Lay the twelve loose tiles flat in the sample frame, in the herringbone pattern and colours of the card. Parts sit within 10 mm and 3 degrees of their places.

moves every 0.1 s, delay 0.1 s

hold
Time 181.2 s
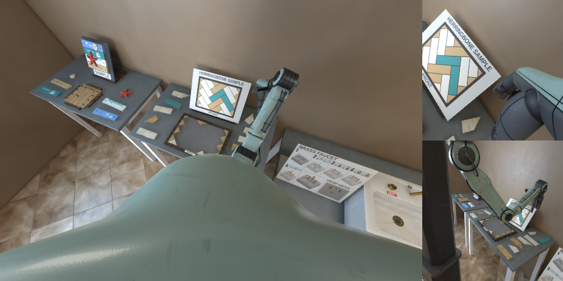C562 R564649393500600500498500600115t519487648i527625649m505626650r484626645e533640302 E499562

E501493
E502477
E503465
E503468
hold
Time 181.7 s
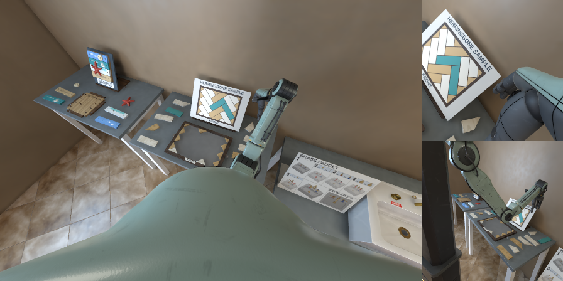C558 R565650392500600500499500600115t519487648i527625649m505626650r484626645e533642301 E500558

hold
hold
hold
hold
hold
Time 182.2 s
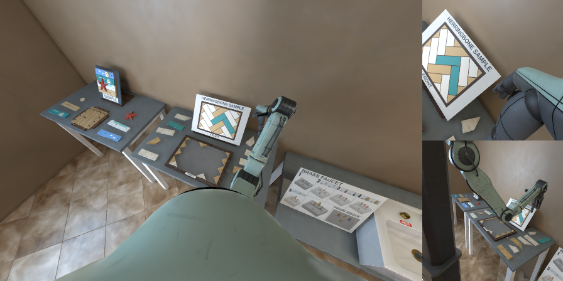C554 R566652390500600500500500600115t519487648i527625649m505626650r484626645e534643300 E500554

hold
Ri499500500m500497500
Ri497500500m500477497r500485501
Ri495500500m501444479r500454492
Ri494500499m502435451r502429461
Rm502456447r503442442
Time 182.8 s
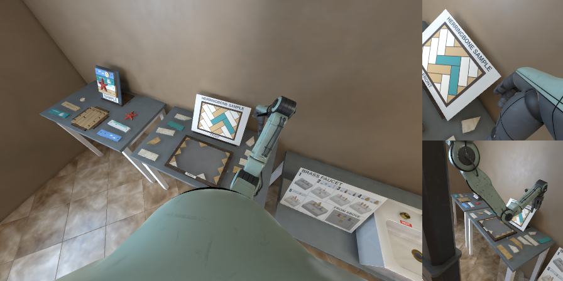C554 R566652390500600500500500600096t519487648i523624649m506581637r484591642e534643300 E500554

Rm502484464r503473450
hold
Rm500500496r500499492
Rr500501495
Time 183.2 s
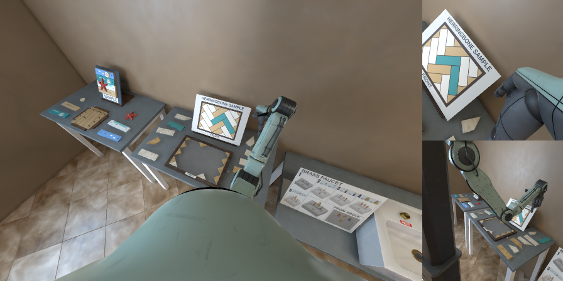C554 R566652390500600500500500600080t520487647i520620650m508552591r487548584e534643300 E500554

R500502500r500501496
R500506500e500506500
R500511500e500512500
R500516500e500517501
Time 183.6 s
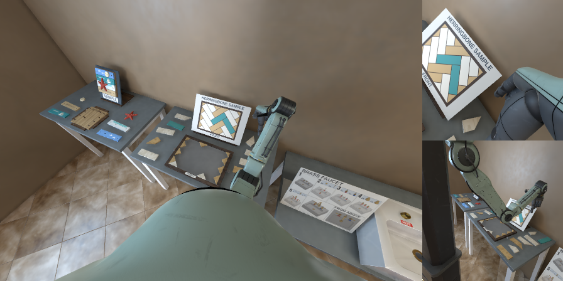C554 R566652390500600500500500600080t520487647i520620650m507553590r487549580e534642300 E500554

R500520500e500520500
R500524500e499522499
R500525500e499522498
R500522500e499521499
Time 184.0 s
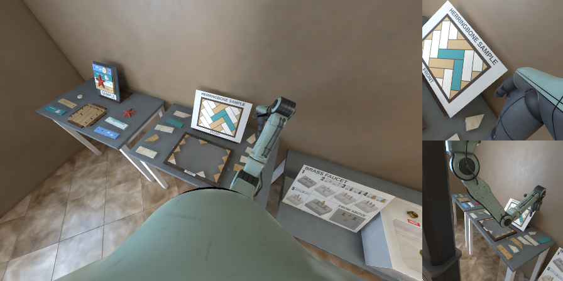C554 R566653390500600500500500600080t520487647i520620650m507553590r487549580e534643299 E500554

R500520500e500520500
R500520500e500520500
R500519500e500520500
R500519500e500520500
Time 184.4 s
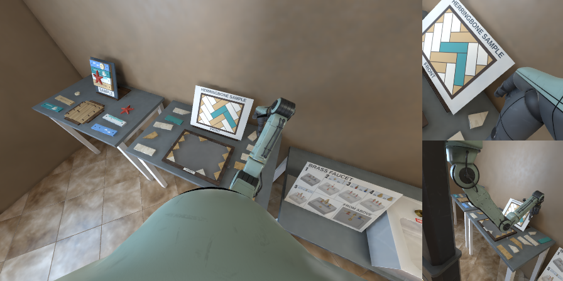C554 R566654390500600500500500600080t520487647i520620650m507553590r487549580e533642299 E500554

R500520500e500520500
R500520500e500520500
R500520500e500520500
R500519500e500520500
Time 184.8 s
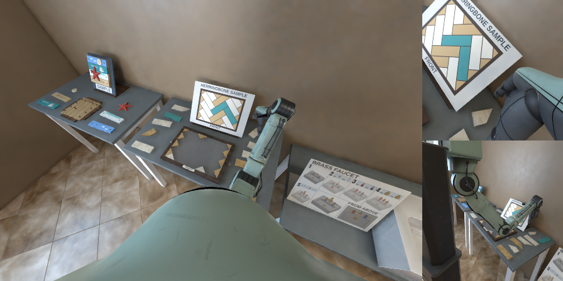C554 R566654390500600500500500600080t520487647i520620650m507553590r487549580e534642299 E500554

R499519500e500520500
R499519500e500520500
R500520500e500520500
R500520500e500520500
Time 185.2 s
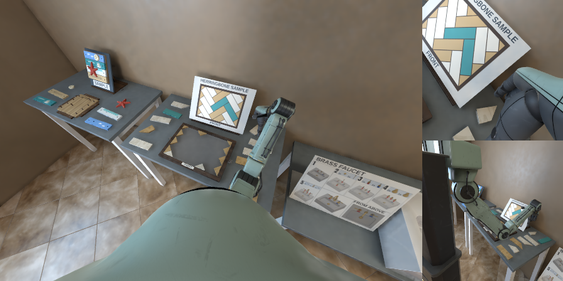C554 R566653390500600500500500600080t520487647i520620650m507553590r487549580e533643299 E500554

R500520500e500520500
R500520500e500520500
R500519500e500520500
R500518500e501520501
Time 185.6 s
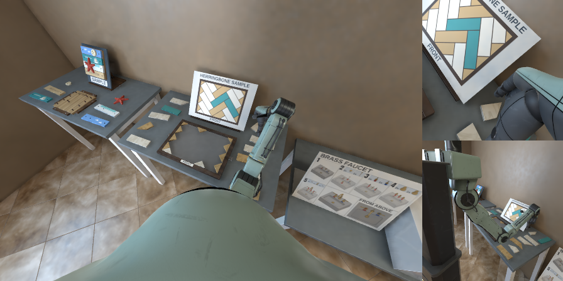C554 R566654390500600500500500600080t520487647i520620650m507553590r487549580e533642299 E500554

R500514500e502519502
R500510500e501513502
hold
hold
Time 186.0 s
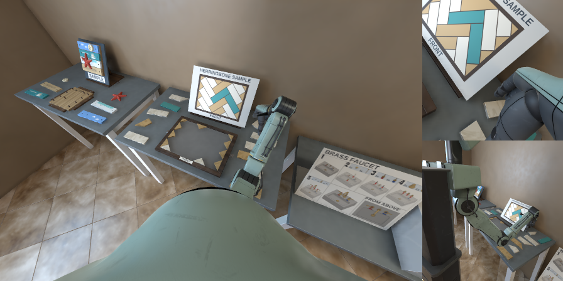C554 R566651390500600500500500600080t520487647i520620650m507553590r487549580e534643300 E500554

hold
B500500493
B500500480
R501501499 B500500466
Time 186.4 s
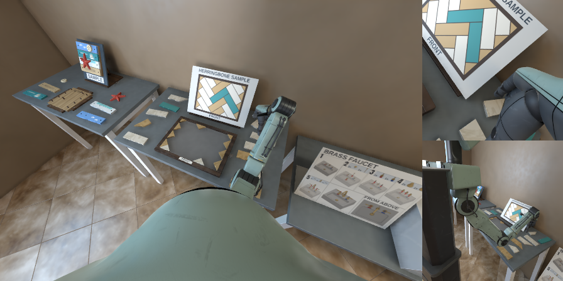C554 R566652390500600500500500600080t520487647i520620650m507553590r487549580e533643300 E500554

B500500456
R502500499 B500500452
B500500455
B500500464
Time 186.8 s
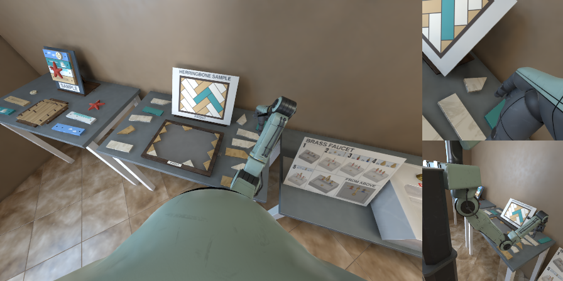C554 R566652390500600500500500600080t520487647i520620650m507553590r487549580e534643299 E500554

B500500478
R498500500
R497500501
hold
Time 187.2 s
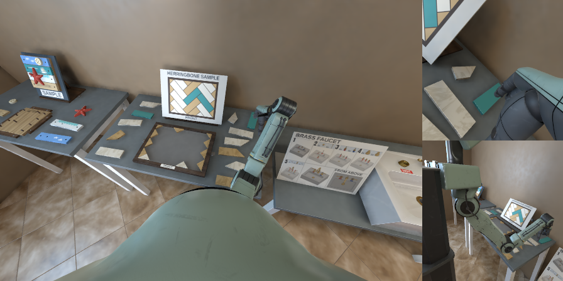C554 R566652390500600500500500600080t520487647i520620650m507553590r487549580e534643299 E500554

R500500500
hold
hold
hold
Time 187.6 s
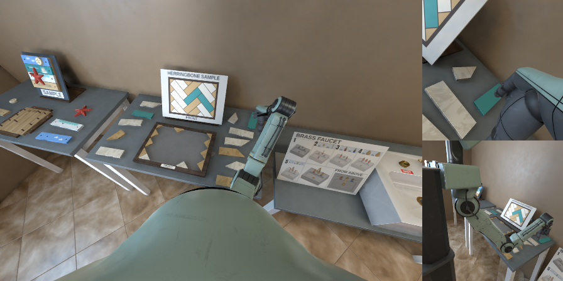C554 R566652390500600500500500600080t520487647i520620650m507553590r487549580e534643300 E500554

R499501503500498500500t500503501i499499500
R498503506500496499500t500506501i499495500
R496505512500493498500t500509501i500493500
R494507518500490498500t500510501i500495499
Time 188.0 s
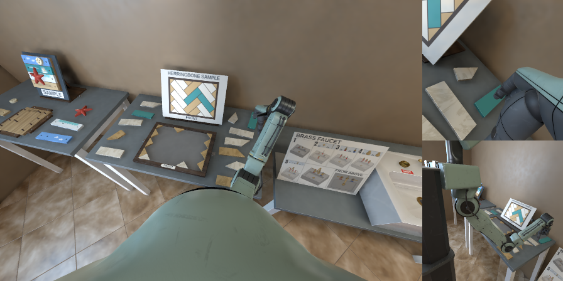C554 R565653393501600500494500600070t520493649i520613652m507553590r487549580e534642301 E500554

R492509524500486497500t500510500i500497498
R489511528500483496500t500510500i500496499
R487512529501482496500t500510500i500493500
R486513529502482496500t500508498i500490496
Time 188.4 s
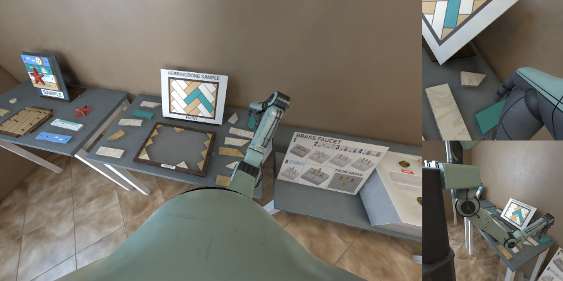C554 R561658405506600500470502595054t520506649i520606650m507553590r487549580e534636308 E500554

R485511528502481496500t500509492i500489490
R483509528502481497500t501508494i500494497
R481506527503482497500t500511501i501491500m500500497r500500497
R480504526504482497500t499497502i500499496m501500500r500499500
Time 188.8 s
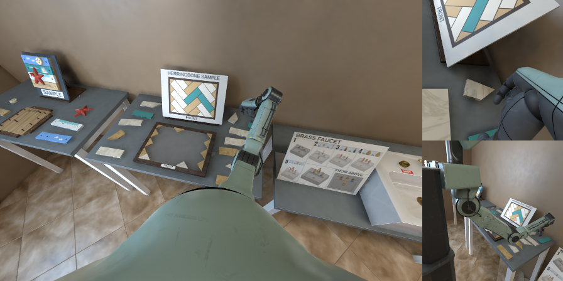C554 R555662416510599504447502585039t520516643i520596645m507553590r487549580e534629315 E500554

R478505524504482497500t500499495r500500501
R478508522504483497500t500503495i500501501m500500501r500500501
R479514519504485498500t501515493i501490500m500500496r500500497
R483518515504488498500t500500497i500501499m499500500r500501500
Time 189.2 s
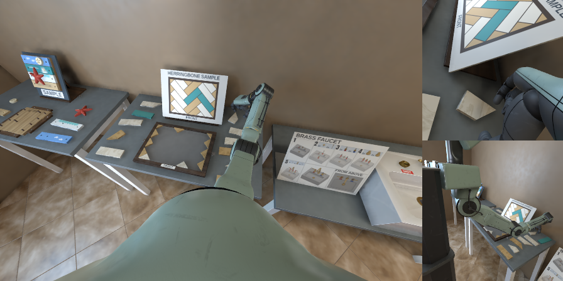C554 R545665426513598512427501568034t520520641i520593643m508553589r487548580e532621323 E500554

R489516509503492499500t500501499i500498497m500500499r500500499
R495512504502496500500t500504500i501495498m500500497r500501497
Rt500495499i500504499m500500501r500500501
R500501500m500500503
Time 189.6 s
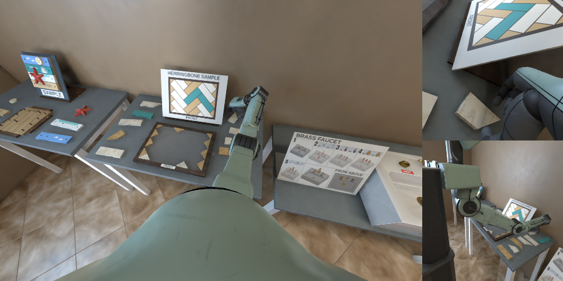C554 R541671430512598517420500560026t520525639i521587640m508553586r487549577e531617326 E500554

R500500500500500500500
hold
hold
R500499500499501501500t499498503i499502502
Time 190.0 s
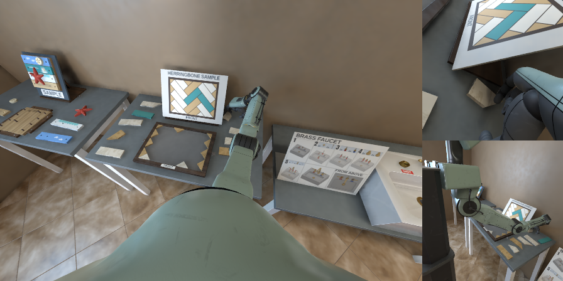C554 R541671430512598517420500560037t520517638i520595639m508553590r487549580e531617326 E500554

R499498500498503502500t499495508i499505508
R497496500496505503500t500493510i500507510
R496495501494508504500t500493507i501504506
R495493501492511507500t498496503i500504503
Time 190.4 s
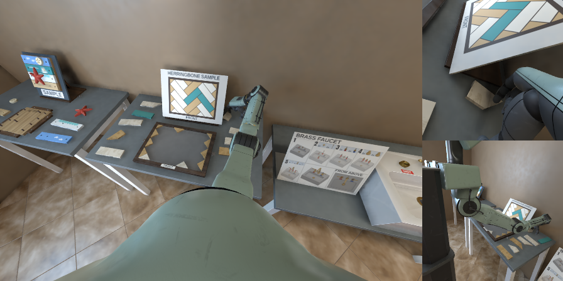C554 R540670430509599510425500566049t520510648i520603649m508553590r487549580e531614328 E500554

R494493501492512509500t501498501
R493493501492513510500t501498500
R492494501492514510500t501499500
R490497500492514510500
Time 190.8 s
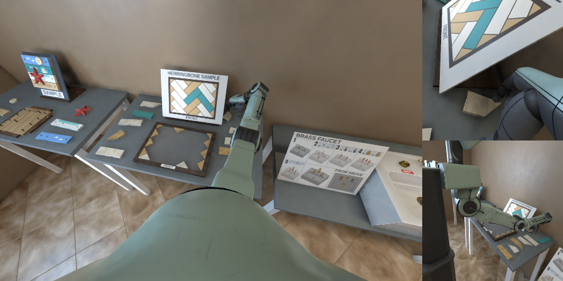C554 R537667430497600498438499578053t520507649i519605650m508553590r487549580e532610330 E500554

R488499500492513511500
R487500500493513512500
R487501500495513511500
R488503499496511510500
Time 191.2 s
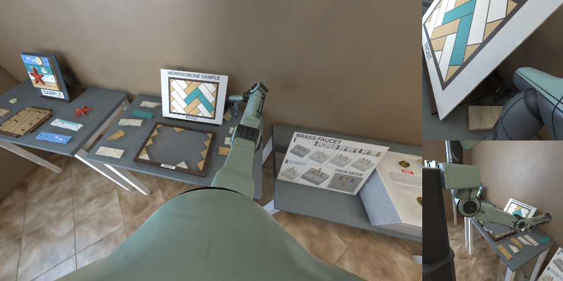C554 R530667429477597489457500590053t520507649i519605650m508553590r487549580e531610330 E500554

R490502499497509508500
R494502499498506505500
R496501500499504504500
hold
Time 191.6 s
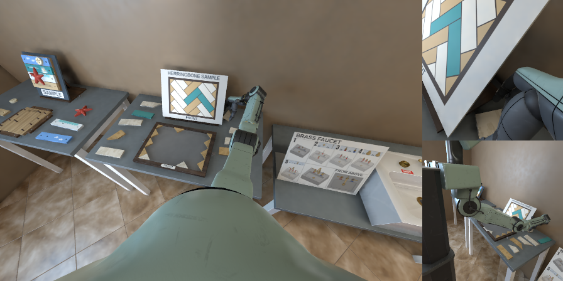C554 R527668429468594488466500594053t520507649i519605650m508553590r487549580e531613328 E500554

hold
hold
R500505498
R500511497499500500500
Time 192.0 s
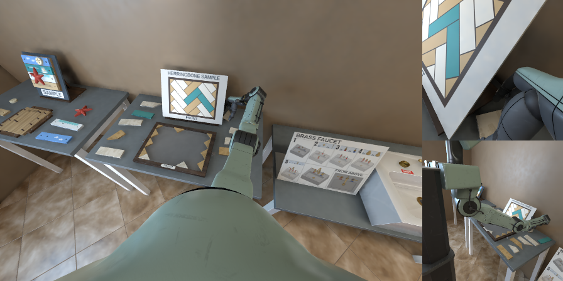C554 R526669429466593489467500594053t520507649i519605650m508553590r487549580e531614328 E500554

R501514498
R501512500
R500510500
R500507500
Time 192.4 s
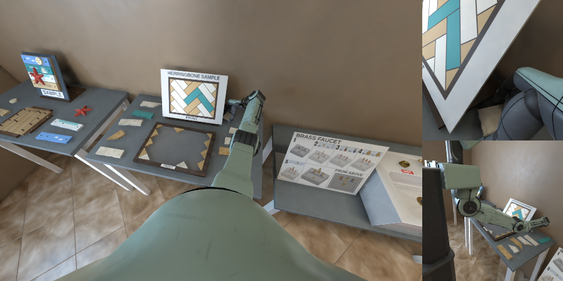C554 R527674428466593488467501594053t520507649i519605650m508553590r487549580e531613328 E500554

R501504500
R503501499
R505500497
R508500495
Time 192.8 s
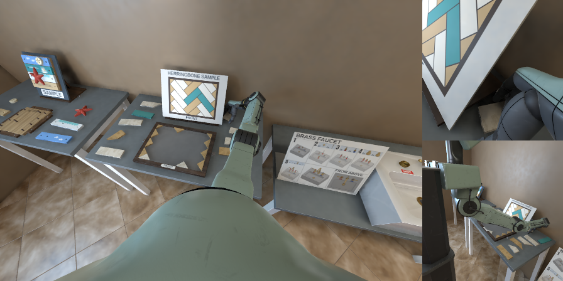C554 R528675428466593488467500594053t520507649i519605650m508553590r487549580e532613328 E500554

R511500494
R513500493
R513500492i500500499
R513500492
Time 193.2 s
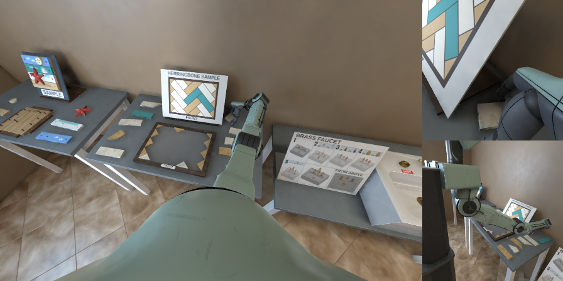C554 R533675425466593488467500594053t520507649i519606650m508553590r487549580e534615326 E500554

R511500494
R508500495
R505500496
R504500498i500499501
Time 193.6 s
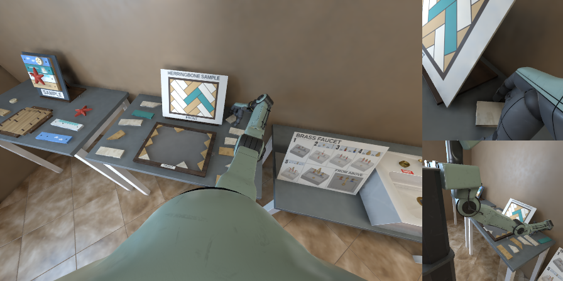C554 R537675423466593488467500594053t520507649i519606649m508553590r487549580e536616324 E500554

R501498500
R498496501
R498492501
R499487500t500502500
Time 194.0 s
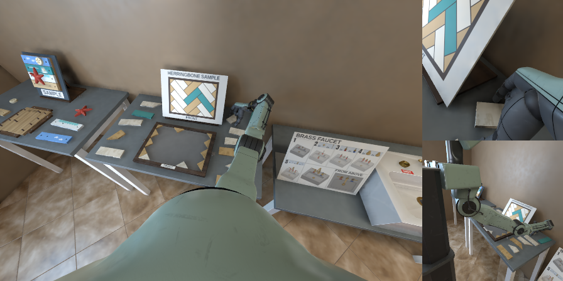C554 R537674423466593488467500594053t520507649i519605650m508553590r487549580e536616324 E500554

R499485500500499498500t500504499i500497500
R499487501501498497500t500505497i500493494
R499491503502496495500t500505494i501491489
R499495504503494492500t500505493i500497495
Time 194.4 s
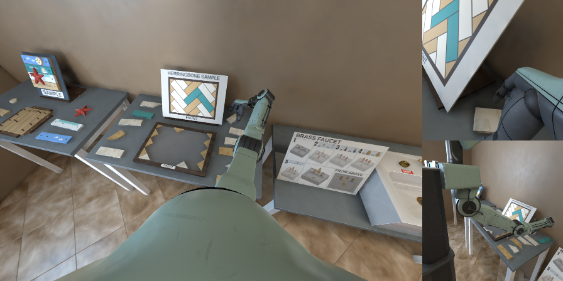C554 R537668423470595488465500594044t520512647i520598647m508553590r487549580e535617324 E500554

R498498504505492489500i500498495
R498500504506491488500t500502496i500500499
R498501504506491489500t500503499i500496498m500500499r500500499
R498500504505492490500t500501497i500500498m500499500r500499500
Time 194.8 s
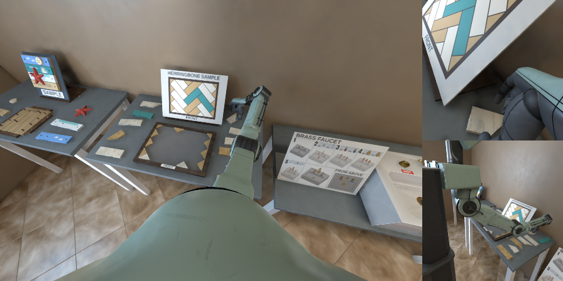C554 R537668425486599493454500589038t520517640i520595641m508553590r487549580e532618325 E500554

R499501503504493492500t500500498m500499500
R499501502504495493500i500501499r500500501
R499501501503497495500
R499500501502498497500m500501500
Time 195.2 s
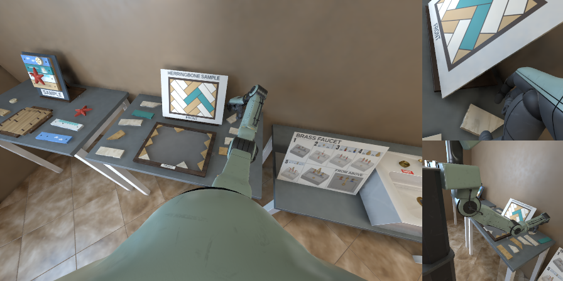C554 R537668427499600499446500584037t520517638i520595639m508552590r487548580e529620324 E500554

hold
R500500500
hold
hold
R500501500500497500500
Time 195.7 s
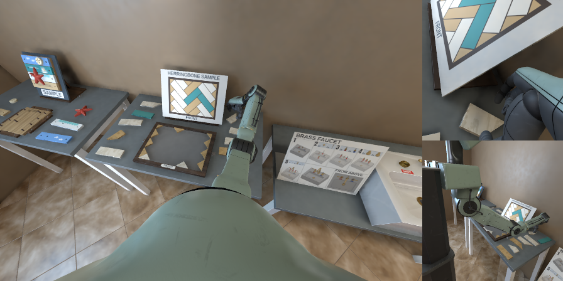C554 R537668427500600500445500583037t520517638i520595639m508553590r487548580e529621324 E500554

R501503500500495501500
R502506500500493501500
R502507500500493500500
R501509500500495500500
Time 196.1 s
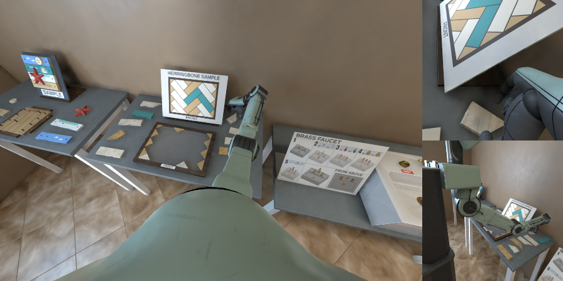C554 R537670427500600500438500578037t520517638i520595639m508553590r487548580e530618325 E500554

R500510500500498500500
R500513500
R500514499
R500511500
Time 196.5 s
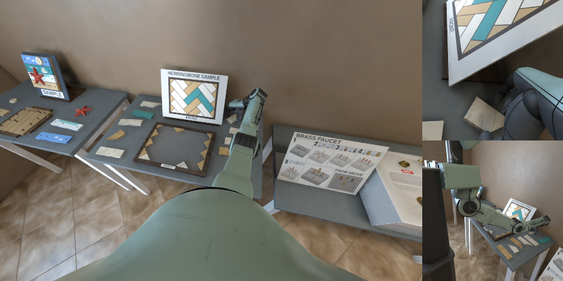C554 R537676427500600500436500577037t520517638i520595639m508553590r487548580e531616327 E500554

R500508500
R500505500
R500504500
hold
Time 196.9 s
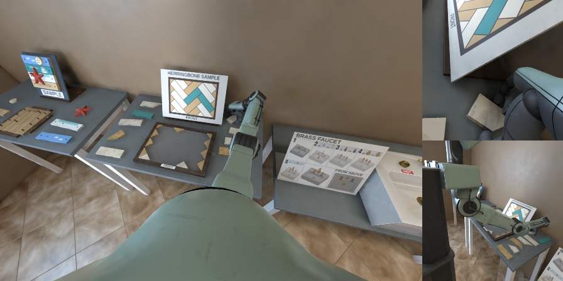C554 R537678427500600500436500577037t520517637i520595639m508553590r487548580e531615327 E500554

hold
R500505500
R500507500t500502497i500499497
R500510499t502505491i502495491
R499512500t502508492i502492492
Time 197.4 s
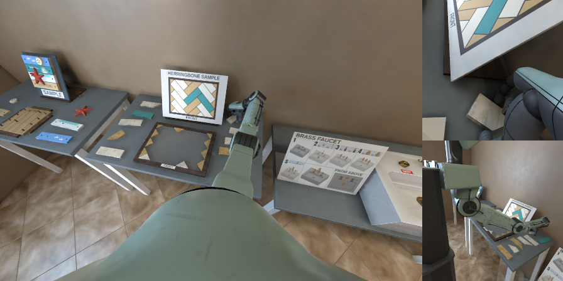C554 R538679428500600500436500577037t520518637i520595638m508553590r487548580e531615328 E500554

Rt501504495i501495496
Rt500499502i500500501
R500503499t499503502i500495500m500500498r500500498
Rt500510500i501490497m500499496r500500496
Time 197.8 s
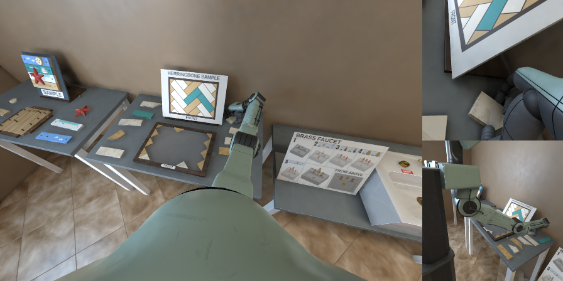C554 R537681427500600500436500577029t522523629i522589630m508553590r487548580e531615327 E500554

Rt500515498i502485495
Ri502487496m500500496r500500496
Rt501515494i502486495m500500496r500500497
R500501500m500500496r500500497
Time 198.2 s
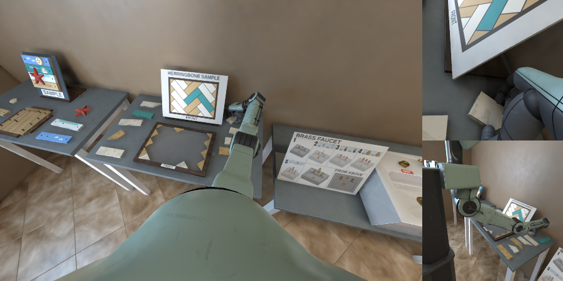C554 R538681427500600500436500577027t521524630i522588630m508552584r487549575e531615327 E500554

R500498500m500500496r500501497
R500493500m500500496r500501497
R500488500
R500482499m500500497r500501497
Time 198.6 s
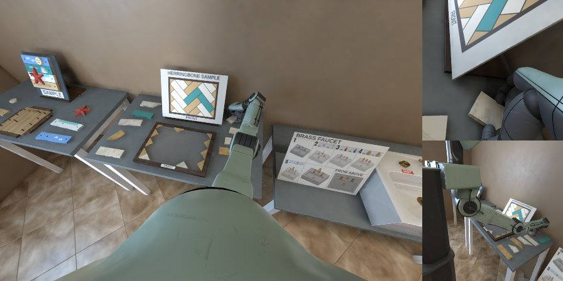C554 R537679427500600500436500577026t521524629i522588630m508552579r487550571e531616326 E500554

R500476498
R501467495m500501498r500501497
R501461489500500501500
R502468479
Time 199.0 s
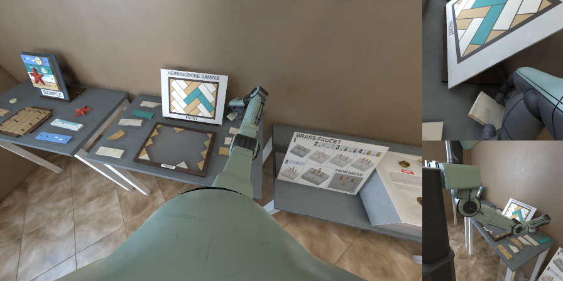C554 R538669426500600500436500577027t522525629i522588630m508553577r487551568e531618325 E500554

R502481470
R502488466499499502500
R501486463499499501500
R500483460
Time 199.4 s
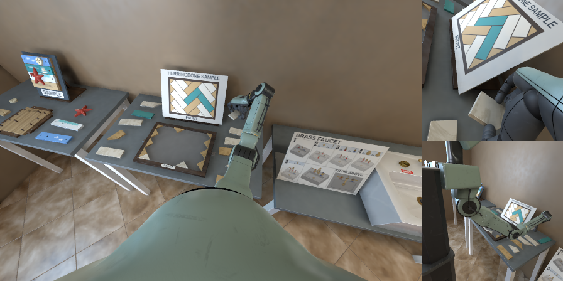C554 R538659414499600501436498577027t522525629i522588630m508553576r487551567e531627318 E500554

R498483463
R498486468498500500500
R498491477
R499495486
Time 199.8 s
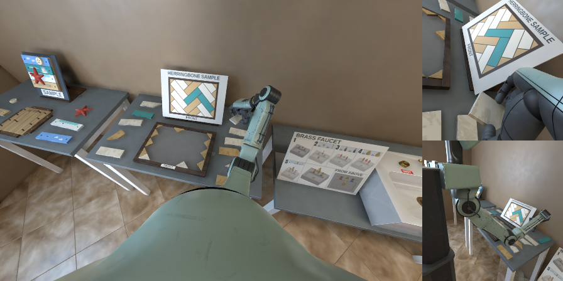C554 R538652399499600501436499577027t522525629i522588630m508553576r487551567e530636310 E500554

R499498493
R500499498499500500500
R500500500
hold
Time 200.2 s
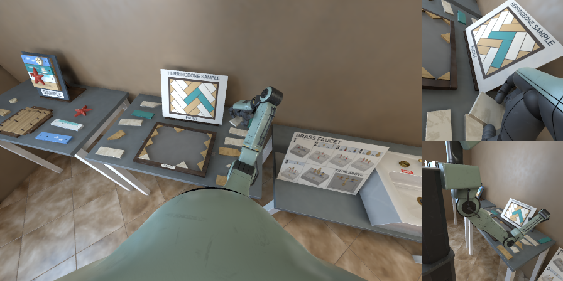C554 R538650394499600500436500577027t522525629i522588630m508553576r487551567e530638308 E500554

hold
R500504500e500504501
R500512500e500512501
R499520500e499519500
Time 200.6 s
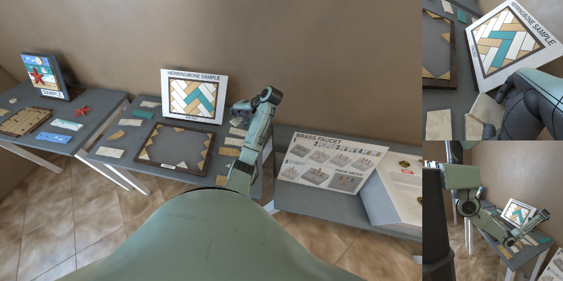C554 R538651395499600500436500577027t522525629i522588630m508553576r487551567e530638308 E500554

R500523500e499521499
R500522500e499521499
R500517500e500519501
R500509500e501512502
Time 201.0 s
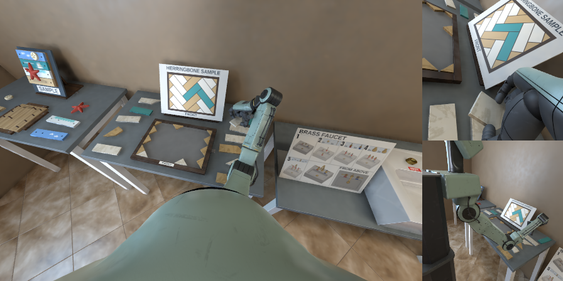C554 R538652394499600500436500577027t522525629i522588630m508553576r487551567e530639308 E500554

R500501500t502514496m500501499r500501500
hold
hold
hold
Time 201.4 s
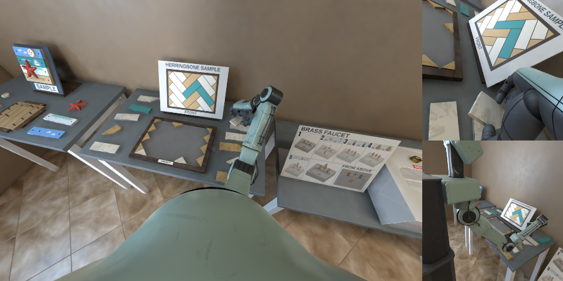C554 R538650395499600500436500577027t522524629i522588630m508554575r487552567e530638308 E500554

R497497500500499500500
R492493500500497499500
R481492501499495499500
R470493503499492499500
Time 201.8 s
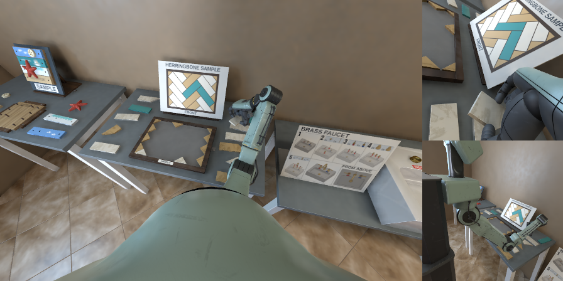C554 R536649394500600500434500575027t522524629i522588630m508554575r487552567e530637309 E500554

R460495504499489499500
R453498504499487499500
R448499504499486499500
R447499504499485499500
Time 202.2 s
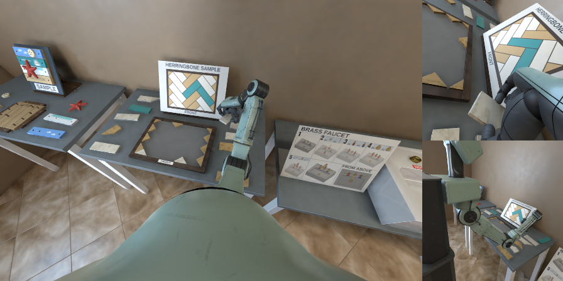C554 R520647396502600498423503564027t522524629i522588630m508554575r487552567e523636313 E500554

R447500504499485499500
R447500504499485499500
R447499504499486499500
R447499504499486498500
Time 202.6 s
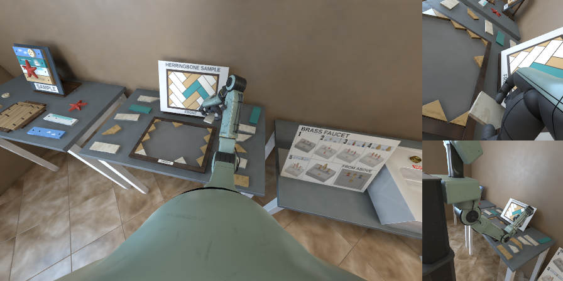C554 R496647398505600498411506545027t522524629i522588630m508554575r487552567e512634318 E500554

R447499504499485498500
R446500504500484499500
R447500504500484499500
R447499503500484499500
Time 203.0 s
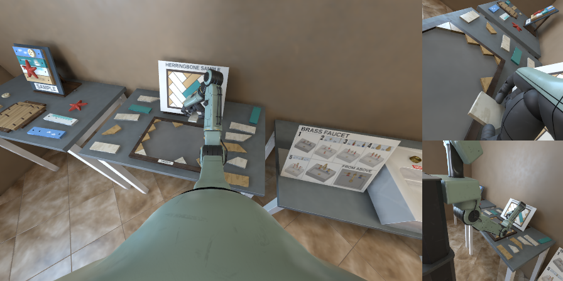C554 R473647399509600498403509523027t523524629i522588630m508554575r487552567e499628323 E500554

R448499503500483498500
R450500502501482498500
R453500501501482499500
R458501500501483499500
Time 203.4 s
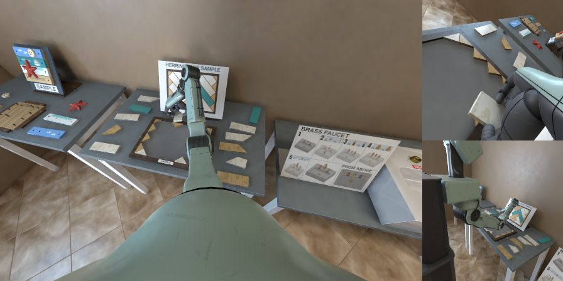C554 R450648401513599500401513497027t523524629i522588630m508554575r487552567e486620329 E500554

R467503499501483498500
R476505497501482498500
R486506496501482499500
R495508495501483499500
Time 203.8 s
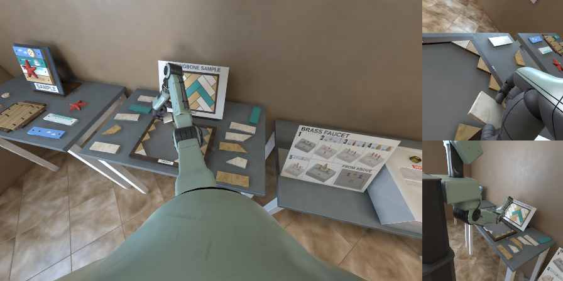C554 R435649400515599504406516470027t523524629i522588630m508554575r487552567e476610332 E500554

R499510494501486499500
R500512495501489499500
R500512497501493499500
R500509499500496499500
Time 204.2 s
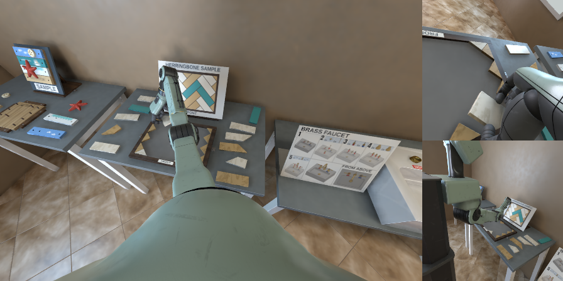C554 R434655398516598510416518449027t523524629i522588630m508554575r487552567e473609332 E500554

R500505499
hold
hold
hold
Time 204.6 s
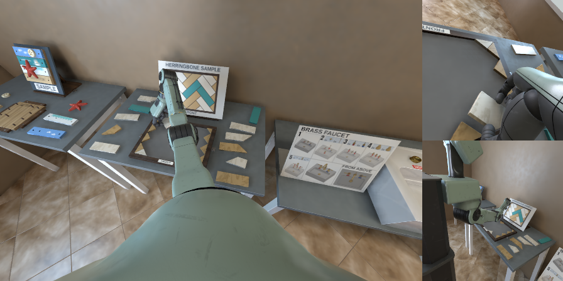C554 R434657398516598510417519448027t523524629i522588630m508554575r487552567e472609332 E500554

R500504501501500501500
R501509502
R501509502
R500506501
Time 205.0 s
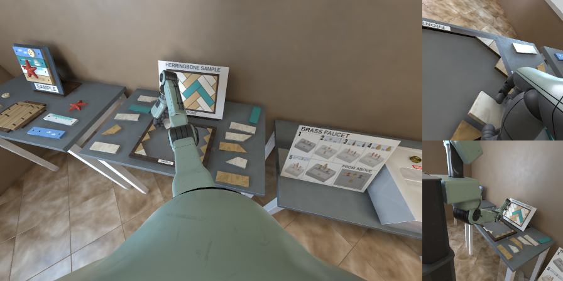C554 R434659398515598511417519448027t523524629i522588630m508554575r487552567e473609332 E500554

R500507500
R500509500
R500507501
R500504501
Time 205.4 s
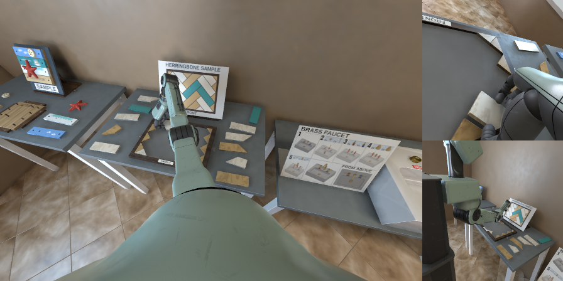C554 R434663399515598511417519448027t523524629i522588630m508554575r487552567e473609332 E500554

Rt500514496
Rt500511497i502489496
R500498500t500504499i501496499
R500497500t500499500i500500501
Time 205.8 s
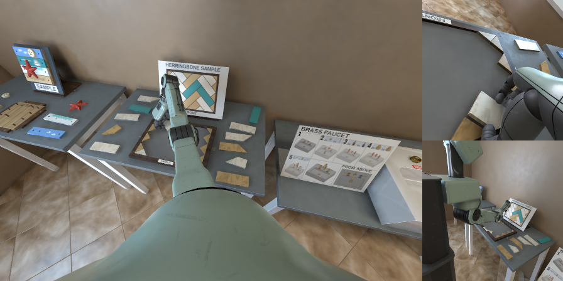C554 R434663399515598511417519448028t522524629i522588630m508554575r487552567e473609332 E500554

R500497500i499500500
R501497500t500499500i500500499
R503498502t500499500i500500499
R506499503t498497502i499502503
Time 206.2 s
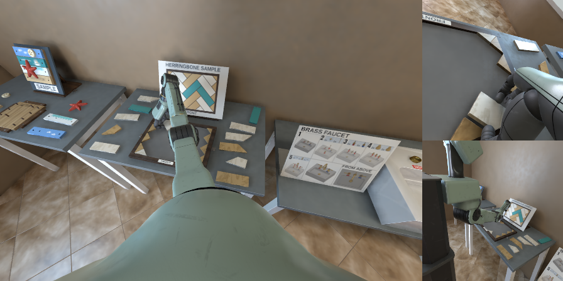C554 R434662399515598511417519448030t522523629i522590630m508554575r487552567e473609332 E500554

R505499502t498496504i499503505m500499503r500499502
R502499501m500499506r500498505
R500496500t499499503i499501503m500499505
R499491500t498500502i499501502
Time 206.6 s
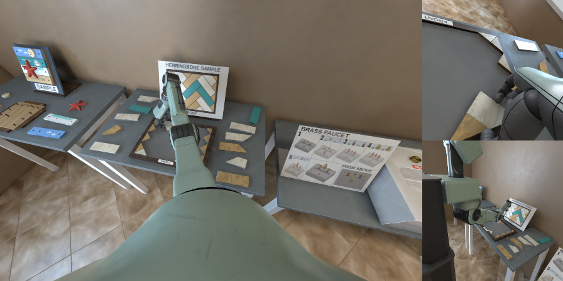C554 R435662400515598511417518448035t520519633i521593635m508553580r487550571e474608333 E500554

R499485500t499499503i499502505m500499504r500499504
R499483500i500501503m500499506r500499505
R500489499t501499502m500500506r500499505
R500496499t501499502m500500505r500500504
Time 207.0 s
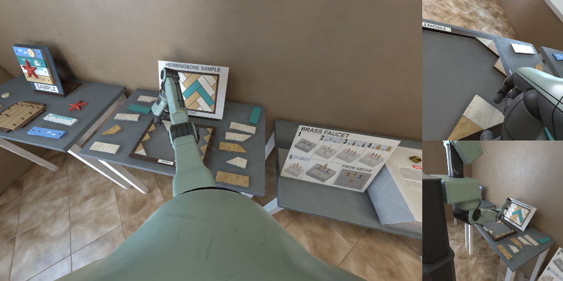C554 R435655400515598511417519448036t519518636i520595639m508552586r487549576e473607333 E500554

R500500500
hold
Rr500500501
R500495500e500496499
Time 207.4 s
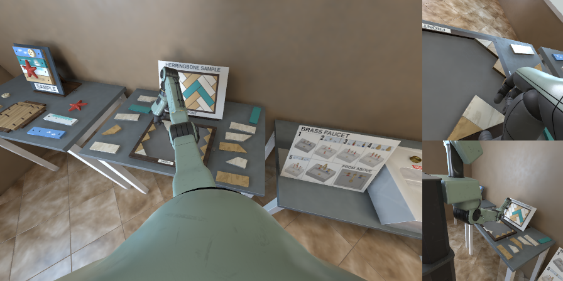C554 R435655400515598511417519448037t520517638i520595639m508552589r487549579e473607333 E500554

R500486500e500488499
R500479500e500482500
R500477499e500481500
R500478500e500481500
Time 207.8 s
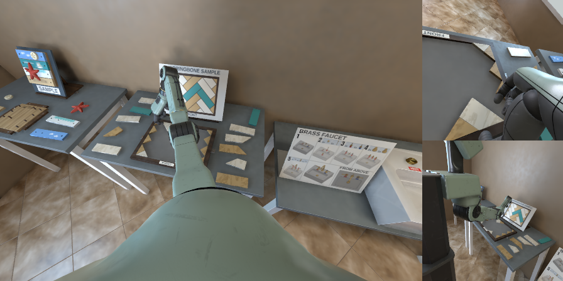C554 R435653400515598511417519448037t520517638i520595639m508552589r487549580e473607333 E500554

R500484500e500483499
R500492500e500487499
Re500494499
hold
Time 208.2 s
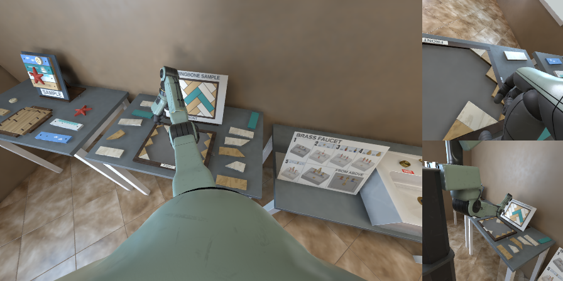C554 R435655400515598511417519448037t520517638i520595639m508552589r487549580e473607333 E500554

hold
hold
R500500498500501500500
R499500496500504500500
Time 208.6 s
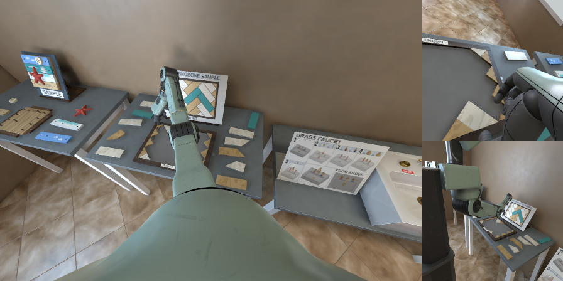C554 R435655400515598511417519448037t520517638i520595639m508552589r487549580e473607333 E500554

R496500493500507501500
R494499491500510501500
R493500488500514501500
R492500485499516501500
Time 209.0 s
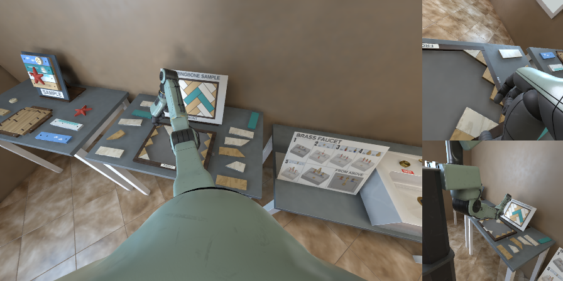C554 R433655396516598509411518459037t520517638i520595639m508552589r487549580e474613330 E500554

R491500483499517501500
R491500483499518502500
R492501483499518502500
R494500483500518501500
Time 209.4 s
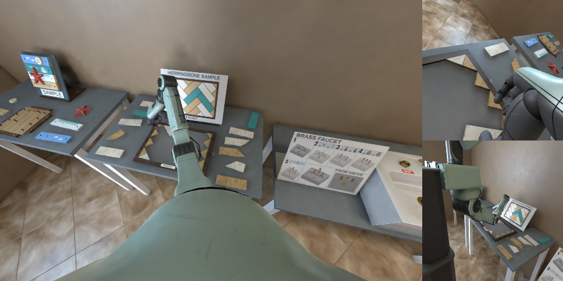C554 R429655389515599504402515484037t520517638i520595639m508552589r487549580e475625322 E500554

R498500484500518501500
R503500485499518502500
R508500487499518502500
R513501488500517501500
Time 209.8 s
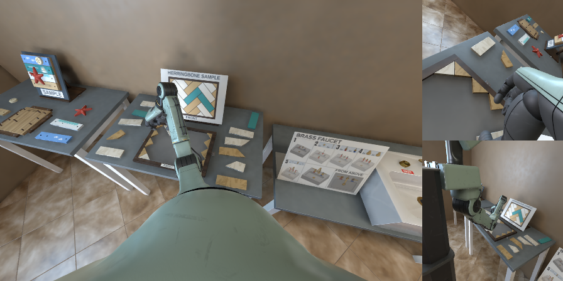C554 R430655381513599499402513515037t520517638i520595639m508552589r487549580e477637312 E500554

R517501488500517501500
R521500488500518501500
R525500489500518501500
R528500489500517501500
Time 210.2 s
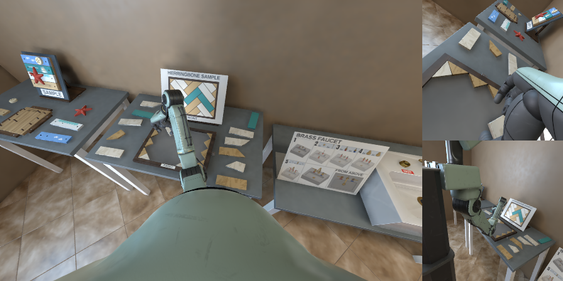C554 R437655376510599497408511538037t520517638i520595639m508552589r487549580e481643306 E500554

R531501490500518501500
R534501491500518501500
R537500491501518501500
R540500491501517501500
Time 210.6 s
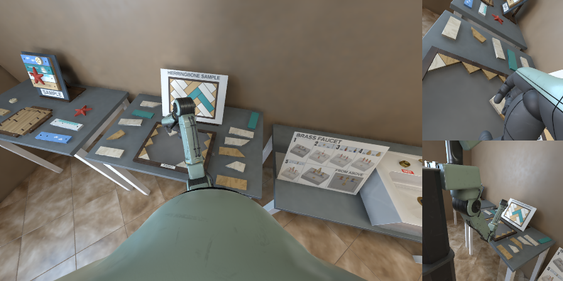C554 R451655372506600496422508562037t520517638i520595639m508552589r487549580e488650297 E500554

R542500492500517500500
R544500493500518500500
R546500494501518500500
R548500493501518500500
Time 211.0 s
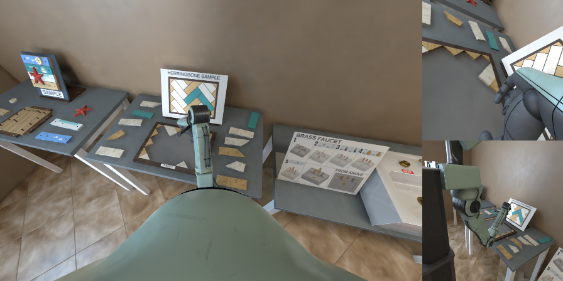C554 R470655368503600496442505581037t520517638i520595639m508552589r487549580e495655289 E500554

R549500493501518500500
R549500493501517500500
R549501494501517500500
R549502494501518499500
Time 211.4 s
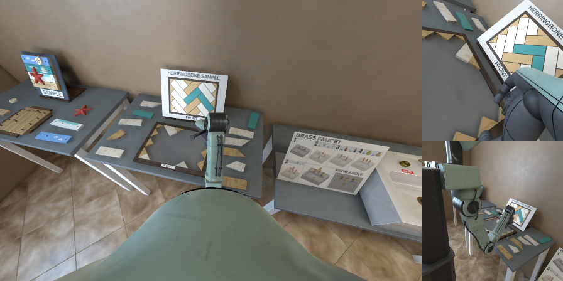C554 R492655366501600497466503594037t520517638i520595639m508552589r487549580e502659282 E500554

R549505494501518499500
R549508494501518499500
R547513493501517499500
R544517494501516499500
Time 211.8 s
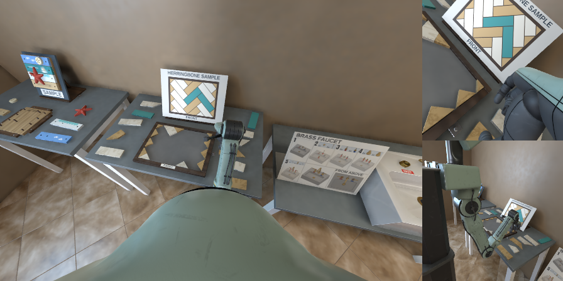C554 R513657363500600499493501600037t520517638i520595639m508552589r487549580e507661276 E500554

R536520495501513499500
R525521497501509499500
R513518499500505499500
R505512500500502499500
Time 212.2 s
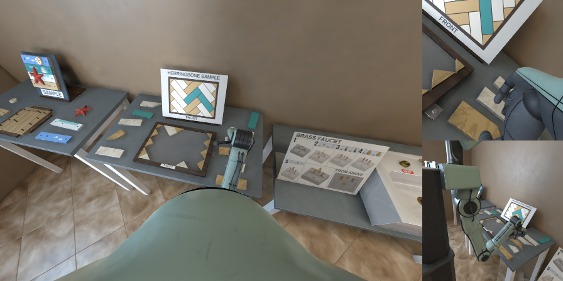C554 R527666361499600500511500599037t520517638i520595639m508552589r487549580e508663267 E500554

R502506500
hold
hold
hold
R499504498500501500500
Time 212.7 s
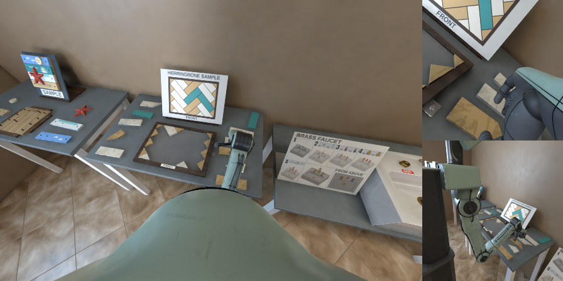C554 R528668361500600500511500599037t520517638i520595639m508552589r487549580e507664266 E500554

R500508496499502500500
R500511496
R500513498500501500500
R500515499
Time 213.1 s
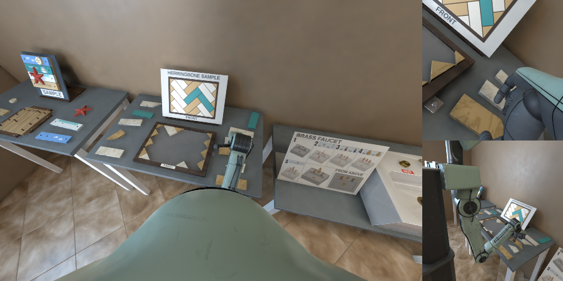C554 R528672359500600499513501599037t520517638i520595639m508552589r487549580e506664263 E500554

R500515500
R500513500
R500511500
R500510500
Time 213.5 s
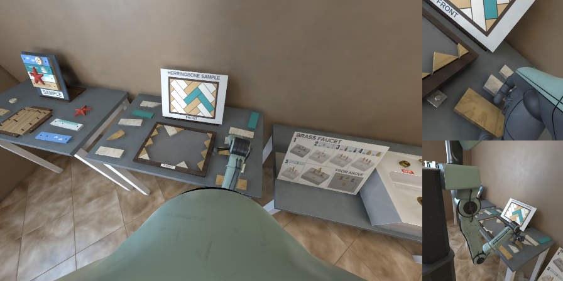C554 R528678359500600499514501599037t520517638i520595639m508552589r487549580e505665259 E500554

R500511500t500502497i500499497
R500512500t501505492i501495492
R500512500t502509492i502491492
Rt502505495i502494496
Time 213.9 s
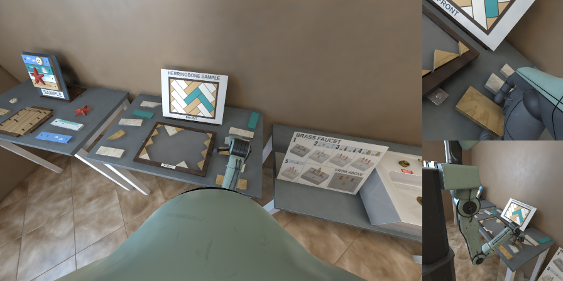C554 R528679360500600500514500599034t520519634i521593635m508552589r487549580e505665260 E500554

Rt500498502i500499500
Rt499502502i500495499m500500499r500500499
Rt500509500i502489497m500500496r500500496
R500505500t501515498i503484495
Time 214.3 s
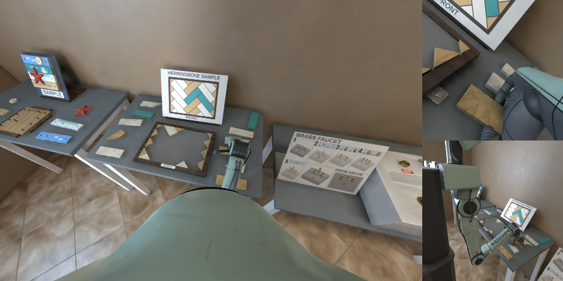C554 R528680360500600501514499599029t522523631i522590631m508552589r487549580e505665258 E500554

Ri502486496m500500496r500500496
Rt501514495i502486496m500500496r500500497
R500503499m500500496r500500497
R500500499m500500496r500500497
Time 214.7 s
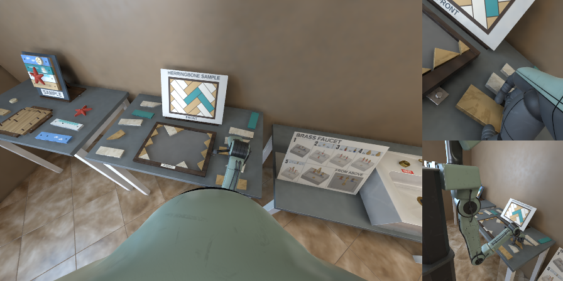C554 R528680360500600501514499599026t521525631i522588630m508552584r487549574e504665258 E500554

R500496499m500500496r500501497
R500490500
R498483501500499500500i502485495m500501497r500501497
R494478502500498500500t502514494i503483494r500501497
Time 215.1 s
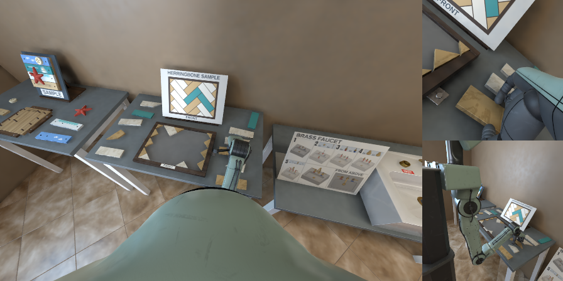C554 R528677359500600500514500599025t522526630i522588631m508552578r487550571e505665260 E500554

R485473506501496500500
R475470510502493500500m500501499r500502498
R465473514502491500500
R458477517503489500500
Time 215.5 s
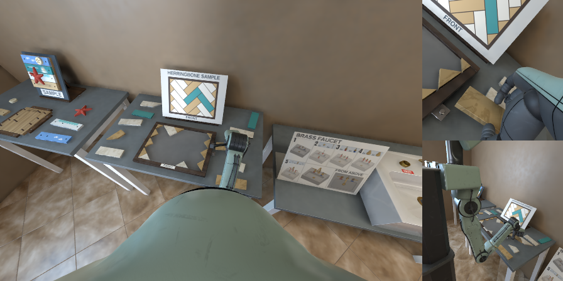C554 R519665363501600502506498600026t523525629i522588631m508554576r487552567e505663268 E500554

R454483518503488500500
R453489518504487501500
R453494518504487501500
R453497518504487501500
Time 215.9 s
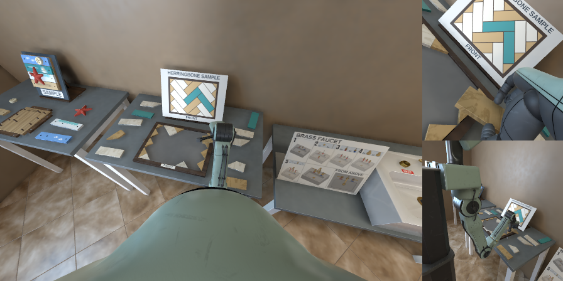C554 R502659370500600506490494599026t523525629i522588631m508554576r487552567e503662273 E500554

R452499519504487502500
R452500519504486502500
R452501519504486502500
R453503519505487503500
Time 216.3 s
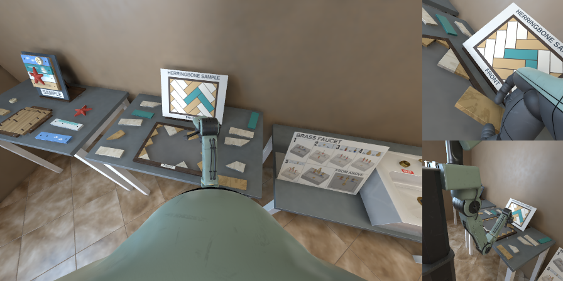C554 R481659378498599511470489595026t523525629i522588631m508554576r487552567e498660279 E500554

R454506518504488503500
R458510517504488502500
R466514514504490502500
R475516511503493503500
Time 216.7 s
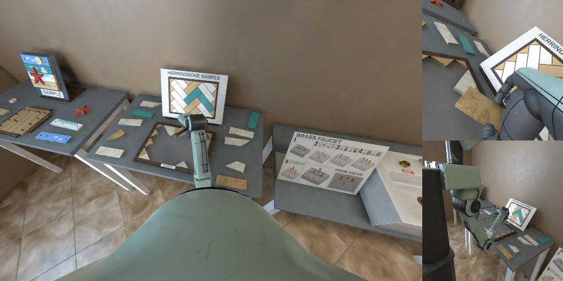C554 R458662387492598516451483585026t523525629i522588631m508554576r487552567e493658284 E500554

R486514506t500514496
R495510502501499501500
R499506500
hold
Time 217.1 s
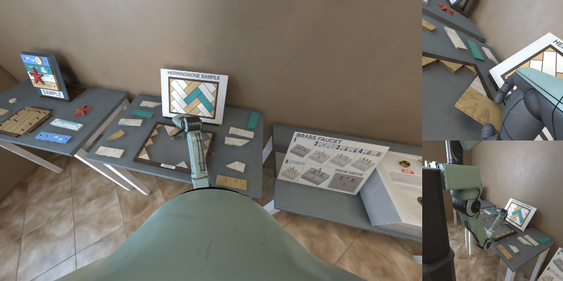C554 R452668389490598517447480583026t523525629i522588631m508554576r487552567e493658283 E500554

hold
hold
R502505500500499502500
R502510500
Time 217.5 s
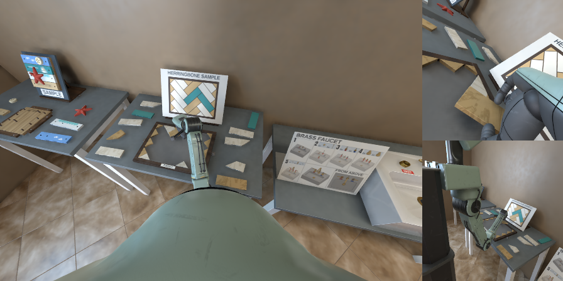C554 R452668389489598517447480583026t523525629i522588631m508554576r487552567e493658282 E500554

R502510500499499502500
R501507500
R501508500500500501500
R501510500
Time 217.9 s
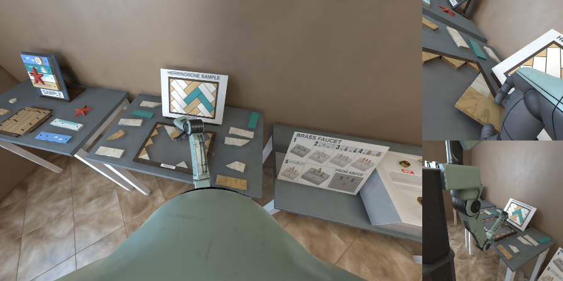C554 R453672389486598516447479582026t523525629i522588631m508554576r487552567e494659281 E500554

R501507501
R500503501
hold
R500501500t500510497i502488495
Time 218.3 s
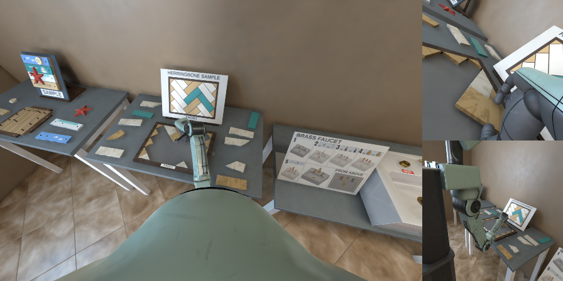C554 R453675390486598516447479582026t523525629i522588631m508554576r487552567e494659280 E500554

R500499500t500503499i501496499
R500497500t500499500i500501500
R500496500
R499496500t500499500
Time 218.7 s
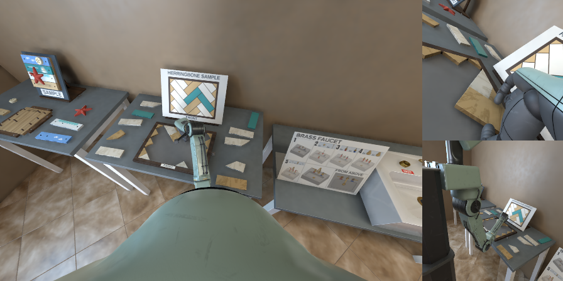C554 R453675390486598516447479582028t523524629i523588631m508554576r487552567e494659280 E500554

R498498503t499497501i499503501m500499503r500499503
R496500506t497496504i498505505m500499508r500498506
Rt498496504i499504504m500498509r500499506
R499500502t498498503m500500507r500499507
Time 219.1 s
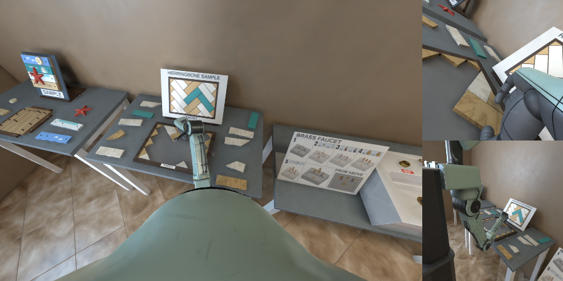C554 R452674391486598516447479582034t522520632i521593634m508553582r487550571e493659282 E500554

R500496501t498499502m500500505r500499506
R501491500t500499503i499500502m500500504r500498505
R501485499t498499504i499502504
R500483499t499499502m500500501
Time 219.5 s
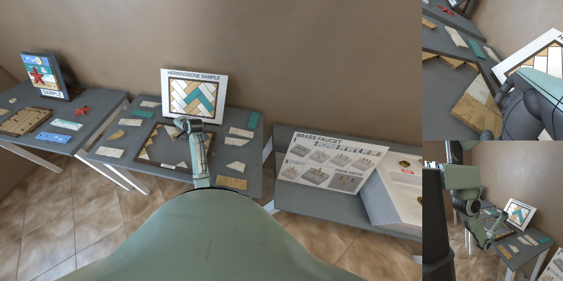C554 R452671391486598516447479582036t520518636i521594636m508552589r487549579e493658283 E500554

R500488500t500500502r500500501
Rt501500500
hold
hold
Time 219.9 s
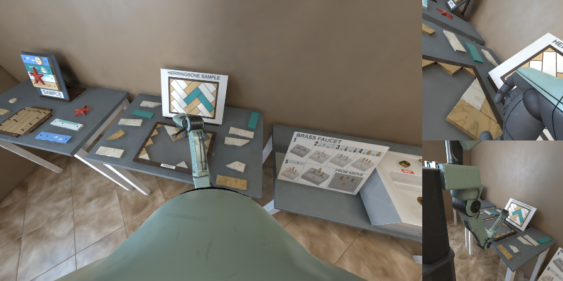C554 R452667391486598516447479582037t520517638i520595639m508552589r487548580e493658285 E500554

R499496499
R496491498
R487486496499503499500
R477483493499505499500
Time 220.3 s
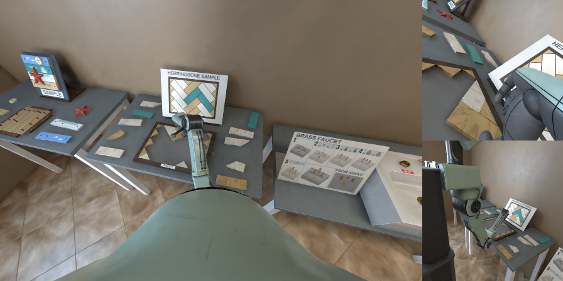C554 R451665391486598516448479582037t520517637i520595639m508552589r487548580e493657285 E500554

R465485489498507499500
R456489486498509498500
R450495485498510498500
R449498484497511498500
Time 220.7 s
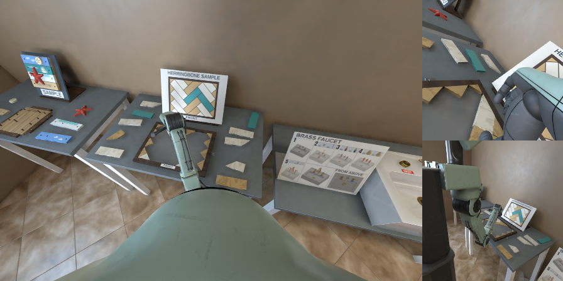C554 R432659385491598515459483590037t520517637i520595639m508552589r487548580e482656285 E500554

R449499484497511498500
R449500484497510499500
R449500484497510499500
R449500484498511498500
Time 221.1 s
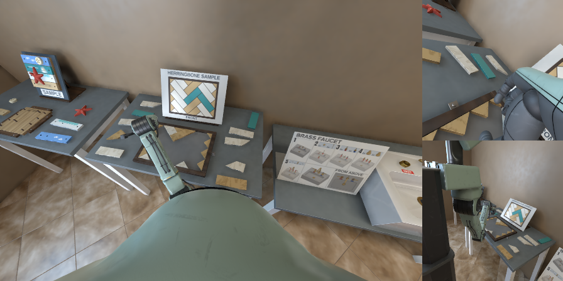C554 R412659378495599511473488595037t520517637i520595639m508552589r487548580e472653285 E500554

R449499484498511499500
R449499484497510499500
R450499484497510499500
R450500484497510500500
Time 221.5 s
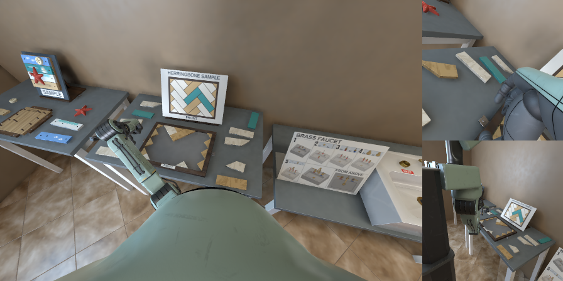C554 R387659370499600507491493599037t520517637i520595639m508552589r487548580e452644286 E500554

R450501484497511500500
R450502484497511500500
R453505485498509500500
R458508486498508500500
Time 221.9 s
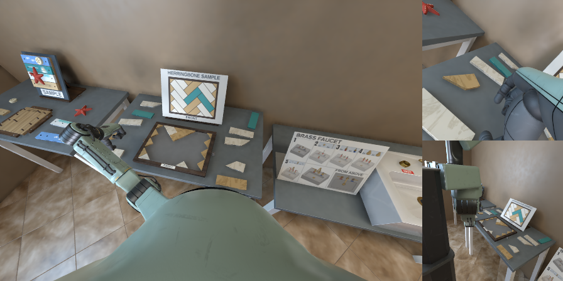C554 R366661363500600503507497600037t520517637i520595639m508552589r487548580e436632286 E500554

R465512488498508500500
R472515491498506501500
R482515494499503501500
R492511498
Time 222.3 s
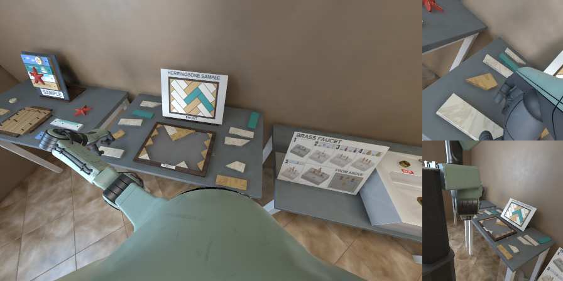C554 R354666359501600500516500599038t520517637i520595639m508552589r487548580e428623286 E500554

R498507500500501501500
hold
R500500500
hold
hold
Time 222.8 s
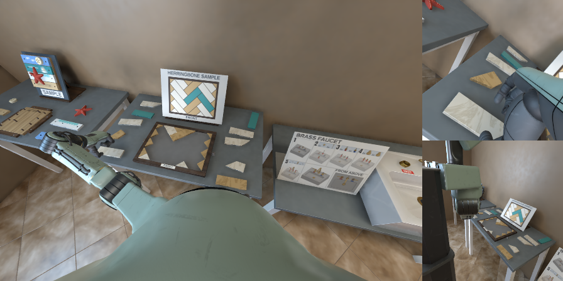C554 R352668358500600500517500599038t520517637i520595639m508552589r487548580e426621286 E500554

R501503500
R501506499
R501510499
R500512500
R500513500
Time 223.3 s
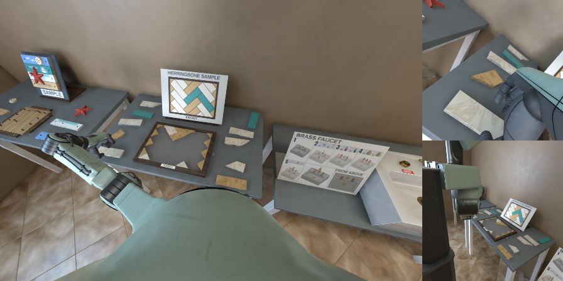C554 R353672358500600500517500599038t520517637i520595639m508552589r487548580e426622285 E500554

R501514500
R501514500
R500512500
R500509500500500500500
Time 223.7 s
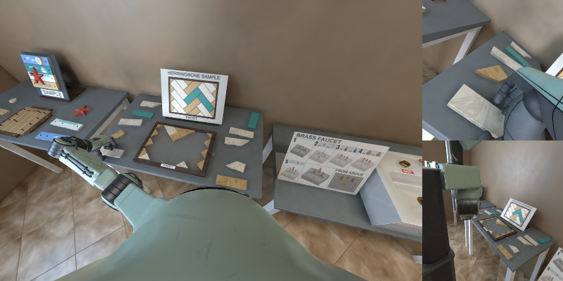C554 R353677358500600500517500599038t520517637i520595639m508552589r487548580e427622285 E500554

R500509500t500501499i500499499
R500511500t502505493i502496493
R500512500t502508492i502492492
Rt502506494i501495494
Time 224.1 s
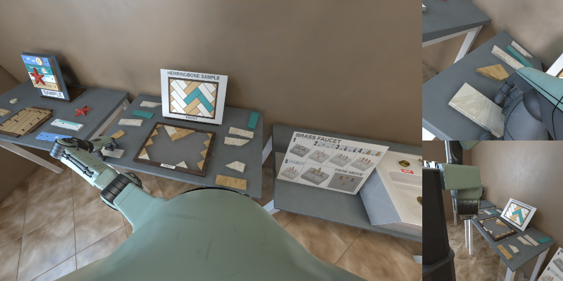C554 R352679359500600500517500599035t520519635i520594636m508552589r487548580e426622286 E500554

Ri500500499
Rt500501502i500497500r500500499
Rt500507502i501490499m500500497r500500497
Rt500513500i502485497m500500496r500500496
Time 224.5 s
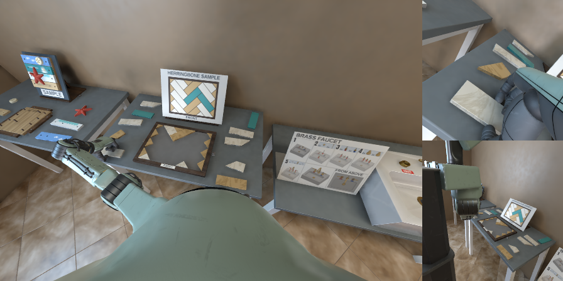C554 R352680358500600500517500599028t522524630i522590630m508552589r487548580e426622285 E500554

Rt501514498m500500496
Rt502515494i503485494m500500496r500500497
R502502500m500500496r500500497
R501500500m500500496r500500497
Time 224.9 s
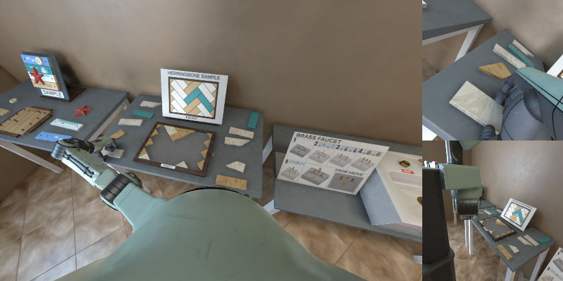C554 R352680358500600500517500599026t521525630i522588631m508552584r487549575e426622286 E500554

R501495500m500500496r500501497
R500490500m500500496r500501497
R502483501
R504478502500501500500m500501497r500501497
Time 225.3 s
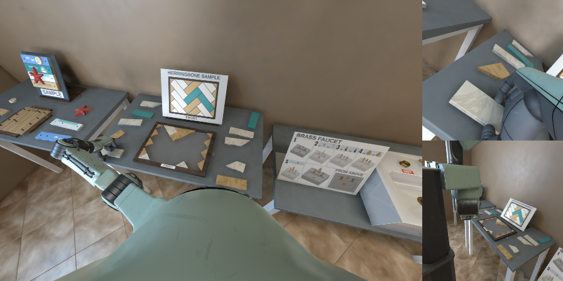C554 R353679358500600500517500599026t522524629i523588630m508552579r487549571e427622285 E500554

R512474505501504500500
R521470508502507500500
R532472512502510499500m500501499r500502499
R540477515502513498500
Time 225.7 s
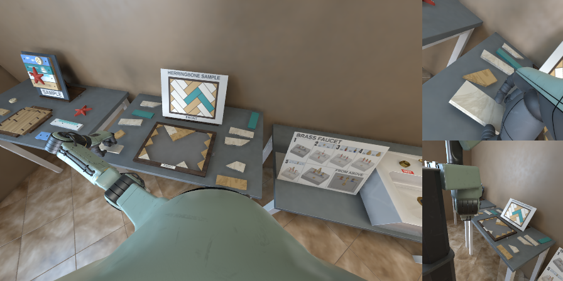C554 R358668360500600502523498597027t522524629i523588630m508553576r487550568e429624286 E500554

R544482517503514498500
R546488518503515498500
R547493519503516498500
R548496519503516498500
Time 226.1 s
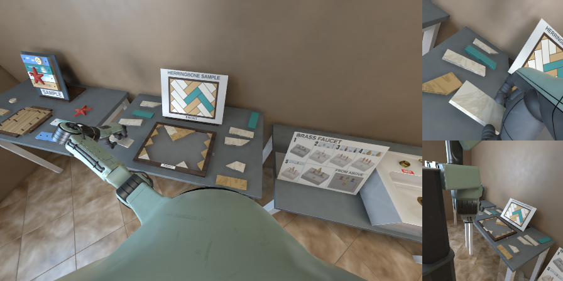C554 R376660367502600506542494591027t522524629i523588630m508554575r487552568e435629288 E500554

R548499519503515497500
R548499519503516497500
R548501519503516497500
R548502519503516497500
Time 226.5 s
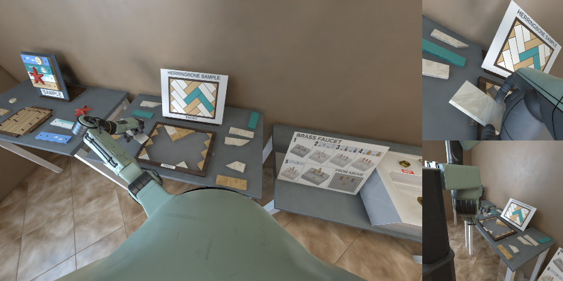C554 R400659377507599510564488576027t522524629i523588630m508554575r487552568e443633294 E500554

R546505518502515496500
R543509518502514496500
R537513515502512497500
R528515511502509498500
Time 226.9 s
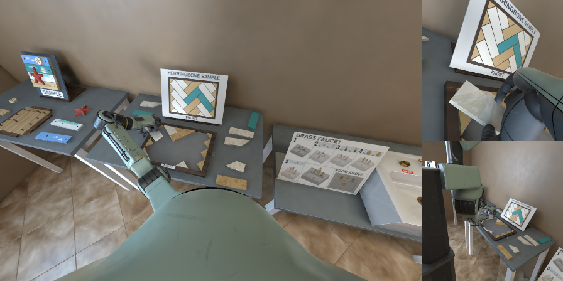C554 R418661384513599510577483561027t522524629i523588630m508554575r487552568e447634297 E500554

R517514506501506498500
R508511502
R503505501
hold
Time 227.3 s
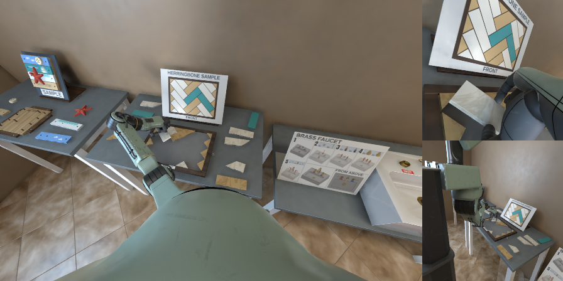C554 R426668388516598510582481553027t522524629i523588630m508554575r487552568e450634299 E500554

R500499500
hold
hold
R499504499500501501500
R500509499
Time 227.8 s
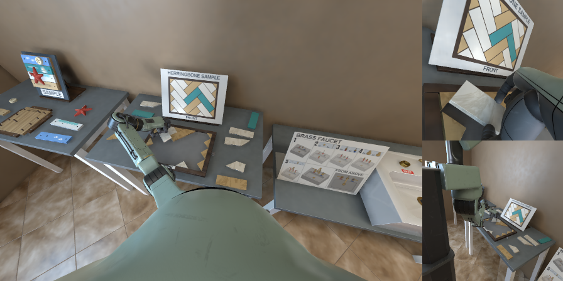C554 R427668388516598511582480554027t522524629i523588630m508554575r487552568e451635299 E500554

R500510499500501501500
R500508499
R500507500
R500508500
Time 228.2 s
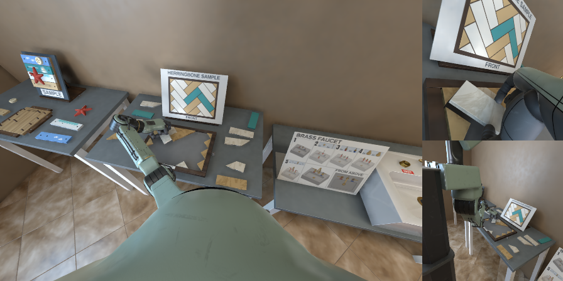C554 R426672387515598510583482552027t522524629i523588630m508554575r487552568e451635299 E500554

R500507500
R498505500
R498502500500500501500
R499500500t501513496i501487496
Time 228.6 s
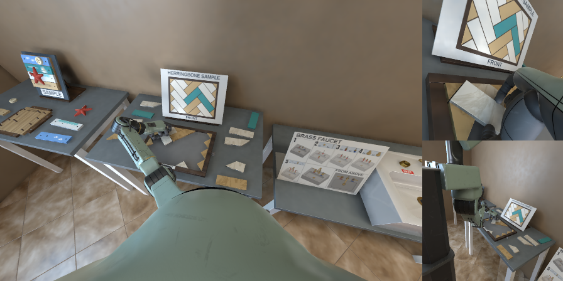C554 R426676388515598510583482552027t522524629i523588630m508554575r487552568e451635298 E500554

R500499500t500506499i500494499
R500497500t500499500i501500500
R500496500i501500500
R500496500i501500499
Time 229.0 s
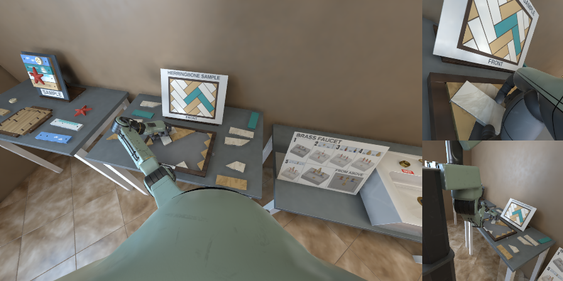C554 R426675388515598510583482552029t522523630i523589631m508554575r487552568e451635299 E500554

R502497501t500499500i500501500
R505499502t498497503i498505505m500499506r500498505
R504501502i498504505m500498509r500497508
R502501501t498498503m500499508
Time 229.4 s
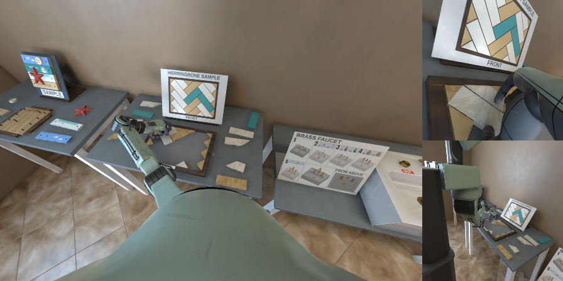C554 R427674388514598510583482552032t521521631i522592634m508553579r487551571e452635299 E500554

R500497500t498498503
R500492499
R499486499t499497505i499502504m500500502r500500502
R499482500t500498503m500500503r500499503
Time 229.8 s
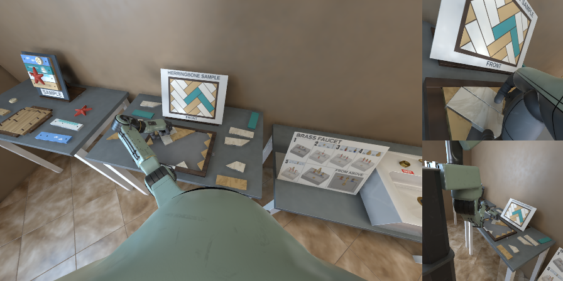C554 R427673388514598510583482552035t519519634i521593635m508553585r487549576e452635299 E500554

R500486500t501499502m500500504r500499503
hold
Rr500500501
R500500500m500500501r500500501
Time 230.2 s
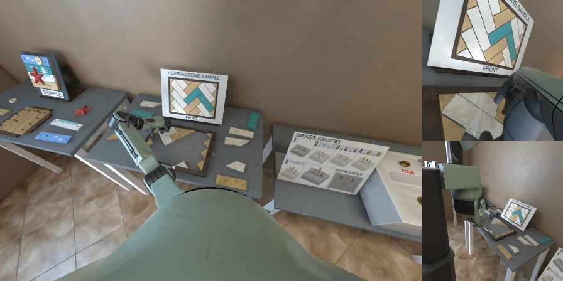C554 R427668388514598510583482552037t520517638i520595639m508553589r487548579e451634300 E500554

hold
R501496500
R503492499
R512487498500498501500
R523484497500496501500
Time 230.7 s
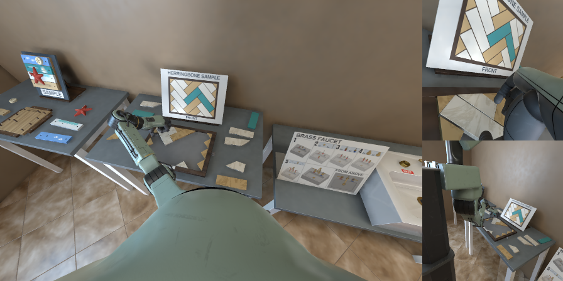C554 R427666388514598510583482552037t520517638i520595639m508553590r487548580e451634300 E500554

R533485496501494502500
R541489496501493503500
R546494495500492503500
R551497494500491503500
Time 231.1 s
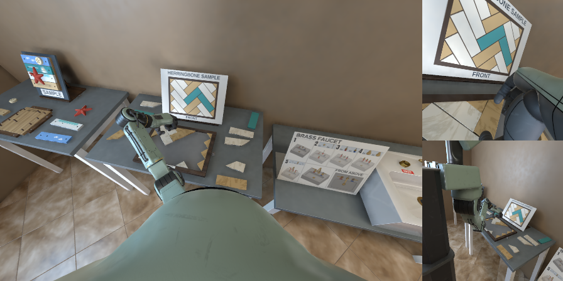C554 R443659387509599512578485560037t520517638i520595639m508553590r487548580e464646294 E500554

R555500491501491503500
R555500488501491504500
R554500485500491504500
R553500482500491503500
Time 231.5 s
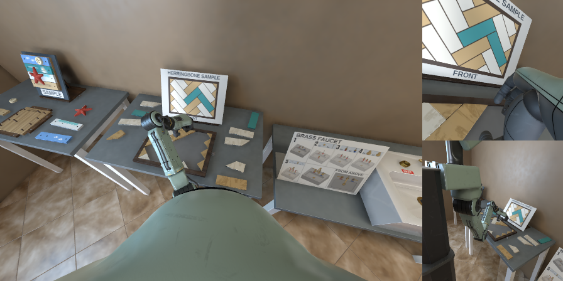C554 R463659383502599514571489570037t520517638i520595639m508553590r487548580e477654287 E500554

R552501479500491503500
R550500475500492503500
R549500473500493503500
R548500471499493503500
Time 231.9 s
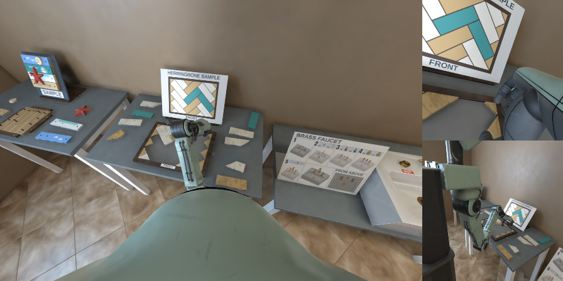C554 R486659374495599514561492579037t520517638i520595639m508553590r487548580e491661276 E500554

R546500469499493503500
R543500469499493502500
R540501470499493502500
R537501471499494502500
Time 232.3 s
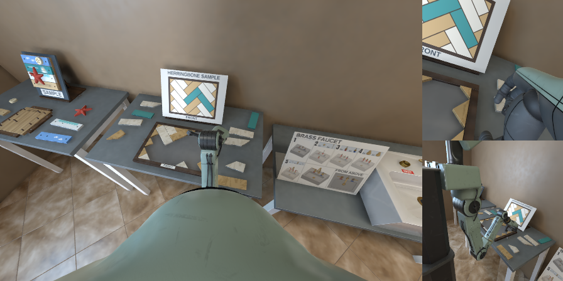C554 R506659360489599512551495586037t520517638i520595639m508553590r487548580e500664264 E500554

R536501472499495502500
R535504473499495502500
R535507474499495502500
R533510475499495501500
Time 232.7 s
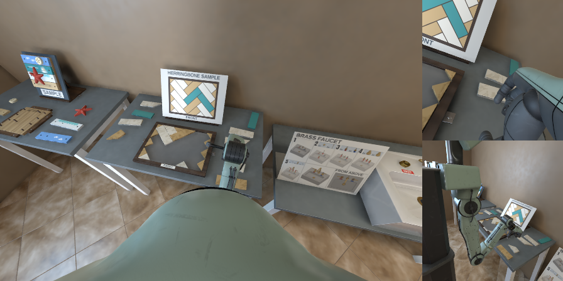C554 R522660348484598510543498590037t520517638i520595639m508553590r487548580e503666255 E500554

R528514478499495501500
R522517483499496501500
R513515490
R505511496
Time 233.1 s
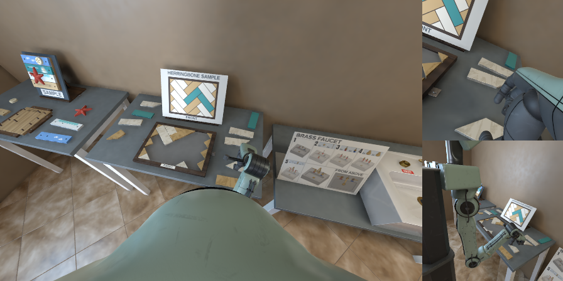C554 R535666338480598508536500593037t520517638i520595639m508553590r487548580e502666248 E500554

R501505499
hold
hold
R499504499
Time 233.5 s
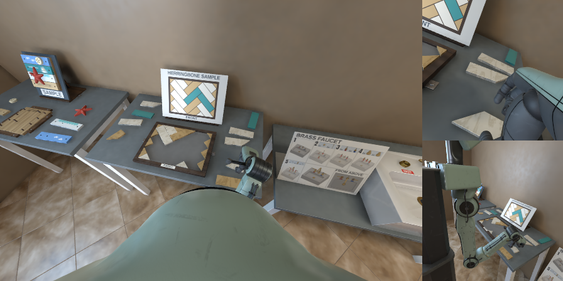C554 R536668337481598508536500593037t520517638i520595639m508553590r487548580e502666247 E500554

R498508499
R498511499499500500500
R499513500
R500514500
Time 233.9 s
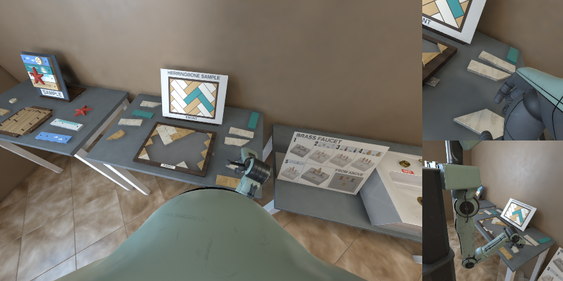C554 R535671337481598507536500593037t520517638i520595639m508553590r487548580e501666245 E500554

R500514500
R500513500
R500511500
R500510500
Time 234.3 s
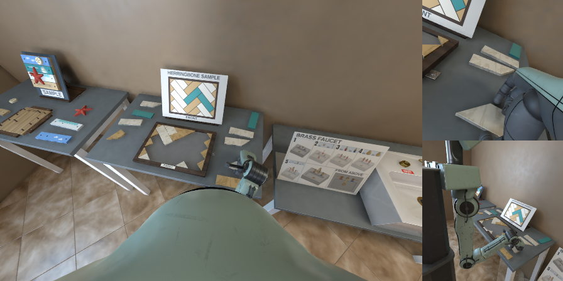C554 R535677337481598507536501593037t520517638i520595639m508553590r487548580e498666242 E500554

R500511500t500502497i500499497
R500512500t501505492i501495492
R500512501t502509492i502491492
Rt500505495i501494495
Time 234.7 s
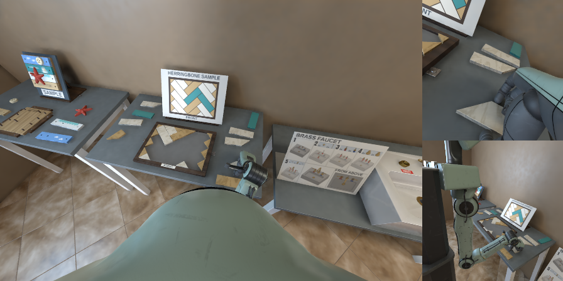C554 R536679337481598507536501593034t521519633i521593635m508553590r487548580e498666242 E500554

Rt499500501i500501500
Rt499502502i501495500m500500498r500500499
Rt499508501i501489498m500500496r500500496
Rt500513499i502485496
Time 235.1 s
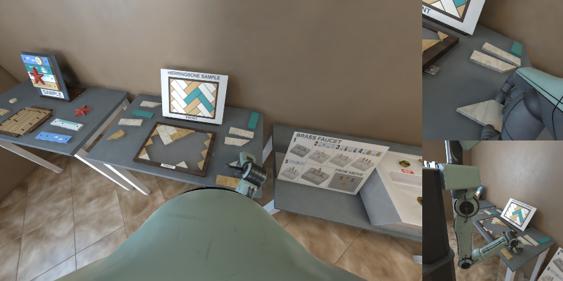C554 R536680337481598507537500593028t522524629i522589631m508553588r487548579e498666241 E500554

Rm500500496r500500496
Rt501516495i503484495m500500496r500500497
R500501500m500500496r500500497
R500498500m500500496r500501497
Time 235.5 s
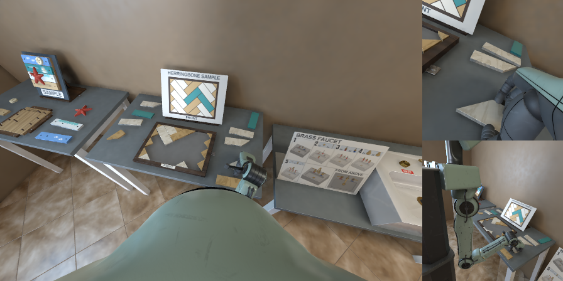C554 R535680337481598507537501593026t522525629i522588630m508553583r487548574e498666241 E500554

R500494500
R500488500m500500496r500501497
R498483502
R495479505501502500500m500501497r500501497
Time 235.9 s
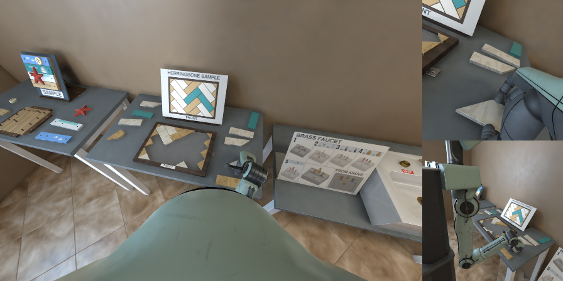C554 R535678337481598507536500593026t522525629i523588631m508553579r487549571e498666242 E500554

R489474511501504500500
R483471518502506500500
R477474524502509499500r500502499
R473479527503510498500
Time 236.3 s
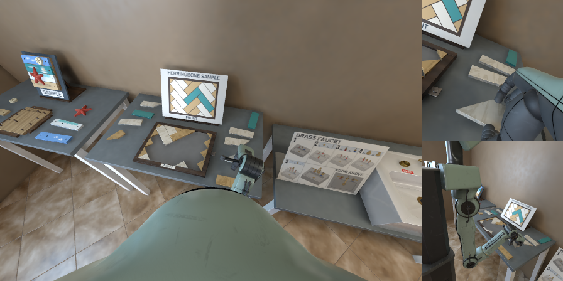C554 R530666343482598511544498590027t522525629i523588631m508554576r487550568e502666249 E500554

R471484529503510498500
R470489529503511499500
R469493530503511499500
R468496532504511498500
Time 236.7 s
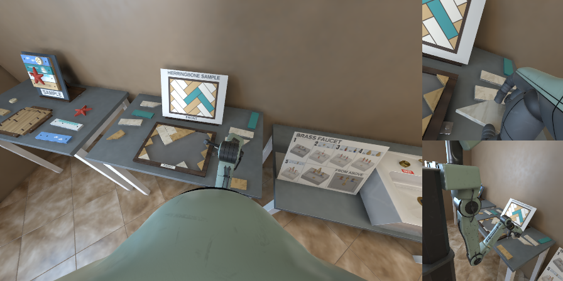C554 R517659356487598517558493581027t522525629i523588631m508554576r487552567e501665258 E500554

R467499533503512497500
R466501534503513497500
R465503536503513497500
R465507535503512497500
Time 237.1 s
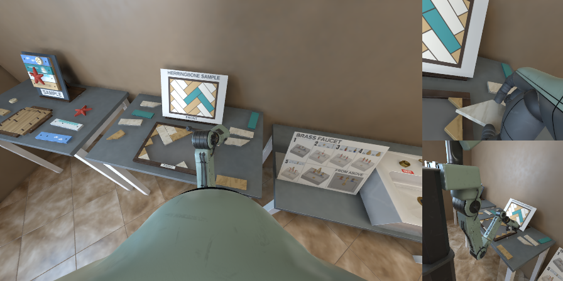C554 R502659371496597523572487568027t522525629i523588631m508554576r487552567e495663270 E500554

R467510532503511498500
R474514525503509498500
R482515518502506498500
R491513510501503499500
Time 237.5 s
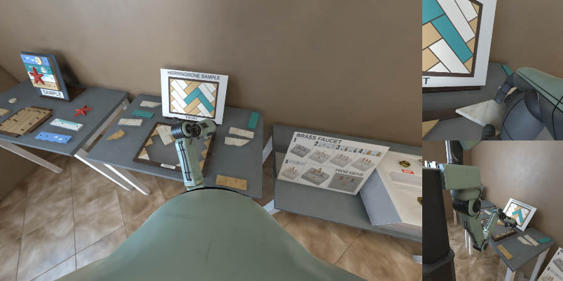C554 R490665384504596527581481555027t522525629i523588631m508554576r487552567e488659278 E500554

R497509504
R499505501500500501500
hold
hold
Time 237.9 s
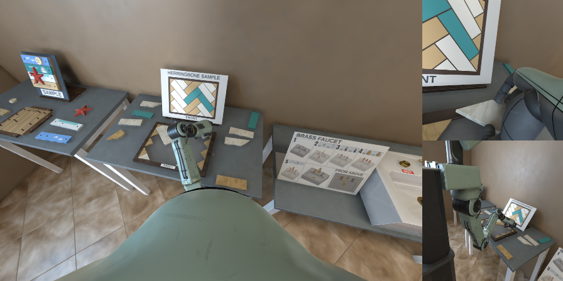C554 R488668386505596527582481554027t522525629i523588631m508554576r487552567e488659279 E500554

R500500499
R501505499501501501500
R501510499
R501510499501501501500
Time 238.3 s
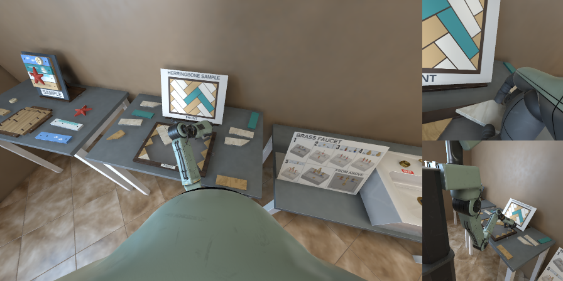C554 R488671386504596528583482553027t522525629i523588631m508554576r487552567e488660277 E500554

R500508499501501501500
R500509500
R500510500
R500507500
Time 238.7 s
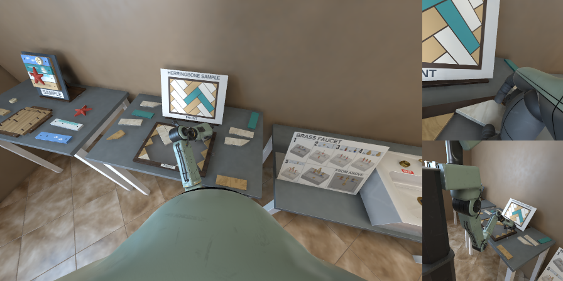C554 R488675386503596528584482552027t522525629i523588631m508554576r487552567e489661276 E500554

R500503501
R500501501
Rt502512496i501488496
R501499500t500504499i500496499
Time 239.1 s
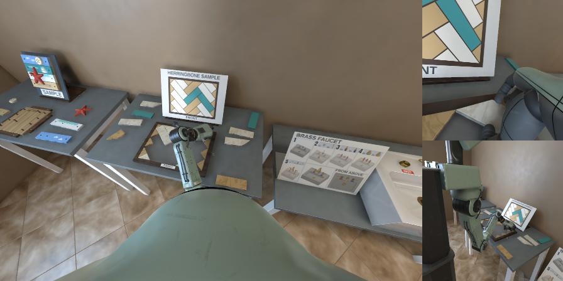C554 R488676386503596529584482552027t522525629i523588631m508554576r487552567e489661275 E500554

R501497500t500499500i501500500
R500496500i501501500
R500497500
R503498501t500499500i499500500
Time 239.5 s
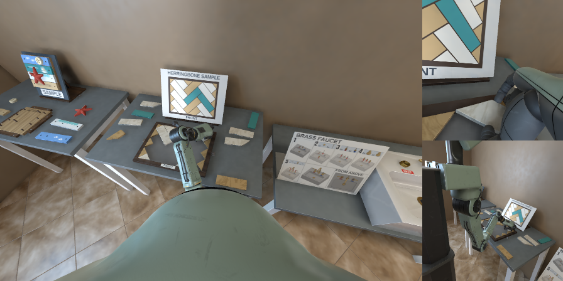C554 R488675386503596529584482552029t522523629i523589631m508554576r487552567e489661276 E500554

R505499503t499497503i499503503m500499504r500498503
R504500503t497497504i498504505m500499507r500498506
R502500501t498498503
R500497500t498499503r500499503
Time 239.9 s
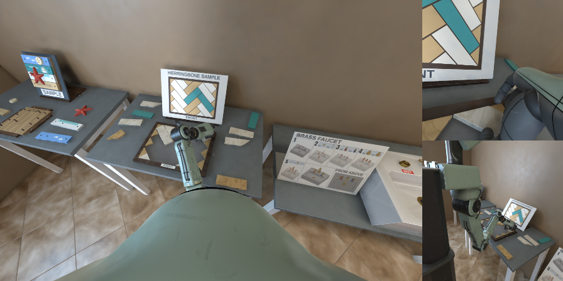C554 R490674387503596529584482552034t521520633i521593635m508553582r487550572e489660277 E500554

R499491500t501498503i500501501m500500502r500499502
R499485500t500497505i499502503m500500504r500499504
R500483499t499498503m500500505r500499505
R500488499m500500504
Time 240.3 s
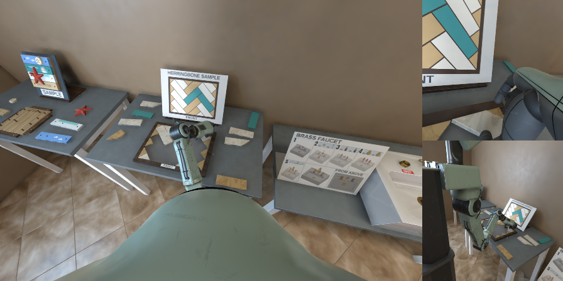C554 R489670387503596529584482552038t521516637i520595638m508552586r487549576e489660278 E500554

Rt500501500i500500501r500500502
Rt500501500m500500501r500500501
Rm500500501r500500501
hold
R501496500500499500500
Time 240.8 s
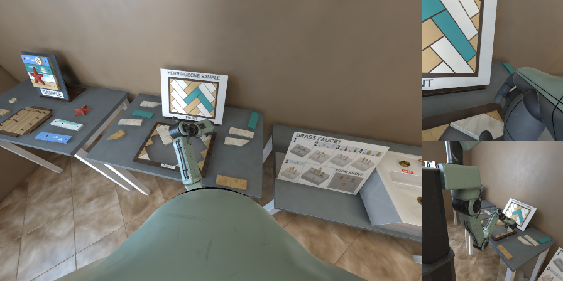C554 R489667387503596529584482552037t520517638i520595639m508552589r487548579e488659279 E500554

R504491498500498501500
R511486494500496502500
R520484489500493502500
R532486483500489504500
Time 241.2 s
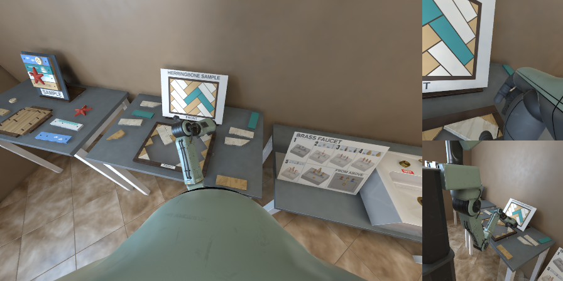C554 R494662384499596529580484557037t520517638i520595639m508552589r487548579e491660277 E500554

R540489479500486505500
R542493482500485505500
R540497488500485505500
R540500497500486505500
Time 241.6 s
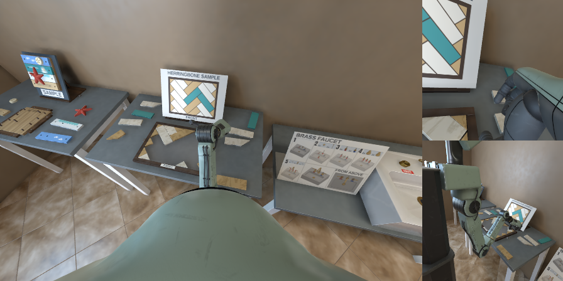C554 R509659377487595527569489572037t520517638i520595639m508552589r487548579e498663271 E500554

R541501506499487504500
R541501513499487504500
R543501521499486504500
R544503527499486504500
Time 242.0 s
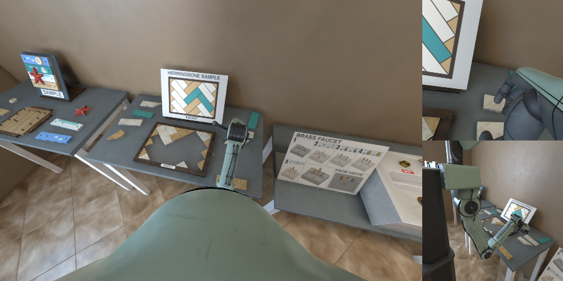C554 R529659382474594520550495587037t520517638i520595639m508552589r487548579e511660277 E500554

R542507530499487504500
R537511529499489504500
R529514523499491503500
R520516516500494501500
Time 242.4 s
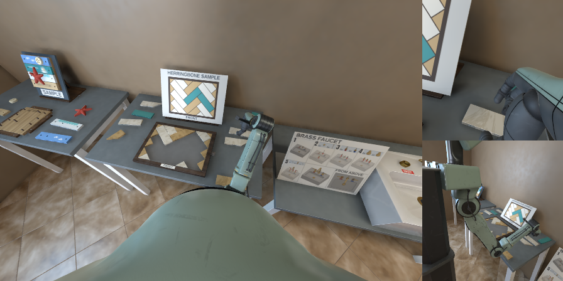C554 R545664393465593512533500594037t520517638i520595639m508552589r487548579e523653289 E500554

R510514509500497500500
R503510504
R499505502
hold
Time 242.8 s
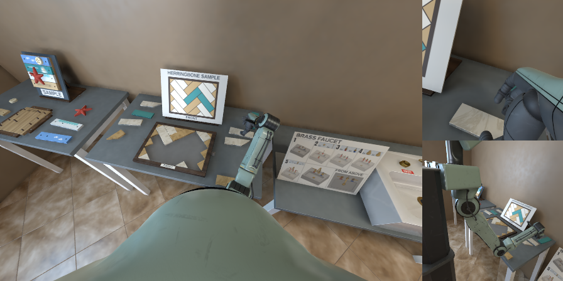C554 R548668396464593511530500595037t520517638i520595639m508552589r487548579e526651291 E500554

hold
hold
R500504499
R500508499500500501500
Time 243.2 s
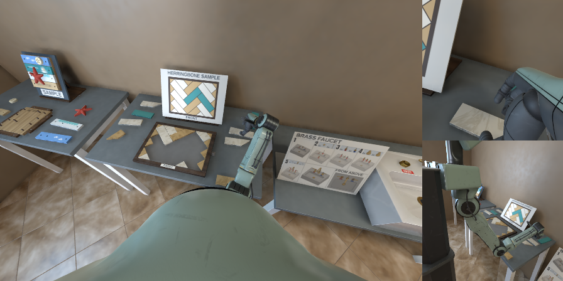C554 R548668396465593511530500595037t520517638i520595639m508552589r487548579e525652290 E500554

R499512499
R499513499
R500514500
R500514500
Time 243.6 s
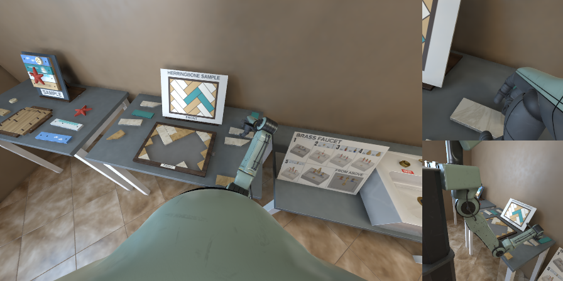C554 R547674396464593511530500595037t520517638i520595639m508552589r487548579e524653289 E500554

R500513500
R500511500
R500510500
R499512500t500501497i500498497
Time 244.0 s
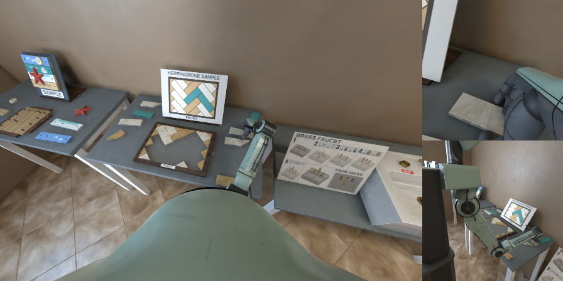C554 R548678396464593512530500595037t521518638i520595639m508552589r487548579e524653288 E500554

R499513500t501505492i502495492
Rt501508492i502491492
Rt499505495i501495495
R499507500t499503498i500501500
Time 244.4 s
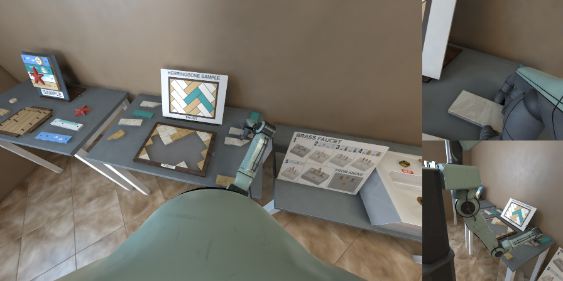C554 R548680396464593510530501595028t524523630i522589631m508552589r487548579e524653288 E500554

Rt498503502i500496500m500500499r500500499
Rt498508501i501490498m500500496r500500496
Rt498514499i502485495
Rm500500496r500500496
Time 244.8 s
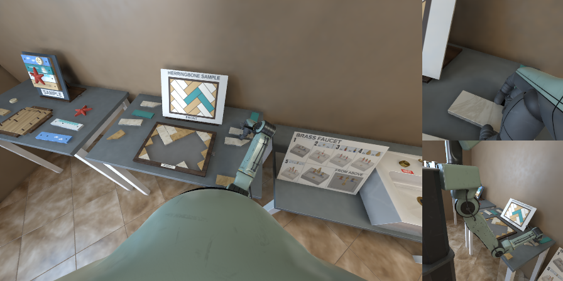C554 R548680396464593510530501595027t524523631i522587631m508553587r487549577e524653288 E500554

Rt499516494i502486494m500500496r500500497
R499504499m500500496r500500497
R499502499m500500496r500501497
R499497500m500500496r500501497
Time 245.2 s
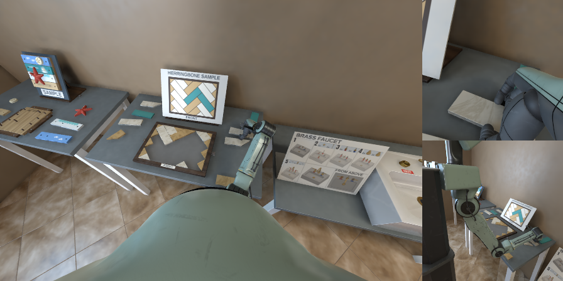C554 R548680396464593510530501595027t524524630i522587631m508553582r487549573e524653288 E500554

R498491499
R497483499t500514495i502487495m500500497r500501497
R493477498501501499500m500501497
R484472495502504499500i502488495r500501498
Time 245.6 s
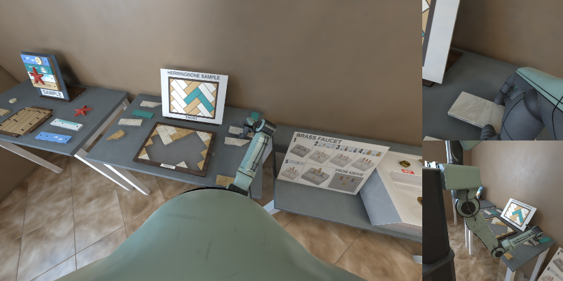C554 R547675395464593511531500595027t523524630i522587631m508553578r487550569e524653288 E500554

R473470491502508499500r500502499
R463473489502511499500i502488496
R455478487503513499500
R451484485503514499500
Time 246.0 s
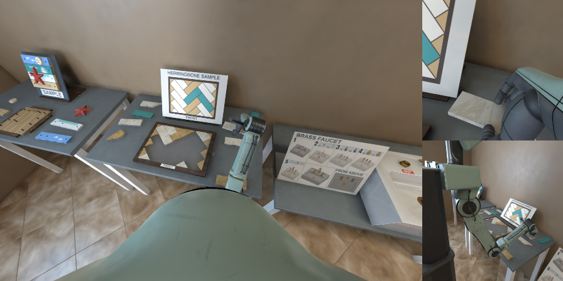C554 R534663392468593520544496590027t523524630i522587631m508554576r487552568e517656284 E500554

R449489485503514498500
R450494486503513498500
R451498486502513498500
R453501486502513498500
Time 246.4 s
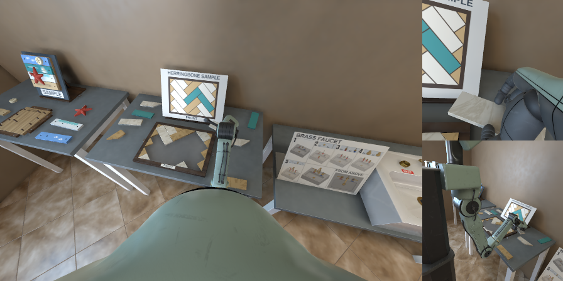C554 R512659386476592530561490578027t523524630i522587631m508554576r487552568e505661274 E500554

R454501487502513498500
R455503488502512498500
R455507488502512498500
R458511489502511498500
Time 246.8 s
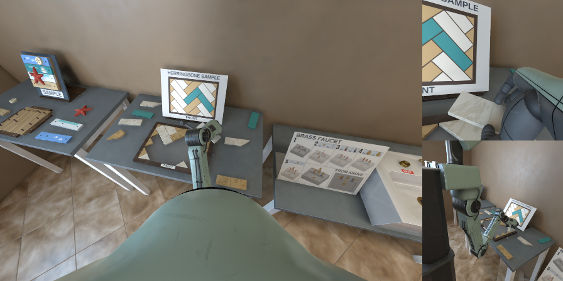C554 R493660380486592538575485564027t523524630i522587631m508554576r487552568e496663268 E500554

R466515491501509499500
R476516493500506499500
R487513496500503499500
R495509498500501500500
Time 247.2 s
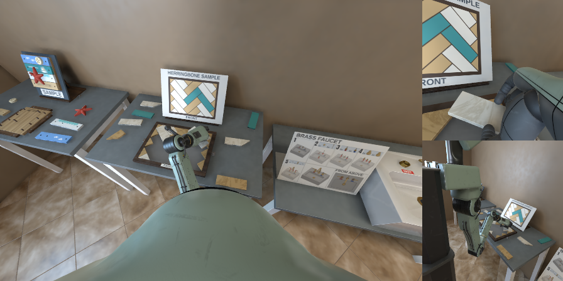C554 R480666376494591541582481553027t523524630i522587631m508554576r487552568e491664265 E500554

hold
R500501500
hold
hold
R500504500499501502500
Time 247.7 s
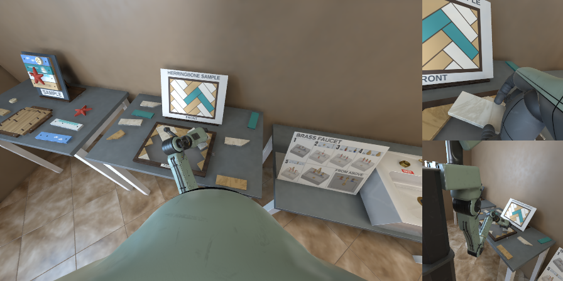C554 R479668376494591541583481553027t523524630i522587631m508554576r487552568e491664264 E500554

R500509500499502504500
R500509500499501503500
R500507500500500502500
R500508500
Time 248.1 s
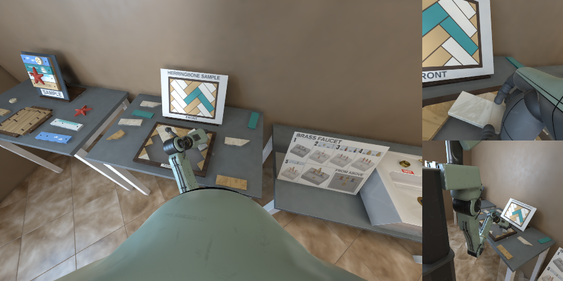C554 R479671376491591540584486552027t523524630i522587631m508554576r487552568e492664263 E500554

R500509499
R500507500
R500504501
Rt502514495
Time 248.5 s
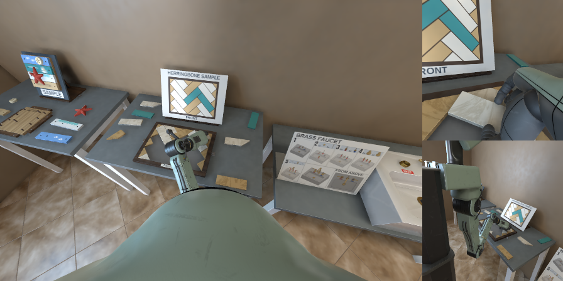C554 R479675376490591541584486552027t523524630i522587631m508554576r487552568e492664262 E500554

Rt501511496i501491497
Rt500504499i500497499
R500499500t499500500i500501500
Rt499499500
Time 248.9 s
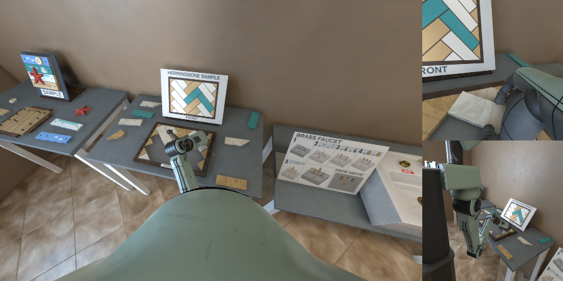C554 R479675377490591541584486552027t523524630i522587631m508554576r487552568e492664262 E500554

Rt500498500i500501500
Rt500497500i500502500m500500501r500499501
Rt499495505i499505505m500499506r500498505
Rt498497504m500498509r500497508
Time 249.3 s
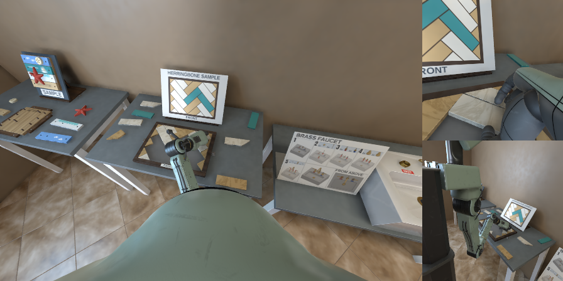C554 R479675377490591541584486552032t522521631i522590632m508553578r487551569e492664262 E500554

Rm500498509r500497508
Rm500500507r500499506
Ri499502501r500500504
Rt499500500m500501503
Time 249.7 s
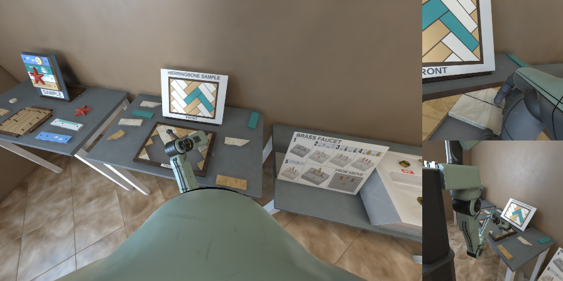C554 R479675377490591541584486552033t520520634i521592635m508552588r487549578e492664262 E500554

R501501500
R503501502t501500500i499503501
R505501503t501500500
R504501503
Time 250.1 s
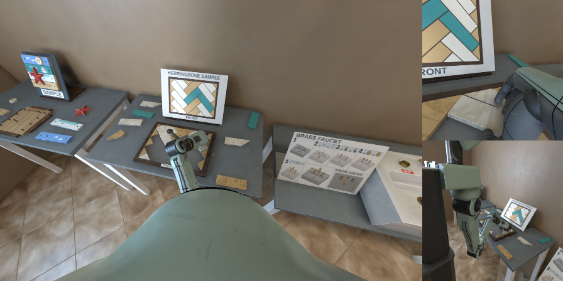C554 R480674377490591541584486552034t521519634i521593635m508552590r487549579e492664263 E500554

R502500501
R501496500
R500491500t499499503i499503503
R499485500t499498505i499502504
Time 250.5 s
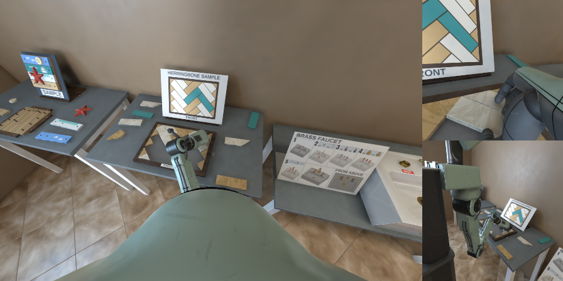C554 R480673377490591541584486552035t521519634i520595636m508552590r487549579e492664263 E500554

R499483500t499498504i499500503
R500488500t500499501
Ri500499500
hold
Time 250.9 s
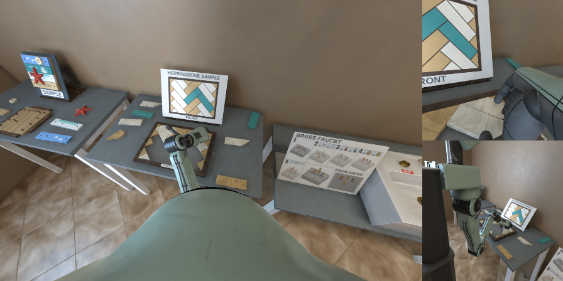C554 R480668377490591541584486552037t520517638i520595640m508552590r487549579e491664265 E500554

hold
R500495500
R500489501500501500500
R503481505499502500500
R508474511499503501500
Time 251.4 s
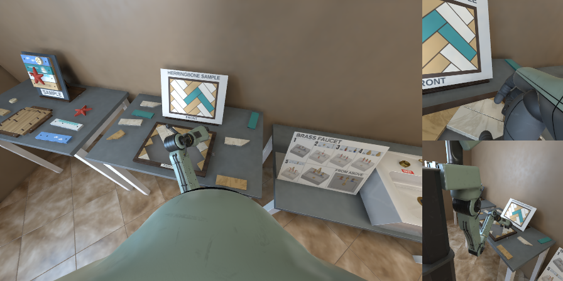C554 R480665378490591541585486551037t520517637i520595640m508552590r487549579e491663267 E500554

R515471522499507501500
R522471531499510501500
R528477537499512502500
R533484539499513502500
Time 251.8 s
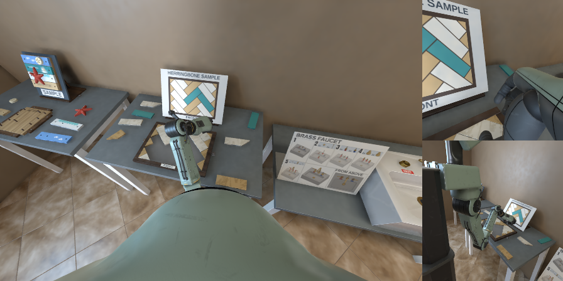C554 R487653386493591540589488543037t520517637i520595640m508552590r487549579e487658282 E500554

R537491537499513502500
R540496536500513502500
R542499533500513502500
R545500531500513501500
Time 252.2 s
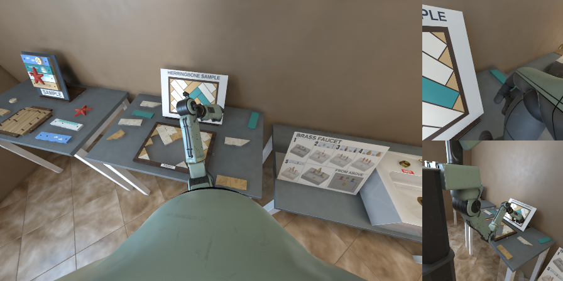C554 R505649405498592539597493523037t520517637i520595640m508552590r487549579e491647303 E500554

R547500528500513501500
R548500524500514502500
R550500521500514502500
R551500518500513501500
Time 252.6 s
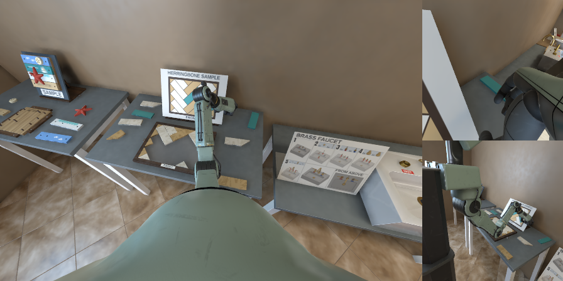C554 R523649416502592538600496505037t520517637i520595640m508552590r487549579e496640312 E500554

R552501515501513501500
R552503512501513501500
R552509508500512501500
R550515505500512501500
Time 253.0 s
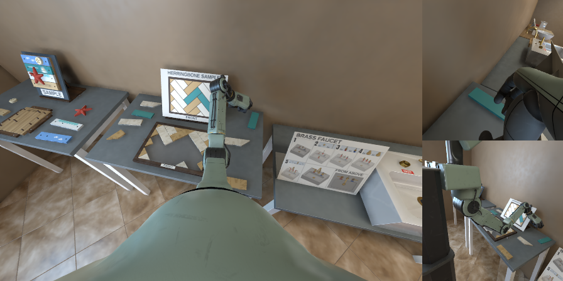C554 R549650423508592537598498483037t520517637i520595640m508552590r487549579e508628324 E500554

R547523503500511501500
R542528501500510500500
R531530499501507500500
R518528499501505500500
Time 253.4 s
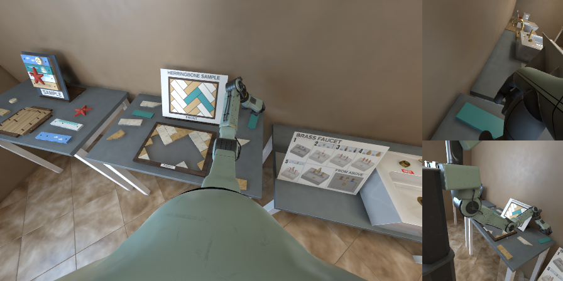C554 R569660424512593535594500467037t520517637i520595640m508552590r487549579e516622327 E500554

R507523500
R501515500
R500508500
hold
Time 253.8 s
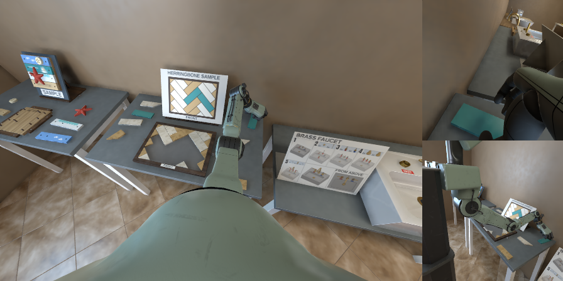C554 R572668424513593535593500464037t520517637i520595640m508552590r487549579e517621327 E500554

R500500499
hold
hold
R500504500
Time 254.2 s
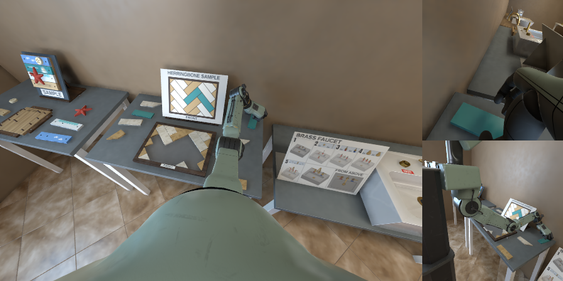C554 R572668424513593535593500465037t520517637i520595640m508552590r487549579e517621327 E500554

R500508500
R500511500500501500500
R499512500
R499513501
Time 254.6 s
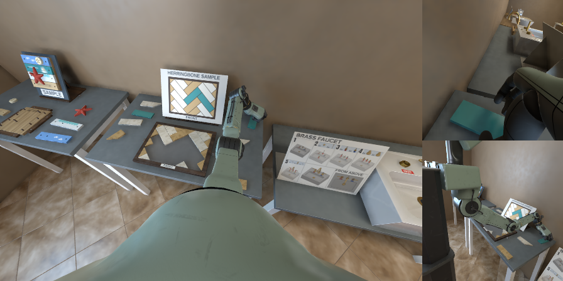C554 R572672424514593535593500464037t520517637i520595640m508552590r487549579e517621327 E500554

R500514500
R500513500
R500511500
R500509500
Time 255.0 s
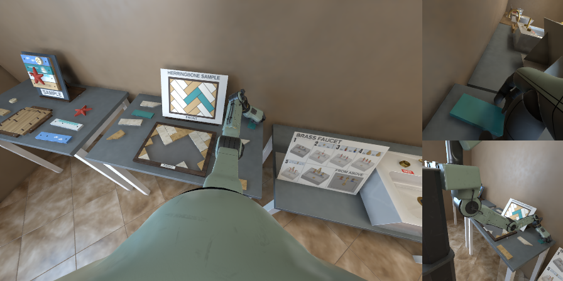C554 R572677424514593535593500464037t520517637i520595640m508552590r487549579e517621327 E500554

R500511500t500502497i500498497
R500512500499500501500t502505492i502495492
R500512500t501508492i502491492
Rt500505495i501494495
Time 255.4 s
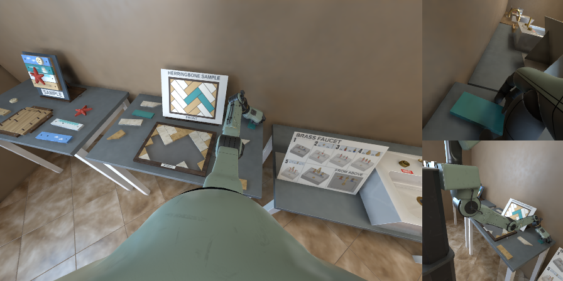C554 R572679425514593535593500464034t522520634i521594635m508552590r487549579e517620329 E500554

Rt499501500i499500501
Rt499502502i500495500m500500499r500500499
R500504499t499509501i501490498m500499496r500500496
Rt500514498i502485495
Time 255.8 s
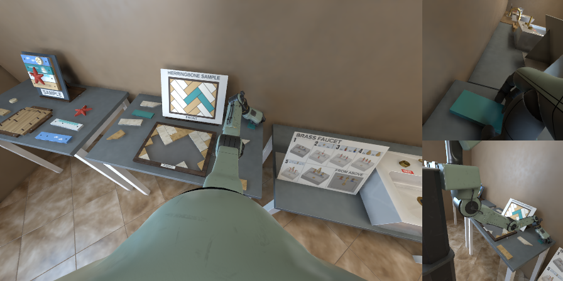C554 R572680425514593535593500464029t522523630i522590631m508552589r487549579e517619329 E500554

Rt500514498m500500496r500500496
R500504499t501515494i503485494m500500496r500500497
R500502499m500500496r500500497
R500499499m500500496r500501497
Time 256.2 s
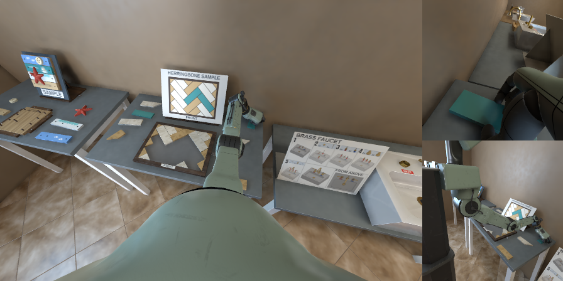C554 R572680425513593535593501464026t523525630i522588631m508552584r487549574e517620328 E500554

R500493499i502486495m500500496r500501497
R500488499
R498481498500499499500m500500497r500501497
R495478496500497500500
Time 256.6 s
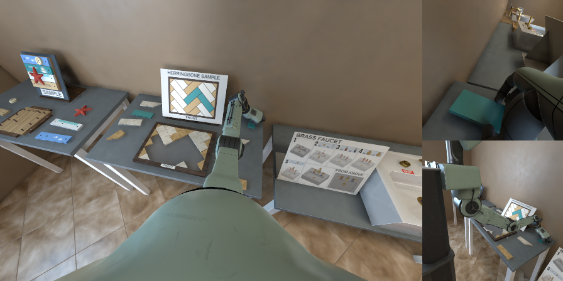C554 R572678424513593535593500464026t523524629i523588630m508552579r487550571e517621327 E500554

R490477493500494500500m500501498r500501498
R486478490500492499500
R484480487500490499500
R481483485500488499500m500501499r500501499
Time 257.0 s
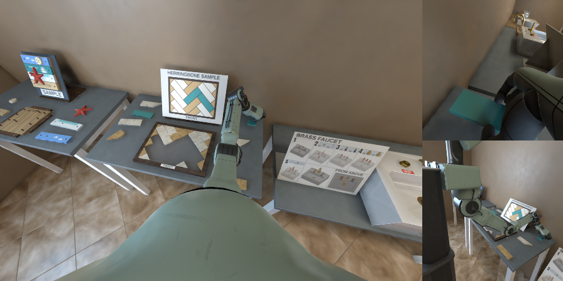C554 R568668421511593536596500471027t523524629i522588630m508553577r487551568e515629322 E500554

R477485483500487499500
R474487481499486499500
R472489479499483499500
R470492478500482499500
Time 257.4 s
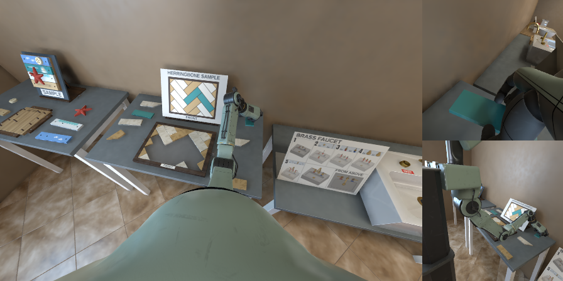C554 R558661414505593537600498491027t523524629i522588630m508554576r487552567e511640311 E500554

R469495477500481499500
R469497477500481499500
R469499477500481499500
R468500478500481499500
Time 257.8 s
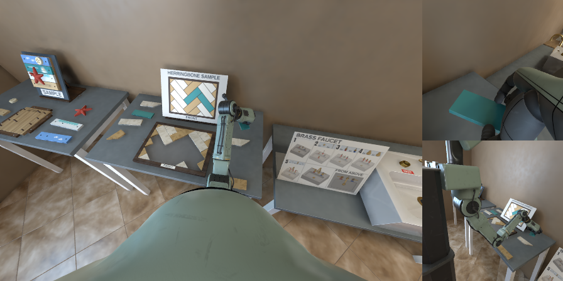C554 R543659402496593538597495522027t523524629i522588630m508554576r487552567e506653294 E500554

R468500478500481499500
R469500480500481499500
R469500481501481500500
R469500482501481500500
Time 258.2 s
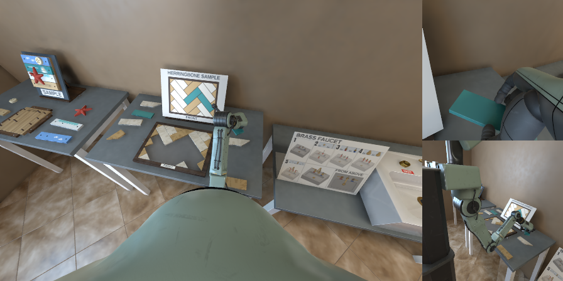C554 R530659394489593536589493546027t523524629i522588630m508554576r487552567e504658285 E500554

R469500484500481499500
R468500485501481499500
R468500486501481500500
R469500487501481500500
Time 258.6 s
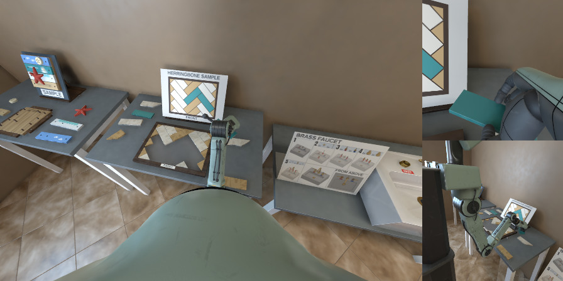C554 R515659385480593532570490571027t523524629i522588630m508554576r487552567e502662273 E500554

R470500489501481500500
R469500490501481500500
R469500491501482500500
R469500492501482501500
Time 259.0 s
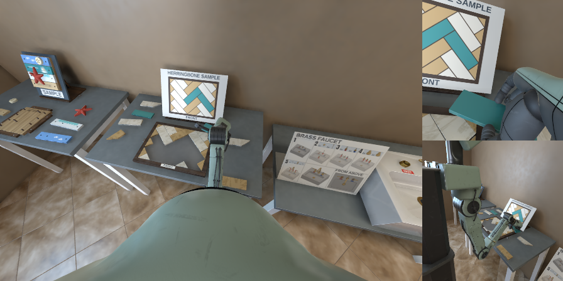C554 R501659380473592527547488588027t523524629i522588630m508554576r487552567e501663267 E500554

R469500493501481501500
R470500494501481500500
R470500495501481500500
R470500497501481501500
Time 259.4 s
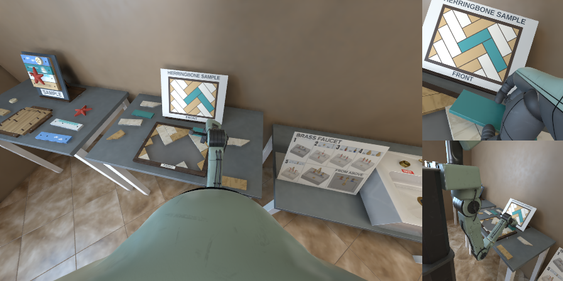C554 R489659377467592521524487596027t523524629i522588630m508554576r487552567e501664266 E500554

R470499498501481501500
R470499498501481501500
R470501498501482501500
R469502499501482501500
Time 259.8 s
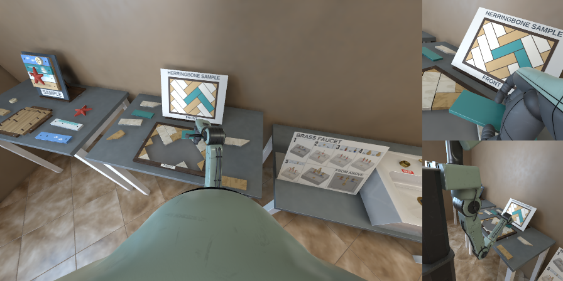C554 R473659375462592511492485599027t523524629i522588630m508554576r487552567e500663270 E500554

R469503499501481501500
R470504499501481501500
R470507499501482501500
R473510499501483501500
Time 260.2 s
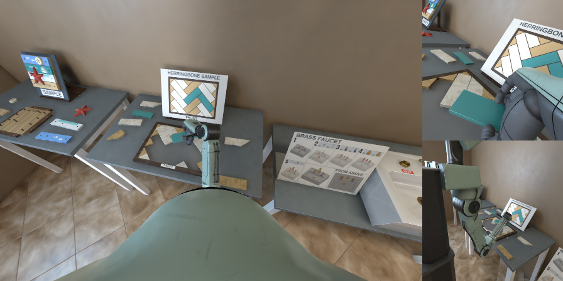C554 R461661374460592503468483593027t523524629i522588630m508554576r487552567e499662274 E500554

R477512499501486502500
R482513499501490502500
R490511500500494501500
R496508500500497500500
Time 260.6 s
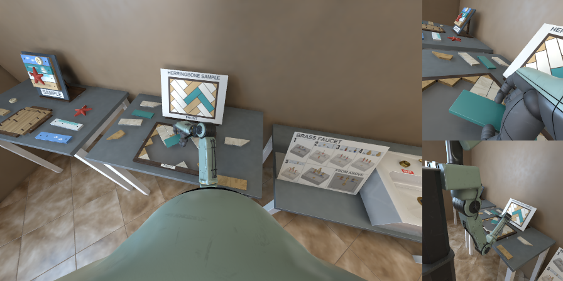C554 R451666373459591495449481584027t523524629i522588630m508554576r487552567e498661276 E500554

hold
hold
hold
R500506499500501500500
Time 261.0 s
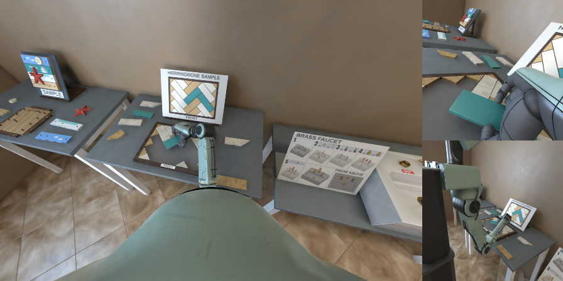C554 R450668373459591494447481582027t523524629i522588630m508554576r487552567e498661277 E500554

R500511499499501500500
R500511499499501500500
R500507500
R500507500
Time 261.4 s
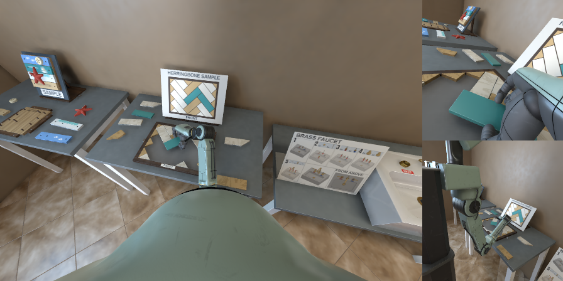C554 R450672372459591494448482583027t523524629i522588630m508554576r487552567e498661275 E500554

R500508500
R501507500
R502504501
hold
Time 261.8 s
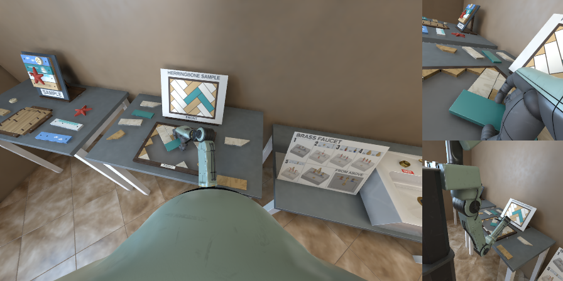C554 R450675372459591494448482583027t523524629i522588630m508554576r487552567e498662274 E500554

R501500500t501512497i501490497
R500499500t500504499i500496499
R500498500t500499500i501500500
R500497500i501500500
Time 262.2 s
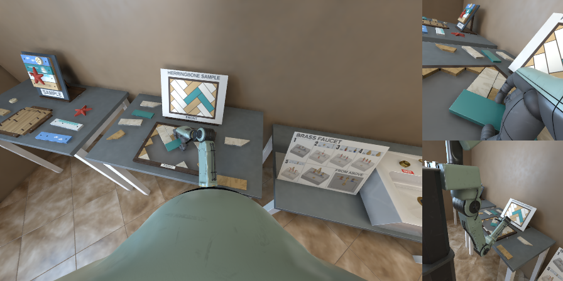C554 R450676373459591494448482583028t523524629i522588630m508554576r487552567e498662274 E500554

R500496501t499499500i500500499
R498497503t499498500i499501500m500500501r500499501
R497500505t498496505i498504505m500499507r500498506
R497501504t500497504r500497507
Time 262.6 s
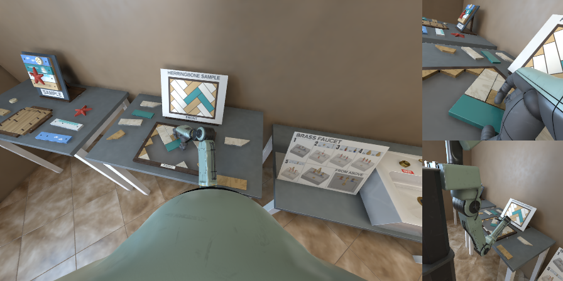C554 R450674373459591494448482583030t522522629i522589630m508554576r487552567e498662275 E500554

R499499501t499498504m500499507r500499506
R500495499r500499503
R501491499t499499503i500501502
R501485499t497498504i499503504m500500503r500499503
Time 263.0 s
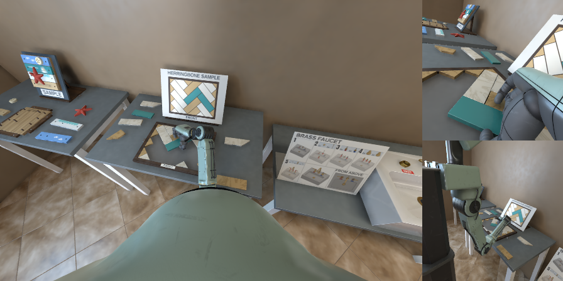C554 R449674374459591494448482583034t521519634i521592635m508552584r487549575e498661276 E500554

R500482500t499499503m500500504r500500503
R500488500r500500503
Rt501500500m500500502r500500502
hold
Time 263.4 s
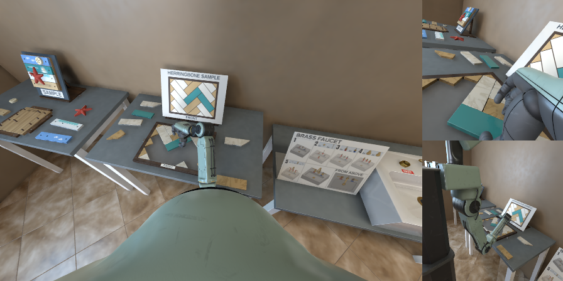C554 R449668374459591494448482583037t520517638i520595639m508552588r487549578e498660278 E500554

Rr500500501
hold
R499496499
R498491496500499499500
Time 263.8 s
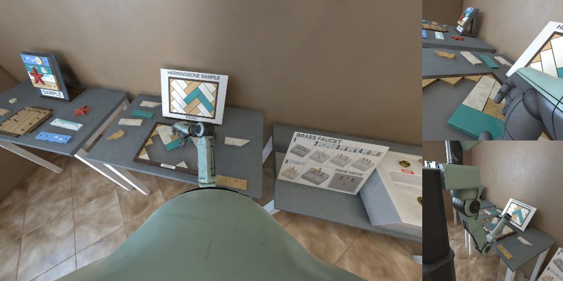C554 R449667374459591494448482583037t520517638i520595639m508552589r487549580e498660278 E500554

R493486488500498498500
R487483480500496498500
R481485469500494497500
R476489460500492497500
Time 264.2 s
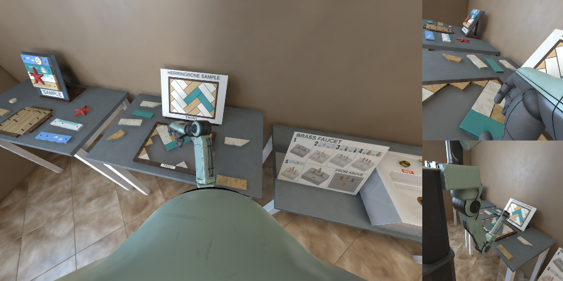C554 R445661367462592493444483581037t520517638i520595639m508552589r487549580e496660278 E500554

R473494455501491497500
R473498454501491496500
R472499453501491496500
R472500454500490496500
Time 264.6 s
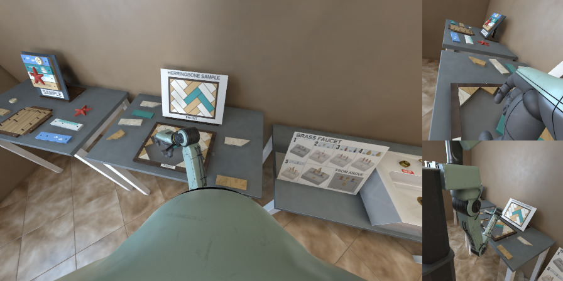C554 R434659347469595490433485573037t520517638i520595639m508552589r487549580e494663270 E500554

R472500454500490497500
R472500454501491497500
R472500453502491497500
R472500453501491497500
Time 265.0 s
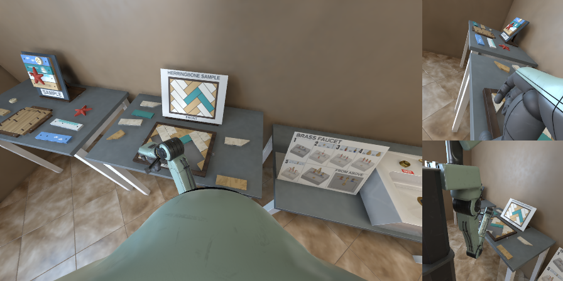C554 R422659327476596489423488563037t520517638i520595639m508552589r487549580e492664261 E500554

R472500454501491497500
R472500454501491497500
R472500453502491497500
R473500453502491497500
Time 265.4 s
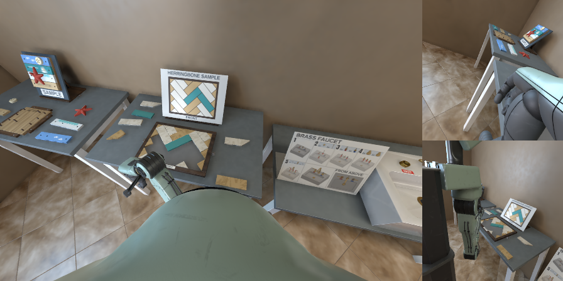C554 R410659306483598489415491552037t520517638i520595639m508552589r487549580e491665255 E500554

R473499453502491497500
R472499454502491497500
R472500454501491497500
R472500454502491498500
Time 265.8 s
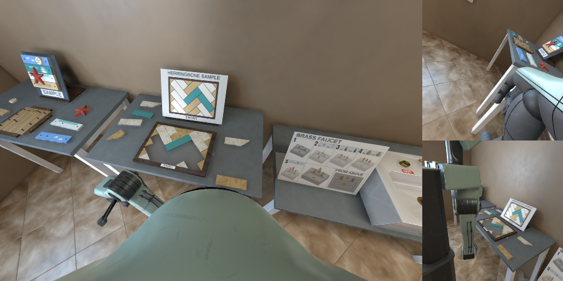C554 R397659283491599491408495538037t520517638i520595639m508552589r487549580e486665252 E500554

R472500453502491498500
R472500453502491498500
R472500453502491498500
R473500453502492498500
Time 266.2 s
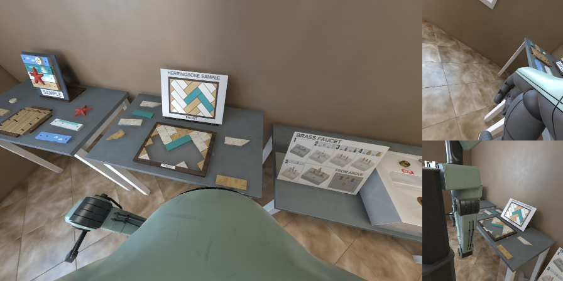C554 R386659265495600494404497527037t520517638i520595639m508552589r487549580e480664250 E500554

R473500454502492498500
R474501456503492498500
R478504462502493498500
R482506470501494499500
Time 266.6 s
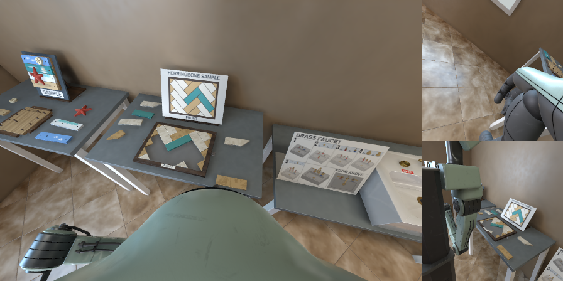C554 R374660243500600499401500514037t520517638i520595639m508552589r487549580e468661244 E500554

R489507482501496500500
R495507491
R498504497
hold
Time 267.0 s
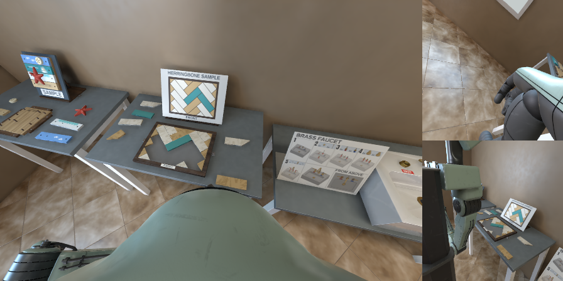C554 R371663238500600500401500510037t520517638i520595639m508552589r487549580e467661242 E500554

hold
R500500500
hold
B500500497
B500500493
B500500487
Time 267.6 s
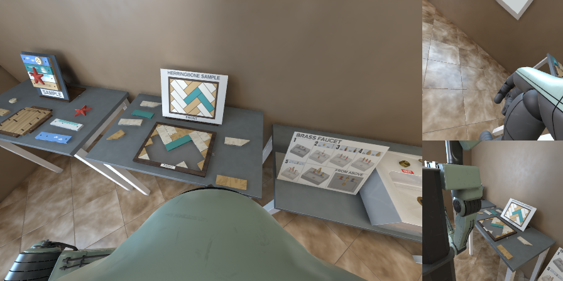C554 R371663238500600500401500510037t520517638i520595639m508552589r487549580e467661243 E500554

B500500482
B500500477
R500500501 B500500473
B500500468
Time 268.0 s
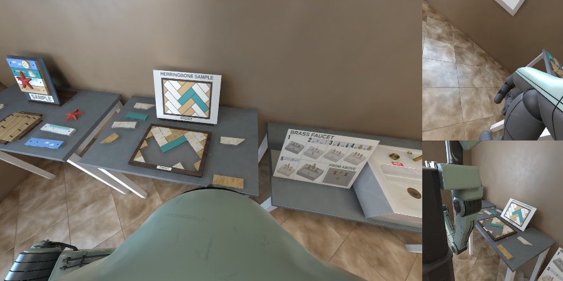C554 R371663238500600500401500510037t520517638i520595639m508552589r487549580e467661243 E500554

B500500463
B500500459
B500500455
B500500451
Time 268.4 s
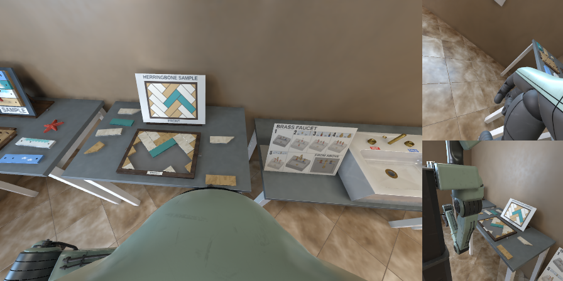C554 R371663238500600500401500510037t520517638i520595639m508552589r487549580e467661243 E500554

B500500448
B500500445
R501500501 B500500441
B500500438
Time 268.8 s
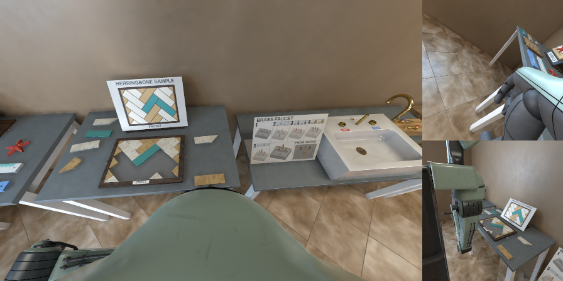C554 R371663238500600500401500510037t520517638i520595639m508552589r487549580e468661243 E500554

B500500436
B500500435
B500500433
B500500431
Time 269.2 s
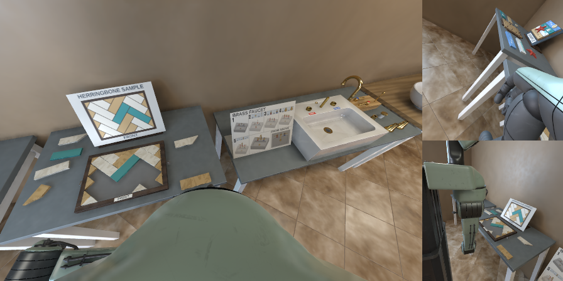C554 R371663238500600500401500510037t520517638i520595639m508552589r487549580e467661243 E500554

B500500430
B500500430
B500500430
B500500431
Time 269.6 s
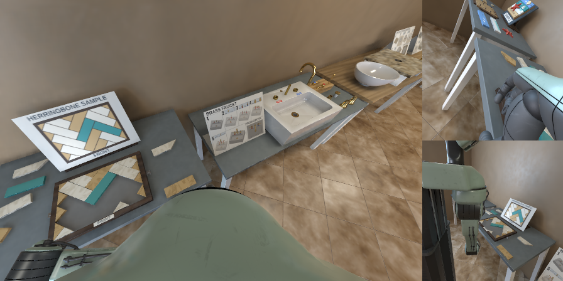C554 R371663238500600500401500510037t520517638i520595639m508552589r487549580e468661244 E500554

B500500431
B500500432
B500500433
B500500435
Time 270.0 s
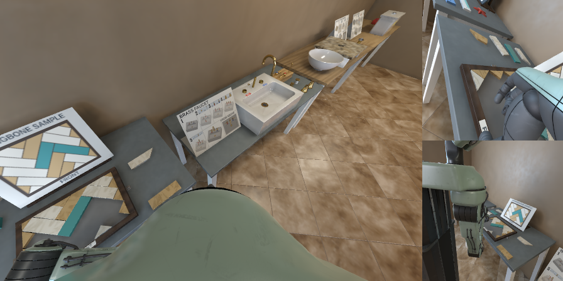C554 R371663238500600500401500510037t520517638i520595639m508552589r487549580e468661243 E500554

B500500437
B500500439
B500500442
B500500445
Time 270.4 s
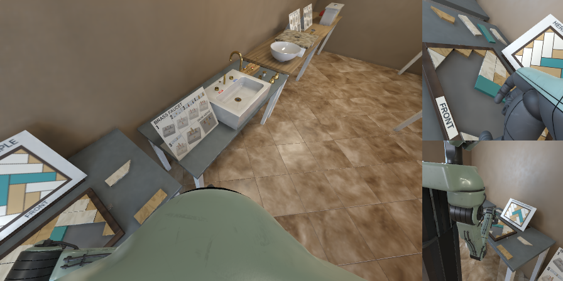C554 R371663238500600500401500510037t520517638i520595639m508552589r487549580e468661243 E500554

B500500449
B500500452
R500500499 B500500456
B500500461
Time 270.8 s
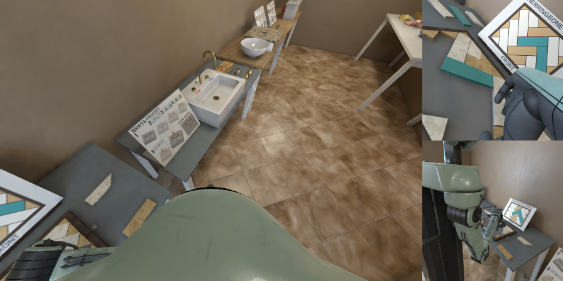C554 R371663238500600500401500510037t520517638i520595639m508552589r487549580e467661243 E500554

B500500465
B500500469
B500500474
B500500479
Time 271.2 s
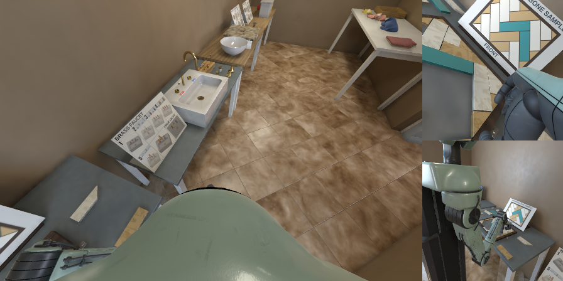C554 R371663238500600500401500510037t520517638i520595639m508552589r487549580e467661243 E500554

B500500483
R500500499 B500500488
B500500494
B498500499
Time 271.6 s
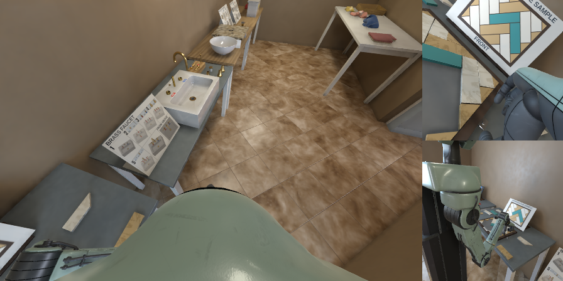C554 R371663238500600500401500510037t520517638i520595639m508552589r487549580e467661243 E500554

B492500500
B483500500
B474500501
B465500501
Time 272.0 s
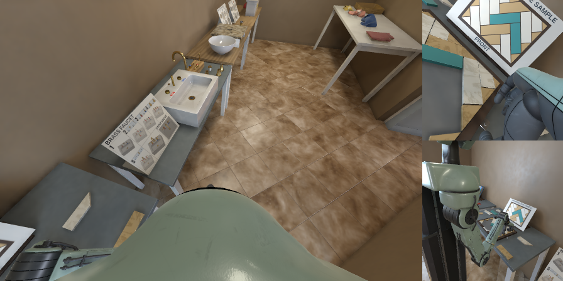C554 R371663237500600500401500510037t520517638i520595639m508552589r487549580e467661242 E500554

B457500501
B451500500
B447500500
B443500500
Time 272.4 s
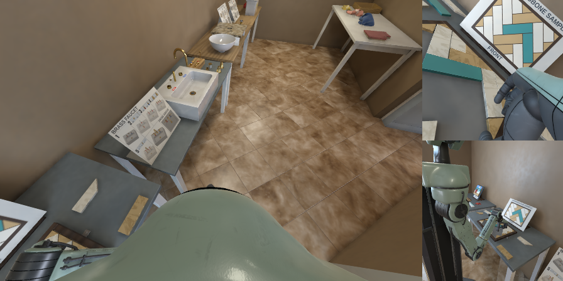C554 R371663237500600500401500510037t520517638i520595639m508552589r487549580e467661242 E500554

B440500501
B440500501
B441500500
B444500500
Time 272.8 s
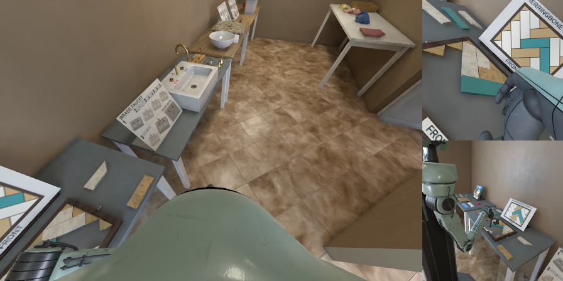C554 R371663238500600500401500510037t520517638i520595639m508552589r487549580e467661240 E500554

B448500500
B454500501
B461500501
B469500500
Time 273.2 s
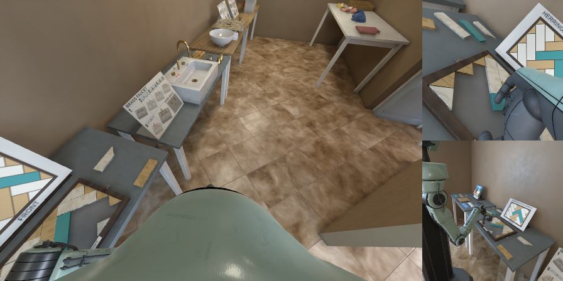C554 R371663238500600500401500510037t520517638i520595639m508552589r487549580e467661243 E500554

B477500500
B486500500
hold
B500500504
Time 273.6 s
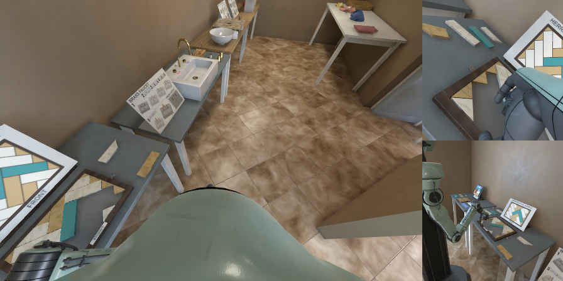C554 R371663238500600500401500511037t520517638i520595639m508552589r487549580e467661243 E500554

B501500509
B500500516
B500500521
B500500527
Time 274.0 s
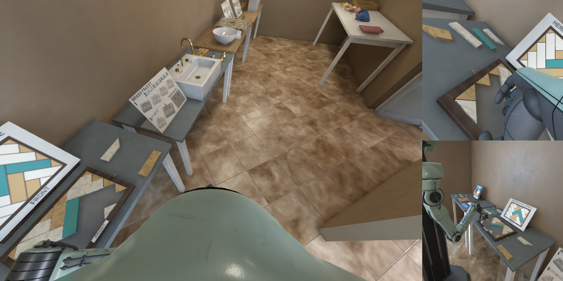C554 R371663237500600500401500510037t520517638i520595639m508552589r487549580e467661242 E500554

R500500500500499500500 B500500532
B500500538
R500499499 B500500542
B500500547
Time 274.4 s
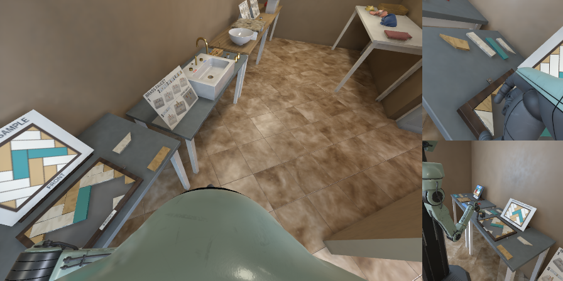C554 R371663237500600500400500510037t520517638i520595639m508552589r487549580e467661242 E500554

B500500551
R500500500 B500500555
B500500558
B500500561
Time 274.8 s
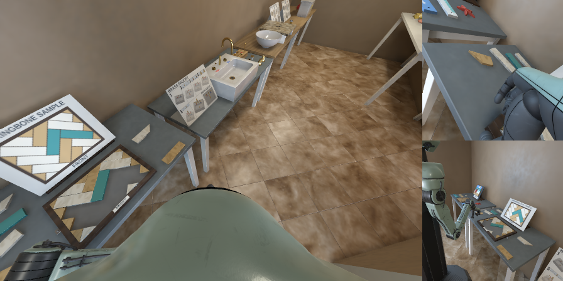C554 R371663237500600500400500510037t520517638i520595639m508552589r487549580e467661242 E500554

B500500563
B500500566
B500500568
R500500499 B500500568
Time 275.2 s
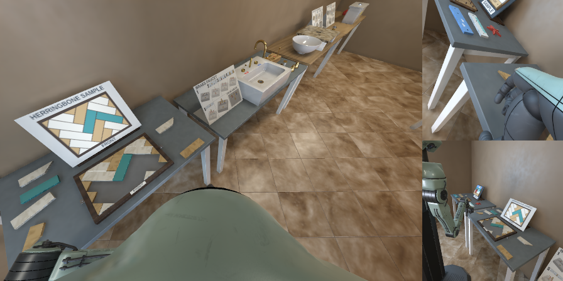C554 R371663237500600500400500510037t520517638i520595639m508552589r487549580e467661242 E500554

B500500568
R500500500 B500500569
B500500569
B500500568
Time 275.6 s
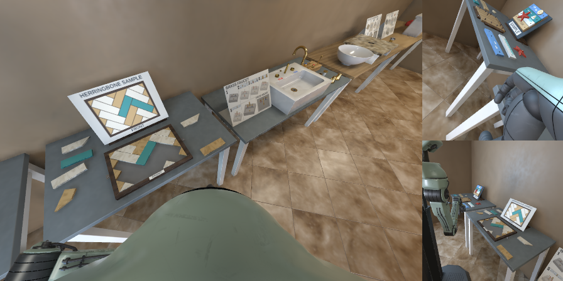C554 R371663237500600500400500510037t520517638i520595639m508552589r487549580e467661242 E500554

B500500566
B500500564
B500500562
B500500560
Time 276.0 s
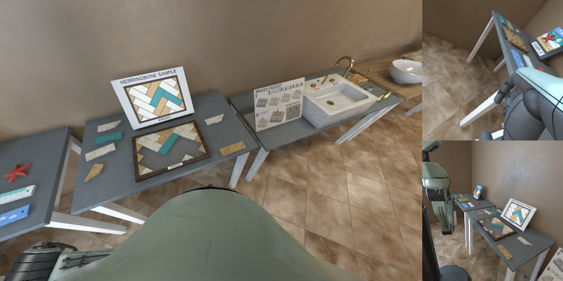C554 R371663237500600500400500510037t520517638i520595639m508552589r487549580e467661242 E500554

B500500556
B500500552
B500500548
B500500544
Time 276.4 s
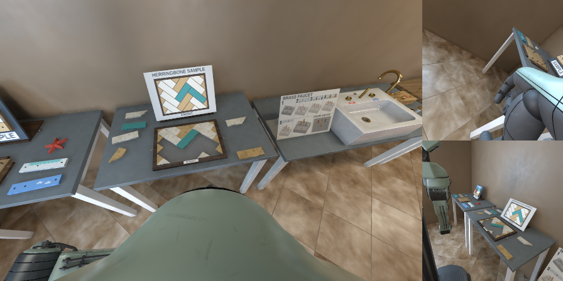C554 R371663237500600500400500510037t520517638i520595639m508552589r487549580e467661242 E500554

B500500539
R500500501 B500500534
B500500528
B500500523
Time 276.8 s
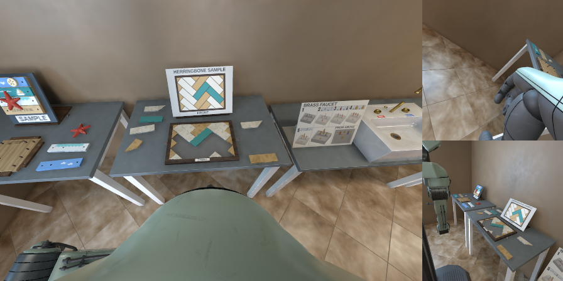C554 R371663237500600500400500510037t520517638i520595639m508552589r487549580e467661243 E500554

B500500518
R501500501 B500500512
B500500506
hold
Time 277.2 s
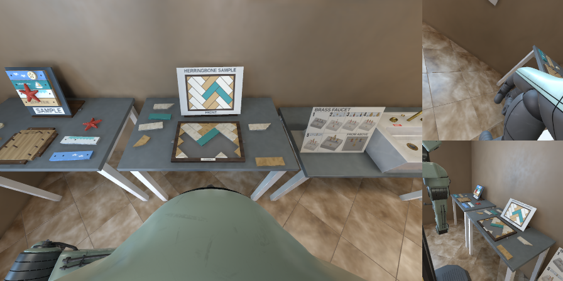C554 R371663238500600500400500510037t520517638i520595639m508552589r487549580e467661243 E500554

hold
R500499500
R501496503500501500500
R501493508500502500500
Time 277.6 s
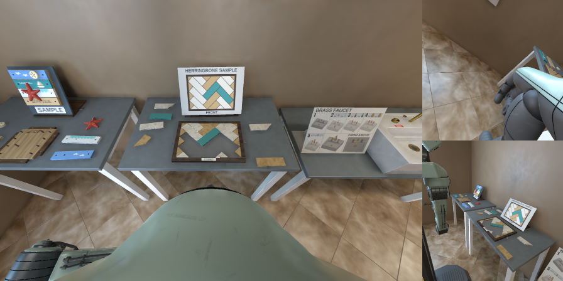C554 R371662238500600500401500510037t520517638i520595639m508552589r487549580e467661243 E500554

R503491519499504500500
R505491530499506500500
R507494542499509500500
R509498550498511500500
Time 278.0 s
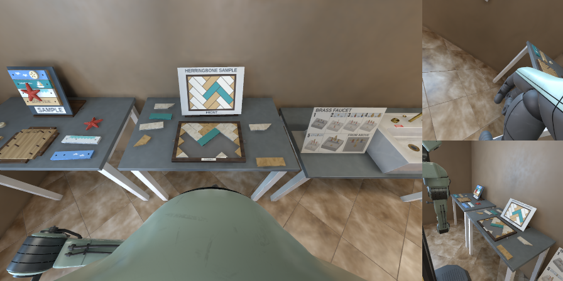C554 R373659248500600499401500517037t520517638i520595639m508552589r487549580e466660245 E500554

R510500553498512501500
R509500554499512501500
R509500555499512500500
R509500554499512500500
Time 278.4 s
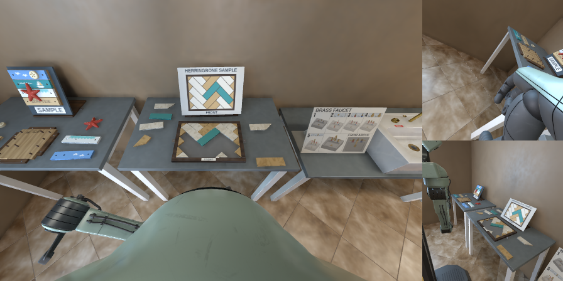C554 R377659271498600495406500535037t520517638i520595639m508552589r487549580e468661251 E500554

R509500554499512501500
R510499555500512501500
R510499555500512501500
R510500555499512501500
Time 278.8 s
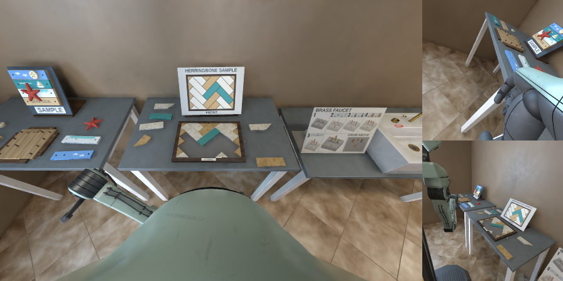C554 R381659295496600493414500551037t520517638i520595639m508552589r487549580e468660259 E500554

R510500555499512501500
R509500554499512501500
R509500554500512501500
R510500554500512501500
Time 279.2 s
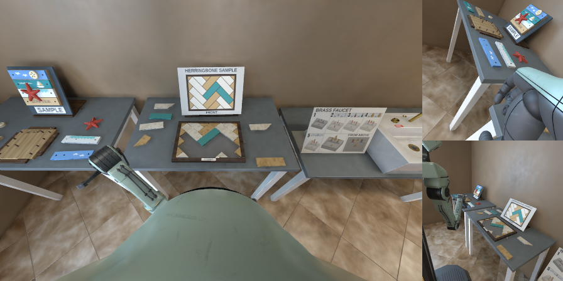C554 R385659323493599491426500567037t520517638i520595639m508552589r487549580e467657270 E500554

R510500554500513501500
R510500554500513501500
R509500555500512501500
R509500555500512502500
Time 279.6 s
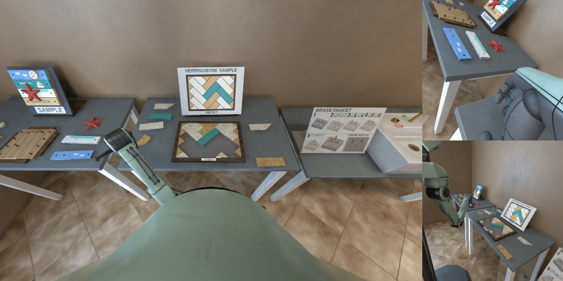C554 R389659344490599491438501578037t520517638i520595639m508552589r487549580e466654278 E500554

R509500554500512502500
R510500553500512502500
R509499554500512502500
R509499554501512502500
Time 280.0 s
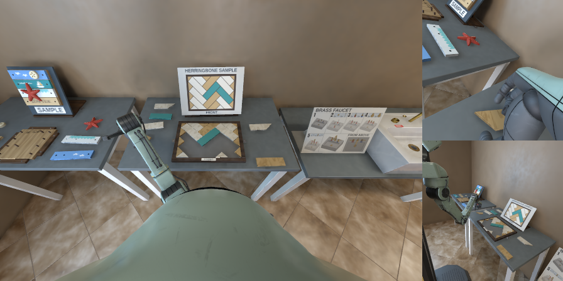C554 R394659371485599491455501589038t520517638i520595639m508552589r487549580e464647292 E500554

R509500554501513501500
R509502554501513501500
R509505553501512502500
R508510550501511502500
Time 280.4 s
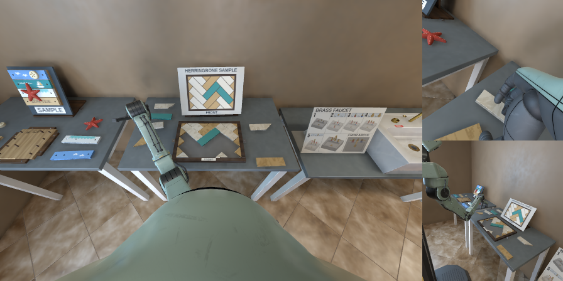C554 R397660392483598494470501595038t520517638i520595639m508552589r487549580e463641301 E500554

R506514541501509502500
R505516530501507501500
R502515517502505501500
R500512507
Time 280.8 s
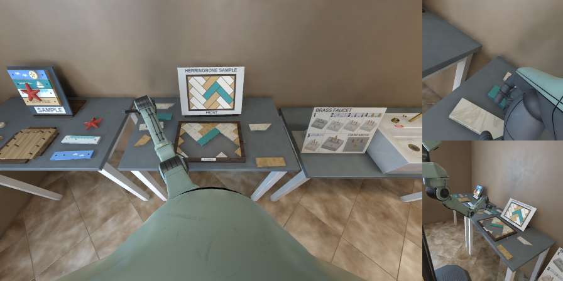C554 R400666408480598495482501598038t520517638i520595639m508552589r487549580e463633310 E500554

R499507501
hold
hold
hold
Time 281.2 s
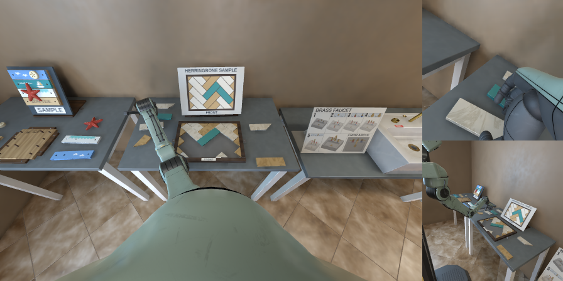C554 R400668409479598497483500599038t520517638i520595639m508552589r487549580e463633310 E500554

hold
hold
R499500500
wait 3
R500503499499500500500
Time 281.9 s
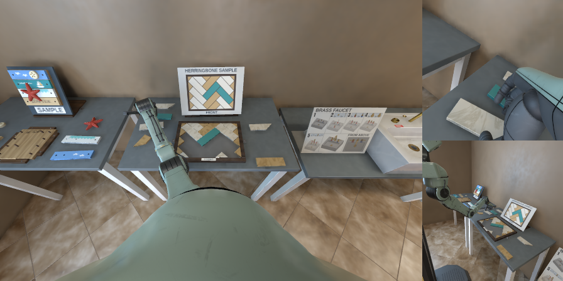C554 R400668409479598497483500599038t520517638i520595639m508552589r487549580e463633309 E500554

R501507499
R501511500
R501513500
R500514500
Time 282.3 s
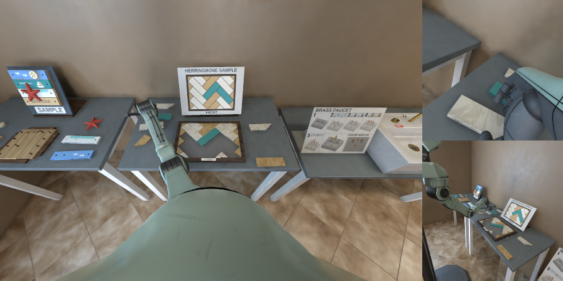C554 R400672409480598496483500599038t520517638i520595639m508552589r487549580e463634309 E500554

R500514500
R500513500
R500511500
R500510500500500500500
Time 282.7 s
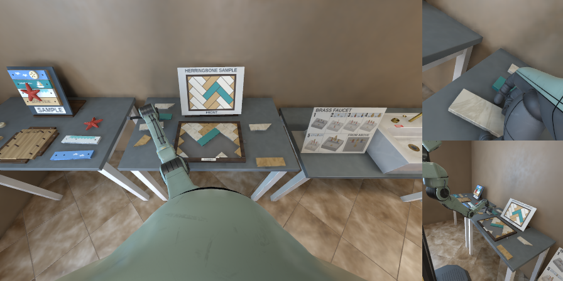C554 R400678409479598496483500599038t520517638i520595639m508552589r487549580e463634309 E500554

R501511499t501502497i501498497
R500512500t502505491i502495491
R500512500t501508492i502492492
Rt500505495i501495495
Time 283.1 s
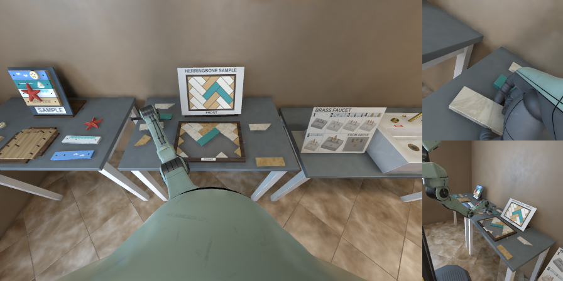C554 R400680410480598496483501599032t522521631i521591633m508552589r487549580e463634309 E500554

Rt500503499i499501502
Rt499503502i500495499m500500499r500500499
Rt500508501i502489497m500500497r500500496
Rt501513499i503484495m500500496
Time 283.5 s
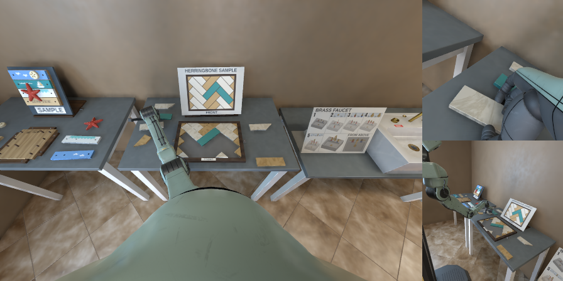C554 R400680410479598496483500599028t522524630i522590631m508552588r487549579e463635309 E500554

Ri502486495m500500496r500500496
Rt501515495i502485495m500500496r500500497
R500501500m500500496r500500497
R500498500m500500496r500501497
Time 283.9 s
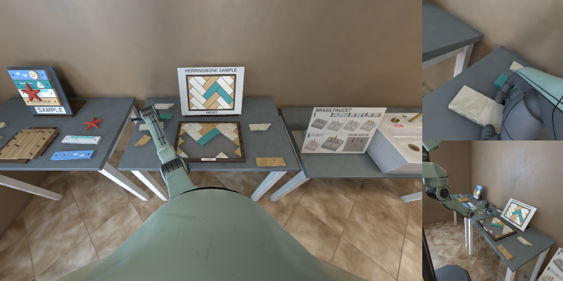C554 R400680409480598496483501599026t522525629i522588630m508552583r487549574e463635309 E500554

R500493500m500500496r500501497
R500488500
R502481499500501500500m500501497r500501497
R506477497501502500500
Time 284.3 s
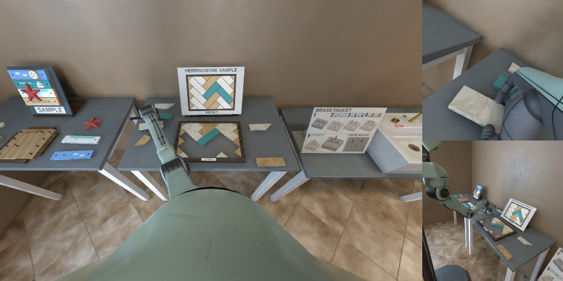C554 R400677409480598496483501599026t522525629i522588630m508552579r487550571e463635308 E500554

R515473493501506500500
R524471488501509500500m500501498r500501498
R533472483503513500500
R540477479503516500500
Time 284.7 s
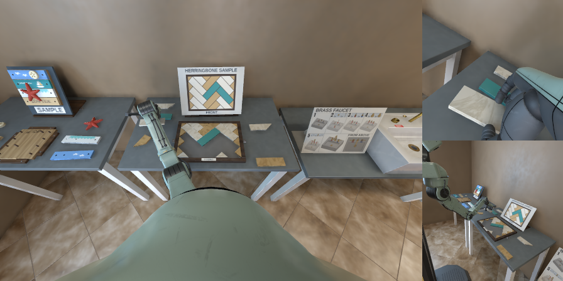C554 R410664404479598502497497600027t522525629i522588630m508554576r487551567e467641303 E500554

R542484477503517500500
R543490478502517499500
R543495478502517498500
R543498478503518498500
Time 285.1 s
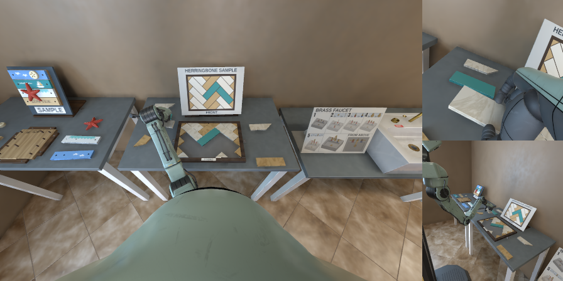C554 R429659395481597513523492597027t522525629i522588630m508554575r487551567e473650292 E500554

R543500477503518498500
R543500477502517498500
R542501478502517498500
R542504478502518497500
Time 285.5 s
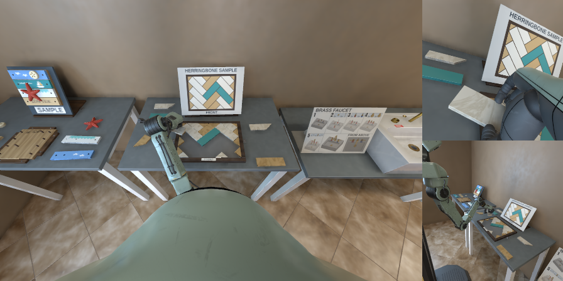C554 R446659387486597521545488589027t522525629i522588630m508554575r487551567e478655285 E500554

R541508478502518497500
R539511480502516497500
R532514483502513497500
R524516488501510498500
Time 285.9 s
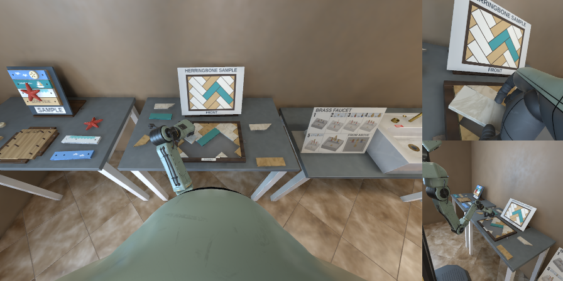C554 R465663377496596528566482573027t522525629i522588630m508554575r487551567e485661273 E500554

R514514493500506499500
R506511497500503499500
hold
hold
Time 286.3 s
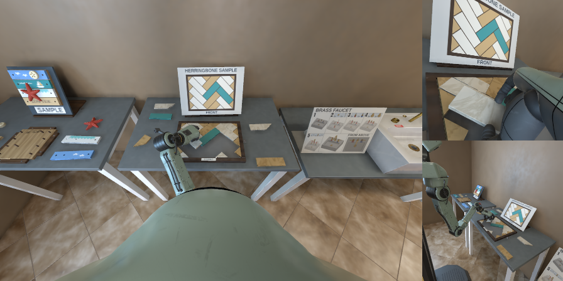C554 R469668375498596528570481569027t522525629i522588630m508554575r487551567e487662269 E500554

hold
R501506501497501501500
R502511503494501502500
R502509503494501502500
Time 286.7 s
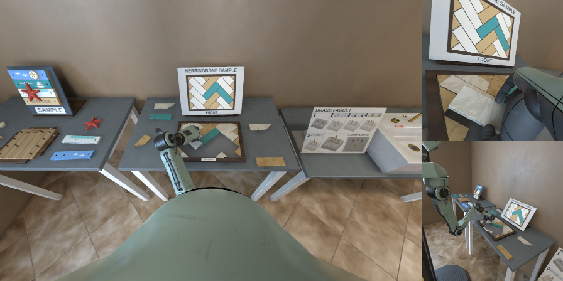C554 R469670376497597525571484569027t522525629i522588630m508554575r487551567e487662270 E500554

R500506502496501501500
R500507500
R500509500
R499507500
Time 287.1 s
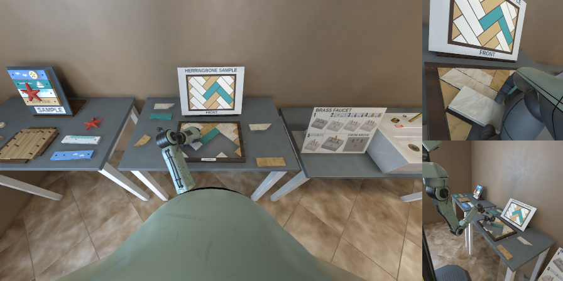C554 R469674376497598520572488569027t522525629i522588630m508554575r487551567e486661272 E500554

R498504500
R498501500
R499500500t501511497i501489497
Rt500504499i500496499
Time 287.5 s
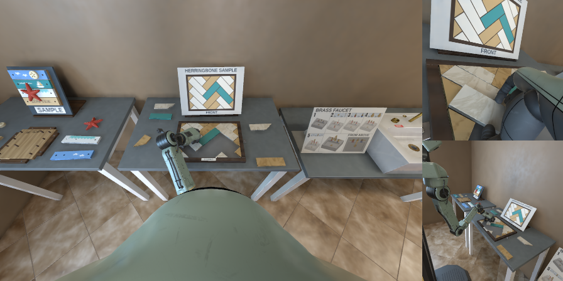C554 R469676376497598521572488569027t522524629i522588630m508554575r487551567e486662271 E500554

R500499500t500499500i500500501
R500498500i500501500
Rt500499500
R502499502t500498500i500502500m500499502r500499502
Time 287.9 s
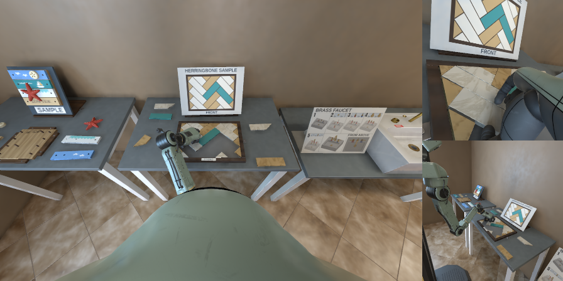C554 R469675376497598521572488569029t522523630i522588631m508554575r487551567e486662271 E500554

R504500504t498497504i499504505m500499507r500498506
R503500503t499498503r500499506
Rt499498504i499502503m500499507r500499506
R500497500t499499502
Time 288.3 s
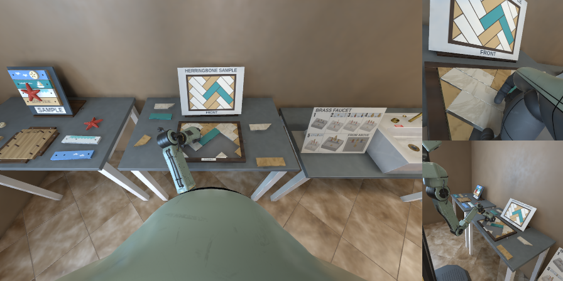C554 R469675378496598521572488569033t521520633i521591635m508553582r487550573e486661272 E500554

R500492499t499499503i499503502
R500486499t498498504i499503504m500500503r500499503
R500483499t499499503m500500503r500499503
R500488500t500499502m500500503r500500503
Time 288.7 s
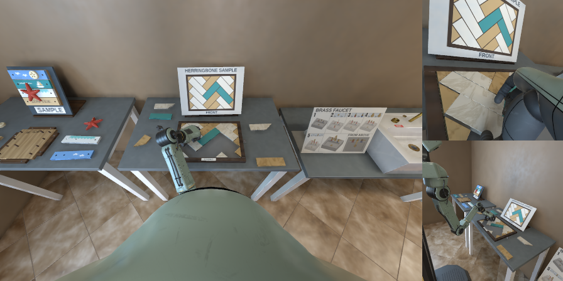C554 R469669377496598521572488569037t519517637i520595639m508552587r487548577e485661274 E500554

Rm500500502r500500502
R499499500
hold
R500499500m500501501
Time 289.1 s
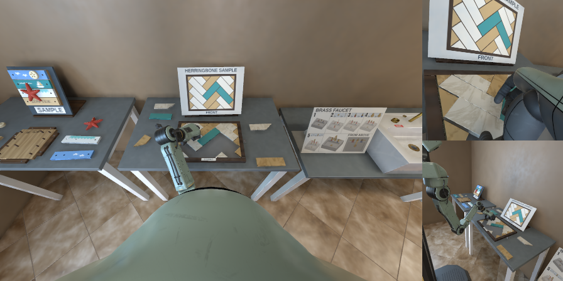C554 R469668377497598520572488569037t520517638i520595639m508552589r487548579e485660275 E500554

R500496501
R497491503500499501500
R491486509500496501500
R485483515499494501500
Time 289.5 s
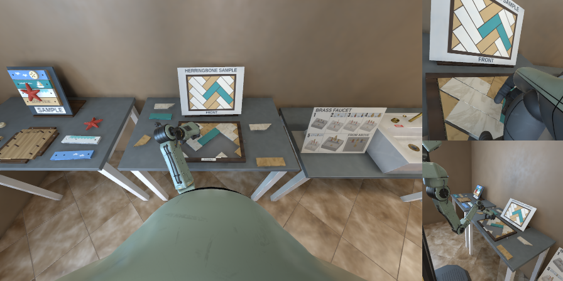C554 R468665378495598521571489570038t520517638i520595639m508553590r487548579e484660276 E500554

R475484524499491501500
R469488531499488501500
R465492535499486502500
R463496536499485502500
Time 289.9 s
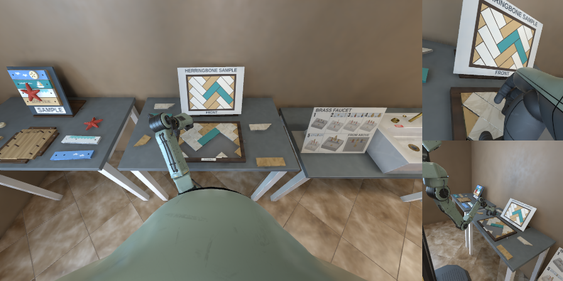C554 R456659389491598518559491580038t520517638i520595639m508553590r487548579e479655286 E500554

R462499536499485502500
R462500537499486503500
R462500537499486503500
R462500537499485502500
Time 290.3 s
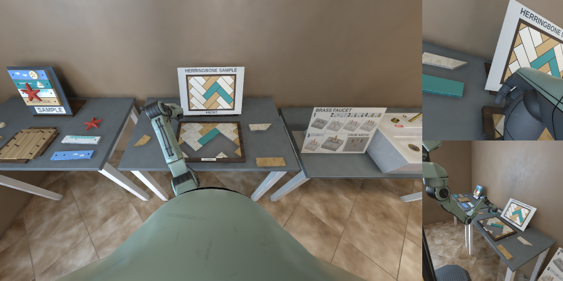C554 R439659405486598512541495591038t520517638i520595639m508553590r487548579e473646299 E500554

R462501537499485502500
R463502536500486503500
R467505532500487503500
R471508528500489502500
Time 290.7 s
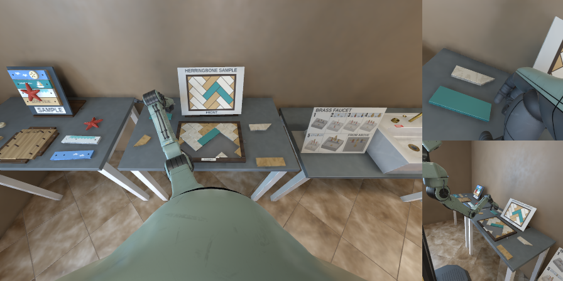C554 R423660421482598505520498598038t520517638i520595639m508553590r487548579e468633312 E500554

R475510524500490502500
R478514520500492502500
R484516515500494501500
R491514508
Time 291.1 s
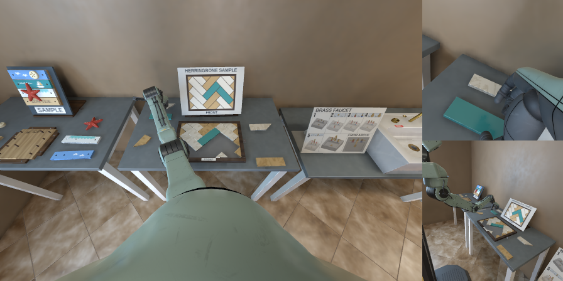C554 R412665430480598501506501600038t520517638i520595639m508553590r487548579e463620321 E500554

R496509503501499501500
R499504501
hold
hold
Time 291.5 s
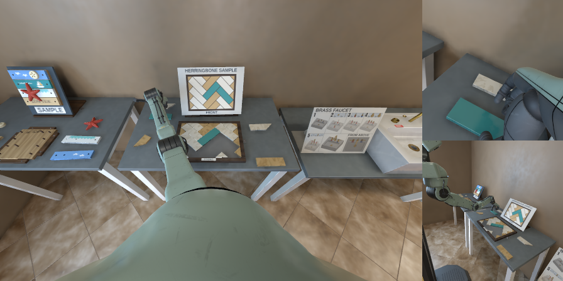C554 R411668432479598501504500600038t520517638i520595639m508553590r487548579e462616324 E500554

hold
R499504500
R499508500
R500511500
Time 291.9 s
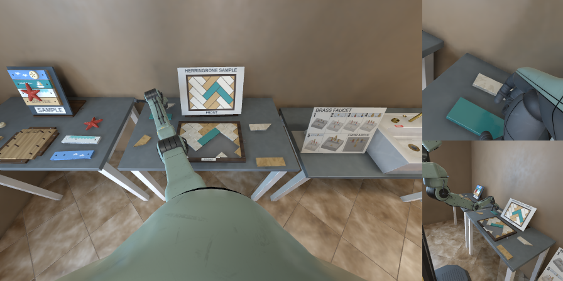C554 R410670432479598501504500600038t520517638i520595639m508553590r487548579e462616324 E500554

R500513500
R500515500
R500515499
R500513499
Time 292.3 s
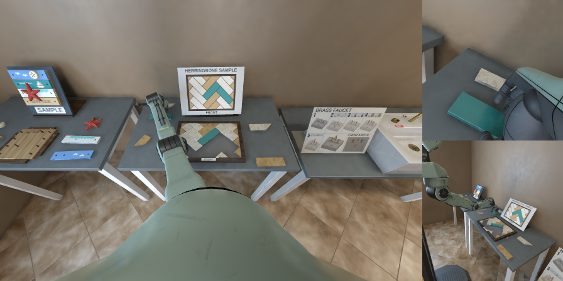C554 R410675432479598501504500600038t520517638i520595639m508553590r487548579e462616324 E500554

R500511500
R500509500
R500512500t501502497i501498497
R500514500t502505491i502495491
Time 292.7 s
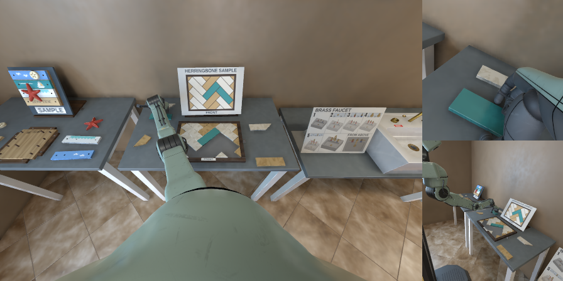C554 R410678433479598501504500600038t520517637i520595639m508553590r487548579e462615325 E500554

Rt502508492i502492492
R500510501t501505495i500500499
Rt500502500i499503504
Rt499503502i501496499m500500498r500500499
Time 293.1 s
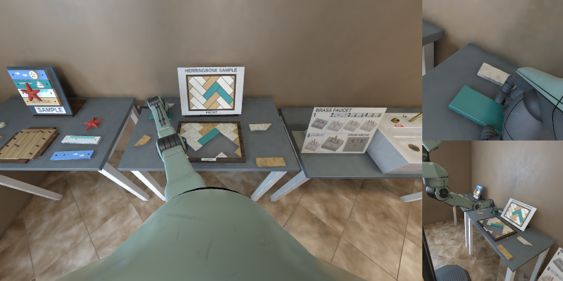C554 R410680432479598501504500600028t522523629i522589631m508553590r487548579e462615324 E500554

Rt500509500i502490496m500499496r500500497
Rt501514498i503485493r500500496
Ri502486495m500500496
Rt501515495i502486495m500500496r500500497
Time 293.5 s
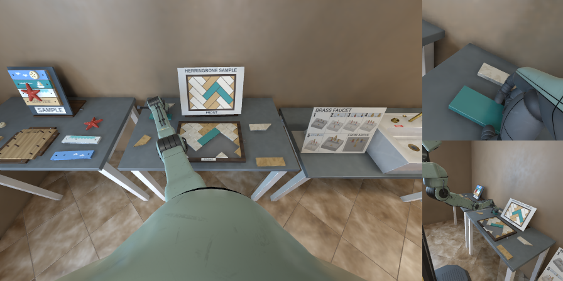C554 R410680432479598501504500600027t522524630i522588630m508552585r487548576e462615324 E500554

R501502500m500500496r500500497
R501499500m500500496r500500497
R500494500m500500496r500501497
R501488500m500500496r500501497
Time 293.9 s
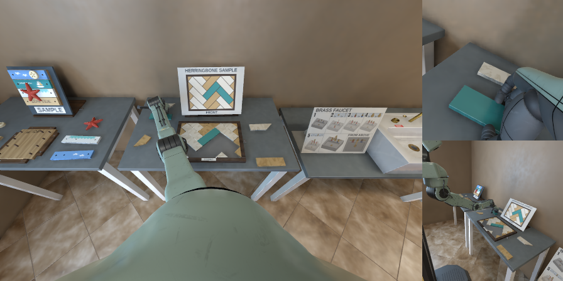C554 R411680432479598500504501600027t522524629i522588630m508552581r487548572e462616324 E500554

R502481499
R505478497501501500500m500501498r500501497
R511476494501502500500
R518475491501503500500
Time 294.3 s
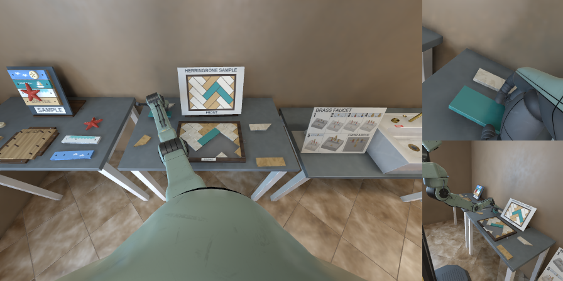C554 R412672431479598502505499600027t522524629i522588630m508553577r487550569e463619322 E500554

R523476488501504500500m500501499r499502499
R528480485501506500500
R533483483501507500500
R539486480501507499500
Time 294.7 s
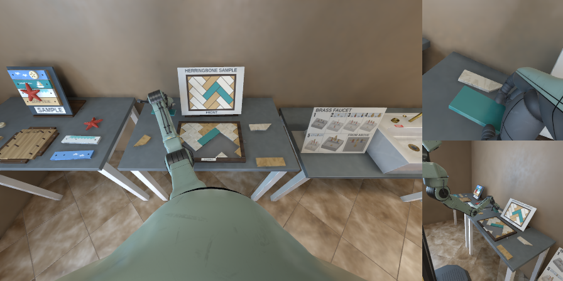C554 R423663425479598506513497599027t522524629i522588630m508554576r486552567e468629316 E500554

R544488478501508499500
R546493477501509499500
R547497476501509499500
R547499476501509499500
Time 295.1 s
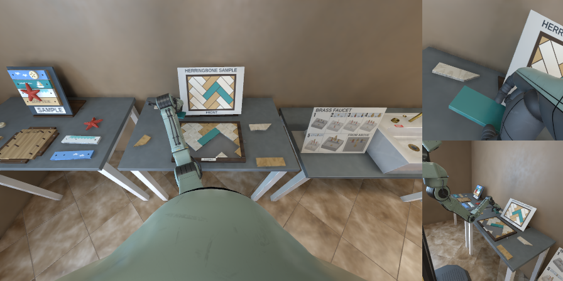C554 R444659415481597512527493596027t522524629i522588630m508554576r486552567e478643305 E500554

R548500476501509499500
R547500476501509499500
R547500476501509498500
R547500477501509498500
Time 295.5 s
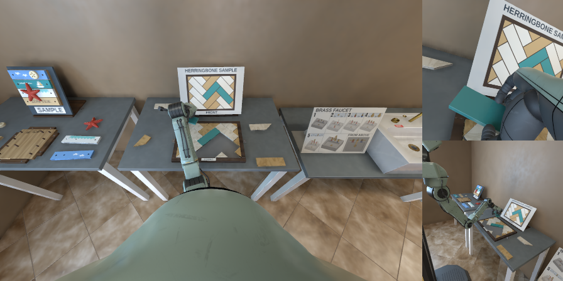C554 R462659406483597517538490592027t522524629i522588630m508554576r486552567e484650297 E500554

R547500477502509499500
R547500476502509499500
R546500476501509498500
R546500476501509498500
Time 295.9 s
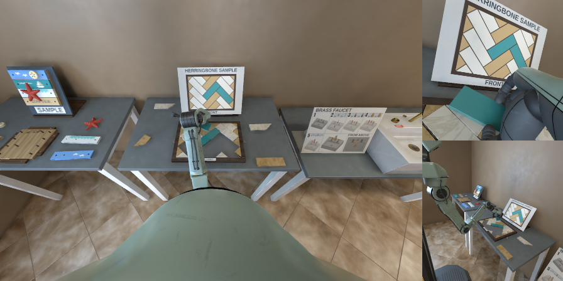C554 R485659394488597522551487585027t522524629i522588630m508554576r486552567e493658284 E500554

R547500476501509498500
R547501476501509498500
R546502477501509498500
R544506477502509498500
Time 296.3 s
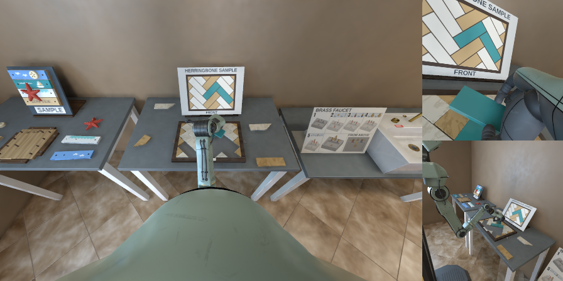C554 R504659385493596526560484578027t522524629i522588630m508554576r486552567e497661277 E500554

R542510478502509498500
R534514482501507498500
R525516487500505499500
R515514493500503499500
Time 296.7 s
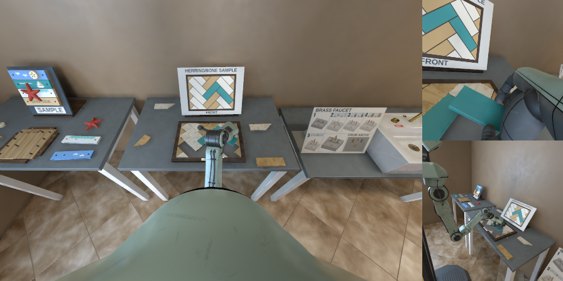C554 R520664377497596528568481570027t522524629i522588630m508554576r486552567e501664266 E500554

R507510497
R501506498
hold
R500499500
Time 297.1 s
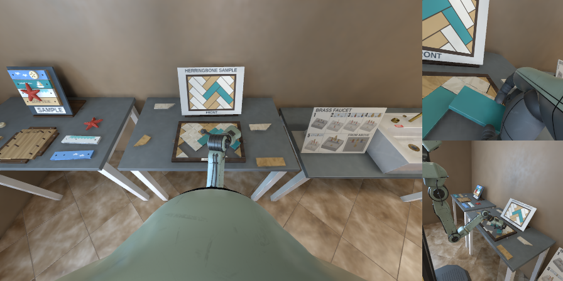C554 R523668375498596529570481569027t522524629i522588630m508554576r486552567e501665261 E500554

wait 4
R500499501
hold
hold
hold
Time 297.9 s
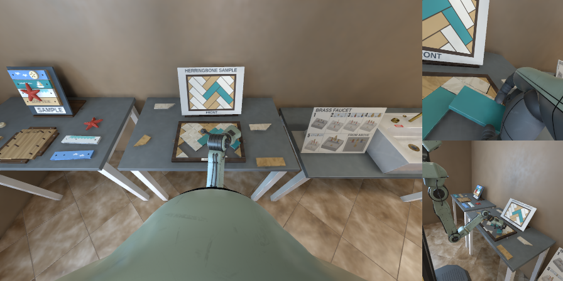C554 R523668376499596528570480569027t522524629i522588630m508554576r486552567e501665262 E500554

R500506500500501501500
R500511501499501501500
R499510501
R499507500
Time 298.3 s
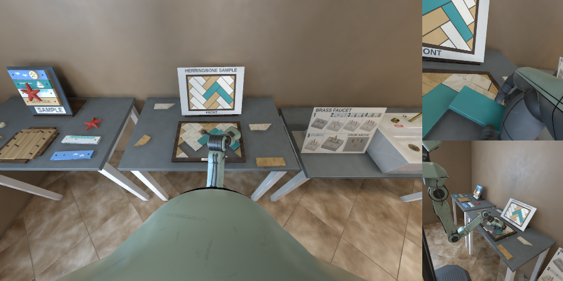C554 R523671376498596527570482569027t522524629i522588630m508554576r486552567e501665261 E500554

R500508499
R500509500
R500507500
R499504501
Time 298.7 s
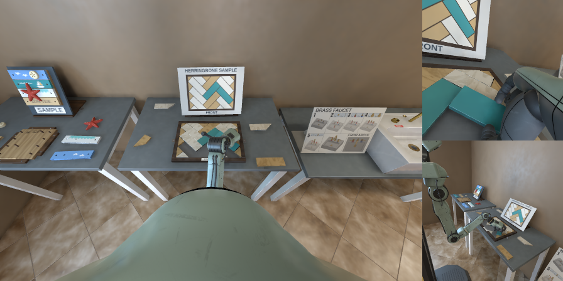C554 R523675376498596528570482569027t522524629i522588630m508554576r486552567e501665259 E500554

hold
R499500500t501511496i501490497
R500499500t500504499i500496499
R500498500t500499500i501500500
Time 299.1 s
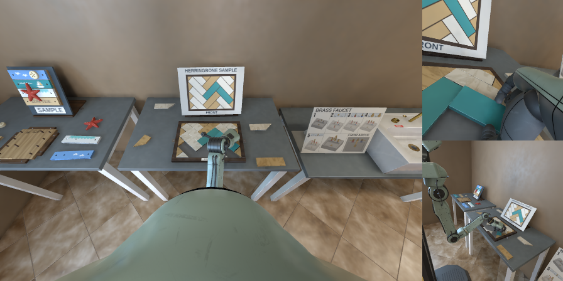C554 R523676376498596528570482569027t522525629i522588630m508554576r486552567e501665259 E500554

R500497500i500500499
R500496500t500499500i500500499
R503498502t500499500i500501500m500500501r500500501
R505500504t498496505i499504506m500499506r500498505
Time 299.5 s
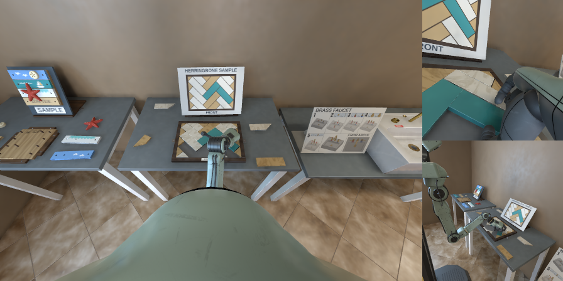C554 R523675376498596528570482569029t522523629i522589630m508554576r486552567e501665260 E500554

R504500504t499496504m500498509r500499506
Rt499497504m500499507r500499506
R500495500r501499504
R499490499t499499502i499501501m500500501
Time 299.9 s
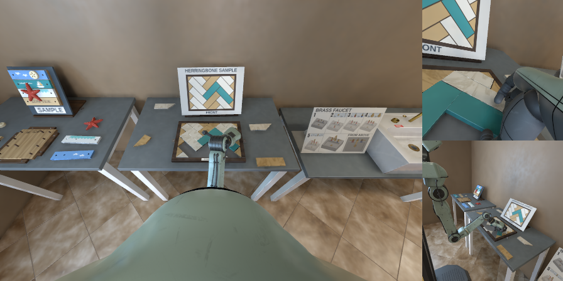C554 R524674377498596527570482569035t521518634i521592635m508553585r486550575e501665262 E500554

R499485499t497500503i499503504m500500503r500499503
R500483500t499500502m500500504r500499503
R500488500t500499502r500499503
Rm500500502
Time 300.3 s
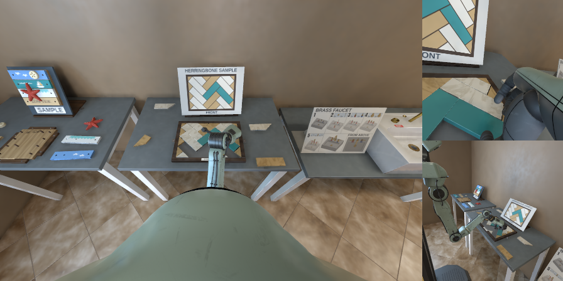C554 R524668377498596528570481569037t519518637i520596639m508552588r486549578e501664264 E500554

Rr500500501
Rr500500501
R500499500
R501496500
R503491498499499500500
R511486494498495500500
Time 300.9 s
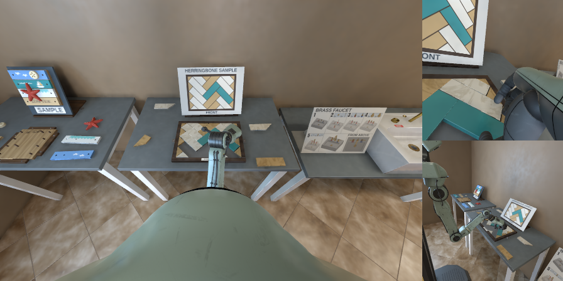C554 R524667377498596528570482569038t520517638i520596639m508552589r487548580e501664265 E500554

R520483489497492500500
R531485483496488500500
R539488479495485499500
R543493476495484498500
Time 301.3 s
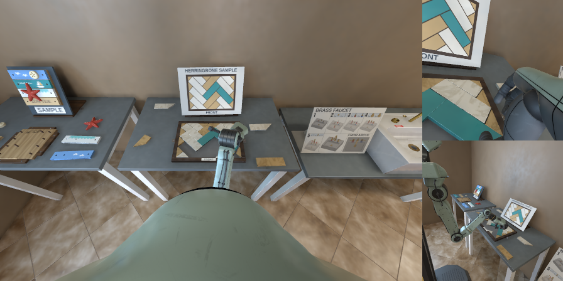C554 R535660371495597522559485579038t520517638i520595639m508552589r487548580e507663267 E500554

R544497475494483498500
R543499475494483498500
R544500475494483497500
R545501475494483497500
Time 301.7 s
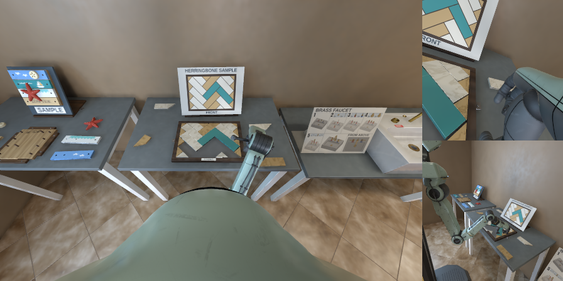C554 R551659361493599514539490592038t520517638i520595639m508552589r487548580e514662268 E500554

R545502476495483497500
R543506476495484496500
R540511477495485496500
R533514481496487497500
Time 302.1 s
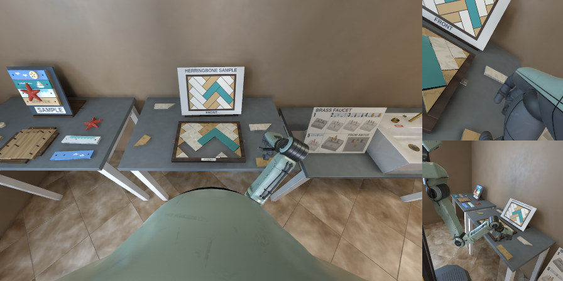C554 R573661349497600504511497599038t520517638i520595639m508552589r487548580e529658270 E500554

R524516486497491497500
R514514492499495498500
R506511496
hold
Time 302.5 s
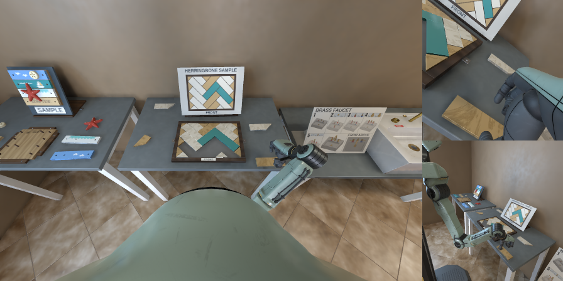C554 R582667343499600501498499600038t520517638i520595639m508552589r487548580e532658269 E500554

R499502500499500499500
hold
hold
R500503500
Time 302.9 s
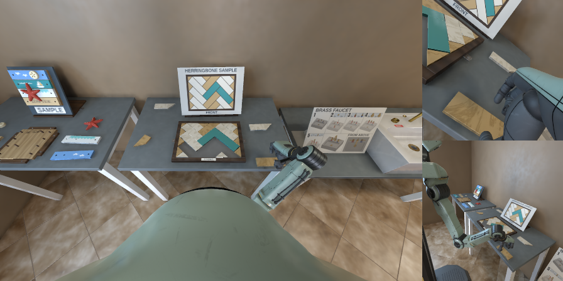C554 R583668343500600500498500600038t520517638i520595639m508552589r487548580e532658269 E500554

R500507500
R500511501
R499513501
R499514500
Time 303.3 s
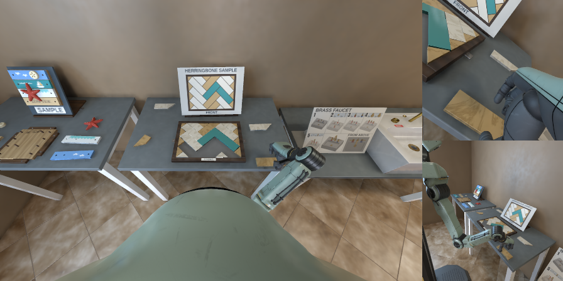C554 R583671343500600500498500600038t520517638i520595639m508552589r487548580e530659268 E500554

R500514500
R500513500
R500511500
R500509500
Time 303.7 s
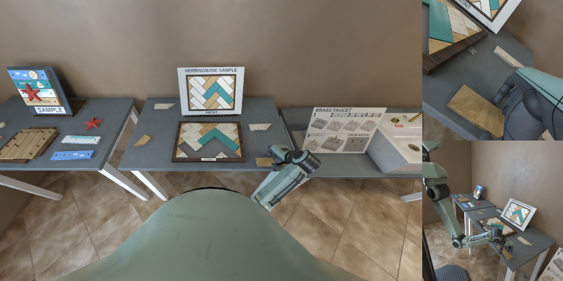C554 R583677343500600500498500600038t520517638i520595639m508552589r487548580e528660266 E500554

R500510499t501502497i500498497
R500512500t502506491i502495491
Rt502509492i502491492
Rt501505496i501494496
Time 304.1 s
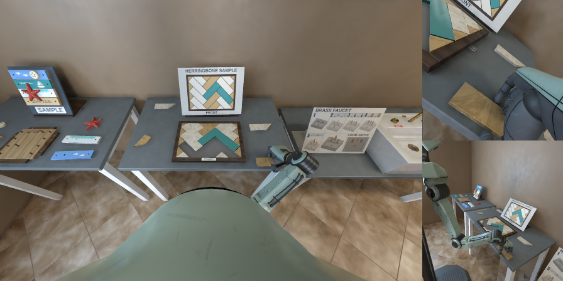C554 R583679344501600500498500600034t520519633i521594635m508552589r487548580e528660266 E500554

R499504499t500498502i500498500
R499503499t500502502i501495499m500500499r500500499
Rt501509500i502489497m500500496r500500496
Rt501514498i502485495
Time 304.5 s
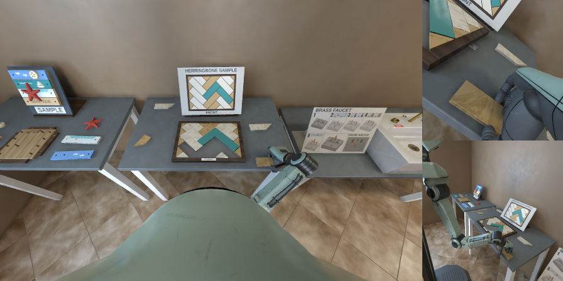C554 R583680344500600500498500600028t521523630i522590630m508552589r487548580e527660266 E500554

Rm500500496r500500496
Rt502515495i502486495m500500496r500500497
R500501500m500500496r500500497
R500497500m500500496r500501497
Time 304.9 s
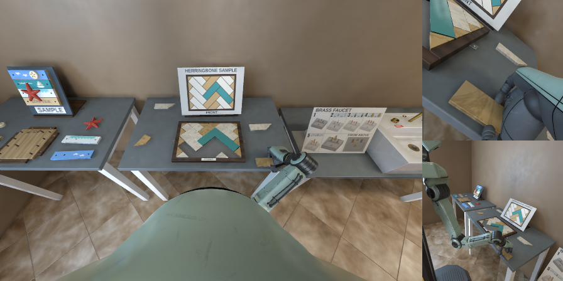C554 R583680343500600500498500600027t521524630i522588630m508553584r487548574e527660266 E500554

R500493500i502486496m500500496r500501497
R499488500
R497482501500499500500m500500497r500501497
R494477504500498500500
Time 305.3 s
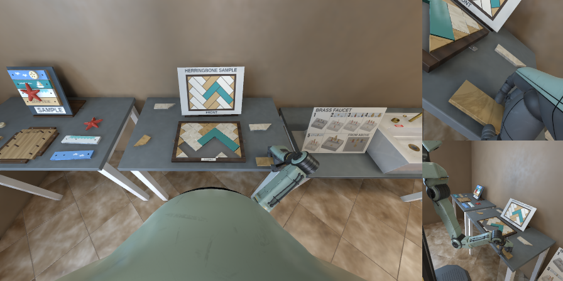C554 R583678343500600500498500600027t522525629i522588630m508553579r487549571e528660266 E500554

R487472511501496500500m500501498r500501498
R478470516502494501500
R470473522502492501500m500501499r500502499
R464478526502490500500
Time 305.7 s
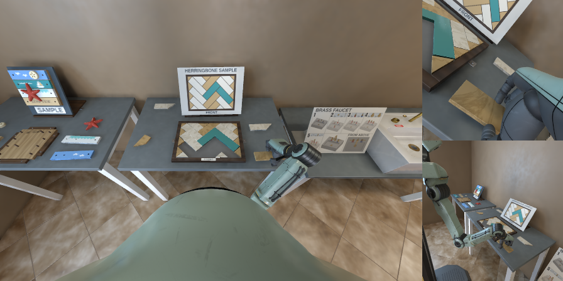C554 R577667347500600502492498600027t522525629i522588630m508553576r487551568e530658270 E500554

R460484529503488501500
R458489529503488501500
R456494526503488501500
R454498522504487502500
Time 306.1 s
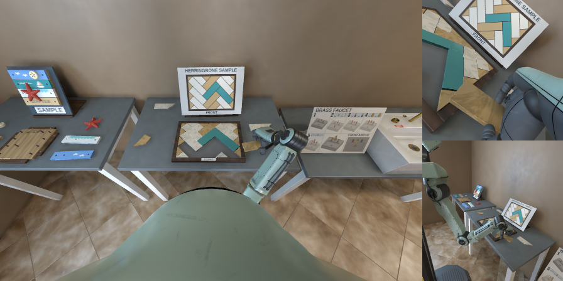C554 R560659360499600505476495597027t522525629i522588630m508554576r487552568e528656277 E500554

R452500518504487502500
R450500514504488502500
R449499509503488502500
R448499504503488502500
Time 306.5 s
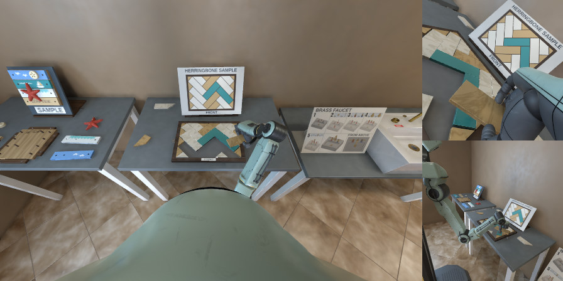C554 R538659368496599509458490590027t522525629i522588630m508554576r487552568e522657280 E500554

R448501500503488503500
R449503497503488503500
R451506496503488502500
R454510495503489502500
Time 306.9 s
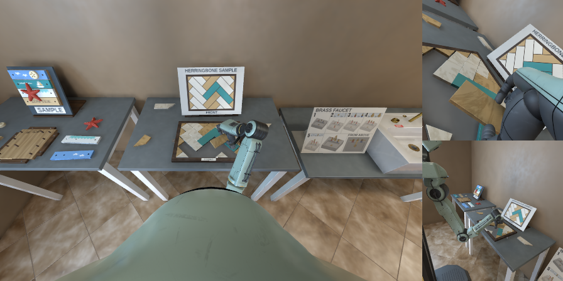C554 R515659369492599512442485580027t522525629i522588630m508554576r487552568e515659278 E500554

R462514496502491503500
R472516497501494502500
R485514498501497501500
R494510499501498501500
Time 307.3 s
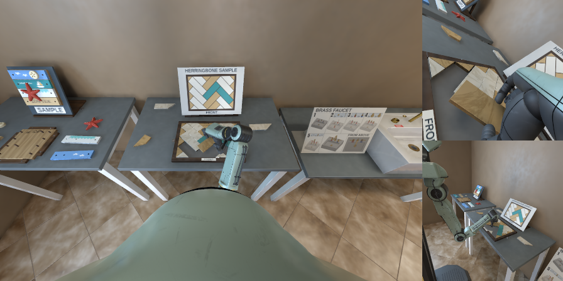C554 R497666367488598514432482571027t522525629i522588630m508554576r487552568e508662272 E500554

R498505500500499501500
hold
hold
hold
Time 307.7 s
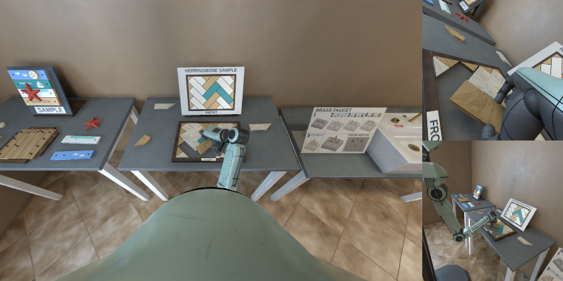C554 R496668367487598514431481570027t522525629i522588630m508554576r487552568e508662271 E500554

hold
R501505499501500501500
R501511500502499502500t500514496
R500510500
R500506500
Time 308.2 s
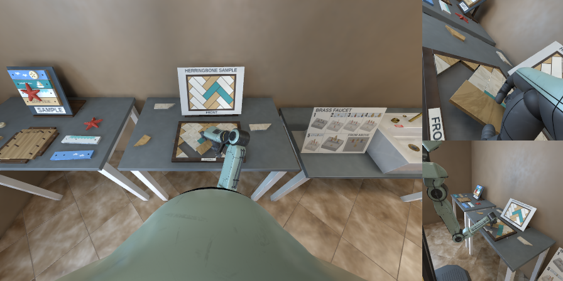C554 R496671367486598515431479570027t522525629i522588630m508554576r487552568e508663269 E500554

R500508500
R501509500
R502507500
R502504500
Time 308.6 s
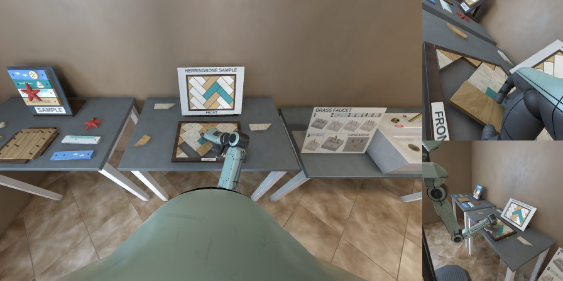C554 R496674368485598515431479569027t521525629i522588630m508554576r487552568e507663268 E500554

R502501500
R501500500t501511497i502489497
R500498500t500504499i501496499
R500497500t500499500i500500501
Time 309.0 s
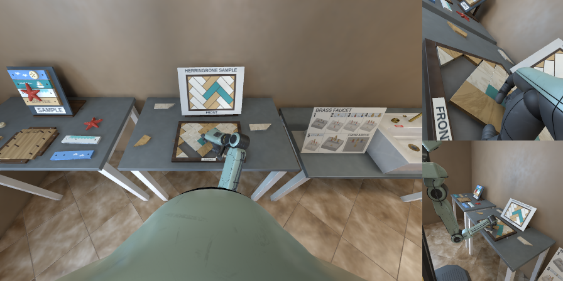C554 R497676368485598515431479569027t521525629i522588630m508554576r487552568e507663267 E500554

R500496500i500501500
R499497500
R497498502t499498501i499502501m500499503r500499502
R496500505t498497504i498504505m500499507r500497507
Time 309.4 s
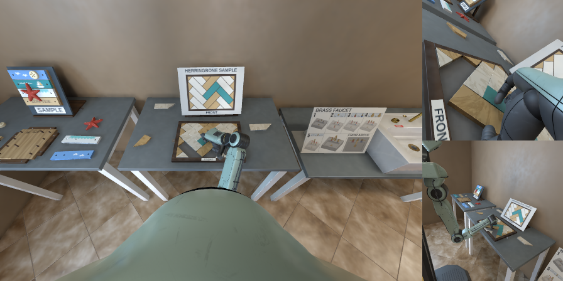C554 R497674368485598516431479569029t521524629i522589631m508554576r487552568e507663268 E500554

R497500504t499496504m500500507r500497507
Rt499497503m500500506
R499495499t499499502r500500502
R500490499t499499503i500501501
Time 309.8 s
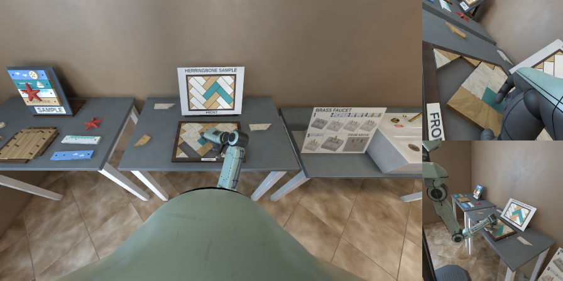C554 R496674369485598515431479569035t520519634i521593636m508553584r487549575e507663269 E500554

R500485499t498499503i499502503m500500503r500500503
R500483500t500499502i499502503m500500503r500499503
R500488500500499500500t501499502m500500503r500499503
R501496500m500500502
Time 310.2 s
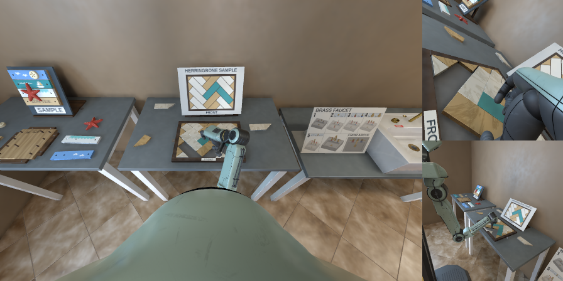C554 R496667369485598516431478569038t519517637i520595639m508553587r487549578e508662272 E500554

Rr500500501
Rm500500501r500500501
hold
R501496501500501500500
R503491502
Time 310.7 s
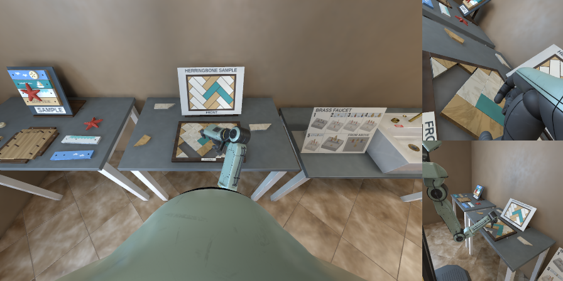C554 R496667369485598515431479569038t520517638i520595639m508553589r487548580e508662272 E500554

R511486505500503500500
R521484510499505499500
R532486515498508498500
R540489519497510498500
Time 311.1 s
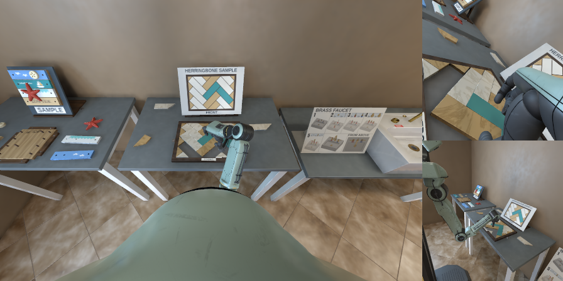C554 R501662371486598516434479572038t520517638i520595639m508553589r487548580e511660276 E500554

R545493521497512498500
R547497522497512498500
R547500522497512498500
R548500522497512497500
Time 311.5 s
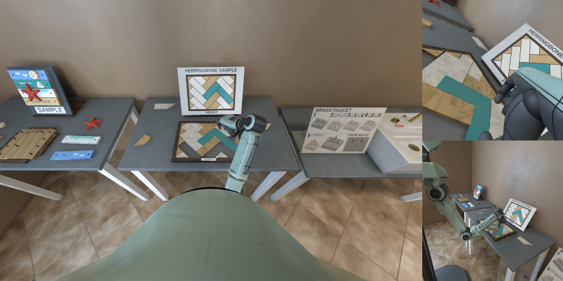C554 R523659381491599512448485584038t520517638i520595639m508553589r487548580e520654288 E500554

R548500522498513497500
R547499522498513498500
R547499522497512498500
R548500522497512498500
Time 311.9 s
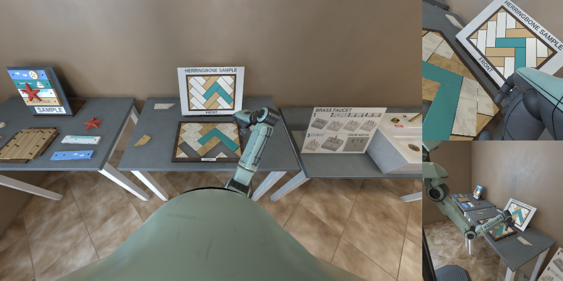C554 R544659391496600509465490593038t520517638i520595639m508553589r487548580e528647296 E500554

R548501523497513498500
R547503522497512498500
R545506521497512498500
R543510520498511498500
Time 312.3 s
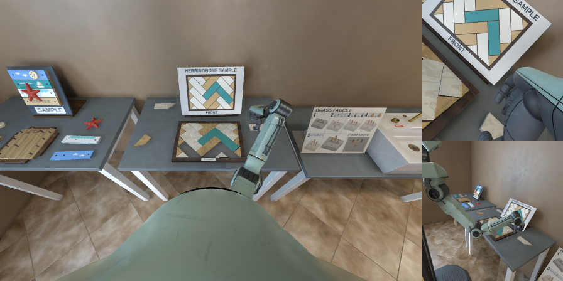C554 R563659399498600504480496598038t520517638i520595639m508553589r487548580e535640302 E500554

R535514517499509498500
R525516512499507498500
R514515507
R506511504501502499500
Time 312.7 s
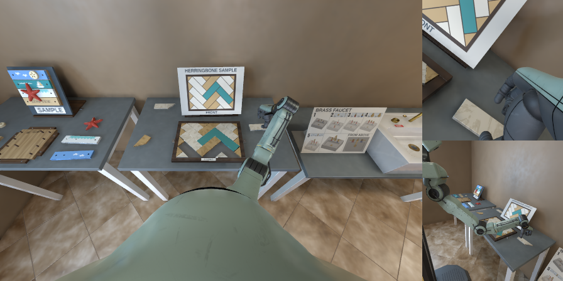C554 R579665406499600500494500600038t520517638i520595639m508553589r487548580e541633308 E500554

R501506501
hold
hold
R499504501
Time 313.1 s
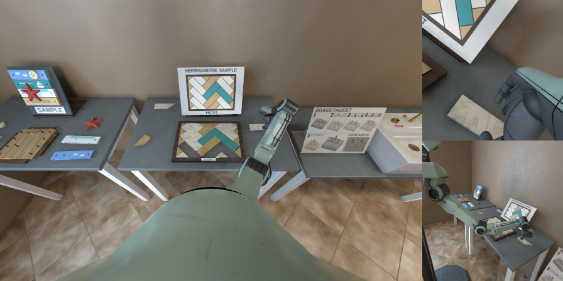C554 R580668407500600500495500600038t520517638i520595639m508553589r487548580e541633308 E500554

R498509501
R498512501499499500500
R499514500
R500514500
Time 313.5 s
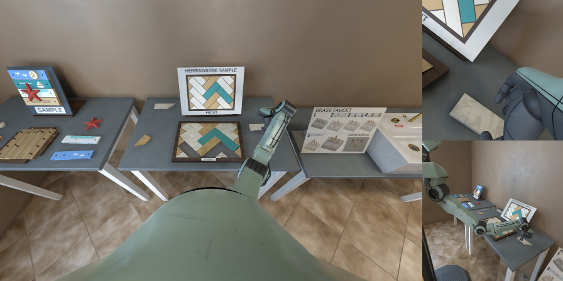C554 R580671408500600500495500600038t520517638i520595639m508553589r487548580e541633307 E500554

R500515500
R500513500
R500512500
R500509500
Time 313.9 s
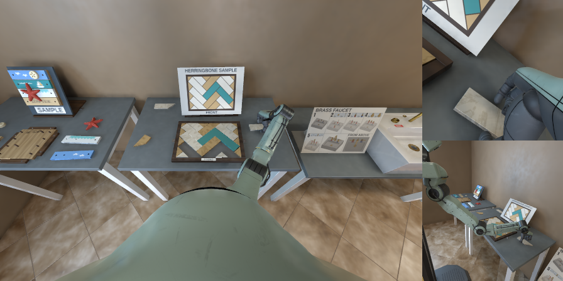C554 R580678408500600500494500600038t520517638i520595639m508553589r487548580e540634307 E500554

R499511499t500502497i500498497
R500513500500500500500t502506491i502494491
Rt502509492i502491493
R498509501t501505495i501495496
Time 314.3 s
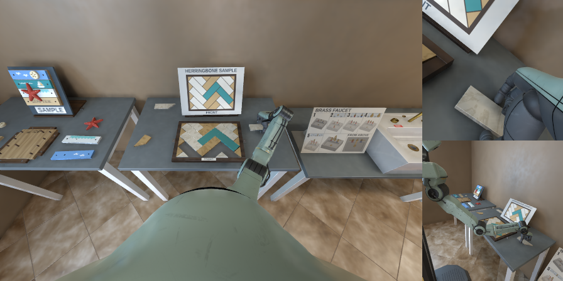C554 R580680408501600500495501600031t521521631i521591632m508553589r487548580e540634307 E500554

Rt500499502i500500501
Rt500503502i501495500m500500498r500500498
Rt500510500i501490497m500500496r500500496
Rt501515498i502485495
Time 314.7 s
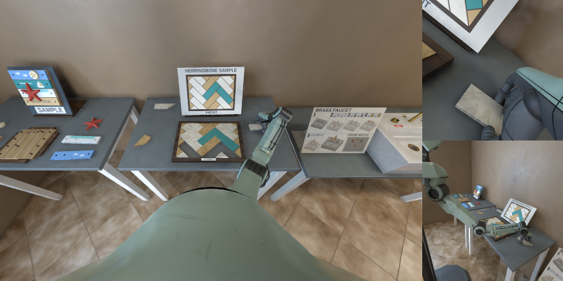C554 R580680408500600500495500600029t521523630i522589631m508553589r487548579e540634307 E500554

Rm500500496r500500496
Rt502515494i502486495m500500496r500500497
R500502500m500500496r500500497
R500499500m500500496r500501497
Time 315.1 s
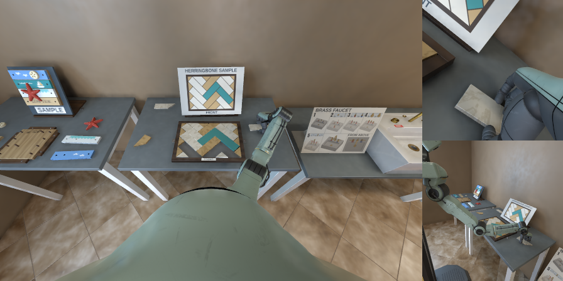C554 R580680408500600500495500600027t521524630i522588630m508553583r487548574e540634307 E500554

R500494500m500500496r500501497
R500488499
R498481498500501500500t502514496m500500497r500501497
R494477495500503500500
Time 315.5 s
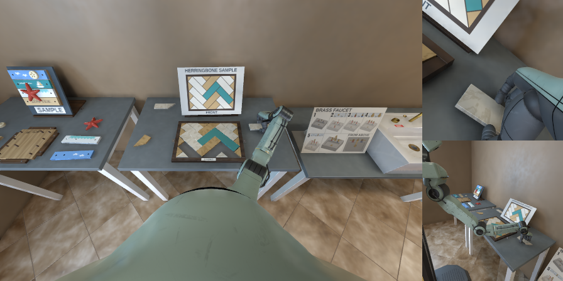C554 R580678407500600500495500600027t522524629i522588630m508553579r487549571e540634306 E500554

R487473489500506501500m500501498r500501498
R480471483500508501500
R473474478500511502500r500502499
R469479475499513502500
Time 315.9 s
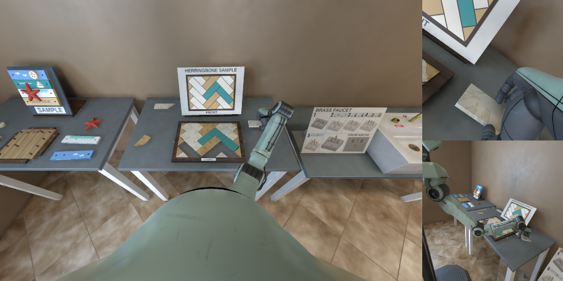C554 R573665402499600501505499600027t522524629i522588630m508554576r487551568e534641301 E500554

R465485472499514502500
R461489468500516503500
R459493465500517503500
R458496465499517503500
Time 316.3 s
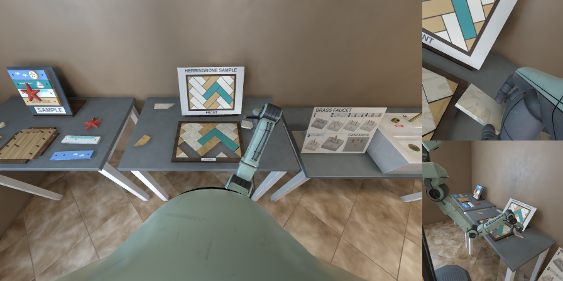C554 R559660390497600502525499597027t522524629i522588630m508554576r487552567e526649294 E500554

R457499465499518503500
R457501464500518503500
R458503465500517503500
R459506465500517503500
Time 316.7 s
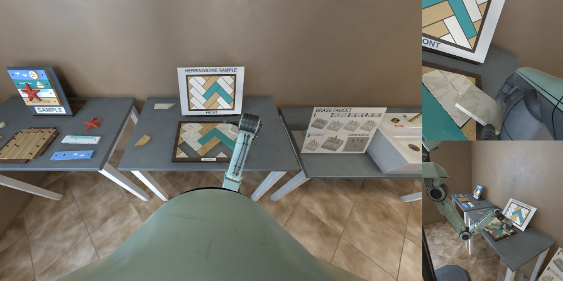C554 R541659375494600505550499587027t522524629i522588630m508554576r487552567e513658282 E500554

R462510468500516502500
R469514475500513502500
R479515483500508501500
R489514491500504501500
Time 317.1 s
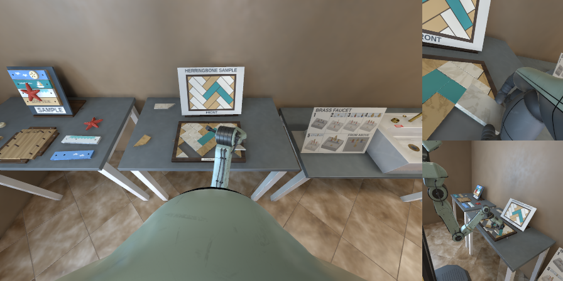C554 R525663362492599508569499572027t522524629i522588630m508554576r487552567e503663268 E500554

R495510496499502501500
hold
hold
hold
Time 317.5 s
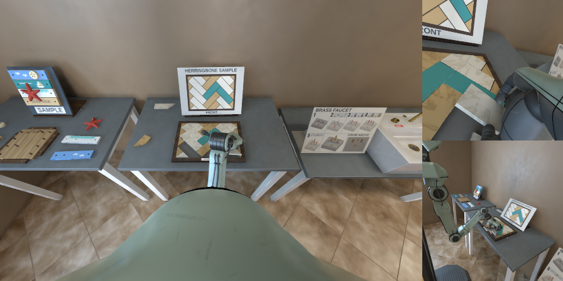C554 R522667359492599508572500569027t522524629i522588630m508554576r487552567e502664263 E500554

R499505499500499499500
R499511499500498499500
R499510500500499499500
R501507500
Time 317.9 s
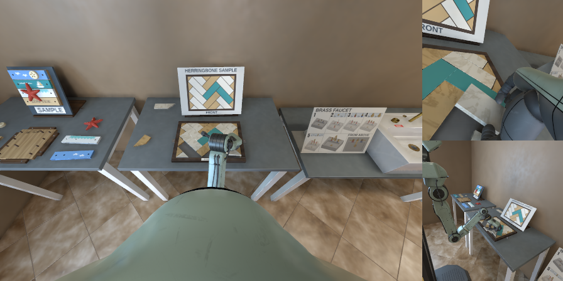C554 R522670359493599508571500571027t522524629i522588630m508554576r487552567e501665261 E500554

R501508500
R500509499
R500507499
R500504500
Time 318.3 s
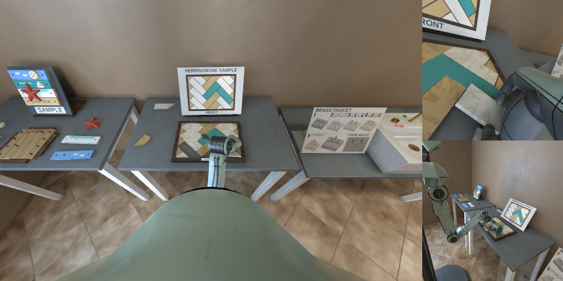C554 R522673359493599508571499571027t522524629i522588630m508554576r487552567e501665259 E500554

hold
R500500500t500511497i502489497
R500499500t500504499i501496499
R500497500t500499500i500500501
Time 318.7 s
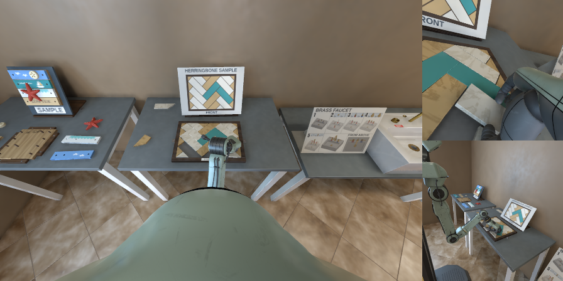C554 R522675359493599508571499570027t522524629i522588630m508554576r487552567e501665258 E500554

R500496500i499500500
R500495500t500499500i500500499
R500492499t500499500i500501499m500500501r500500501
R500489499m500499506r500498505
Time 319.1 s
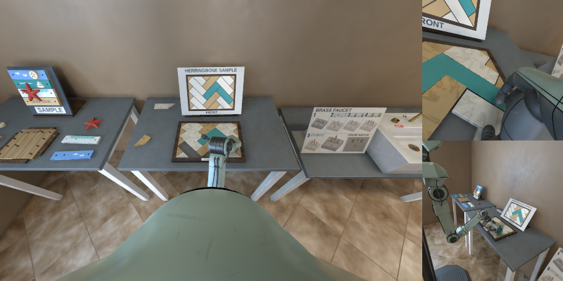C554 R522673359493599508571499570029t522523629i522588630m508554576r487552567e501665259 E500554

R500485500t498496506i498504506m500498509r500499506
R500483500t496496508i499502507m500498509r500499506
R500488500t497497506i498504507m500500507r500499506
Rt498499502r500498505
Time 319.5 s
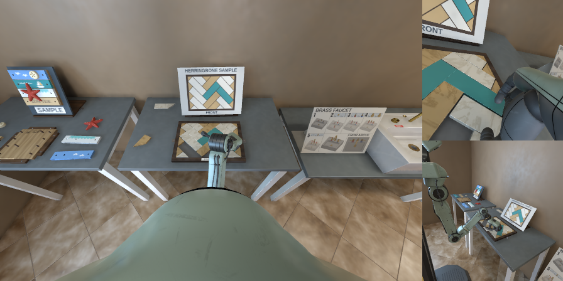C554 R522667359493599508571499570034t520519635i521592636m508552585r487551573e501664262 E500554

Rt499499501r500498504
Rm500500501
R500500500500499500500t501499501m500500501
R498496501r500500501
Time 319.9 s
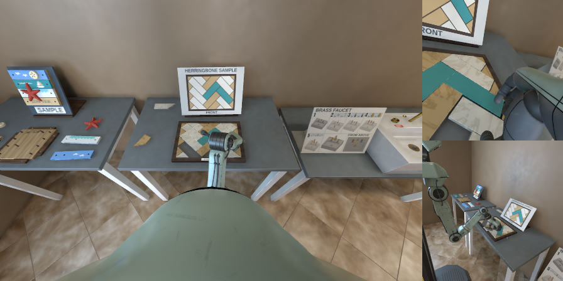C554 R522666359493599508571499570037t518518637i520595639m508552589r487548579e502664263 E500554

R495491501500498499500
R487488502500494499500
R478486504500490500500
R468488506499486500500
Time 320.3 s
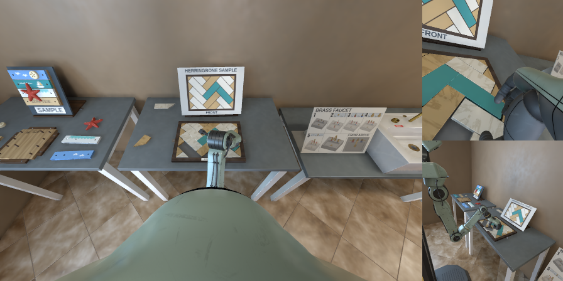C554 R519663359494599508567498574037t519517638i520595639m508552589r487548580e501664265 E500554

R461492507499483499500
R458496508499482499500
R458498508499482500500
R457500508499481500500
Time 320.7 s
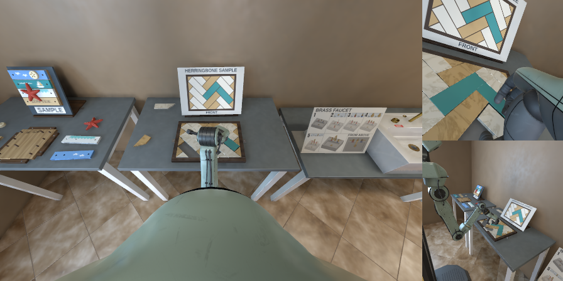C554 R503659362494600505548498588037t519517638i520595639m508552589r487548580e499663269 E500554

R457500507500481500500
R457500507500481500500
R457500508500481500500
R457500508500481500500
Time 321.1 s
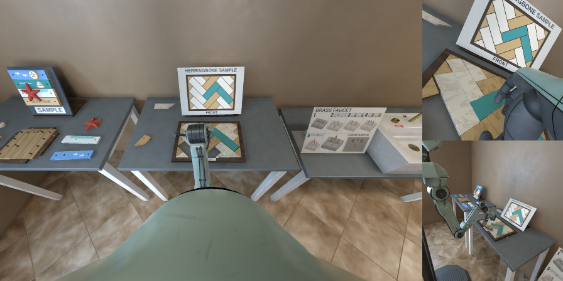C554 R482659366494600502517499598037t519517638i520595639m508552589r487548580e494662273 E500554

R457500508500482500500
R457500508500482500500
R457500508500481500500
R457500508500481500500
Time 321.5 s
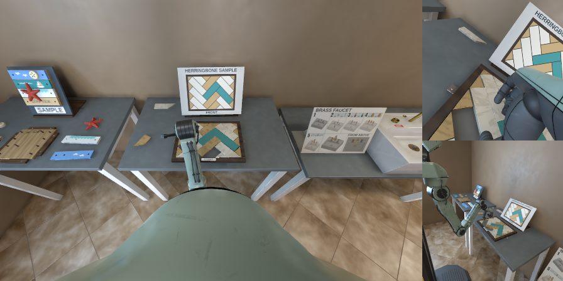C554 R465659368496600500493499600037t519517638i520595639m508552589r487548580e491660277 E500554

R457500508500481500500
R457500507500481500500
R457500507501482500500
R457500508501482501500
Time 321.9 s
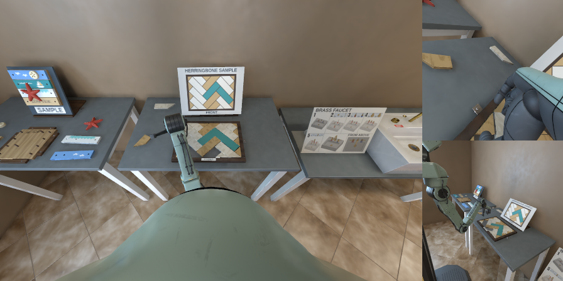C554 R444659372498600499461500592037t519517638i520595639m508552589r487548580e484656285 E500554

R458500508501482501500
R458499508501481500500
R457500508501481500500
R457501508501482500500
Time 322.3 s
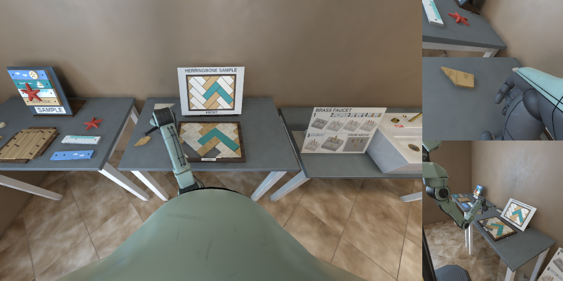C554 R427659375499600499440500580037t519517638i520595639m508552589r487548580e479652291 E500554

R457503508501482500500
R458507508501482500500
R459510507501482501500
R466513506501485501500
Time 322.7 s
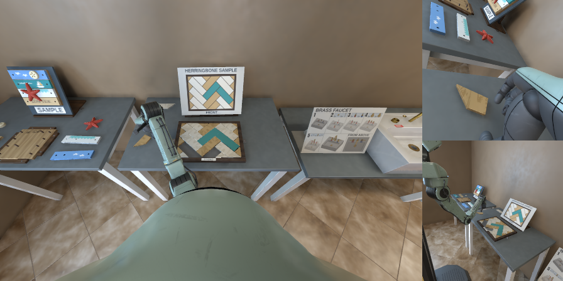C554 R406661378501600499418501557037t519517638i520595639m508552589r487548580e469644300 E500554

R474516505501489501500
R485515503501493501500
R493511501
R498506501
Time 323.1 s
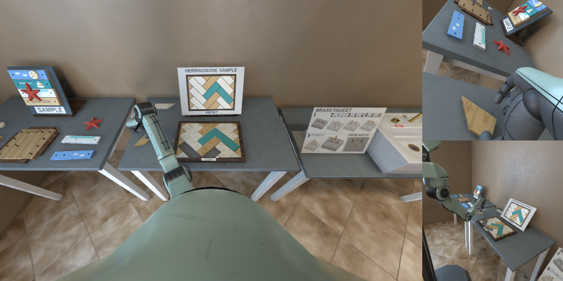C554 R396667380501600500410501544037t519517638i520595639m508552589r487548580e466641302 E500554

R500502500500500500500
hold
hold
R501504500
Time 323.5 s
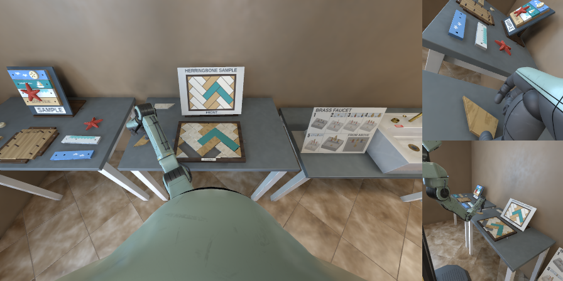C554 R396668380500600500410500544037t519517638i520595639m508552589r487548580e466641302 E500554

R501508500
R501512500499500501500
R500513500
R500514500
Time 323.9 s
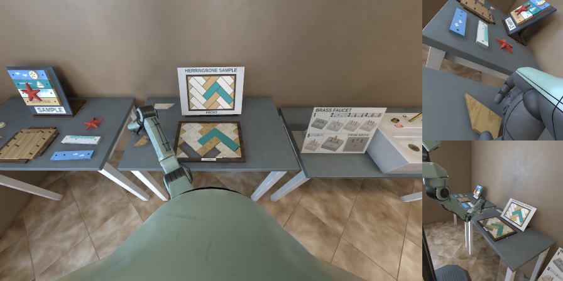C554 R396672380500600499410500544037t519517638i520595639m508552589r487548580e467642301 E500554

R500514500
R500513500
R500512500
R500510500
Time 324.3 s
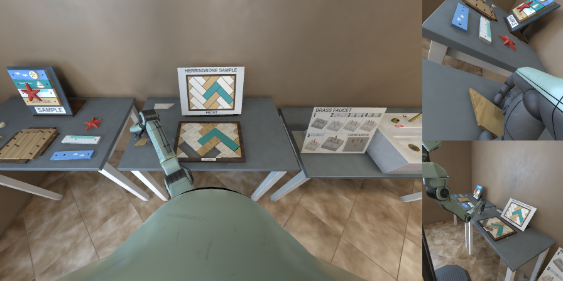C554 R396678380500600499410500544037t519517638i520595639m508552589r487548580e467643300 E500554

R501511499t501502497i501498497
R500512499t502505491i502495491
R500512500t502508492i502491492
R499509500t502505495i501495496
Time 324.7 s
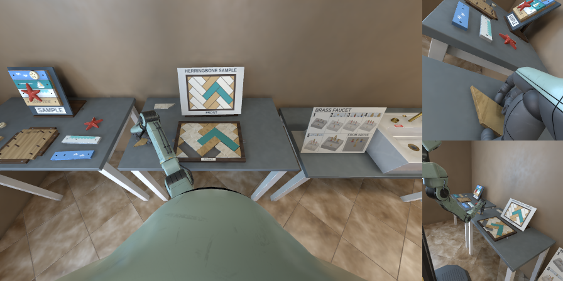C554 R396680380500600500410500544031t521521631i521591632m508552589r487548580e467643300 E500554

Rt500500501i500500501
Rt500503502i501495499m500500499r500500498
Rt500509500i501489497m500500496r500500496
R500504499t501514498i502485495
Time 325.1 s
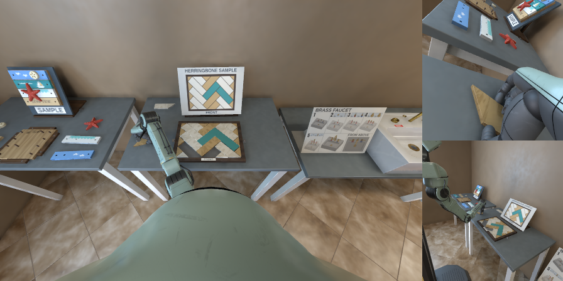C554 R396680380499600500410499544028t521524630i522589630m508552589r487548579e467644300 E500554

Rt501514499m500500496r500500496
R500503500t502515495i502486495m500500496r500500497
R500501500m500500496r500500497
R500498500m500500496r500501497
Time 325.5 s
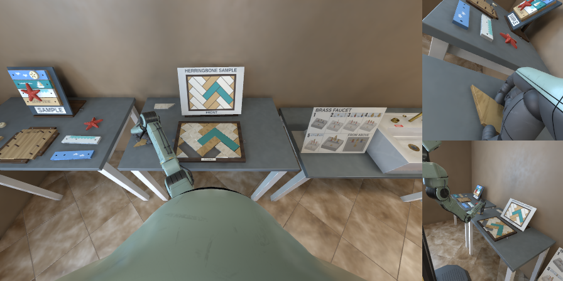C554 R396680380500600499410500544027t521524629i522588630m508553583r487548574e467644299 E500554

R500494500i502486496m500500496r500501497
R500488500
R503481500m500500497r500501497
R507477499501501500500
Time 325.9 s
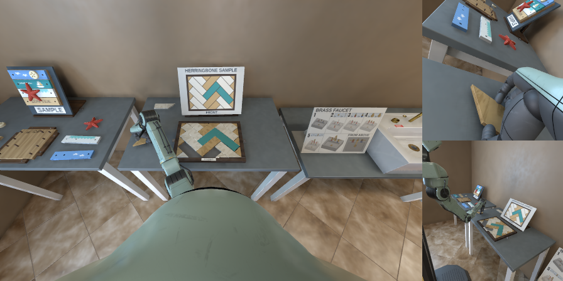C554 R396676380500600500410500544027t522525629i522588630m508553578r487550570e468643300 E500554

R517472496501502499500m500501498r500501498
R529470493501503499500
R539473491501504499500m500501499r500502499
R547479489501504499500
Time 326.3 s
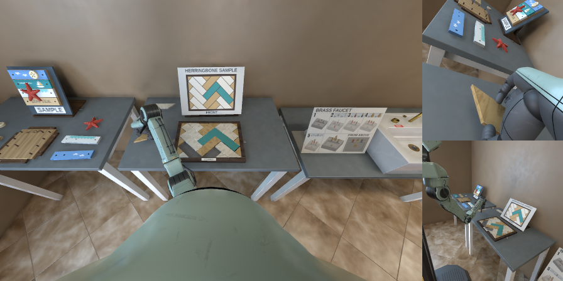C554 R406665378500600502412499547027t522525629i522588630m508553576r487551568e470645299 E500554

R551485489501504498500
R552491488501504498500
R552495487501504498500
R552498487501505498500
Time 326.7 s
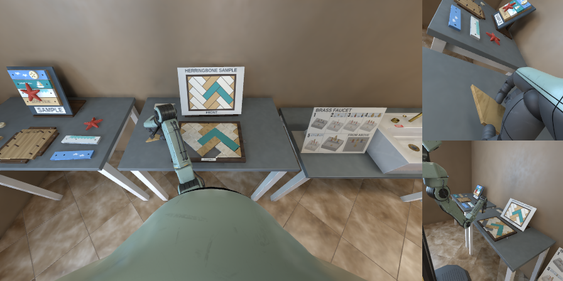C554 R430659372502600506415498553027t522525629i522588630m508554576r487552567e482653292 E500554

R553500488501505498500
R554501488501505497500
R554501488501505497500
R553501488501505498500
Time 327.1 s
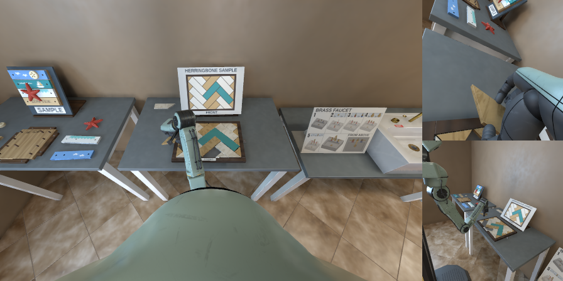C554 R451659367504600508419499559027t522525629i522588630m508554576r487552567e489657286 E500554

R553501488501505498500
R554500488501505497500
R554501488501504497500
R553502488501504498500
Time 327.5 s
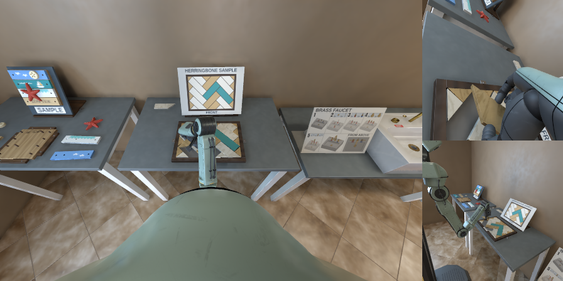C554 R474659362507599510424499565027t522525629i522588630m508554576r487552567e498660279 E500554

R552505488501505498500
R549508488501505497500
R541512491501504497500
R531515493500503498500
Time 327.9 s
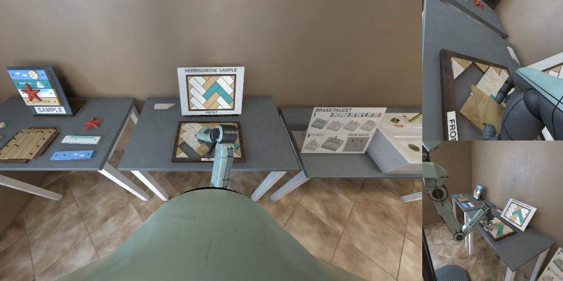C554 R496661357510599512428499570027t522525629i522588630m508554576r487552567e504662272 E500554

R518514496
R508511498500501499500
R503506500
hold
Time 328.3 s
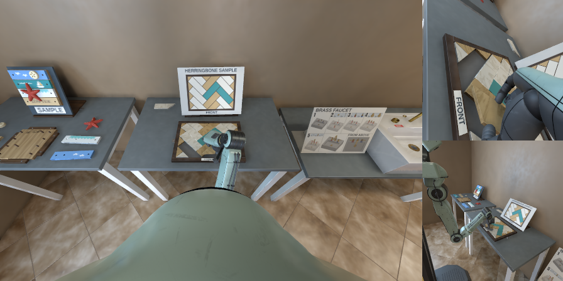C554 R503667356511599512430499571027t522525629i522588630m508554576r487552567e505664266 E500554

hold
hold
R500506500
R501511500500500499500
R501510500
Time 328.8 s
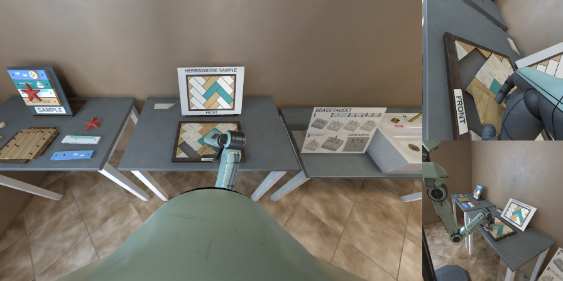C554 R503669356512599512430500571027t522525629i522588630m508554576r487552567e505664264 E500554

R500507500
R500508500
R500510500
R499508499
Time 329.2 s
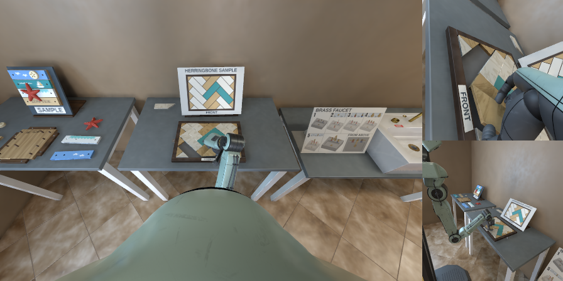C554 R503673356512598512430500571027t522525629i522588630m508554576r487552567e504664262 E500554

R498504498
hold
Rt501510497i502489496
R500499500t500504499i501496499
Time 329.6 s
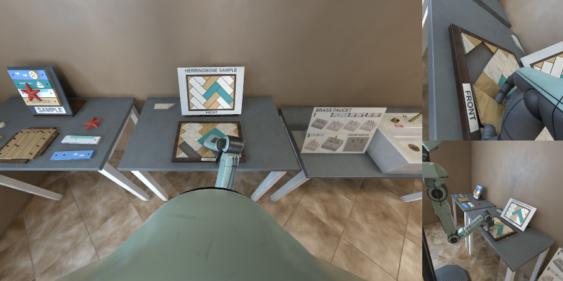C554 R503675356512598512430500571027t522525629i522588630m508554576r487552567e504665261 E500554

R500498500t500499500i500500501
R500496500i499500500
R500495500t500499500i500500499
R500492500t500499500i500500499
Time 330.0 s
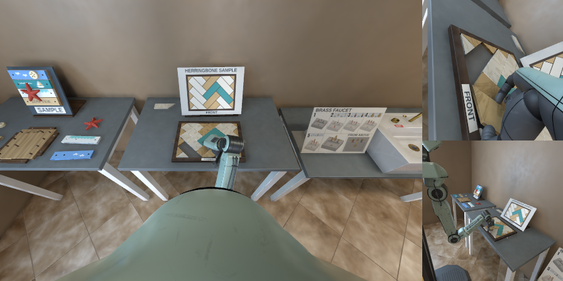C554 R503673356513598512430500571030t522523629i522590631m508554576r487552567e504665262 E500554

R500489500t499498502i500501502
R500485500t497495507i498505508m500499505r500498504
R500483500t497496507i498505508m500500507r500497508
R500489500m500500507r500497508
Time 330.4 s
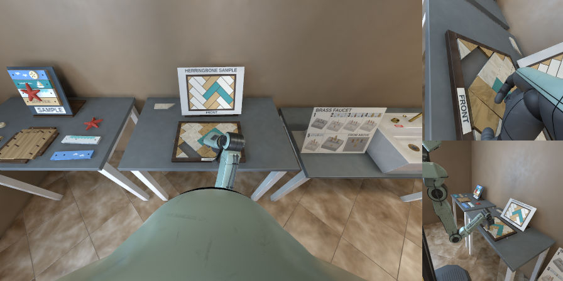C554 R503668356513598513430500571035t520519634i521593636m508553579r487551570e505664264 E500554

R500496500t499499502m500500507r500499506
Rm500499506r500499504
Rt501499501m500499505r500500503
Rr500500502
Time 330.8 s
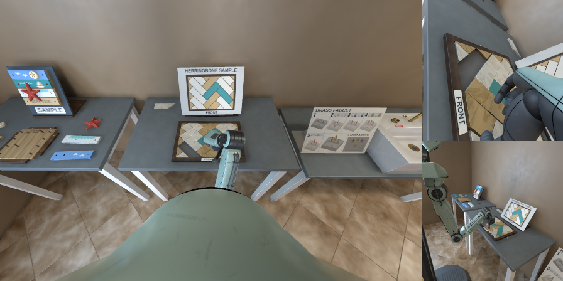C554 R503666356512598512430500571037t519518637i520595639m508552588r487548578e505664266 E500554

R498496501
R496492503500501501500
R490488508499503501500
R482486515498504502500
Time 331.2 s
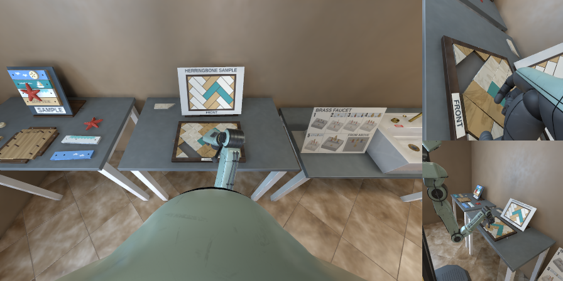C554 R501663357512599512431500573037t520517638i520595639m508552589r487549579e505663270 E500554

R472488522498506502500
R464492528498508503500
R460495531497509504500
R460498531498510504500
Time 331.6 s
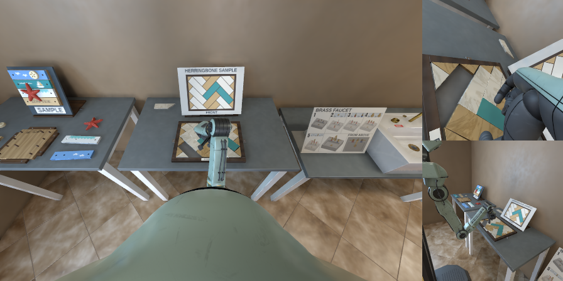C554 R488659367509599507439500579037t520517638i520595639m508552589r487549579e503660278 E500554

R460499532498510504500
R459500532498509505500
R458500532499509505500
R459500531499510505500
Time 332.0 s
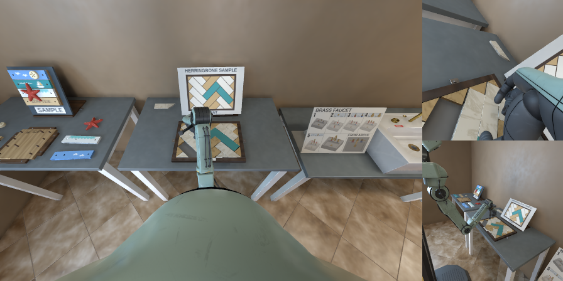C554 R470659380504600501451501587037t520517638i520595639m508552589r487549579e496656289 E500554

R459500531499510505500
R459500532500510505500
R459500532500510505500
R460500532500509505500
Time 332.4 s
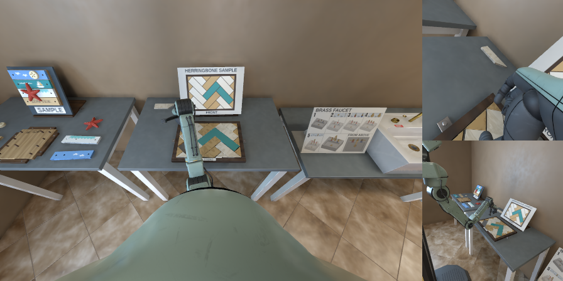C554 R449659396496600497466501594037t520517638i520595639m508552589r487549579e485648301 E500554

R461500532500509505500
R460500532500510505500
R460500531500510505500
R460500531501510505500
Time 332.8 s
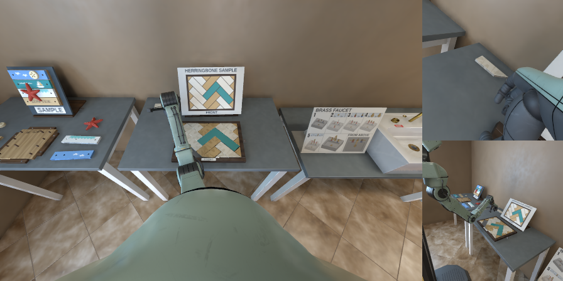C554 R431659410489599496480501598037t520517638i520595639m508552589r487549579e475638310 E500554

R461501531501510505500
R463502530501509505500
R468504525501508504500
R475506519502506504500
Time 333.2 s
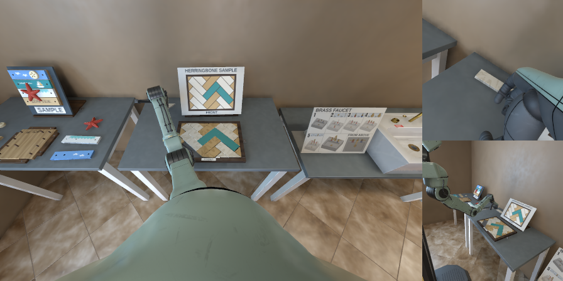C554 R416660421483598497492501600037t520517638i520595639m508552589r487549579e468629316 E500554

R485507512502504503500
R493507507
R497505503501501501500
hold
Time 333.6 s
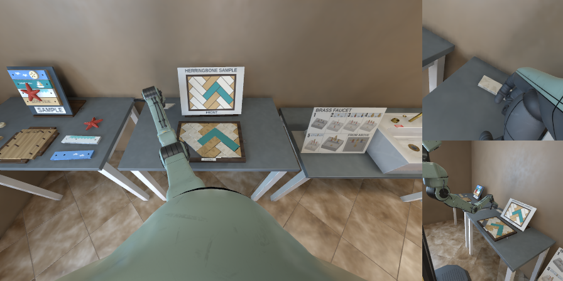C554 R410662426480598499496500600037t520517638i520595639m508552589r487549579e464622320 E500554

hold
hold
B501500501
B508500501
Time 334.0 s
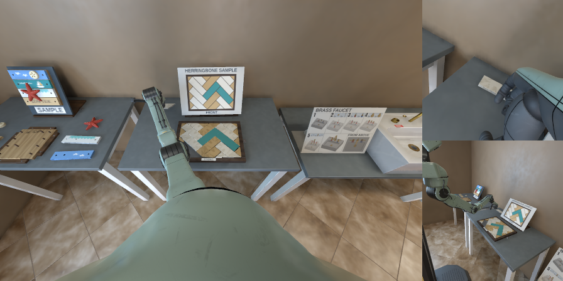C554 R410663426479598499497500600037t520517638i520595639m508552589r487549579e464623320 E500554

B520500500
B534500500
B544500500
B549500501
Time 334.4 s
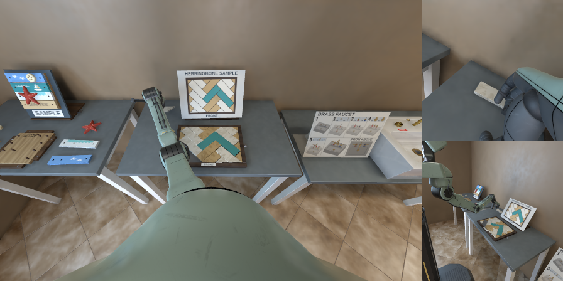C554 R410662426479598500497499600037t520517638i520595639m508552589r487549579e464623318 E500554

B548500501
B543500501
B534500500
B522500500
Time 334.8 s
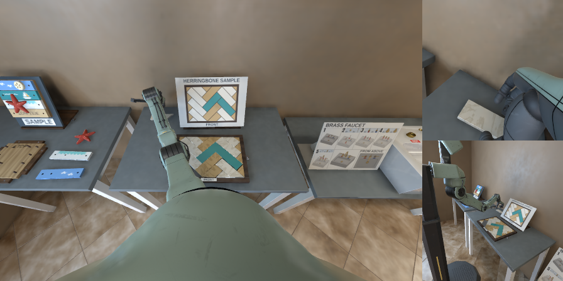C554 R410663425479598499497500600037t520517638i520595639m508552589r487549579e464623319 E500554

hold
hold
hold
hold
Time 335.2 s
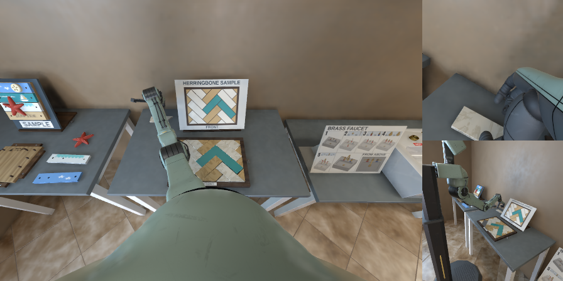C554 R410662426479598499497500600037t520517638i520595639m508552589r487549579e464623320 E500554

hold
hold
hold
hold
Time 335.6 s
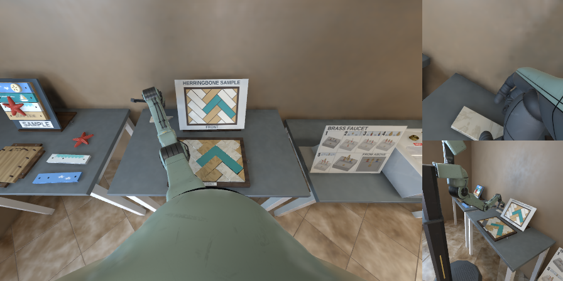C554 R410663426479598499497500600037t520517638i520595639m508552589r487549579e464623320 E500554

hold
hold
R501502500
R502505499
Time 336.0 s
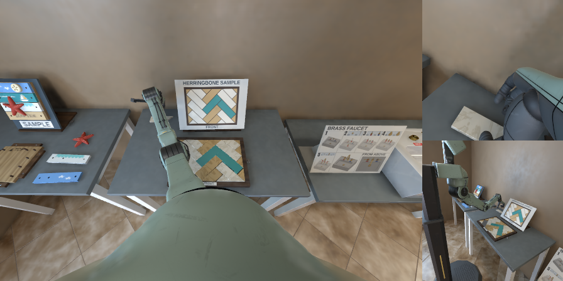C554 R410663426479598499497500600037t520517638i520595639m508552589r487549579e464623319 E500554

R502509498500501500500
R501513499
R500512500
R500508500
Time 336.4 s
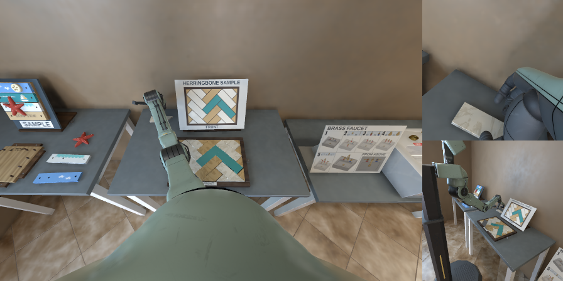C554 R410667425479598499498500600037t520517638i520595639m508552589r487549579e464624319 E500554

hold
R500501499
R500500500
hold
hold
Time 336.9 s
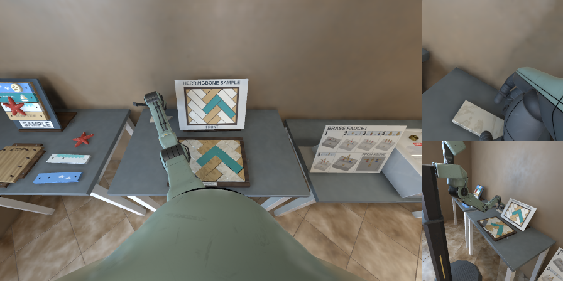C554 R410669425479598500498500600037t520517638i520595639m508552589r487549579e464624318 E500554

hold
R501500500
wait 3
R500503499
R500507499
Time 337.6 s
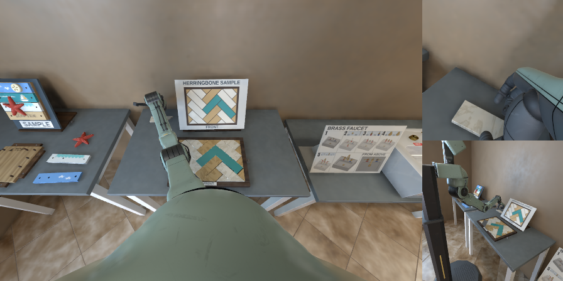C554 R410669425479598500498500600037t520517638i520595639m508552589r487549579e464624318 E500554

R500510499
R500512500
R500514500
R500514500
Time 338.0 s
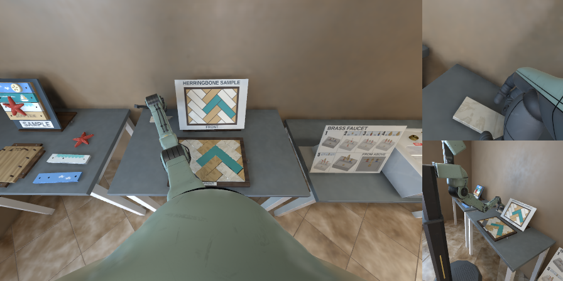C554 R410674425479598499498500600037t520517638i520595639m508552589r487549579e465625318 E500554

R500513500
R500511500
R500509500
R501511500t501502497i501498497
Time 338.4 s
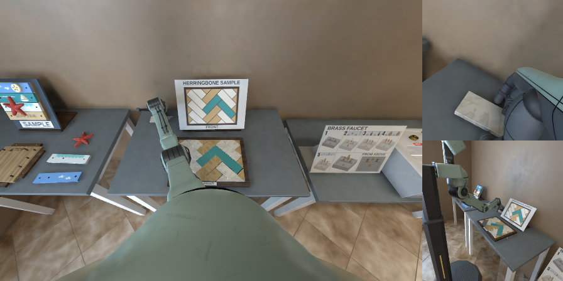C554 R410678425479598500498500600037t520517637i520595639m508552589r487549579e465625318 E500554

R500512500t502505492i502495492
R500512500t502509492i502492492
R500509501t500505495i500498497
Rt499500501i499501501
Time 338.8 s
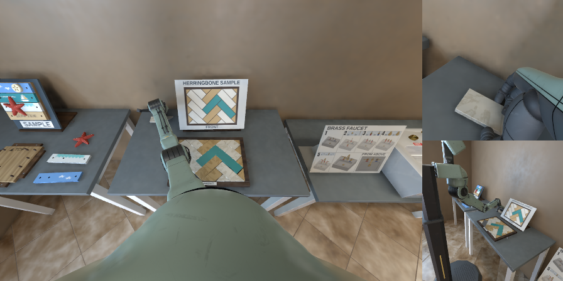C554 R410680425479598499498500600029t522523630i522590631m508552589r487549579e465625318 E500554

Rt499503502i501496500m500500499r500500499
Rt500509500i502489497m500500496r500500496
Rt500514498i502485495
Rm500500496r500500496
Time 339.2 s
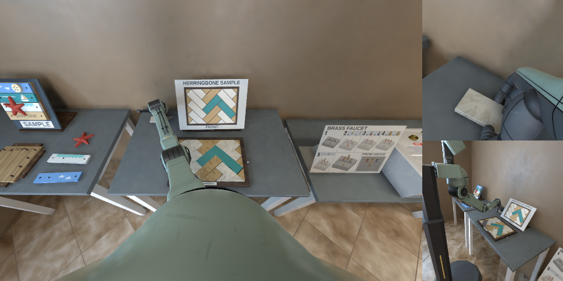C554 R410680426479598500498500600028t522524630i522588631m508552588r487549578e465625318 E500554

R500504500t501516494i503486494m500500496r500500497
R500502500m500500496r500500497
R500498500t501515495m500500496r500501497
R500493500i501486495m500500496r500501497
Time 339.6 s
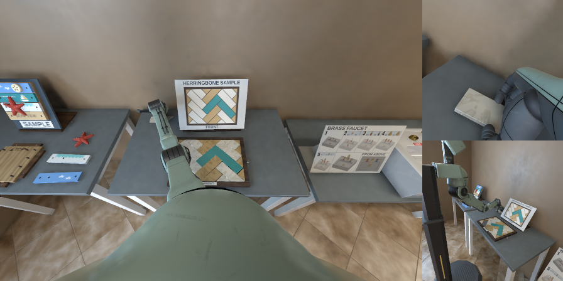C554 R410680425479598499498500600027t523524629i523587630m508552582r487549573e465625318 E500554

R500488500
R501481499m500501497r500501497
R502474497
R506467492500502500500
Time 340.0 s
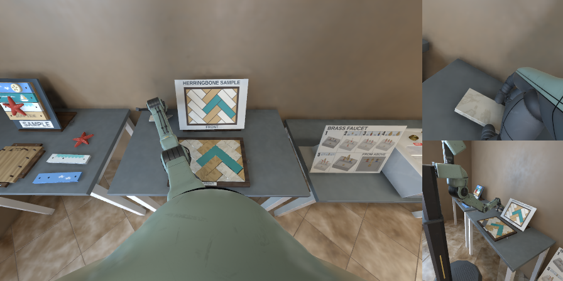C554 R410676425479598500498500600027t522524629i522588630m508553578r487550570e465626317 E500554

R511463485499504500500m500501498r500501499
R516471477499506501500
R519481472500508502500
R520492470499509501500
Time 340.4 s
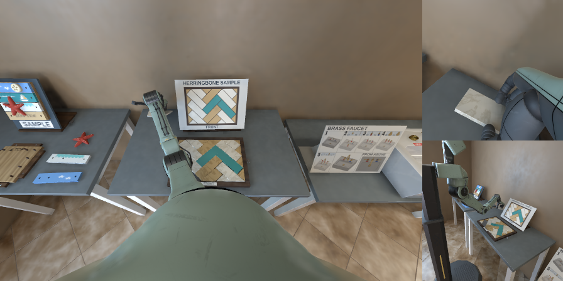C554 R415662419478598501504500600027t522524629i522588630m508554576r487551568e467631313 E500554

R520500470499508501500
R517507475499506501500
R511509484499504500500
R505507493
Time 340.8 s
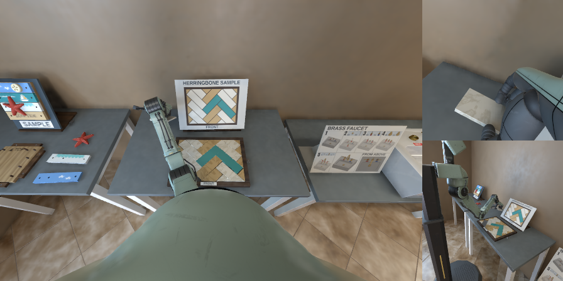C554 R423661407476597504515499599027t522524629i522588630m508554575r487551568e471642303 E500554

R502504498499501499500
hold
hold
R500500499
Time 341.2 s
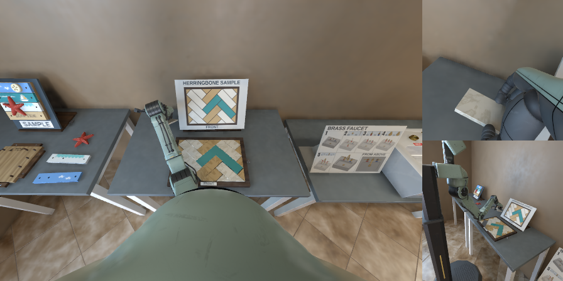C554 R425663405477597504518500598027t522524629i522588630m508554575r487551568e472644301 E500554

hold
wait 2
R500500499
hold
hold
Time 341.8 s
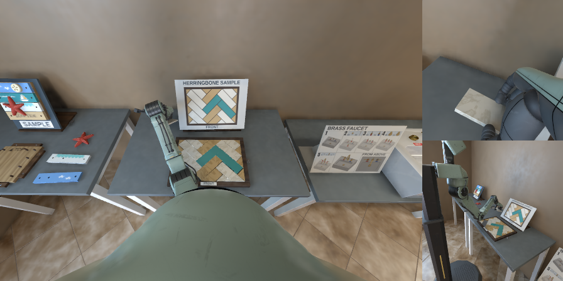C554 R424663404477597504518500598027t522524629i522588630m508554575r487551568e472644301 E500554

hold
B497500500
R500499500 B486500500
B473500500
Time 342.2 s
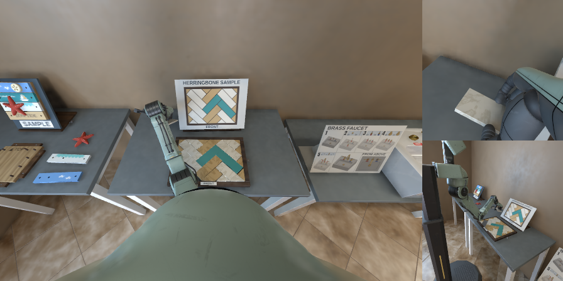C554 R424664404477597504518500598027t522524629i522588630m508554575r487551568e472644301 E500554

B464500500
B463500500
B472500500
B487500500
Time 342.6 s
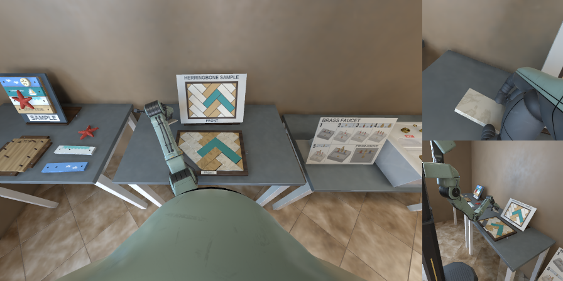C554 R424663405477597504518500598027t522524629i522587630m508554575r487551568e472644304 E500554

hold
hold
hold
hold
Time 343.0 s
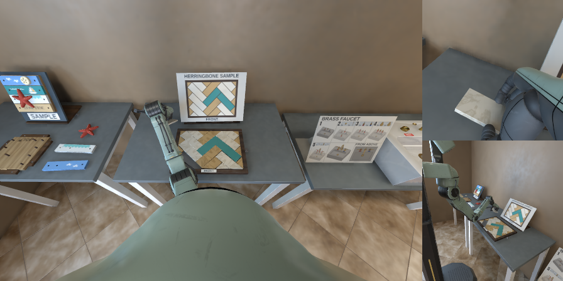C554 R424664404477597504518500598027t522524629i522588630m508554575r487551568e472644301 E500554

hold
hold
hold
hold
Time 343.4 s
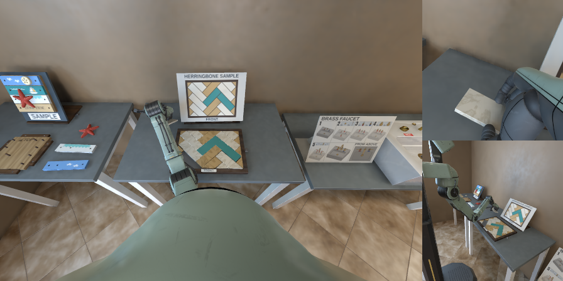C554 R424663404477597504518500598027t522524629i522588630m508554575r487551568e472644301 E500554

hold
R502495497500501500500
R505492494500502500500
R510490485500504501500
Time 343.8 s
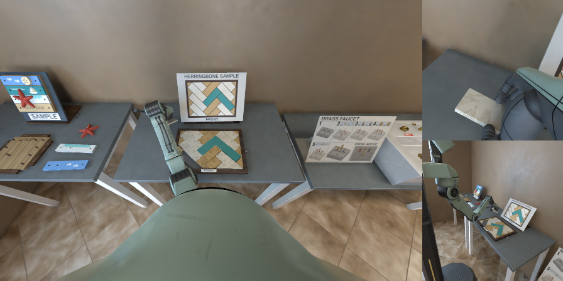C554 R425662403477597504519500598027t522524629i522588630m508554575r487551568e472644301 E500554

R516490475500507501500
R523493466500509501500
R527497459500511501500
R530500456500512502500
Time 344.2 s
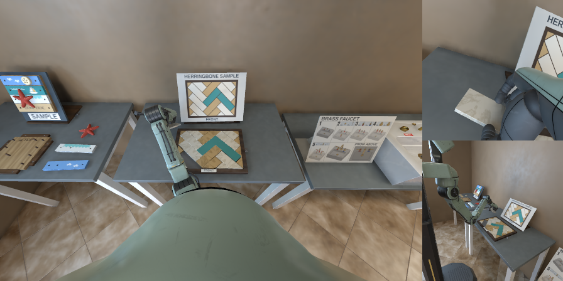C554 R435659390476597509532500595027t522524629i522588630m508554575r487551568e476652291 E500554

R531500455500513502500
R531500455500513501500
R530501454500513501500
R530501454500513501500
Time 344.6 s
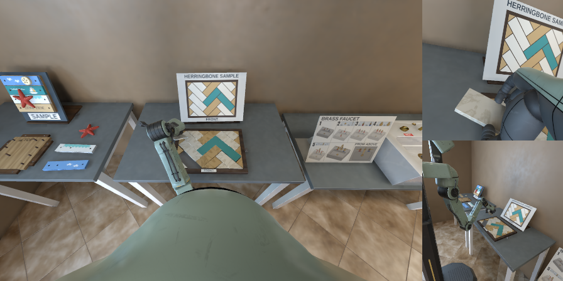C554 R446659373475596515548499588027t522524629i522588630m508554575r487551568e481658279 E500554

R530502455500513501500
R530505456500512501500
R529509458500512501500
R524513465500510500500
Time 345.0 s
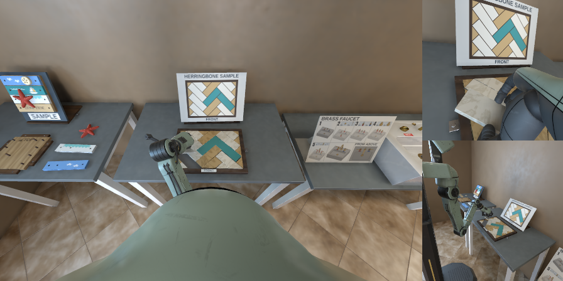C554 R460660353475595521564499577027t522524629i522588630m508554575r487551568e489664262 E500554

R517515474500507500500
R510514484499504500500
R505511492499502500500
hold
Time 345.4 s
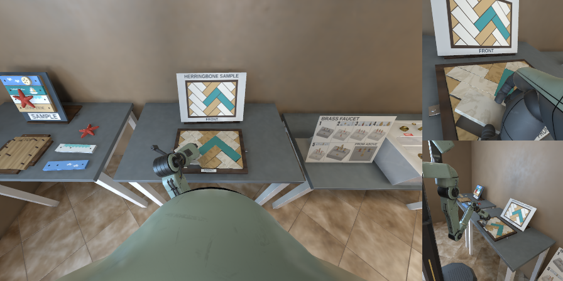C554 R466666344477594524571500570027t522524629i522588630m508554575r487551568e498666248 E500554

hold
R500500500
hold
R500501500
R500508500
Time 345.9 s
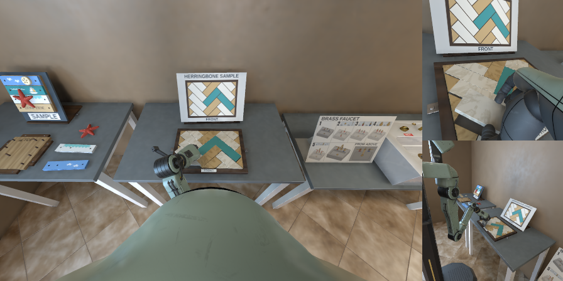C554 R466667343477594524571500570027t522524629i522588630m508554575r487551568e498666248 E500554

R500516501499501500500
R500516500
R500512500
R502507498
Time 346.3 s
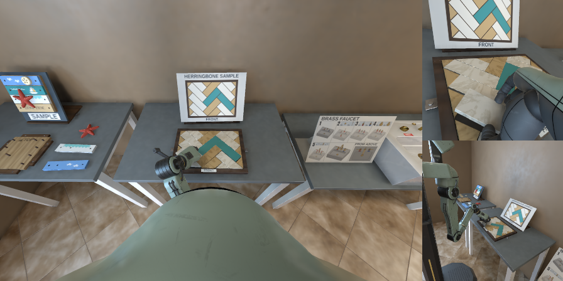C554 R466672344477595523572500570027t522524629i522588630m508554575r487551568e499666245 E500554

R503503497
R502501497
R501501499t501512496i502489497
R500499500t500504499i500496499
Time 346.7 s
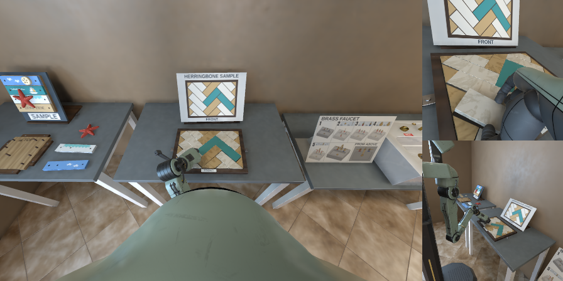C554 R467675343477595523572500570027t522524629i522588630m508554575r487551568e501666243 E500554

R500497500t500499500i500499500
R500496500i500500499
R500495500t500499500i500500499
R500492500t500499500i500501500
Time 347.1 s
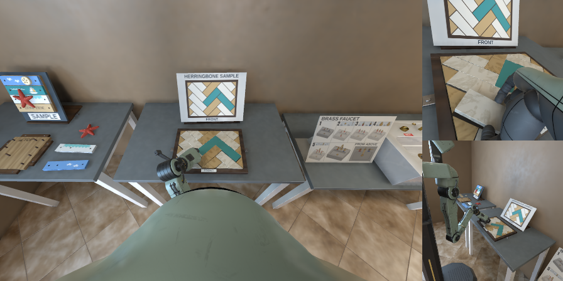C554 R467674343477595523572500570029t522523629i522589631m508554575r487551568e500666243 E500554

R500490500i500502501m500499506r500498505
R500485500t496496506i498505506m500497509r500497508
R500483500t497495508i498505508m500499510r500497508
R500489500t496496507m500500507r500499506
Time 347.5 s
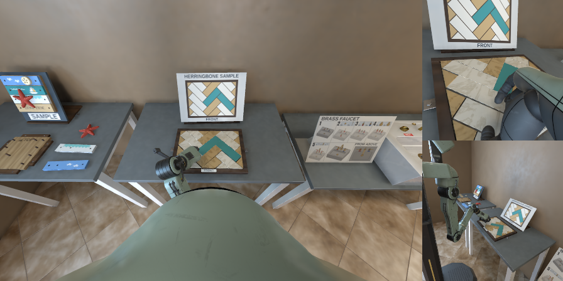C554 R467668343477595523572500570033t520520633i521593634m508552583r487549574e498666247 E500554

R500496500t500498503m500501505r500500504
Ri500500501
Rm500500502
Rr500500501
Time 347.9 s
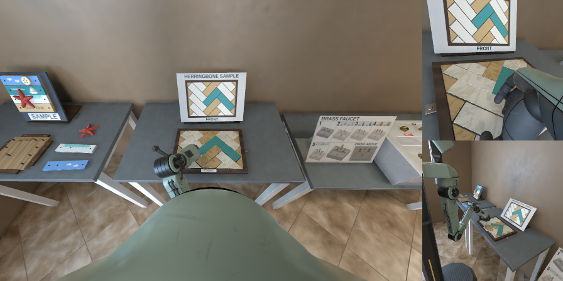C554 R467666343477595523572500570037t519517638i520595639m508553589r487548579e497666248 E500554

hold
R500500501
R500499501
hold
hold
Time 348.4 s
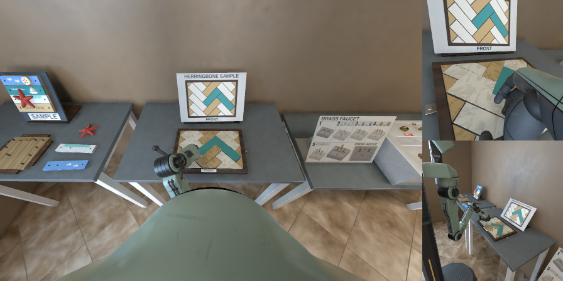C554 R467666343477595523572500570037t520517638i520595639m508552590r487548580e497666248 E500554

hold
R502500501500498500500t500497506i500504506
R505500503499497500500t500494510i500504511
R508500505497495501500t499493509i500509509
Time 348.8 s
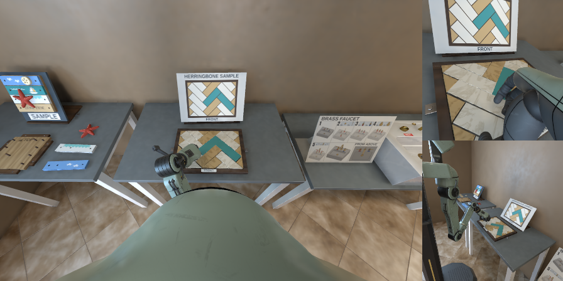C554 R468666343477595522570501571041t520515641i520598643m508552590r487548580e497666248 E500554

R512499507495491501500t499493505i500507504
R517499510493488501500t500490502i500511501
R521500511492486501500t501490500i500509500
R525500511494484501500t503492500
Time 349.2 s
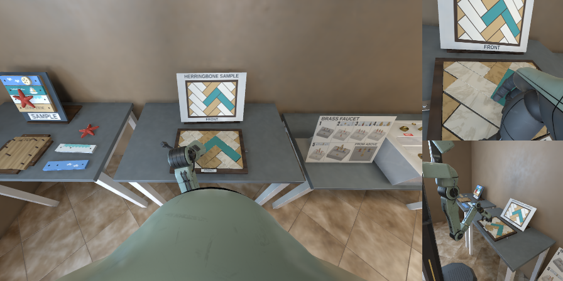C554 R474666347473596510559508580058t519504649i520610650m508552590r487548580e497666252 E500554

R527498511497483501500t500496500
R529495510499483501500
R531492508501482501500
R533490507503482501500
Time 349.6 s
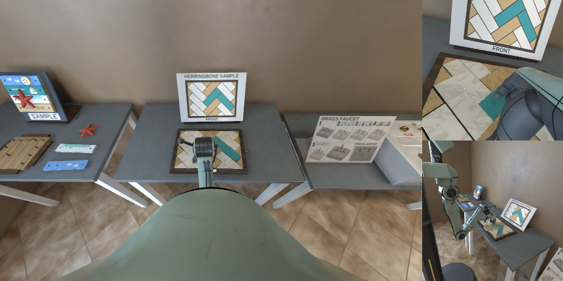C554 R486665351470595498535513593065t520498649i520613650m508552590r487548580e499665258 E500554

R535487505505483500500
R536485502506484499500
R536484500508484499500
R536484498509485498500
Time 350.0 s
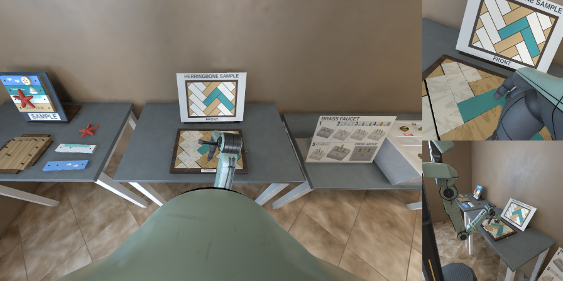C554 R501659352471596497510506599065t520498649i520613650m508552590r487548580e504664264 E500554

R537483497509486497500
R537483495510486496500
R536482493511487495500
R535482490512488495500
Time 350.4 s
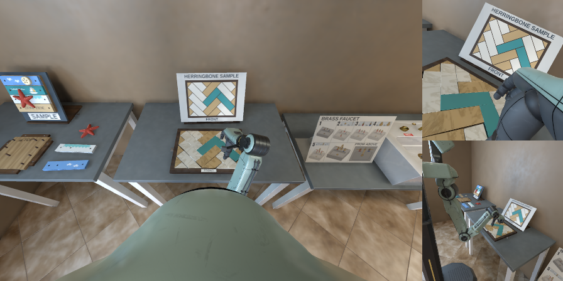C554 R518651351475597507487490599065t520498649i520613650m508552590r487548580e511663267 E500554

R534482489512488494500
R533483488512489493500
R531484487511490494500
R526487489509492495500
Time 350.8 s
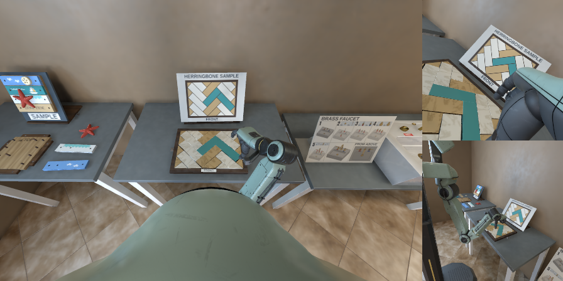C554 R534642346482596523467472590065t520498649i520613650m508552590r487548580e521661266 E500554

R521489491507494496500
R514493494505495497500
R508496496503497498500
hold
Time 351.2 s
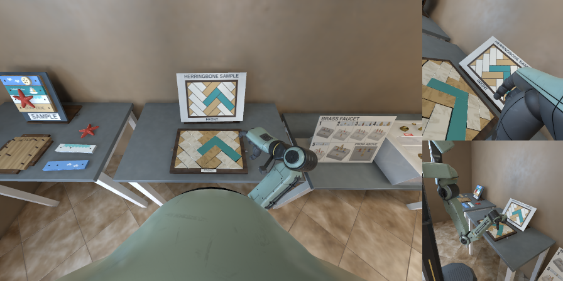C554 R541639343485594530459466585065t520498649i520613650m508552590r487548580e525661266 E500554

R500499500500500500500
hold
hold
hold
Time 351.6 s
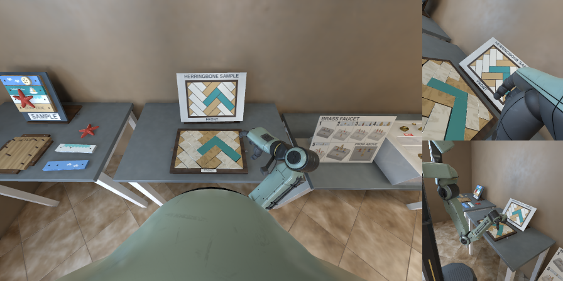C554 R542638343485594531458466584065t520498649i520613650m508552590r487548580e525660266 E500554

hold
hold
hold
hold
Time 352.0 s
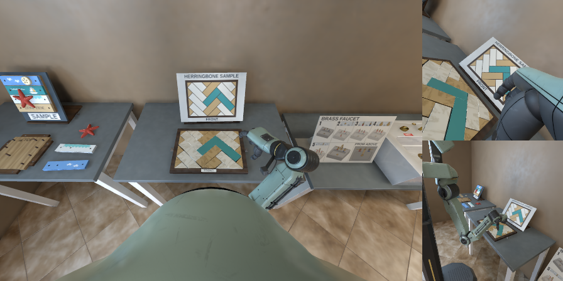C554 R541638343485594531458466584065t520498649i520613650m508552590r487548580e525660266 E500554

done
